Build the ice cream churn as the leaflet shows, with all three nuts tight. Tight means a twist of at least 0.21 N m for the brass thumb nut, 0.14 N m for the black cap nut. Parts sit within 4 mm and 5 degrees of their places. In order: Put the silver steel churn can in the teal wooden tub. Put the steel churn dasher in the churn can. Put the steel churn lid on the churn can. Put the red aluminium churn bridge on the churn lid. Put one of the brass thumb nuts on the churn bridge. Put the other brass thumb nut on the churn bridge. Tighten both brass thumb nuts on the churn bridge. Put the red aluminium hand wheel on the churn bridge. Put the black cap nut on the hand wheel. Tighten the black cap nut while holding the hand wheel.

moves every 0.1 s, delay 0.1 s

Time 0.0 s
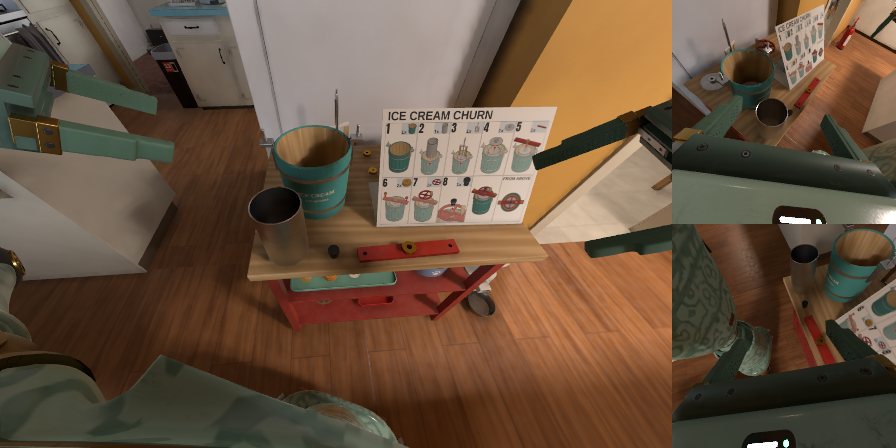C551 R558546294426566511507492599110e626558241 L449535314569555546555502416110e377568282

hold
L500500499 B500501499
B499505496
B499510492
R498499499 B499515488
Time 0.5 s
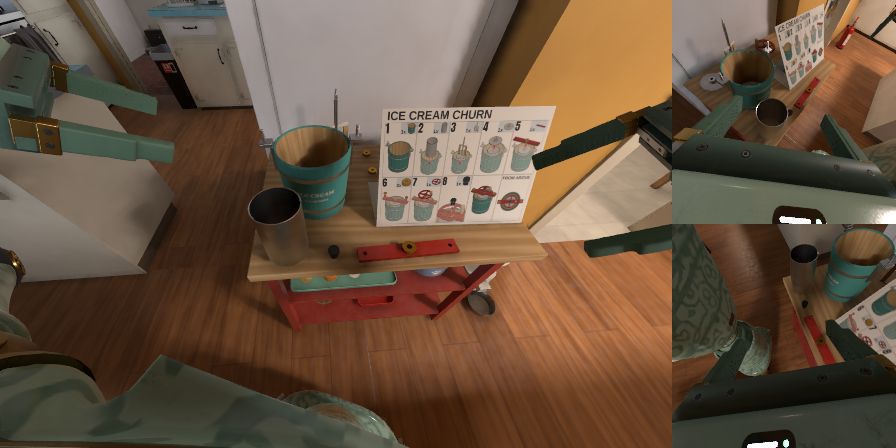C551 R558546294426566511507492599110e626558242 L449535314569555546555502416110e377568282

B498520483
B497525479
B497530476
B497534473
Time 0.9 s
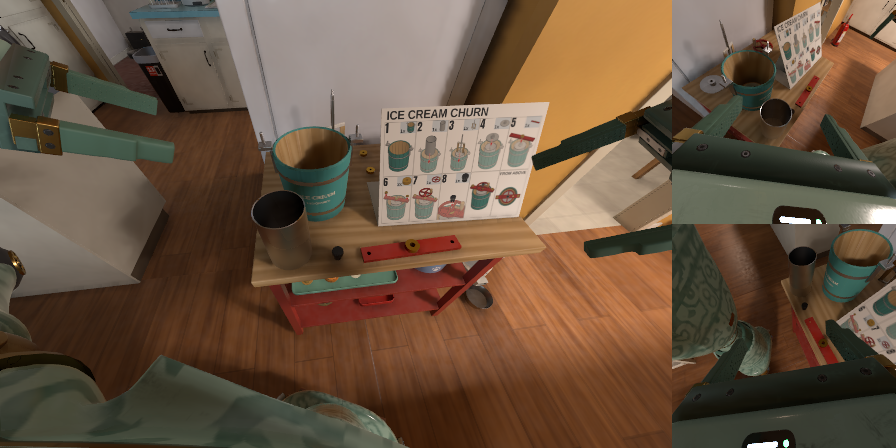C551 R558546294426566511507492599110e627558243 L449535314569555546555502416110e378568281

B497537470
B497541466
B497545463
B496548461
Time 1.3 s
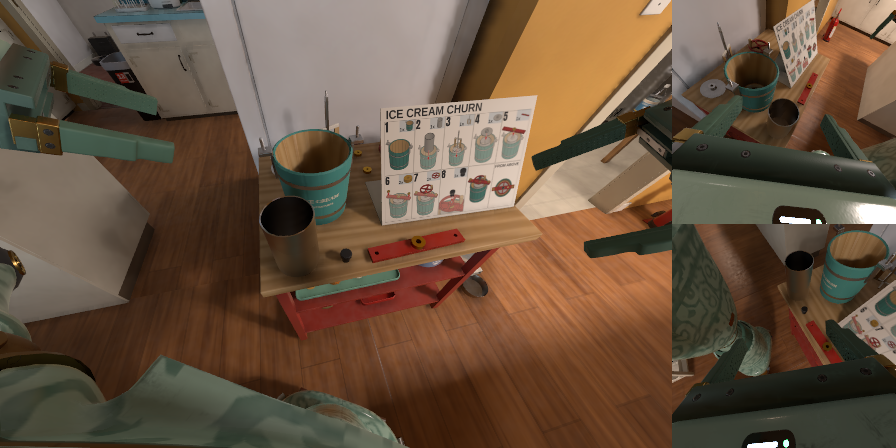C551 R558546294426566511507492599110e626558242 L449535314569555546555502416110e377568282

R499499500 B496551459
B496553457
B496555456
B496556454
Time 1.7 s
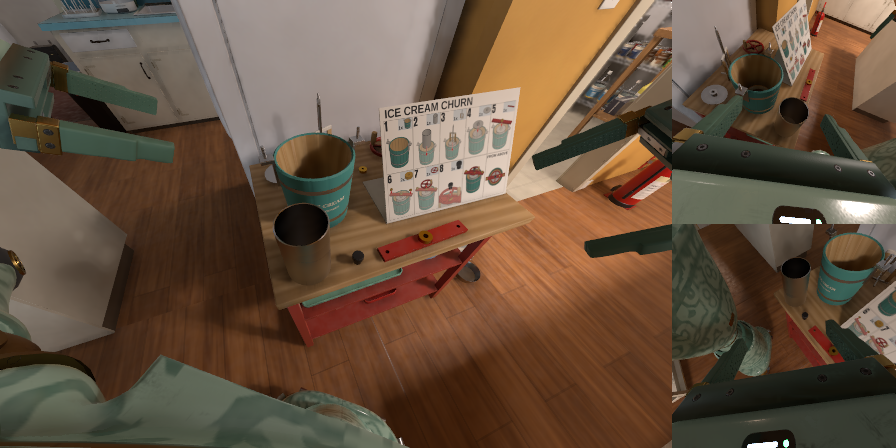C551 R558546294426566511507492599110e626558242 L449535314569555546555502416110e377568282

B496557454
B496558453
B496557453
B496557453
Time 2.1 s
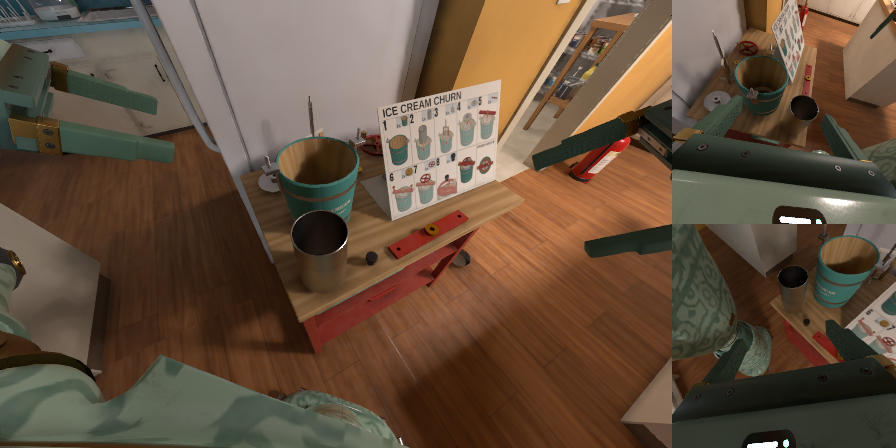C551 R558546294426566511507492599110e628558243 L449535314569555546555502416110e379568280

L500499500 B496557454
B496556454
B496554456
B496552458
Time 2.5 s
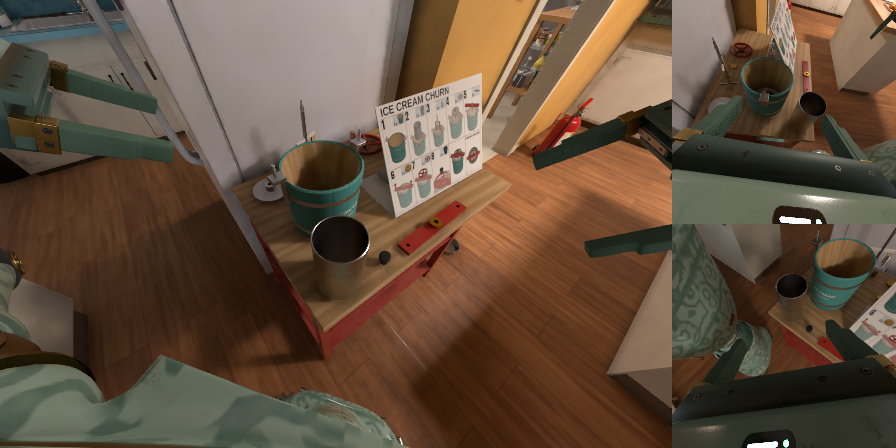C551 R558546294426566511507492599110e628558243 L449535314569555546555502416110e379568280

B496550460
B496547462
B497544464
B497539467
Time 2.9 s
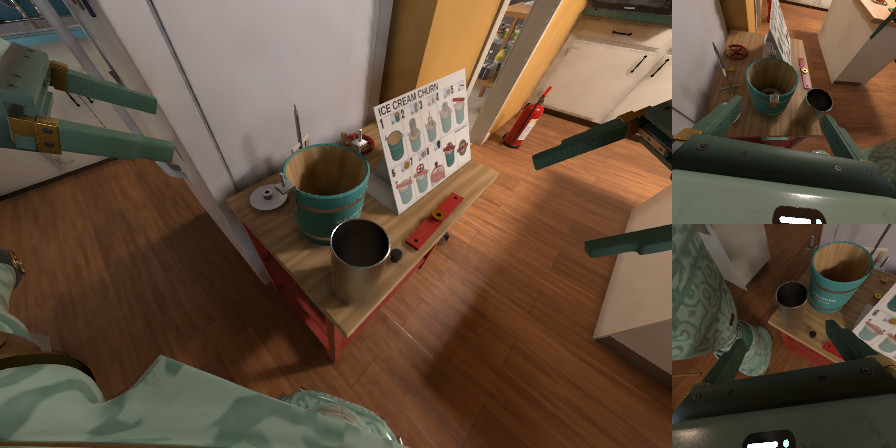C551 R558546294426566511507492599110e628558243 L449535314569555546555502416110e379568281

B497535471
B497531475
B498528478
B498523481
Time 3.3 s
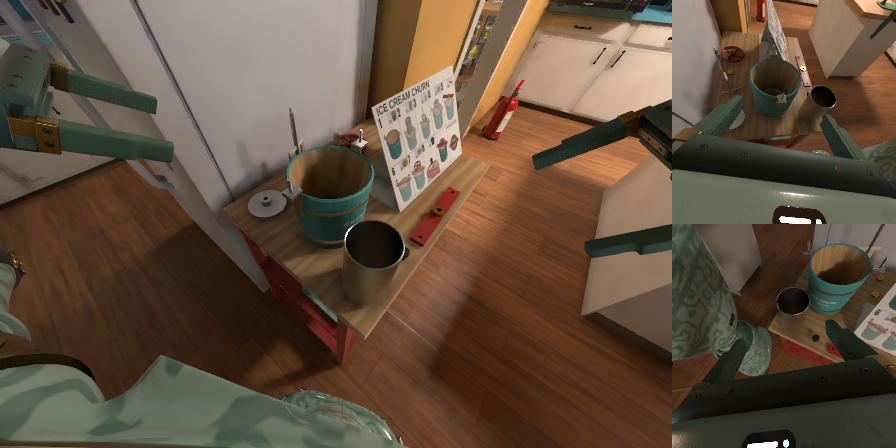C551 R558546294426566511507492599110e627558242 L449535314569555546555502416110e378568281

B498518485
B498513489
B499508493
hold
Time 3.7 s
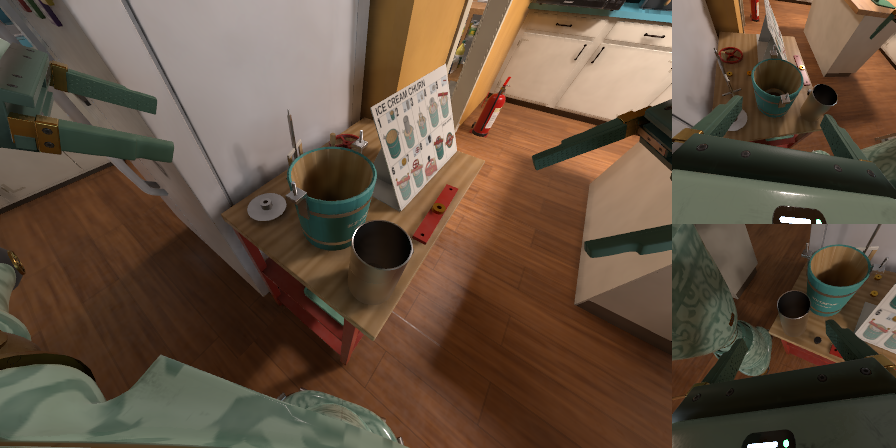C551 R558546294426566511507492599110e626558242 L449535314569555546555502416110e378568282

hold
hold
hold
hold
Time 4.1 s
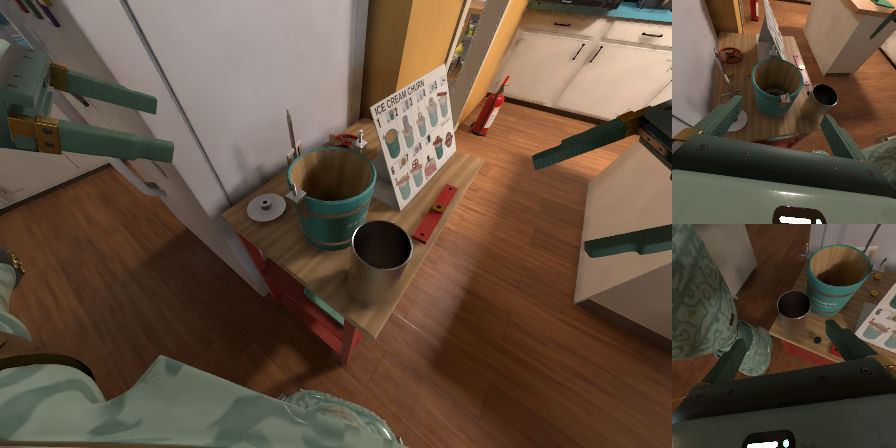C551 R558546294426566511507492599110e626558241 L449535314569555546555502416110e377568282

hold
hold
R500502500 L500502500e497500497
R500509501e505502497 L500509501e493504493
R500517501e508506495 L500517502e492510492
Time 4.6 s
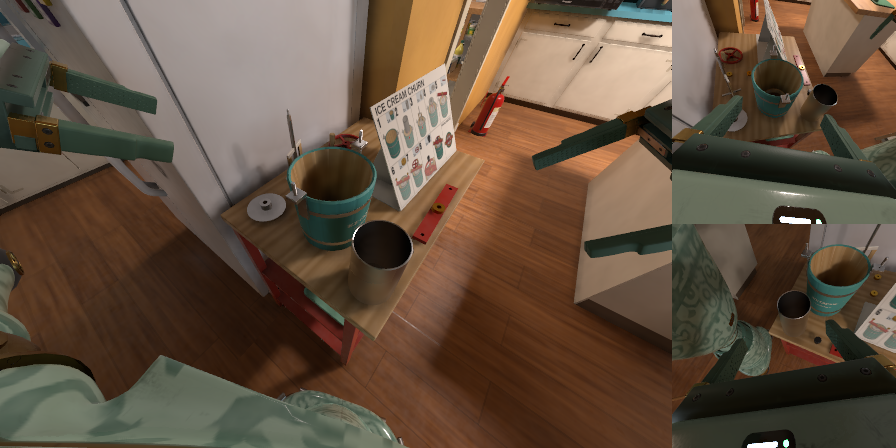C551 R558546294426566511507492599110e627557241 L449535314569555546555502416110e376568280

R500523501499500500500e508513496 L501523501499500500500e492516491
R500526501e507517497 L500526502e491516488
R500524500e507519498 L501527505499500501500e494518493
R500521499e506519500 L502526507498500501500e498519501
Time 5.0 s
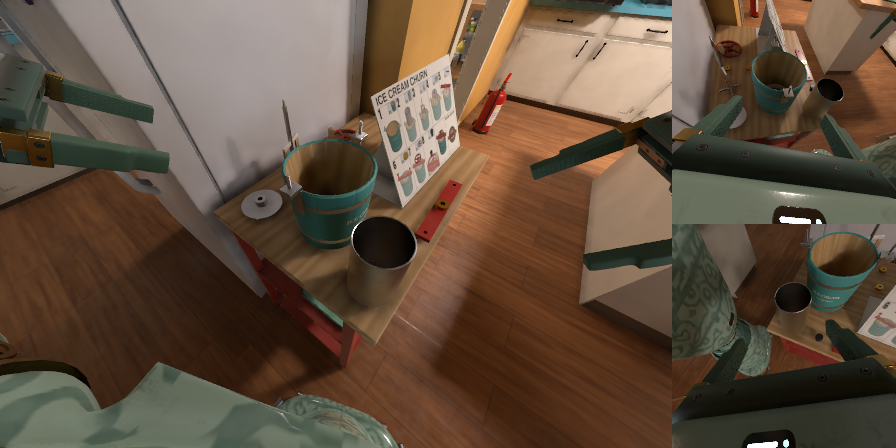C551 R557548290426566510507493599110e629555235 L447538311569556546555501416110e371567272

R500518499e505518501 L502526508497500500500e501520505
R500517498e505518502 L502526507497500501500e501521506
R500512498501500500500e505516504 L502519505498500501500e500515509
R499504498 L501508502
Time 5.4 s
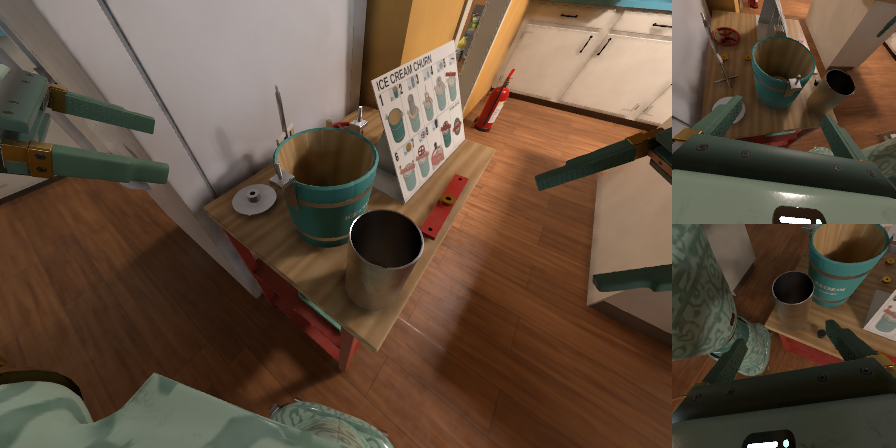C551 R556546284426566511507492599110e629552230 L447539309568559543555498416110e370564269

R499499498
hold
hold
hold
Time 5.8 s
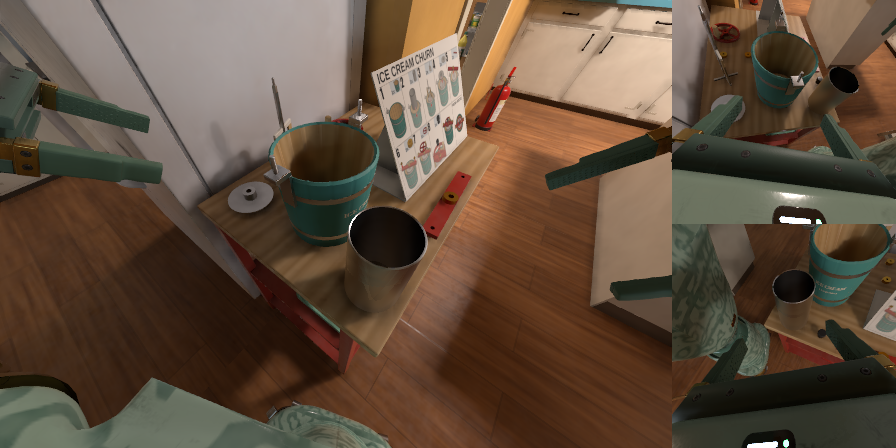C551 R555545283426566511507492599110e629552230 L447538309568559543555498416110e370564269

R499492501499503499460
R496483502498507498460
R486480507497510497460
R476483514497513496469
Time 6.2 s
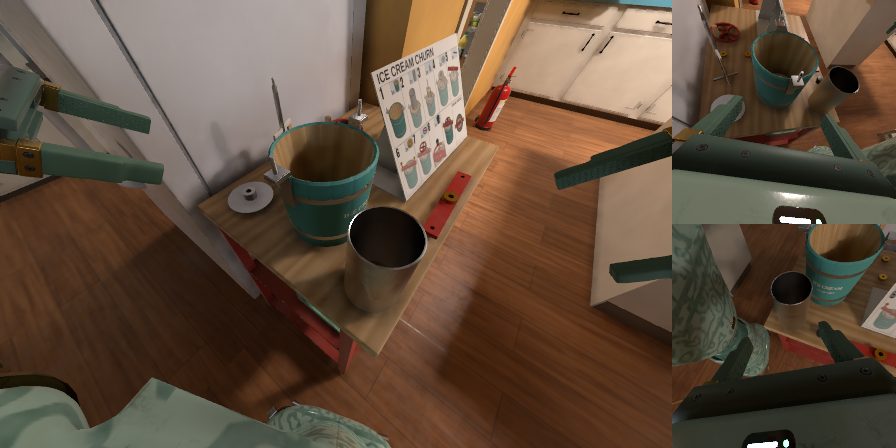C551 R553539285429569516516494598068e628548236 L447538309568559543555498416110e370564269

R470494520496515496500
R468507522496515496500
R469518523496515496500
R471524524496516496500 L500499500
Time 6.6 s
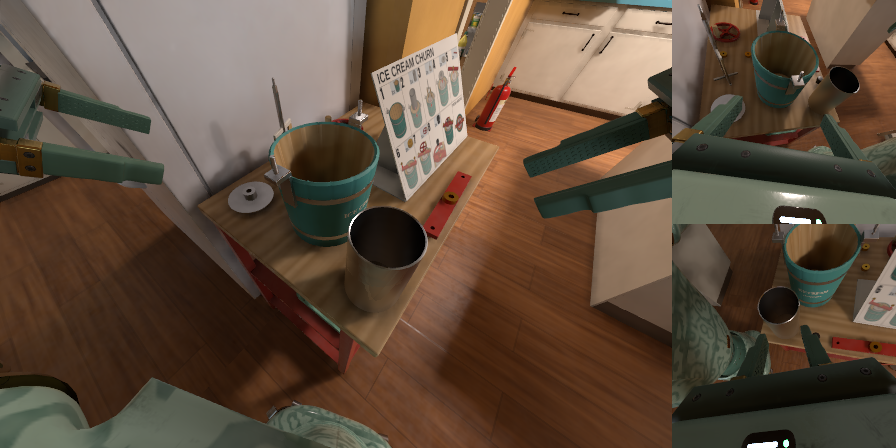C551 R541540293438574525535498594046e621545251 L447539309568559543555498416110e370564269

R474528523497515496500
R478529521497514496500
R484524516497512497500
R490517511498508498500
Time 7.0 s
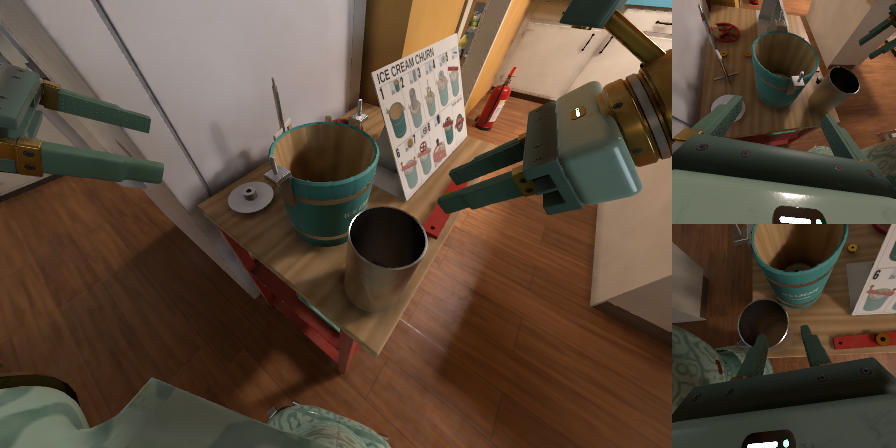C551 R530552303450579534556500583046e614546260 L447538309568559543555498416110e370564269

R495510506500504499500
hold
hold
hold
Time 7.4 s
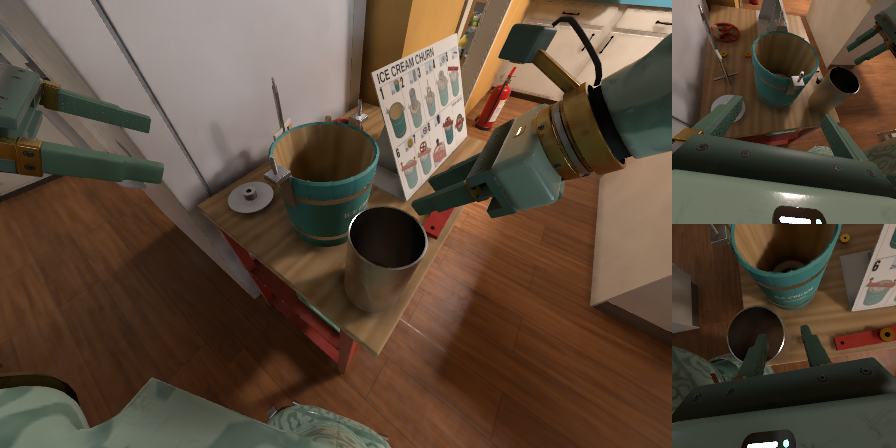C551 R528555305451580536559500581046e613546261 L447538309568559543555498416110e370564269

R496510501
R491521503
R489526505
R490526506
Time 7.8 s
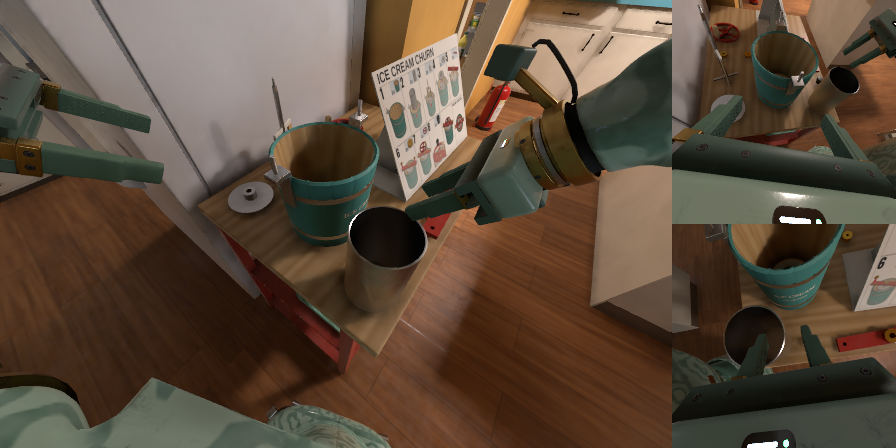C551 R526561306451580535559500581046e612551262 L447538309568559543555498416110e370564269

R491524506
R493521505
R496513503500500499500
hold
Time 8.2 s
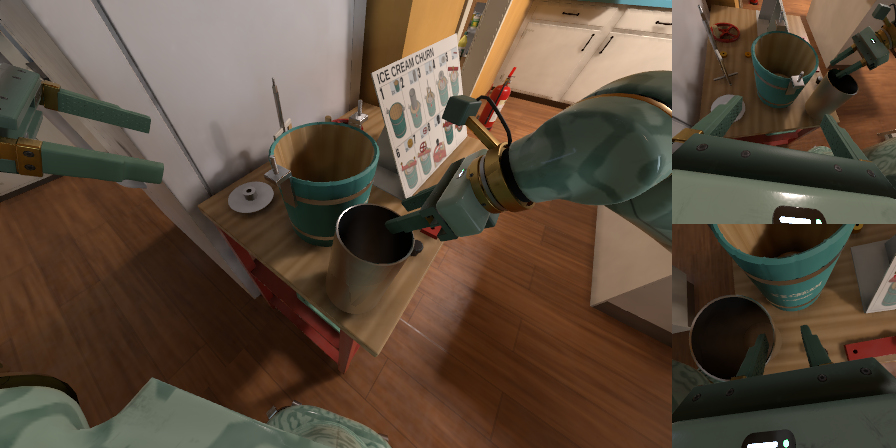C551 R522571309451580535559500581046e610555263 L447538309568559543555498416110e370564269

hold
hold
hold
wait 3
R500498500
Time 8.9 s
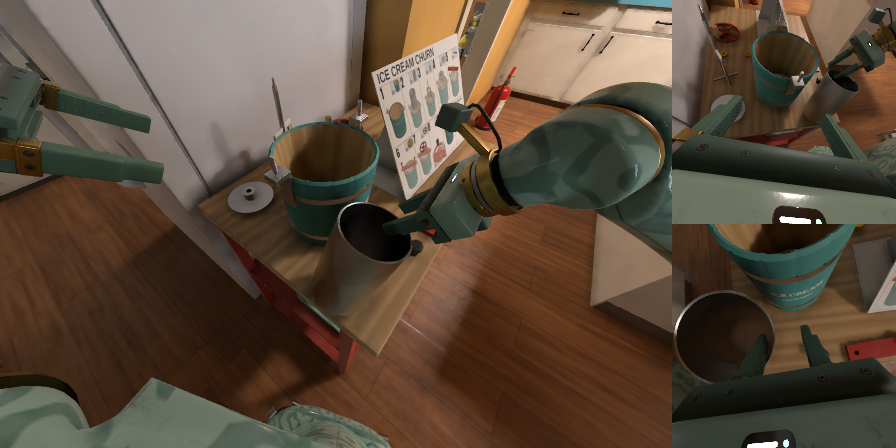C551 R522571309452580535559500581046e610555263 L447538309568559543555498416110e370564269

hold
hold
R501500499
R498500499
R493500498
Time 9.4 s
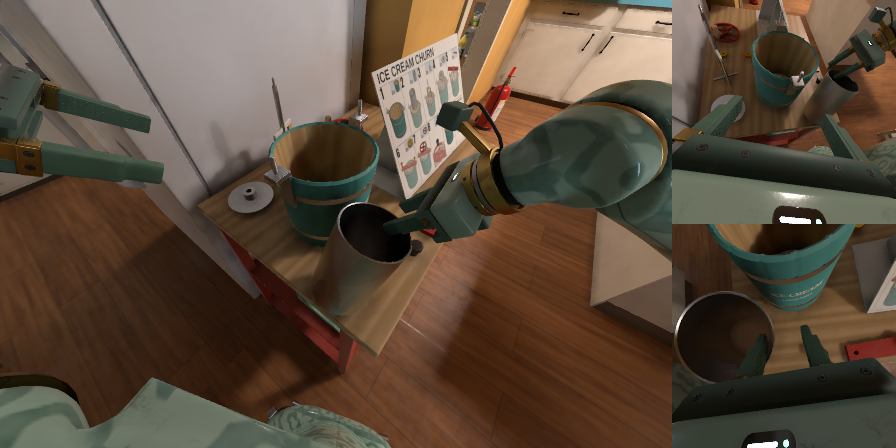C551 R522571309452580535559500581046e609555263 L447538309568559543555498416110e370564269

R490500498
R489500497
R489500497
R489500498
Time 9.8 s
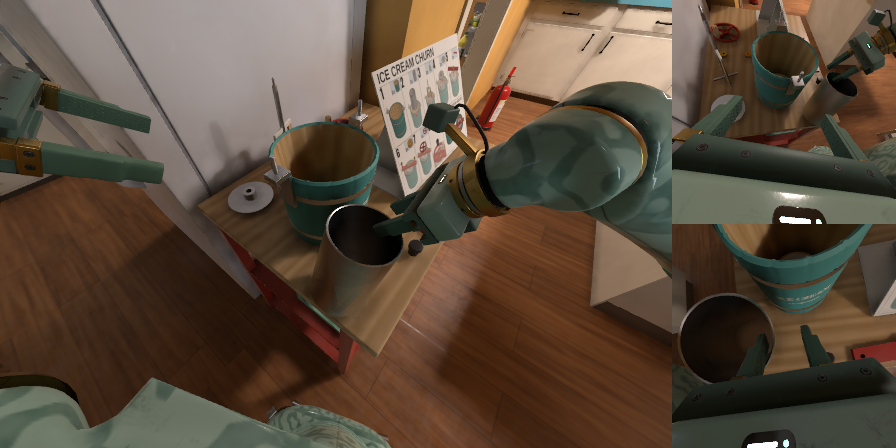C551 R516571308452580535559500581046e606555266 L447538309568559543555498416110e370564269

R489500498e491504507
R489500498
R488500497
R489500497
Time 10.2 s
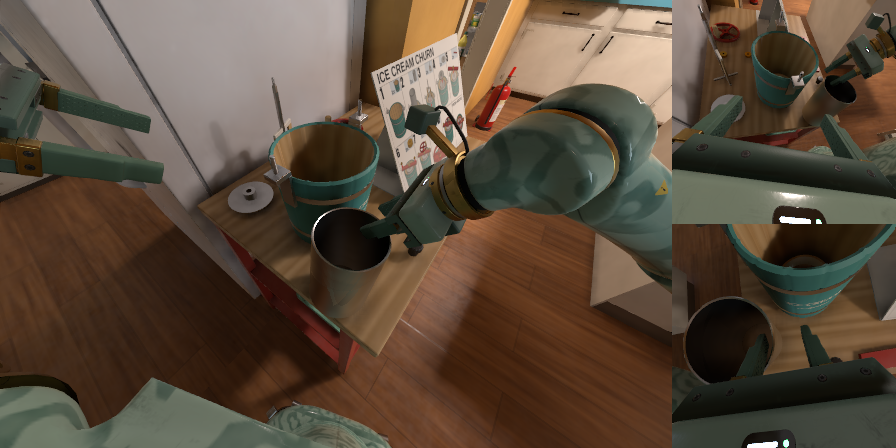C551 R512571307452580535559500581046e602556269 L447538309568559543555498416110e370564269

R489500498
R489500498
R489500498
R490500498
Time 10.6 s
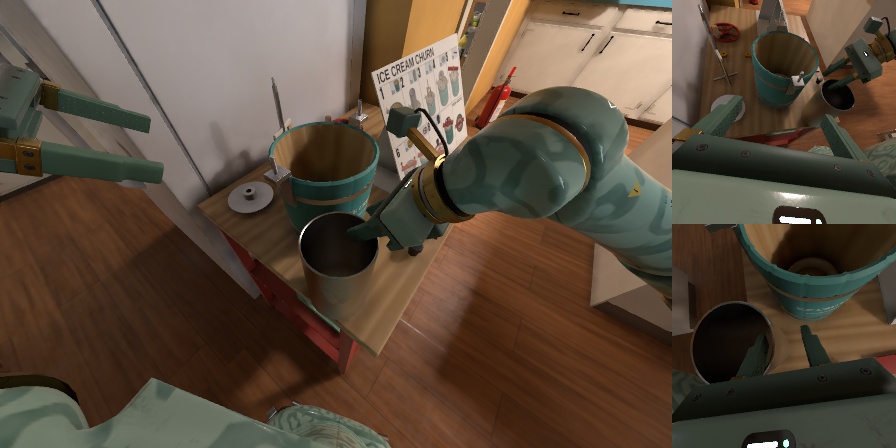C551 R507571306452580535559499581046e599555272 L447538309568559543555498416110e370564269

R492500498
hold
R499499499
R500499499
hold
R500500499501500500460
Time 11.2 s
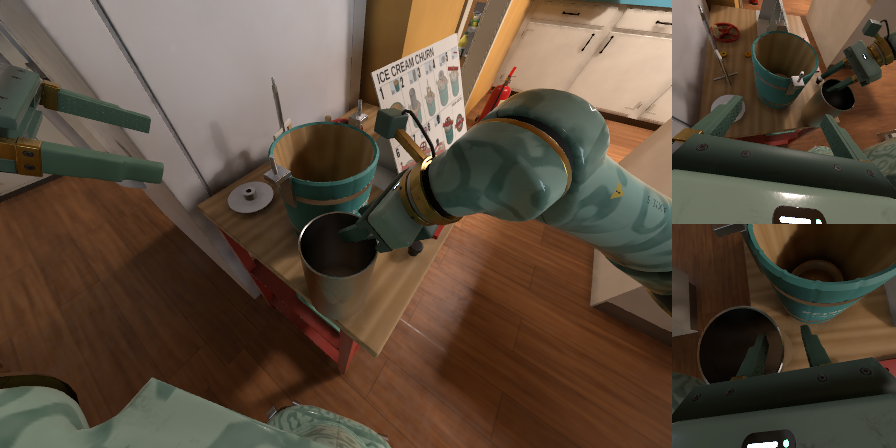C551 R505571306452580535559499581046e597555273 L447538309568559543555498416110e370564269

R500500499501500500460
R500499500500500500469
hold
hold
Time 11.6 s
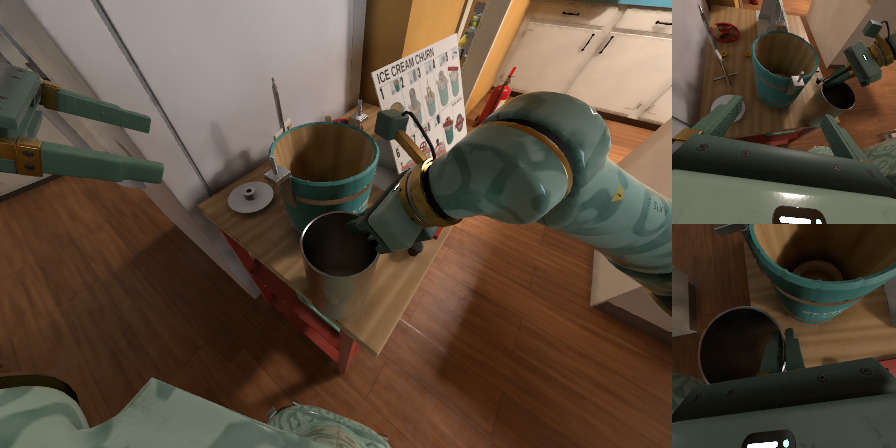C551 R505571306452580536559499581006e597555273 L447538309568559543555498416110e370564269

hold
hold
hold
R501487498
R502474496500501501500
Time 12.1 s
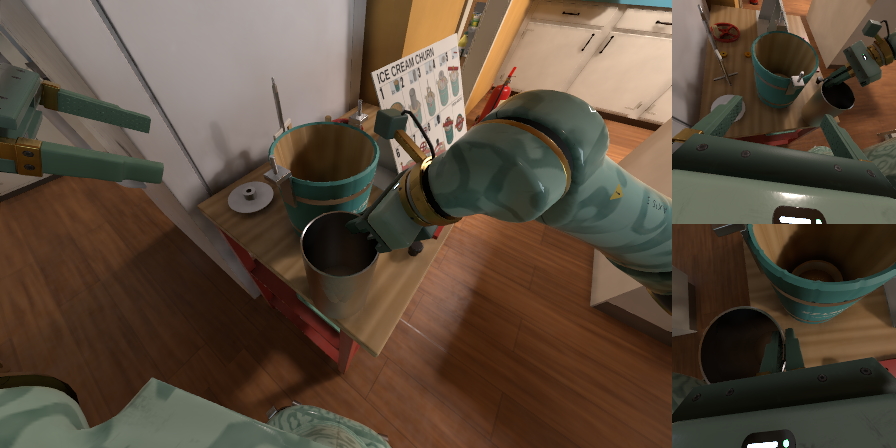C551 R505568305452580536559499581006e597554274 L447538309568559543555498416110e370564269

R503461493500502501500
R504451492500503501500
R504446494500504500500
R504445497501504500500
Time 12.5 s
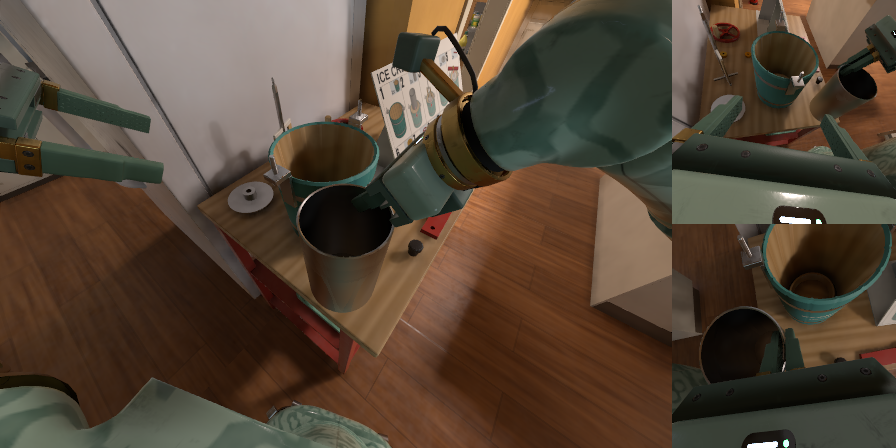C551 R507547303454580538563499578006e596540276 L447538309568559543555498416110e370564269

R503446500501504501500
R502447504500504501500e491466502
R501447510500503501500
R499449516501503501500
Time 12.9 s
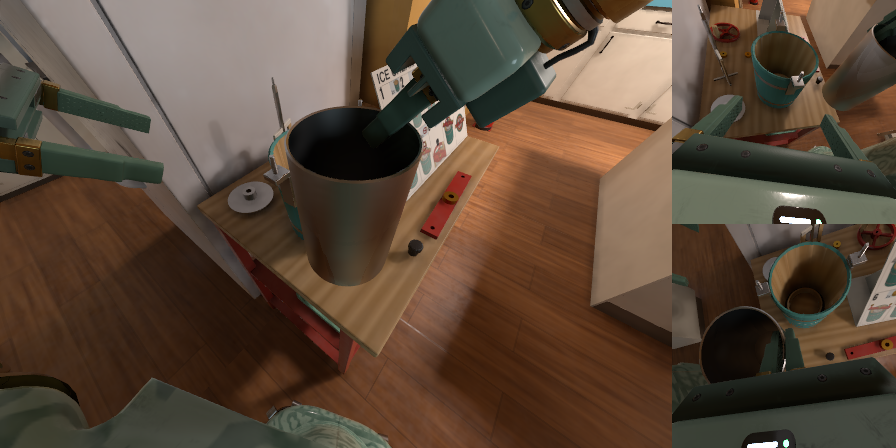C551 R508524306456580540567499575006e592523277 L447538309568559543555498416110e370564269

R498453524501504501500
R496459532501504501500
R494468541501504501500
R493477546501504501500
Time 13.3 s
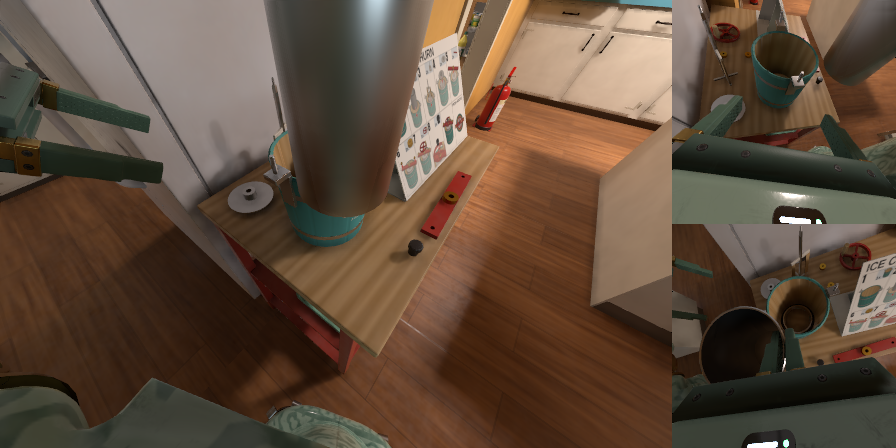C551 R506509319458580543570498571006e583509276 L447538309568559543555498416110e370564269

R492488550501504501500
R491498551501504500500
R491508550501504500500
R492517545501504501500
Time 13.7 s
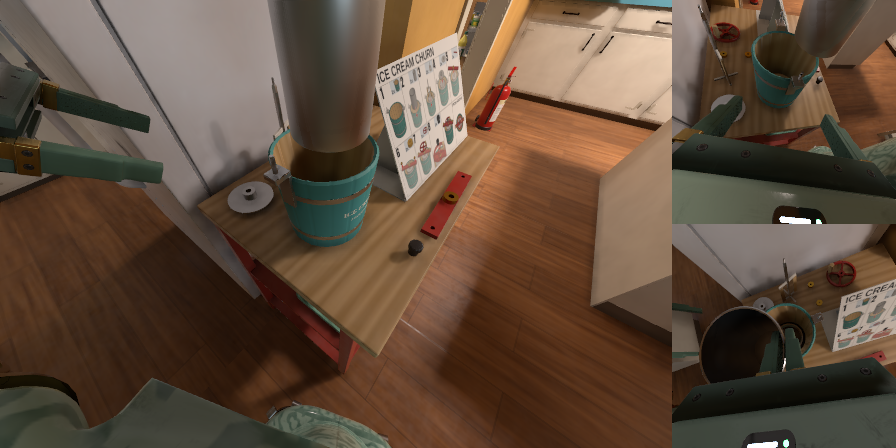C551 R503507342461580546574497567006e570505279 L447538309568559543555498417110e370564269

R495521532501503501500e482516510 Le500501500
R497520518500502500500
R498512507
hold
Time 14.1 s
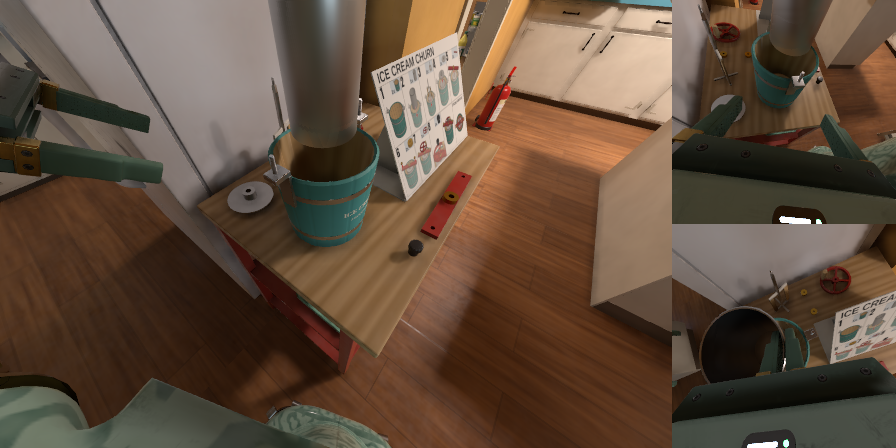C551 R501515352463579548576497565006e565510282 L447538309568559543555498416110e370564269

hold
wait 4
R500499498
hold
R500498498500500501500
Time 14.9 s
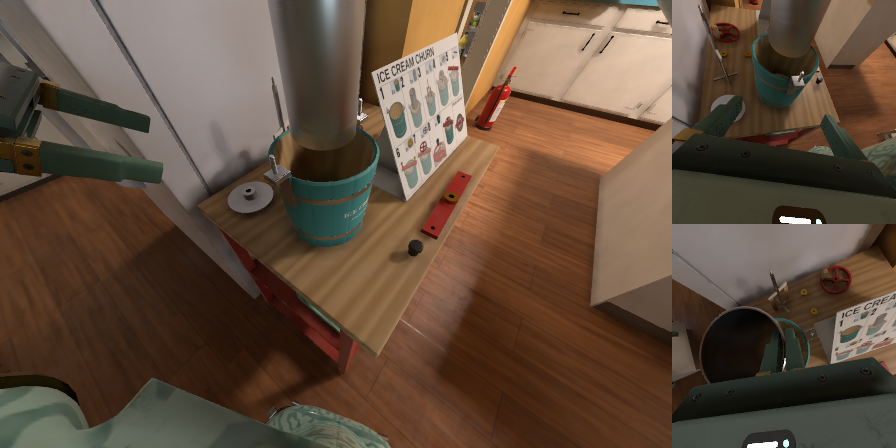C551 R501515351463580548576497565006e565511282 L447538309568559543555498416110e370564269

hold
hold
R501505500498500501500
R501513500497500501500
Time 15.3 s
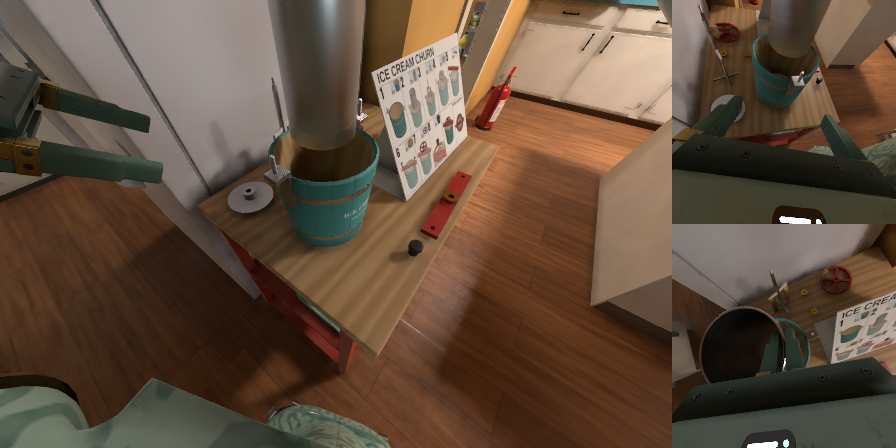C551 R501516351462580547576498565006e565511282 L447538309568559543555498416110e370564269

R501524500
R500533499499500500500
R500539499
R500542499
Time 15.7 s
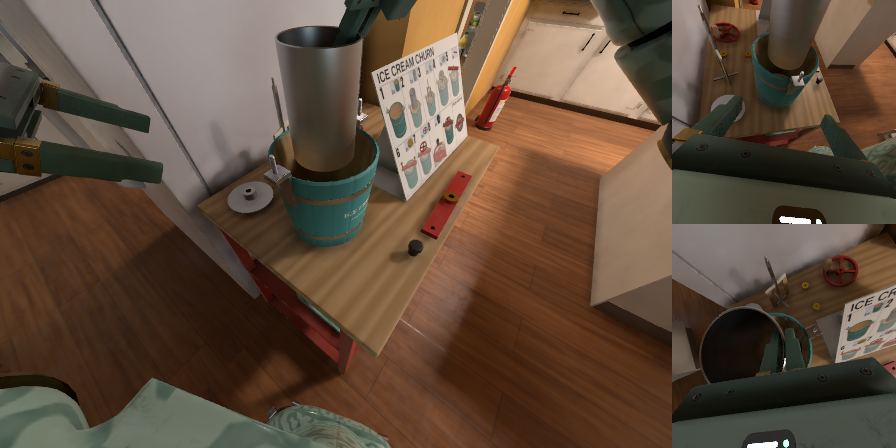C551 R501531352462580546576499565006e570521284 L447538309568559543555498416110e370564269

R501543498
R501543498
R500542498
R500541499499500501500e505532500
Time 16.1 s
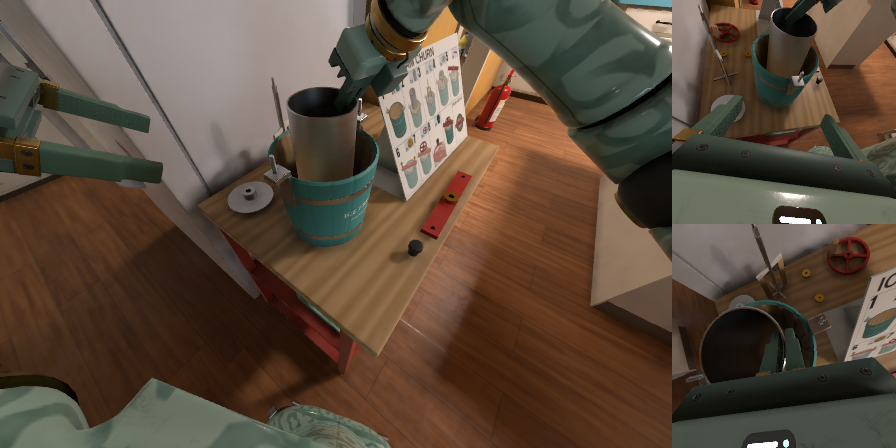C551 R501550351462580546576499565006e575534285 L447538309568559543555498416110e370564269

R500533498
R500523498
R500516498
R500513499
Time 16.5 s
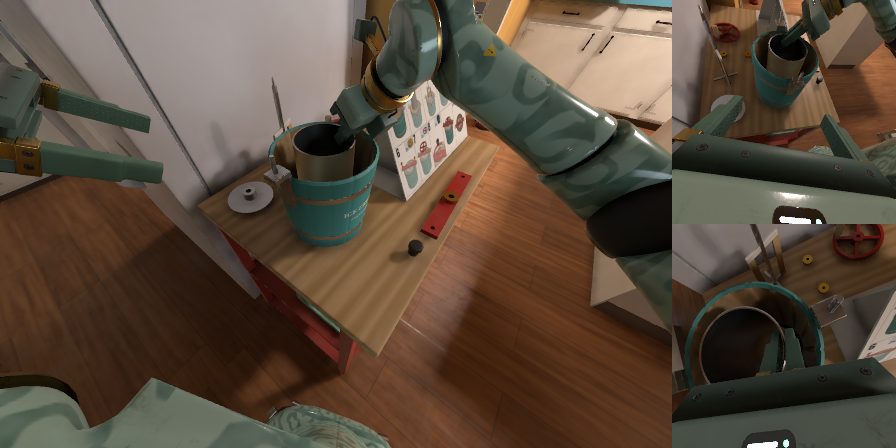C551 R501563351461580545576500565006e576543285 L447538309568559543555498416110e370564269

R500512499
R500511499
hold
R501500499
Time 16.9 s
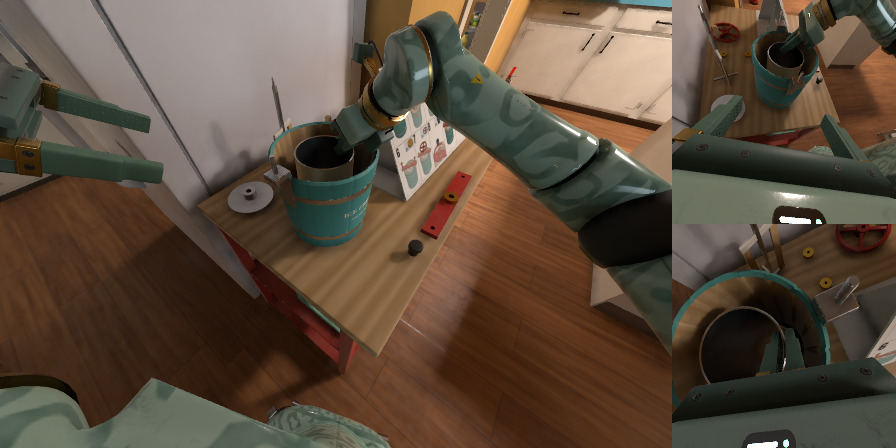C551 R501568351461580545576500565006e576546284 L447538309568559543555498416110e370564269

R500499499
hold
R500500499500500500524
hold
hold
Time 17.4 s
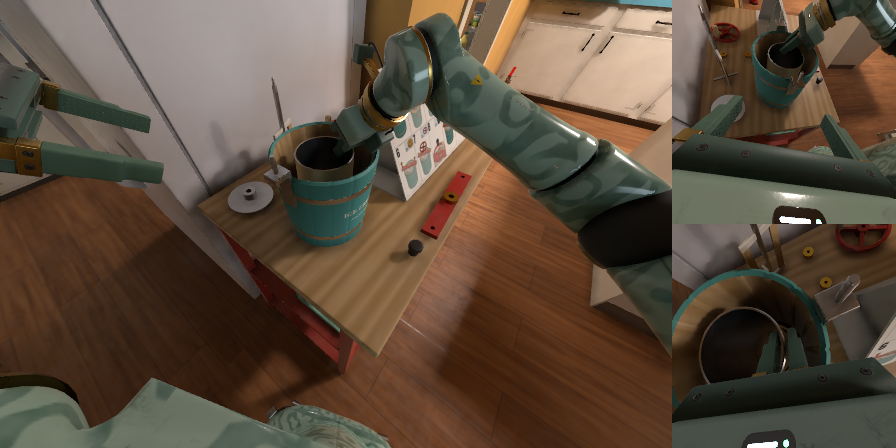C551 R501568351461580545576500565030e576547284 L447538309568559543555498416110e370564269

R500499499
hold
hold
R500490499 L505499509501499497460
R500479500 L511500520501497495460
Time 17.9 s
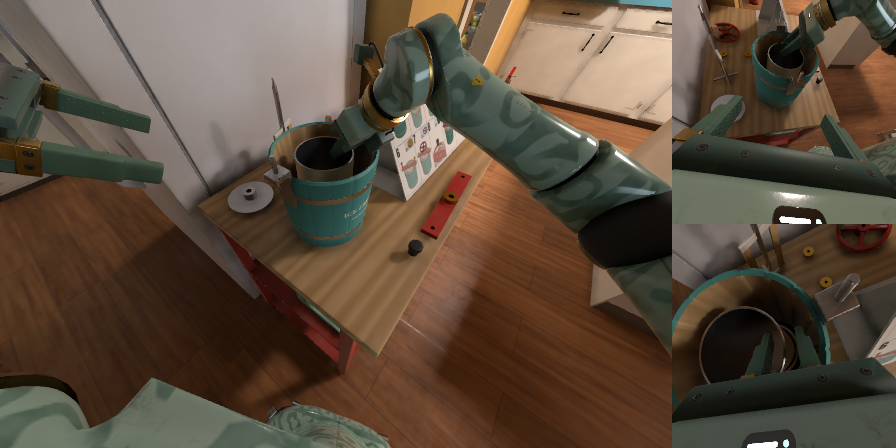C551 R501566351461580545576500565030e576546285 L448538310569558544555497417108e370564270

R500472500 L516502532502495493460
R501468499 L519503541502494491469
R509465499501502500500 L520504545502494491500
R519464500503504501500 L520505547502493492500
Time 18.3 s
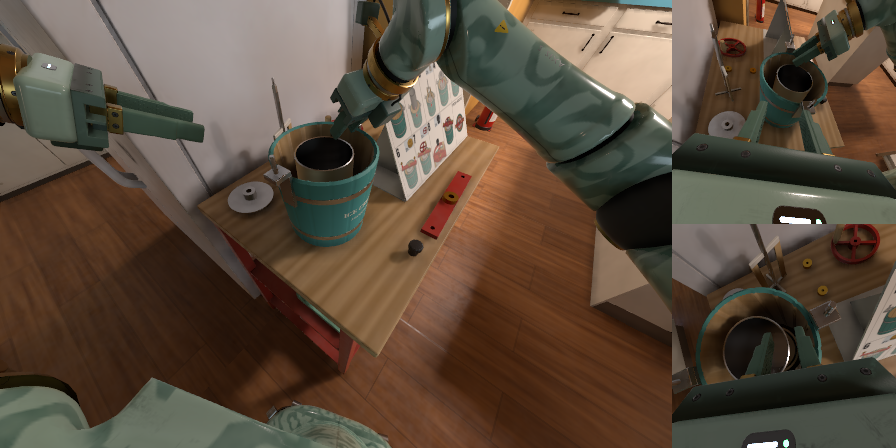C551 R503553351462580546577500564030e576536285 L456540327571549550561492421046e370562272

R532469499503505502500 L519504547501492493500e503483517
R541476498503505502500 L517504547499492495500e508486524
R546483498503505502500 L513503548498491497500e516495531
R546488498503505501500 L511502548498490499500
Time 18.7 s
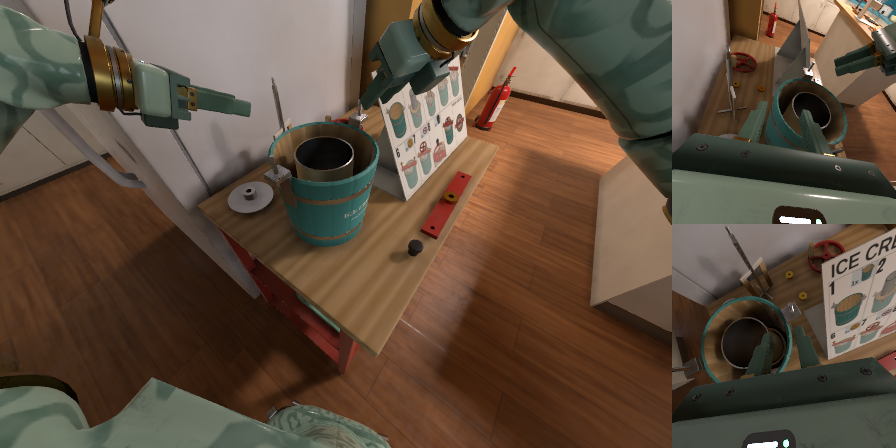C551 R519542351464577553582499558030e588533280 L463543348568545558569486429046e374556283

R547491498503505501500e529506485 L508502549496489502500
R548493498503505502500 L506501548494488505500
R549496498503506502500 L502499546494488508500
R547498498503505501500 L499498541493488510500
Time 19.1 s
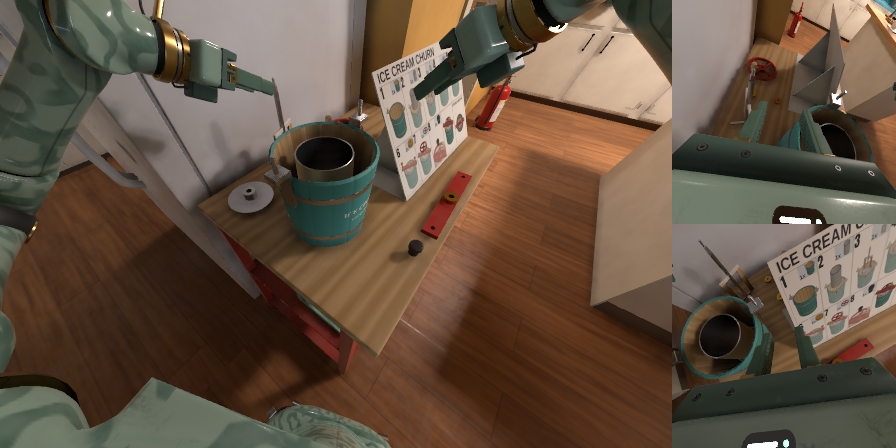C551 R540539350466573560586499551030e601536272 L465544369554554564581487442046e387555299

R537502498502504501500 L496498535493489512500
R526503499502503501500 L495499531494490512500
R513502499501502500500 L495500523496491510500
R504501499 L495501514497493507500
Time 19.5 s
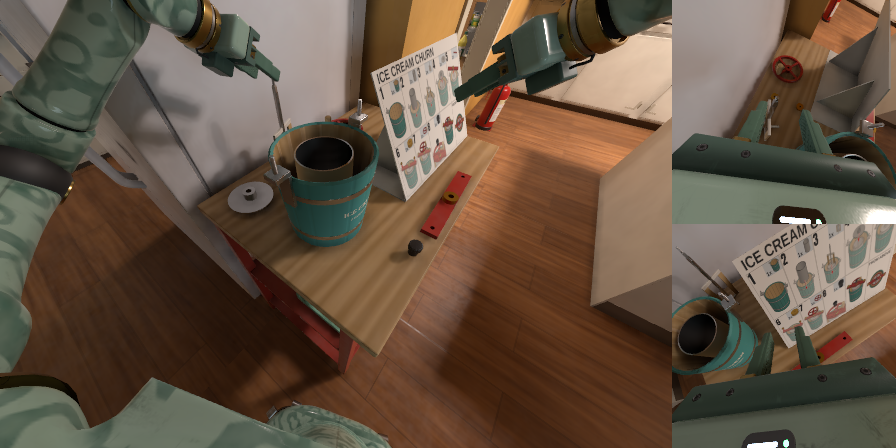C551 R552540350468571563589498546030e608539267 L464544384533568565590498457046e397546309

L496501506498496504500
hold
hold
hold
hold
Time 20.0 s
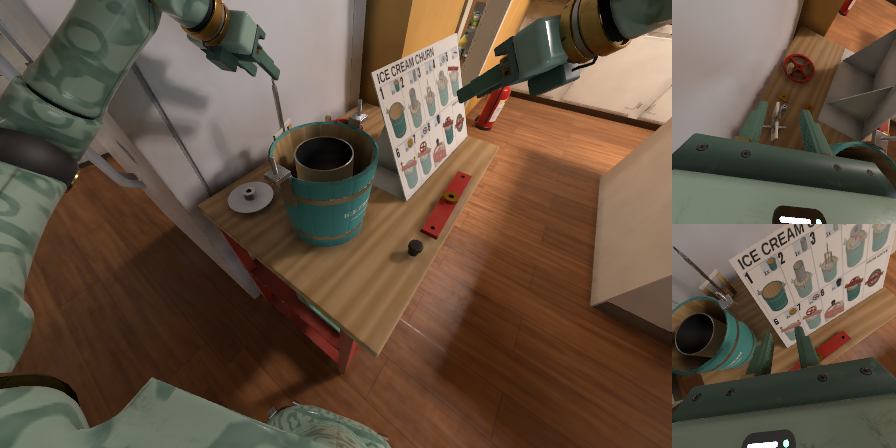C551 R553540350468571563589498546030e608539267 L463545385530570565591499459046e399544310

hold
L500499499
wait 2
L502506501
L503515504
L504520507501501501500
L504522508
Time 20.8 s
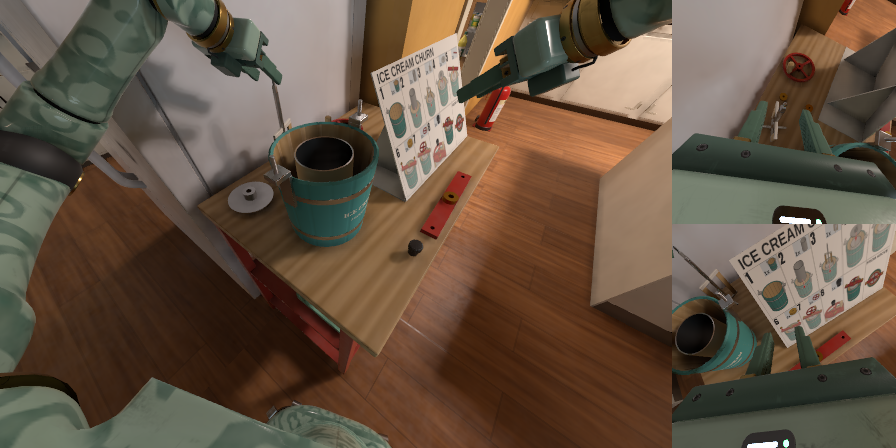C551 R553540350468571563589498546030e608539267 L464549386530570565591500458046e400547310

L503521507
L503520507
L503517507
L503514506
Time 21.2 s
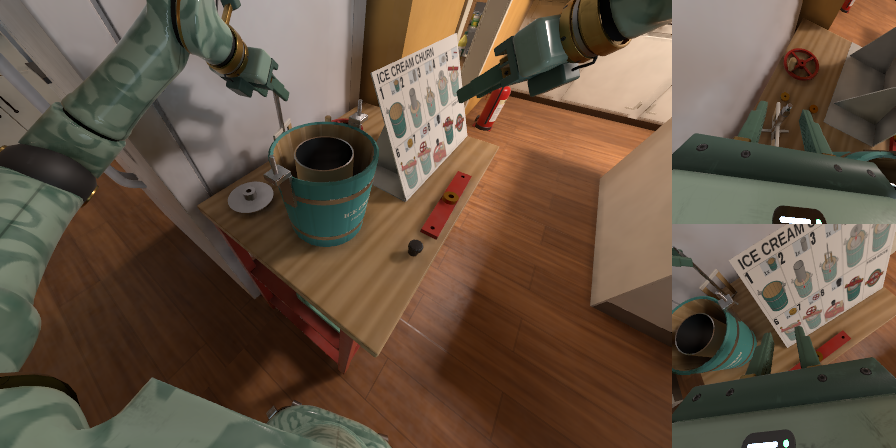C551 R553540350468571563589498546030e608539267 L466559390530570565591500458046e401552310

L502508502
hold
L499499499
hold
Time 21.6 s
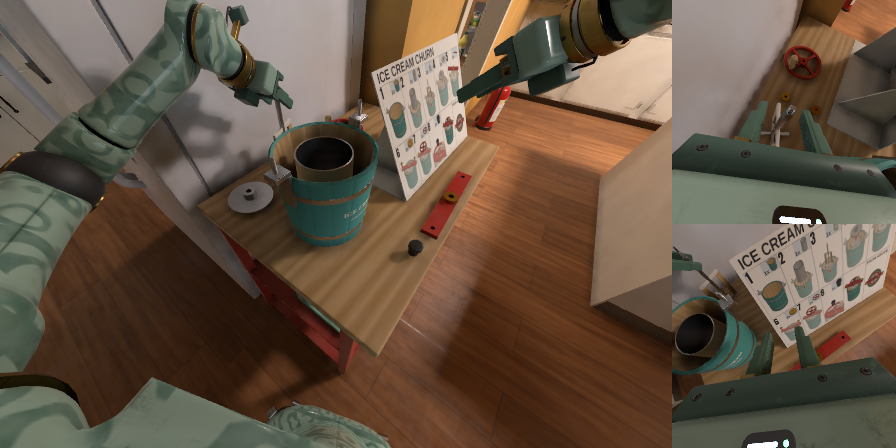C551 R553540350468571563589498546030e608539267 L466562391530570565591500458046e401553310

hold
hold
L500499499500500500460
L500499499500500500460
L500499499500500500472
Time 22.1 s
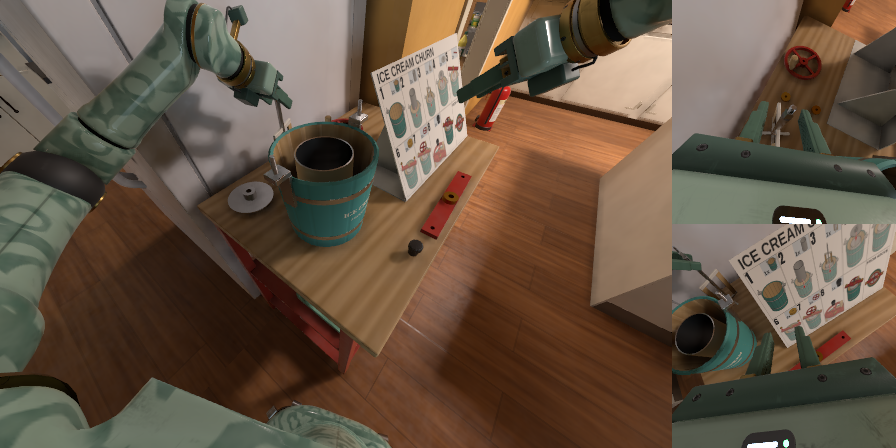C551 R553540350468571563589498546030e608539267 L466562391530570565591500458011e401553310

hold
hold
hold
L500486500
L500472499500501500500
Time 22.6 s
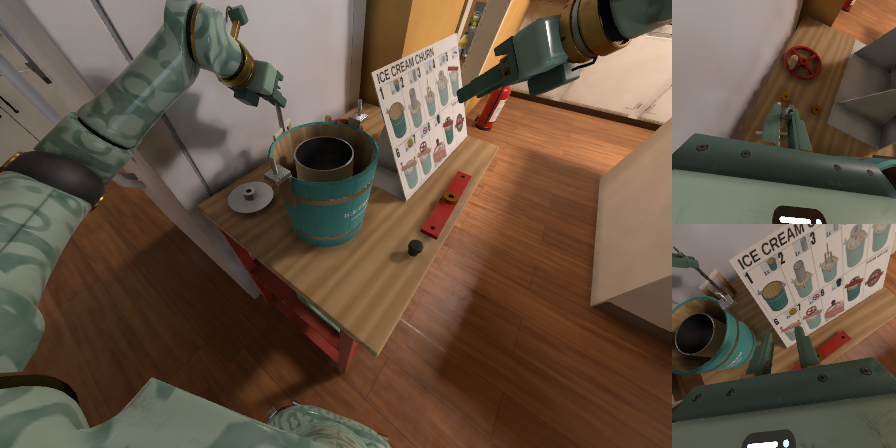C551 R553540350468571563589498546030e608539267 L466558391530570565591500458012e402552310

L501457497500503500500
L502448496501505500500
L504444494501505499500
L506444492501505499500
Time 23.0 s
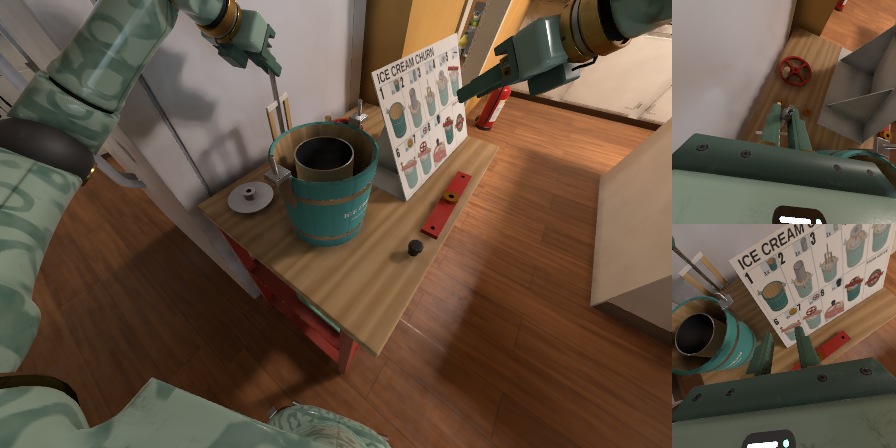C551 R553540350468571563589498546030e608539267 L467536389534570562588500452012e405540313

L507445489501505500500e512469505
L508446486501505500500e514469504
L511448482501504500500
L514449477501504499500
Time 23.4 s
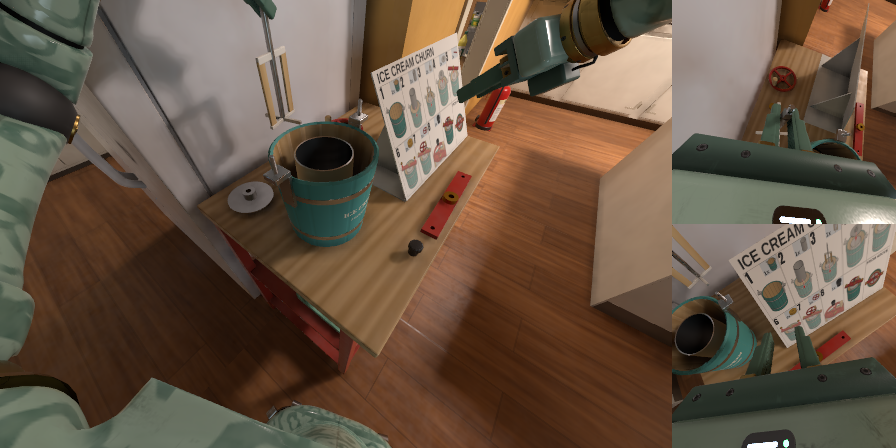C551 R553540350468571563589498546030e608539267 L472513383538570560584501446012e410526315

L517455472500505499500
L519460468500505500500
L523468462501505500500
L527477456501505500500
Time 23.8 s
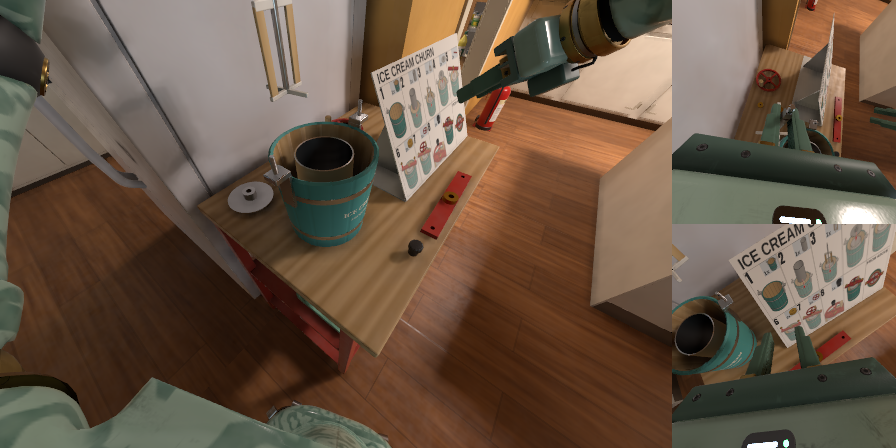C551 R553540350468571563589498546030e608539267 L479499370542570557580501441012e415514313

L528490454500505500500
L528503454500505500500
L526516457500505500500e504511505
L522526463500505500500e505519508
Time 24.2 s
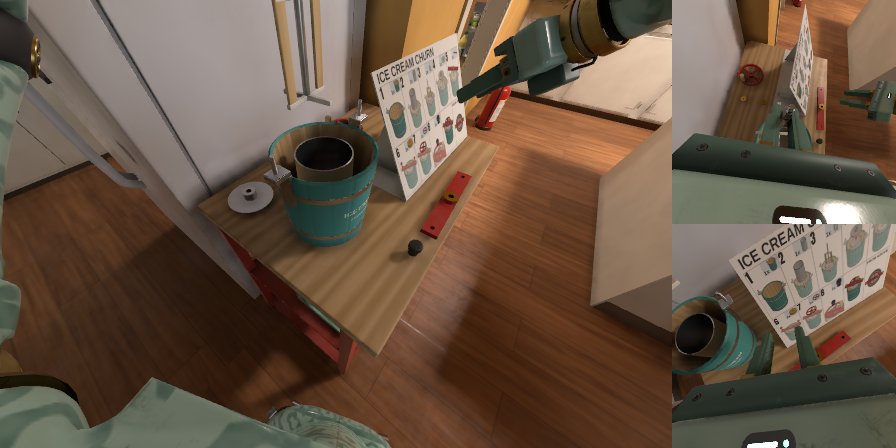C551 R553540350468571563589498546030e608538267 L493501349547570554575501434012e417513314

L515529475499505500500e501522507
L507524487
L502514494
L500505498500501500500
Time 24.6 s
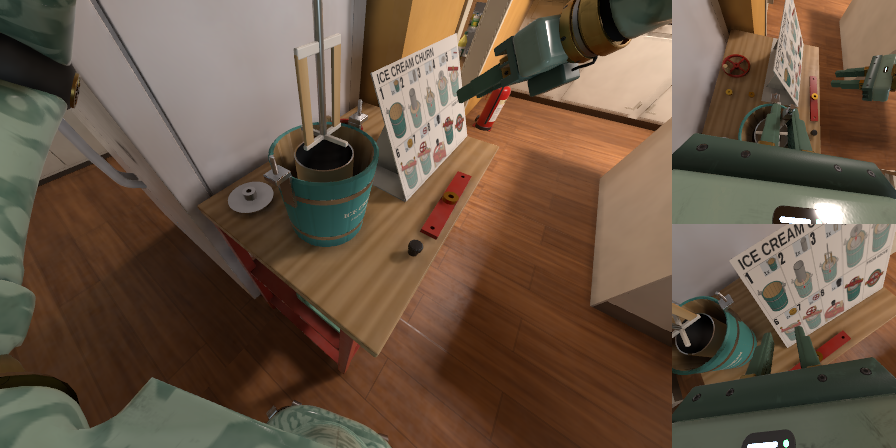C551 R553540350468571563589498546030e608539267 L496510344549570552573500432012e417520316

hold
hold
L499504499499500500500
L499510499
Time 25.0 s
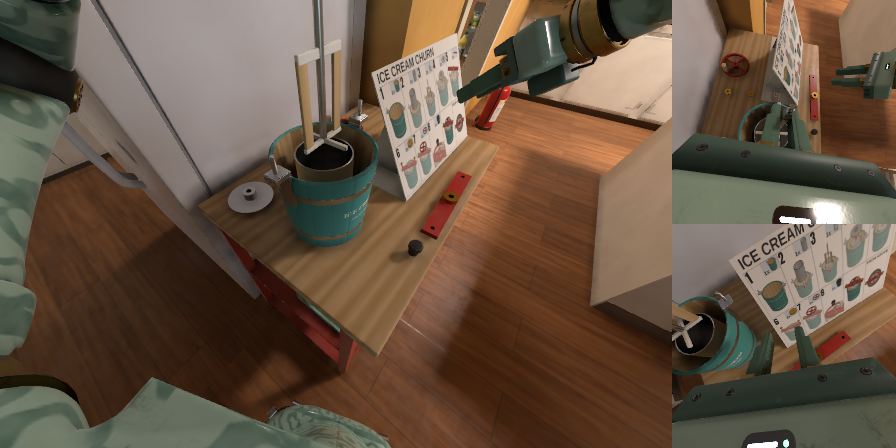C551 R553540350468571563589498546030e608539267 L496511344549571551572500431012e416522316

L499513500
L499514500
L499515499
L499519499
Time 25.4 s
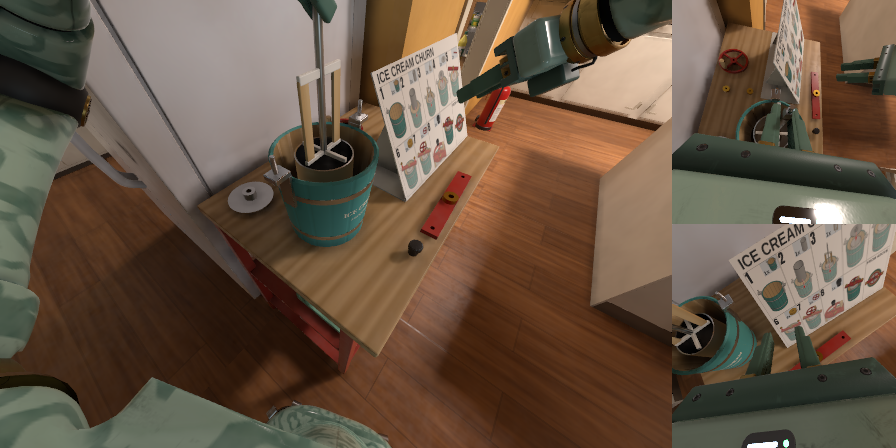C551 R553540350468571563589498546030e608539267 L496519344549571551572500431012e415527317

L500529499499500500500
L500538499
L499543499
L499544498
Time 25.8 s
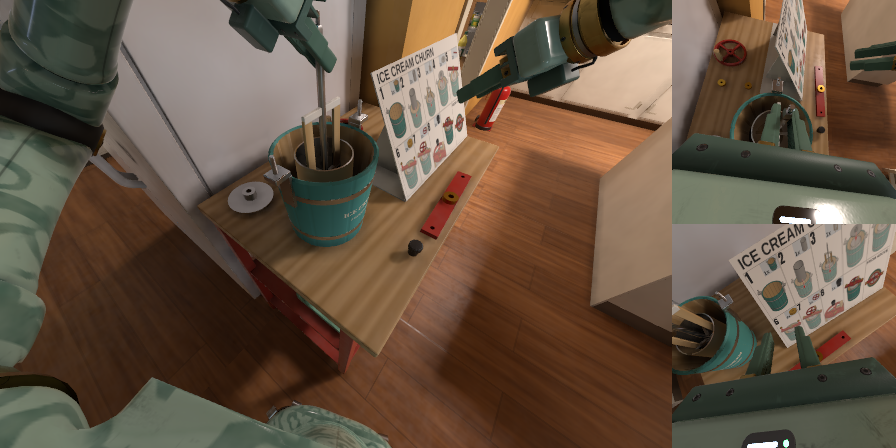C551 R553540350468571563589498546030e608539267 L496534343550571550572499431012e411538316

L500542498
L500539499e494530495
L499531499e495524495
L499521499
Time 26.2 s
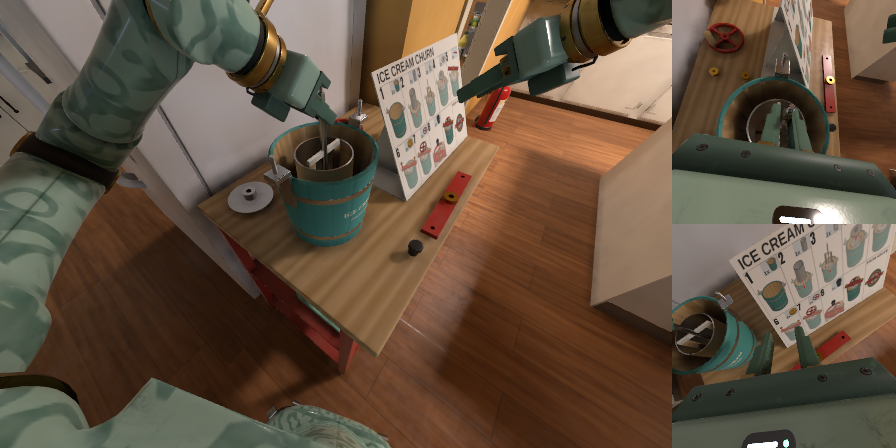C551 R553540350468571563589498546030e608539267 L496551343550571550572498430012e407550313

L500514498
L500512498
L499506499
L499501499
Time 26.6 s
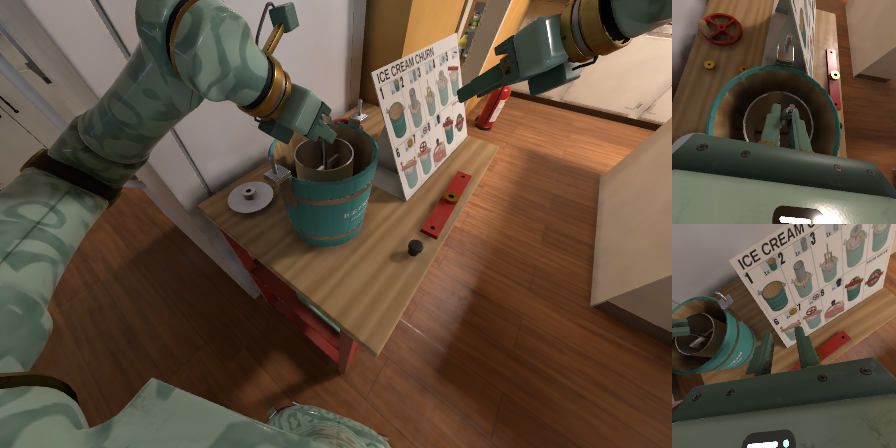C551 R553540350468571563589498546030e608539267 L496556343550571550572498430012e406554312

hold
hold
L500499499500500500529
hold
hold
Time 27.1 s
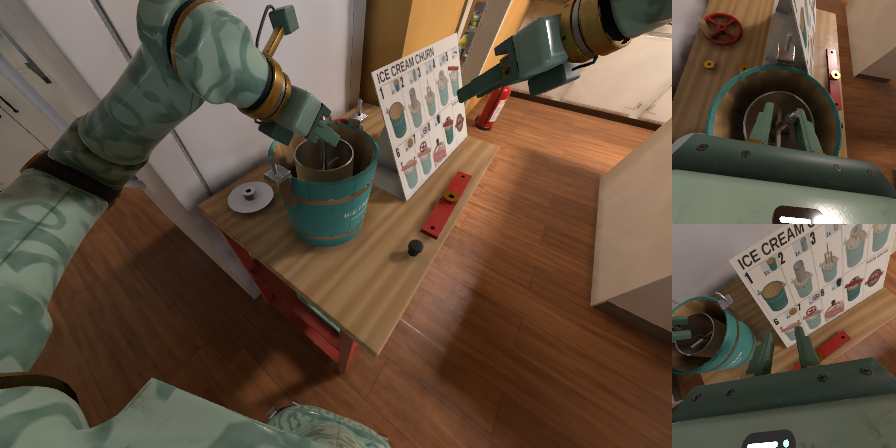C551 R553540350468571563589498546030e608539267 L496556343550571550572499430041e406554312

hold
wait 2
L494492494500500500519
L489484489
L485478486500499500500
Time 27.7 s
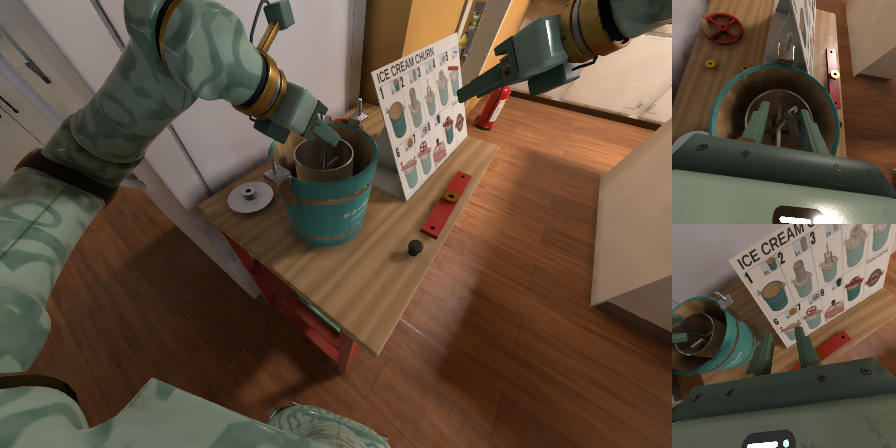C551 R553540350468571563589498546030e608539267 L493553340550571550572498430060e404552312

L481476486500498500500
L470479495500496500500
L458486504499495501500
L451497510499494501500
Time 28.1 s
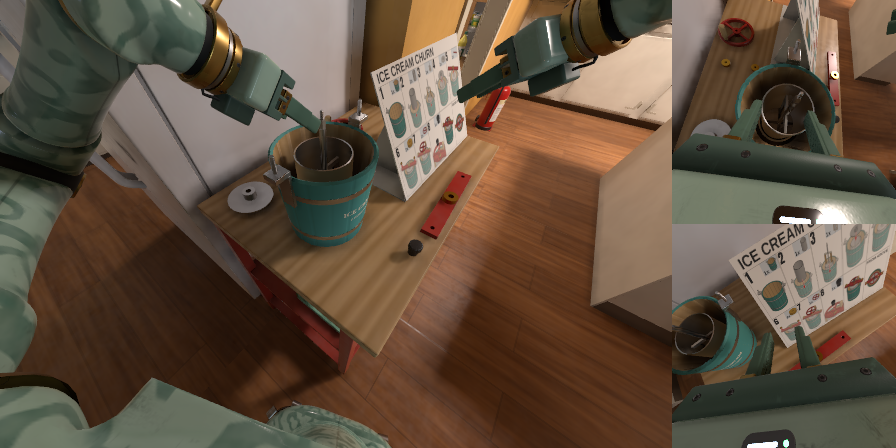C551 R553540350468571563589498546030e608539267 L477544339546571553576499435060e395546307

L450507514499493501500
L453516515499493501500
L455523514499493501500
L459529513500494501500
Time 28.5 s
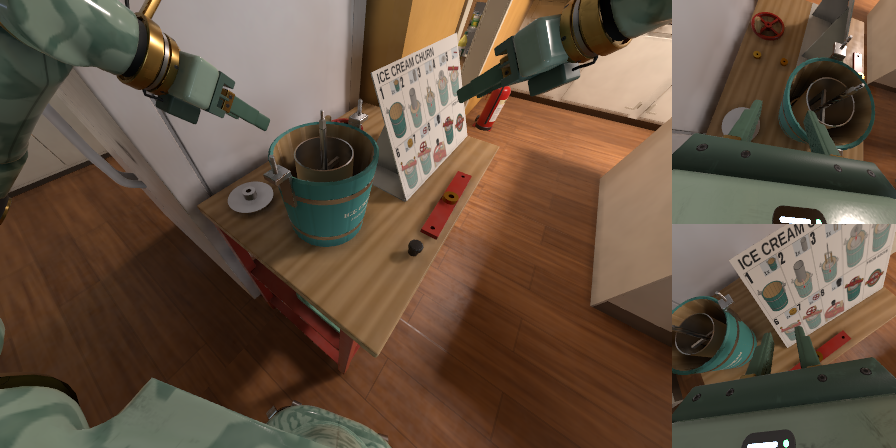C551 R553540350468571563589498546030e608539267 L459551345541573556582498443060e379548292

L463534512500494501500
L468539510500493501500
L474543509499493501500
L481546506499493501500
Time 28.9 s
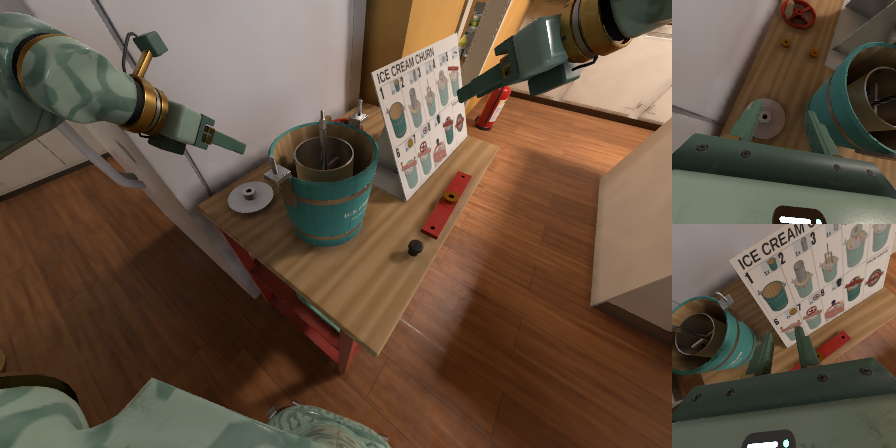C551 R553540350468571563589498546030e608539267 L445568350534574558587498451060e369544277

L487546504500494501500
L492538502500495501500
L496527500500496501500
L499514499
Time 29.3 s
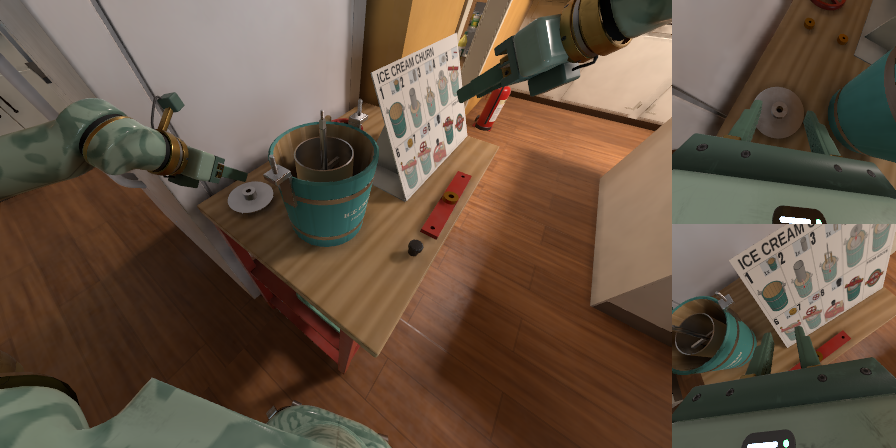C551 R553540350468571563589498546030e608539267 L441585351529574560591499458060e367544274

hold
hold
hold
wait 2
L500499501
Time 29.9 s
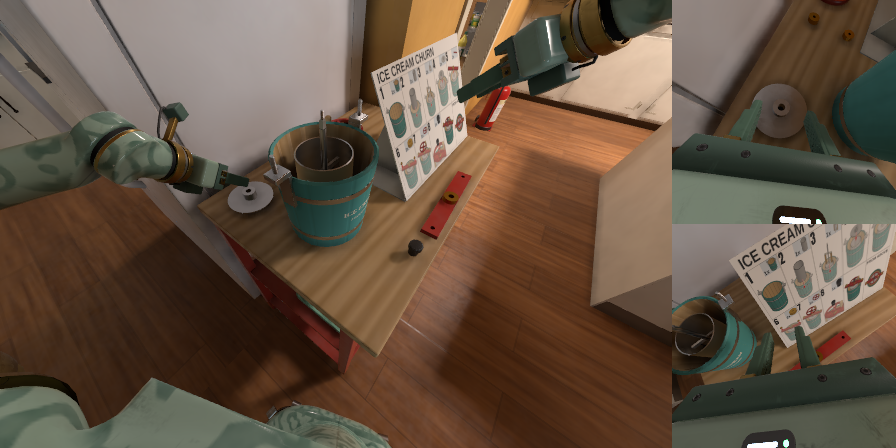C551 R553540350468571563589498546030e608539267 L441586351529574561591499458060e367544274

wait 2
L500499499
hold
L500500500
L501507502
L503514504
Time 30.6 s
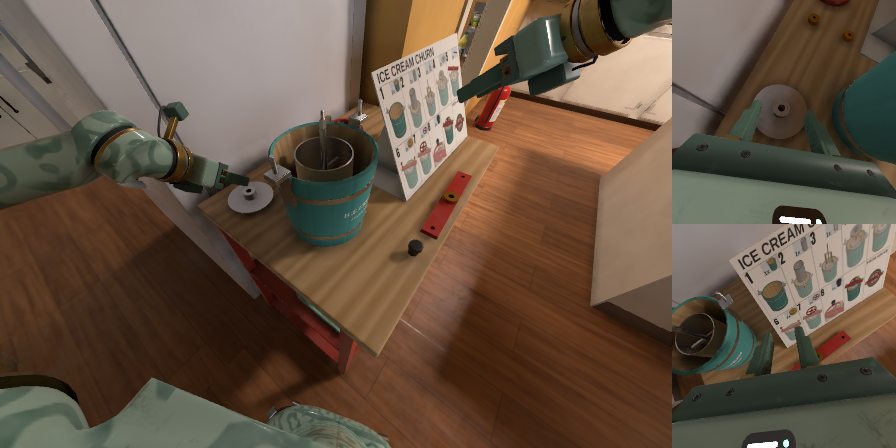C551 R553540350468571563589498546030e608539267 L441588351529574561591499458060e368545275

L504519507499500500500
L504521508
L504521508
L503519507
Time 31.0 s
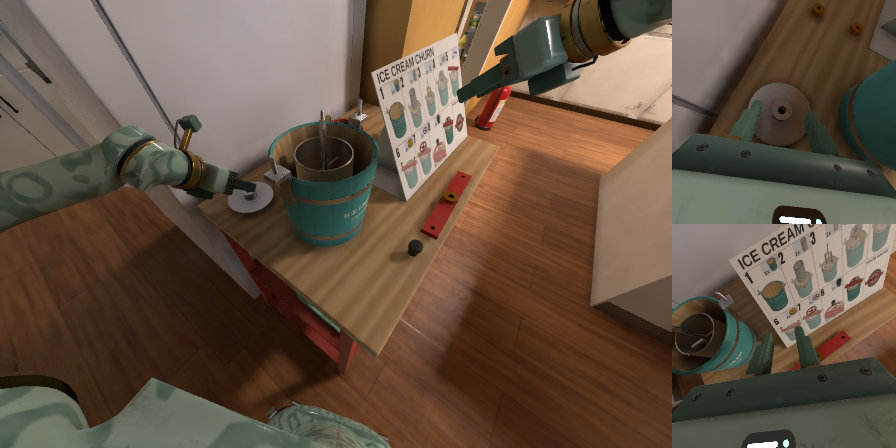C551 R553540350468571563589498546030e608539267 L443595354529575560591499458060e370554277

L503517506
L503513505
L501507503
L500502500
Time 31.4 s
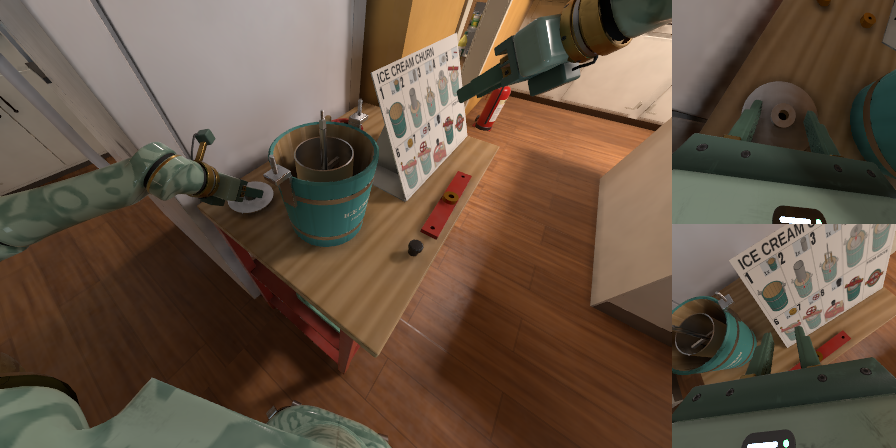C551 R553540350468571563589498546030e608539267 L444602357529575560591499458060e372559278

hold
hold
L500499500500501500460
L500499500500501500460
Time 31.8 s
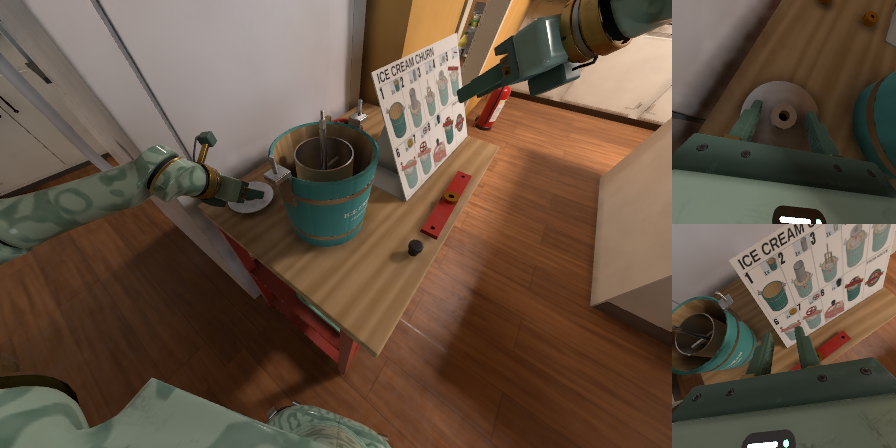C551 R553540350468571563589498546030e608539267 L444603357529575560590499457051e372559278

L500499500500500500460
L500499499500500500490
L500499499500500500490
L500499499500500500490
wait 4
L500488500
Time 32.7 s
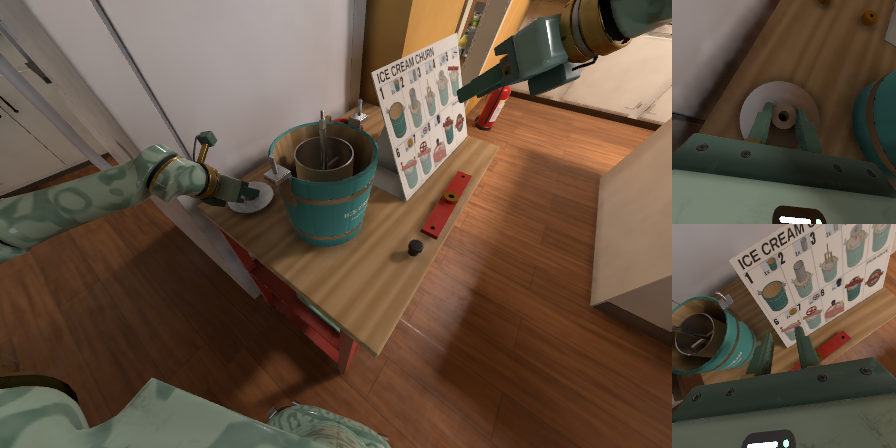C551 R553540350468571563589498546030e608539267 L444603357529575560590499457031e372559278

L501475500501501500500
L502462499501503500500
L503452498500505500500
L505448497500505500500
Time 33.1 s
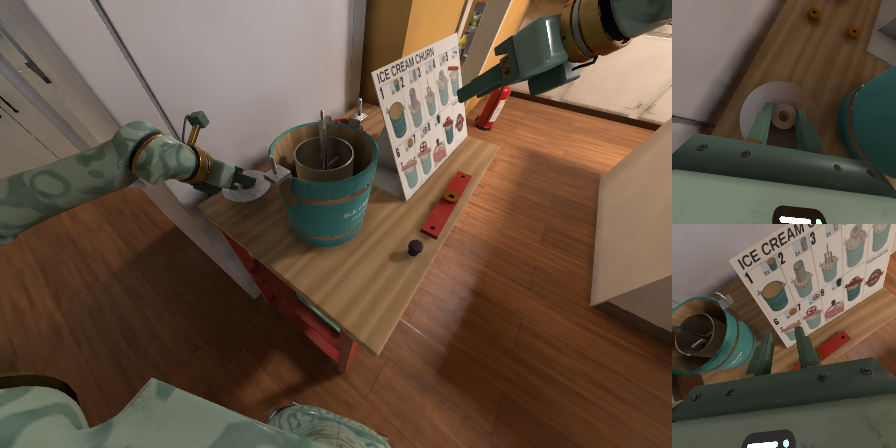C551 R553540350468571563589498546030e608539267 L445587357531575559589499453031e372554280

L508448497500505500500
L511449496500505500500
L514450495500505500500
L517450494500505500500
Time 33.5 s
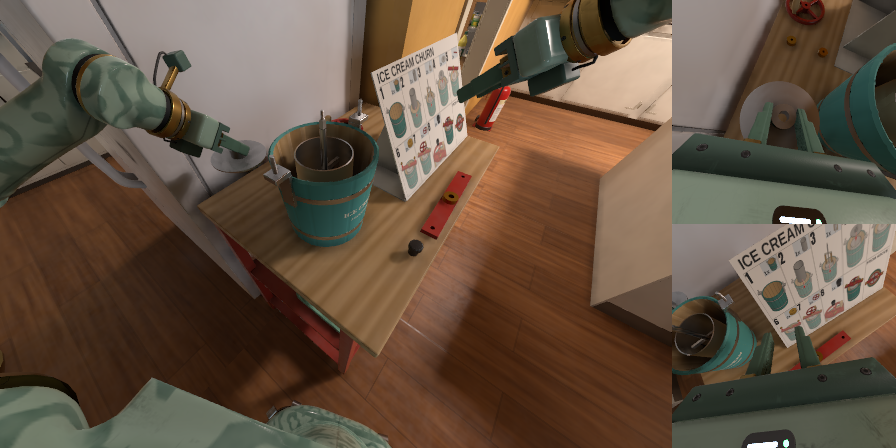C551 R553540350468571563589498546030e608539267 L450565356535575556585500447031e375551286

L521452493500506500500
L525455492501506500500
L529457491501505499500
L534461488500505499500
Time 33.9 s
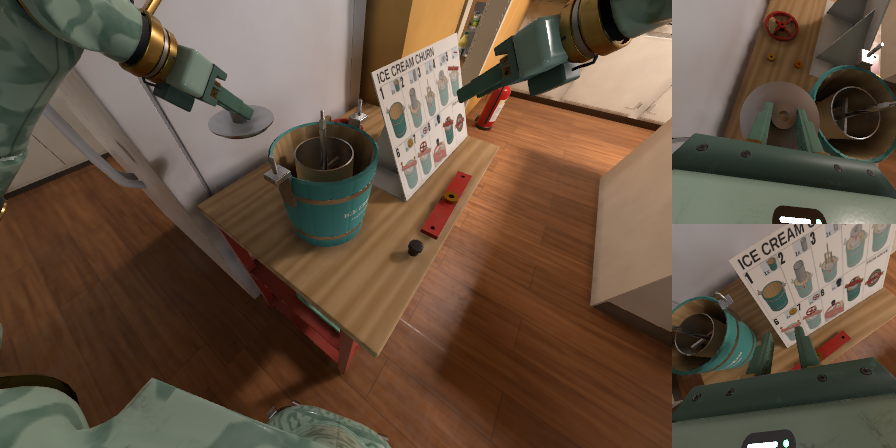C551 R553540350469571563589498546030e608539267 L460545353540575553580500440031e385546299

L538465487500505500500
L542471486500505500500
L545478485500505499500
L547487484501506499500
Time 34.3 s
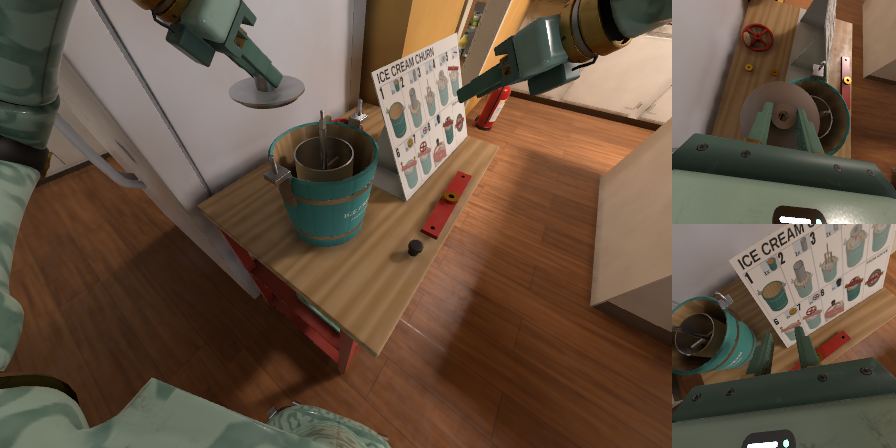C551 R553540350469571563589498546030e608539267 L479533347543575550575500434031e400537311

L545494485501506500500
L535502488500504500500
L523507491500503499500
L510506495
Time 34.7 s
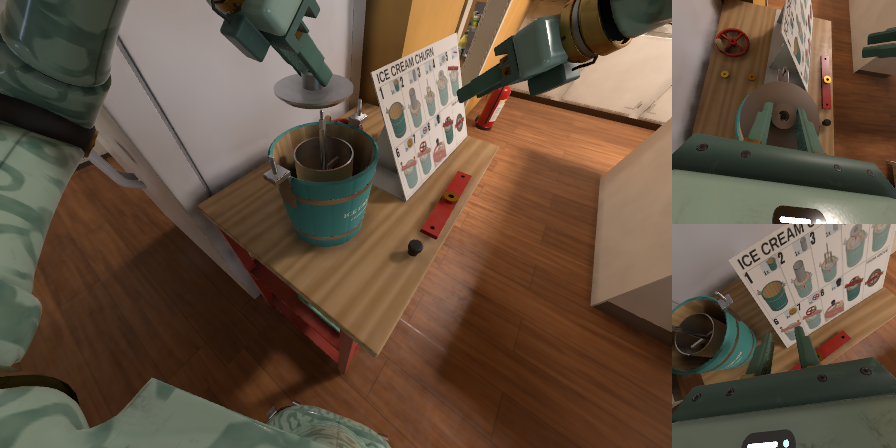C551 R553540350468571563589498546030e608539267 L495534342547575547571500429031e411535316

hold
hold
hold
hold
L499505499
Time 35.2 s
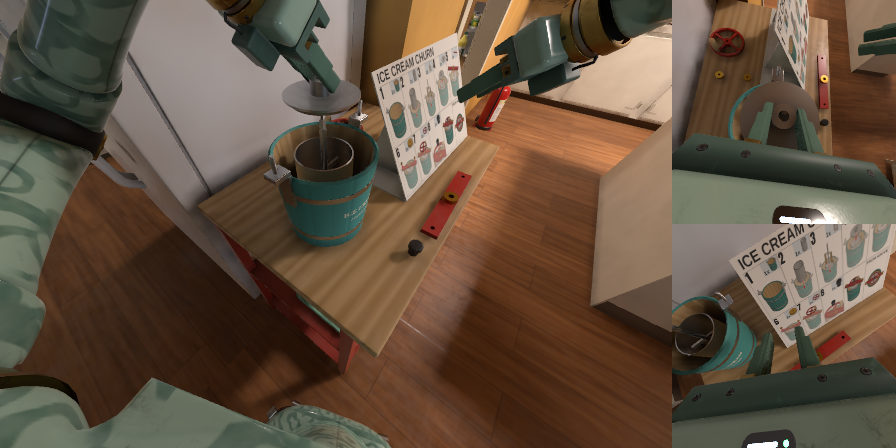C551 R553540350468571563589498546030e608539267 L495534342547575547570500429031e411536316

L499510499
L499512499e500513500
L500512499e498511499
L500516499e497512498
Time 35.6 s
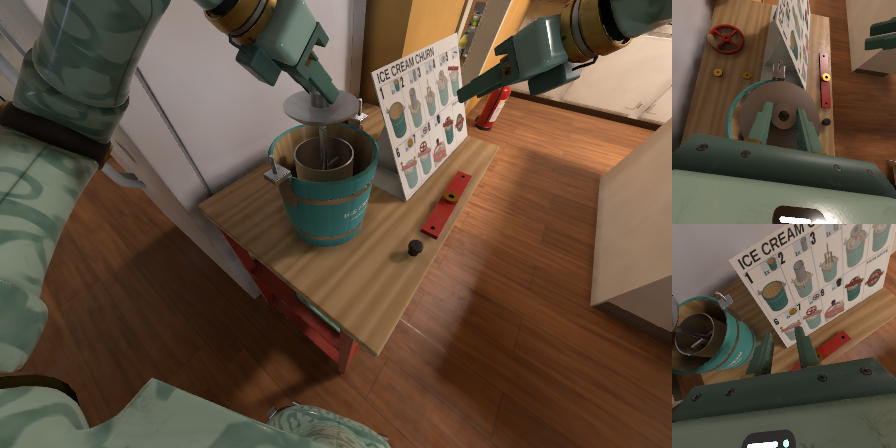C551 R553540350468571563589498546030e608539267 L495540341547575547570500429031e410541316

L500520499
L500525500
L499528500
L499525500
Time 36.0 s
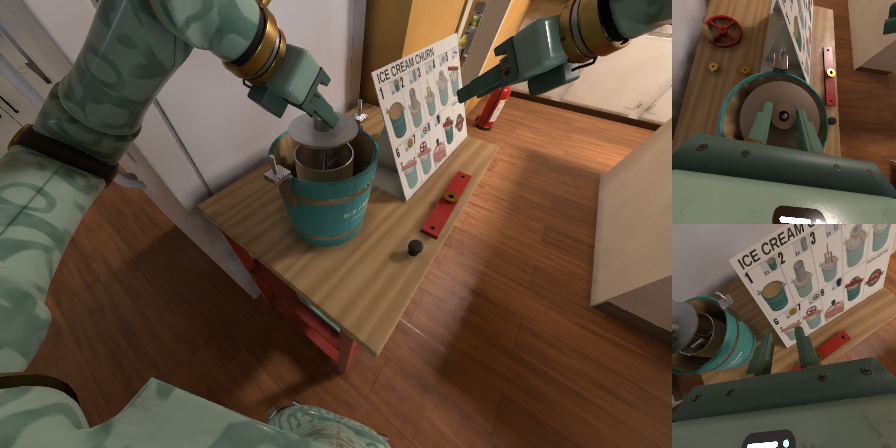C551 R553540350468571563589498546030e608539267 L495550341548575547570500429031e408548314

L499521500
L500517499
L500512499
L500505499
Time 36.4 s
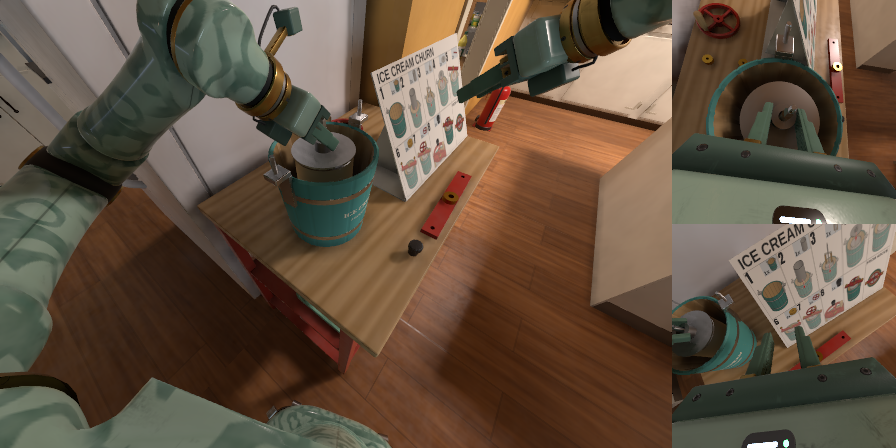C551 R553540350468571563589498546030e608539267 L495559341548575547570500429031e406553312

L499501499
hold
hold
L500499499500500500519
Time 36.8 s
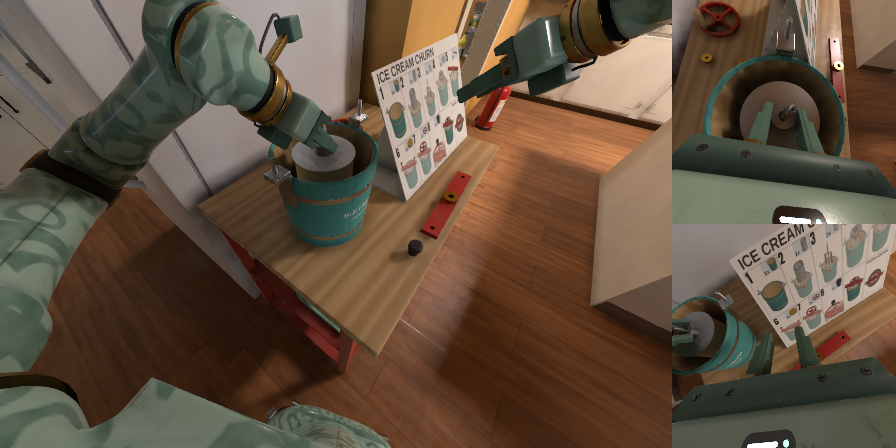C551 R553540350468571563589498546030e608539267 L495559341548574547570500429031e406554312

hold
hold
hold
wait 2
R506507499500500500530 L495492495
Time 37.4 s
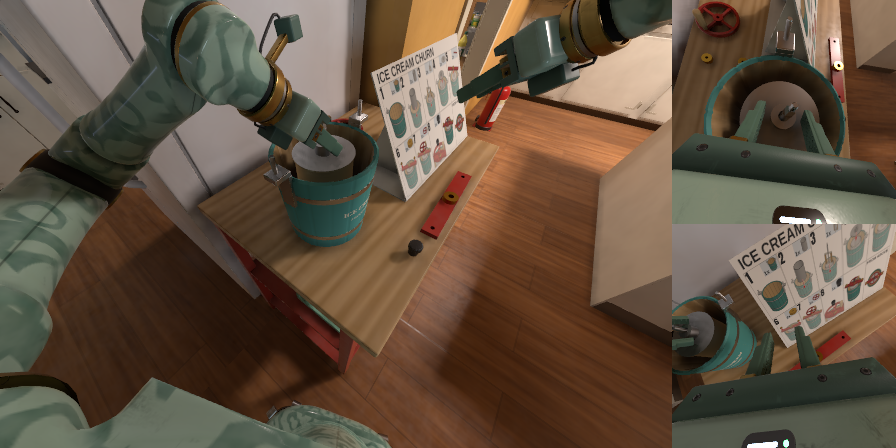C551 R553540350468571563589498546030e608539267 L495559341548574547570500429050e406554312

R513515498500501500500 L490484490
R519525497 L487479487
R523533497500502501500 L484478489500499500500
R524539498501502501500 L474481501500497500500
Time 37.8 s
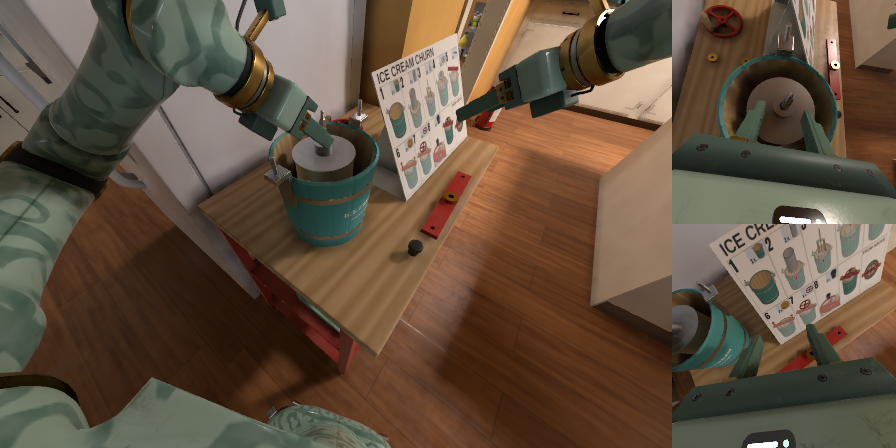C551 R560551349469571563589499545060e613546261 L489551337548574547571500429050e402549311

R523540498501502500500 L465486515500495500500
R520542497 L460493524501495499500
R518543498500502500500 L460499528502495499500
R515543498 L461503530501494500500
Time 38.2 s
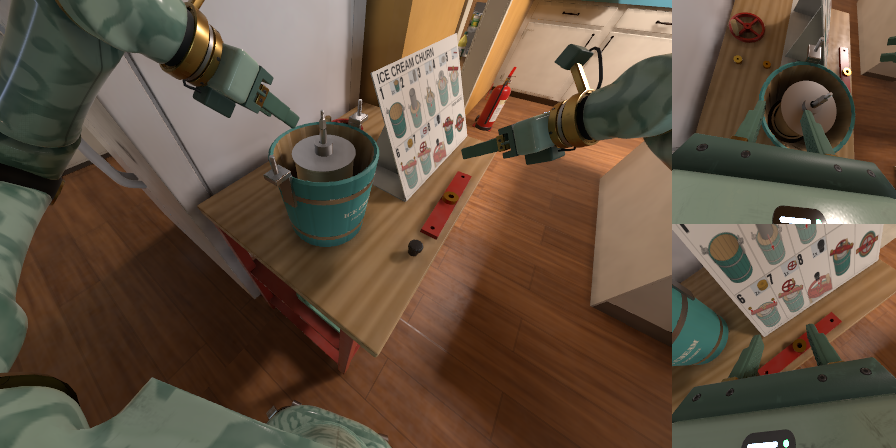C551 R569570348470570565590499543060e617557253 L473547347545573552576500435050e391548304

R511540498500502500500 L461506531501494500500e481507483
R507532499 L462508531502494499500
R503522499 L465510529501494499500
R502511499 L473510522501495500500
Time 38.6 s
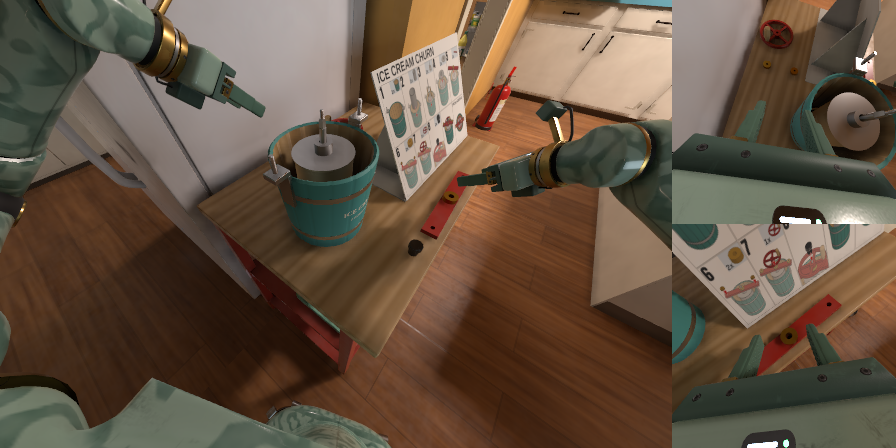C551 R573584348471570565591499541060e618564248 L456551360541572556581499442050e383550296

R501503499500501500500 L483510513501497500500
L492507506501498500500
hold
hold
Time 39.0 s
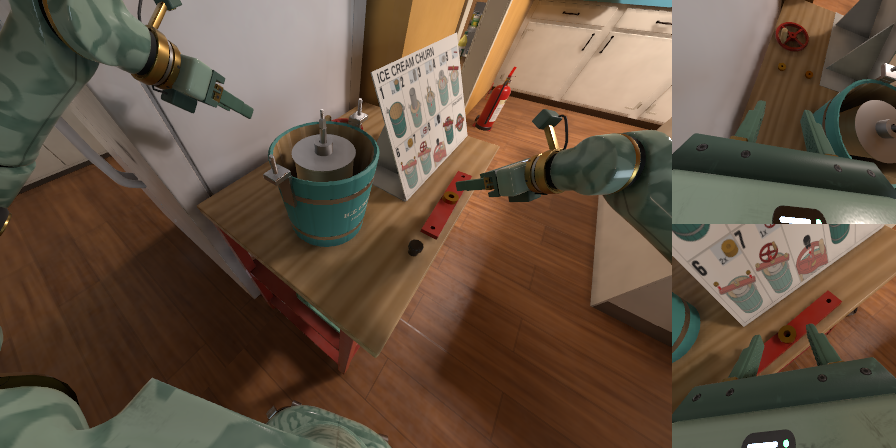C551 R573585348472570565591499540060e618564248 L452554364539572558583500444050e381551294

hold
hold
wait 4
R498507503
R497514506501500500500
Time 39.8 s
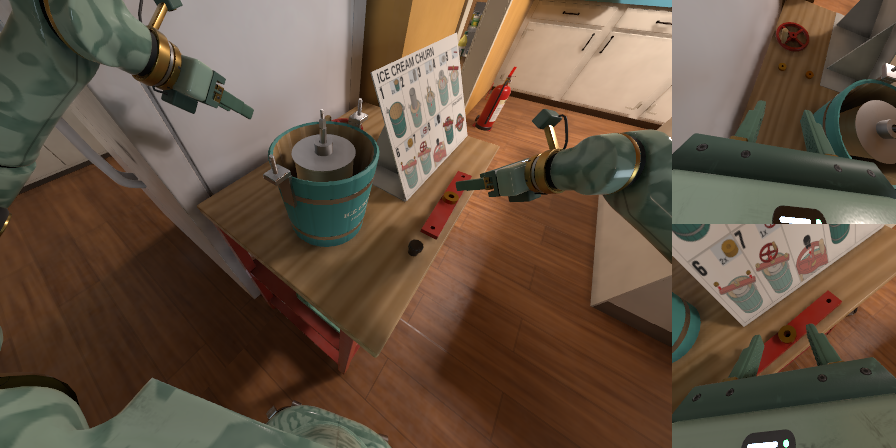C551 R573585348472570566591499540060e617565249 L452554364539572558583500444050e381551294

R496519507 L500500499
R496521508
R496521508
R496520508
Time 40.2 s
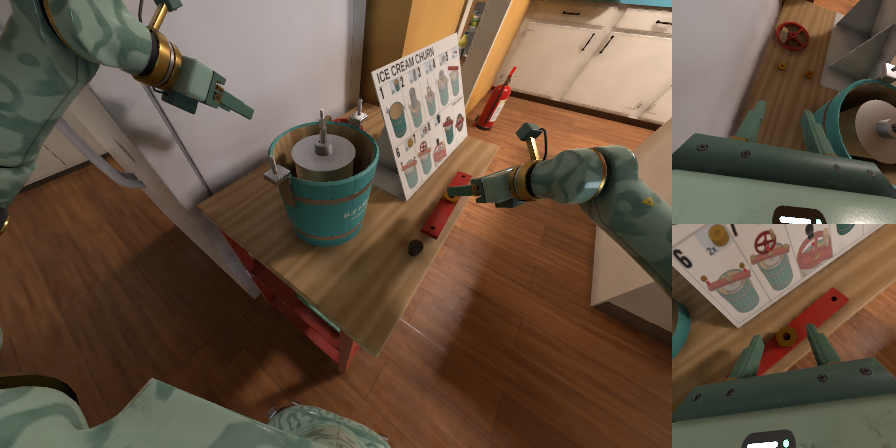C551 R571594352472570566591499541060e614569250 L452554364539572558583500444050e381551294

R497517507
R497514505
R499507503
hold
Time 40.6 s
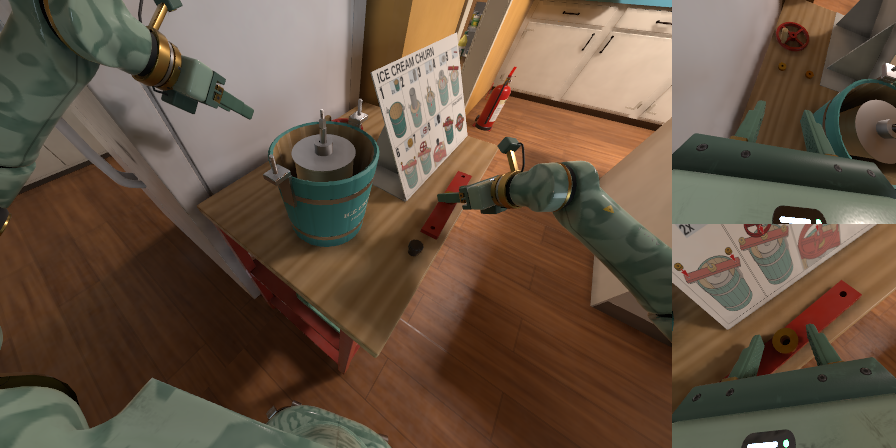C551 R570601355472570566591499541060e612572252 L452554364539572558583500444050e381551294

R500499499
hold
R500499500500500500460
R500499500500500500460
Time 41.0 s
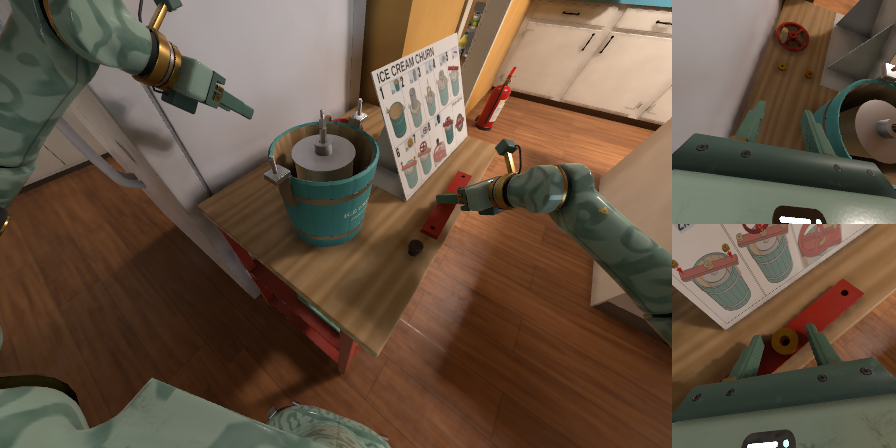C551 R570601355472570566591499541058e612572252 L452554364539572558583500444050e381551294

R500499499500500500460
R500499499500500500490
R500499499500500500490
R500499499500500500490
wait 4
R499488500
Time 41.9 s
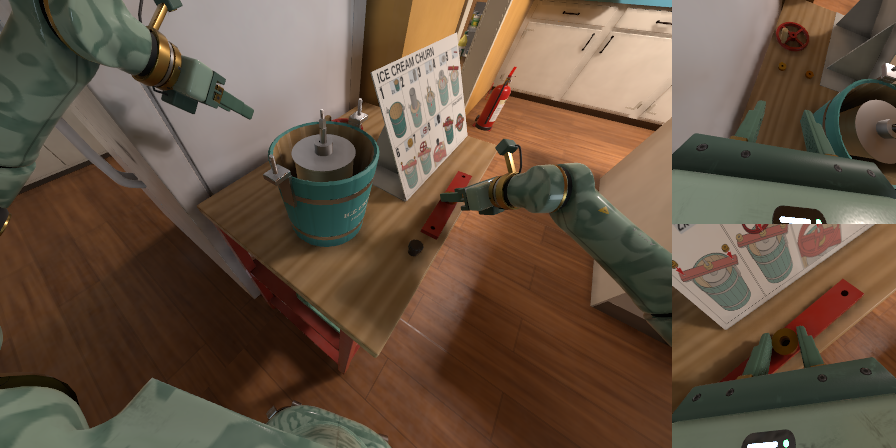C551 R570601355472570566591499541035e612572251 L452554364539572558583500444050e381551294

R499475500
R498460499
R496452498
R492447498
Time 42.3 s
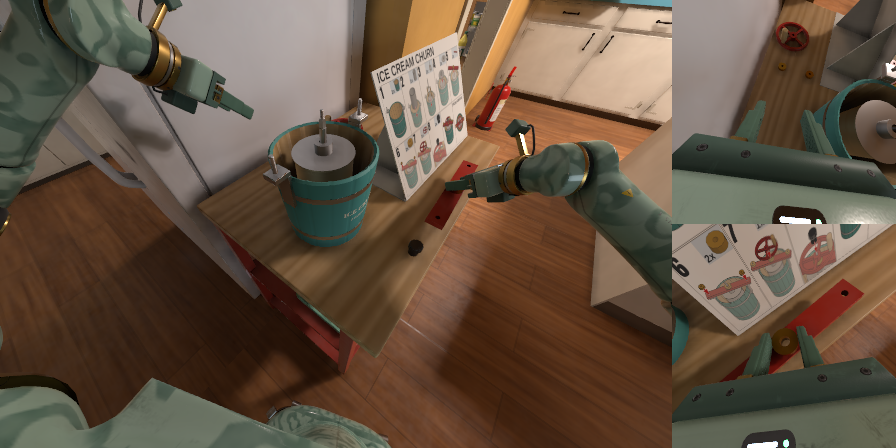C551 R569587354472570566591499540035e613565254 L452554364539572558583500444050e381551294

R489448498
R485449497
R481451497
R477453496
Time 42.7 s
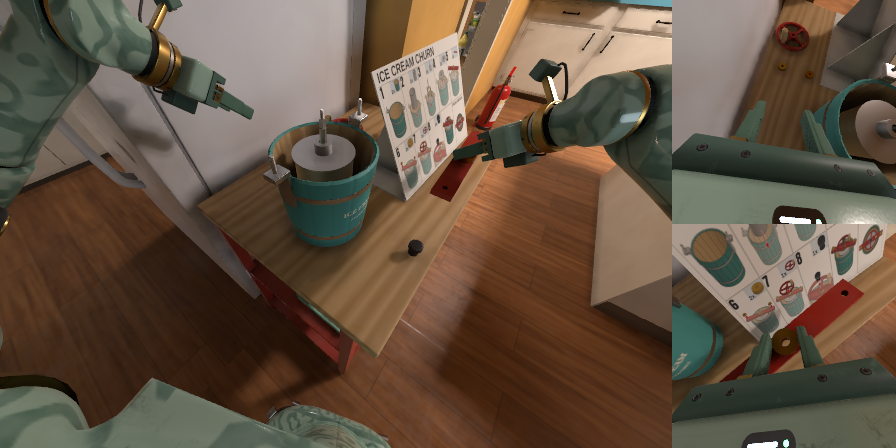C551 R563565354472570566592499540035e613554260 L452554364539572558583500444050e381551294

R473455495
R468458494
R465461494e483480518
R462465493
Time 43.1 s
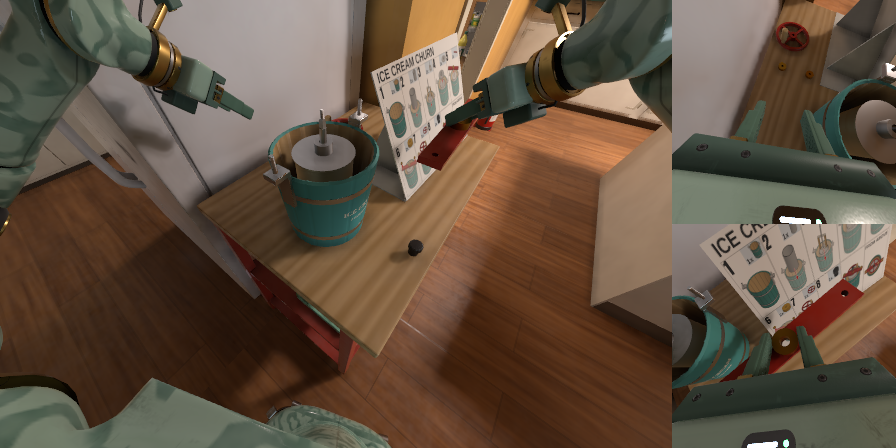C551 R549547352472570566592499540035e607543268 L452554364539572558583500444050e381551294

R459468493
R456472492
R454476492
R453480492
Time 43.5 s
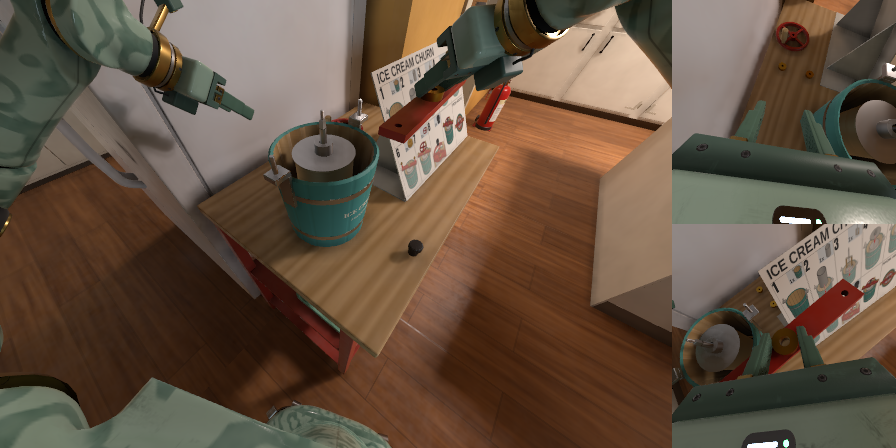C551 R530536349473570566592498540035e596533276 L452554364539572558583500444050e381551294

R452484491
R451488491
R450491491e468482511
R451495491e469484509
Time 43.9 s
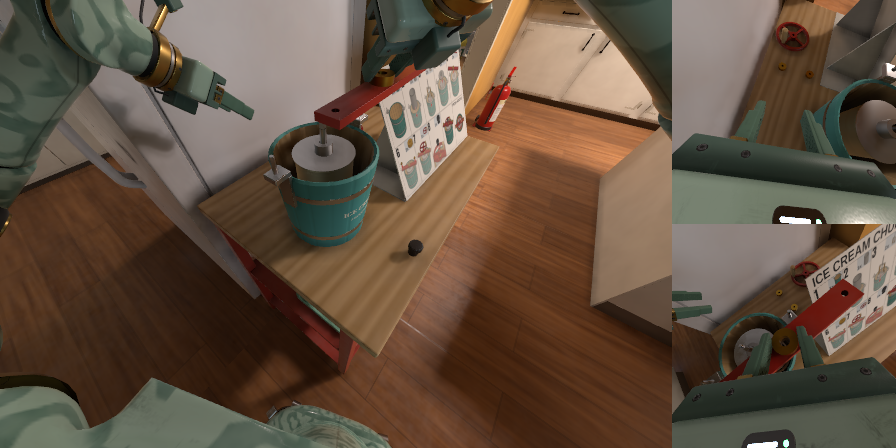C551 R506530345473570566592498540035e582525282 L452554364539572558583500444050e381551294

R454499491e470486507
R464504492e477489504
R476506494e486495502
R489503497e494499501
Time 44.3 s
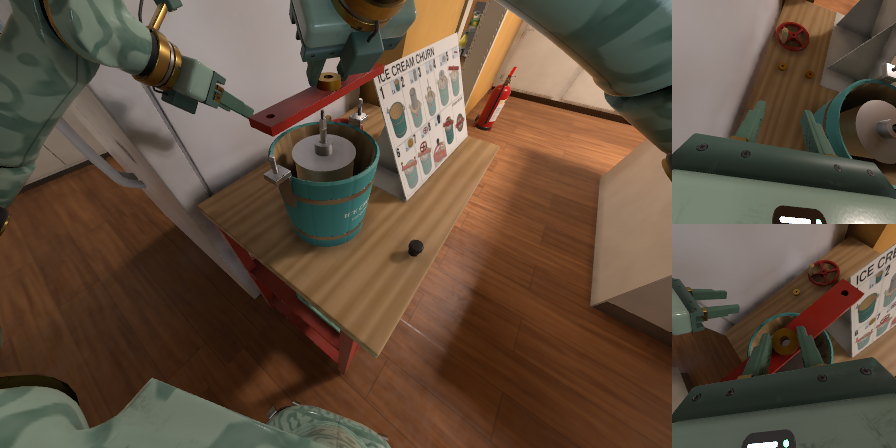C551 R493532343472570566592498540035e572521284 L452554364539572558583500444050e381551294

hold
R501499499
hold
R500499498
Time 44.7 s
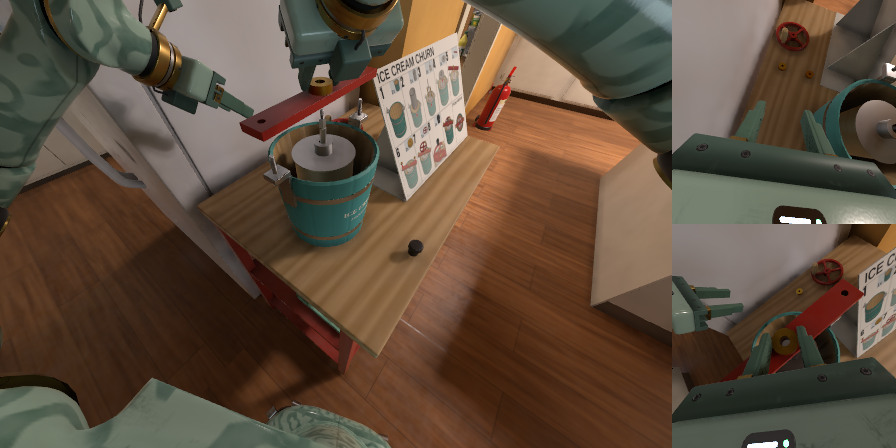C551 R492533342472570566592499540035e571521284 L452554364539572558583500444050e381551294

R501504498
R501509498
R501511499
R500511499
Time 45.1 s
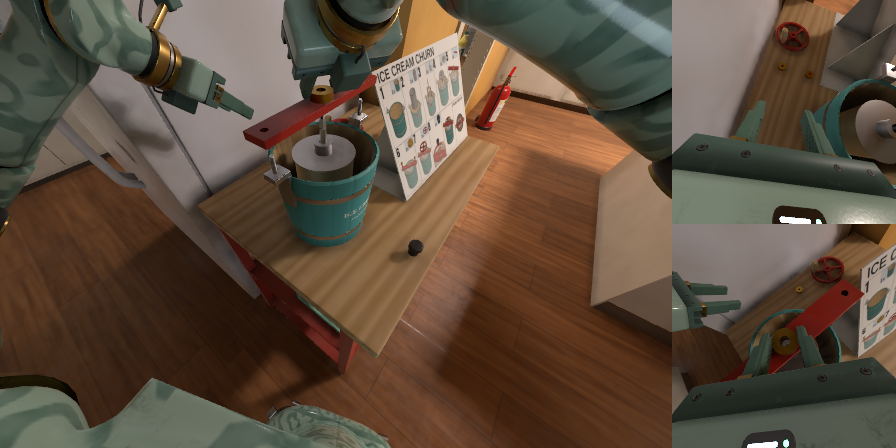C551 R492537342472569566592499540035e572523284 L452554364539572558583500444050e381551294

R500511499
R500510500e505503499
R500509500e504500499
R500508499e504500499
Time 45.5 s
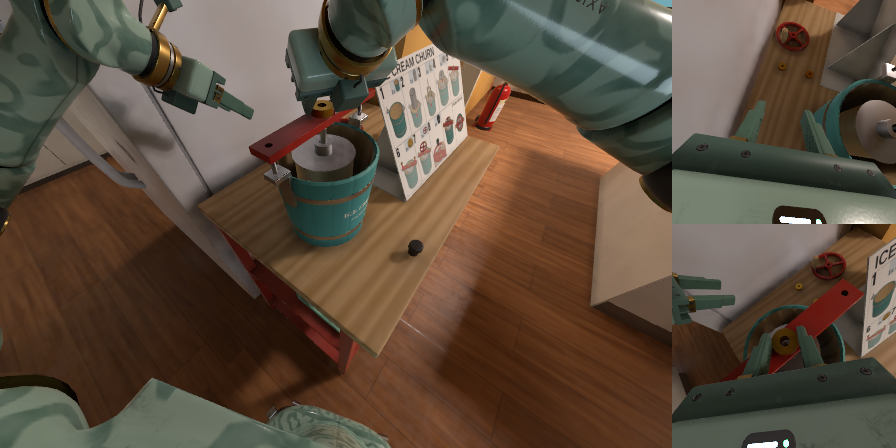C551 R492543342472570566592499540035e573525284 L452554364539572558583500444050e381551294

R500510499e503504500
R501511499e503507500
R501516499500500500500e502511501
R500521500e502511501
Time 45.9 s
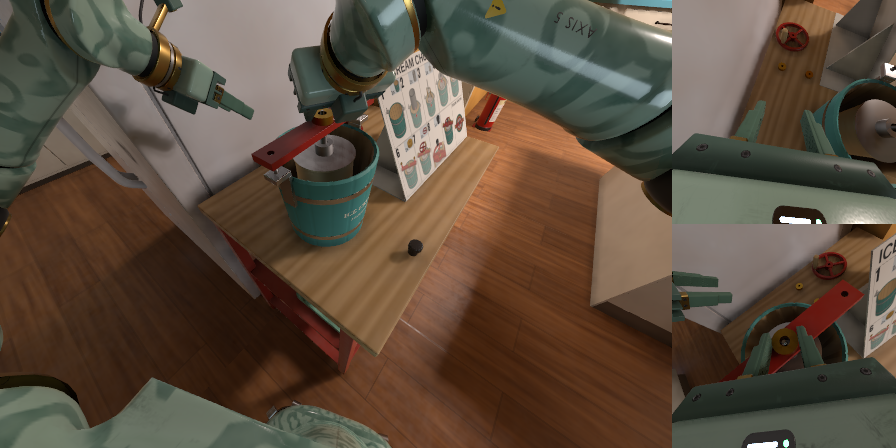C551 R492545343470566569591499541036e575527285 L452554364539571558583500444050e381551295

R500521500
hold
hold
R500514500496500498500
R500509499
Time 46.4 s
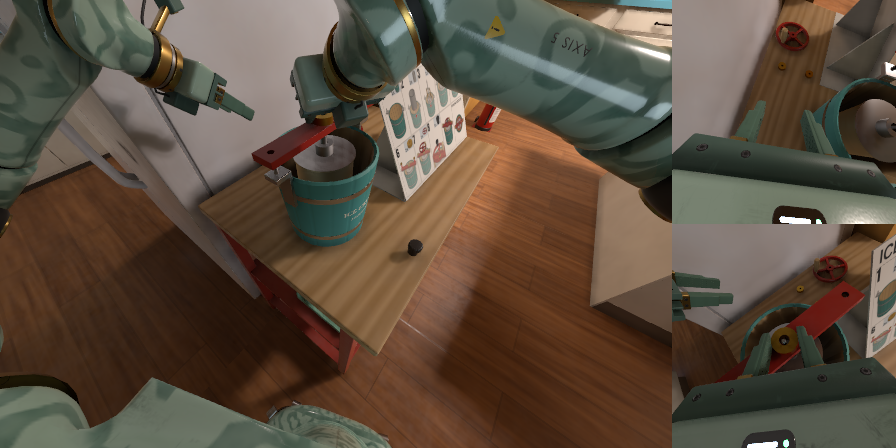C551 R492545343470566569591499541035e575528285 L452554364539572558583500444050e381552295

R500503499497500499500
R500493499500500500500
R500488497
hold
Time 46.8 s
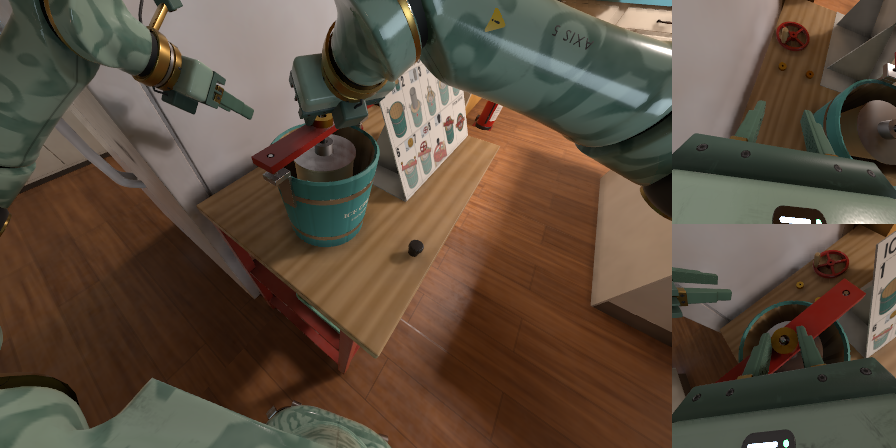C551 R492544342470568567591499541035e575526284 L452554364539572558583500444050e381551294

hold
hold
R500499498499500501500
R500500499498500501500
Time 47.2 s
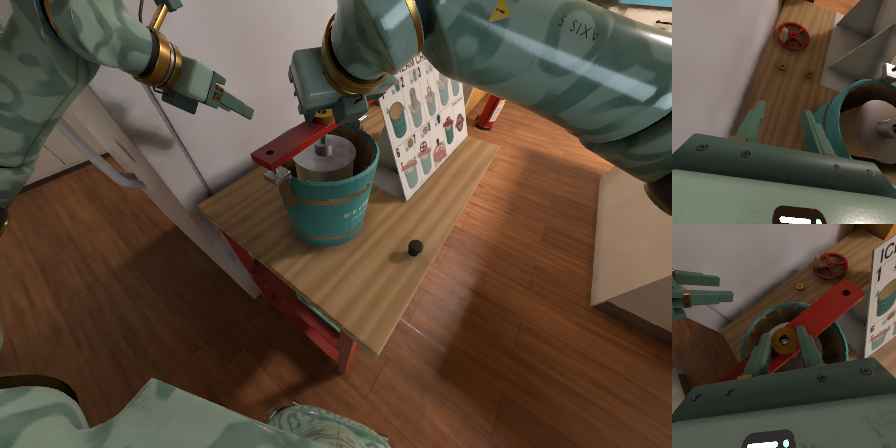C551 R492544342470568567591499541035e575526284 L452554364539572558583500444050e381551294

R500501499497499500500
R500500499497500500500
R500500499497500500500
R500500499497500500500
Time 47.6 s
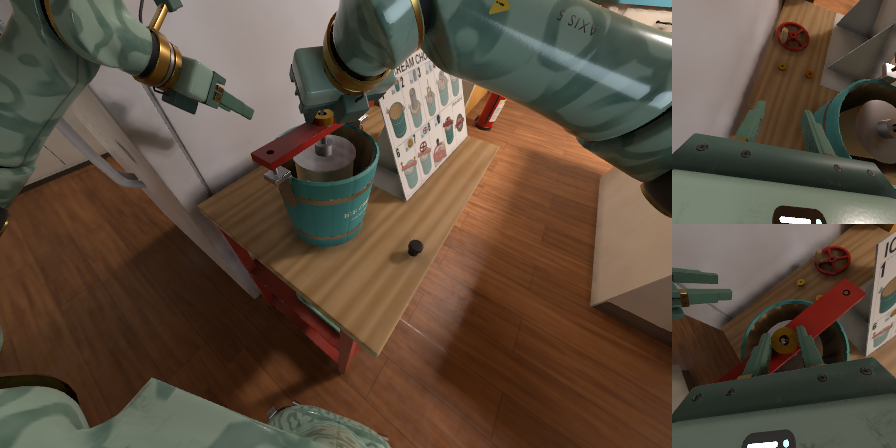C551 R492545342470571564591501541035e574526284 L452554364539572558583500444050e381551294

hold
R500500499499500500500
hold
R500500499501500501500
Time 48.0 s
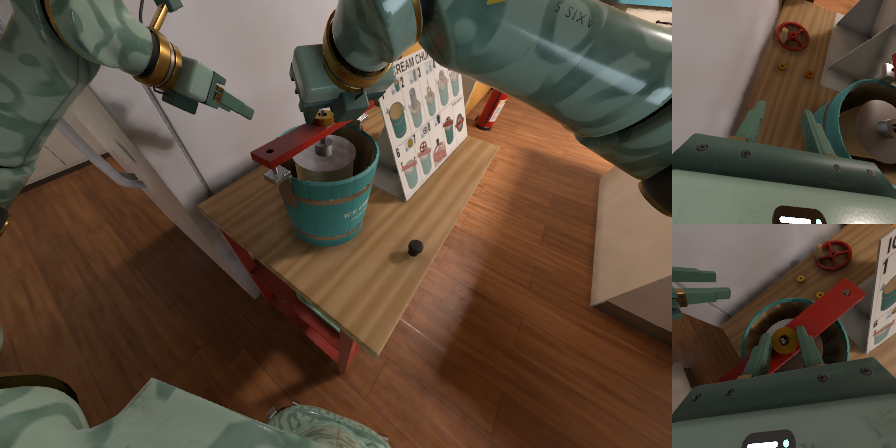C551 R492546342470573562591502541035e574526285 L452554364539572558583500444050e381551294

R500500498503500501500
R500500498504500500500
R500500498504500500500
R500500498504500500500
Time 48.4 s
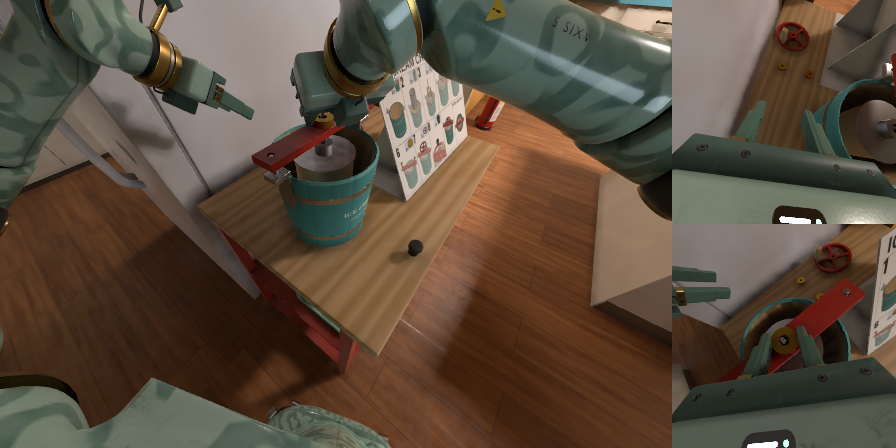C551 R492546342470570565591501541035e575528284 L452554364539572558583500444050e381551294

hold
hold
hold
R500502499
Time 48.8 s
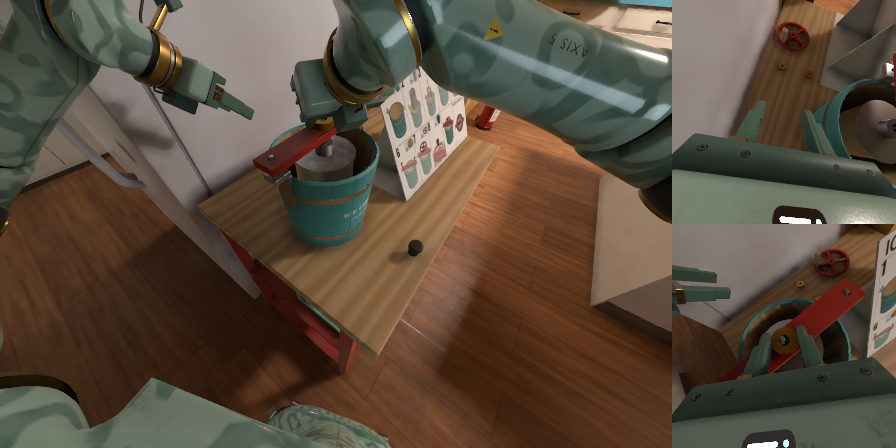C551 R492547342470568567591500541035e575528284 L452554364539572558583500444050e381551294

R500506499
R500508499
R500506499
R500503499
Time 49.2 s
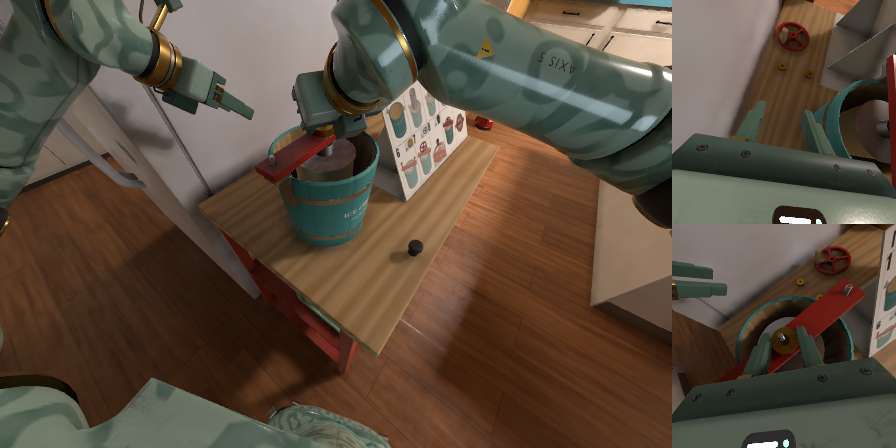C551 R492550342470568567591500541035e576530284 L452554364539572558583500444050e381551294

hold
hold
R500499499500500500518
hold
hold
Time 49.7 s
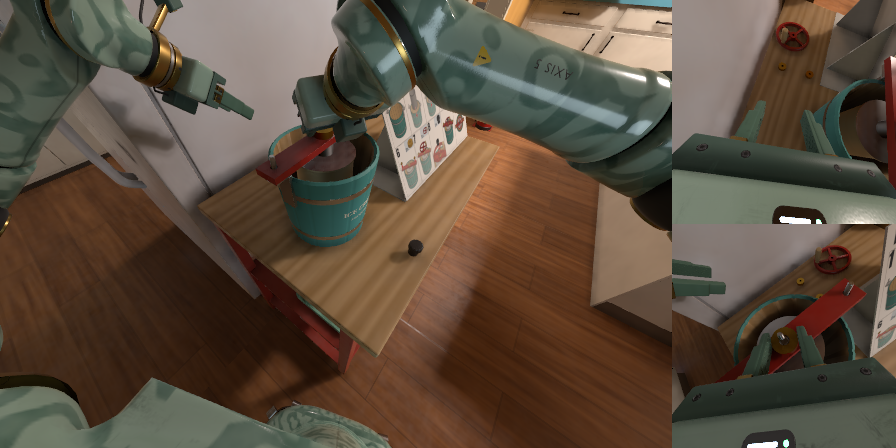C551 R492550342470568567591500541050e576530285 L452554364539572558583500444050e381551294

R500500499
hold
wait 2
R504492491 L506500508
R508483484 L512501518501499499500
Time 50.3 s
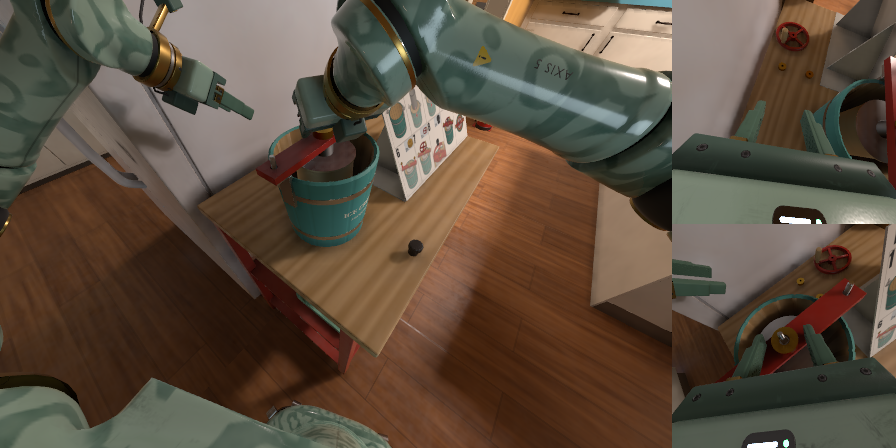C551 R493549341470568567591500541053e577529284 L453555365539572558583500444050e383552295

R512477480 L518506529
R517476480 L522512536502498499500
R531480484 L524516540502498499500
R545484488499500499500 L524520540502498499500
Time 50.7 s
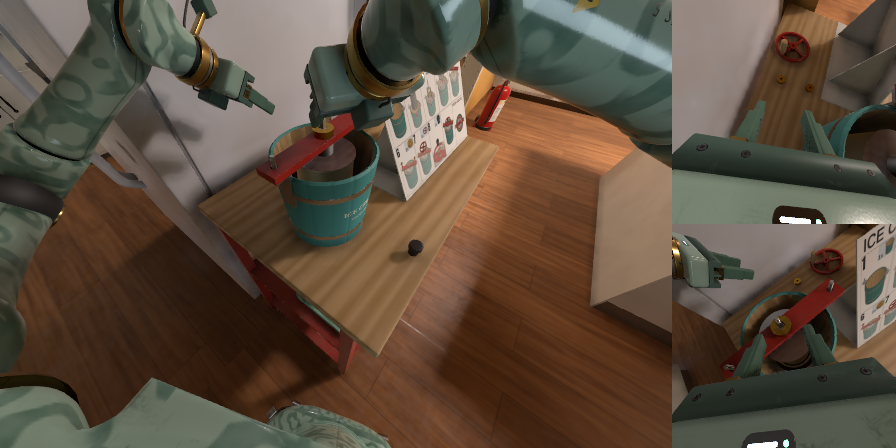C551 R502540333470568567591500541053e586524280 L462560380539570560584500446050e394556305

R553490491 L524522538502498499500
R555495493499500499500 L523524537502498499500
R555499495 L521527535502498500500
R555501496498500499500 L520530533503497500500e528510510
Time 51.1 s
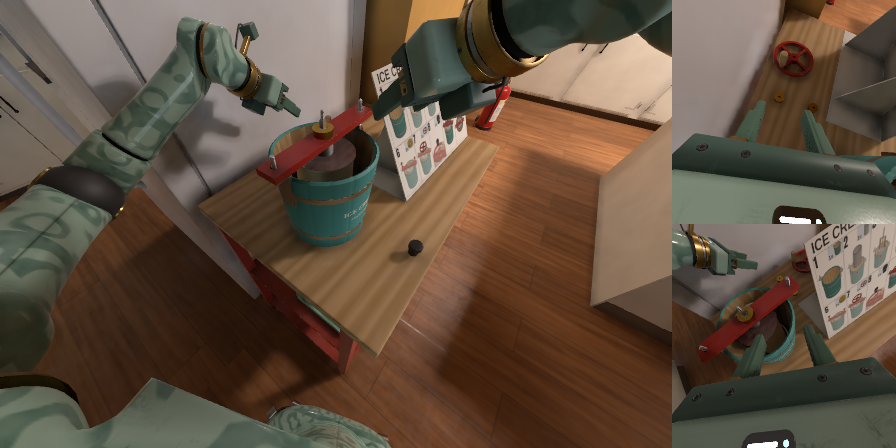C551 R525537330471569566591499541053e604526269 L472571397538569562585500448050e408560311

R556503496 L517535529503498499500e525511506
R553504497499501499500 L513537523502498499500
R541505497 L508532513502498499500
R528507498 L503524506
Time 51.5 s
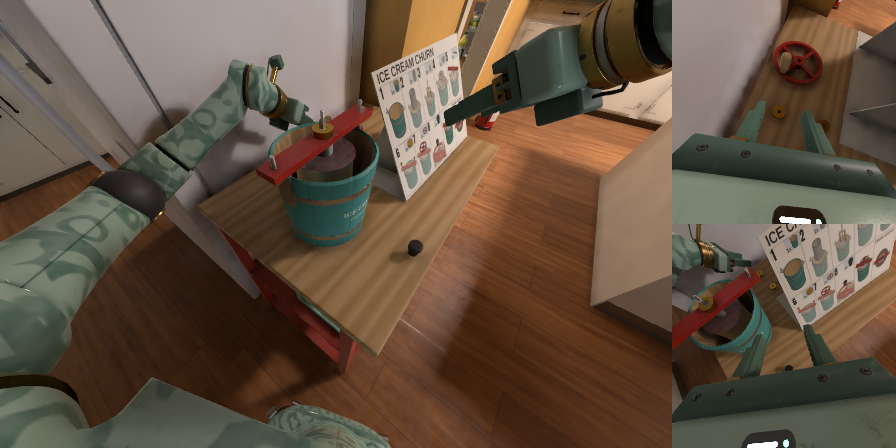C551 R547539329472570565591499541053e617531257 L478586407537566565587501450050e418566313

R514504499 L500513502
R505501499
hold
hold
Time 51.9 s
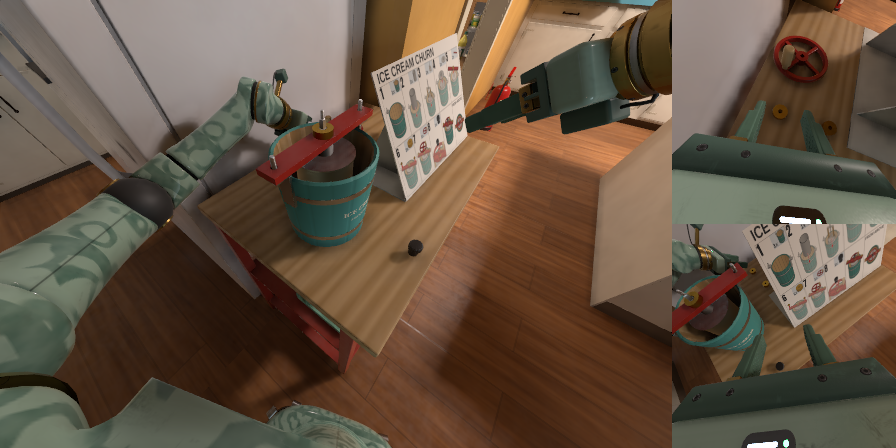C551 R551541328472571565591499540053e619532254 L478589407537566566587501451050e418567313

hold
R499499499
L500503501
L502510504
L504517506
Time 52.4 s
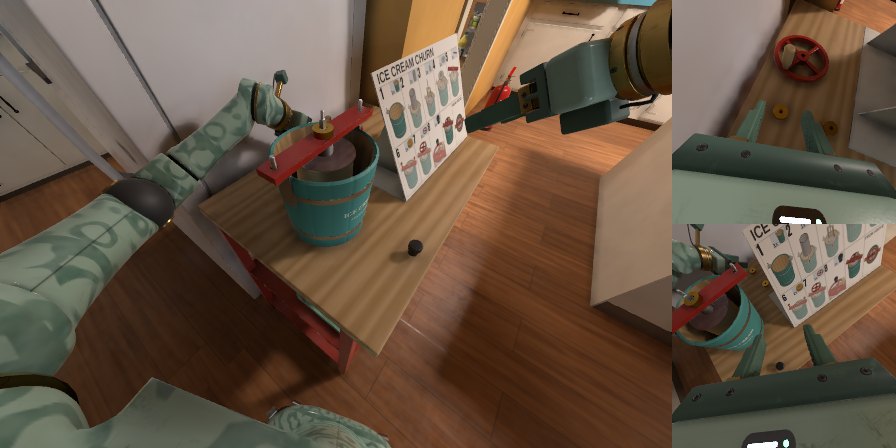C551 R551541328472571565591499540053e619532254 L479591408537566566587501451050e420568313

L505520507500499499500
L505521508
L504520508
L503518507
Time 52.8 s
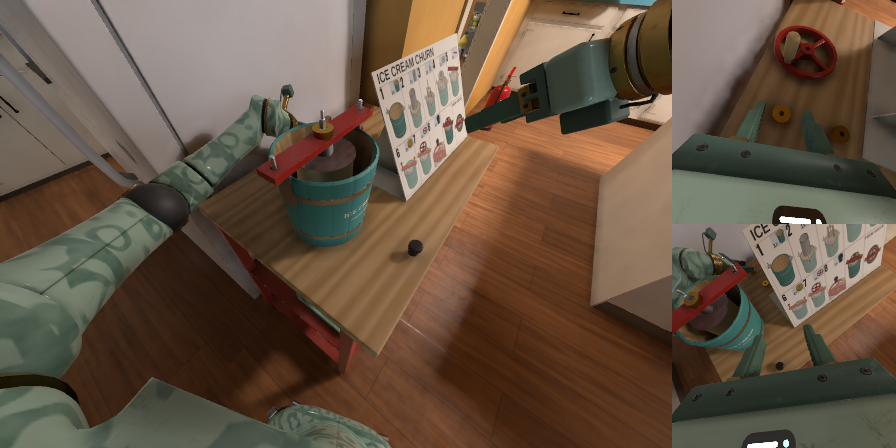C551 R551541328472571565591499540053e619532254 L481601412537566566587500451050e425571313

L504515506
L503510504
hold
hold
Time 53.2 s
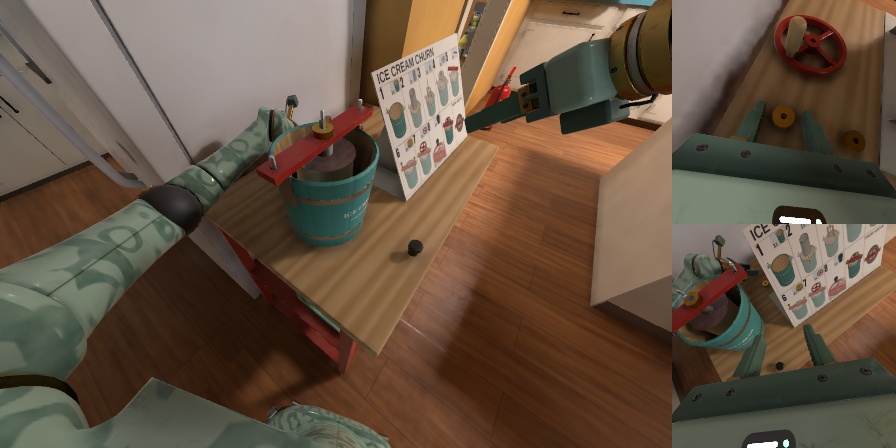C551 R551541328472571565591499540053e619532254 L482606414537565566587500452050e429571313

hold
hold
L500500499500500500460
L499500499500500500460
L499499500500500500460
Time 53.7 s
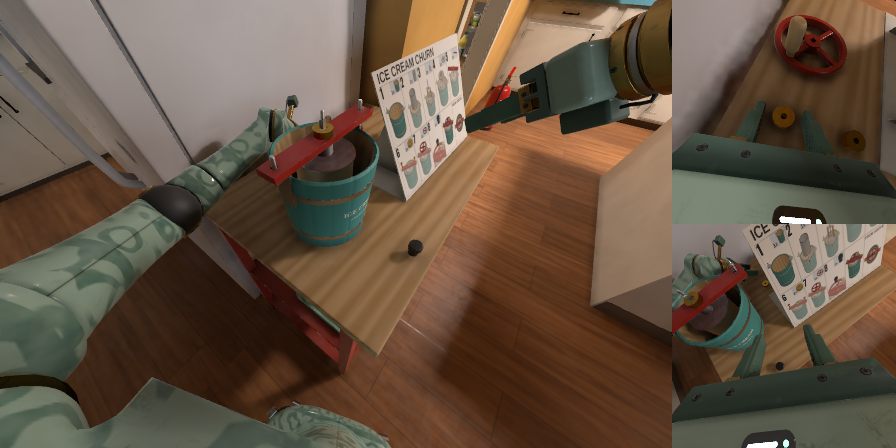C551 R551541328472571565591499540053e619532254 L482606414537566566587500452030e429571313

L500499500500500500490
L501499499500500500490
L500499499500500500490
hold
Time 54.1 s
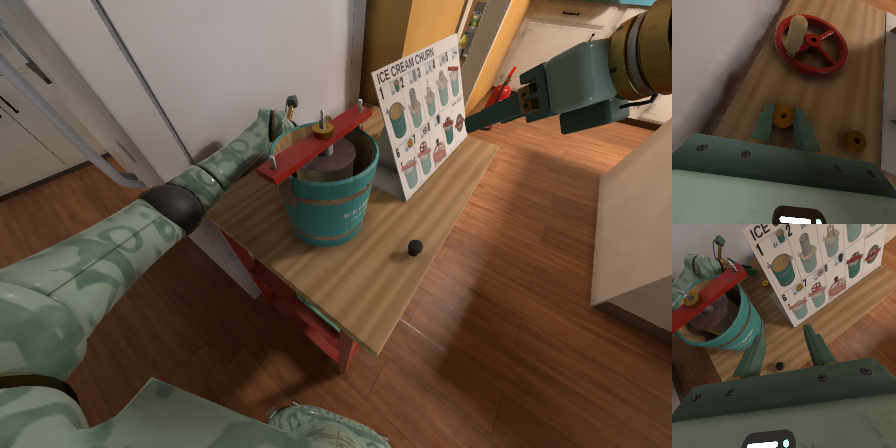C551 R551541328472571565591499540053e619532254 L482606414537566566587500452027e429571313

hold
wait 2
L500487499501501500500
L501474498501503500500
L503462495500506500500
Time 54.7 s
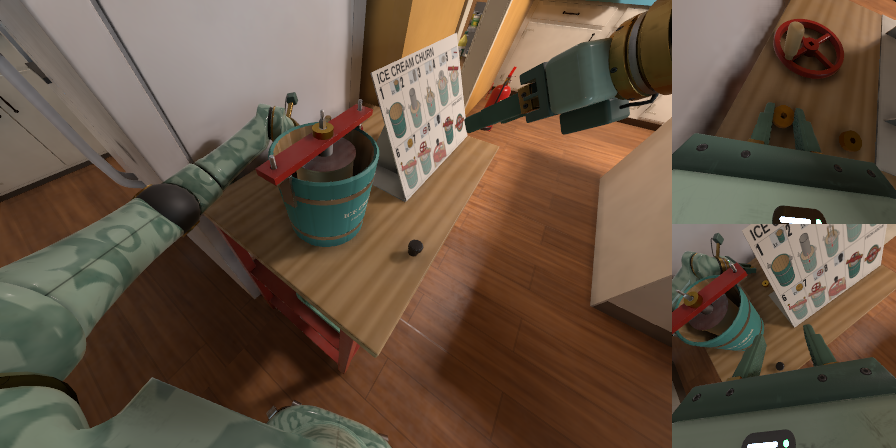C551 R551541328472571565591499540053e619532254 L482598413539565565586500449027e427569314

L506454491499508500500
L509451487500509500500
L511451482500510500500
L514453477500510500500
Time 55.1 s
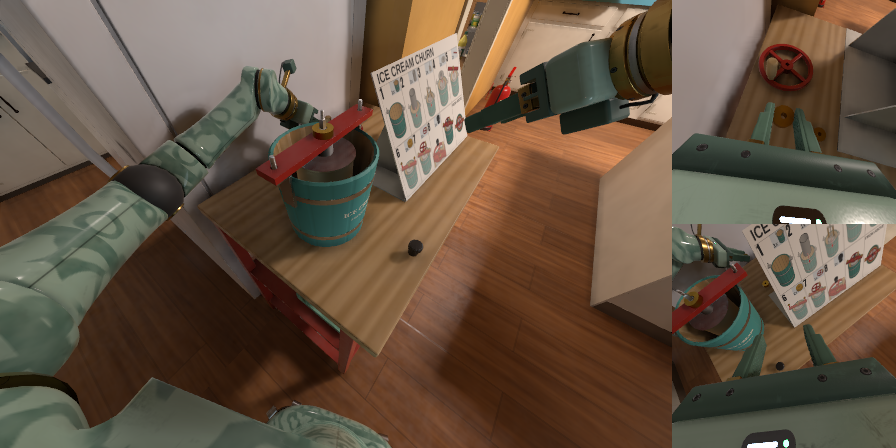C551 R551541328472571565591499540053e619532254 L486580408546565560579500439027e423561316

L516456473499510500500
L518460470499510500500
L520462467500510500500e497489502
L521464465500510500500
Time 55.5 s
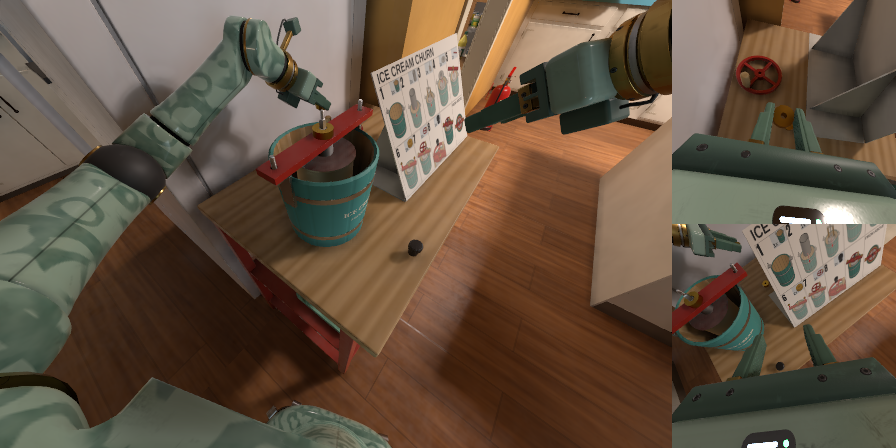C551 R551541328472571565591499540053e619532254 L493563396554566553570500428027e420555317

L522467464500510500500
L523470462499509500500
L524471460499509500500
L525475459500510500500
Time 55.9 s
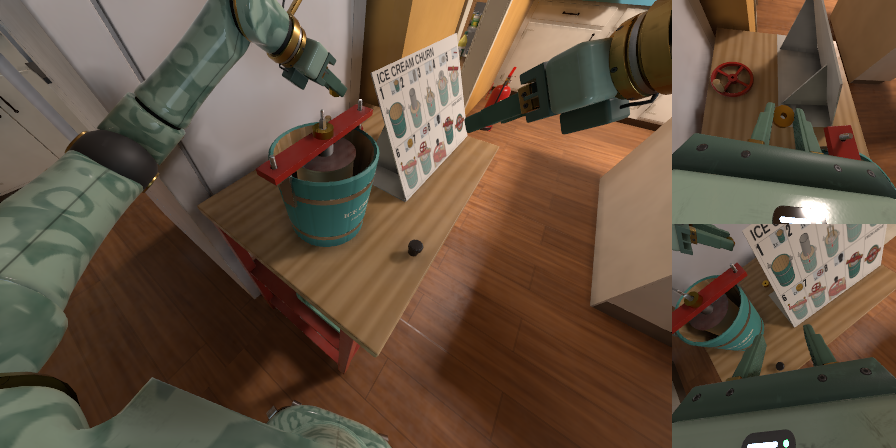C551 R551541328472571565591499540053e619532254 L505548377561566543558500418027e420549318

L524479459500510500500
L519486466499508499500
L514493476499506499500
L508496487
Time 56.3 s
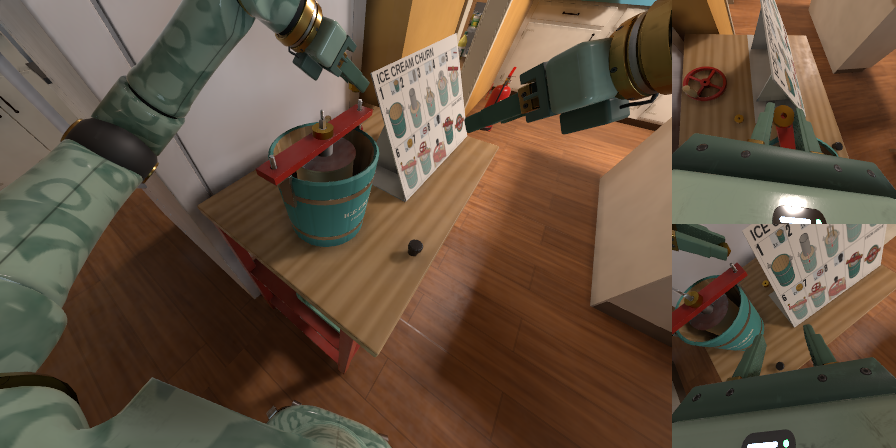C551 R551541328472571565591499540053e619532254 L512543365566566536549499413027e422547319

L503498496500501500500
L500499499
hold
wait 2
L500503500
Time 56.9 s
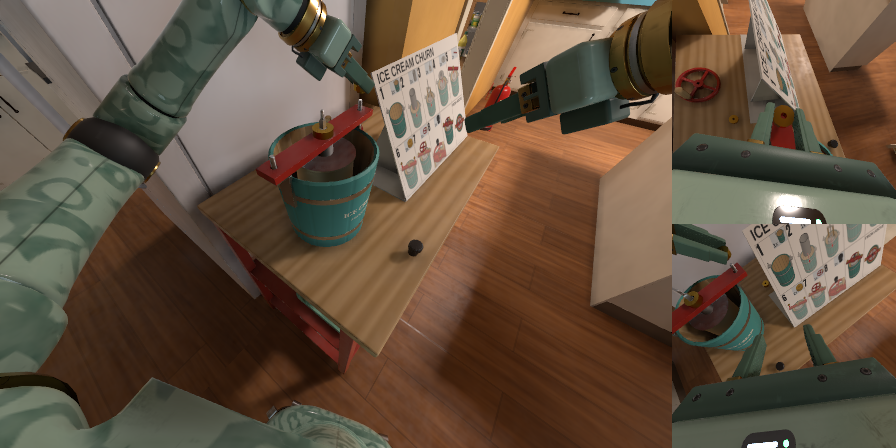C551 R551541328472571565591499540053e619532254 L512543364566566536548499412027e422546319

L500507500
L500508499
L500507499
L500507499
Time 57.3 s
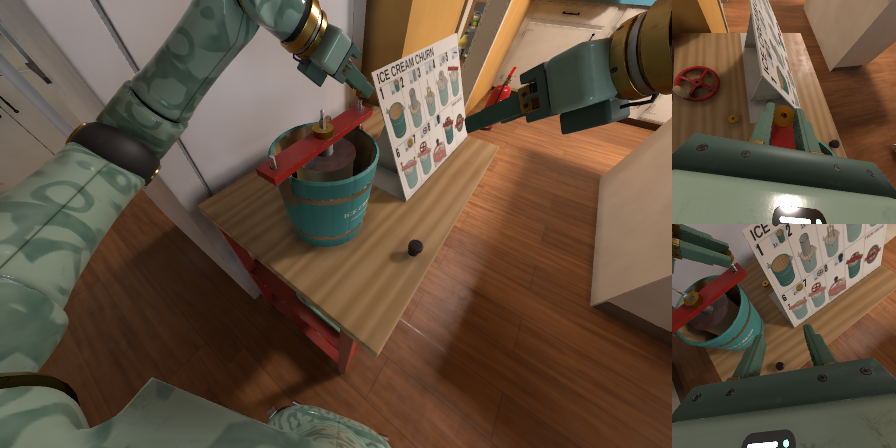C551 R551541328472571565591499540053e619532254 L512546364566566536548499412027e421549319

L500507499
L499507499
L499507499
hold
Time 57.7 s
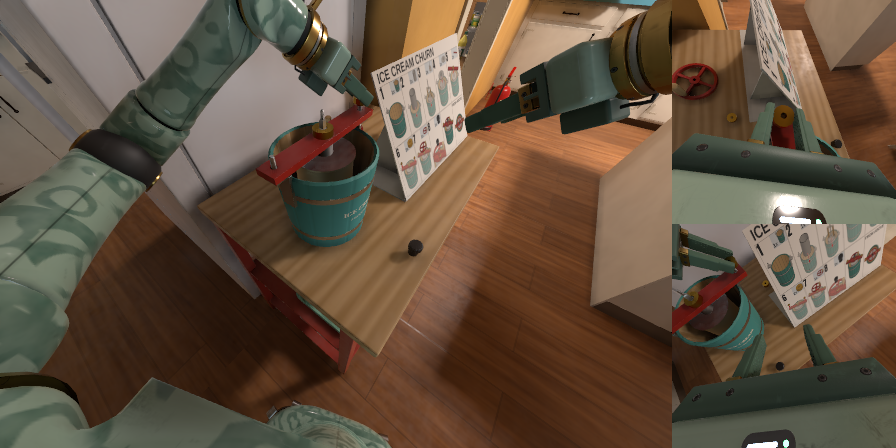C551 R551541328472571565591499540053e619532254 L512549364566566536548499412027e420551318

hold
L500500499
hold
L500500499500500500519
hold
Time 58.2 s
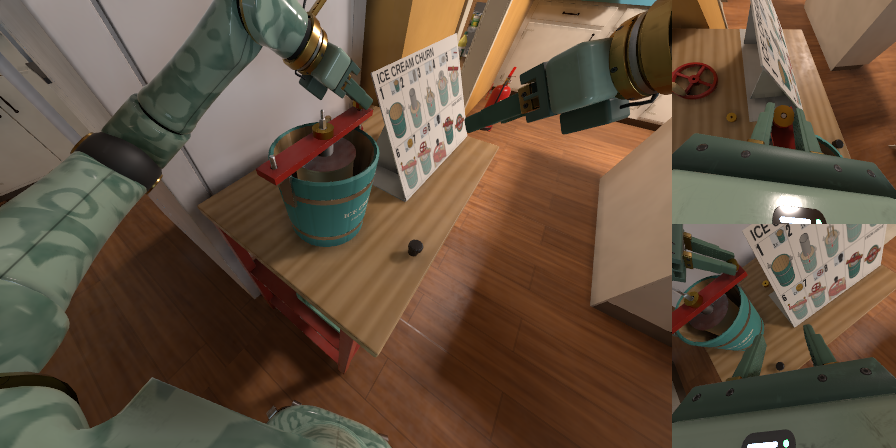C551 R551541328472571565591499540053e619532254 L512550364566566536548499412032e420551318

hold
hold
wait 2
L493492496500500500504
L486485492
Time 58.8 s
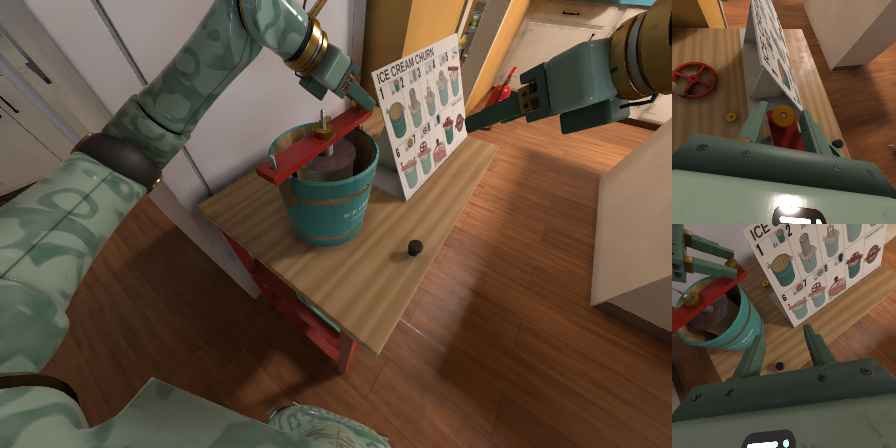C551 R551541328472571565591499540053e619532254 L511549364566566536548499412050e419551318

L481480490
L480478493
L482482510500502500500
L485489529
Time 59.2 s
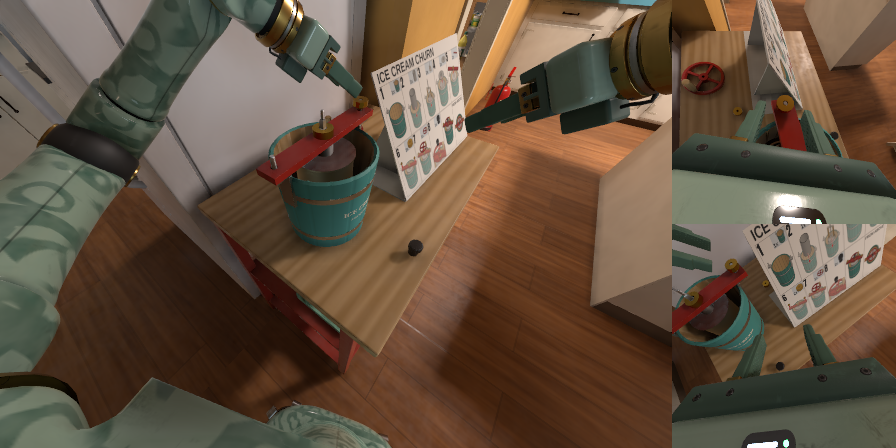C551 R551541328472571565591499540053e619532254 L502540366566566535547499412050e414546317

L488504540500502501500e509498503
L491517541501503501500
L493529539
L495535534500502500500
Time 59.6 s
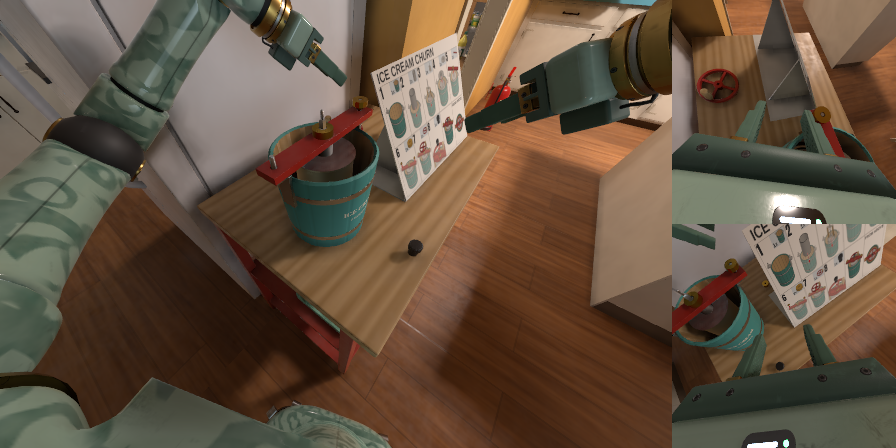C551 R551541328472571565591499540053e619532254 L498549383567567533544500410050e418547318

L496540528500502500500
L497544523501502500500
L497547519
L498548514500501500500
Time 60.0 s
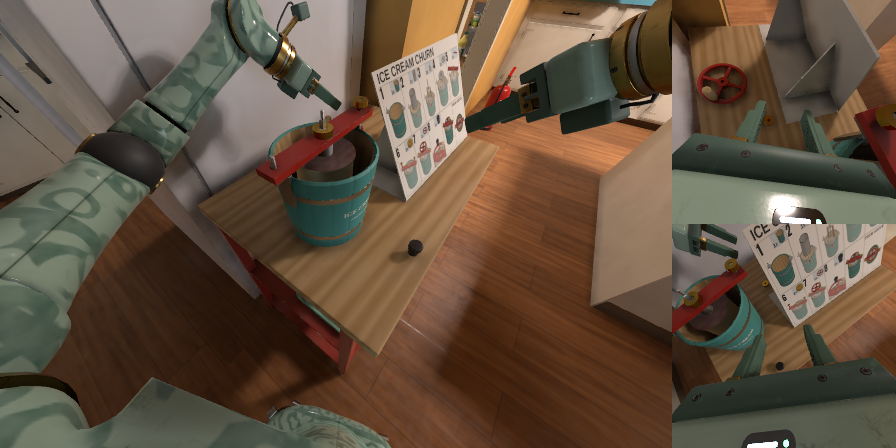C551 R551541328472571565591499540053e619532254 L497566392568567531542500409050e422553318

L499549509500502501500
L499547506501502501500
L500536503
L499525501500501500500
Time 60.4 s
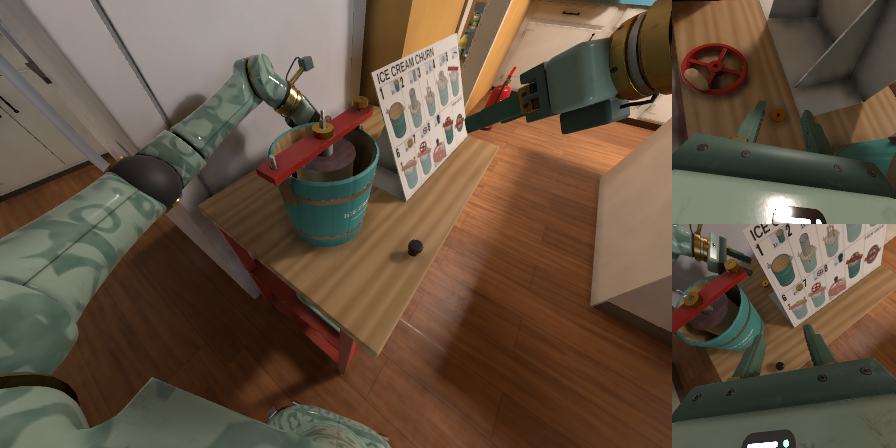C551 R551541328472571565591499540053e619532254 L497586395568567529539501408050e425561316

L499512499
L500503499
hold
hold
L503506500
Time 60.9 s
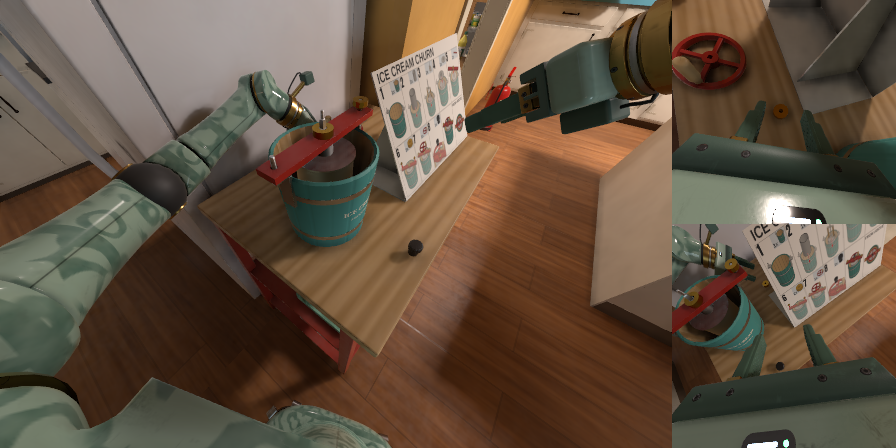C551 R551541328472571565591499540053e619532254 L497589395568567529538500408050e425563316

L507514502
L509519503
L509520503
L509520502
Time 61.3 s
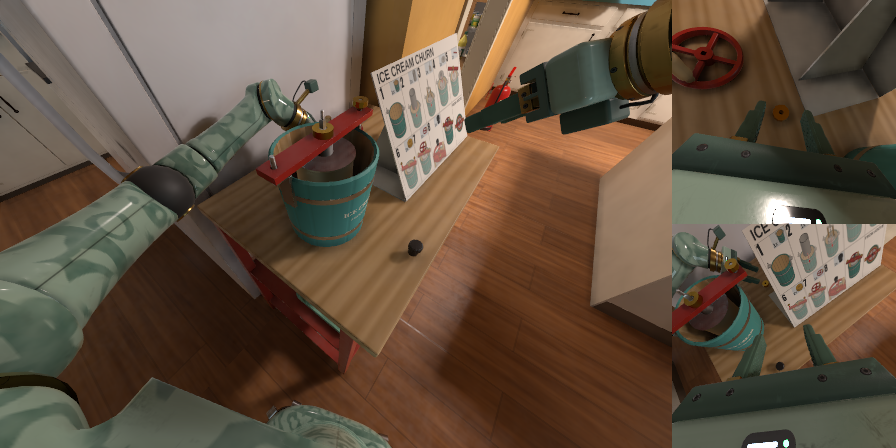C551 R551541328472571565591499540053e619532254 L500597396568567528538500408050e430565316

L508519502
L507517503
L506514502
L503507501
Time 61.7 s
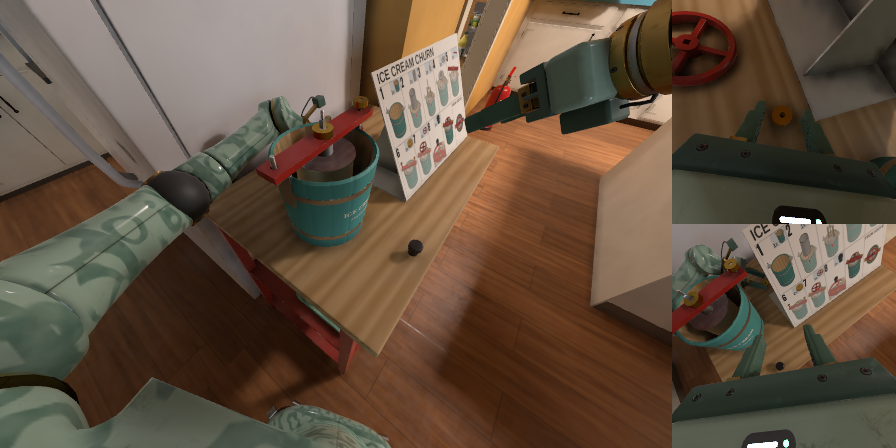C551 R551541328472571565591499540053e619532254 L503605397568567528538500408050e436566316

hold
hold
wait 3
L500500499500499500460
L500500499500499500460
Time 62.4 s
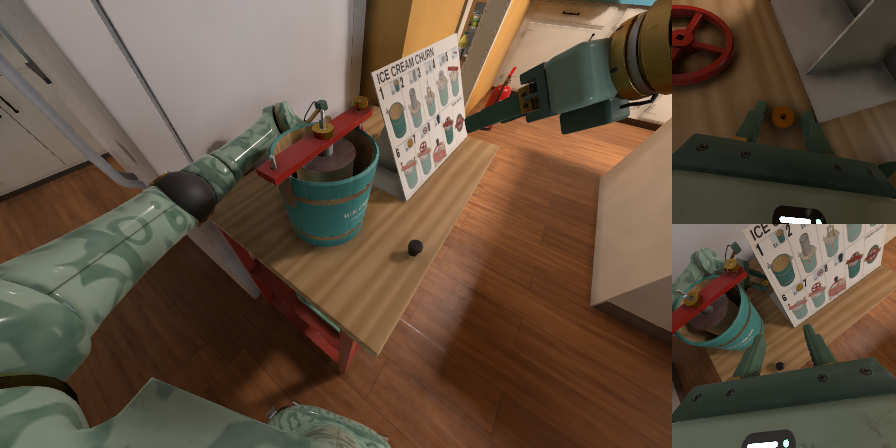C551 R551541328472571565591499540053e619532254 L504605397568567529538501408050e436567316

L499499500500500500460
L500499500500500500490
L500499499500500500490
L500499499500500500490
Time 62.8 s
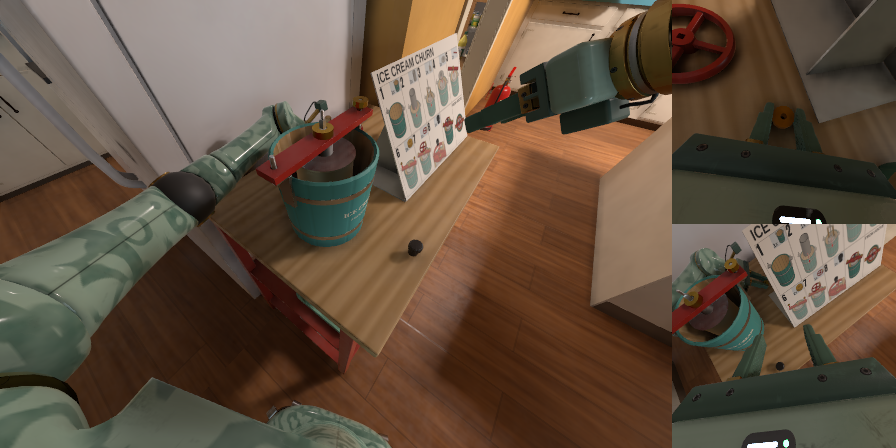C551 R551541328472571565591499540053e619532254 L504606397568567529539500408029e436567316

hold
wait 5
L499498500
hold
hold
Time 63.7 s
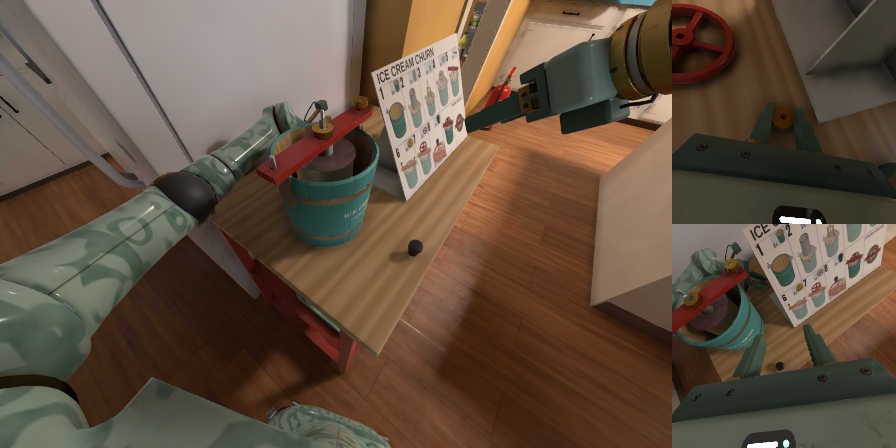C551 R551541328472571565591499540053e619532254 L504605398568567529539500408029e436567316

hold
L500489499
L500477499e497496502
L500470499
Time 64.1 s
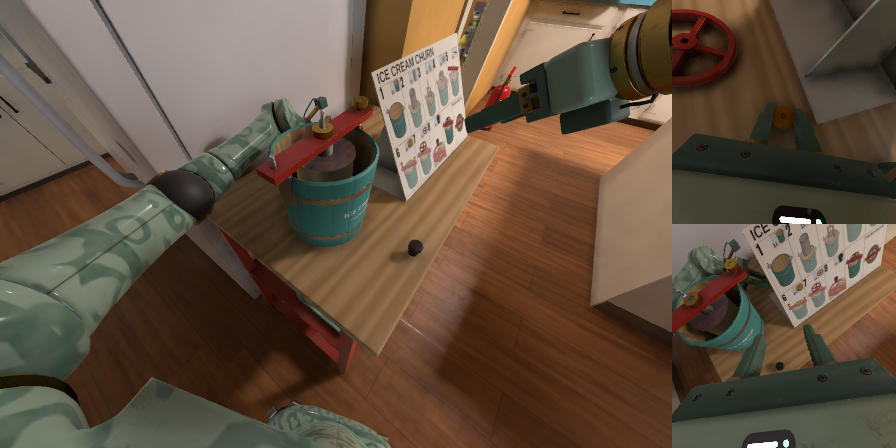C551 R551541328472571565591499540053e619532254 L504601397568567529539500408029e435566316

L500467499
L498464498500501500500
L496462494500502500500
L493458488500503500500
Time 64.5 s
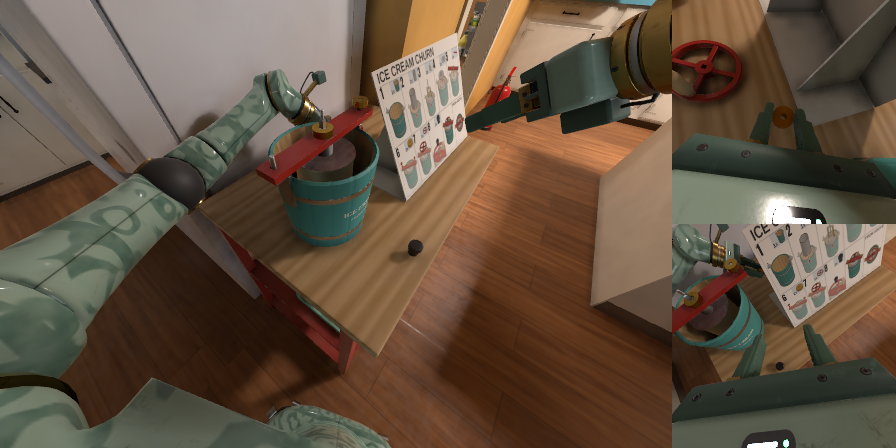C551 R551540328472571565591499540053e619532254 L503586397568567528538501407029e432560318

L490454483500504500500
L489453479500505500500
L488454476500505500500
L488455473500505500500
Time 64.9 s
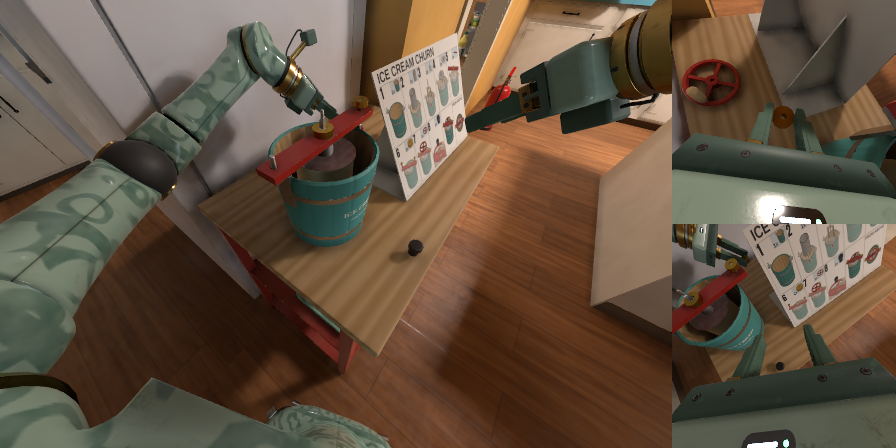C551 R551541328472571565591499540053e619532254 L497563387570568524532501405029e422553318

L487457470499505499500
L487460467499505500500
L487462465500504500500
L487465461500504500500e480492494
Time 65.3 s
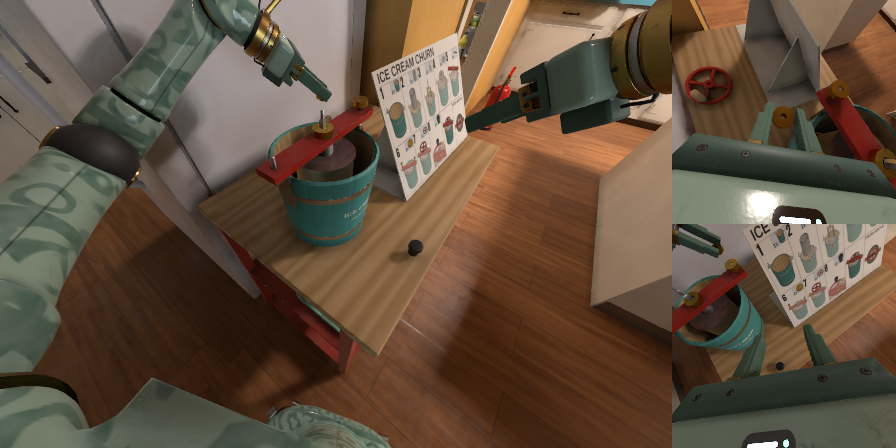C551 R551541328472571565591499540053e619532254 L492546373571567520526501403029e412546316

L486469458499505500500
L486473455499505500500
L487478453499505500500
L487483450499505500500
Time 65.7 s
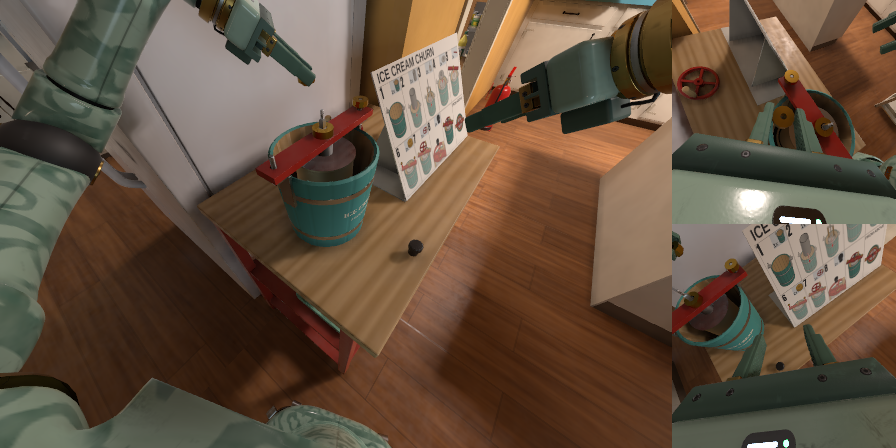C551 R551540328472571565591499540053e619532254 L487536356572568515520500402029e403544312

L487488449500505500500
L487494448500506500500
L488500448499506500500
L489508449499505500500e480512484
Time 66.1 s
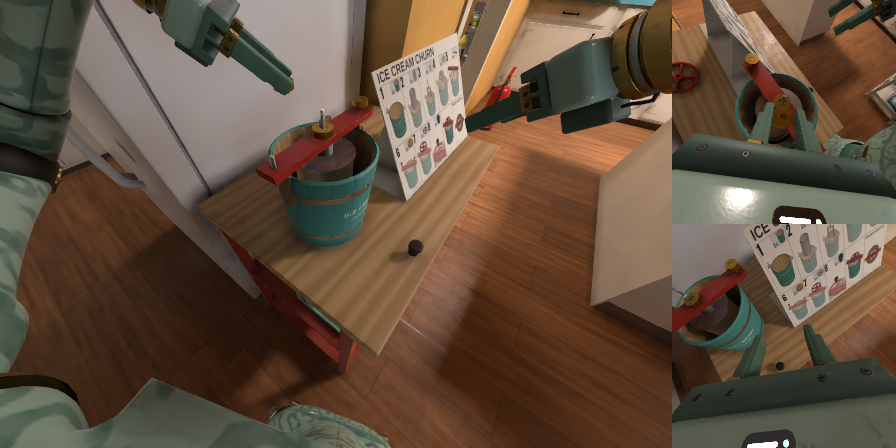C551 R551540328472571565591499540053e619532254 L481534331573568509513500401029e393545306

L491515453499505500500
L494519467499504500500
L497518481499503500500
L499511491
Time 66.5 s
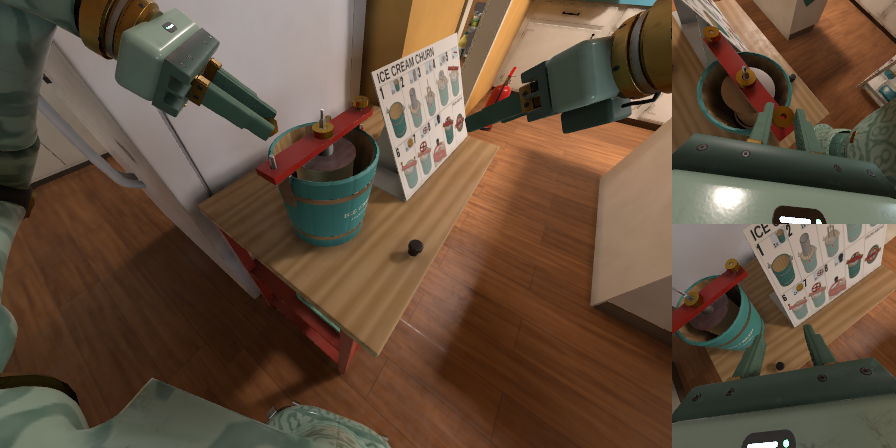C551 R551540328472571565591499540053e619532254 L478541318574568505508499400029e386550299

L499504497500501500500
hold
L500499500
hold
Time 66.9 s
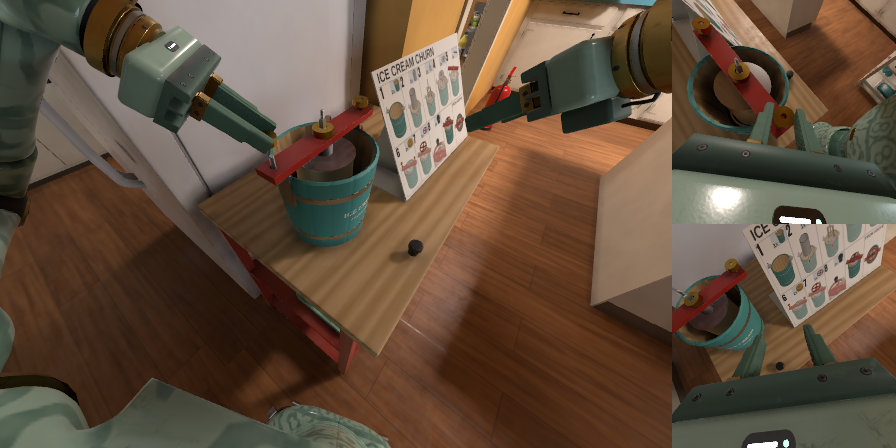C551 R551540328472571565591499540053e619532254 L478542318574568505507499400029e385551298

L501503500500500499500
L501507500
L500508500
L500507500
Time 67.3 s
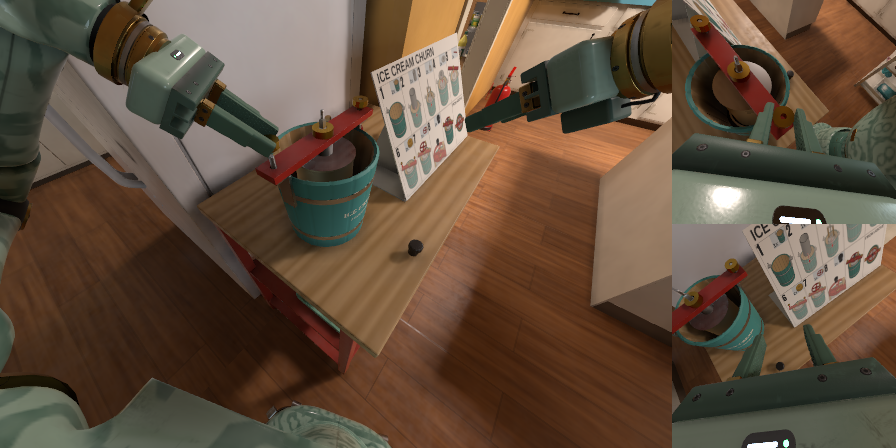C551 R551540328472571565591499540053e619532254 L479545318574567504507499400029e384552297

L500507499
L500507499
L500508499
L500507500
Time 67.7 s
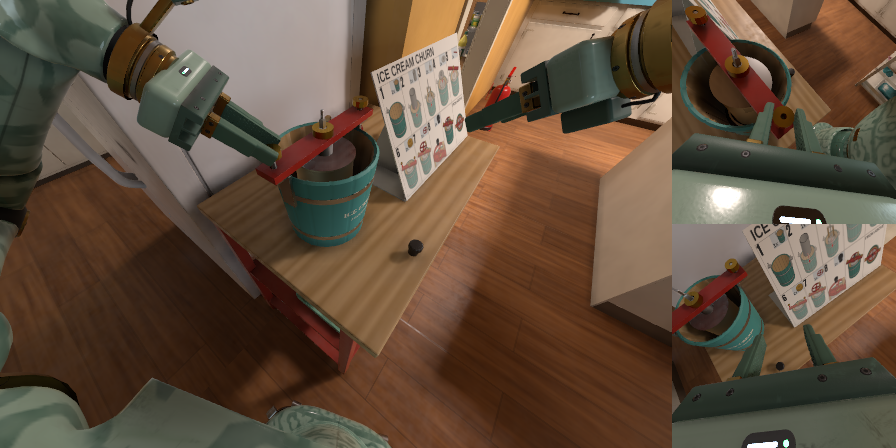C551 R551540328472571565591499540053e619532254 L479548318574567504507499400029e383554296

L500504499
hold
hold
L500499499500500500517
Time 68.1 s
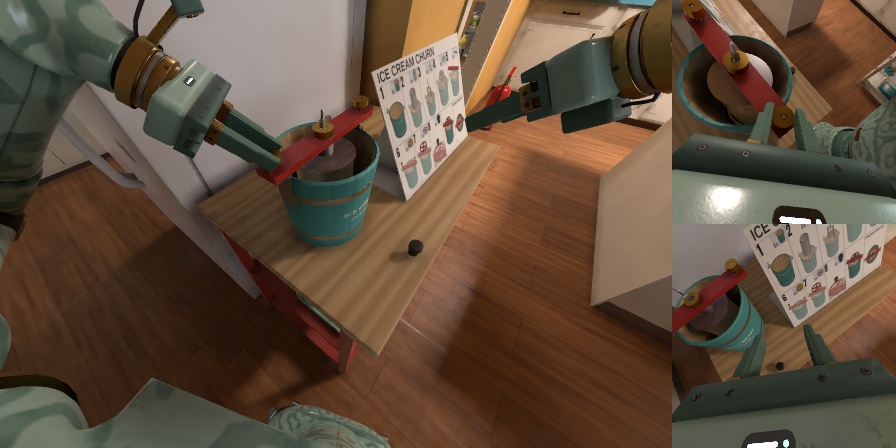C551 R551540328472571565591499540053e619532254 L479549318574567505507499400029e383554295

hold
hold
hold
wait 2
L493493499
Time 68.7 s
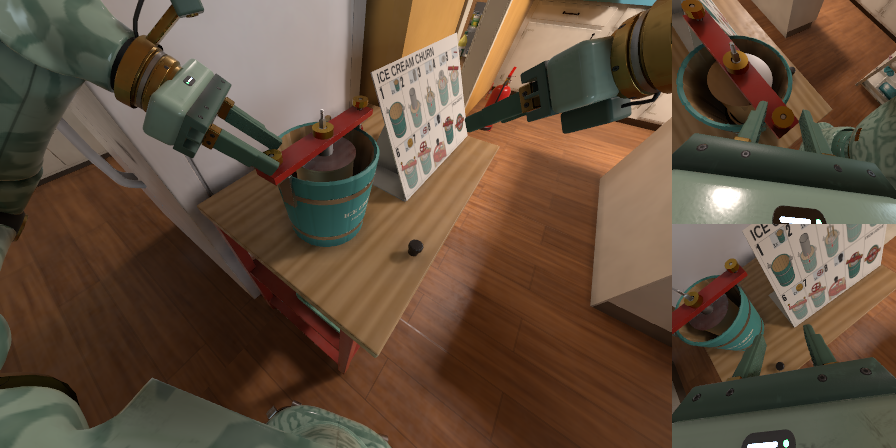C551 R551540328472571565591499540053e619532254 L479549318574567505507499400046e383554295

L485486499
L481481499
L483477498
L498471499
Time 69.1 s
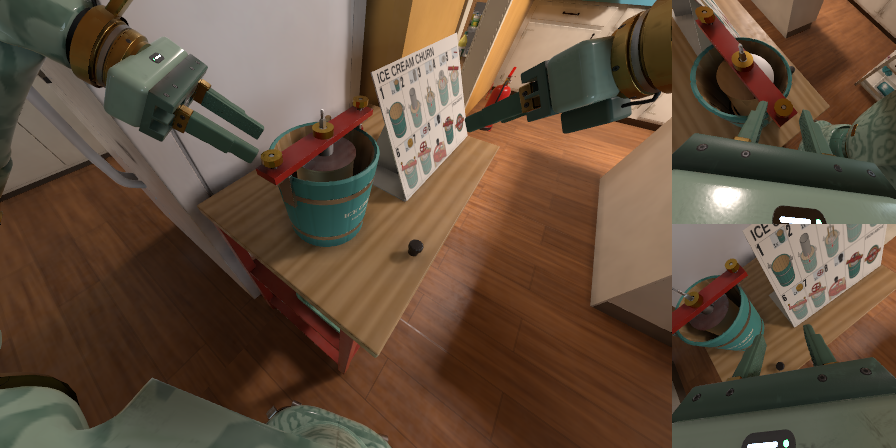C551 R551540328472571565591499540053e619532254 L471540318574567505508499400046e379550292

L513466500
L519472501
L517481501
L509491500
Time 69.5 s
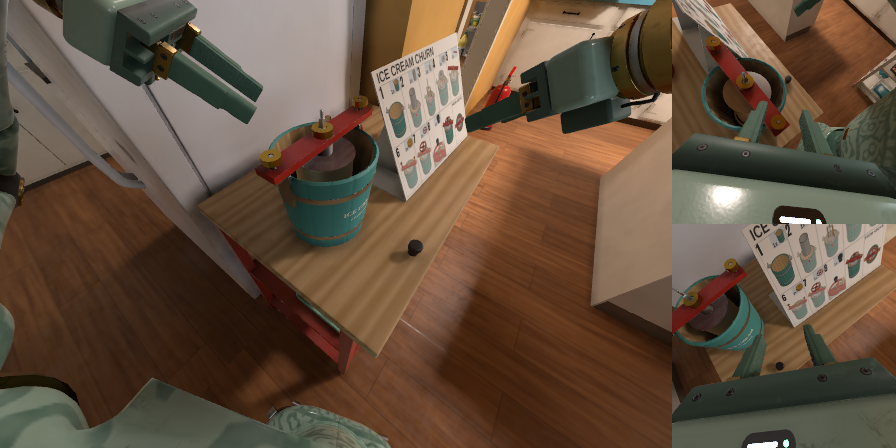C551 R551540328472571565591499540053e619532254 L478530318574567505507499400046e389544303

hold
L500499499
hold
B500500501
B502504510
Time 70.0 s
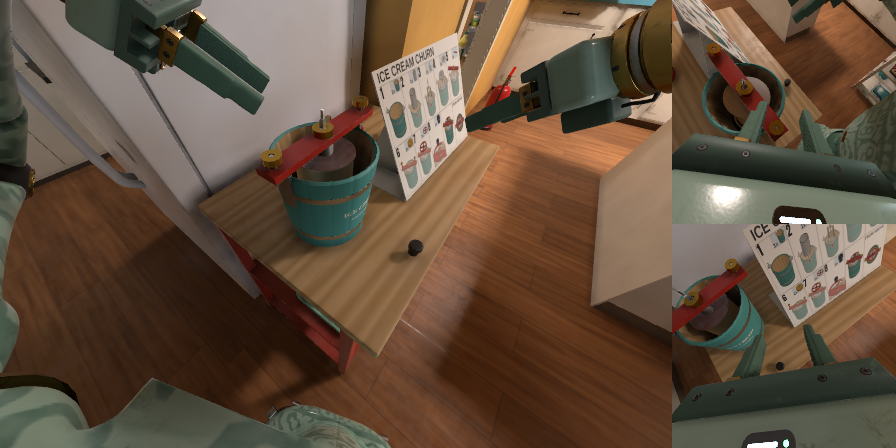C551 R551540328472571565591499540053e619532254 L479529318574567505507499400046e389544303

B505509527
B508515544
B510519555
B511521558
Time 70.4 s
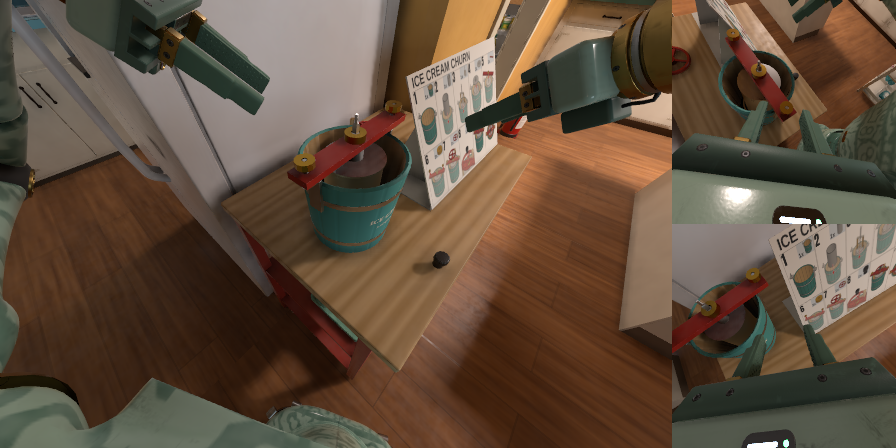C551 R551540328472571565591499541053e619532254 L479529318574567505507499400046e389544303

B510519553
B508514542
R501499498500500500500 B504508525
R502499498
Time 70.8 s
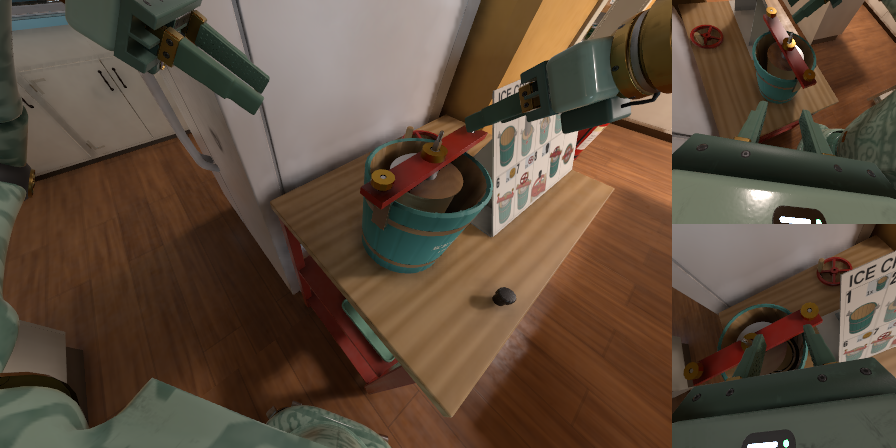C551 R551540328472571565591499540053e620531254 L479529318574567505507499400046e390544303

hold
hold
hold
hold
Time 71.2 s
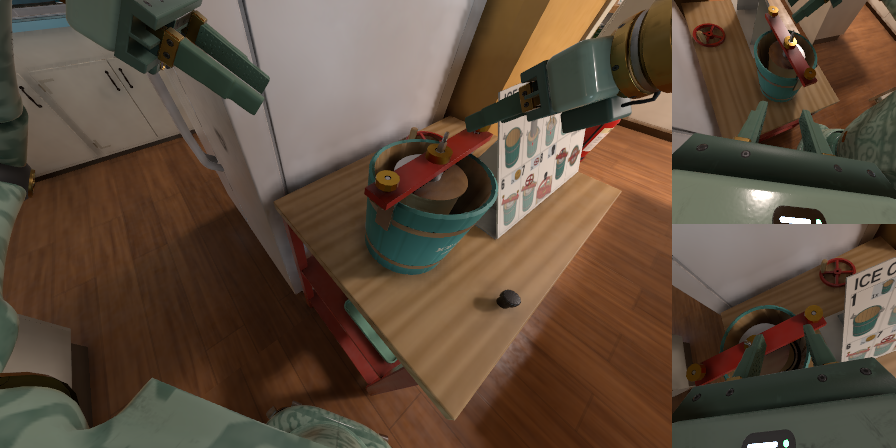C551 R551540328472571565591499540053e619532254 L479529318574567505507499400046e390544303

hold
hold
hold
R500492500497500498493 L501492497500500504500
R501483500493500497500 L505484493499500509500
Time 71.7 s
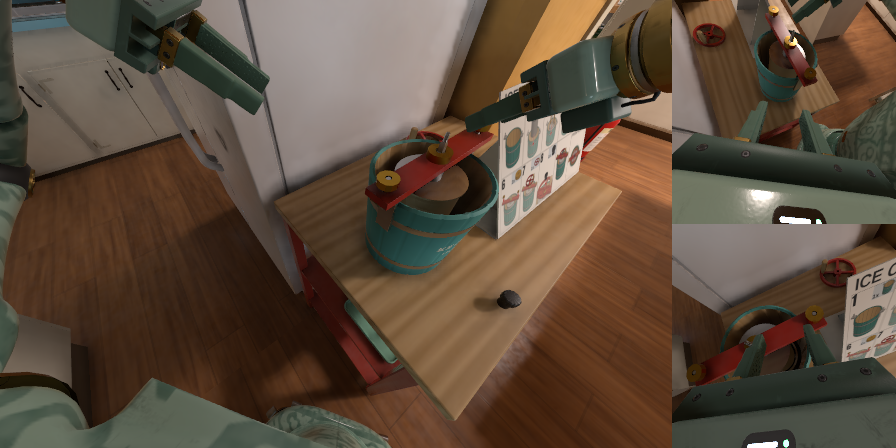C551 R551540328472571564591499540053e619530255 L479529318573568505507499400046e391542304

R503475501489500495500 L514482486499500513500
R504470503486500494500 L523485480499500516500
R505468507484500493500 L529491478499500518500
R506471511484500493500 L531498478499500518500
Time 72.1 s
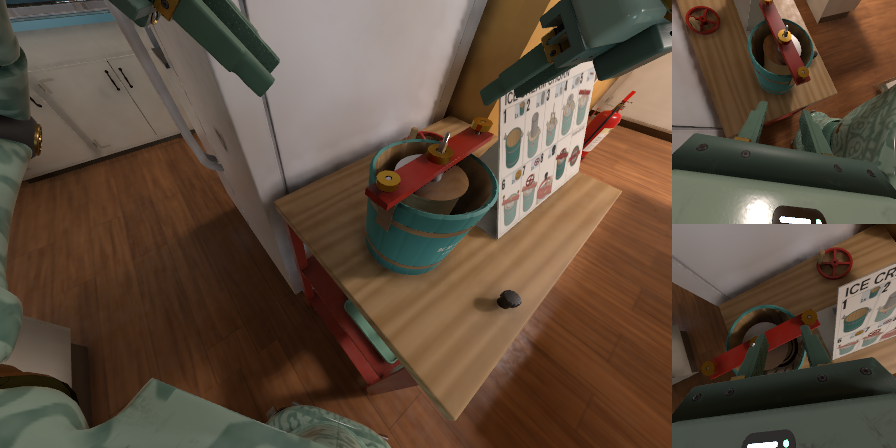C551 R552529330479584550591499540046e610514260 L486522312557582503507499400046e406525313

R508480517484500493500 L533506480499500518500
R510492521485500493500 L534511483499500518500
R510510520485500493500 L534517488499500518500
R509524516485501492500 L533522493499500518500
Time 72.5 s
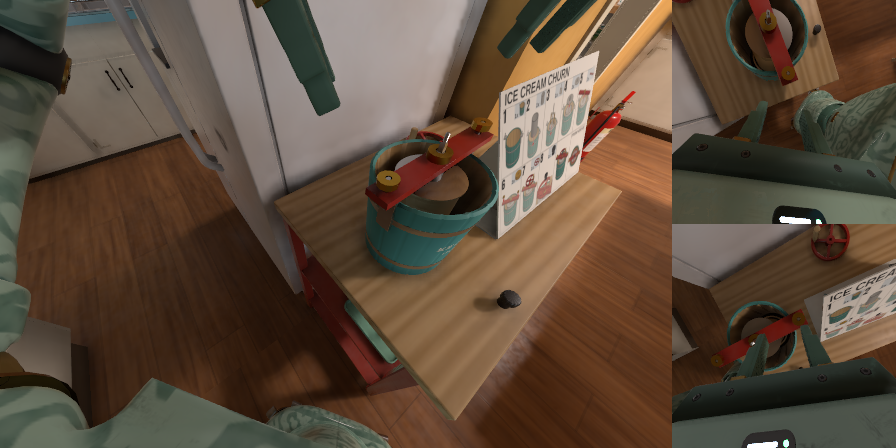C551 R556522338488595528591499541046e593502268 L501526304531595502508500400046e427511316

R508532511485501492500 L529526500499500517500
R506533506486500493500 L526527505499500516500
R504528502489500494500 L519523507499501513500
R502520500492500496500 L512517507499501509500
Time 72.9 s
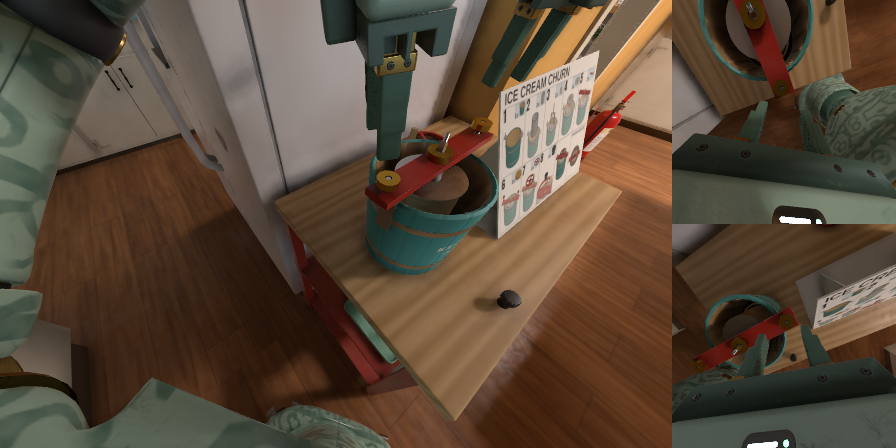C551 R559537342500600503591499540046e582503274 L514538305503600500507500400046e444507314

R500509499496500498500 L505508504500500504500
L501502501
R500499499
hold
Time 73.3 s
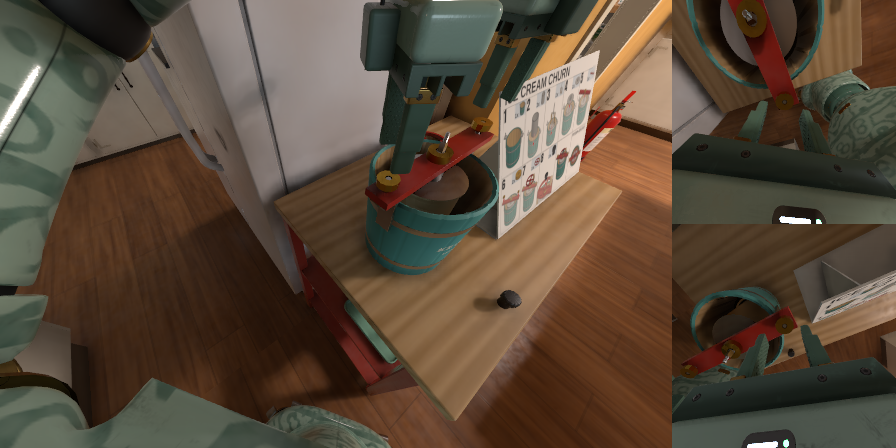C551 R560540342502600500591499540046e580504276 L515541307499600500507500400046e447507314

R500501500500500500495 L499500500500500500495
R500507500 L500501500500497500500
R500514500 L500502499500493500500
R501517500 L500504499500491500500e501508503
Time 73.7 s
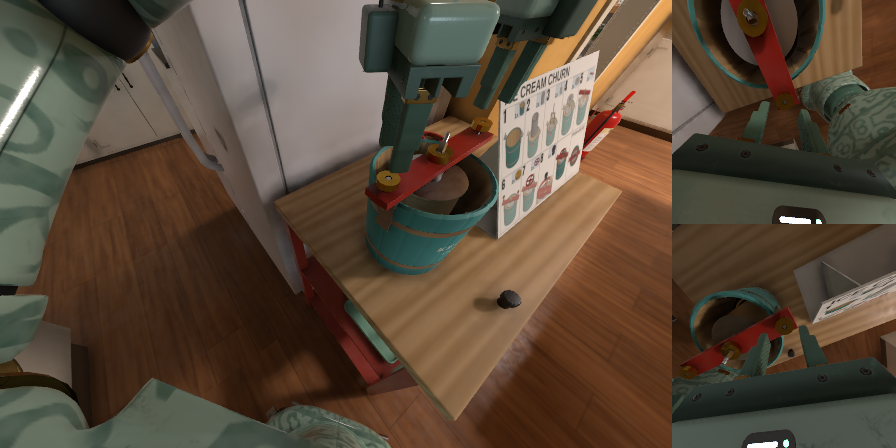C551 R560542342502600500591499541041e582506276 L515541307499600500511500401041e447507315

R501517500 L500504499500490500500e502508503
R500516500 L500504499500489500500e500508503
R499513499 L500504498500490500500
R499508498 L500510499500492500500
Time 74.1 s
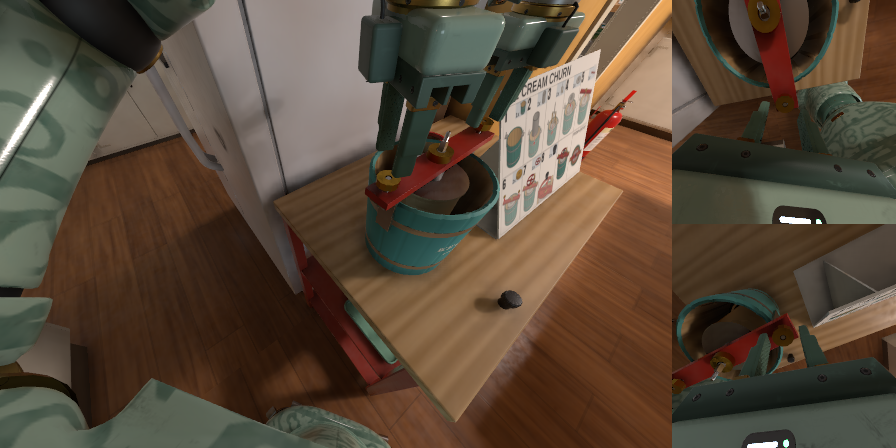C551 R560549342502600500591499541041e585510276 L515543306499600500526500404041e447510316

L500515500500495500500
L499518499
L499516499500496500500
L500510500500481500500
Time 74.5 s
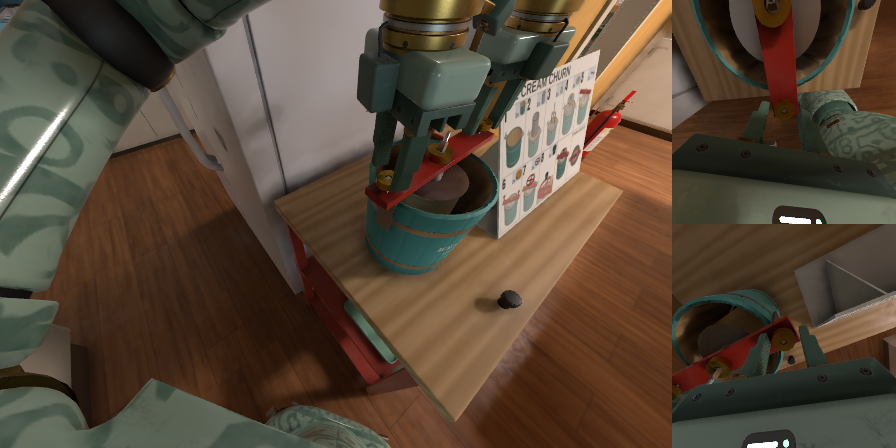C551 R560551342501600500591499541041e586511276 L515550306499600500533500406041e447516318

L500503499500464500500
L500500499500457500500
L500499499500456500500
L500499499500455500500
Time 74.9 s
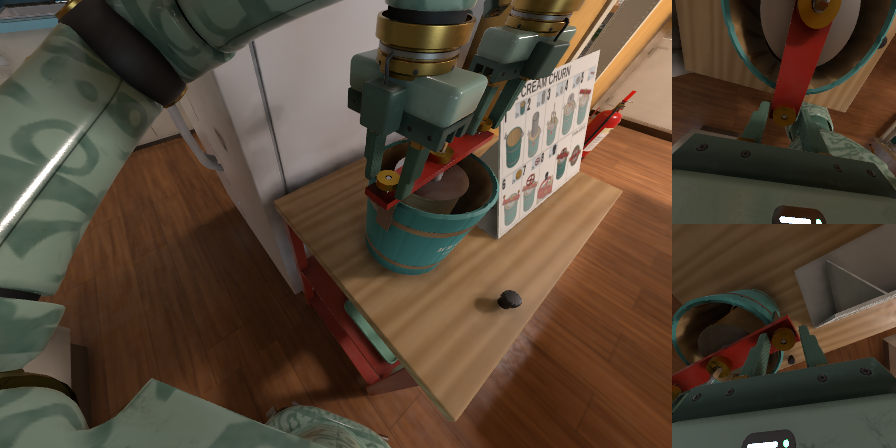C551 R560551342501600500591499541041e586511276 L515551306499600500576500435041e448520319

L500499499500459500500e501501500
L500499499500475500500
hold
L499500500500499501500
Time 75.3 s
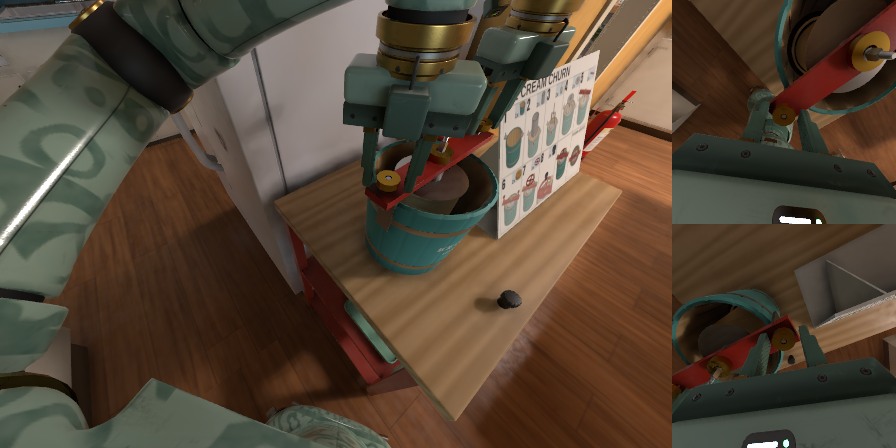C551 R560551342501600500591499541041e586511276 L515551306500600500598500478041e448520319

hold
L500499499
hold
hold
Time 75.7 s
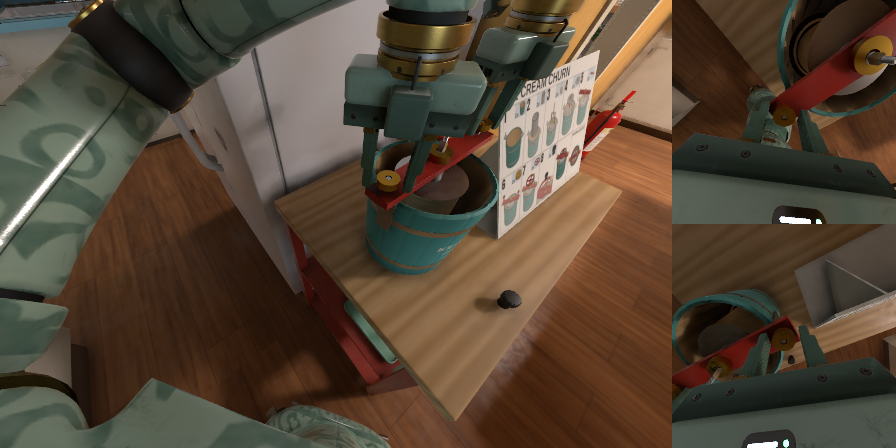C551 R560551342501600500591499541041e586511276 L515551306499600499598501478041e448520319

R500499500500500500460 L500500499500500499460
hold
hold
hold
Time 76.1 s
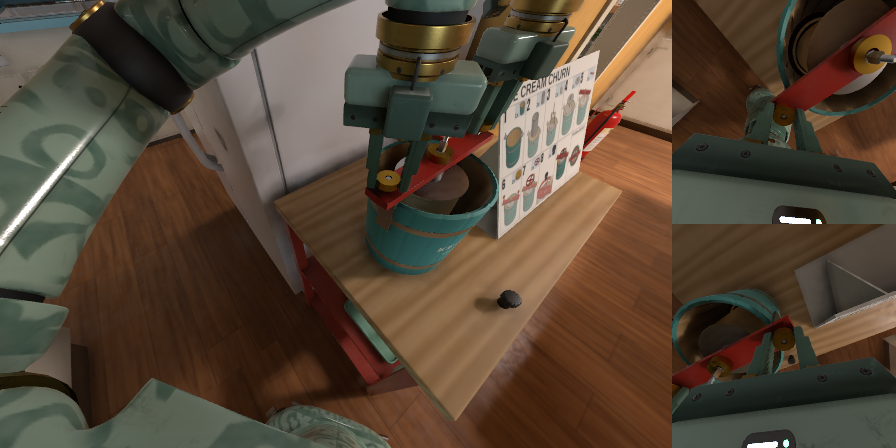C551 R560551342501600500591499541028e585511276 L515551306500600499598500478029e448520319

R500500499501512500500 L500499500501511500500
R500500499501533500500 L500499499501531500500
R500500499500547500500 L500499499501545500500
R500500499500551500500 L500499499501549500500
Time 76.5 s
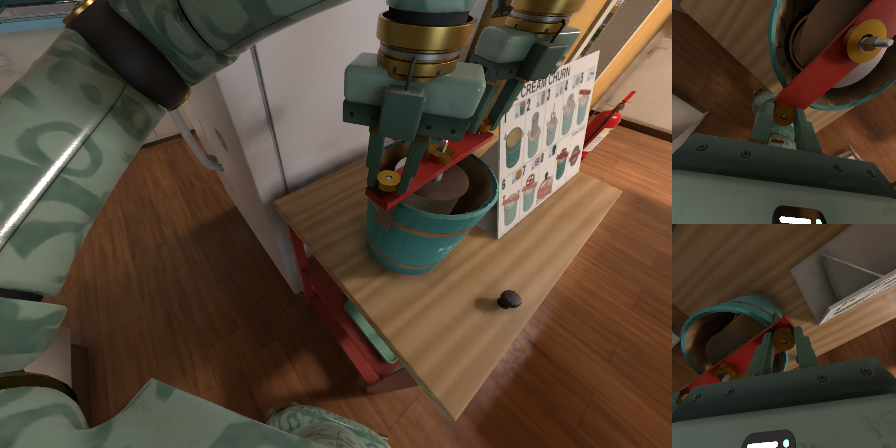C551 R560551342501600500600499509028e586512276 L515551306499600500586500450029e447517318

R500500499500551500500 L500499499500549500500
R500500499500552500500e500508503 L500499499500549500500e497494499
R500500499500552500500 L499499499501549500500
R500500499500552500500 L499499499500549500500
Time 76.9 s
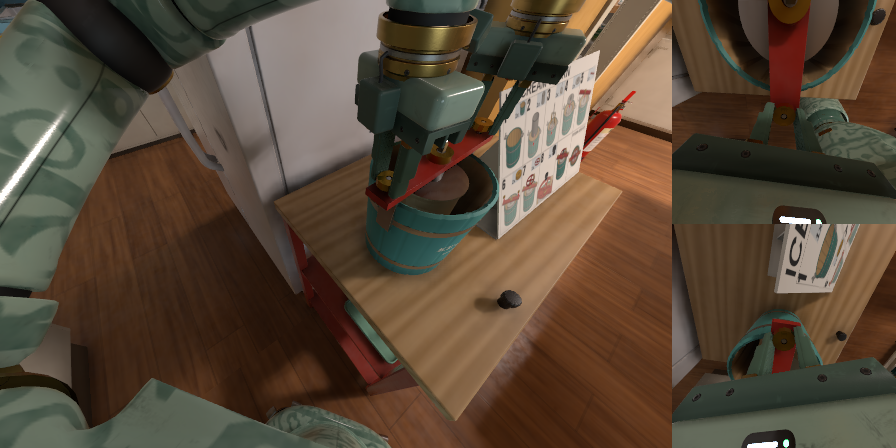C551 R560551342502600501577499436028e586514277 L515552306500600500529500404029e446514317

R500500499500552500500 L500499499500550500500
R500500499500552500500 L500499499500550500500
R500500499500552500500 L500499499500550500500
R499500499500552500500 L499499499501549500500
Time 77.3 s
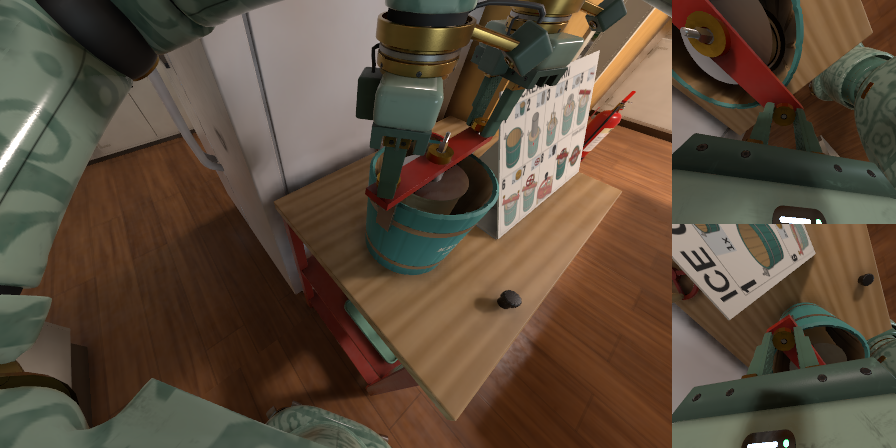C551 R560551342502600500499500400028e586516278 L515552306500600500447500415029e445509316

R499500499500552501500 L499499499501549500500e499496498
R499500499500551501500e500502501 L499499499500549500500
R500500499500551500500 L500499499500550500500
R500500499500552500500e501499499 L500499499501550500500
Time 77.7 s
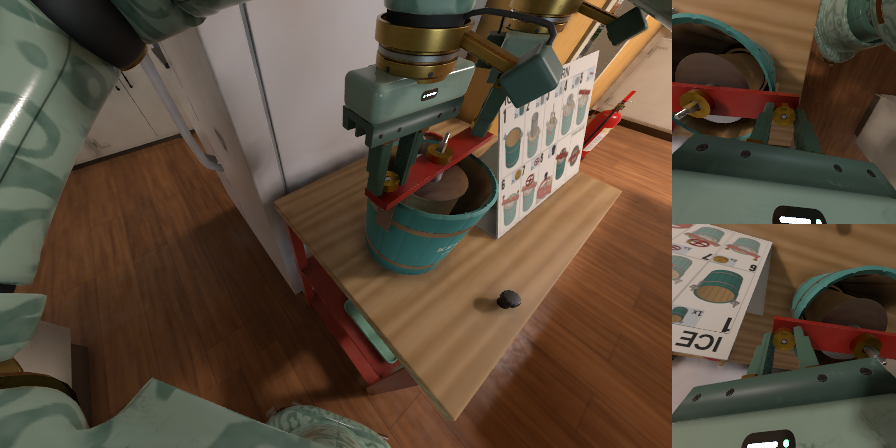C551 R560551342502600500428501430028e586518278 L515552306500600500403500474029e444507315

R499500499500552500500 L500499499501550500500
R499500499500551500500 L499499499500549500500
R499500499500550500500 L499499499500547500500
R499500499500547500500 L499499499500544500500
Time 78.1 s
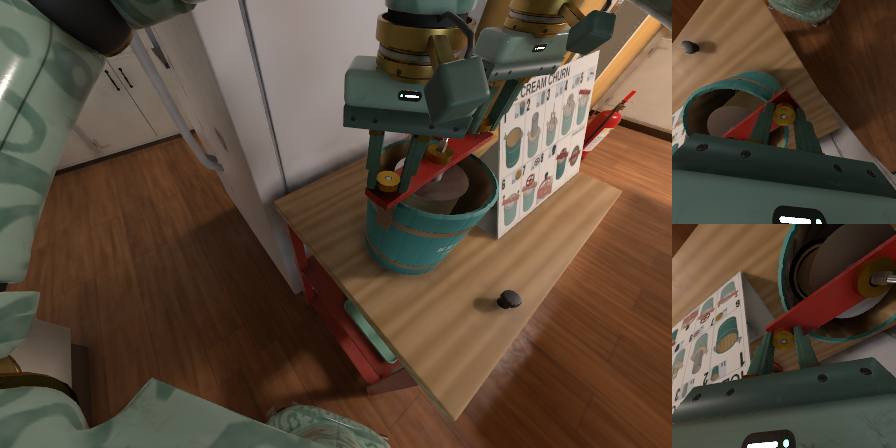C551 R560551342502600500400502501028e586519279 L515552306500600500411500546029e443504313

R499500499500540501500e498513505 L499499499500538500500
R500500499500523501500 L499499499500522500500
L499499499500507500500
R499500500500501500500
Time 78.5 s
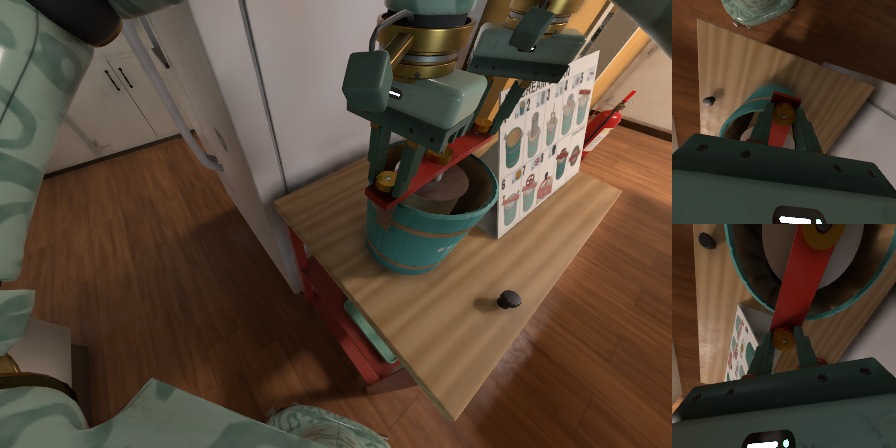C551 R560551342501600500407501538028e586522280 L515552306500600500433500575029e443503313

hold
hold
R500500499501500500513 L500499499500499500512
hold
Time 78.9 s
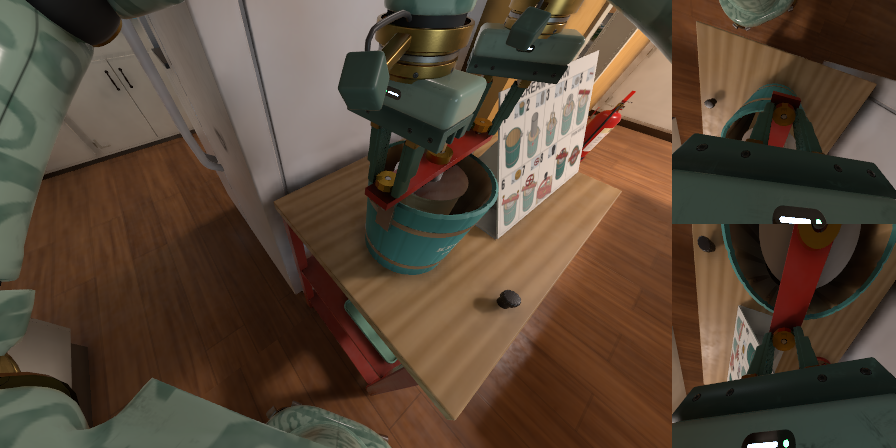C551 R560551342501600500408501538041e586522280 L515552306500600500434500575041e443503313

R500499500500499500500
hold
R499499499500495500500 L499500500500495500500
R499499499500475500500 L499500500500477500500
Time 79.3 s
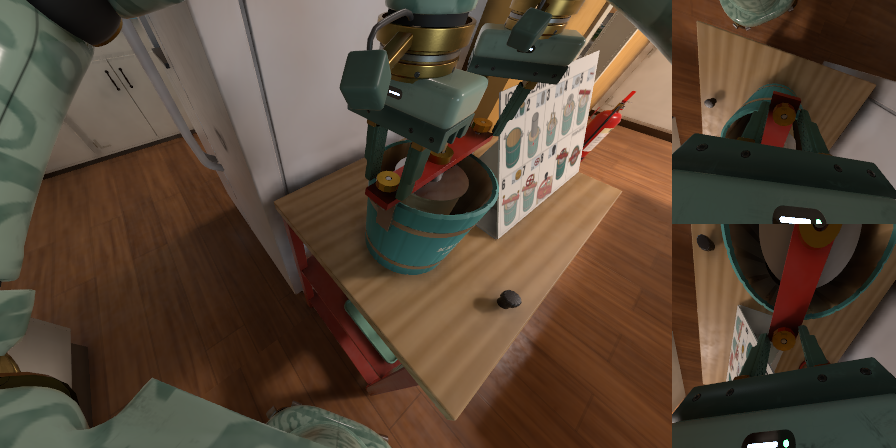C551 R560551342501600500406501535041e586522280 L515552306500600500431500573041e443503313

R500499499500456500500e502487496 L500499499500459500500
R500499499500449500500 L500499499500451500500
R500498499500448500500 L500499499500450500500e500508504
R500499499500448500500 L500500499500451500500
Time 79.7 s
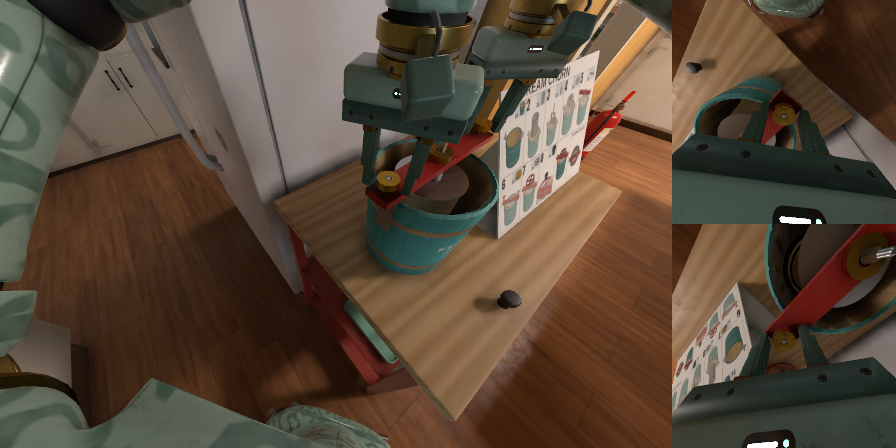C551 R560551342501600500404501474041e586517278 L515552306499600500402500522041e444506314

R499499499501447500500 L500500499500450500500
R500500500500447500500 L500500499500450500500
R501499500500448500500 L500499500500451500500
R500499499500448500500 L499499499500450500500
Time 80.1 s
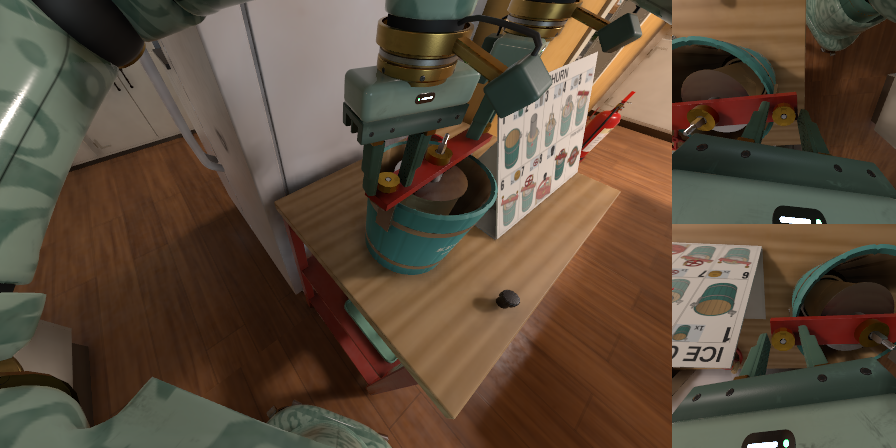C551 R560552342501600500462500408041e586515278 L515552307499600500419499441041e444509315

R500499499500448500500 L500499499501450500500e500510504
R500498500501447500500 L500500499500451500500
R500499500500447500500 L500500500500451500500
R500498499500448500500 L500499499500450500500
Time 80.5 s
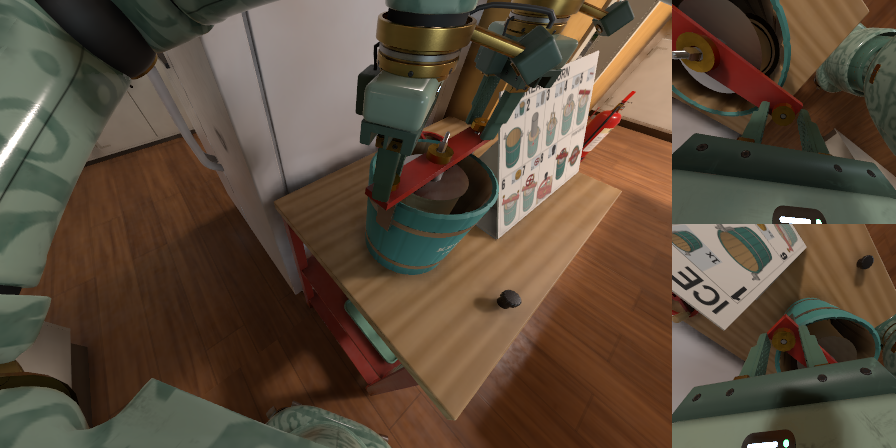C551 R560551342501600500540499408041e586512276 L515552306499600500482500402041e445511316

R499499498500448500500 L499499498500450499500
R500499499501447500500 L499500499500450500500
R500500500501447500500 L500499500500450500500e504511503
R500499499500448500500 L500499499500450500500
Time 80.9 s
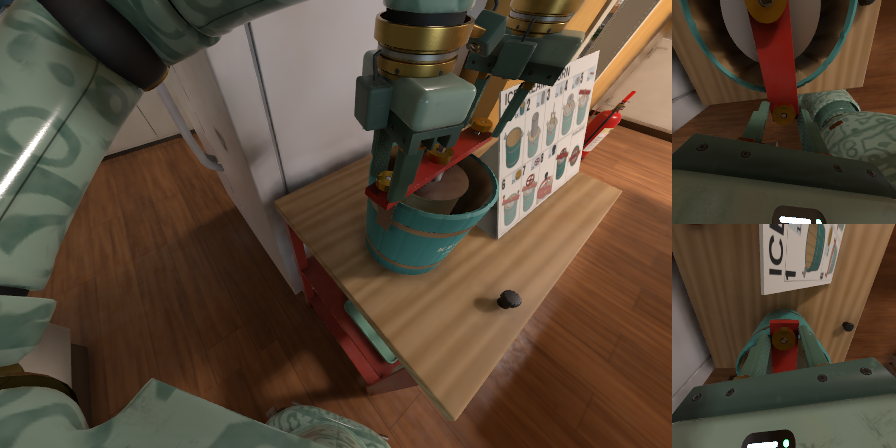C551 R560551342501600500594499465041e586510276 L515551306500600500555500417041e446515318

R500499499500448500500 L500500499500450500500
R500499500500447500500 L500500500500450500500
R500499499500447500500 L500499500500451500500
R499499499500447500500 L500499499500451500500
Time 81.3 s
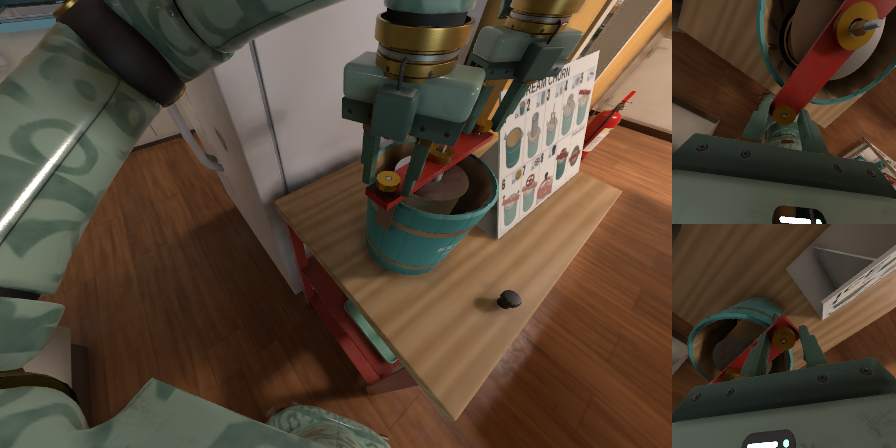C551 R560551342501600500590499543041e585508275 L515551306500600500597500478041e448519318

R499499500501447500500 L500500499500450500500
R500499500500448500500 L500500499500450500500e500500500
R500499499500447500500 L500499499500450500500
R499499499500447500500 L500499499500451500500e502497499
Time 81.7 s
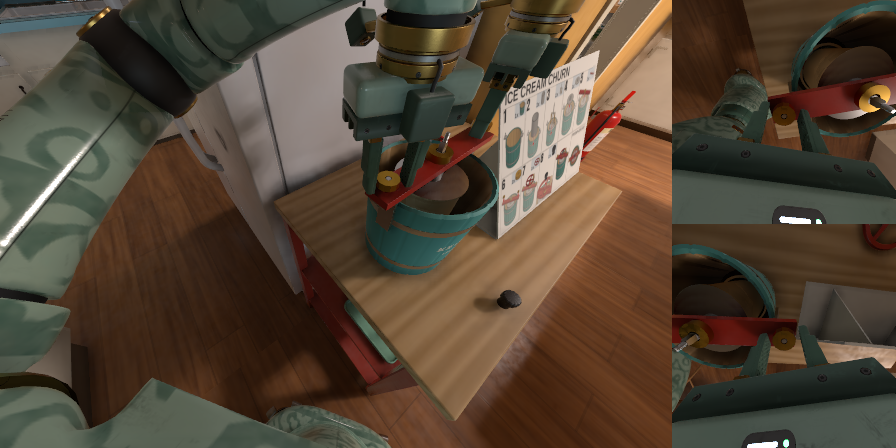C551 R560551342501600500541500591041e584506275 L515551306500600501590500543041e448521319

R500499499500448500500 L500500499500451500500
R500499499500447500500 L499499500500450500500e498499500
R500499500500452500500 L499499500500450500500e498498500
R500499500500472500500 L500499500500450500500
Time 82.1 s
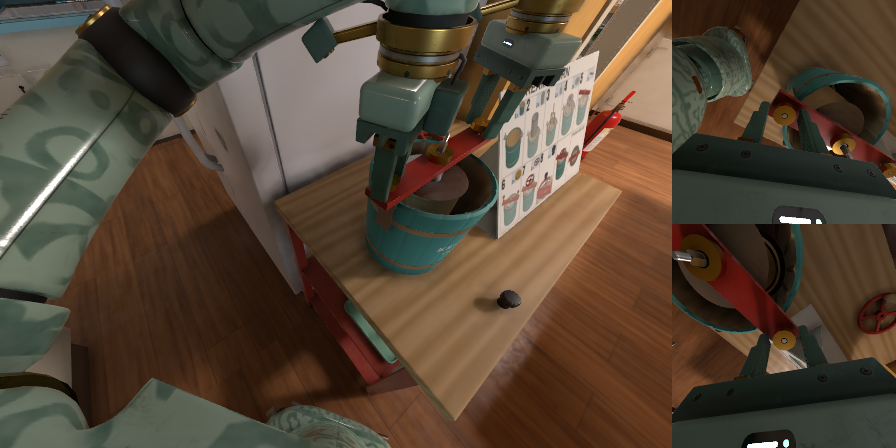C551 R560551342501600500456501590041e584505274 L515551306500600501527499596041e448520319

L500500499499455500500
L500500499500473500500
L500499499500491500500
hold
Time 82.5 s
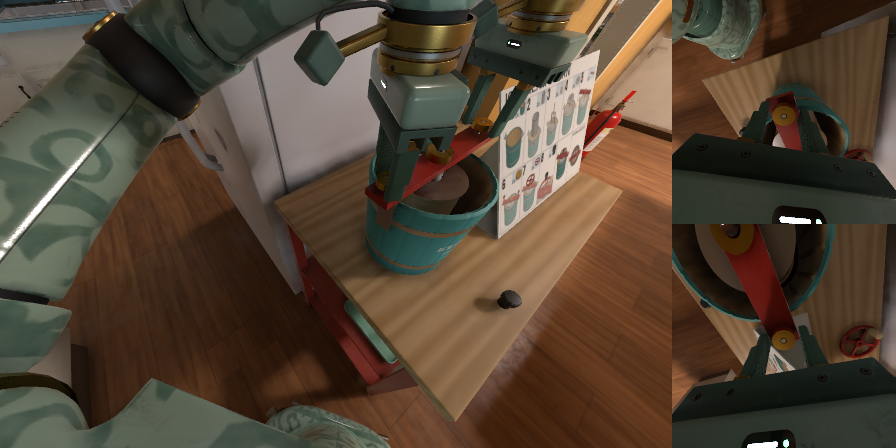C551 R560551342501600500449501586041e584505274 L515551306499600500484499599041e449522319

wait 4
L500500499
hold
hold
R499499499500500500460 L499500499500500500460
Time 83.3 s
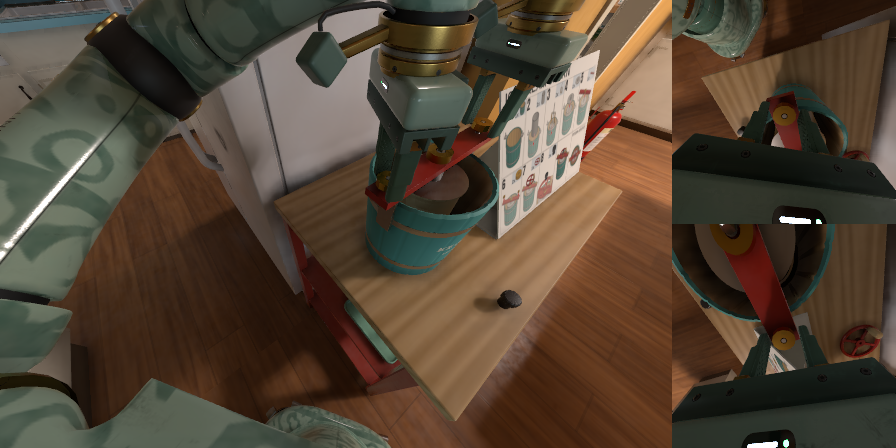C551 R560551342501600500449501586041e584505274 L515551306499600500484500599041e449522319

hold
hold
R500499499
L500499499
R500499499500514500500 L500499499500514500500
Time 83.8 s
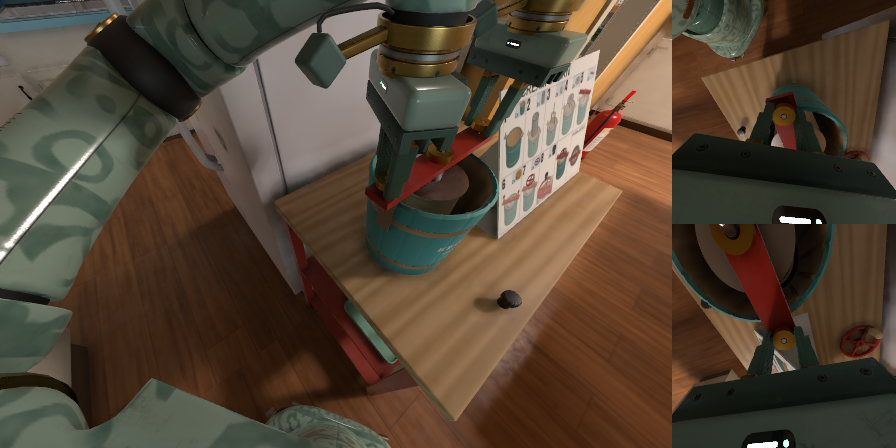C551 R560551342501600500449501586029e584505274 L515551306499600500484500599029e449522319

R500499499500536500500 L499499499500536500500
R500499499500549500500 L499499499500550500500
R500500499500552500500 L499499499501553500500
R500500499500553500500e505505500 L499499499501553500500
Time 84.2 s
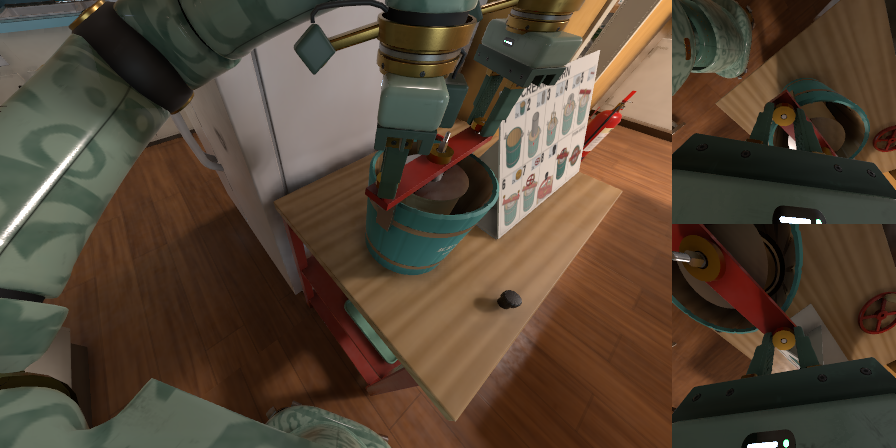C551 R560551342501600500512500599029e584506275 L515552306500600500548500587029e447518318

R500500499500553500500 L499499499500553500500
R500500499500554500500 L499499499501553501500
R500500499500553500500 L499499499501553500500
R500500499500553500500 L499499499500554500500
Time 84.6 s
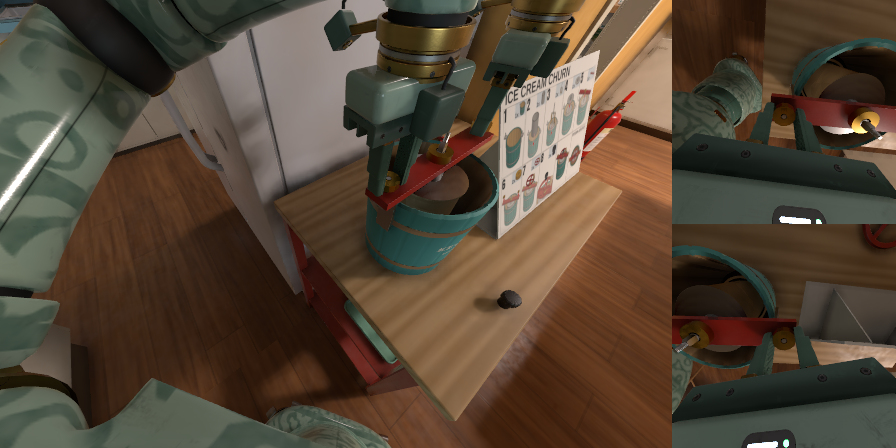C551 R560551342501600500580499560029e585508275 L515552306500600500597500526029e446513317

R500500499500554500500 L499499499500554500500
R501500499500553500500 L499499499500553500500e497494498
R501500498500553500500 L499499499500553500500
R501500498500554500500e503508503 L499499499500553501500
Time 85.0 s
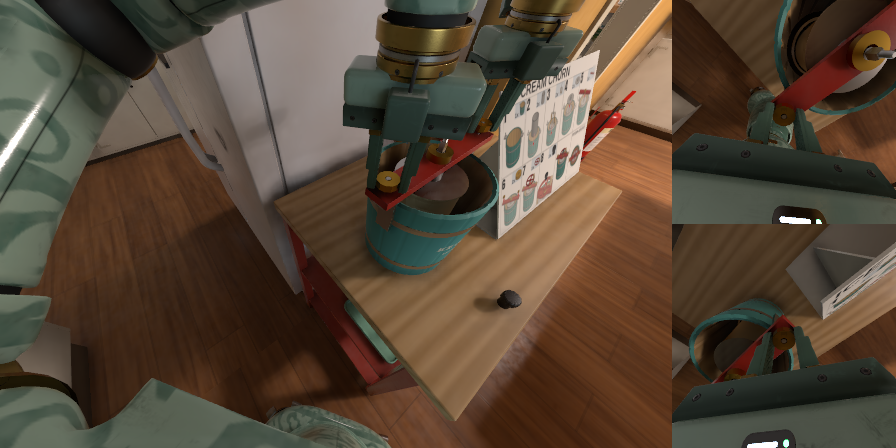C551 R560551342501600500600499492029e586509275 L515552306500600500590500456029e445510316

R500500498500554500500 L499499499501553501500
R500500499500553500500 L499499499500553500500
R500500499500553500500 L499499499500553500500
R500500499500553500500 L499499499501553500500
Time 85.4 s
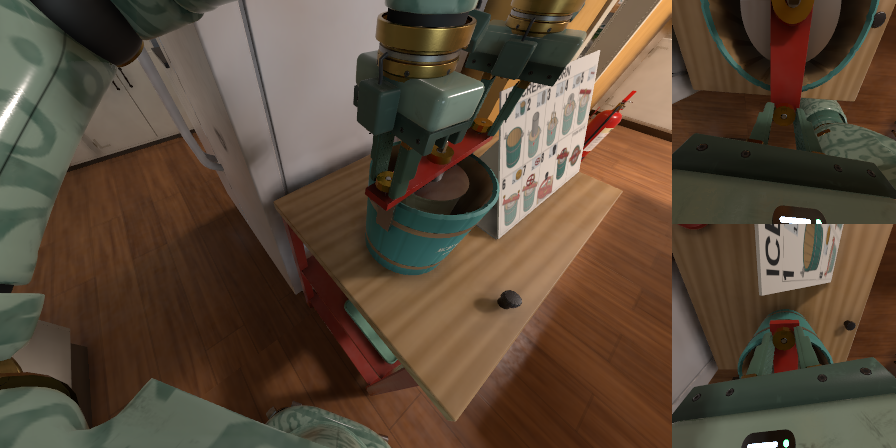C551 R560551342502600500555499416029e586511276 L515552306500600500520500402029e444506314

R500500499500553500500 L499499499501553500500
R500500499500554500500 L499499499501554500500
R500500499500553500500 L499499499501553501500
R500500499500554500500 L499499499501553500500
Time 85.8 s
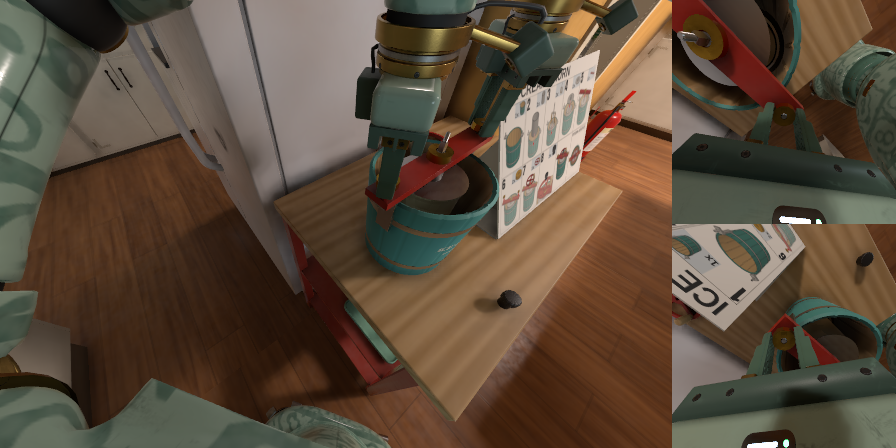C551 R560551342502600500487500401029e586513277 L515552306500600500451500413029e443503313

R500500499500553500500 L499499499501553500500
R500500499500553500500 L499499499501553500500
R500500499500553500500 L499499499500553500500
R500500499500553500500 L499499499500553500500
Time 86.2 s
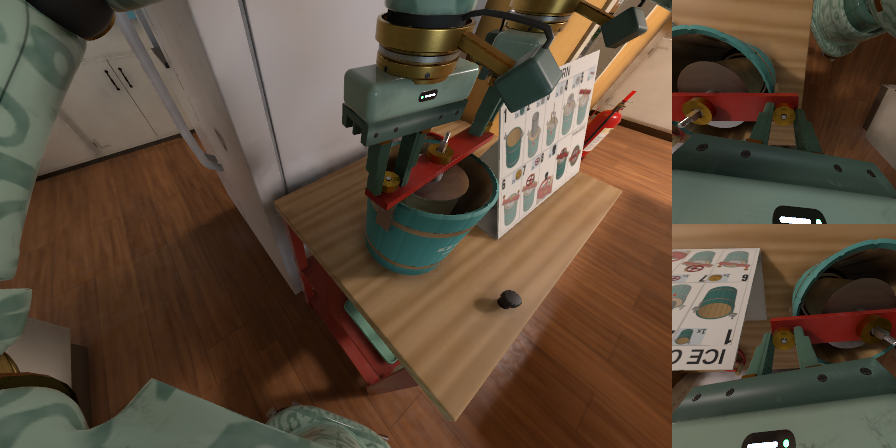C551 R560551342502600500414501450029e586516278 L515552306500600500401500485029e443501312

R500500499500553500500e501511502 L499499499500554500500
R500500499500548500500 L499499499500548500500
R500499499501540500500 L499499499501539500500
R500499499501533500500e500512503 L499499499501533500500
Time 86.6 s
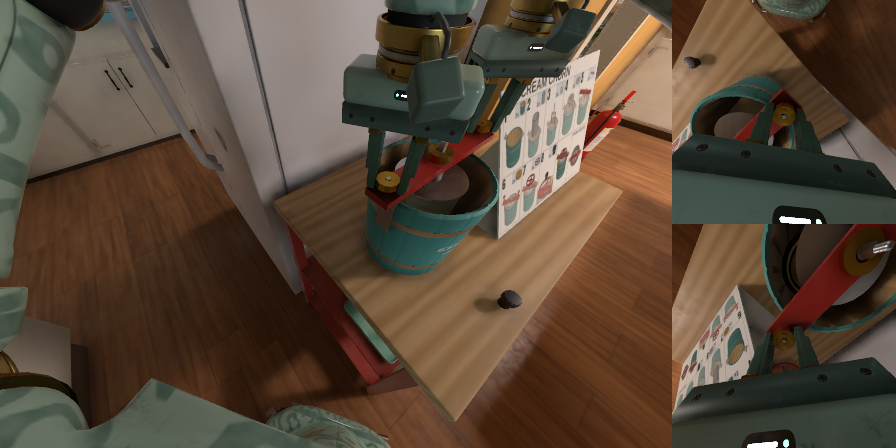C551 R560551342502600500401502513029e586519279 L515552306500600500412500548029e443500311

R500499499500527500500 L499499499500527500500
R500500499500515500500 L499499499500514501500
L499499499500504501500
hold
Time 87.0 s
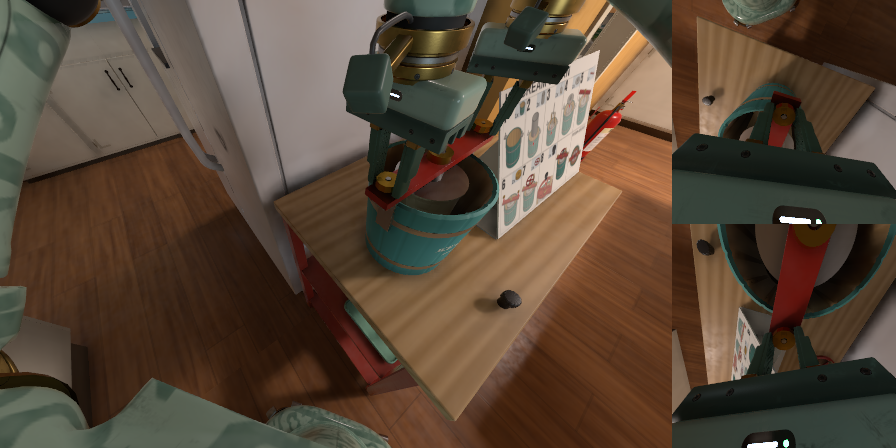C551 R560551342502600500410501543029e585523280 L515552306500600500432500573029e443500311

hold
R499500499500500500512 L499499499500500500512
hold
hold
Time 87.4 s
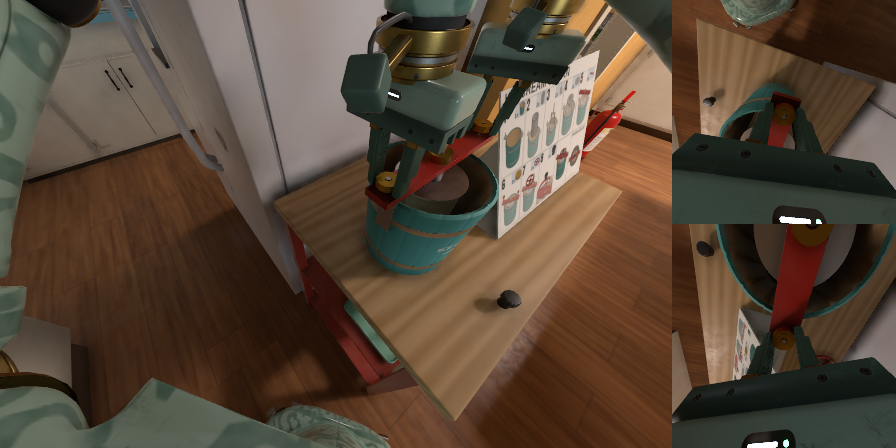C551 R560551342502600500410501543041e585524280 L515552306500600500432500574041e442500311

R500499499
R500498499500491500500 L500499499500491501500
R500498499500472500500e502491497 L500499499500472500500e502504502
R500499500500457500500e503485494 L500499499501457500500
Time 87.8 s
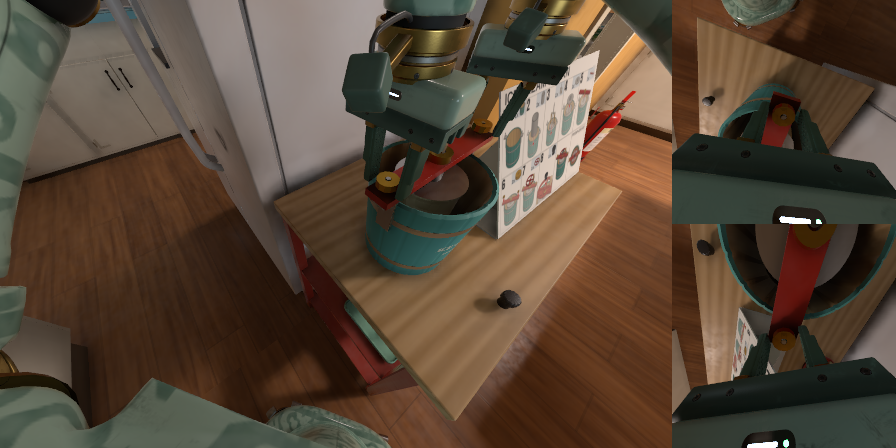C551 R560551342502600500403502525041e586522280 L515552306500600500419500559041e443500312

R500499500500451500500 L499500499500451500500
R500498499500451500500 L500500499500450500500
R499499499500450500500 L500500500500450500500
R500499499500450500500 L500499500500450499500
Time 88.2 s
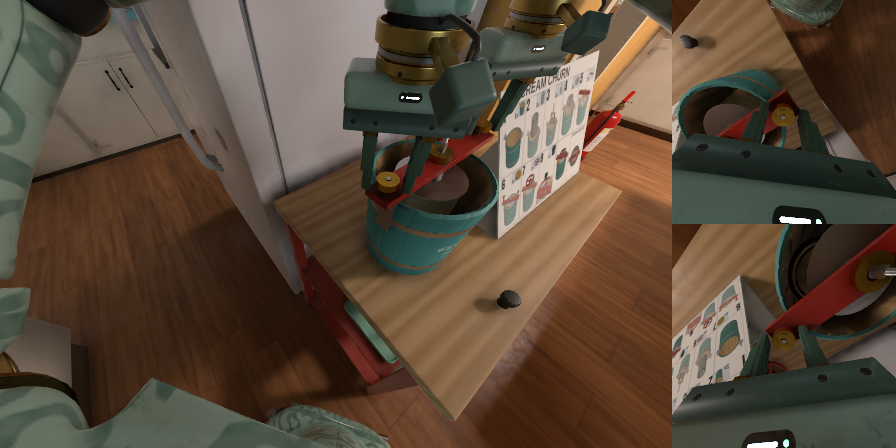C551 R560551342502600500408502460041e586517278 L515552306499600500400499497041e443502312

R500499499500451500500 L499499499500450499500
R500499500500451500500 L499499499500451500500
R500499500500450500500 L500499499500450500500
R500499499500450500500 L500500499500450500500e501506503
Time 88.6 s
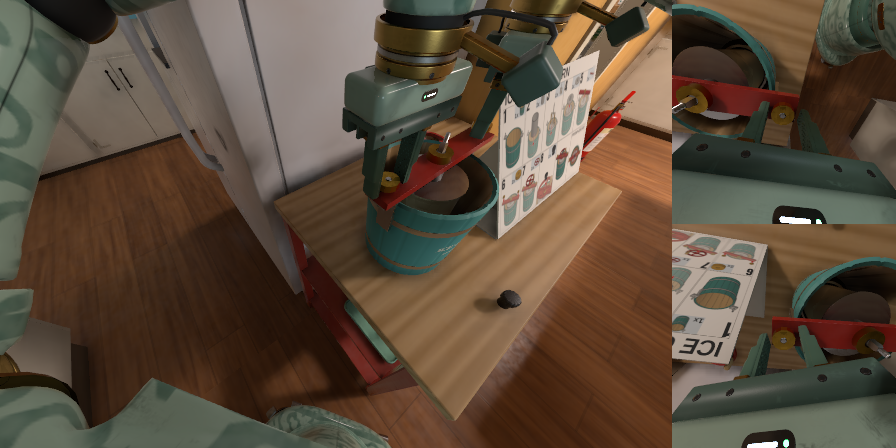C551 R560551342502600500470500405041e586514277 L515552306500600500437500423041e443503313

R500499499500450500500 L500500499500450500500
R500499499501450500500 L500499499500450500500
R500500499500450500500 L500499500500450500500
R500499500500451500500 L500500500501450500500
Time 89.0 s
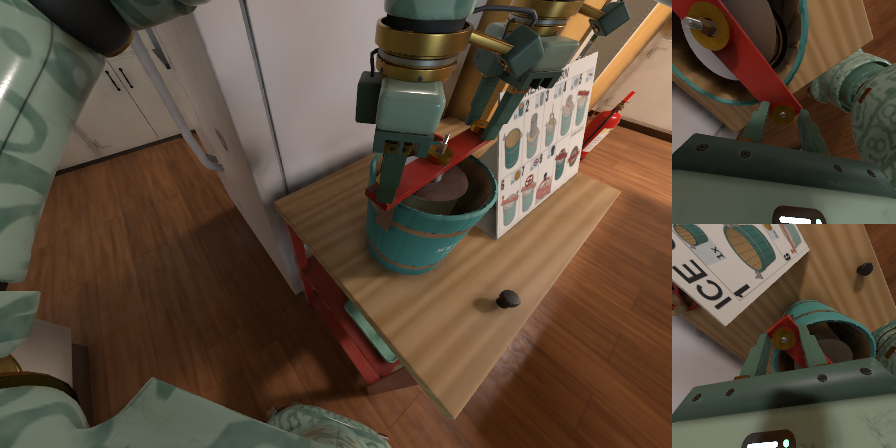C551 R560552342502600500535500406041e586512277 L515552306499600500498500400041e444506314

R499498500500450500500 L499500499501450500500e501510504
R500499499500450500500 L499499498500450500500
R500499499500450500500 L500499499500450500500
R500498499501450500500 L500499499500450500500
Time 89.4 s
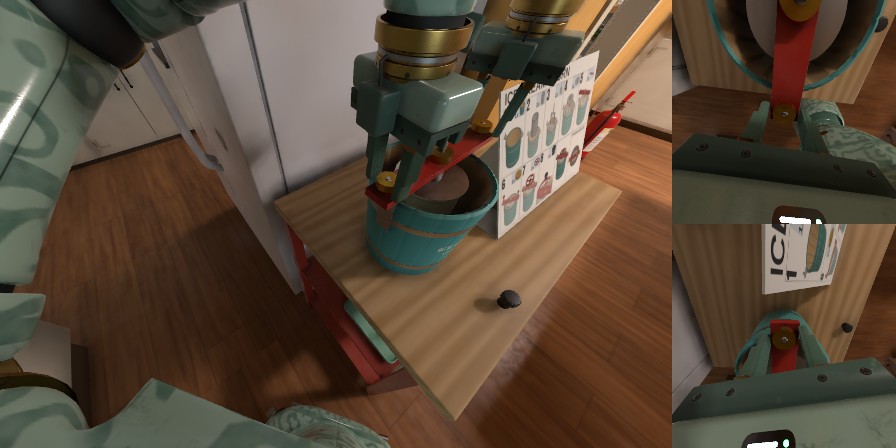C551 R560551342502600500590498456041e586509275 L515551306499600500568501426041e444509315

R500499499501450500500 L500500499500450499500
R500500500500450500500 L500500500500450500500
R500500500500450500500 L500500500500450500500
R500499499500450500500 L500499499500451500500
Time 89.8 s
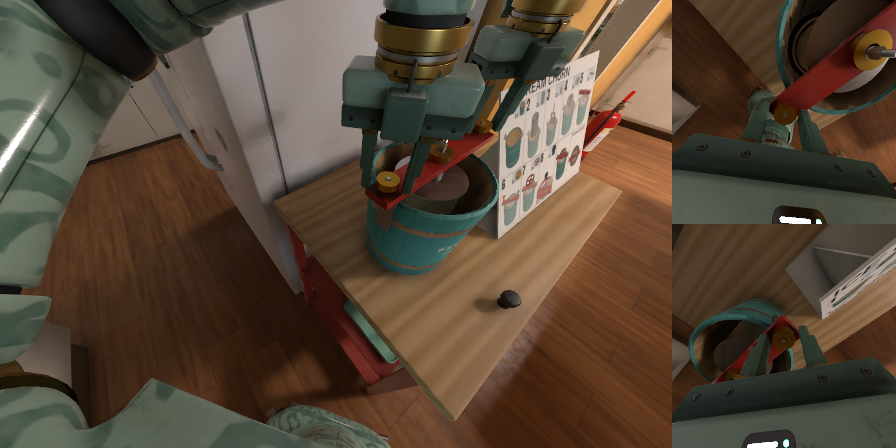C551 R560551342501600500592499539041e586508275 L515552306500600500600500503041e445512316

R500499499500450500500 L500499499500450500500
R499499499500451500500 L500499499500450500500
R500499499500450500500 L499500499500450500500e504511503
R500499499500450500500 L500500499500450500500
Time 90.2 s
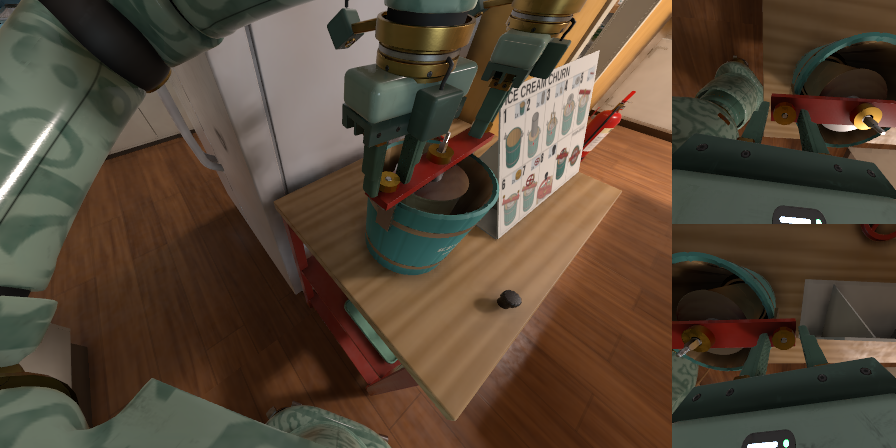C551 R560551341501600500539500592041e585507275 L515552306500600500570500571041e446516318

R500499500500450500500 L500499499500450500500
R499499500500450500500 L500499499500450500500
R499499499501450500500 L500500499500451500500
R500499499500458500500 L500500499500458500500
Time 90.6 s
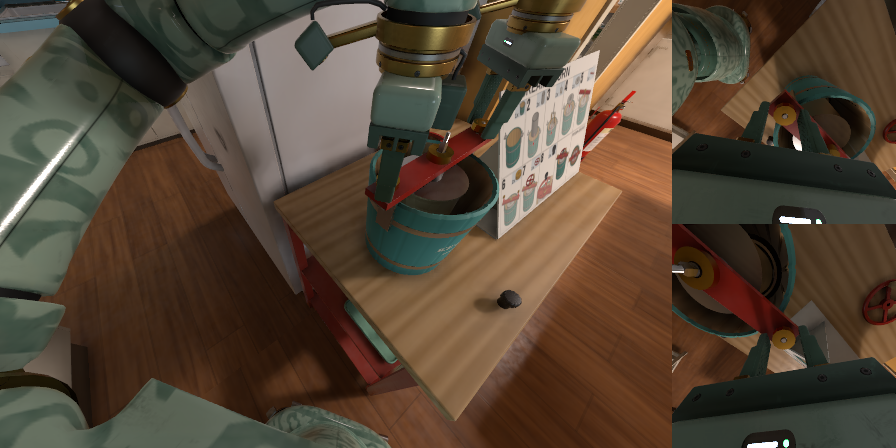C551 R560551342501600500464500593041e585505274 L515552306499600500502500600041e448520319

R500499499500478500500 L500499500500478500500
hold
hold
hold
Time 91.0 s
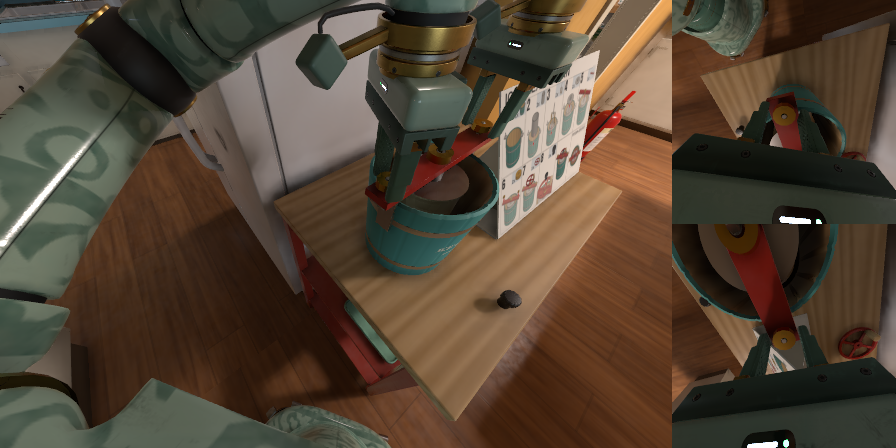C551 R560551342501600500447500585041e585505274 L515551306499600500482500598041e449521319

R500499500500500500460 L499499499500500500460
hold
hold
hold
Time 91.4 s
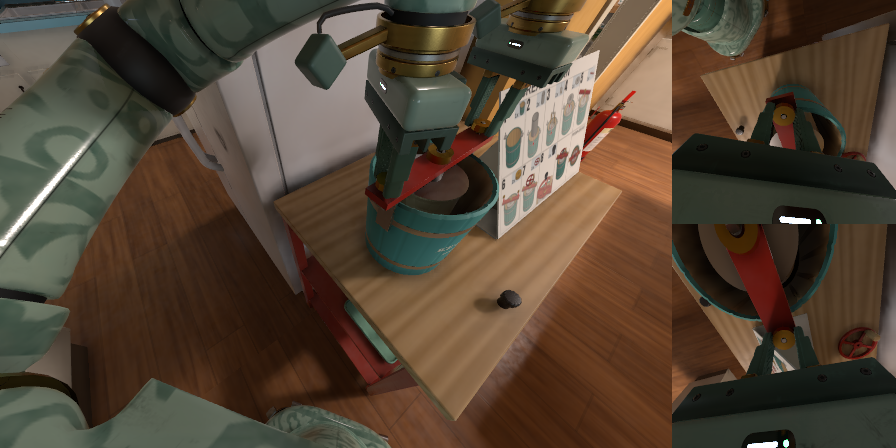C551 R560551342501600500447500585029e584505274 L515551306499600500482500598027e448521319

R500499499500509499500 L500500499500509500500
R501499499500530499500 L500500499500529500500
R501499499500546500500e500505501 L500500498500546500500e498492498
R501499499500552500500 L500500498500553500500
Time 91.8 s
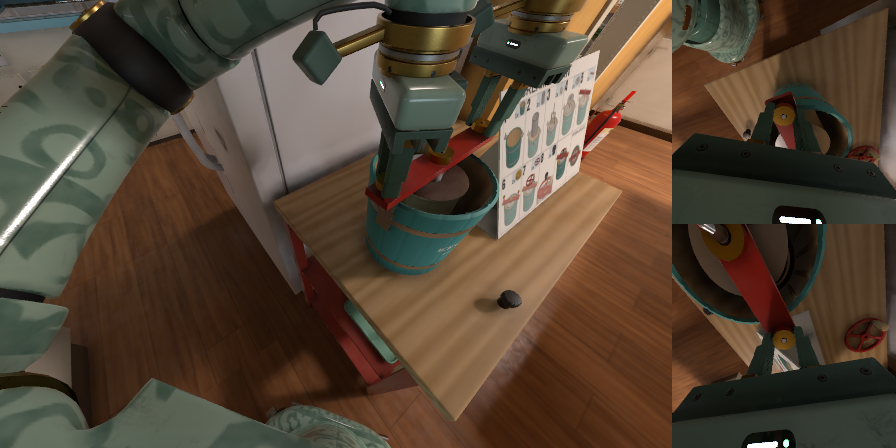C551 R560551342501600500474500597029e585506274 L515552306500600500511500599027e448519318

R501499499500554500500 L500500498500554500500
R501499499500554500500 L500500498500554500500
R501499499500553500500 L499500498500554500500
R501500499500553500500 L499500498501553500500e498493498
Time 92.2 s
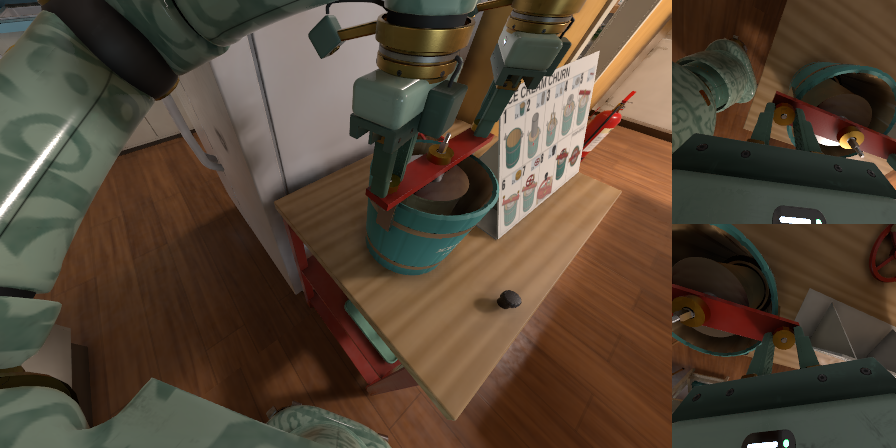C551 R560551342502600500560499580029e585507275 L515552306500600500586500551027e446514317

R501500499500553500500 L499500498501553500500
R501500499500553500500 L499500498500553500500
R501500499500553500500 L499500498500553501500
R501500499500554500500 L499500498500554501500
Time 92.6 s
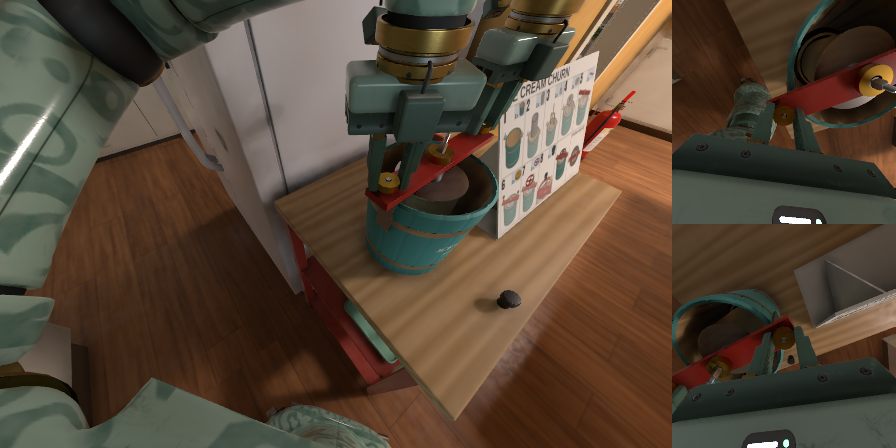C551 R560551342502600500599498511029e585509275 L515552306500600500597500474027e445511316

R501500499500554500500e502507502 L499500498500554501500
R501500499500553500500 L499500498500554501500
R501500499500553500500 L498500498500553501500
R501500499500554500500 L498500498500553500500
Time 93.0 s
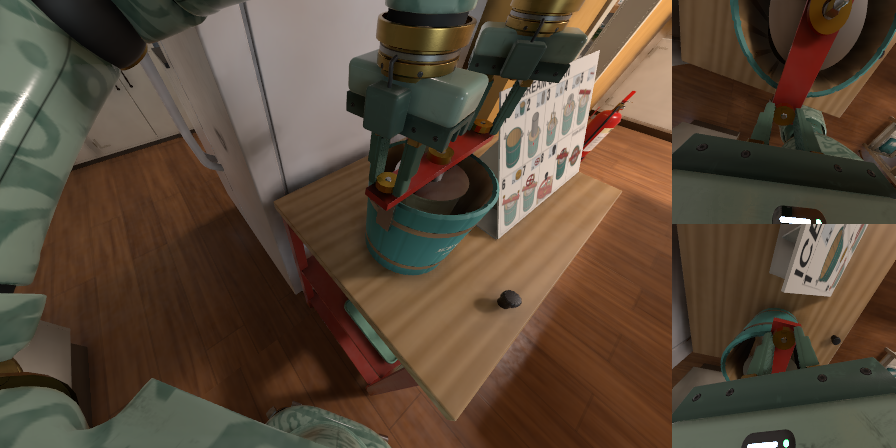C551 R560551342502600500576498435029e586511276 L515552306500600500547500412027e444507315

R501500499500553500500 L498500498500554500500
R501500499500553500500 L498500498501554501500
R501500499500553499500 L498500498501553501500
R501500499500553499500 L498500499501553501500
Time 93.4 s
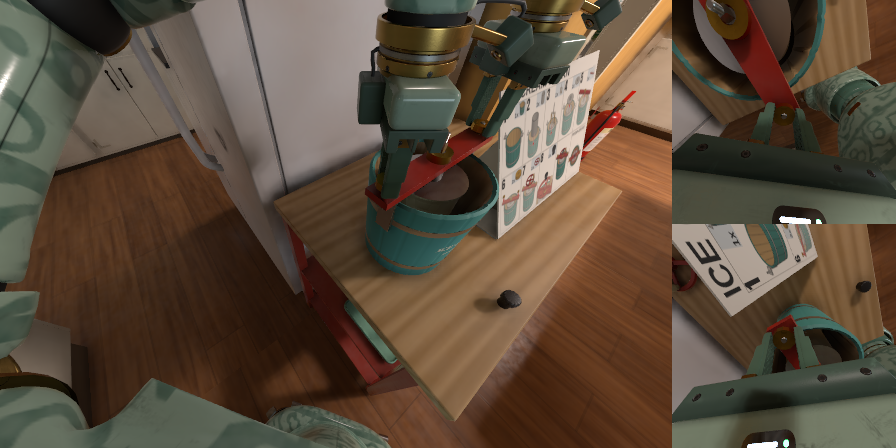C551 R560551342501600500516499401029e586512277 L515552306500600500478500402027e443504313

R501500499500554499500e501508502 L498500499500554500500
R501500499500554500500 L498500499500554500500
R501500499500554500500 L498500499501554500500
R501500499500553499500 L499500499501553500500e500498499
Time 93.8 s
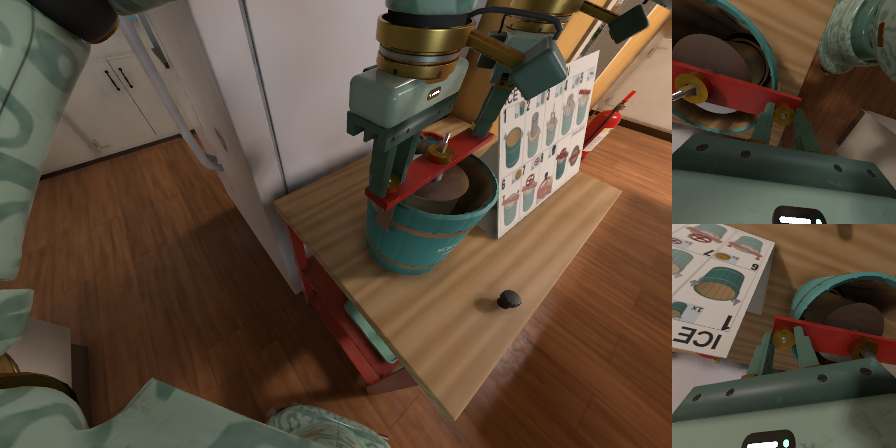C551 R560551342501600500431501427029e586515278 L515552306500600500409499458027e443502312

R501500499500553499500 L499500499500553500500
R500500499500554499500 L499500499500554500500
R500500499500551499500 L499500499500551500500
R500499499500543499500 L499500499500544500500
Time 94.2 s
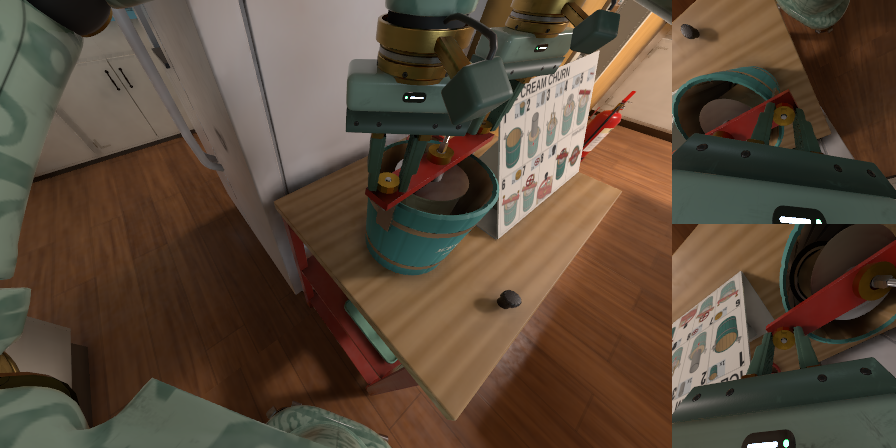C551 R560551342501600500401501490029e586518278 L515552306499600500404500527027e443501312

R500499499500537499500e499511502 L499500499500538500500
R500499499500530499500 L499500499500530500500
R500499500500516500500 L499500499500516500500
hold
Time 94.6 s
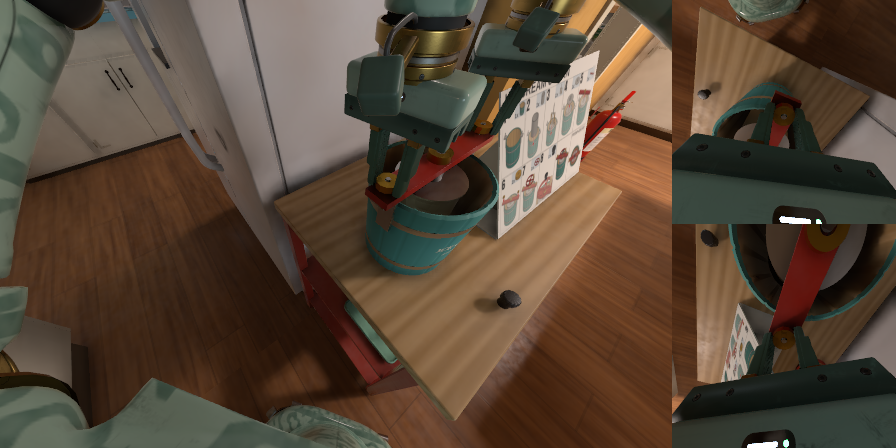C551 R560551342501600500408501539029e586522280 L515552306499600500429500571027e443500311

hold
R500499500501500500512 L500500499500499500514
hold
hold
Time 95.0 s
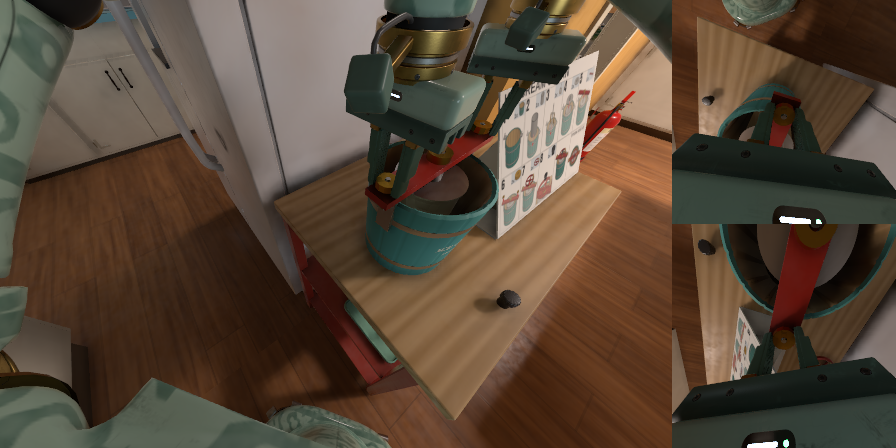C551 R560551342502600500409501541041e586523280 L515552306499600500430500571041e443500311

R500500499
R500500499500498500500 L500499499500499500500
R499499499500483500500 L500499499500483500500
R499499499500463500500e501489498 L500499499501462500500
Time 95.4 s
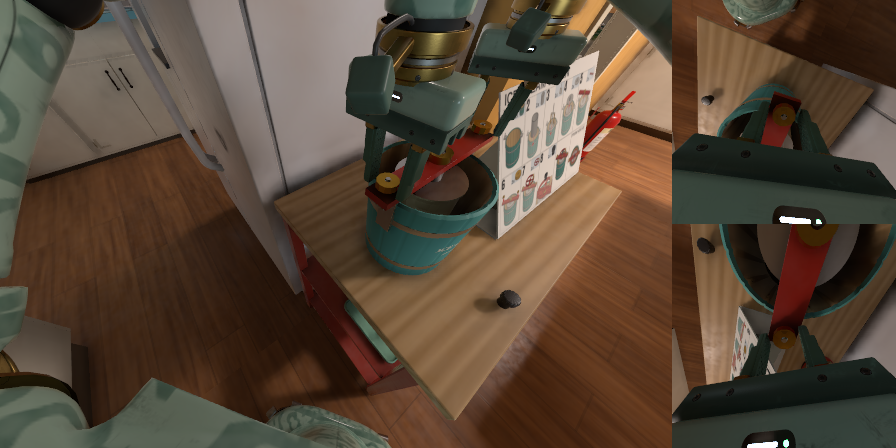C551 R560551342501600500407501537041e586522280 L515552306499600499427500568041e443500311

R500499499500452500500 L499499499501451500500
R500499499500450500500 L499499499500448500500
R500499500500451500500 L500500500500448500500
R500499500500451500500 L500500500500449500500
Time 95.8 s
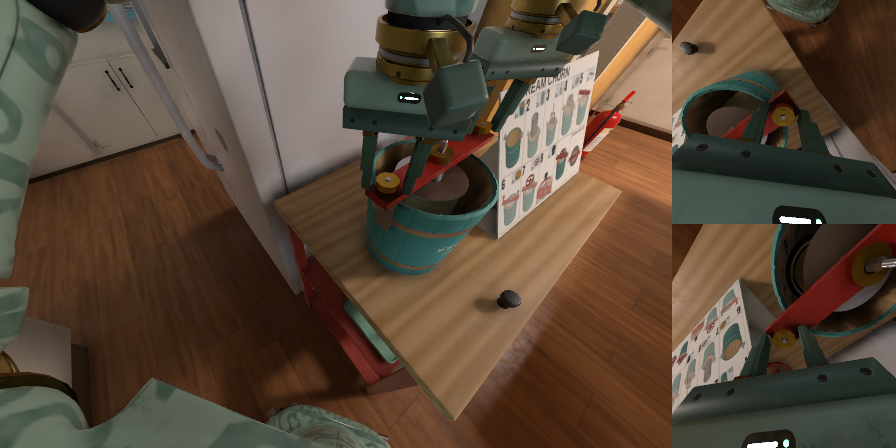C551 R560551342501600500409501459041e586518278 L515552306499600500400499492041e443501312

R500498499500451500500 L500499499500449499500e501508504
R500499498500450500500 L500499499500448499500
R500499499500450500500 L500500500500448500500
R500499500500451500500 L499499500500449500500
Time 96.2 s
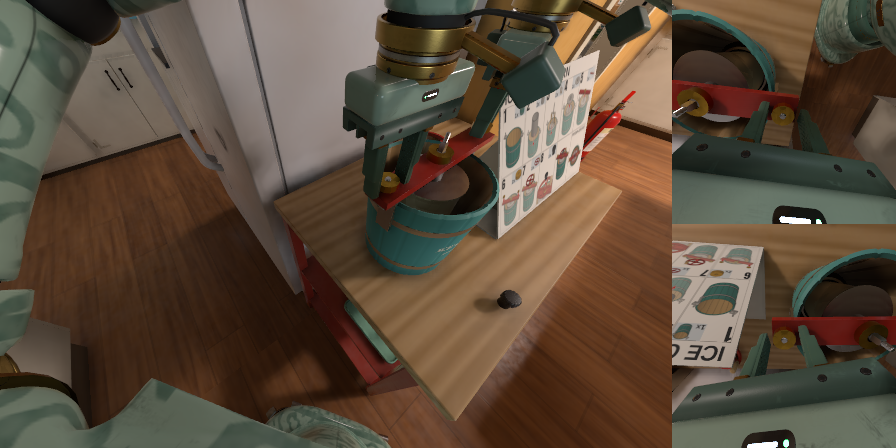C551 R560551341502600500454500411041e586515277 L515552306500600500428499430041e443504313

R500499499500451500500 L499499499500449500500
R500499499500450500500 L500499499500449500500
R500499499500450500500 L500499499500448500500
R500499500500451500500 L500500499500448500500
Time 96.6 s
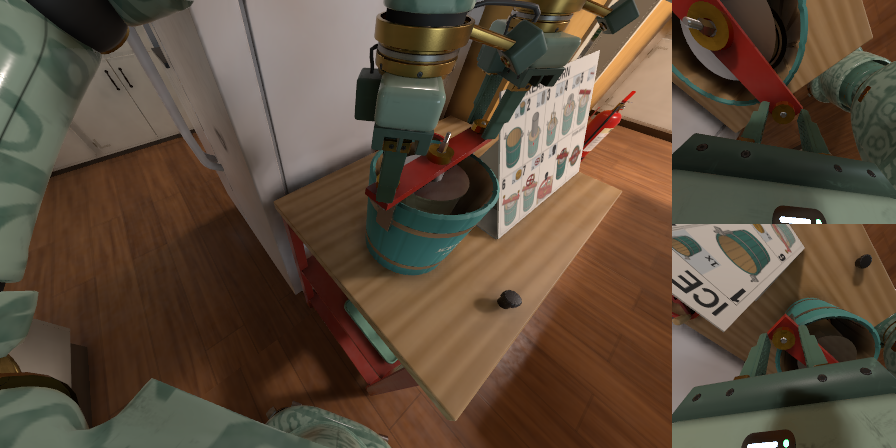C551 R560551342502600499527499404041e586512276 L515552306499600500498500400041e443505314

R499499500500450500500 L500500499500449500500
R500499499500450500500 L500499499501449500500
R500499499501451500500 L500499499501448500500e502508503
R500499499500451500500 L500499499500449500500
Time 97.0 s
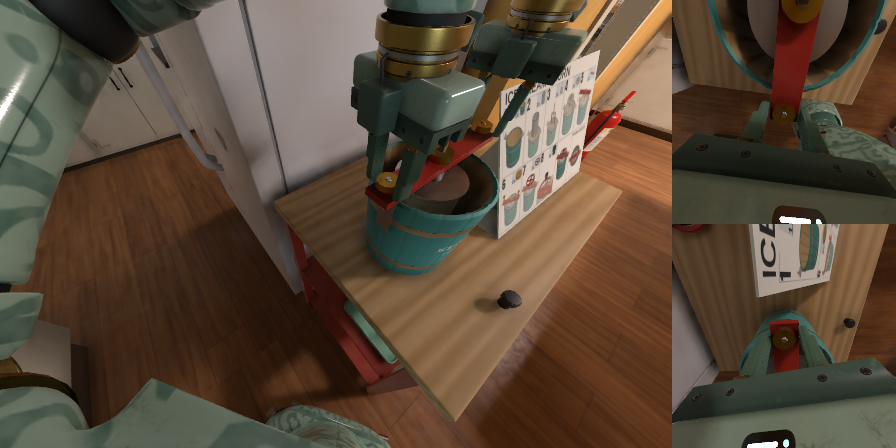C551 R560551341502600500586498449041e586510276 L515552306500600500569500428041e444508315

R500499500500450500500 L500500500500449500500
R500499500500451500500 L500500500500449500500
R500499499500450500500 L500499499500448500500
R500499499500450500500 L500499499500448500500
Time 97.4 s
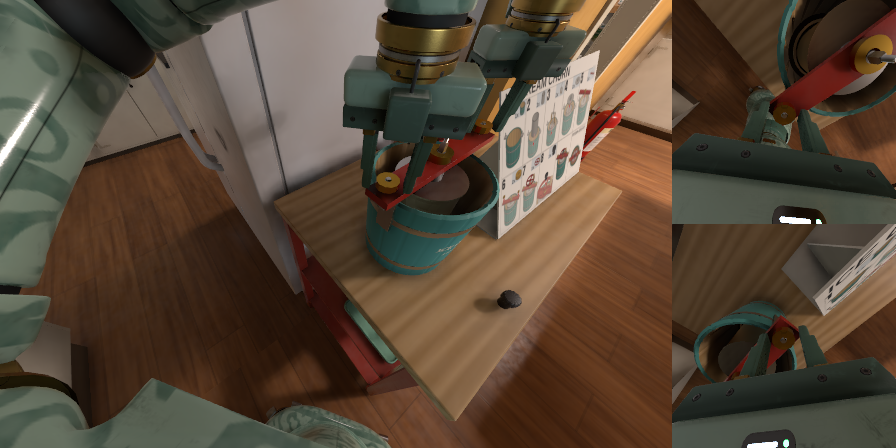C551 R560551342502600500598498522041e585508275 L515552306500600500600500498041e445511316

R500499499500450500500 L499499499500448500500
R500499500500451500500 L499500499500450500500e505511503
R499499500500451500500 L500500499500467500500
R499499499500452500500 L500500499500487500500
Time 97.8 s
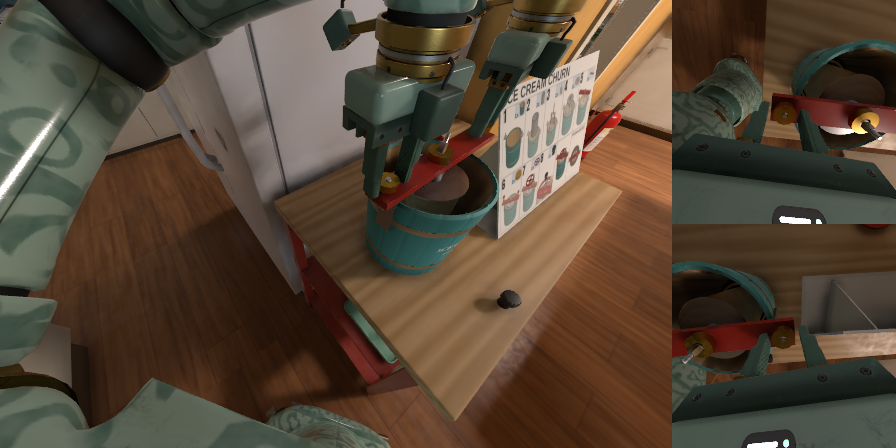C551 R560551342502600500556499583041e585507275 L515552306499600500575500566041e446516318

R500499499499467500500
R500499499500487500500
hold
hold
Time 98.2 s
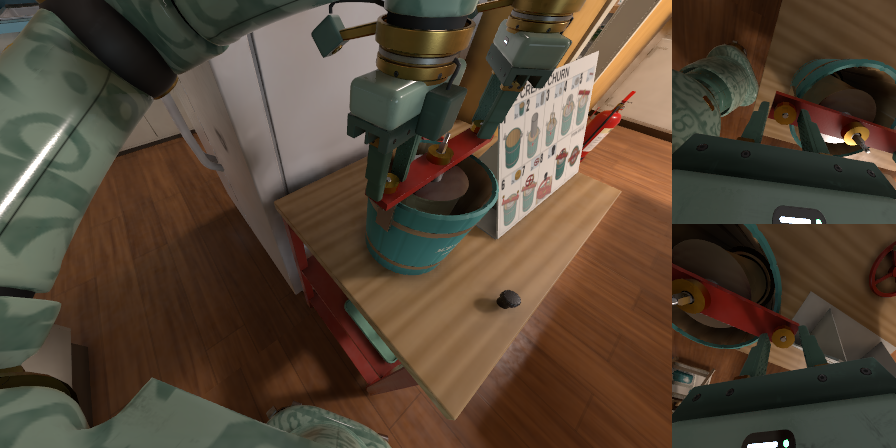C551 R560551342502600500520499598041e585506274 L515552306499600500571500570041e446516318

R500500499500500500460 L500499499500500500460
hold
hold
hold
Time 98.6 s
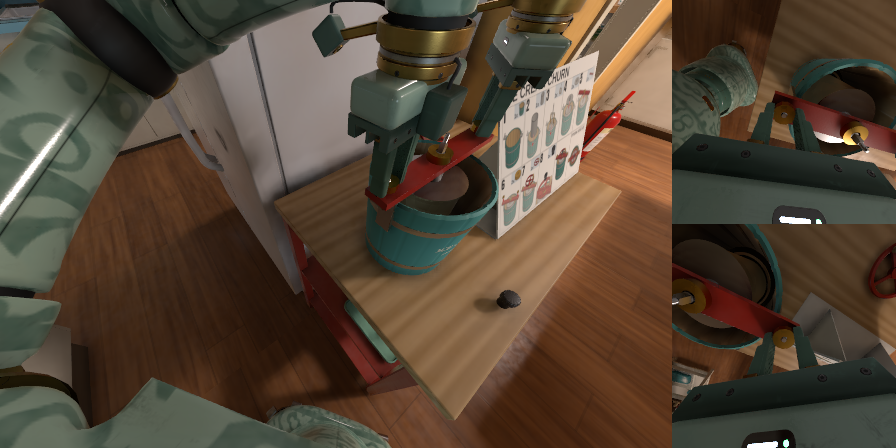C551 R560551342502600500520499598027e585506274 L515552306500600501571500570027e446516318

R500499500500502500500e500504502 L499499499500502500500e501500500
R500499500499518500500 L499499499500518500500
R500500499499538501500 L499499499499539500500
R500500499500549500500 L499499500499551501500
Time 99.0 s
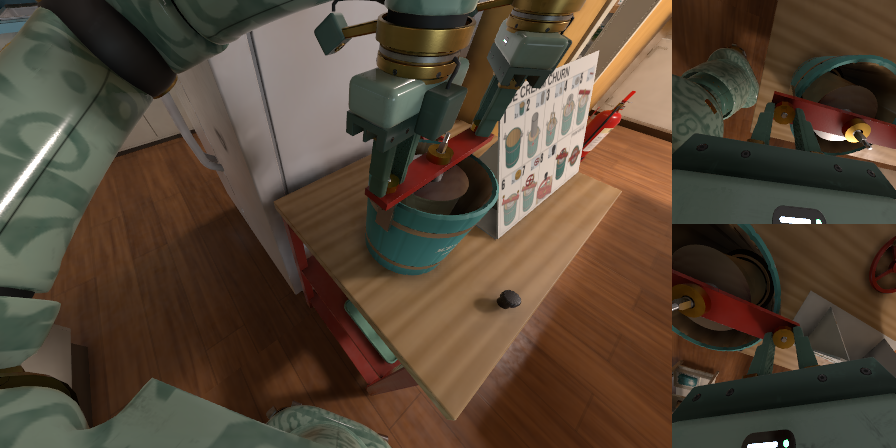C551 R560551342502600500546499589027e585507275 L515552306500600500589500546027e446514317

R500500499500551500500 L499499500500553501500
R500500499500551500500 L499499500500553500500
R500500499500551500500 L499499500500553500500
R500500499500551500500 L499499500500553500500
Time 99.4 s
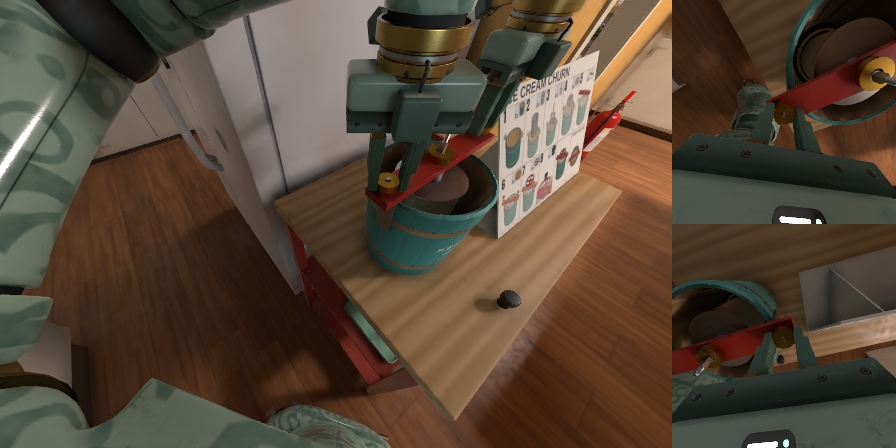C551 R560551342502600500592499540027e585509275 L515552306500600499598500478027e445510316

R501500499500551500500 L499499500500553500500
R501500499500551500500 L499499500500553500500
R501500499500551500500 L500499500500554500500
R501500499500551500500 L500499500500554500500
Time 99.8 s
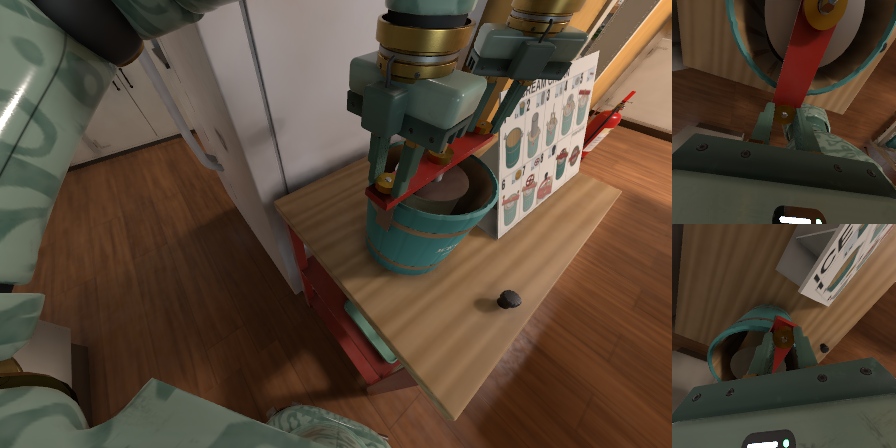C551 R560551342501600500589499455027e586510276 L515552306499600499543500410027e444506314

R501500499500552500500e501507503 L500499500500554500500e499498498
R501500499500551500500 L500499500500553500500
R501500499500551500500 L500499499500553500500
R501500499499552500500 L500499499500553500500
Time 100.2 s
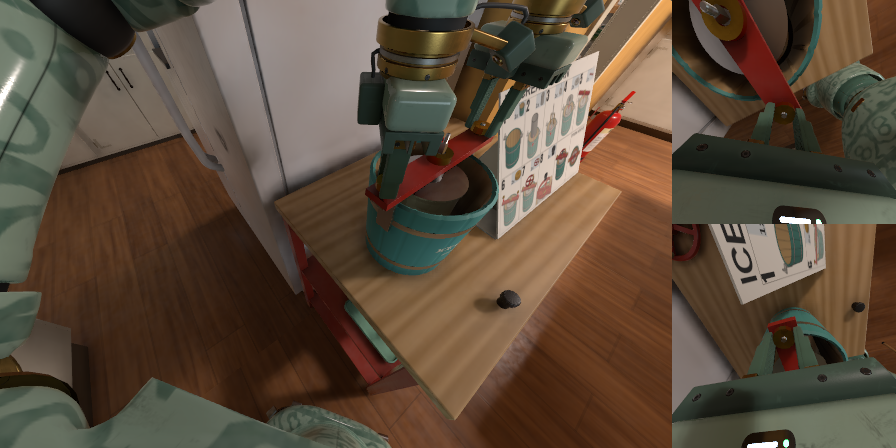C551 R560551342501600500532499405027e587513277 L515552306499600500464499407027e444505314

R501500499499551500500 L500499499500553500500
R501500499499550500500 L500499499500553500500
R501500499499551500500 L500499499499553500500
R501500499499551500500 L499499499499553500500
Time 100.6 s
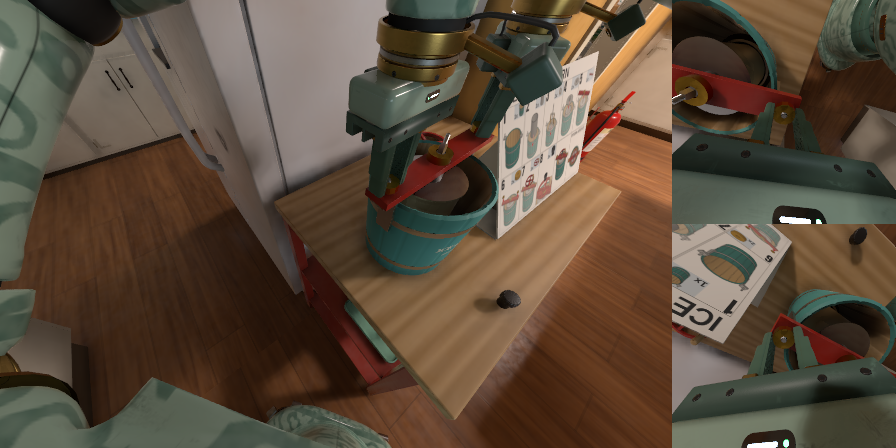C551 R560551342501600500465500406027e587515277 L515552307499600500412499453027e443502313

R501500499499550500500e499508504 L499499499500552500500
R501500499499534500500 L499499499500535500500
R500500499500514500500 L499499499500514500500
R500500499500504500500
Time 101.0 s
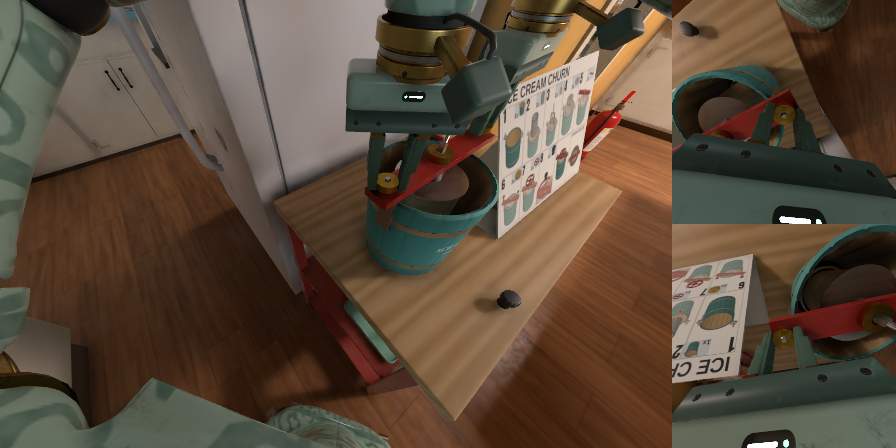C551 R560551342501600500420501440027e587517278 L515552307499600500401499510027e443501312

L500499498
R500500500500501500519 L500499498500502500519
hold
R500499499500501500500
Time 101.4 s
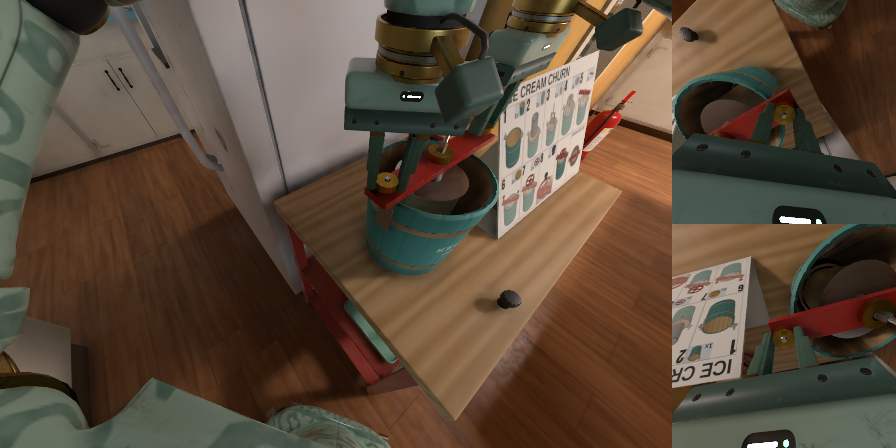C551 R560551342501600500419501441046e586517278 L515552306499600500401499512046e443501312

hold
R499499499500499500500 L500500499500499500500
R499499499500483500500 L500500500500483500500
R499499499500463500500 L499499500500464500500
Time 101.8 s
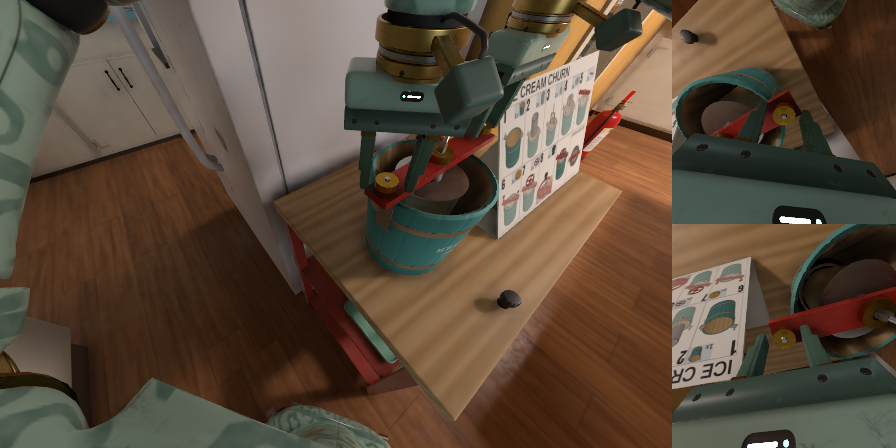C551 R560551341501600499421501438046e586516278 L515552306499600500400499508046e443501312

R500499499500452500500 L499499500500453500500
R500499499500450500500 L499499500500450500500
R500499499500450501500 L499499500500451500500
R500499499500449501500 L499499499500451500500
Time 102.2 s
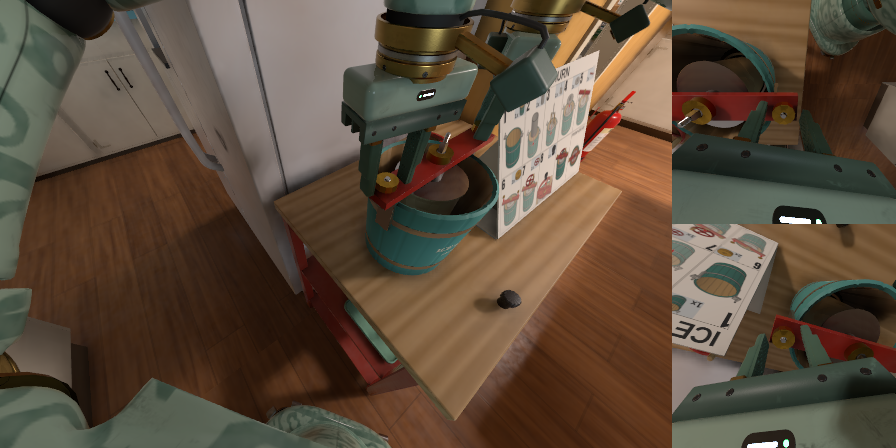C551 R560551341501600499481500402046e586513277 L515552307499600500419499442046e443502313

R500499499501450500500 L500499499500451500500
R500499499501450500500 L500499499500450500500e500508504
R500499500500450500500 L500499499500450500500
R499499500500452500500 L499500499500451500500
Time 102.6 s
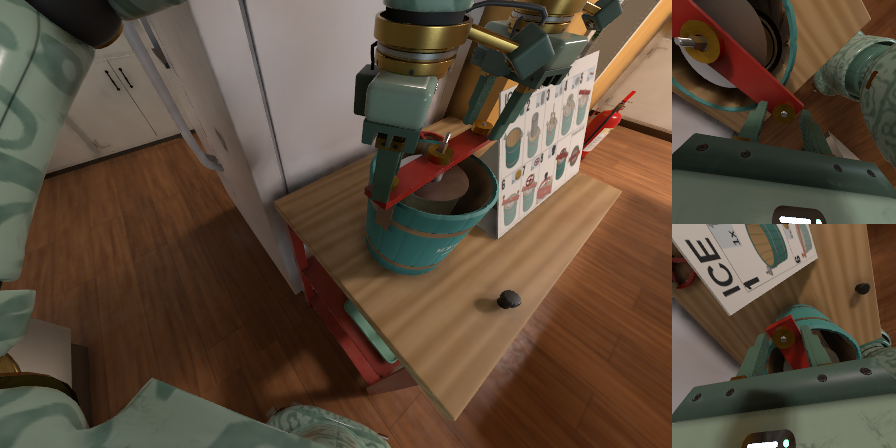C551 R560551341501600500554499416046e586511276 L515552307499600499481499402046e443506314

R499499499500467500500 L499500499500451500500
R500499499500487500500 L500499499500452500500
L500499499500467501500
L500500500501487501500
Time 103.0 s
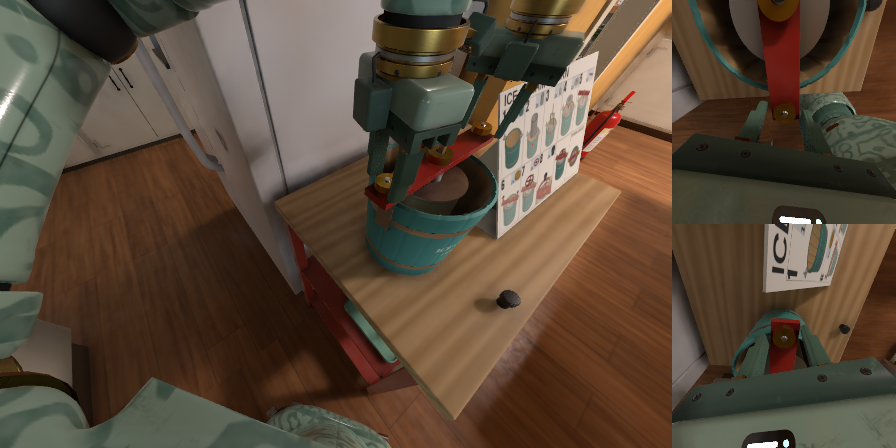C551 R560551342502600499583498444046e586510276 L515552307500600499549499413046e444507315

hold
R500499499 L500499499
R500498499
R500491499 L500492499
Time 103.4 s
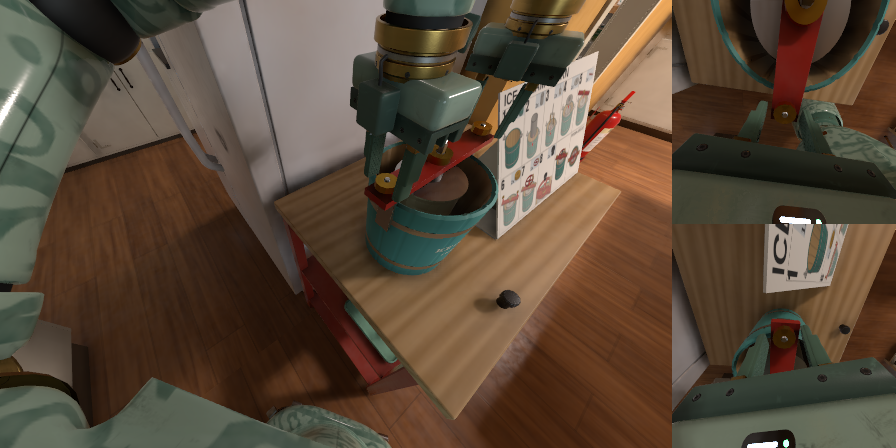C551 R560551341502600499582498443046e586510276 L515552307499600500554501416046e444507315

R500481499 L500484499
R499473499501500500500 L499477499
R499470499503500500500 L499472499
R500473496508500500500 L495470495
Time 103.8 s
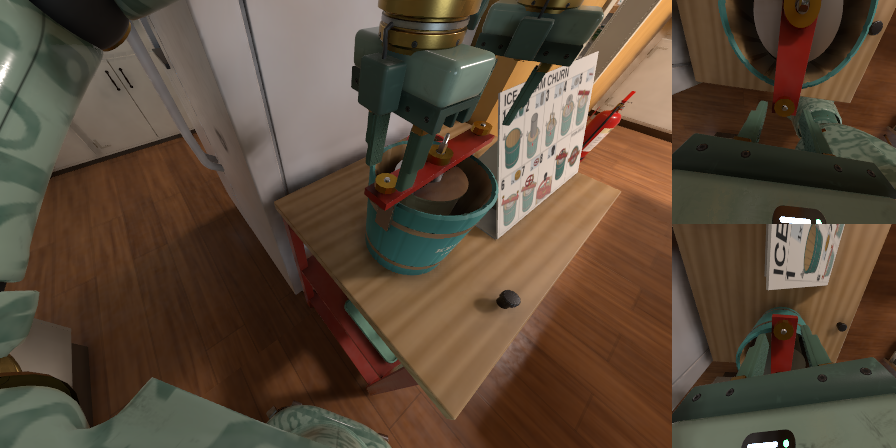C551 R560541342501600501582499443046e583505275 L515543307499600500554501416046e444501312

R500477491513500499500e527496484 L489471490
R500480487517500499500 L487476488
R499484485517500500500 L488484489
R499489487514500500500 L492491493
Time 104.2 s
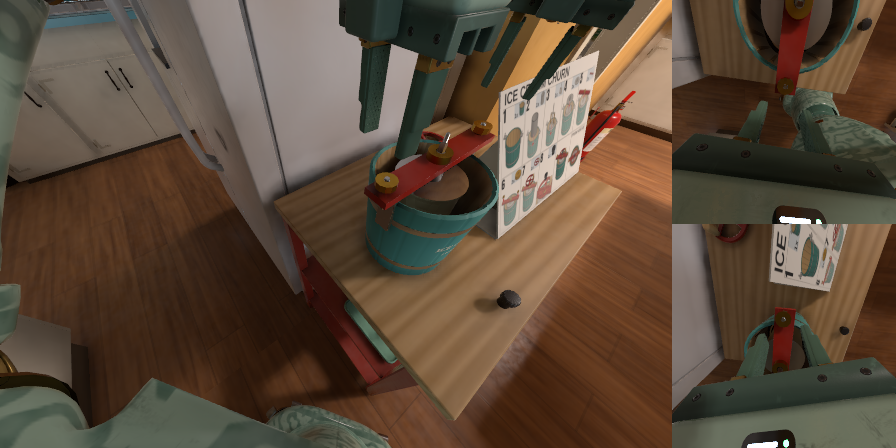C551 R560533337502598521582510444046e596504267 L510533303499600500554501416046e440495308

R500494490510500500500 L497497497
R500498494505500500500
R500499498
hold
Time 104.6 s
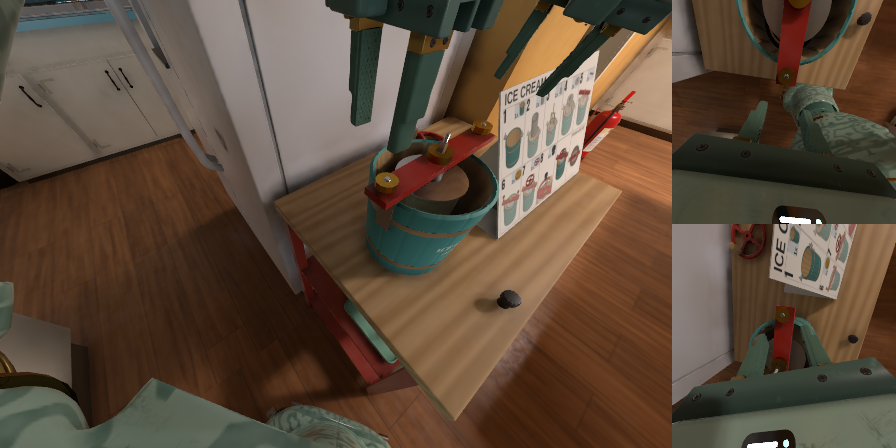C551 R560531334502594534582517446046e601505263 L509531302499600500554501416046e440495308

hold
hold
B500498493
B499494479
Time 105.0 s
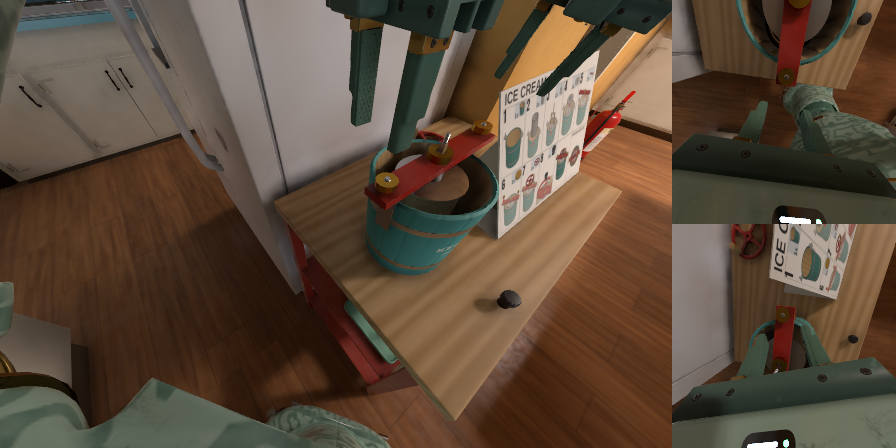C551 R560530334502594533582517446046e602505263 L509531302499600500554501416046e441495308

B498490463
L503499498500500500500 B498487449
B497484439
B497482435
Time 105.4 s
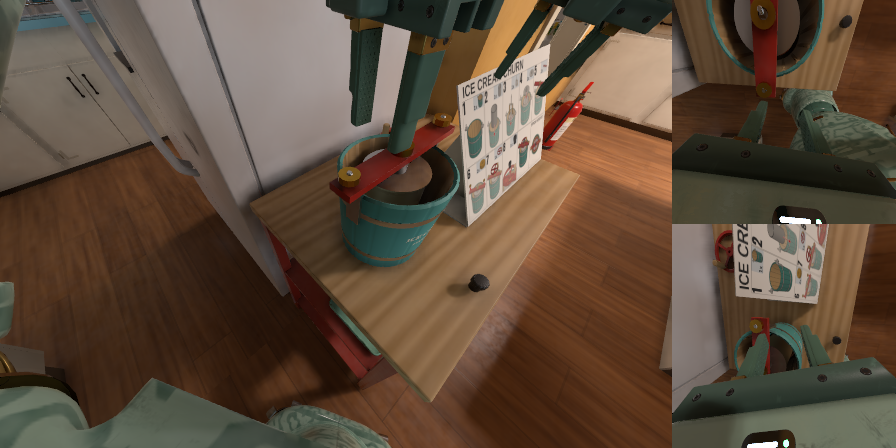C551 R560530334502594533582517446046e604505260 L509531302499600500554500416046e444495309

R500499498 B497483436
B497484440
B497487450
B498490464
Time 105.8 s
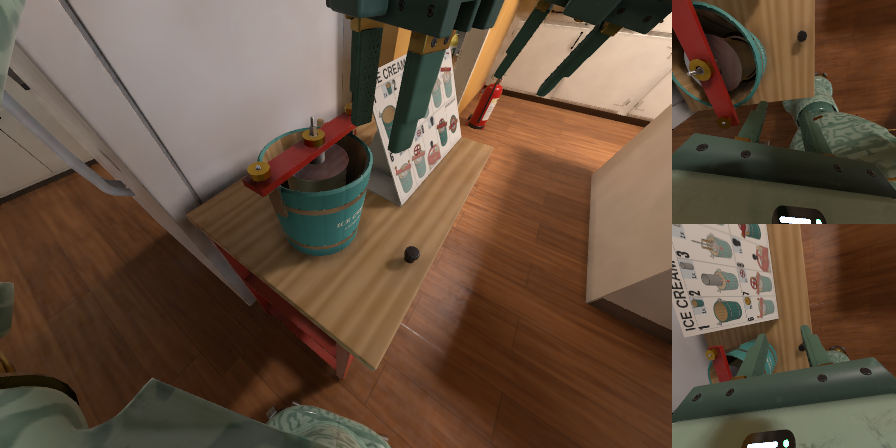C551 R560530334502594533582517446046e602505261 L509531302499600500554500416046e442495309

B500495480
hold
hold
hold
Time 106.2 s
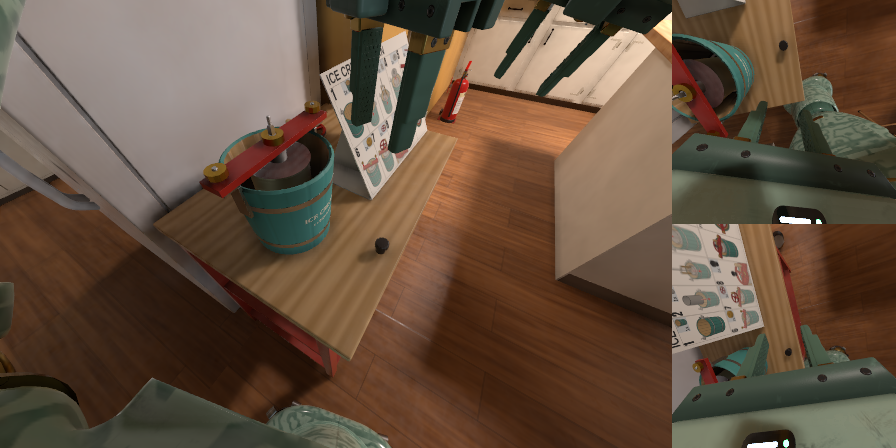C551 R560530334502594533582517446046e601505263 L509531302499600500554500416046e439495308

hold
hold
hold
hold
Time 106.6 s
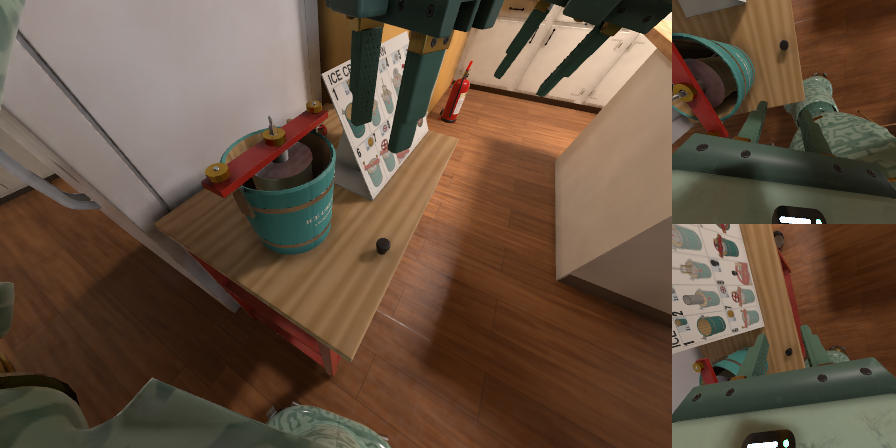C551 R560530334502594533582517446046e601505263 L509531302499600500554500416046e440495308

hold
R500500499 L500500499
R500505500e501504501 L500505500e500503501
R500514502e503511503 L500513501e500510503
R501522502499500500500e505518505 L501521502499500500500e500517507
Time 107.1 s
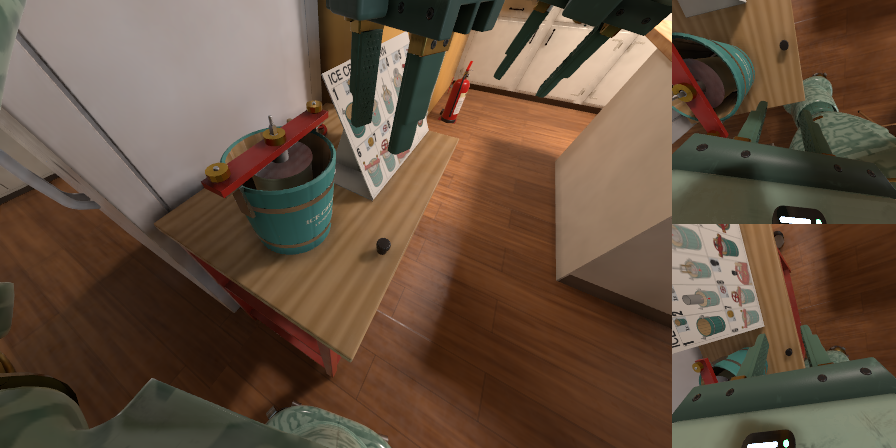C551 R559531333502594533582517446046e601504263 L509532301499600500554500416046e439494308

R501526502e507521505 L500526502e500520509
R500523500e507520504 L500523500e500519508
R499520498e506520505 L499520499e501520508
R499520499e506521505 L500521499e502521509
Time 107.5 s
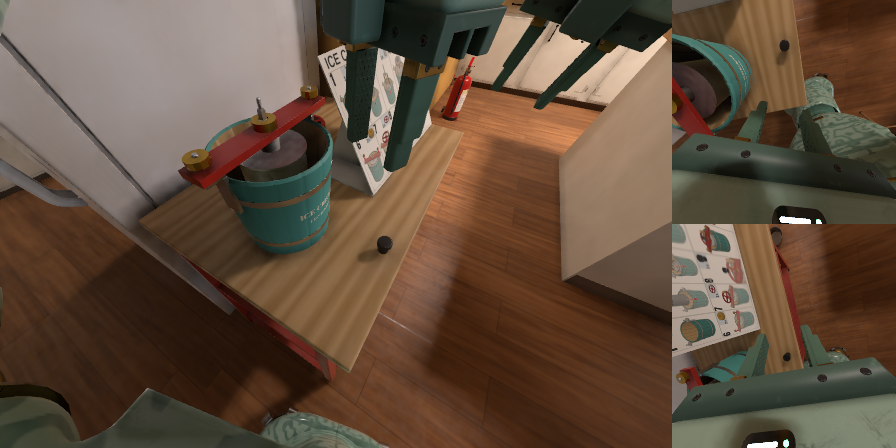C551 R558532328502594533582517446046e603504260 L507533296499600499554500416046e438494306

R500520499e506520505 L500520499e502520508
R500517498e506519504 L499518498e502519508
R499512497e505516504 L499513497501500500500e501516506
R498505497501500500500e503509502 L499506497e501508502
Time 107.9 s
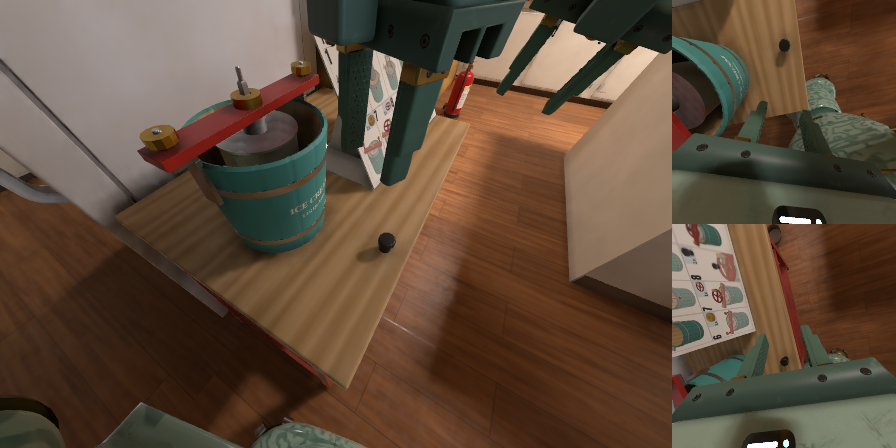C551 R557531323502594533582517446046e604503257 L506532291499600499554500416046e437493305

R499499497 L499501497
hold
hold
L500501500
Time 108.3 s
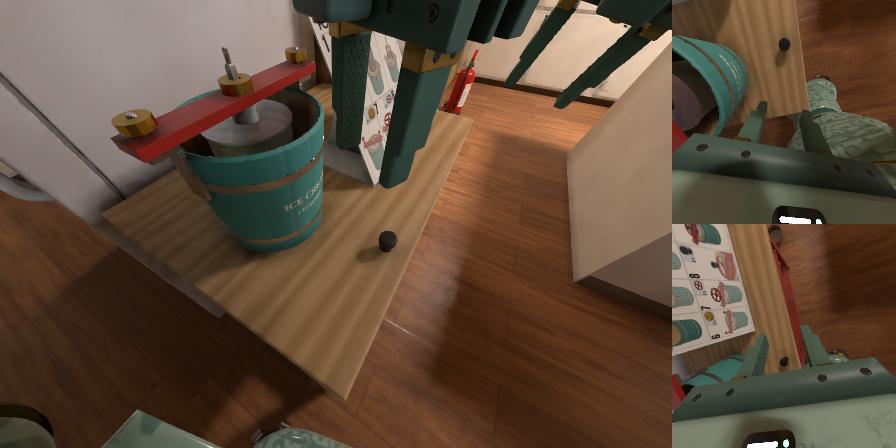C551 R556529321502594534582517446046e604501255 L505530289499600500554500416046e437491303

hold
L499492500501499499500
L499481503503497498500
L496469511504495498500
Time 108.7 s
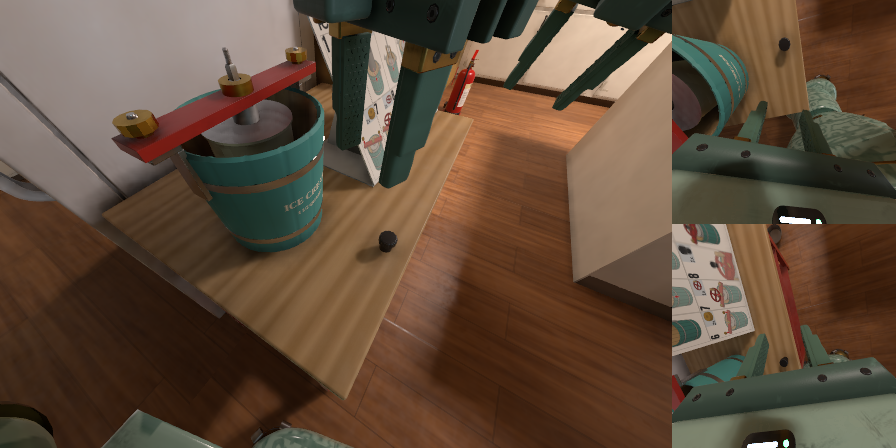C551 R556529321502594533582517446046e604501255 L505528289500600501555501417046e436489302

L492461521506493497500
L488461531507493496500
L486466538507493496500
L484472544507492496500e489495493
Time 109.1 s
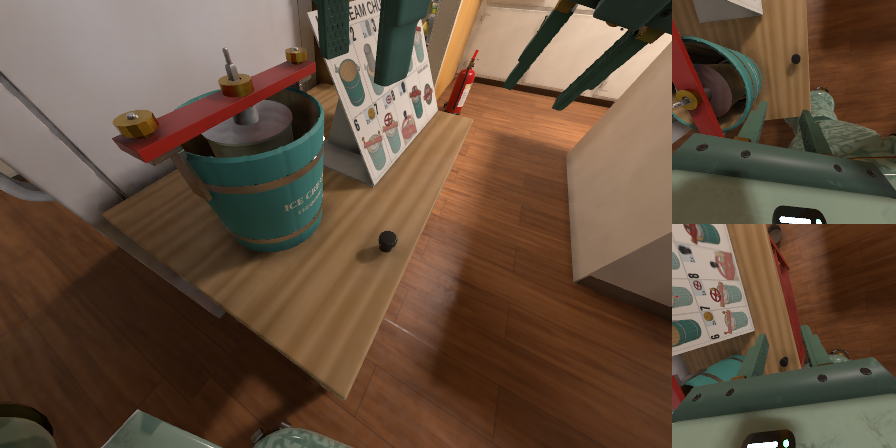C551 R556529321502594533582517446046e604502255 L501510303505599511564505424046e430481294

L483477547507492497500e491500497
L481481549508492497500
L481485550508492496500
L481489550508492496500
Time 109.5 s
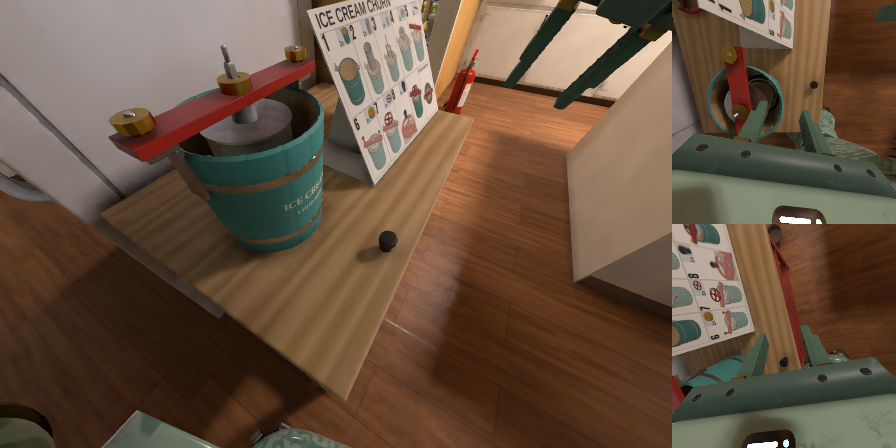C551 R556528321502594533582517446046e604501255 L493502321508597521573509432046e426481293

L480492552508492496500
L480495552508492496500
L480499551508492496500
L481502551507492497500
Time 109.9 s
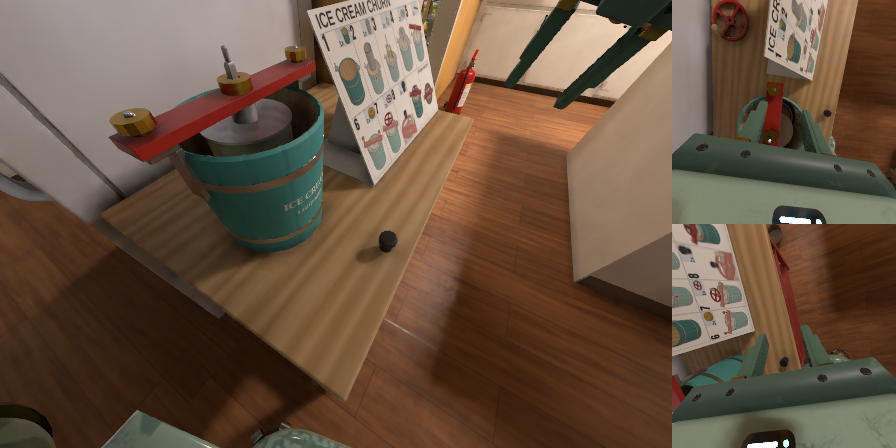C551 R556528321502594533582517446046e604501255 L485498344511594532581511442046e424484295

L481505552507492497500
L481508551508492496500
L481511551508492496500
L481514550508492496500
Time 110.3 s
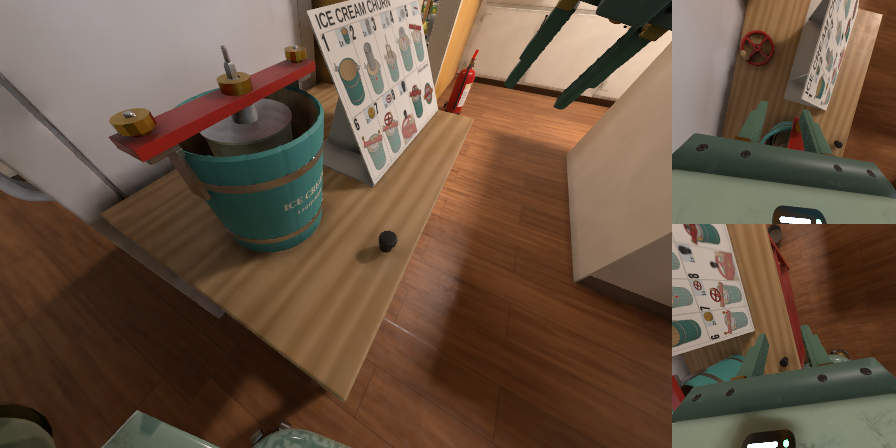C551 R556528321502594533582517446046e604501255 L476501367511590543588512453046e424489300

L482518549508492496500
L482522547508493496500
L483526545508493496500
L484530542508492496500
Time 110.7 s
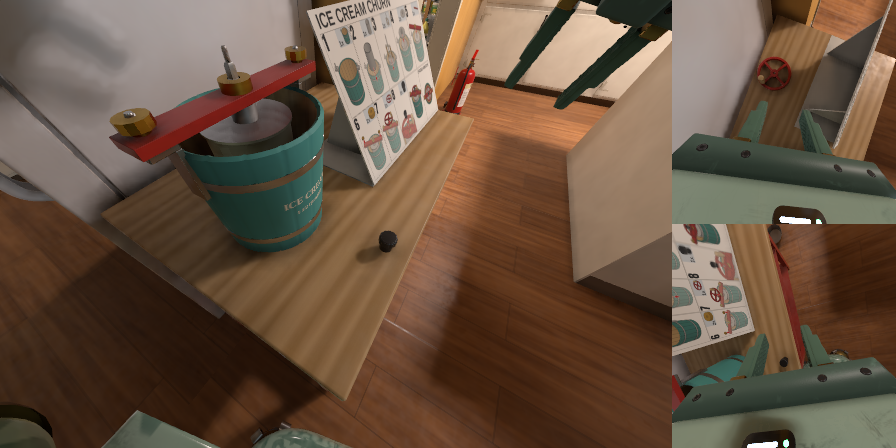C551 R556528321502594533582517446046e604501255 L467510388511584554593511465046e424498306

L485534540508492496500
L487538536508492496500
L489542532508492496500
L491545526507492496500
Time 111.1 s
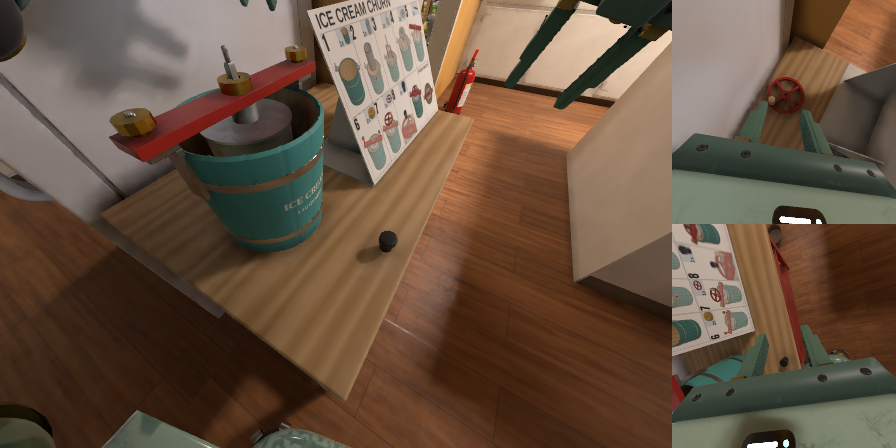C551 R556528321502594533582517446046e604501255 L460527406508576565597508479046e421510311

L492548522507492496500
L494549517508493496500
L496549511508493496500
L498543506506494496500
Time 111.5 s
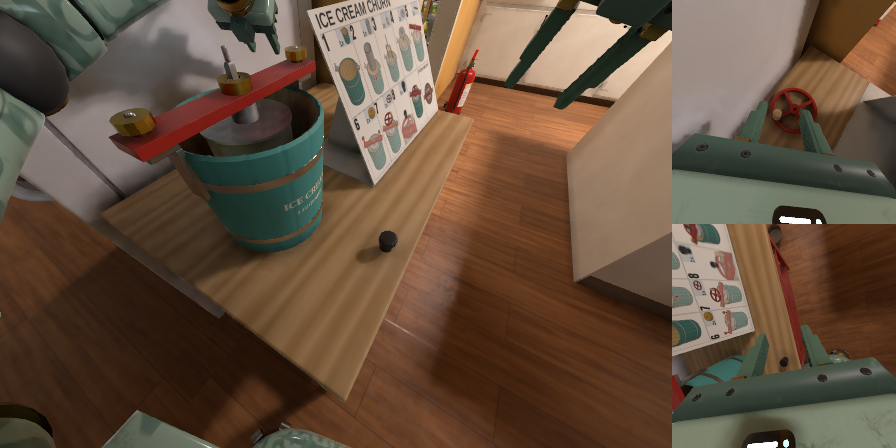C551 R556528321502594533582517446046e604501255 L457549413504568573599504490046e415523313

L499532503504495497500
L499519500503497498500
L500508499
L500501499
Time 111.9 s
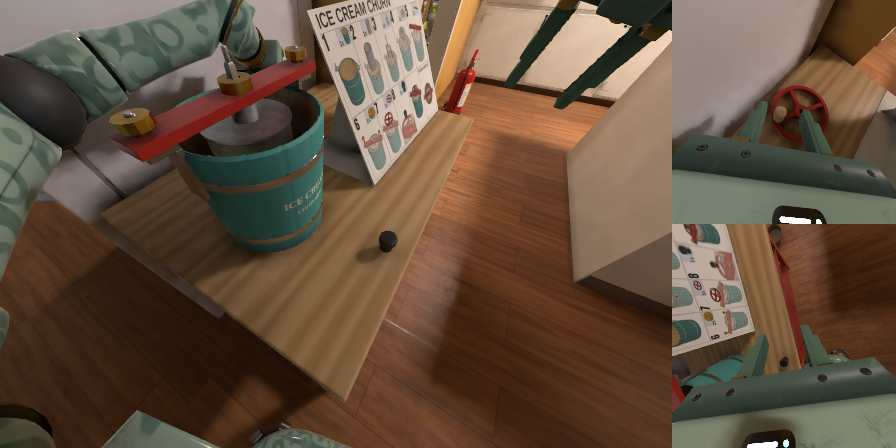C551 R556528321502594533582517446046e604501255 L457559414503564576600501495046e413529313

hold
hold
hold
L500510504
L500521508500500501500
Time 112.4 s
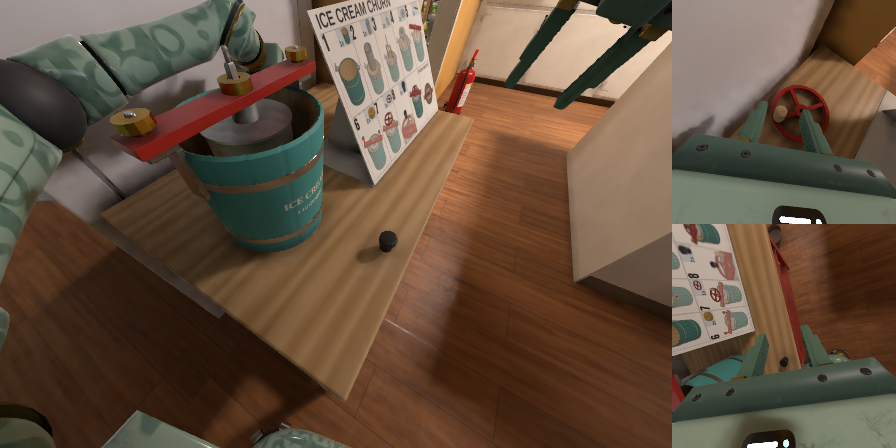C551 R556528321502594533582517446046e604501255 L457563416503565576600501495046e413530314

L500526511
L500525511
L500523509
L500519508
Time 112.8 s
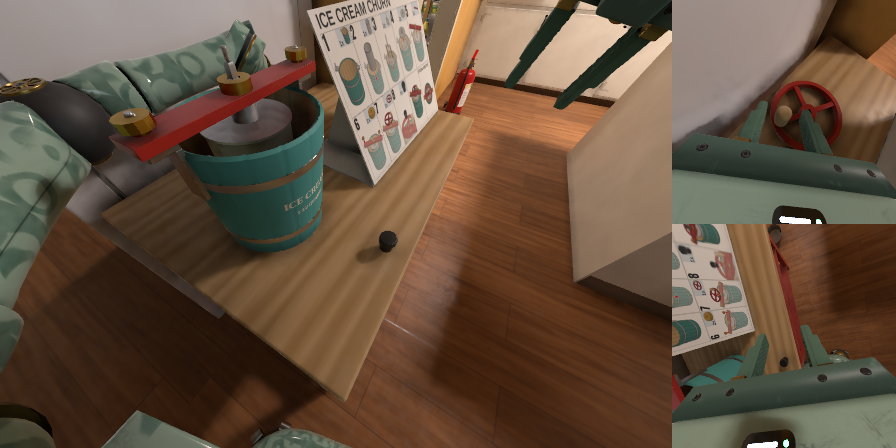C551 R556529321502594533582517446046e604501255 L457574420503565576600502495046e418536315

L500510505
hold
hold
L500499499
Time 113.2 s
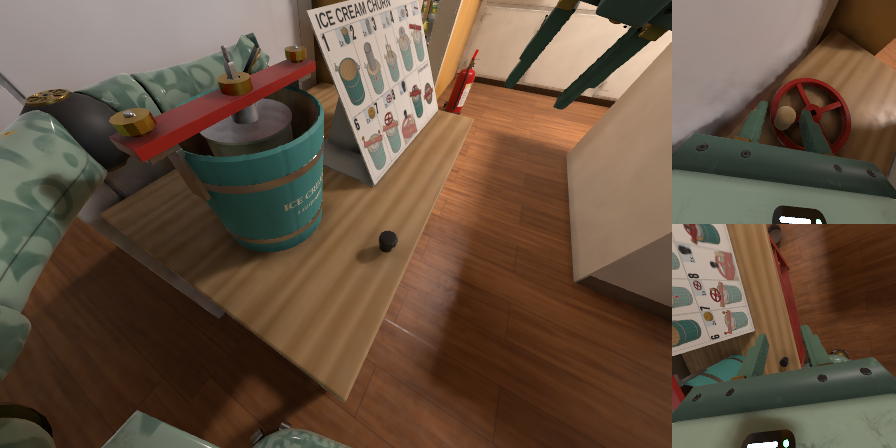C551 R556528321502594533582517446046e604501255 L457575421503565576600502495046e420538316

hold
L500499499500500500460
L500498499500500500460
L499498499500500500466
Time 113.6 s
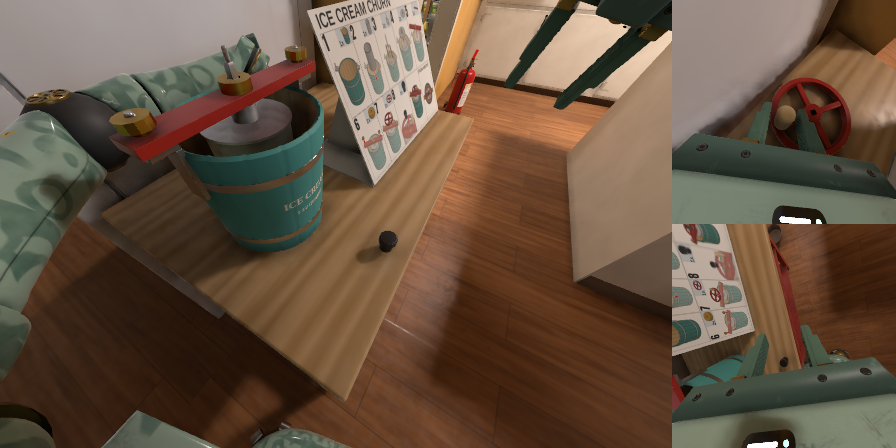C551 R556529321502594533582517446046e604501255 L458575421503565576600502495021e420538316

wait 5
L500498500
hold
hold
hold
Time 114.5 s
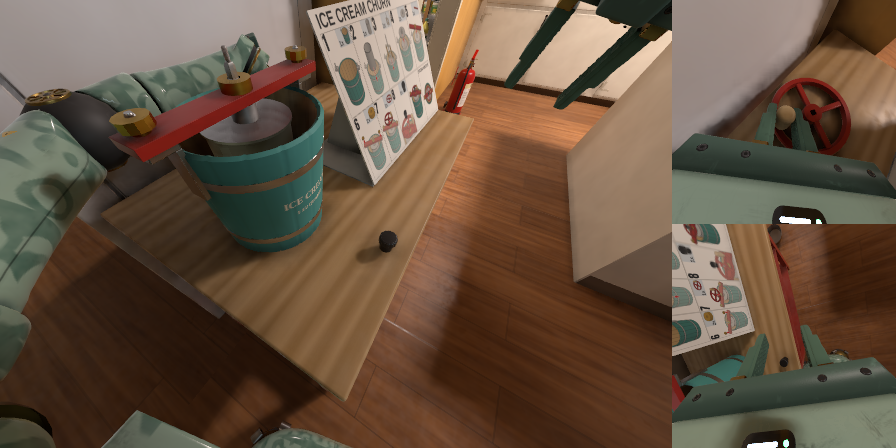C551 R556529321502594533582517446046e604501255 L457575421503565576600502495021e420538316

L505488496
L509477494
L507465494
L504456495
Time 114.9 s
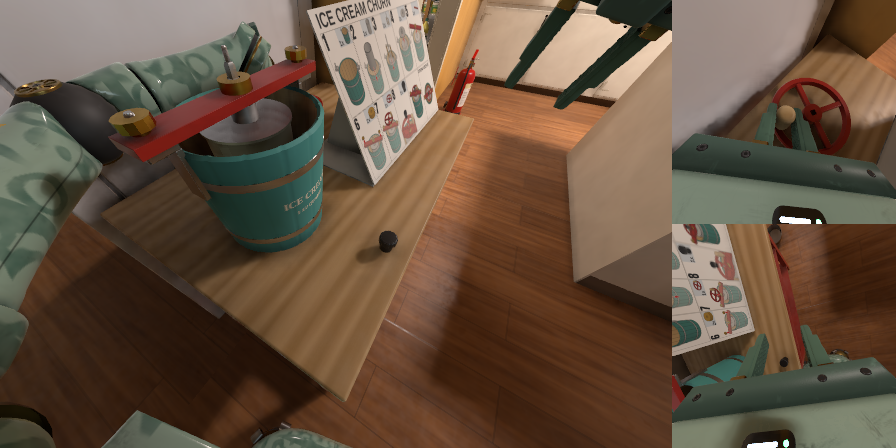C551 R556529321502594533582517446046e604501255 L460567420503565576600502495021e420533316

L501450494
L500447492
L500446489
L499447486
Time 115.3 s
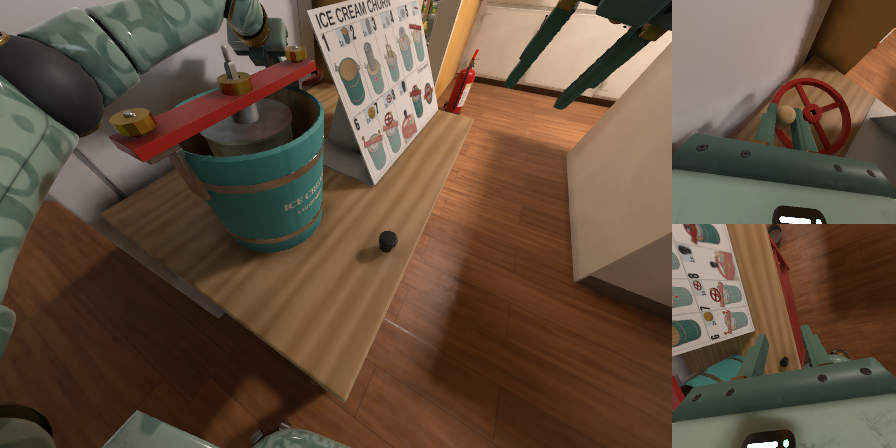C551 R556529321502594533582517446046e604501255 L460544417502565576600502495021e420522315

L497449482e494472492
L496451478e490473489
L494453473e487474488
L493456470
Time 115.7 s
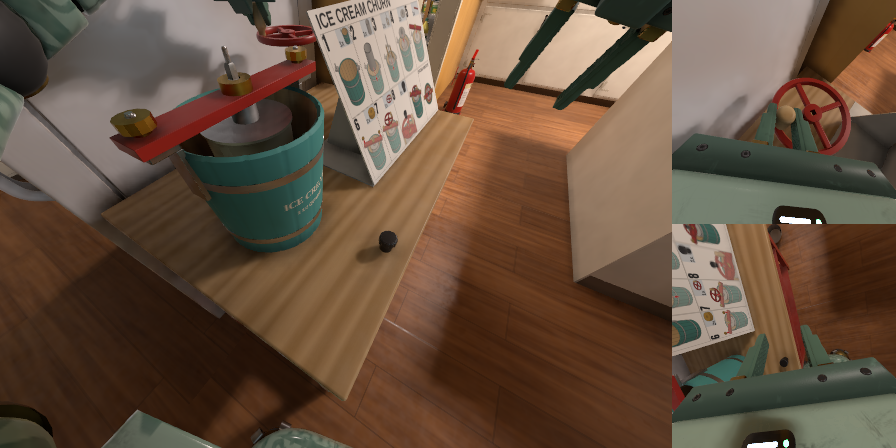C551 R556529321502594533582517446046e604501255 L458524408502565576600502495021e416511310

L491461465
L490466461
L489472456
L488478453
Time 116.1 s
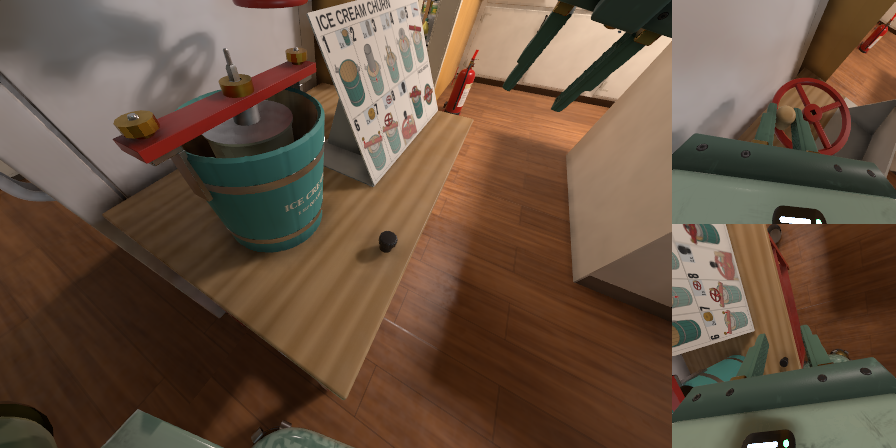C551 R556529321502594533582517446046e604502255 L454509391502565576600502495021e406503303

L486487452
L486494452
L489503463
L493508476
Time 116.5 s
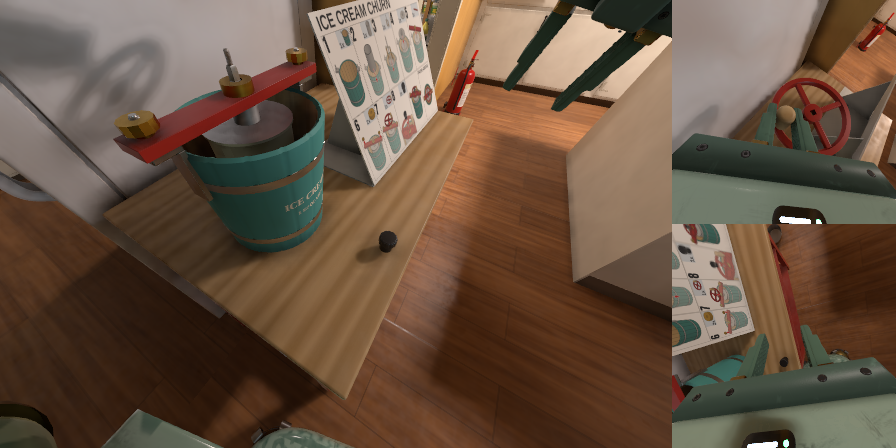C551 R556529321502594533582517446046e604502256 L449506372502564576600502495021e394503295

L497507488
hold
hold
hold
hold
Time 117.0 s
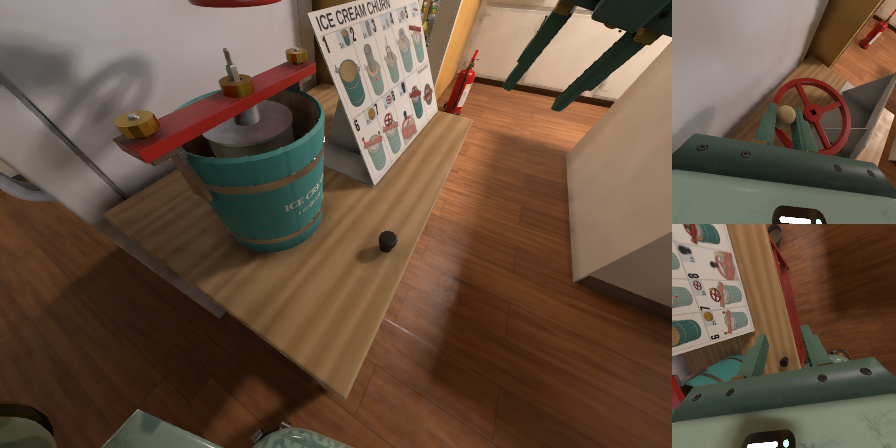C551 R556529321502594533582517446046e604502255 L448508369502565576600502495021e391504293

hold
R500497498 L500496498
R499491497e498492497 L499490497501500499500e500495499
R499483497501500500500e496484494 L499483496e501490498
R499477497e495479493 L499476496e503485497
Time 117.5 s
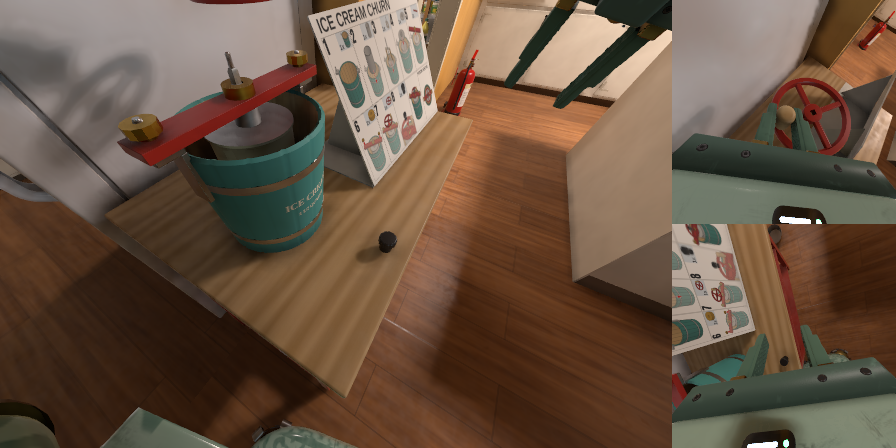C551 R556527322502594534582518446046e604501256 L449506370502565576600501496021e392505295

R499474498e493477493 L500473497501500500500e505482498
R500475498e493476493 L500474498e504480497
R500477498e494477493 L499476499e503479496
R500479499e494477493 L500477499e503479495
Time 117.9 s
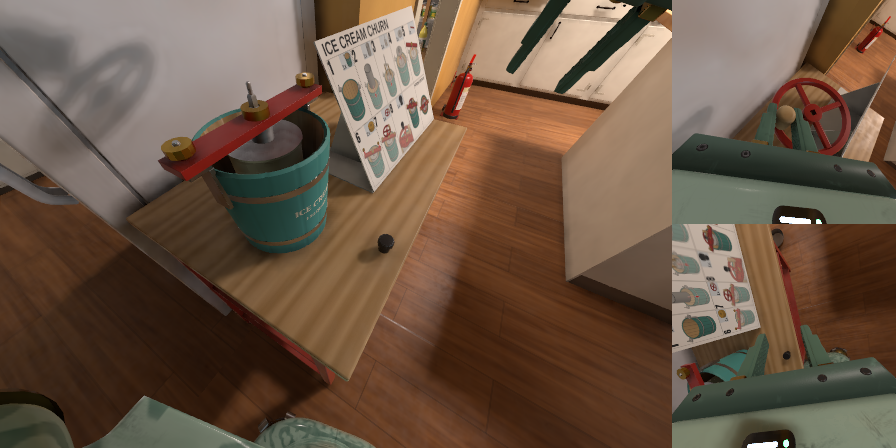C551 R558527327502594534582518446046e602501258 L450505376502564577600502496021e396506299

R500480500e494479494 L500479499e503480496
R500479500e493479494 L500479499e503480496
R500480499e494480494 L500480499e503481496
R500482499e495482495 L500482499e503483497
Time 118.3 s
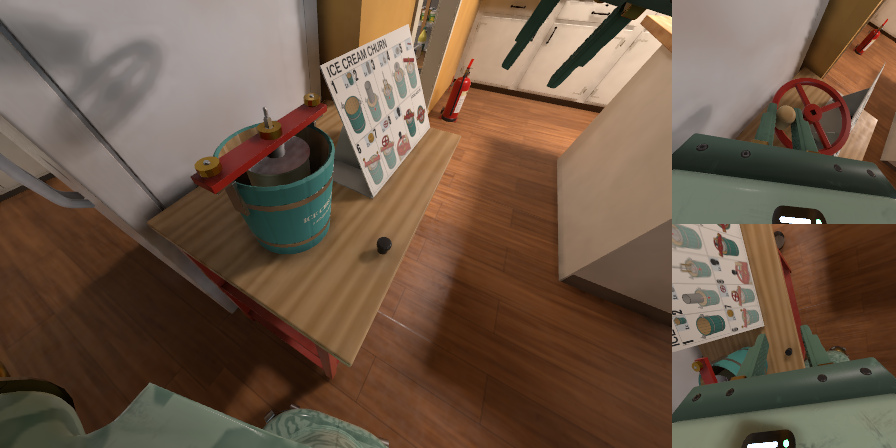C551 R559527332502594534582517446046e601499260 L451505380502564577600502496021e398505301

R500482500e495481495 L500482500e503483497
R500480500e494479495 L500479500e504480496
R500480500e493479495 L500479500500500499500e504480496
R500483500e493481496 L501482500e504482497
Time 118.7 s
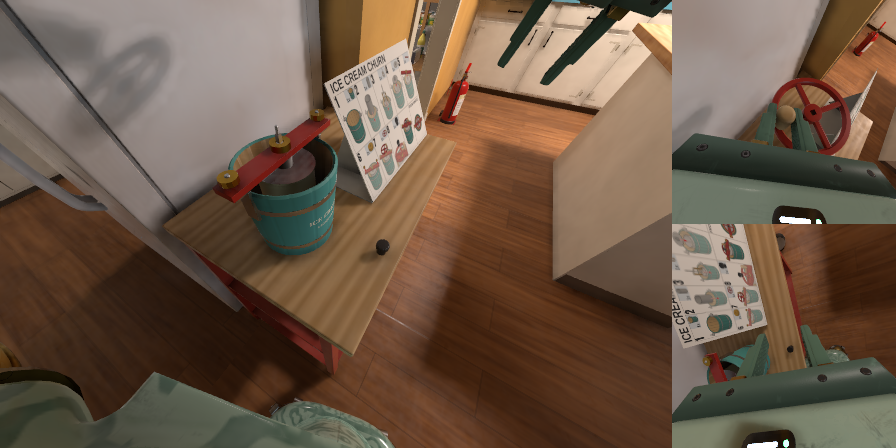C551 R561528337502594534582517446046e599500263 L453506385502564577600502496021e401506305

R500487501e495485497 L501487501500500500500e503486498
R501494501500500500500e497489498 L500493501e501491499
R500499500 L500498500
L500500500
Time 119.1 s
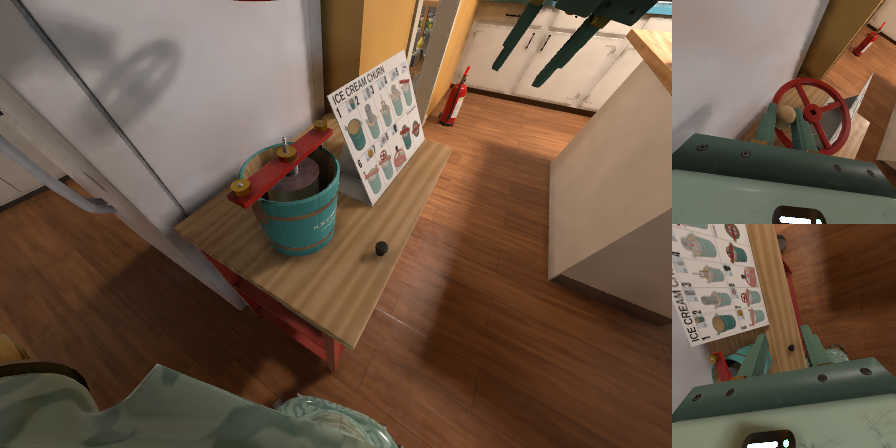C551 R562531341502594534582517446046e599501265 L454509389502564576600502496021e403508307

R500499500500500500500
hold
hold
L501489494500499500500
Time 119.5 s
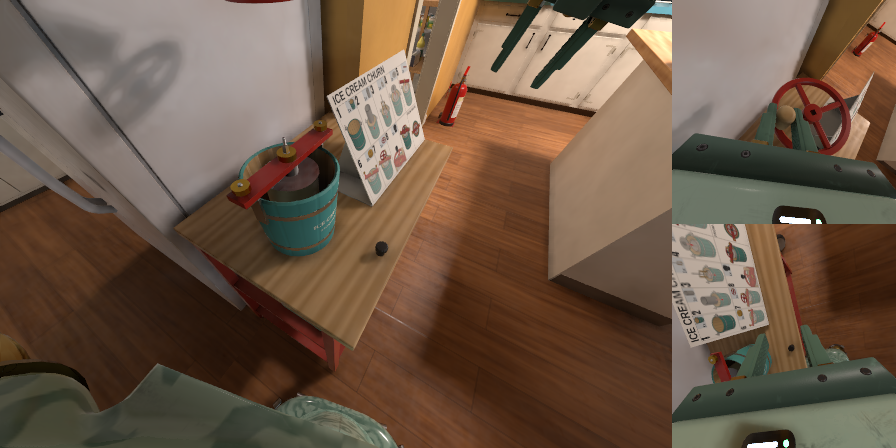C551 R562530340502594533582517446046e598500265 L454509389502565576600502496021e403508307

L502483488500497500500
L506489473500493500500
L510500459500490499500
L511508453500489499500
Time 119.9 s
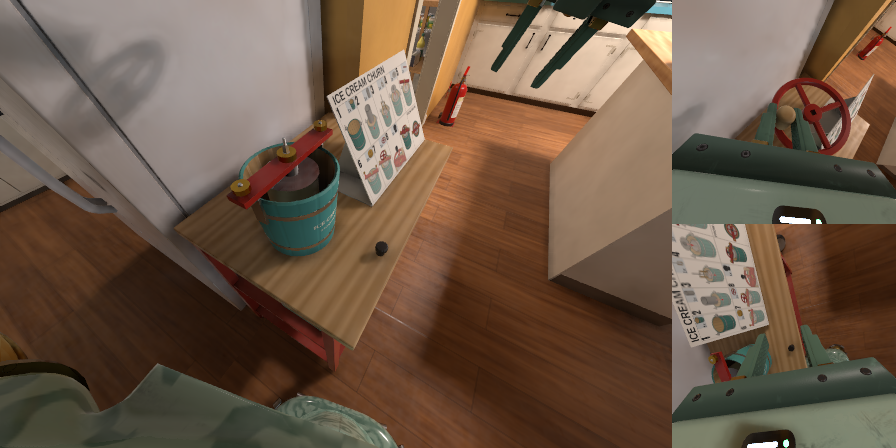C551 R562530340502594533582517446046e598500264 L456506378495564576600502505021e403503304

L511514452500489500500
L511519454499489500500e500485491
L511522454499489500500e503484492
L510524455500489500500e507486495
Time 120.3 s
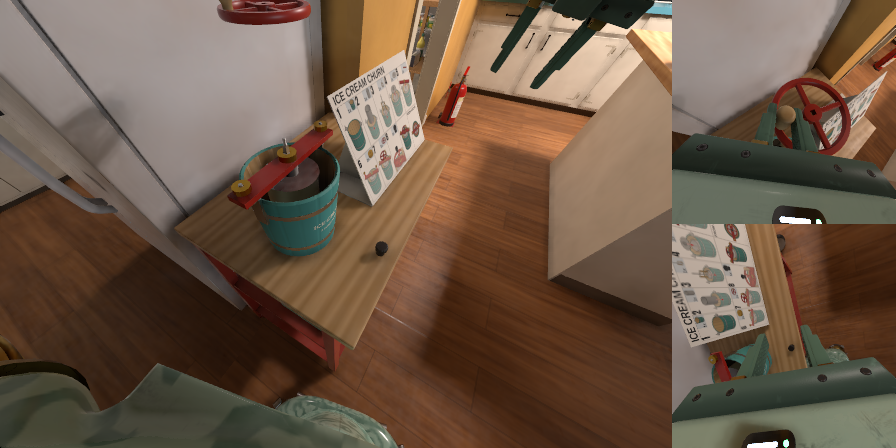C551 R562531341502594534582517446046e598501265 L461514359482564575598502521021e403498301

L510526457500489500500e511484495
L510529459499489500500e515482495
L509533461499489499500e518485498
L507537465499489499500e521489502
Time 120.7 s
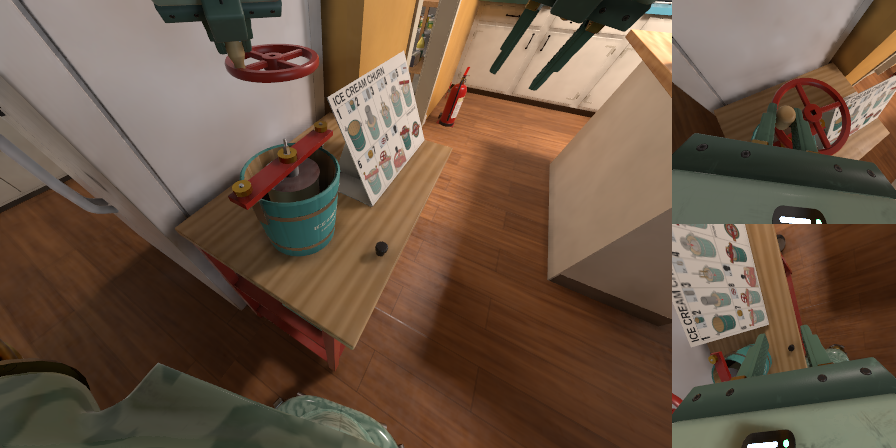C551 R562531341502594533582517446046e598501265 L465527341470564571593502537021e409492299

L505538472499490500500e523493505
L503532482500492500500e520499507
L502524491500494500500e514500506
L500512496e507499502
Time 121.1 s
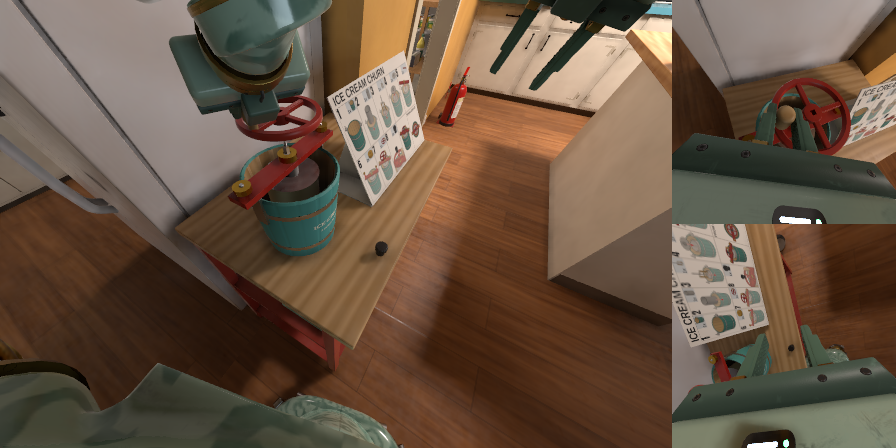C551 R562531341502594533582517446046e598501265 L467542333461564566587502549021e417490302

hold
L500499498
L500499499
hold
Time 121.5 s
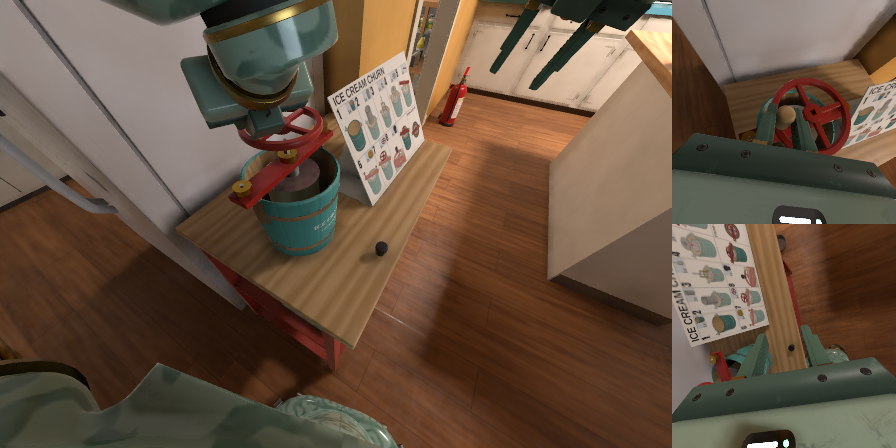C551 R562531341502594534582517446046e598501265 L467543332461565566587502549021e418490302

hold
L500503500
L500508501
L500509501
L500508500e503502502
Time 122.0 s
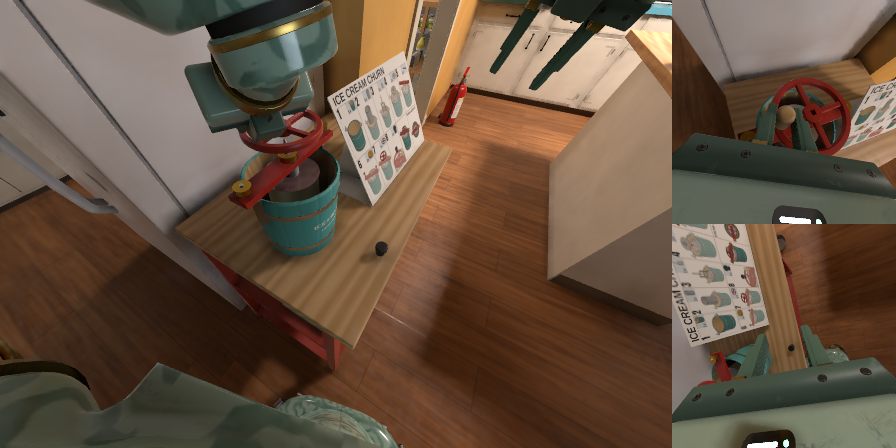C551 R562531341502594534582517446046e598501265 L467545333461565566587502549021e418491303

L500508499e503499500
L500509498e503500501
L500509499e503503503
L500510499e503504504
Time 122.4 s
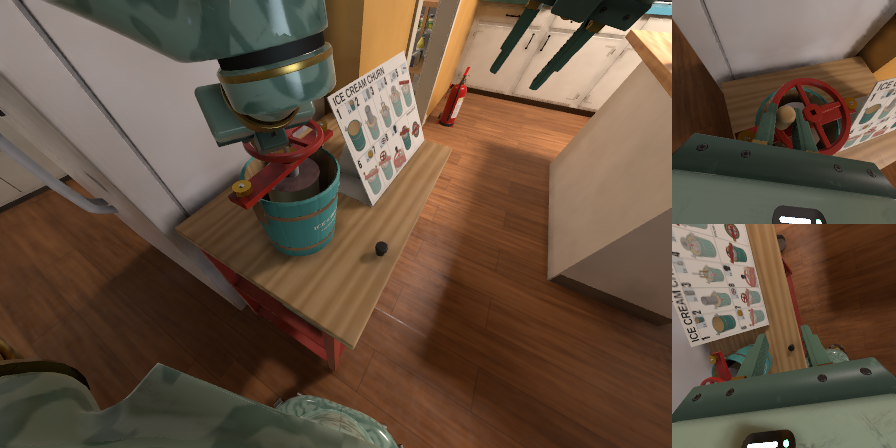C551 R562531341502594534582517446046e598501265 L467550333461565566587502549021e419492304

L500510499
L500508499
L500504499
L500501499
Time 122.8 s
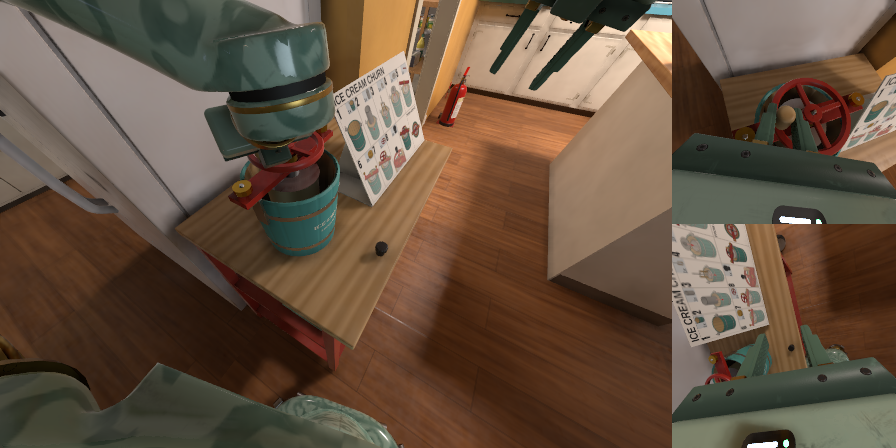C551 R562531341502594534582517446046e598501265 L467554333461565566587502549021e420494306

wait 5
L500499500
hold
hold
L500500499500500500525
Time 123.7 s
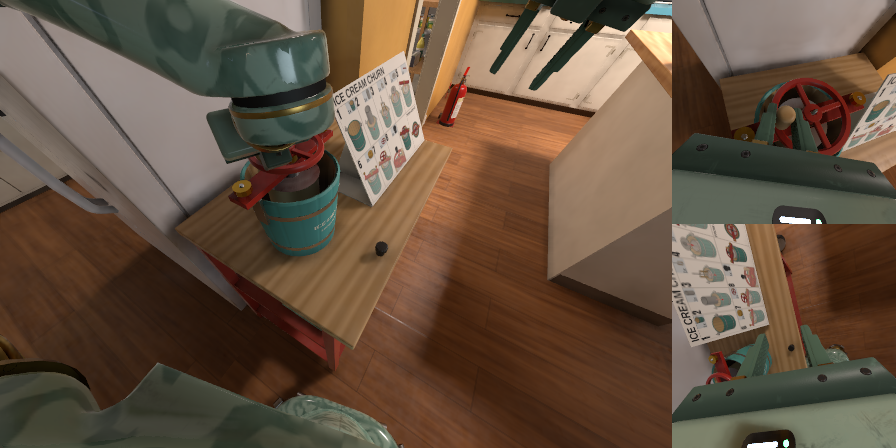C551 R562531341502594534582517446046e598501265 L467554333461565566587502549021e420494306

hold
hold
hold
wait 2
L504493493
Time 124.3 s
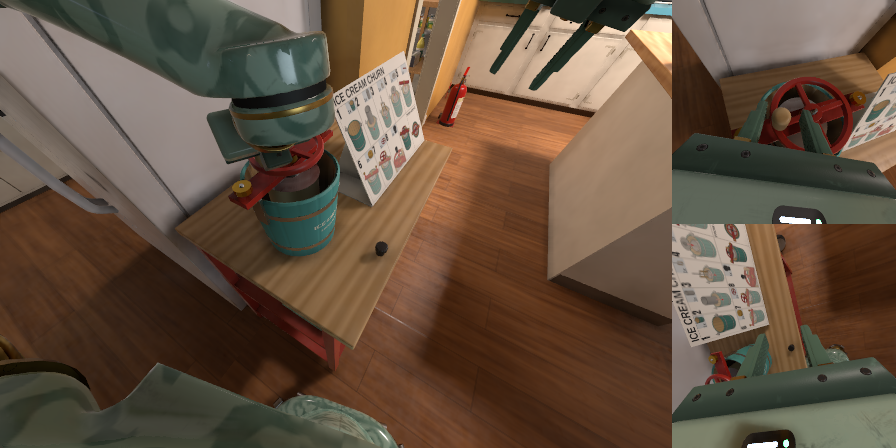C551 R562531341502594534582517446046e598501265 L467555333461565566587502549046e420494306

L507487487
L510483483
L510480483500501500500
L507476495501506500500
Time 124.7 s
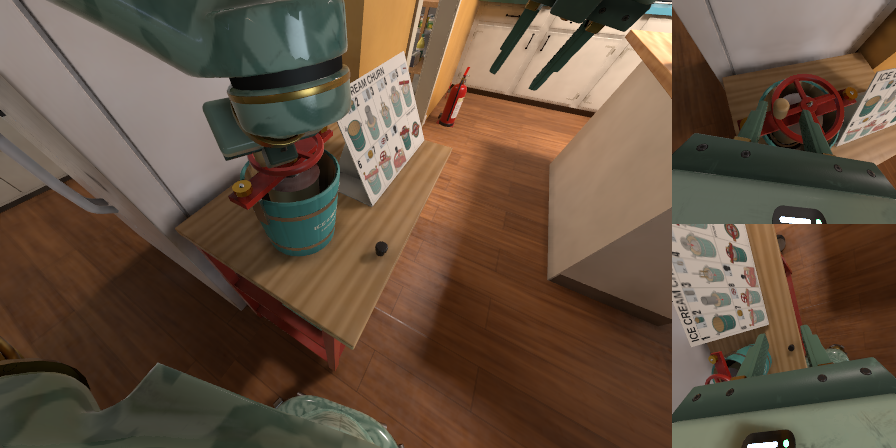C551 R562531341502594534582517446046e598501265 L471546326463564567588502547046e424489303

L503473510502512500500
L499476520502514500500
L498480525502514500500
L498487521502512500500
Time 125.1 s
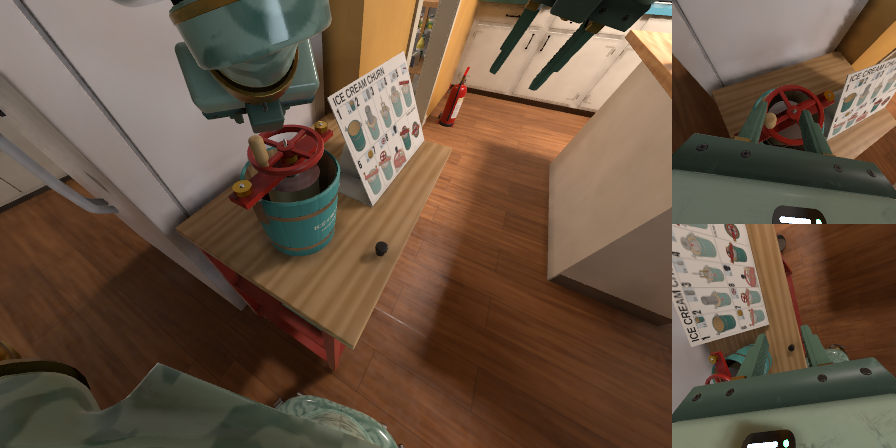C551 R562531341502594534582517446046e599501265 L471538334476563574595501530046e414488299

L498492514502508501500
L499496507
L500498501501501500500
hold
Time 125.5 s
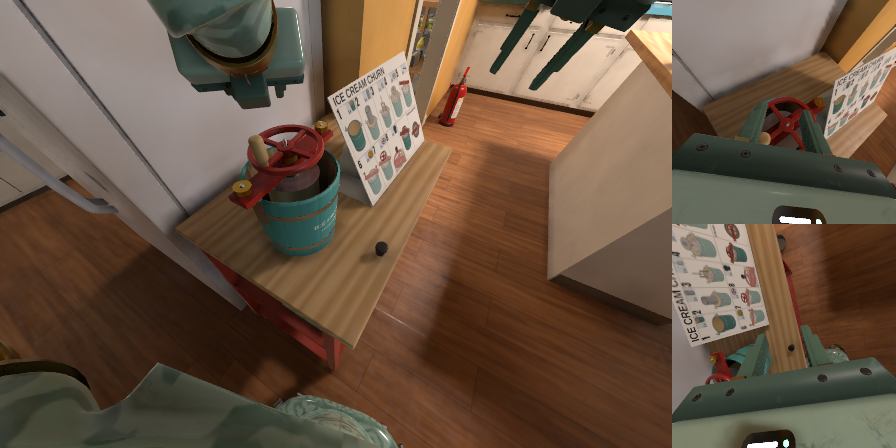C551 R562531341502594534582517446046e598501265 L471536338481562576597502523046e410490299

L500499499
B500500501
B499502509
B497504524
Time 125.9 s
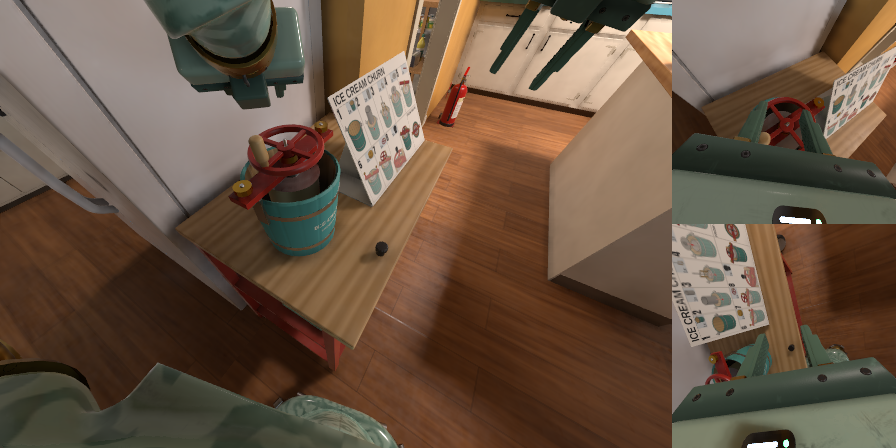C551 R562531341502594534582517446046e599501264 L471535338481561576597502523046e410490300

B496507541
B494509553
B493510561
B493511565
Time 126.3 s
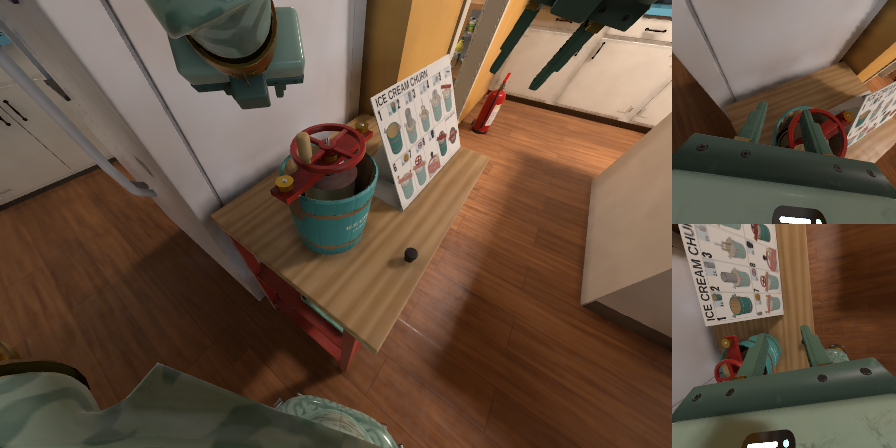C551 R562531341502594533582517446046e599501265 L471536338481562576597502523046e410490298

B493511564
B494509556
B495507545
B497505530
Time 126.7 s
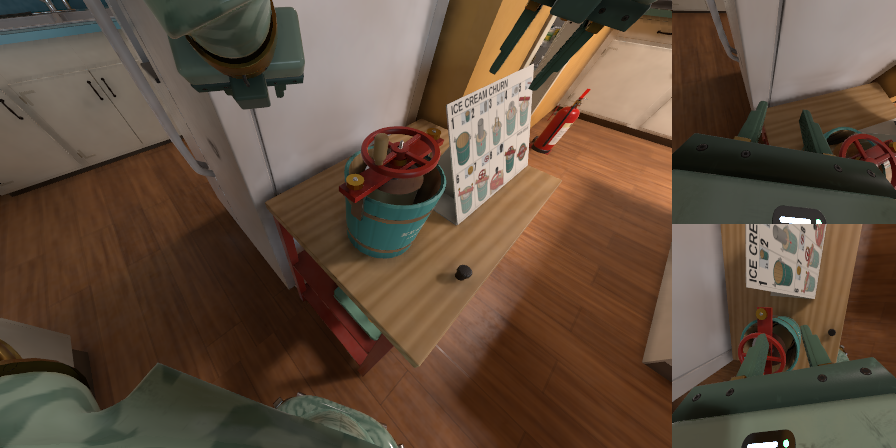C551 R562531341503594533582517446046e599501265 L471536338481562576597501523046e410490299

B499503513
hold
hold
hold
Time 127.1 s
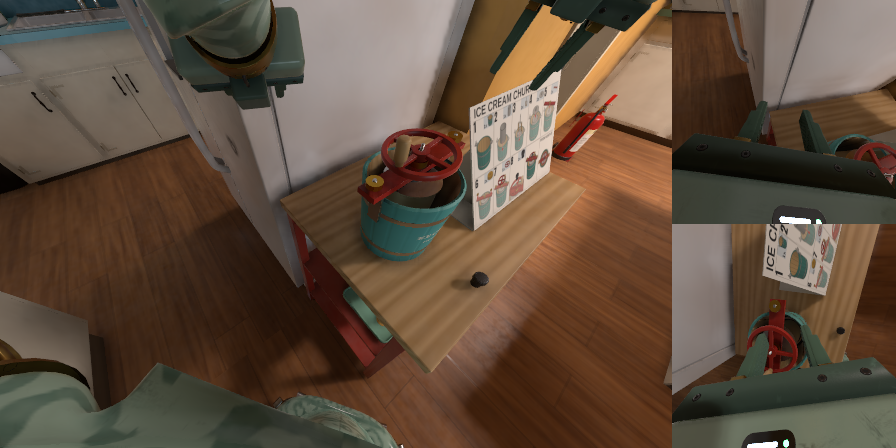C551 R562531341502594533582517446046e598501265 L471535338481562576597501523046e410490299

hold
hold
hold
hold
hold
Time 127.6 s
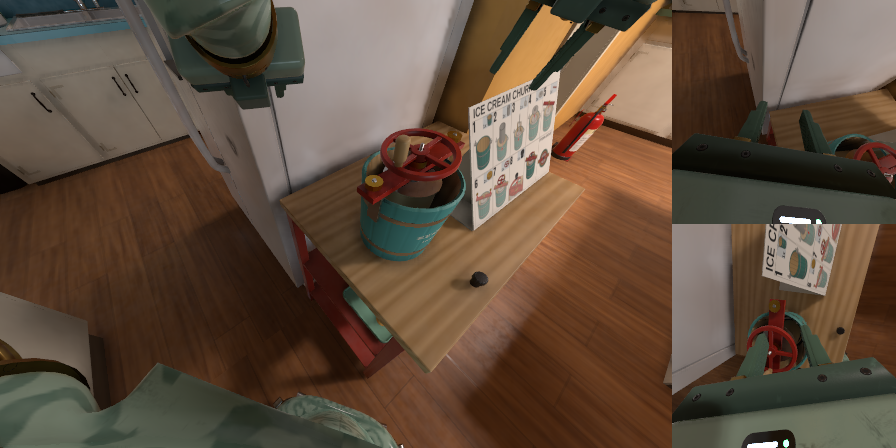C551 R562531341502594534582517446046e598501265 L471535338481562576597501523046e410490299

R503502493501497499504 L501492500501504500494
R506506485503493499500 L502483500502508499500
R511513477505489498500 L505473499503512499500
R514520472506486497500 L508467498503515499500
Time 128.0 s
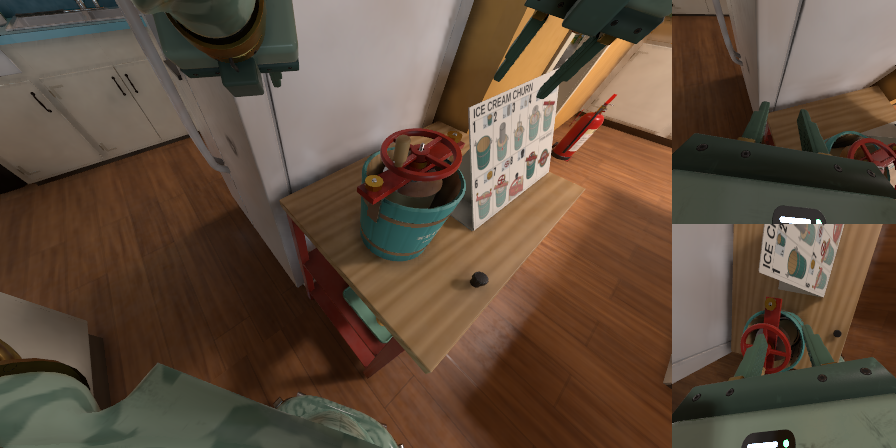C551 R564535335501593538588518455050e607504260 L472529338490560580599500512040e405490296

R514525470506484498500 L511466498503517498500
R513528470506484498500 L513466498504517498500
R513530471506484497500 L517467498504517498500
R513530472506484497500 L521469497504517498500
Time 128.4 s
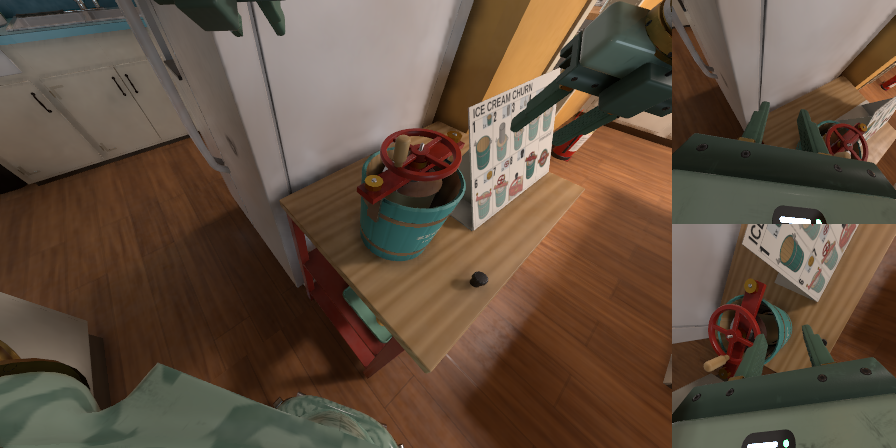C551 R570547322494589546596517480050e622515246 L478514338513556582599497486040e399492294

R512532473506484497500 L525474495504517498500e502507508
R511534474506484497500 L529479494504517498500e507508512
R510536476506484497500 L533489494504518498500e508508512
R509536477506485497500 L535498492504518498500
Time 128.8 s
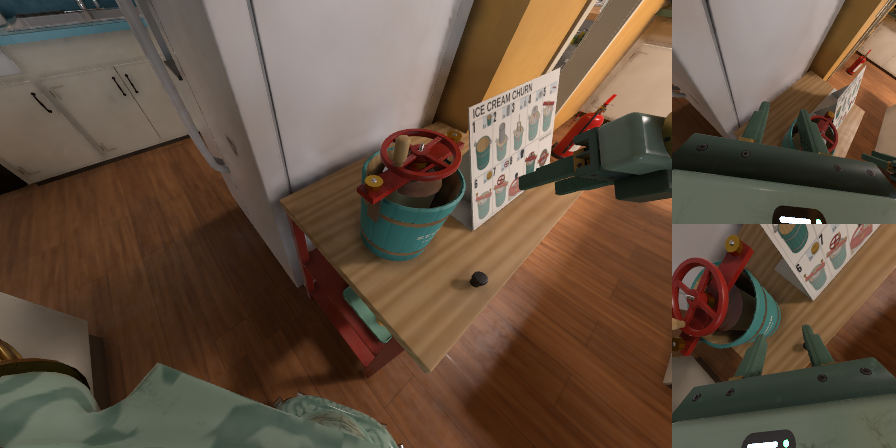C551 R575564310484584553599513509050e631527229 L493505335539550577590496458040e401495298

R508537479506485498500 L533508492504517498500
R507539481506484498500 L529517492504517498500
R506540484506484497500 L525524493503517498500
R505541487506484497500 L521528495503517498500
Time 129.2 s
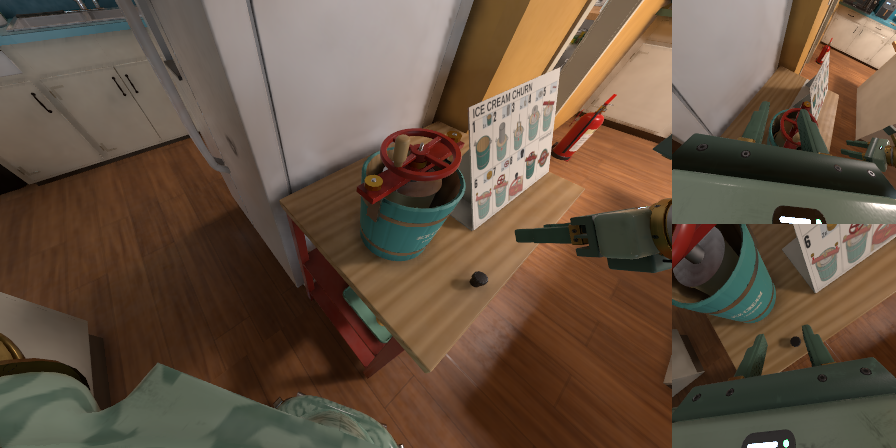C551 R578579302475580555595508531050e634536214 L505512332556546569578496438040e403502304

R504542489506485497500 L517531495504518498500
R502540492506486497500 L514532494504518498500
R500532495505488498500 L512533494503517498500e489531506
R500522498503492499500 L510533495503517498500e487530502
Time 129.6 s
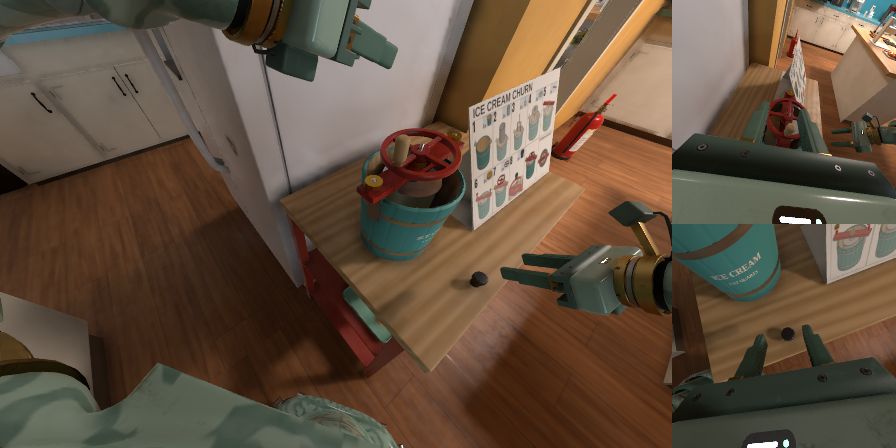C551 R578597299465576556585501552050e634541207 L512528329576540551556498417040e400516308

R500511499501496499500 L508534495504517498500e487532501
R500503499 L505534496504517498500e487529498
L504534496503517498500
L503531496503516498500
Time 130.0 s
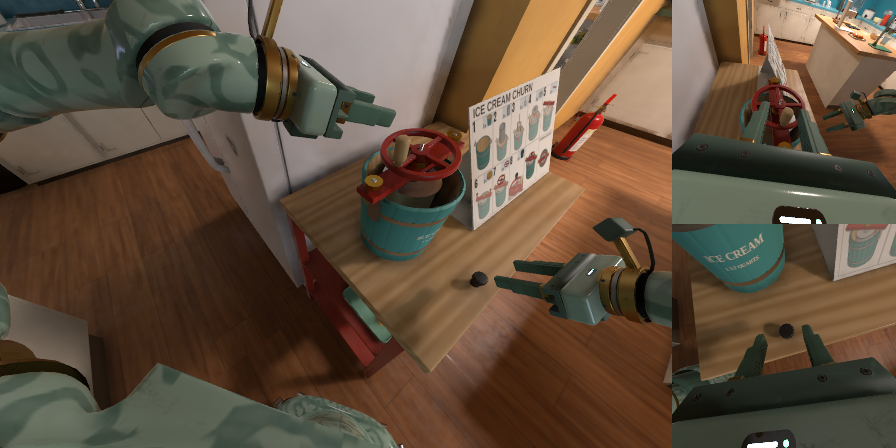C551 R579599298465576555584500554050e634542207 L514541327587536534536500407040e394529308

L502525496503513499500
L501517498502509499500
L501509498501505499500
L500503499
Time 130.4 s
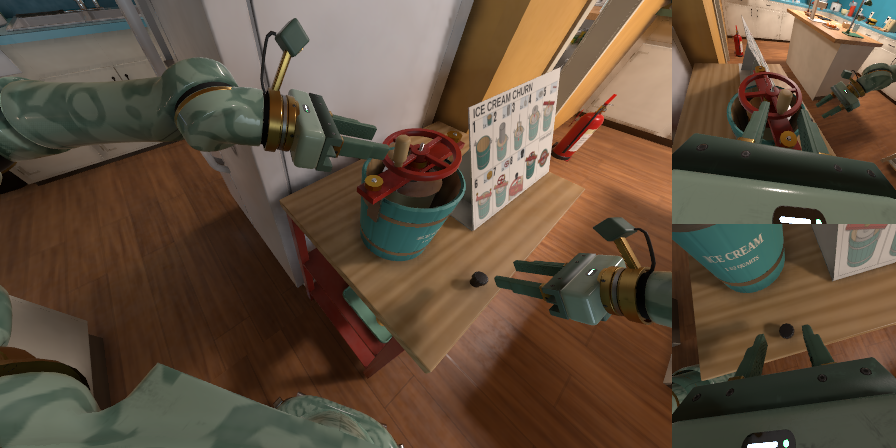C551 R579599299465576555584500554050e634542207 L515550326592533522522503403040e392534307

hold
hold
R498507503 L508502502
R496514506 L516505504500500501500
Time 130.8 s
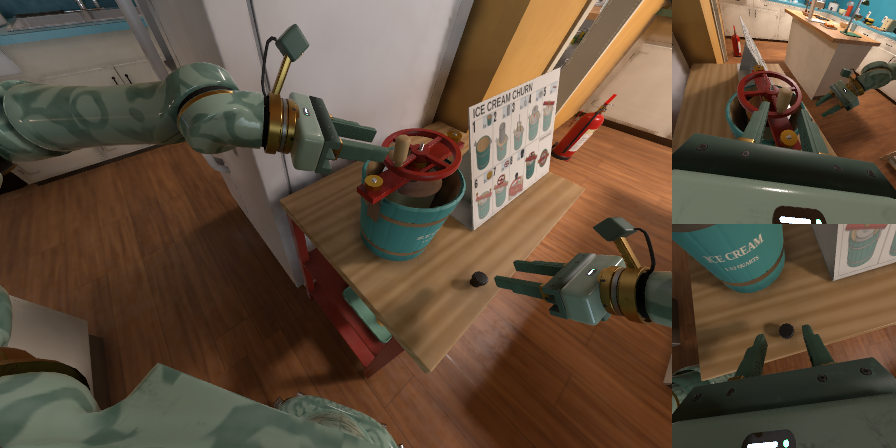C551 R578600299465576555584500554050e634542209 L516550326592533522522503403040e394534308

R495519507 L519507505
R494521507e500504516 L517506505
R494521508 L516505503
R495519508 L514504503
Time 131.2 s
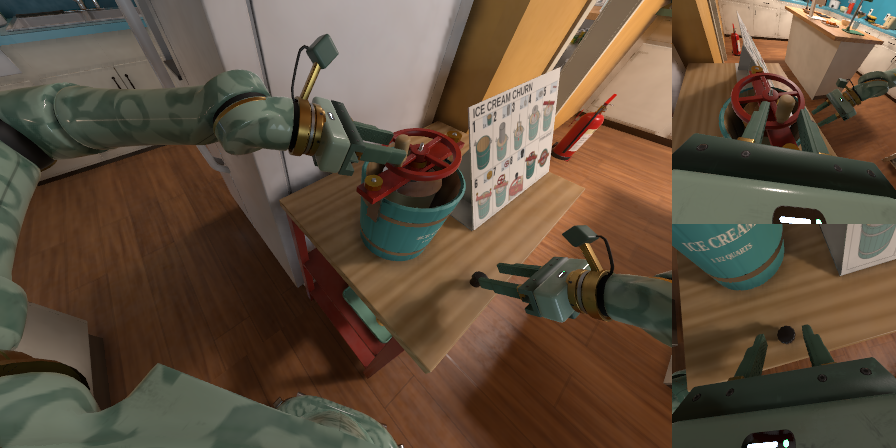C551 R576610303465576555584500554050e634544215 L525553328592534522522503402040e401536313

R496517506 L508502502
R497514505
R497507502
R499502500
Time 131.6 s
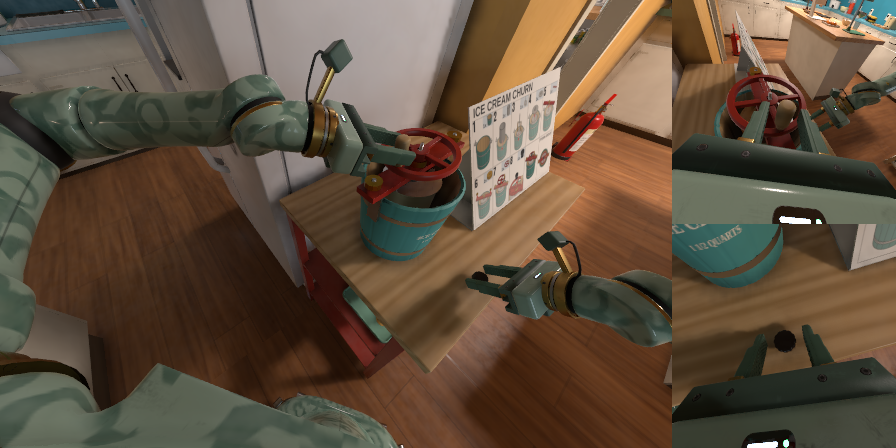C551 R574615305465576555584500554050e633547220 L526554329592534522522503403040e403537314

hold
hold
R500499500500500501460 L500500499500501500460
R500499500500500501460
R500499499500500500460 L500499500
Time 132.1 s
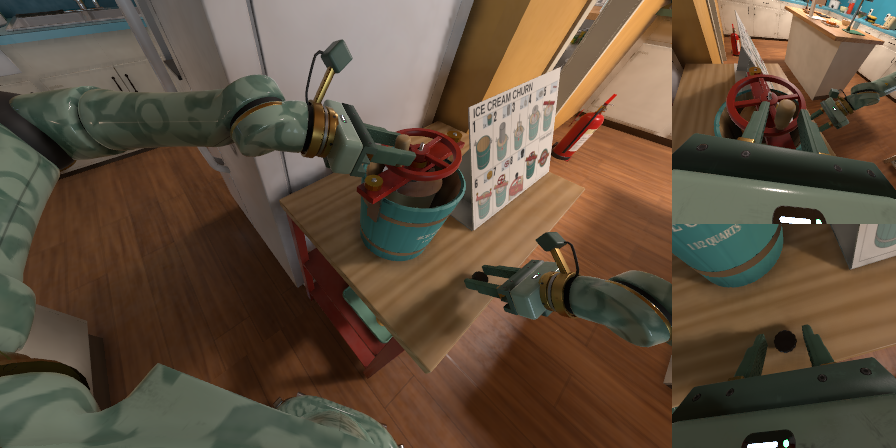C551 R574615305464575555584501554031e633547220 L526554329592534521521503402025e403537314

R500499499500500500490
R500500500500500500490
R500500500501500500490
hold
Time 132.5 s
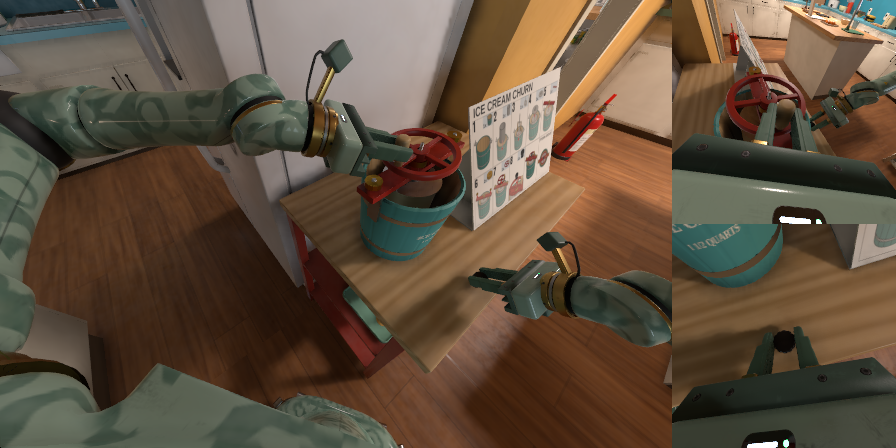C551 R574615305464575555584501554028e633547219 L526554329592534521521503402021e403537314

R499500499500500500500
hold
hold
R500500500
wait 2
R500488500 L500499500499499500500
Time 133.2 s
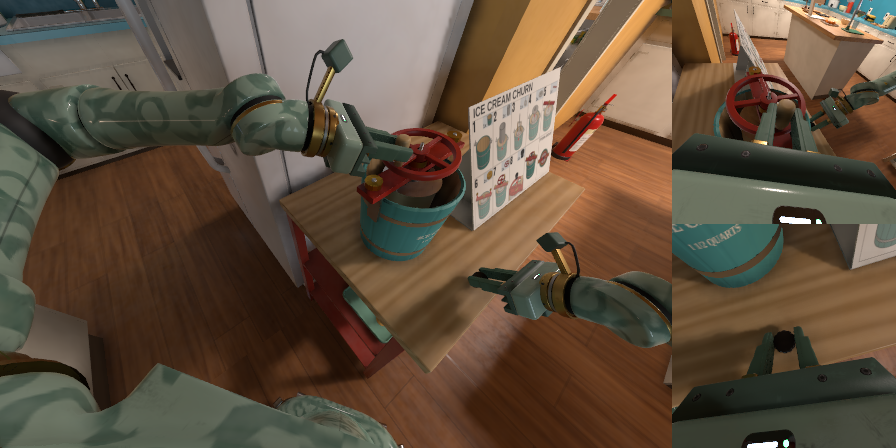C551 R574615305464575555584501554028e633547219 L526554329592534521521503402021e403537314

R500475500 L500499500499499501500
R499462500500499500500 L500498500499500502500e501491500
R497453502500498500500 L500498500499500502500e502490500
R495448503500498500500 L500498500499500502500
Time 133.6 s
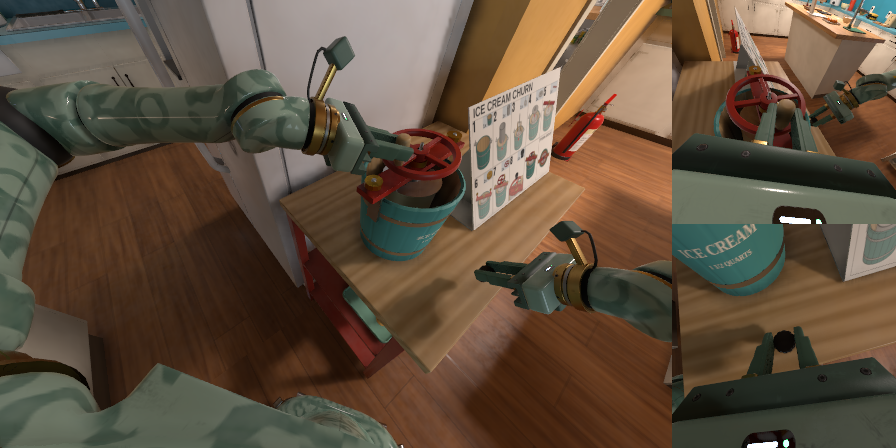C551 R574603305464575555584500555028e633542217 L527554329591537521522502402021e404534314

R494448505500498500500 L500499500498500502500
R491449507
R489450509500498500500e499482513 L500499500499500501500
R486451512
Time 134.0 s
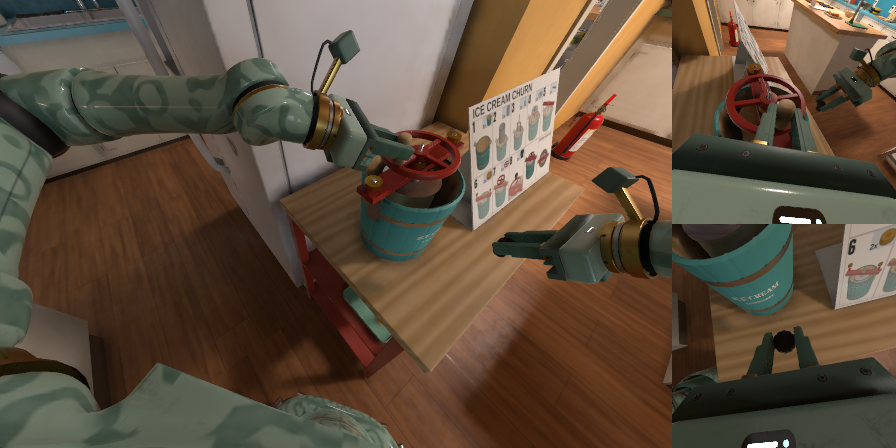C551 R571581308463575554582500557028e633535220 L527554329590539520522500402021e405532315

R483452515500498500500
R480455517
R477458520501498501500
R473462524
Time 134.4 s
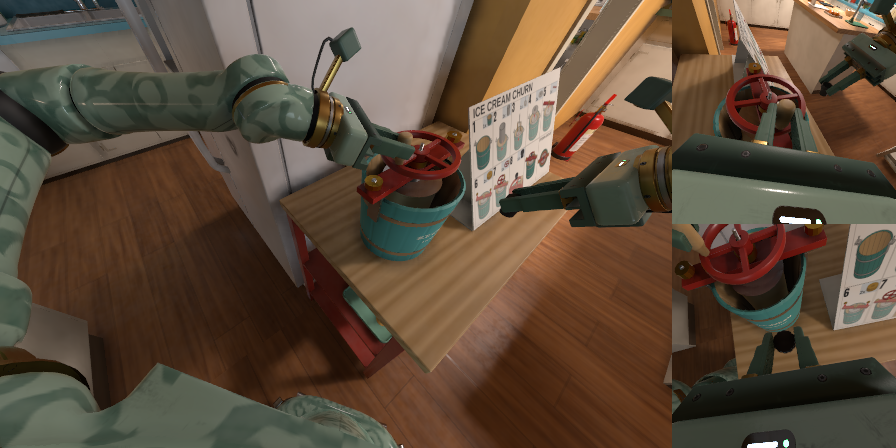C551 R562558316461575553581500559028e630527232 L527553329590540519521500402021e405532315

R469467526500499500500
R467473529500498500500e477477540
R465478531e474480539
R463487532501499500500
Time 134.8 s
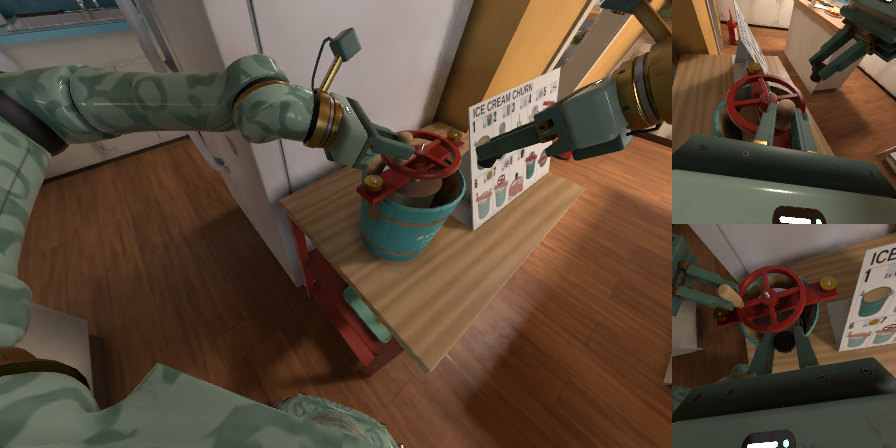C551 R550547327460576551579500561028e620518250 L527554329590540519521500402021e405532315

R464495531501499500500
R472504524501499501500
R482509516501499501500
R492507508
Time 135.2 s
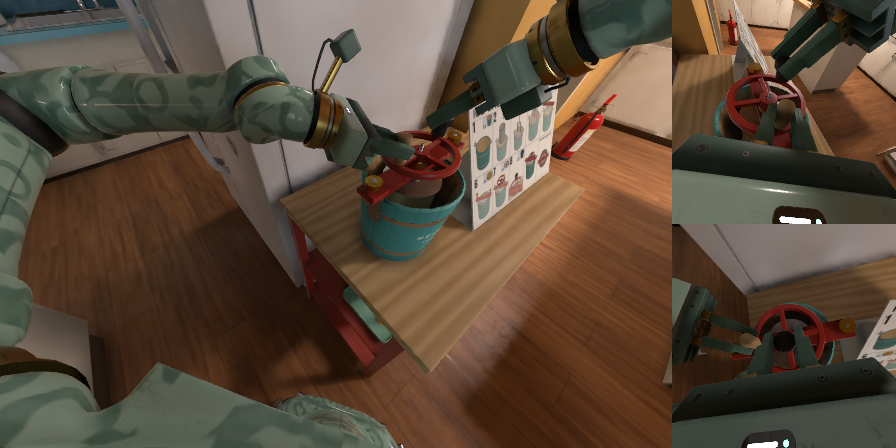C551 R536546339459575551578500562028e610517263 L527554329590540519521500402021e405532315

hold
hold
hold
R501504499500500499500
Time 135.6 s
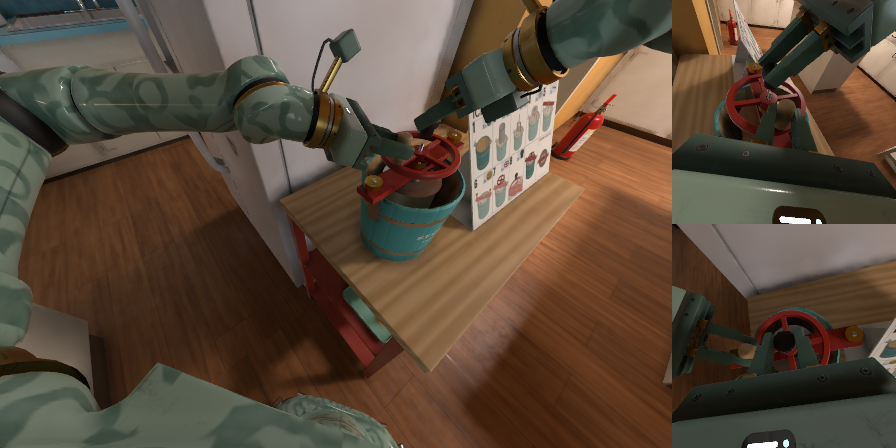C551 R535547341458575551578500563028e610517264 L527554329590540520521500402021e405532315

R501508499
R500509499
R500508499
R500508499
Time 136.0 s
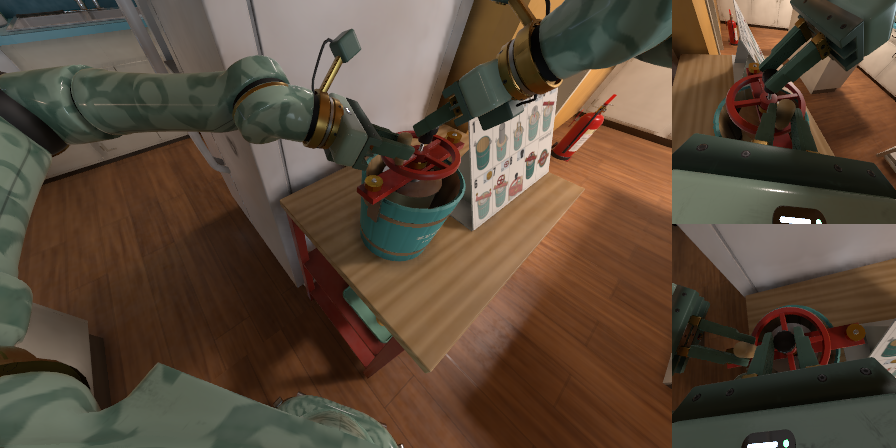C551 R535551341459575551578500563028e610519264 L527554329590540519521500402021e405532315

R500508499
hold
R500501500
hold
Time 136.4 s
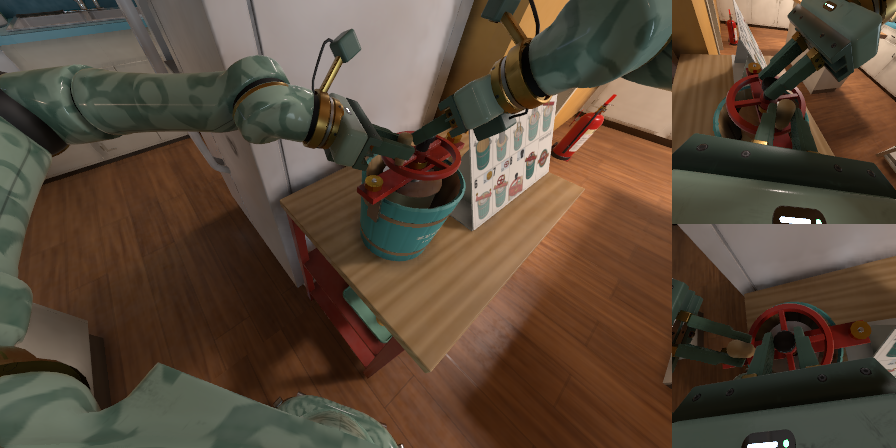C551 R535553340459575551578500563028e611520264 L527554329590540519521500402021e405532315

hold
R500500499500500499514
hold
R500499499501500500500
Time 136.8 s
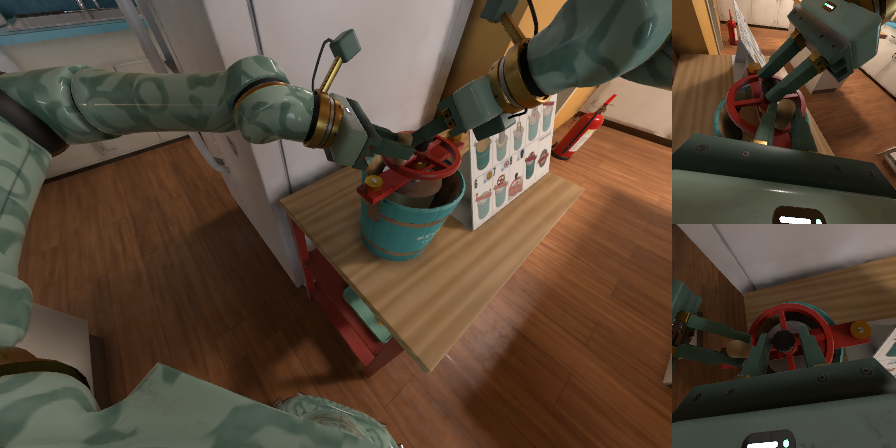C551 R535554340460576551578499563042e610520264 L527554329590540519521500402021e405532315

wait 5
R500499500
hold
hold
R500500500496500497500
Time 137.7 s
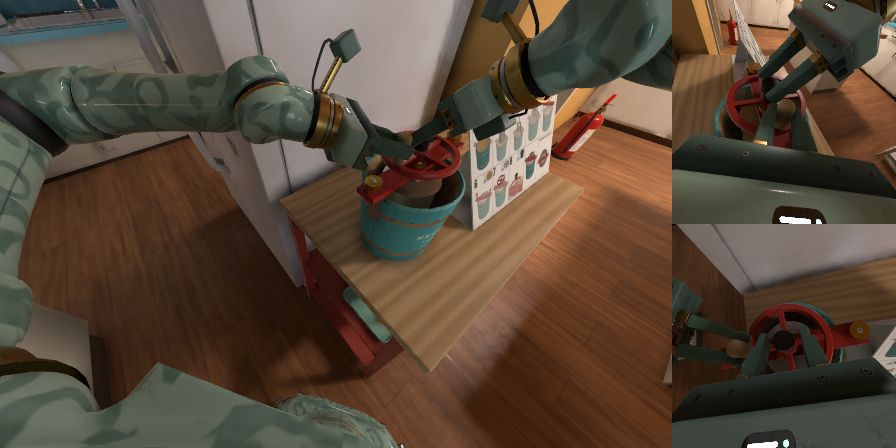C551 R535553341460576551578499563042e611520264 L527554329590540520521500402021e405532315

R500501499493500494500
R499501498489500492500
R500501498487500490500
R501501498485500488500
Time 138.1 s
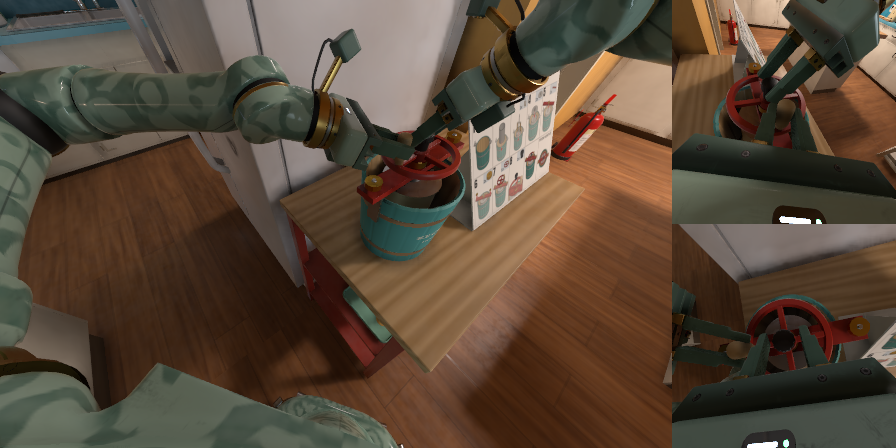C551 R535554340469587539578499563042e603514268 L527554329590540520521500402021e405532315

R501501498485500488500
R500501498485500488500
R501502498485500488500
R501501498486500488500
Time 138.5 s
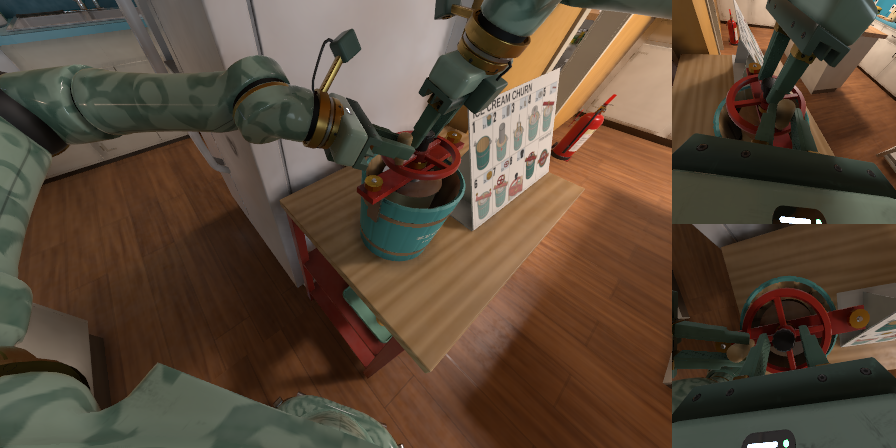C551 R536555340486597518578500563042e589507274 L527554329590540520521500402021e405532315

R501500498487500489500
R501500498489500491500
R500500498492500493500
hold
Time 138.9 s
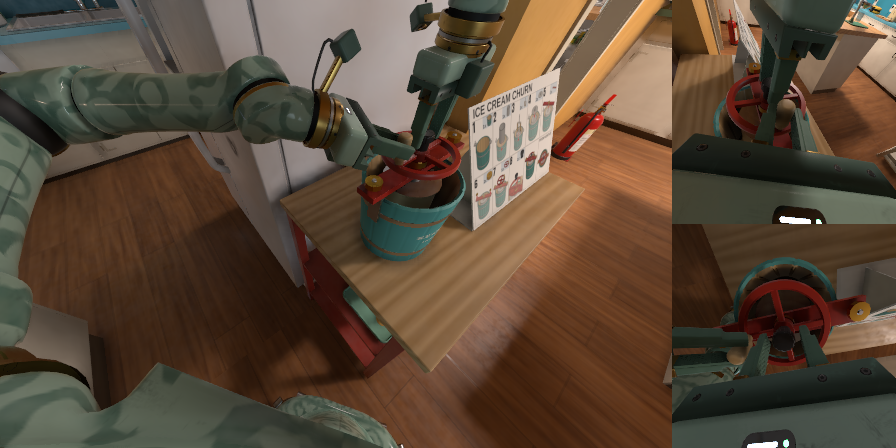C551 R537555339501600500578499563042e576503278 L527554329590540520521500402021e405532315

R500499499499500499500
hold
hold
R500500499500500500481
hold
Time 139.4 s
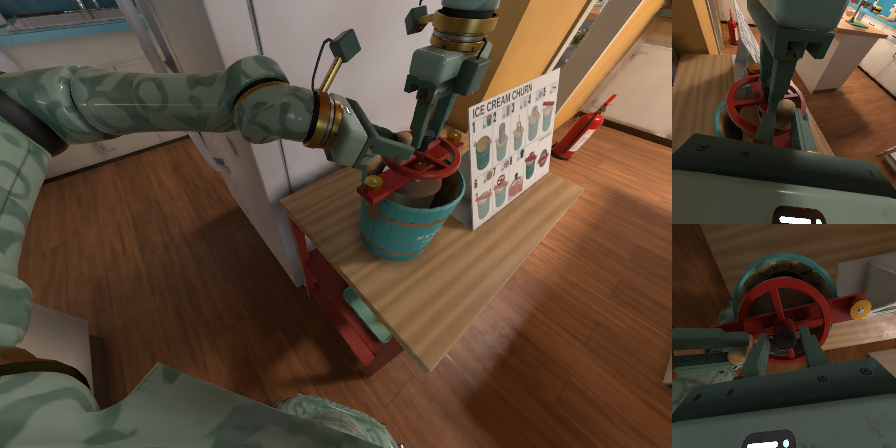C551 R537555339501600500578499563042e575503278 L527554329590540520521500402021e405532315

hold
hold
R500499500500504500500
R500499500500522500492
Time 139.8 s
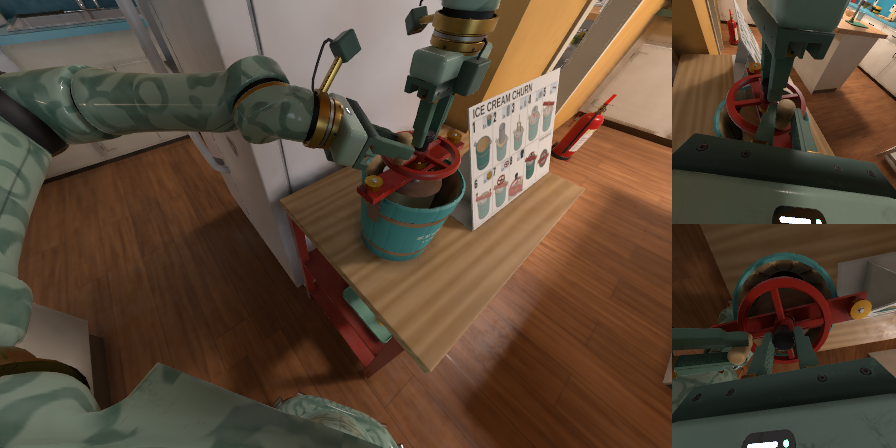C551 R537555339501600500579500561028e575503278 L527554329590540520521500402021e405532315

R500500499501542499500
R500500499501550499500
R500500500500552500500
R500500500500552500500
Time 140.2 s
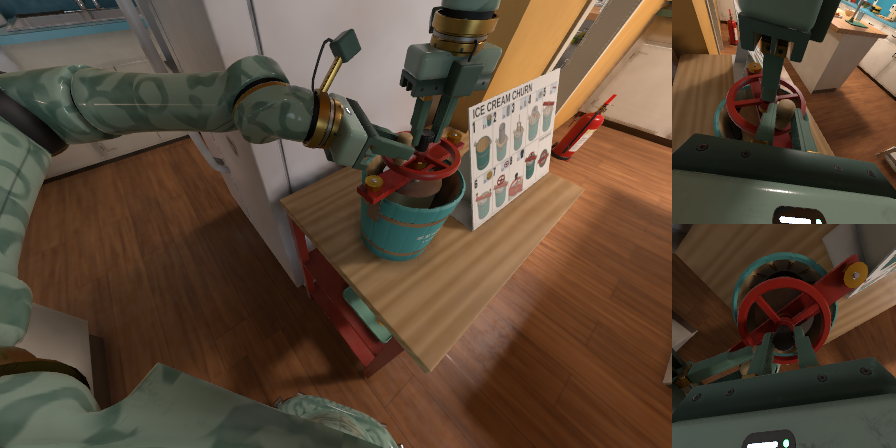C551 R537555339501600500600499495028e576504279 L527554329590540520521500402021e405532315

R500500500500552499500
R500500499500553500500
R500500499500553500500
R500500499500552500500
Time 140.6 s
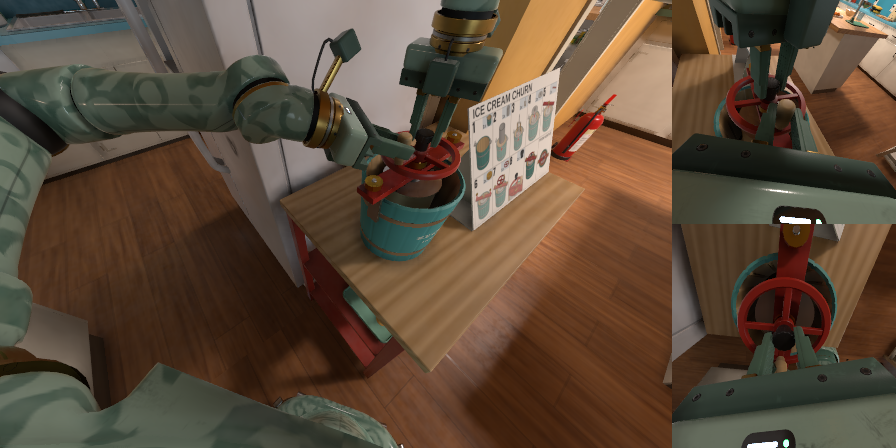C551 R537555339501600501566500425028e576504279 L527554329590540519521500402021e405532315

R500500499499552500500
R500500499499553500500
R500500499500553500500
R500500499500552500500
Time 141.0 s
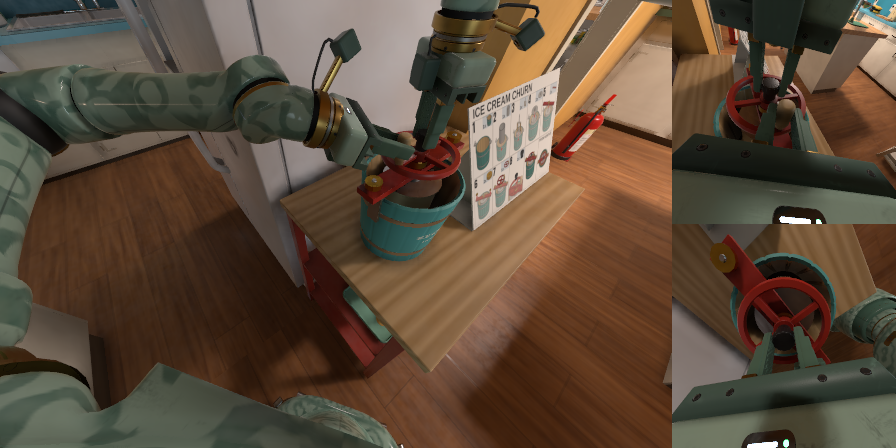C551 R537555339501600501502501400028e576505279 L527554329590540519521500402021e405532315

R500500499499552501500
R500500500499553501500
R500500499500553500500
R500500499500553501500
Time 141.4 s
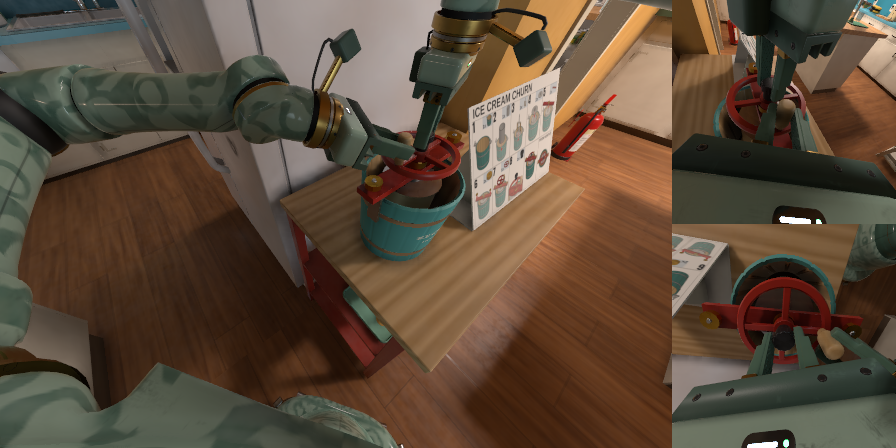C551 R537555339502600500430501429028e576505279 L527554329590540519521500402021e405532315

R500500499500549501500
R500500500500530501500
hold
hold
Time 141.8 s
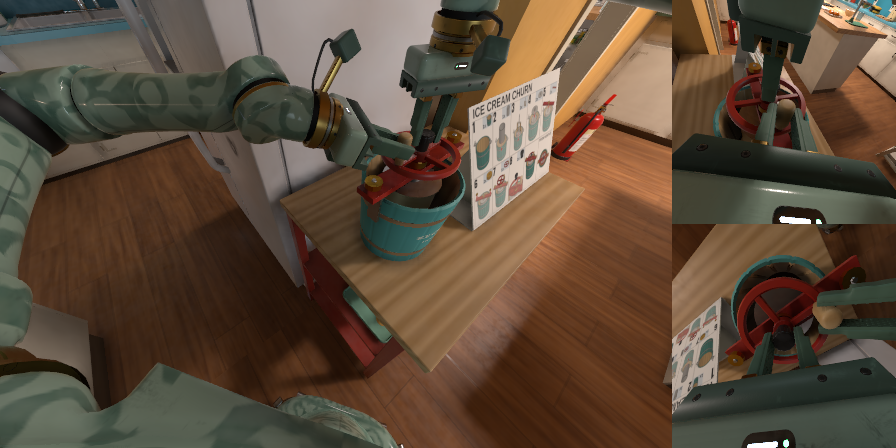C551 R537555339502600500403502478028e577506279 L527554329590540519521500402021e405532315

R500500499500500501500
hold
R500500499500500500513
hold
hold
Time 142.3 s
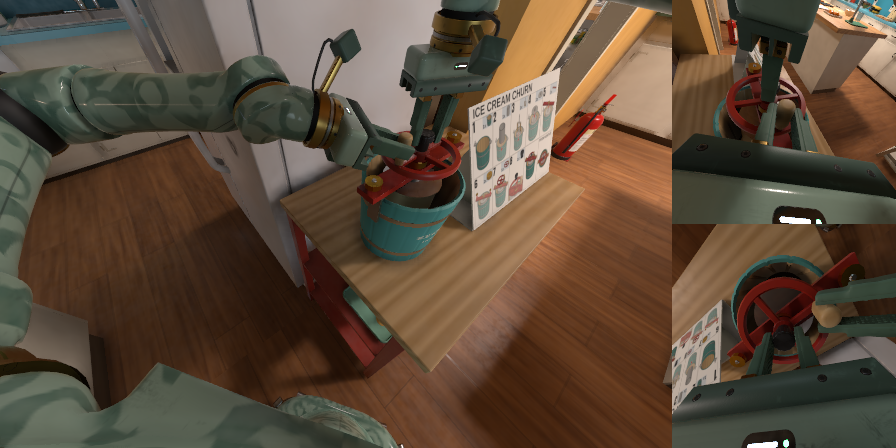C551 R537555339502600501403502478041e577506279 L527554329590540519521500402021e405532315

R499499500
R499499500500496501500
R500499499500479501500
R501500499500460500500
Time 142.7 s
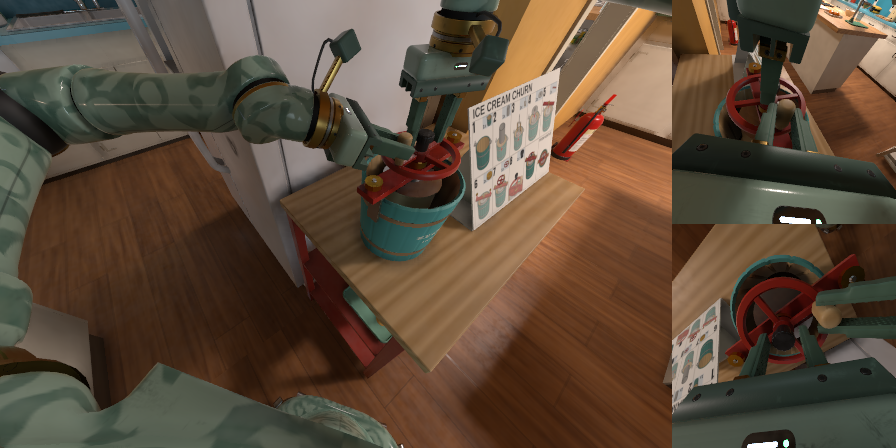C551 R537555339501600500407501464041e577506279 L527554329590540519521500402021e405532315

R500500500500452499500
R499499500500450500500
R499499499500449500500
R500499499500450500500
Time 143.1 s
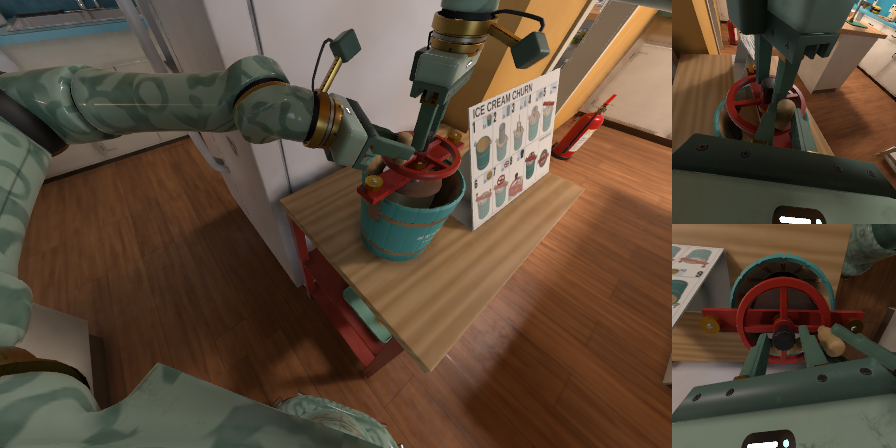C551 R537555339501600500456500410041e576505279 L527554329590540519521500402021e405532315

R500499500500450500500
R500499500501449500500
R500499499501449500500
R500499499500450499500
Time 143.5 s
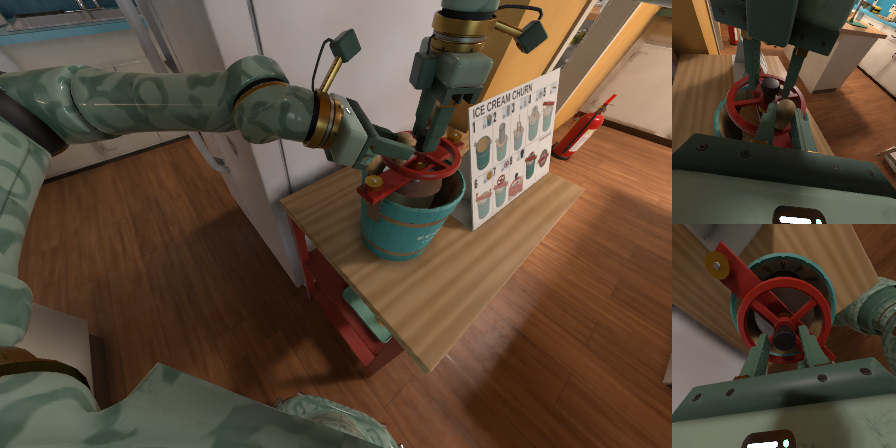C551 R537555339501600500531500405041e576504279 L527554329590540519521500402021e405532315

R500500500500450499500
R500500500500450500500
R500500499500450500500
R500499499500450500500
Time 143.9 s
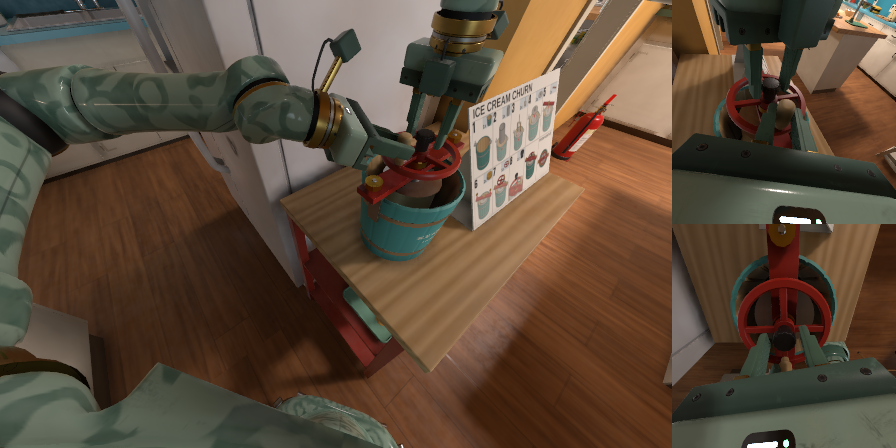C551 R537555339502600500592499462041e575504279 L527554329590540519521500402021e405532315

R499499499500450500500
R499499500500449500500
R500500500500449500500
R500500499500450500500
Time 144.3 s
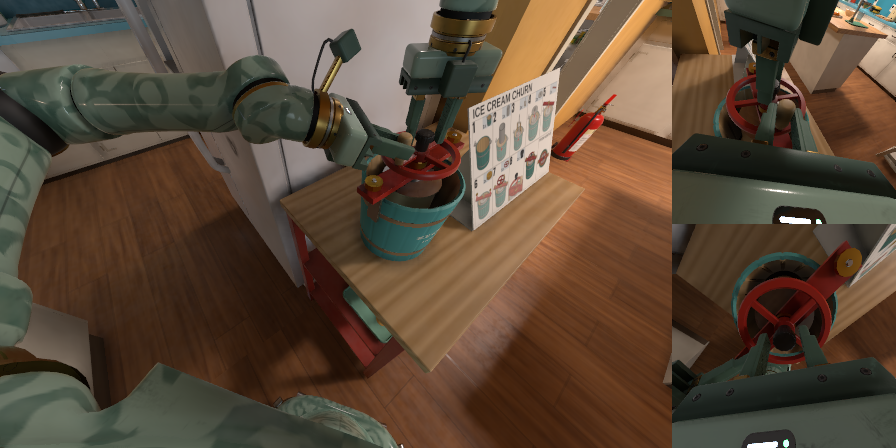C551 R537555339502600500596498528041e575503279 L527554329590540519521500402021e405532315

R500499499500450500500
R500499499500449500500
R500499500500450500500
R500499500500450501500
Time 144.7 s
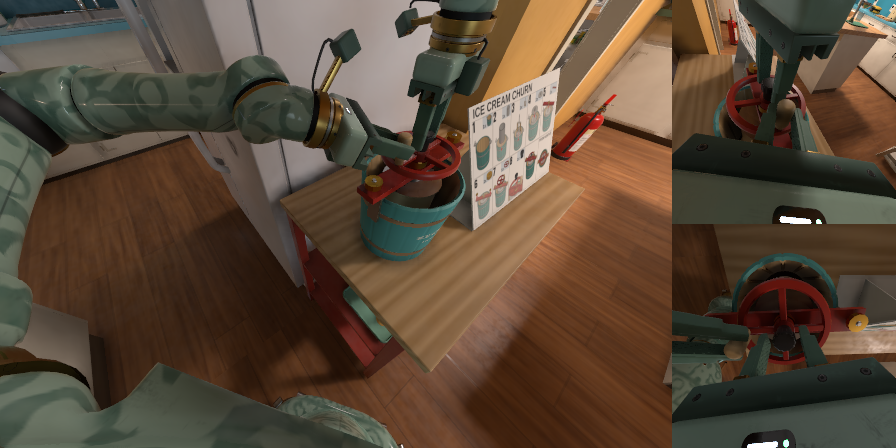C551 R537555339502600500550499587041e575503278 L527554329590540519521500402021e405532315

R500500499500450501500
R500500499500450500500
R500499499500450500500
R500499500500450500500
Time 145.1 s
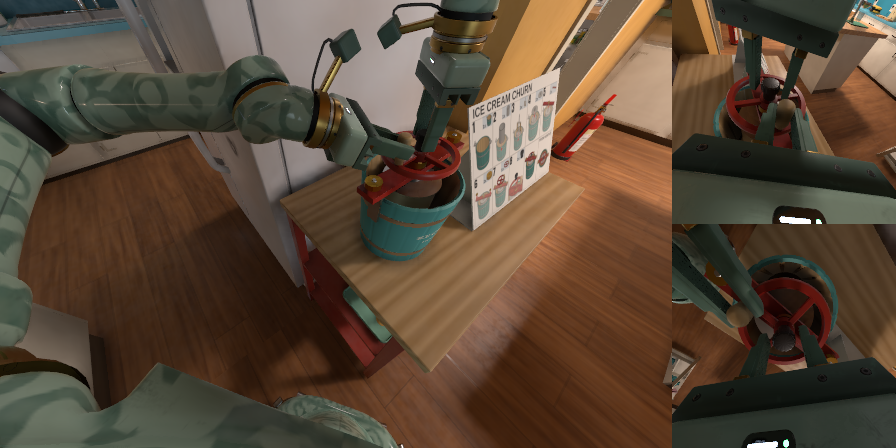C551 R537555339501600500467500594041e575503278 L527554329590540519521500402021e405532315

R500499500501450500500
R500500499501450500500
R500500499500450500500
R500499500500453500500
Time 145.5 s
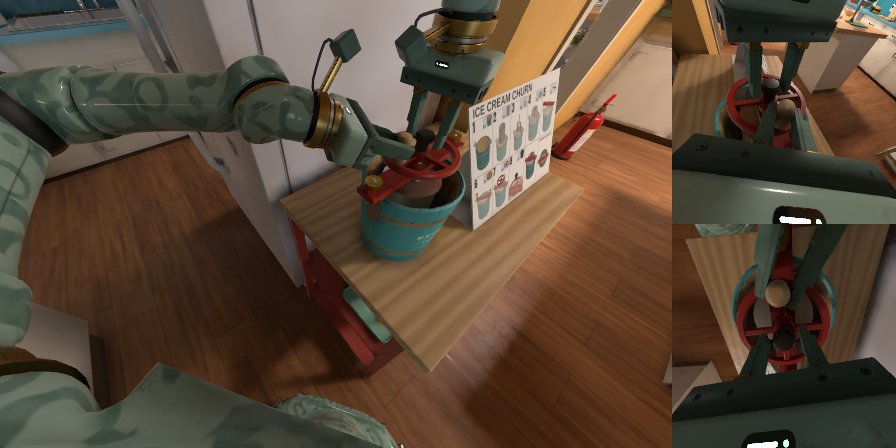C551 R537555339501600500411501545041e575503278 L527554329590540519521500402021e405532315

R500499500500471500500
R500499499500490499500
hold
hold
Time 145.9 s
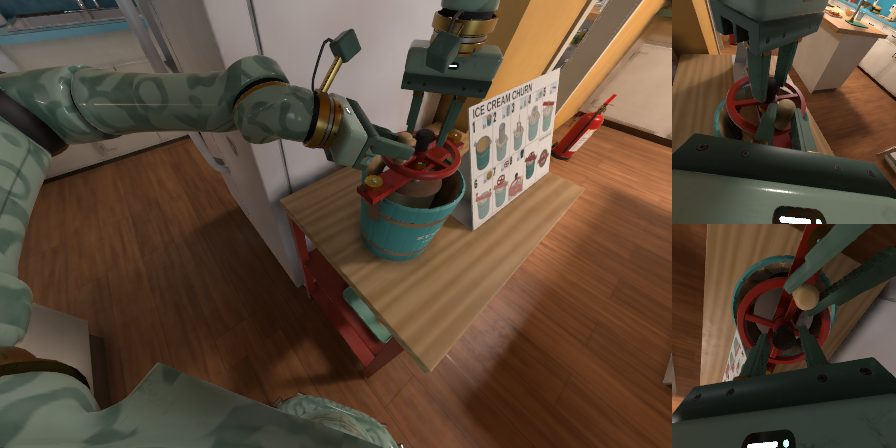C551 R537555339501600500404501529041e575502278 L527554329590540519521500402021e405532315

R500500499500501500481
hold
hold
hold
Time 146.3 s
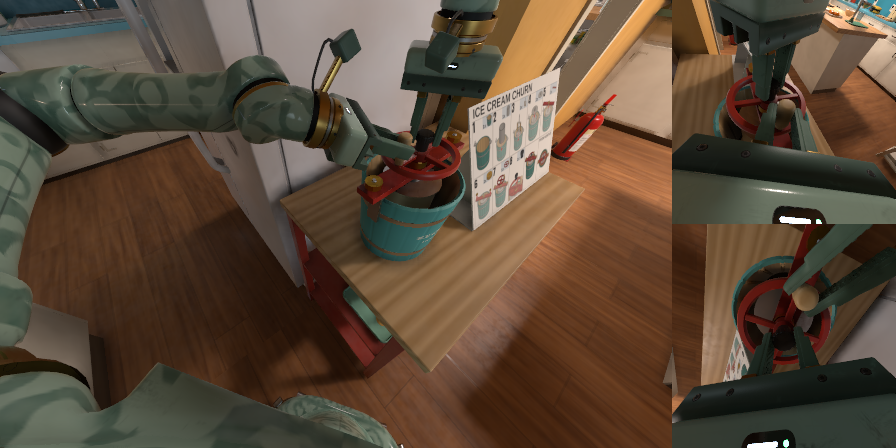C551 R537555339501600500405501530028e575502278 L527554329590540519521500402021e405532315

R500499500500503500500
R500500500500522501493
R500500499500543501500
R500500499500552501500
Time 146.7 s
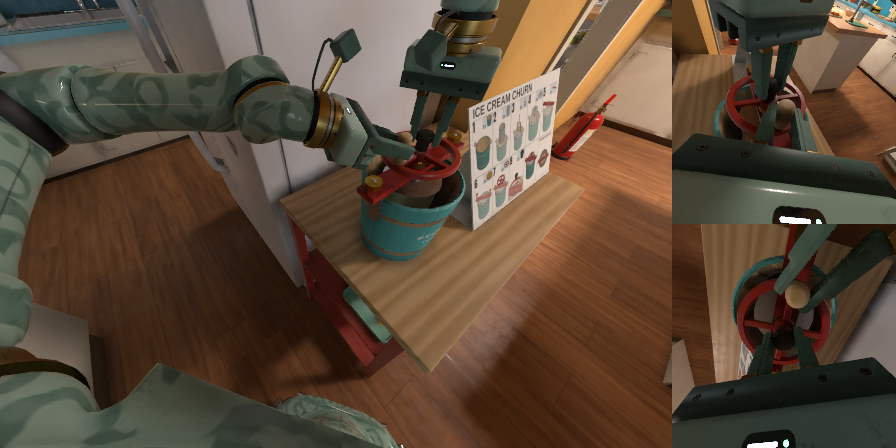C551 R537555339501600500426501567028e575503278 L527554329590540519521500402021e405532315

R500500499500553501500
R500500499500553501500
R500500499500553501500
R500500500500553500500
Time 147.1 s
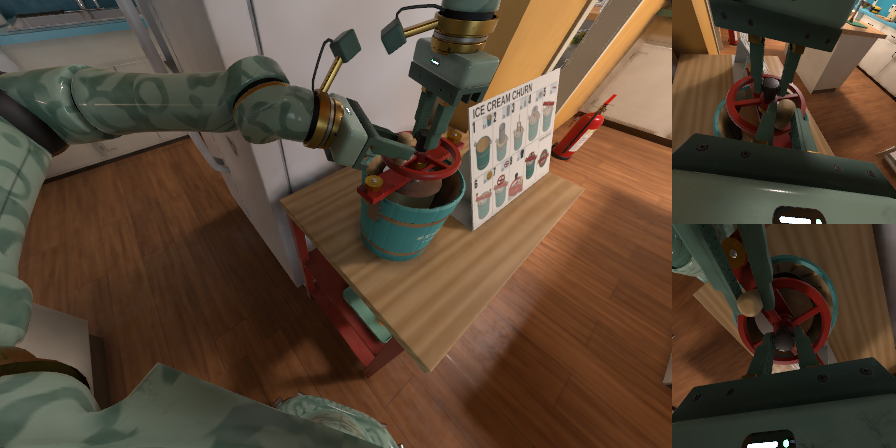C551 R537555339501600500498500600028e576503278 L527554329590540519521500402021e405532315

R500500500500553500500
R500500499500554500500
R500500499500553500500
R500500499500553500500
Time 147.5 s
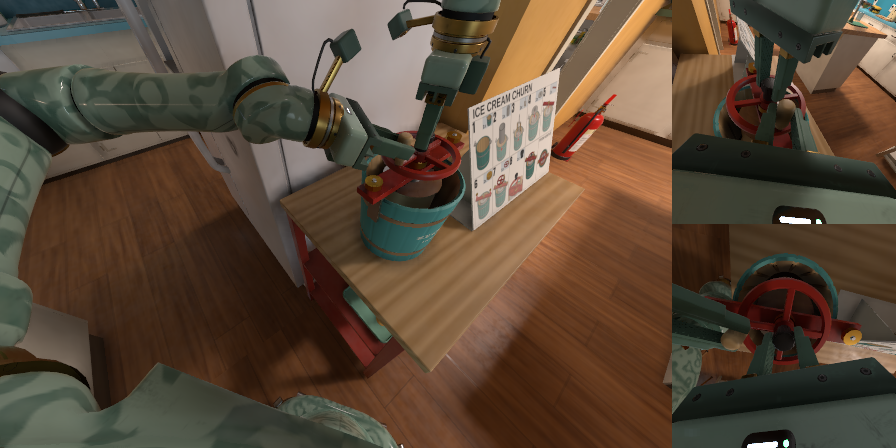C551 R537555339501600500571499571028e576503278 L527554329590540519521500402021e405532315

R500500499499553500500
R500500499499553500500
R500500499500553500500
R500500499500553500500
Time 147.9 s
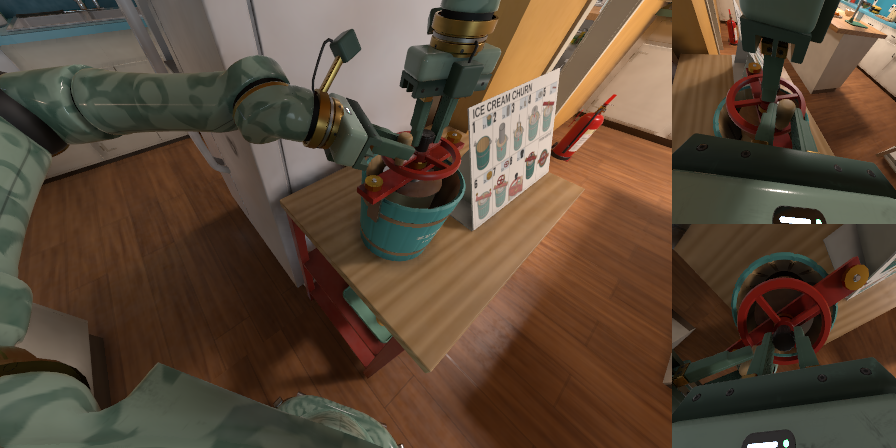C551 R537555339501600500600499497028e576504278 L527554329590540519521500402021e405532315

R500500499499554500500
R500500499499554500500
R500500499500553500500
R500500499500553500500
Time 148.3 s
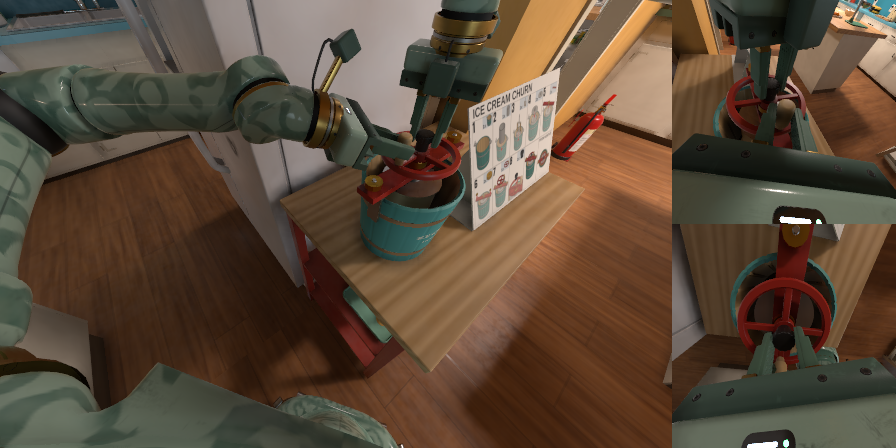C551 R537555339501600500567499425028e576504278 L527554329590540519521500402021e405532315

R500500499500553500500
R500500499500553501500
R500500499499553501500
R500500499499554500500
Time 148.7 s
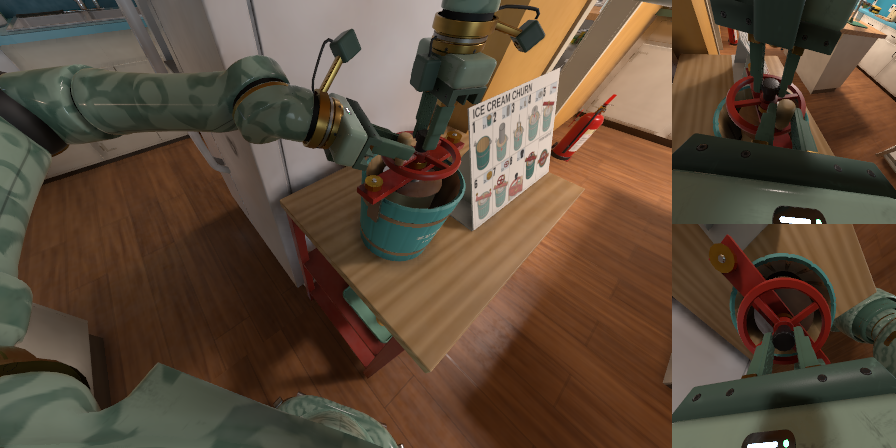C551 R537555339501600500502500400028e576505279 L527554329590540519521500402021e405532315

R500500499500554500500
R500500499500553500500
R500500499499553500500
R500500499499554500500
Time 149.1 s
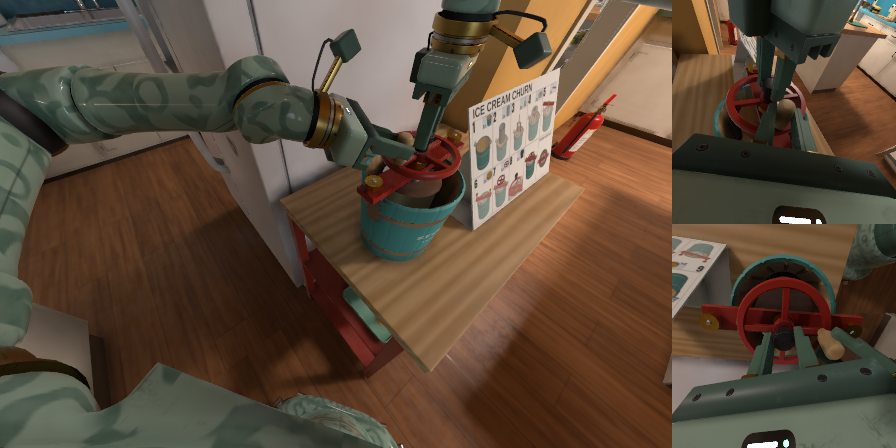C551 R537555339501600500422501438028e577505279 L527554329590540519521500402021e405532315

R500500499499549501500
R500500499500531501500
hold
hold
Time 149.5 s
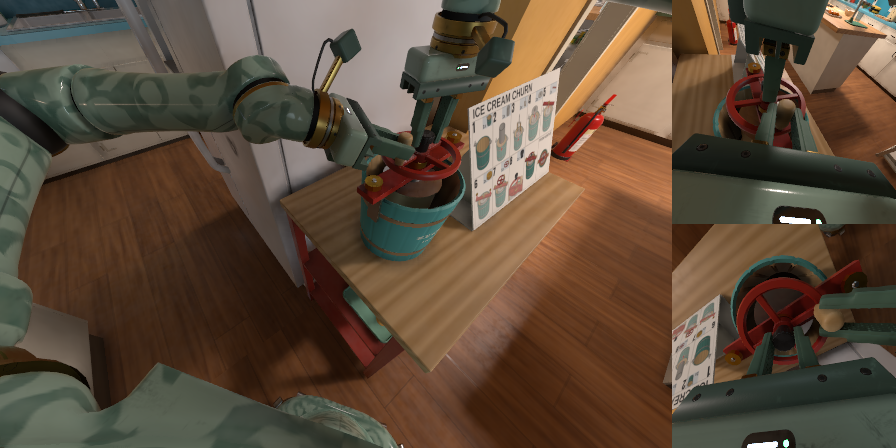C551 R537555339501600501404501471028e577506279 L527554329590540519521500402021e405532315

hold
R500500500499500500513
hold
R500500499500500501500
hold
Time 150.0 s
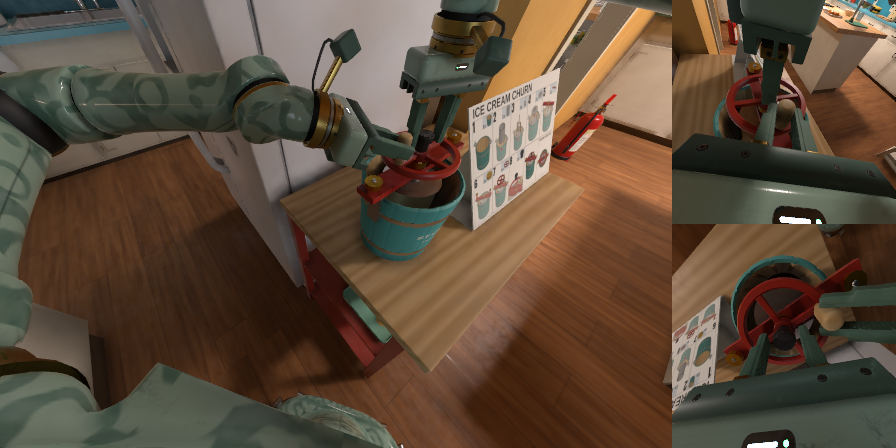C551 R537556339501600500404501471041e577506279 L527554329590540519521500402021e405532315

R500499499500488500500
R499499500500466500500
R499499500500452500500
R500499500501448500500
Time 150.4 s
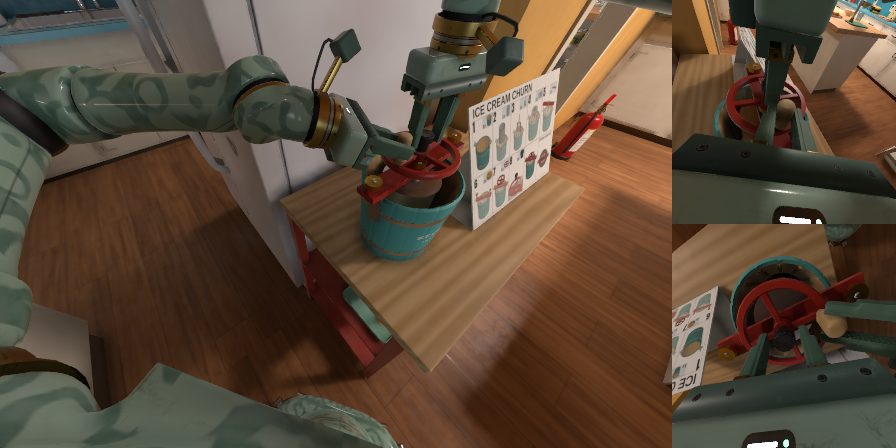C551 R537555339501600500419500441041e576505279 L527554329590540519521500402021e405532315

R500499500501448500500
R500500499500447500500
R500500499500447500500
R500499499501448500500
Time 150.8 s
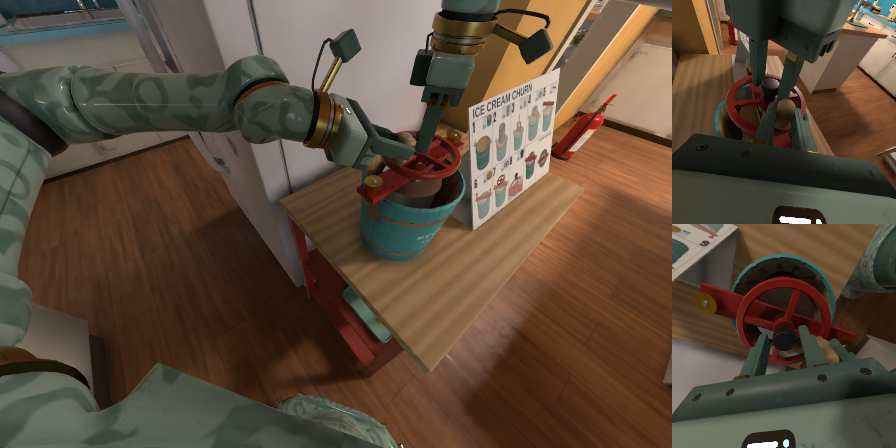C551 R537556339501600500497500400041e576505279 L527554329590540519521500402021e405532315

R500499500501448500500
R500499500500447500500
R500499500500447500500
R500499499501447500500
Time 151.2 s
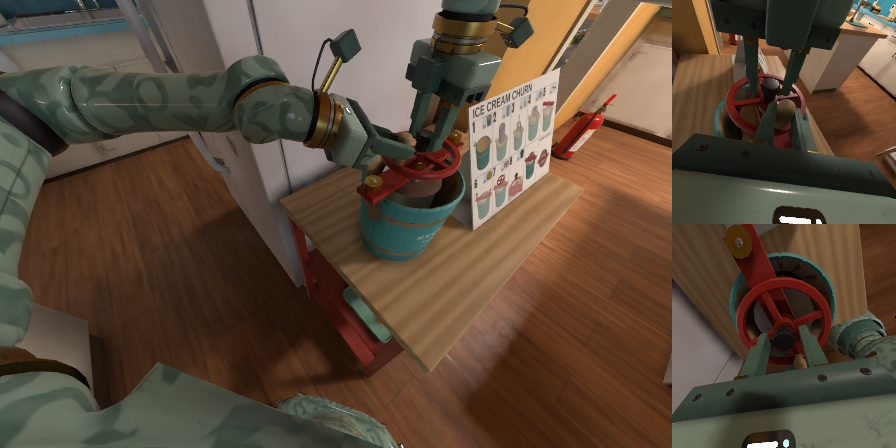C551 R537555339501600500562499422041e576504279 L527554329590540519521500402021e405532315

R500500499501447500500
R500500499501447500500
R499499500500447500500
R500499500500447500500
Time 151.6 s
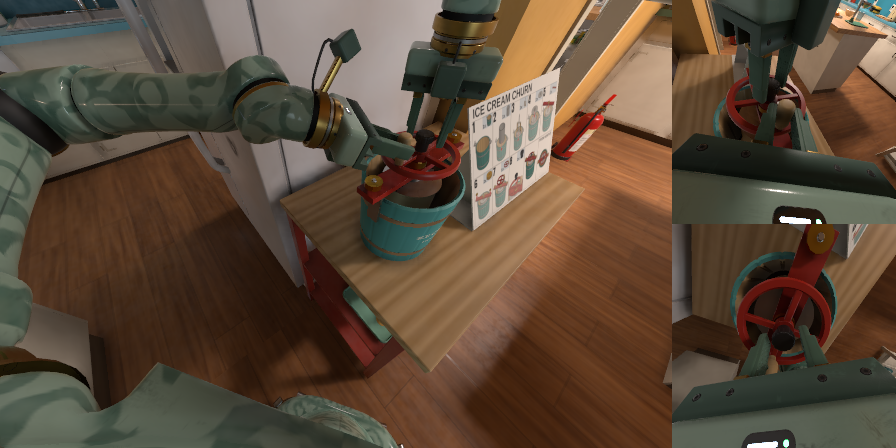C551 R537555339501600500600499490041e576504278 L527554329590540519521500402021e405532315

R500499499501448500500
R500499499501447500500
R500499499500447500500
R499499500500448500500
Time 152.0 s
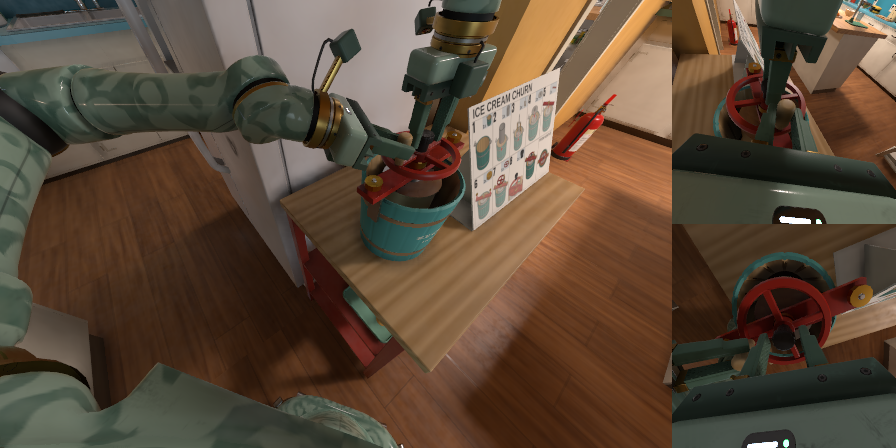C551 R537555339501600500569499572041e576503278 L527554329590540519521500402021e405532315

R499499500500448500500
R500499499501447500500
R500500499501447500500
R500500500500447500500
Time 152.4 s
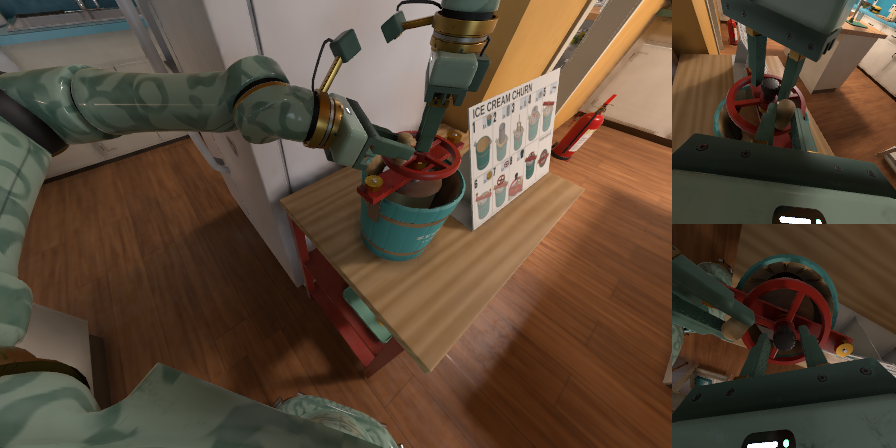C551 R537555339501600500496500600041e576503278 L527554329590540519521500402021e405532315

R500499500500447500500
R500499499500447500500
R500499499500459500500
R500500500500481500500
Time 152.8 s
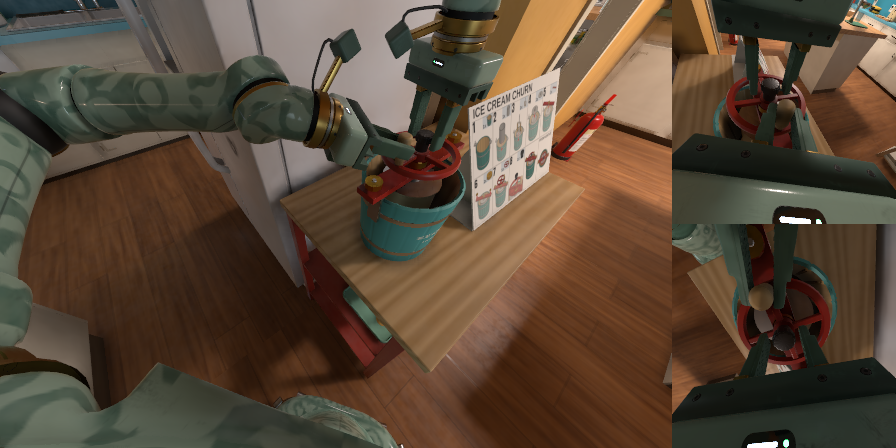C551 R537555339501600500434501575041e575503278 L527554329590540519521500402021e405532315

hold
hold
hold
R499499499500500500481
hold
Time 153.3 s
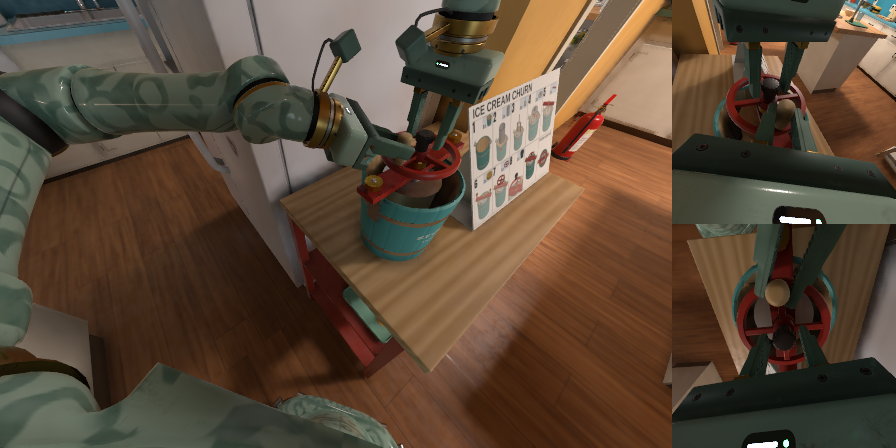C551 R537555339501600500427501568036e575503278 L527554329590540519521500402021e405532315

R500499499
hold
R500499499500511500500
R500499499500532500493
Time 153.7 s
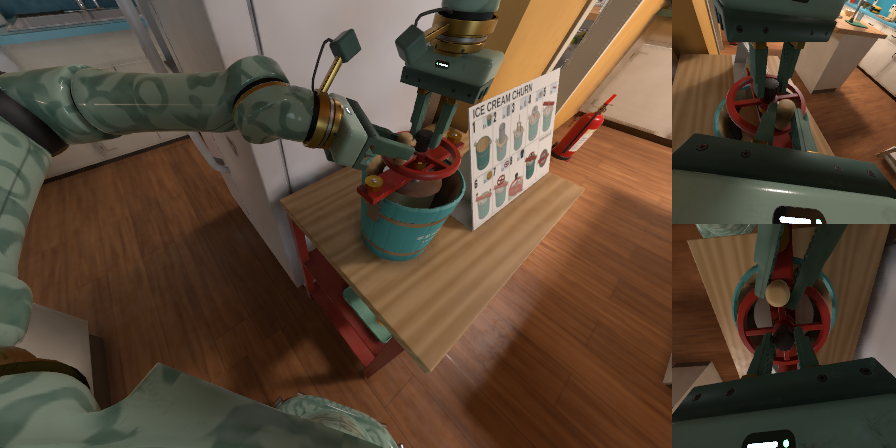C551 R537555339501600500432501573028e575503278 L527554329590540519521500402021e405532315

R500499498500546500500
R500499498500550500500
R500499499500550500500
R500499499500550500500
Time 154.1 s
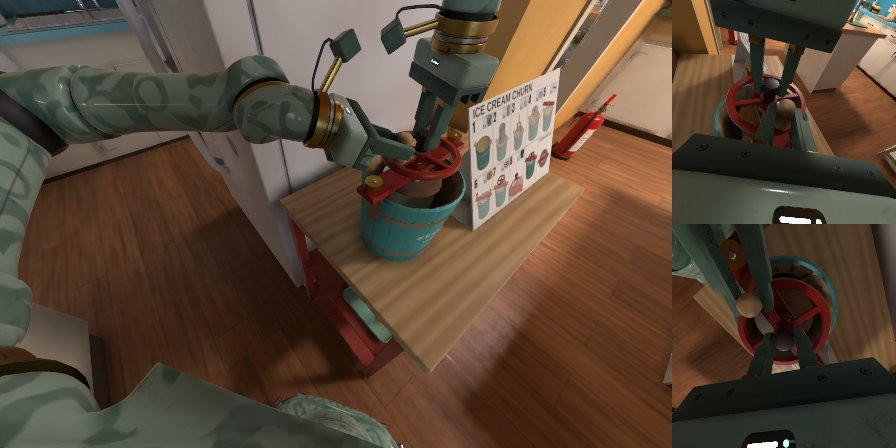C551 R537555339501600501488500599028e576503278 L527554329590540519521500402021e405532315

R500499499500550500500
R500499499499550500500
R500499499499550500500
R500499498500550500500
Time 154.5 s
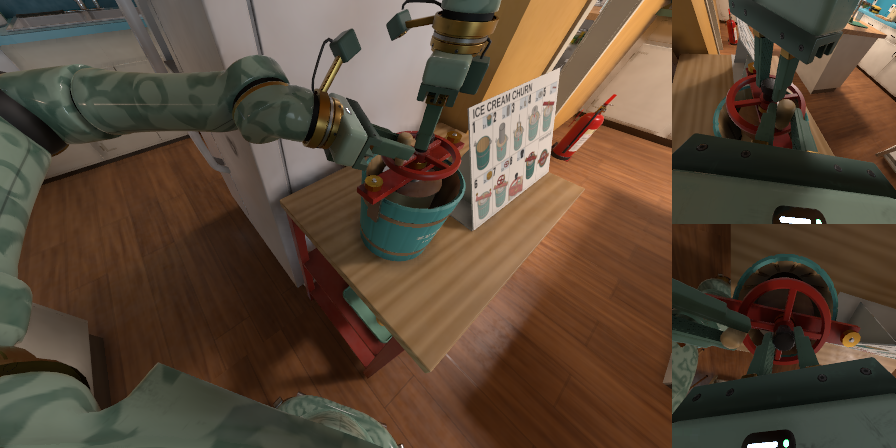C551 R537555339501600501567499574028e576503278 L527554329590540519521499402021e405532315

R500499498500550500500
R500499498499550500500
R499500499499550501500
R499500499500550501500
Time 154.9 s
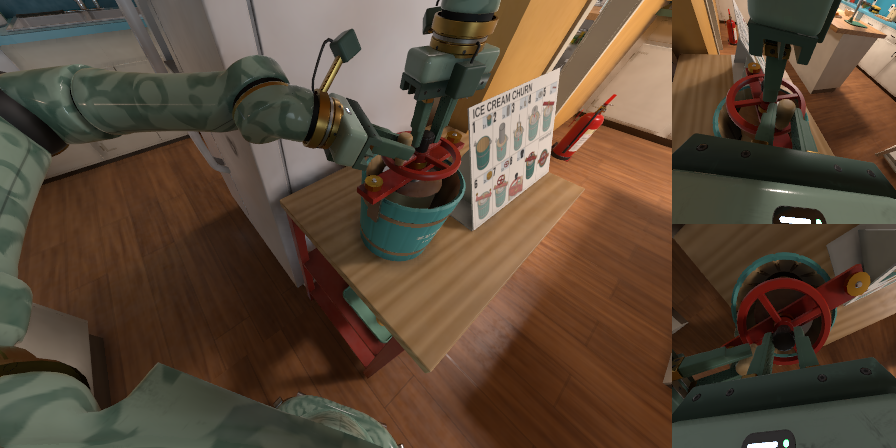C551 R537555339501600501599498517028e576503278 L527554329590540519521499402021e405532315

R499500498500550501500
R500500499500550501500
R500500499500550501500
R500500499500550501500
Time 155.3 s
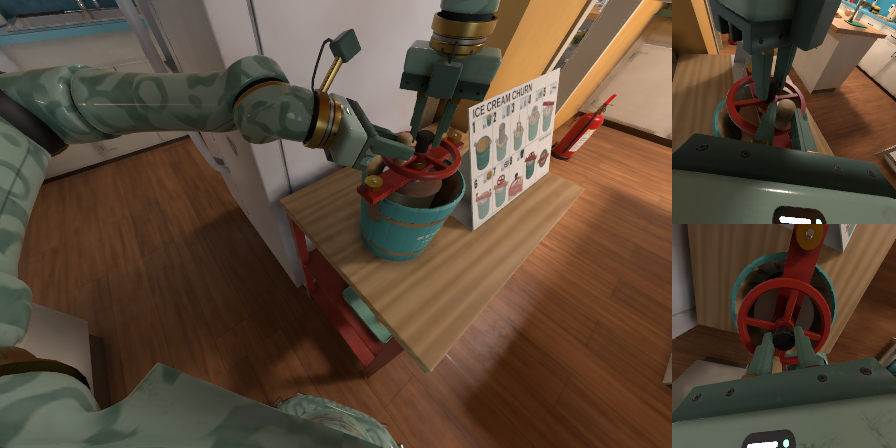C551 R537555339502600501577499436028e576504278 L527554329590540519521499402021e405532315

R499500499500550501500
R499500499500549501500
R499500499500550501500
R500500499500550501500
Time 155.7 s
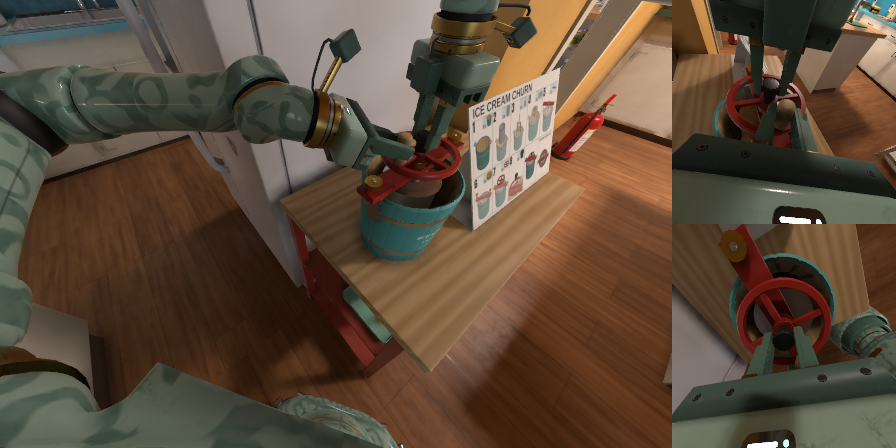C551 R537555339502600500521500402028e576504279 L527554329590540519521499402021e405532315

R500500499500550501500
R500500499500550501500
R500500499500550500500
R500500499500550500500
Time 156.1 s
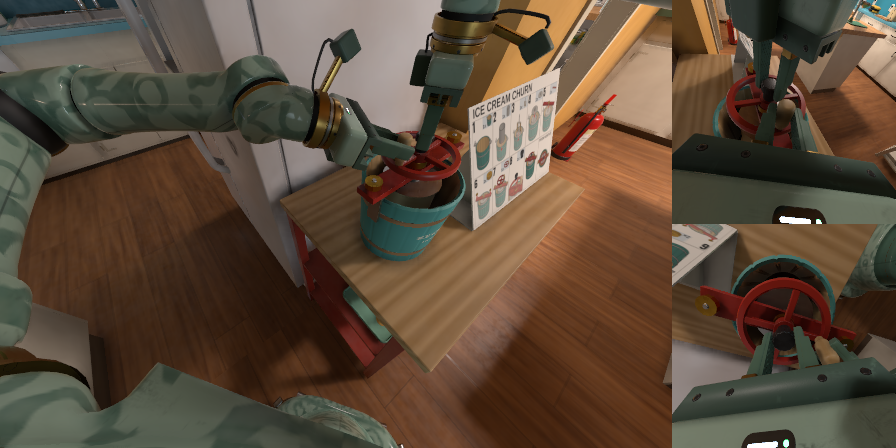C551 R537555339501600500448501415028e576505279 L527554329590540519521499402021e405532315

R500500499500550500500
R499500499500550500500
R499500499500539500500
R500500499500518500500
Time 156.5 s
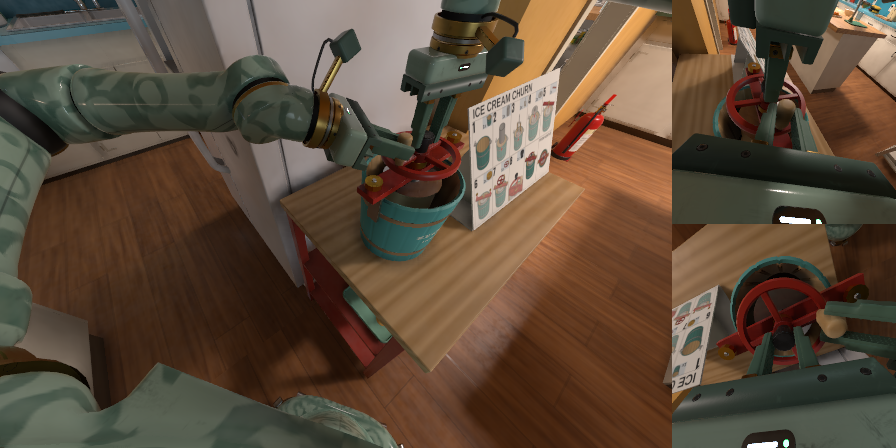C551 R537555339501600500404501472028e577506279 L527554329590540519521500402021e405532315

hold
hold
R500500499500500500513
hold
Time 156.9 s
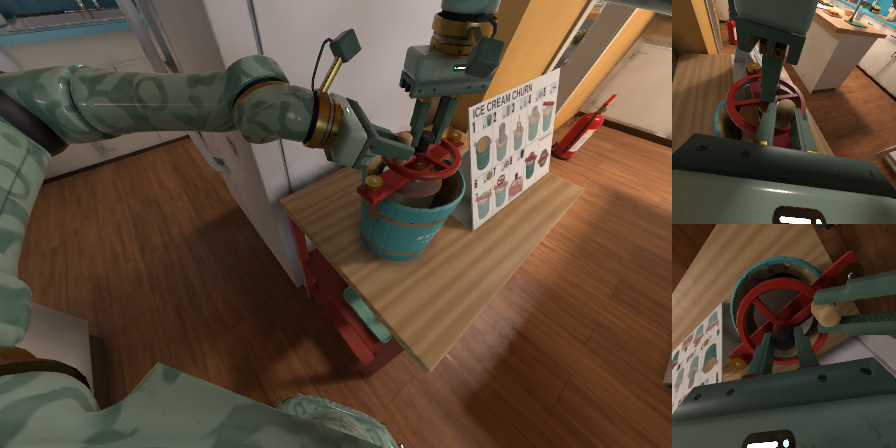C551 R537555339501600500402501481029e577506279 L527554329590540519521499402021e405532315

hold
R500499500
R500499500500496500500
R500499500500477500500
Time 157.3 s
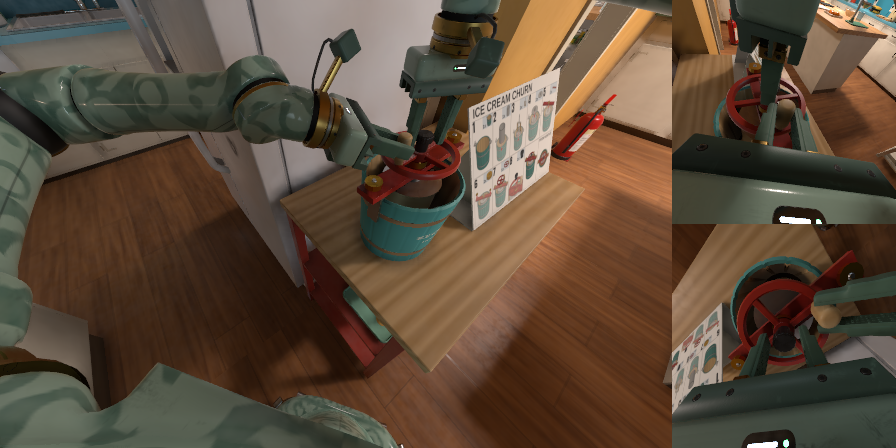C551 R537555339501600500403501474041e577506279 L527554329590540520521500402021e405532315

R500499499500458500500
R500499499500449500500
R500499499500447500500
R500499500501447500500
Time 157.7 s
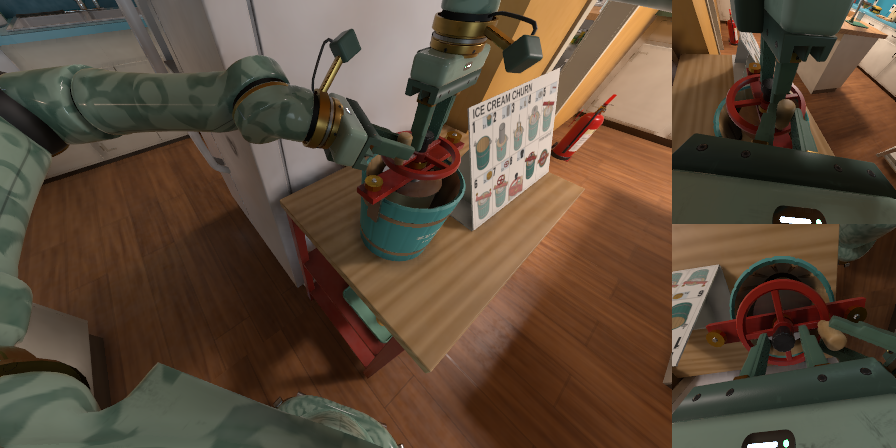C551 R537555339501600500440500420041e577505279 L527554329590540520521500402021e405532315

R500499500501447500500
R500499499500448499500
R500499499500448499500
R500499499500448500500
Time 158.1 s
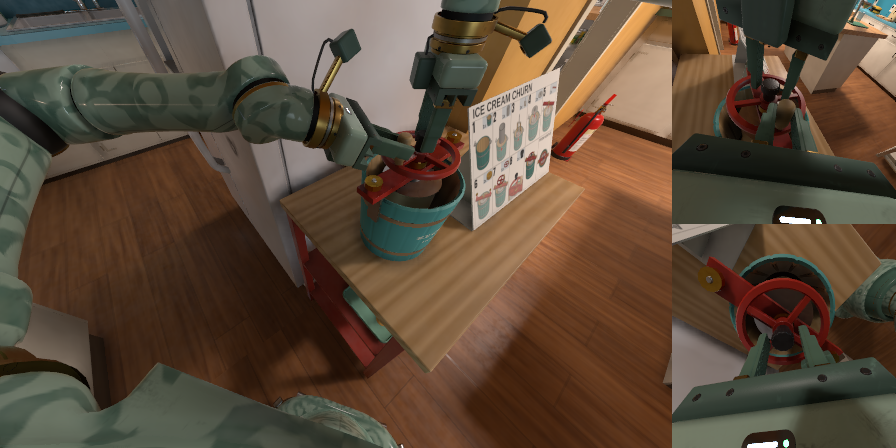C551 R537555339501600500525500403041e576504279 L527554329590540519521500402021e405532315

R500499499500447500500
R500499500501447500500
R499500500501447500500
R500500499500447500500
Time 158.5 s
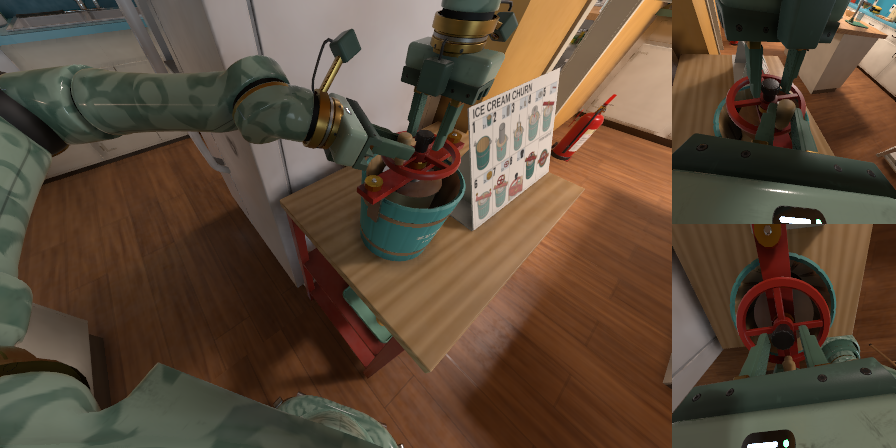C551 R537555339501600501582500443041e576504278 L527554329590540519521500402021e405532315

R500499499500447500500
R500499500500448500500
R500499500500448499500
R499499499501447500500
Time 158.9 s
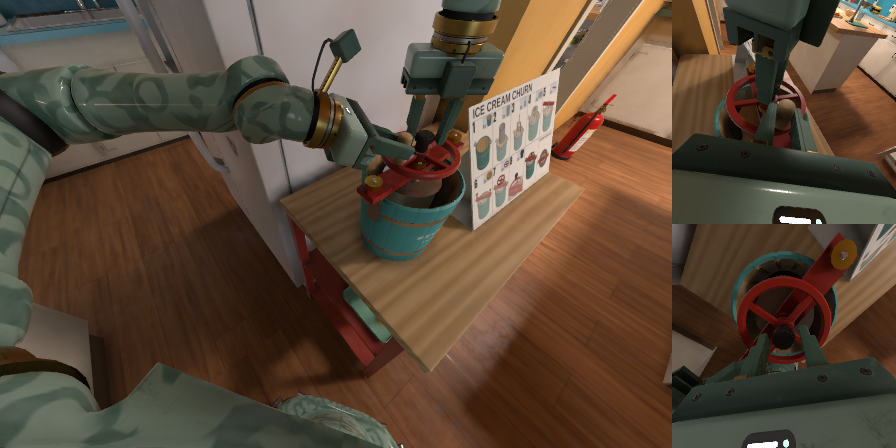C551 R537555339501600500596499529041e576503278 L527554329590540519521500402021e405532315

R499499499500447500500
R500499499500447500500
R500499499500447500500
R500499499500448500500
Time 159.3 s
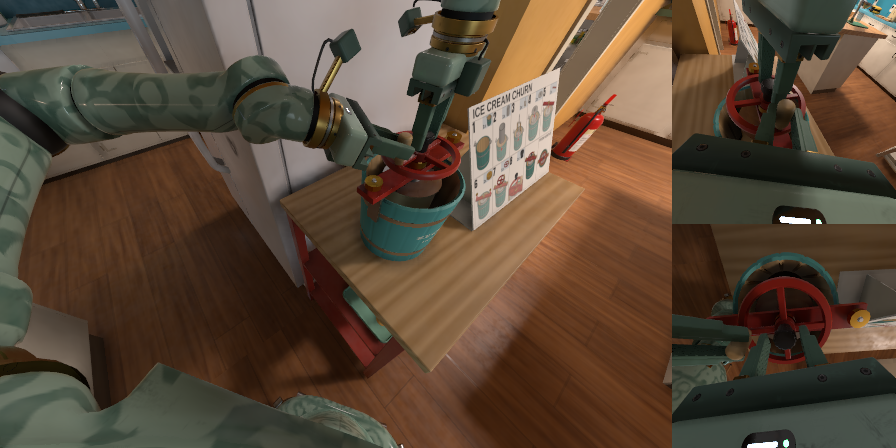C551 R537555339501600500553499585041e576503278 L527554329590540519521500402021e405532315

R500499500500447500500
R500499500501447500500
R500499499501448500500
R500499499500447500500
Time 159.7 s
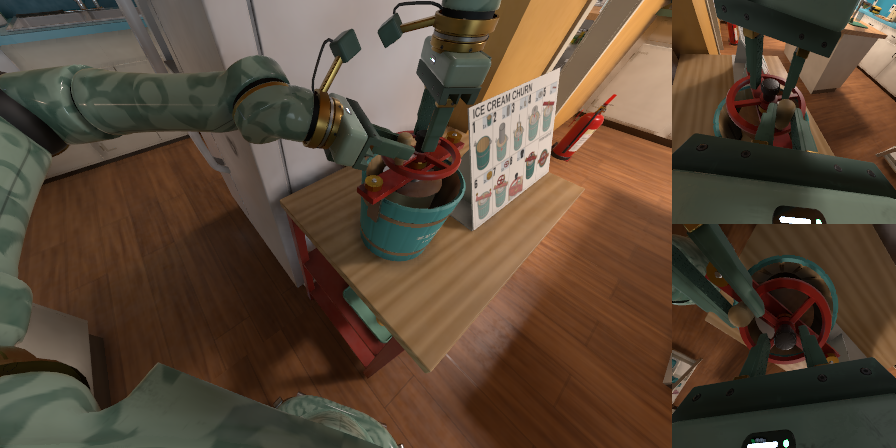C551 R537555339501600501466500594041e576502278 L527554329590540519521500402021e405532315

R500500500500451499500
R500500500500470500500
R500499499500489500500
hold
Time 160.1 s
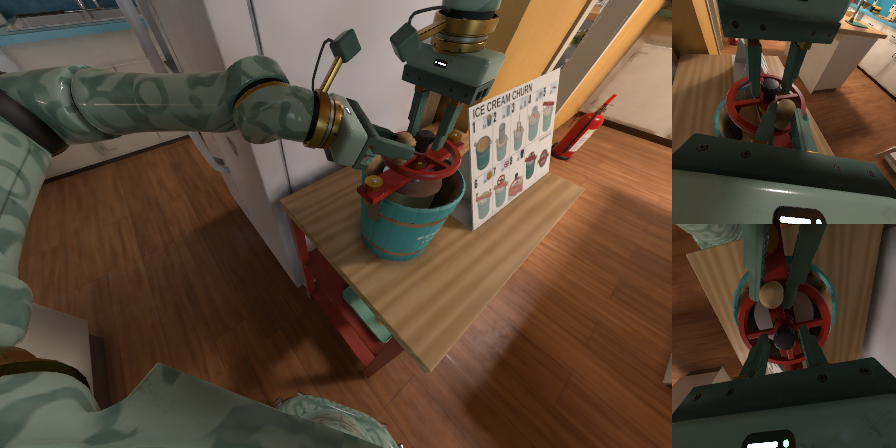C551 R537555339501600500434500575041e576502278 L527554329590540519521500402021e405532315

hold
R499500499500500500481
hold
hold
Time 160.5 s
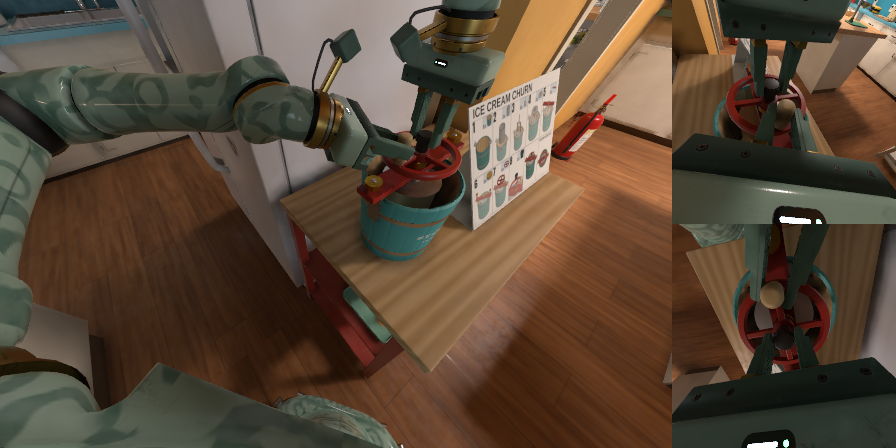C551 R537555339501600501434500575028e575502278 L527554329590540519521500402021e405532315

hold
R500500500500504500493
R500500500500522500500
R500500500499541500500
R500500500500548500500
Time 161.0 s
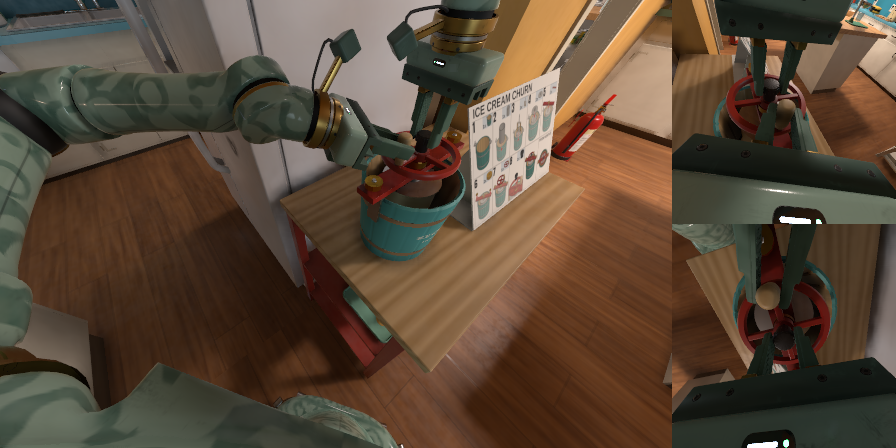C551 R537555339501600500453500588028e575503278 L527554329590540519521500402021e405532315

R500500500500549500500
R500500499500550500500
R500500499500551500500
R500500499500551500500
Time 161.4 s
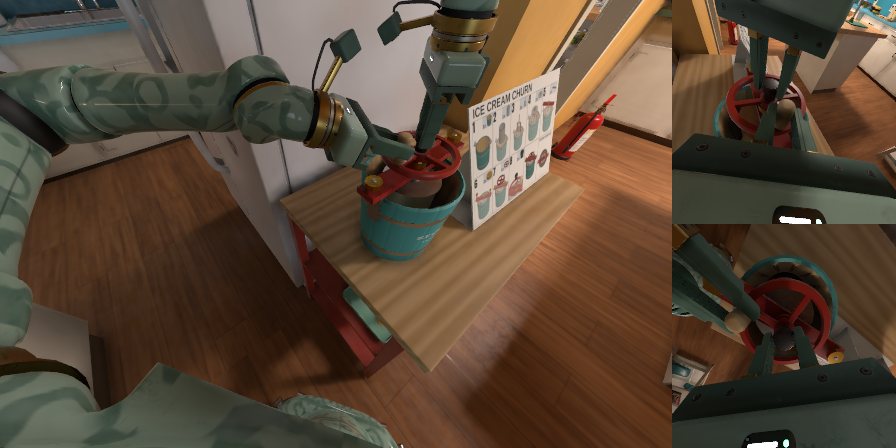C551 R537555339501600500526499596028e575503278 L527554329590540519521500402021e405532315

R500500499500551500500
R500500499500550500500
R500500499500550500500
R500500499500551501500
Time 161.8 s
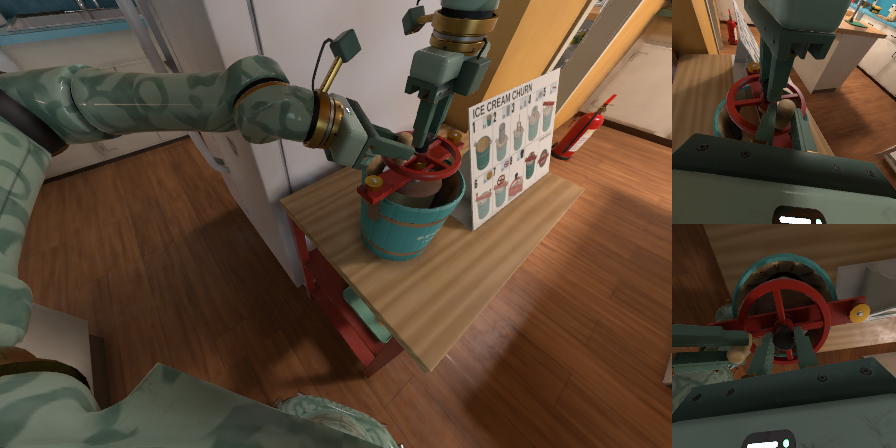C551 R537555339501600501586499551028e575503278 L527554329590540519521500402021e405532315

R499500499500551501500
R499500499499550500500
R499500499499550501500
R499500498500551501500
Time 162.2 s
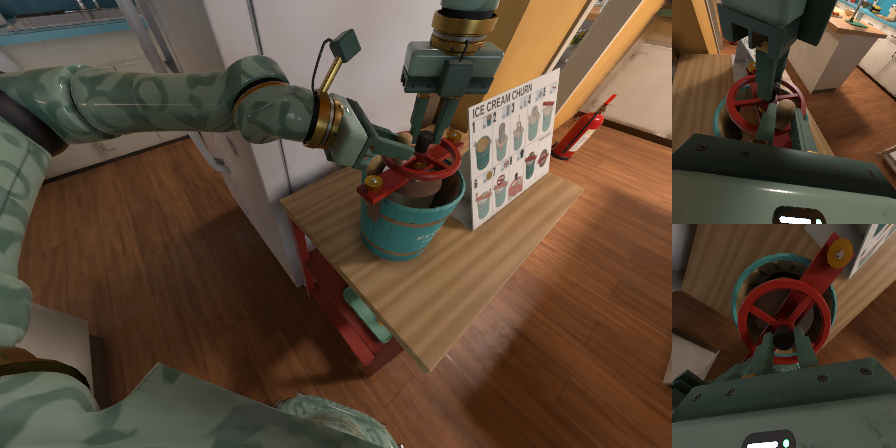C551 R537555339502600500597498477028e575504278 L527554329590540519521500402021e405532315

R499500498500550500500
R499500499500550500500
R499500499500551501500
R499500499500551501500
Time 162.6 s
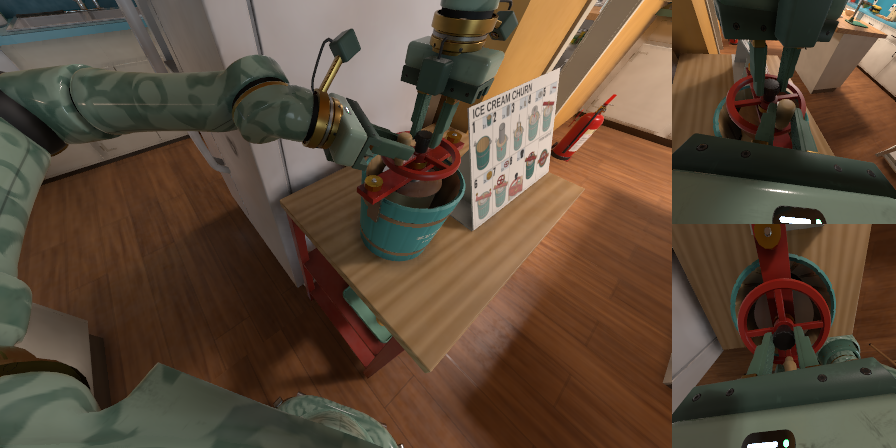C551 R537555339502600500554499416028e576504279 L527554329590540519521499402021e405532315

R499500499500550501500
R499500499500550501500
R499500500500550500500
R499500500500551500500
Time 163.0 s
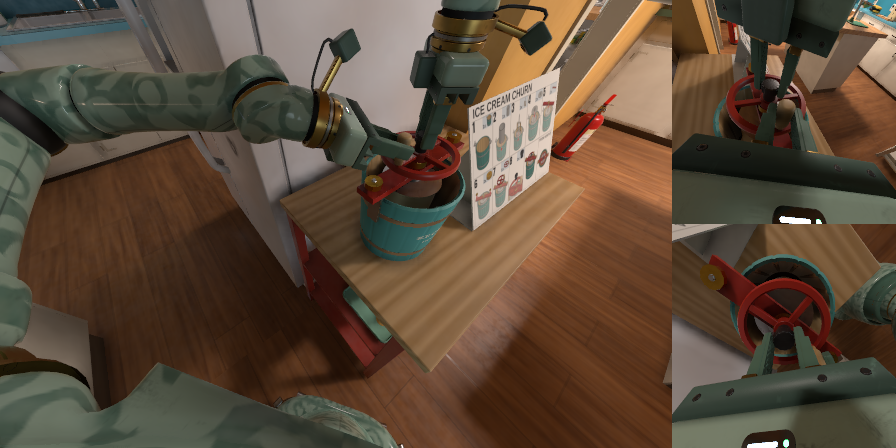C551 R537555339501600500480500402028e576504279 L527554329589540519521499402021e405532315

R499500500500547501500
R499500500500530501500
hold
hold
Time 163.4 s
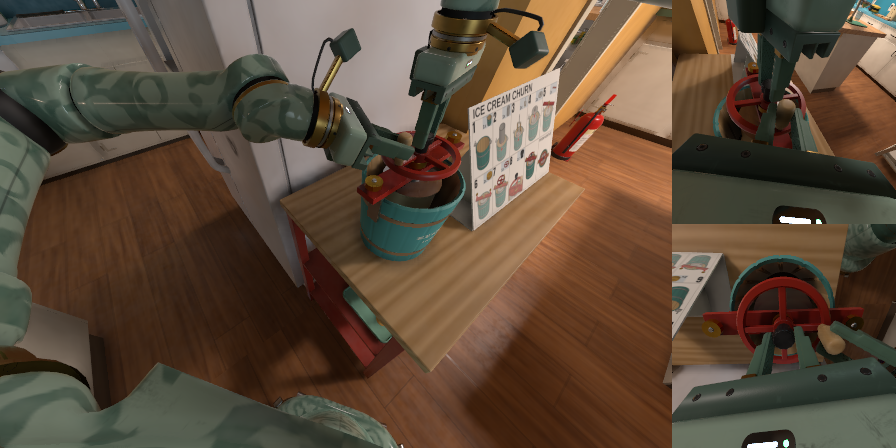C551 R537555339501600500433501426028e576505279 L527554329590540518520499402021e405531315

R500500499500502500500
hold
R500500499500502500516 L500499500501499500523
hold
hold
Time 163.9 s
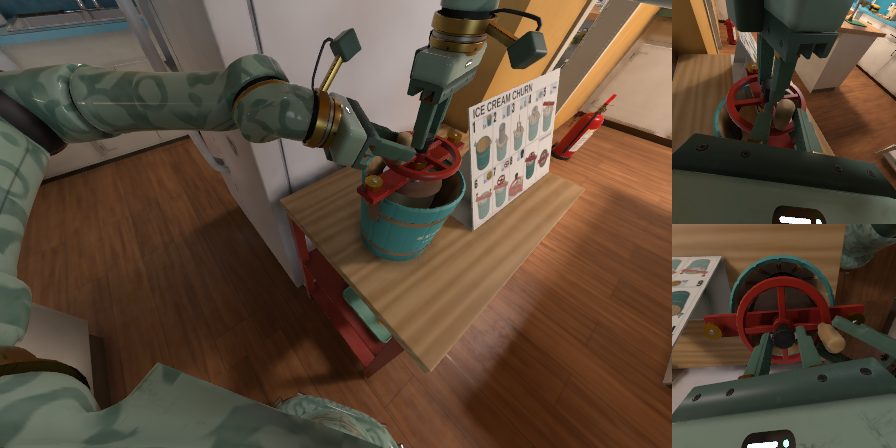C551 R537555339501600500432501427044e576505279 L527554329590540519521500402044e405531315

hold
R500498500 L498499499
R500491500 L491495497
R500482499 L482491495
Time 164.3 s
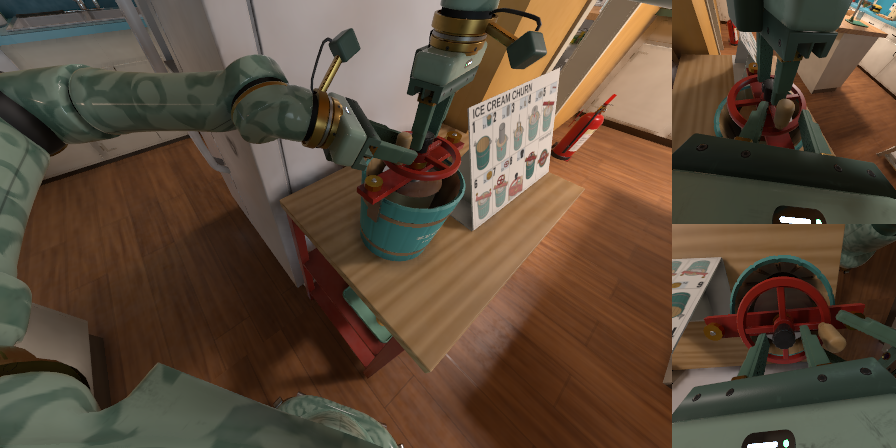C551 R537554339501600500432501427044e575504279 L525553329589540520521500402044e403531314

R499475498 L475487495
R500472498501500500500 L472484497
R505471492505500503500 L471480502
R510472485509500506500 L472477507
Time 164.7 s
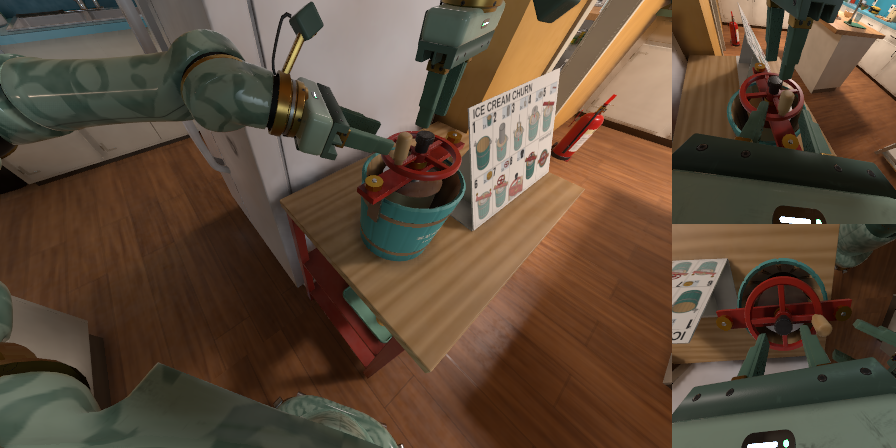C551 R538541337498600505431502427044e576498275 L512545329590540520522500402044e393529306

R515479477511500507500 L478478507
R516487472512500507500 L484482505
R513495477510500506500 L491490503
R509499484506500504500
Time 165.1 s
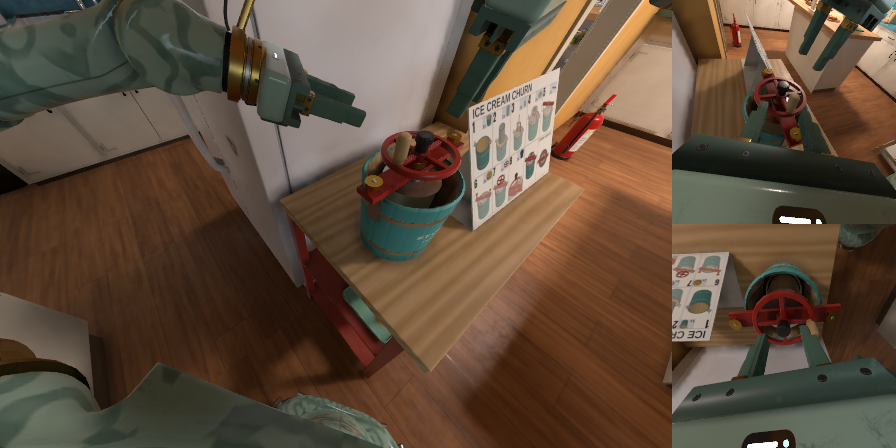C551 R544536327489597521431508428044e596498264 L505538332589540520522500402044e387528302

R504501492502500502500
R501500497
hold
hold
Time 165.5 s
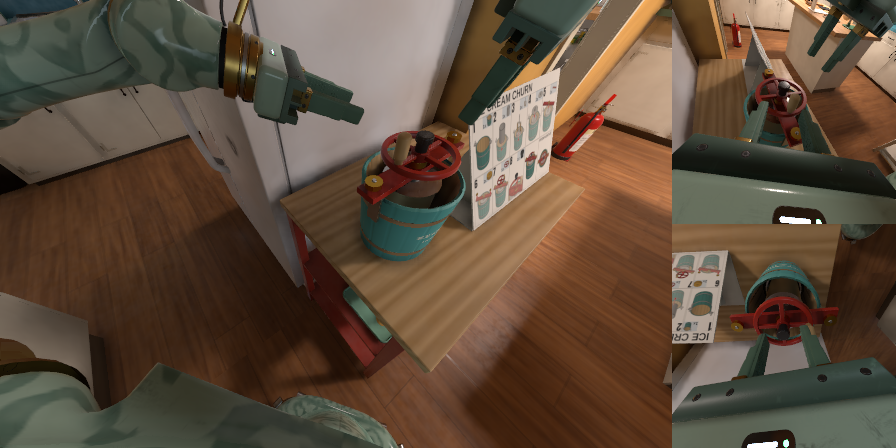C551 R545536326487597522431507428044e600499262 L506538332589540520522500402044e387528302

hold
hold
hold
hold
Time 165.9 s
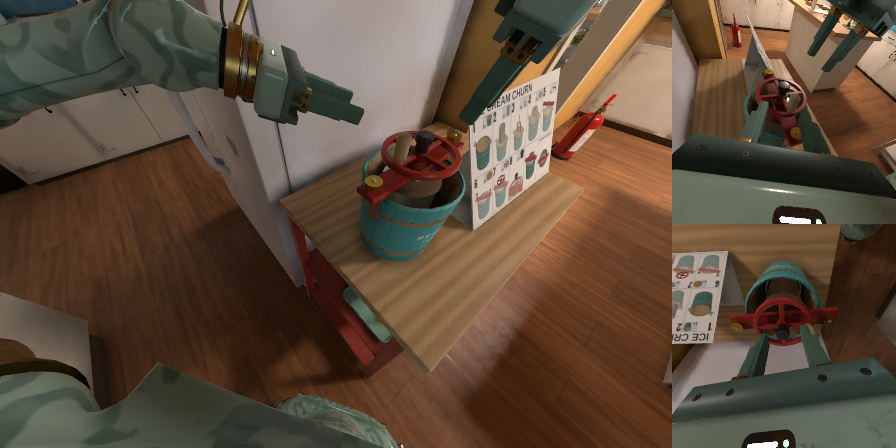C551 R545536326488597522431507428044e600499262 L506539332589540520522500402044e387528302

hold
hold
hold
hold
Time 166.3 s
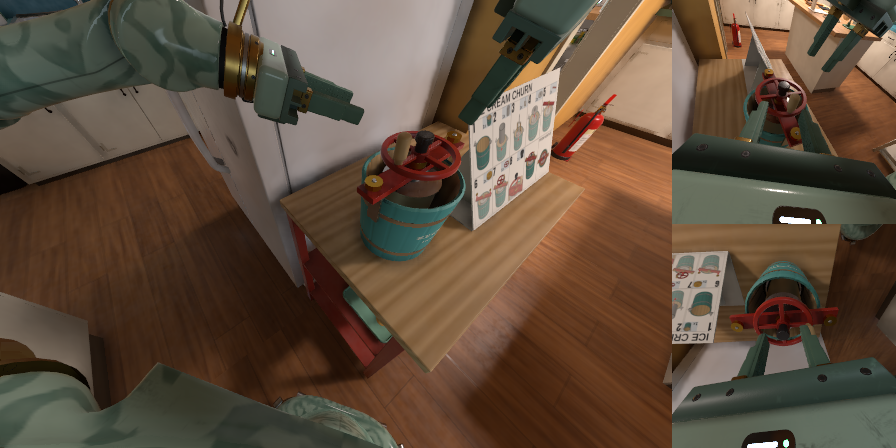C551 R545536326488597522431507428044e600499262 L506539332589540520522500402044e387528302

done
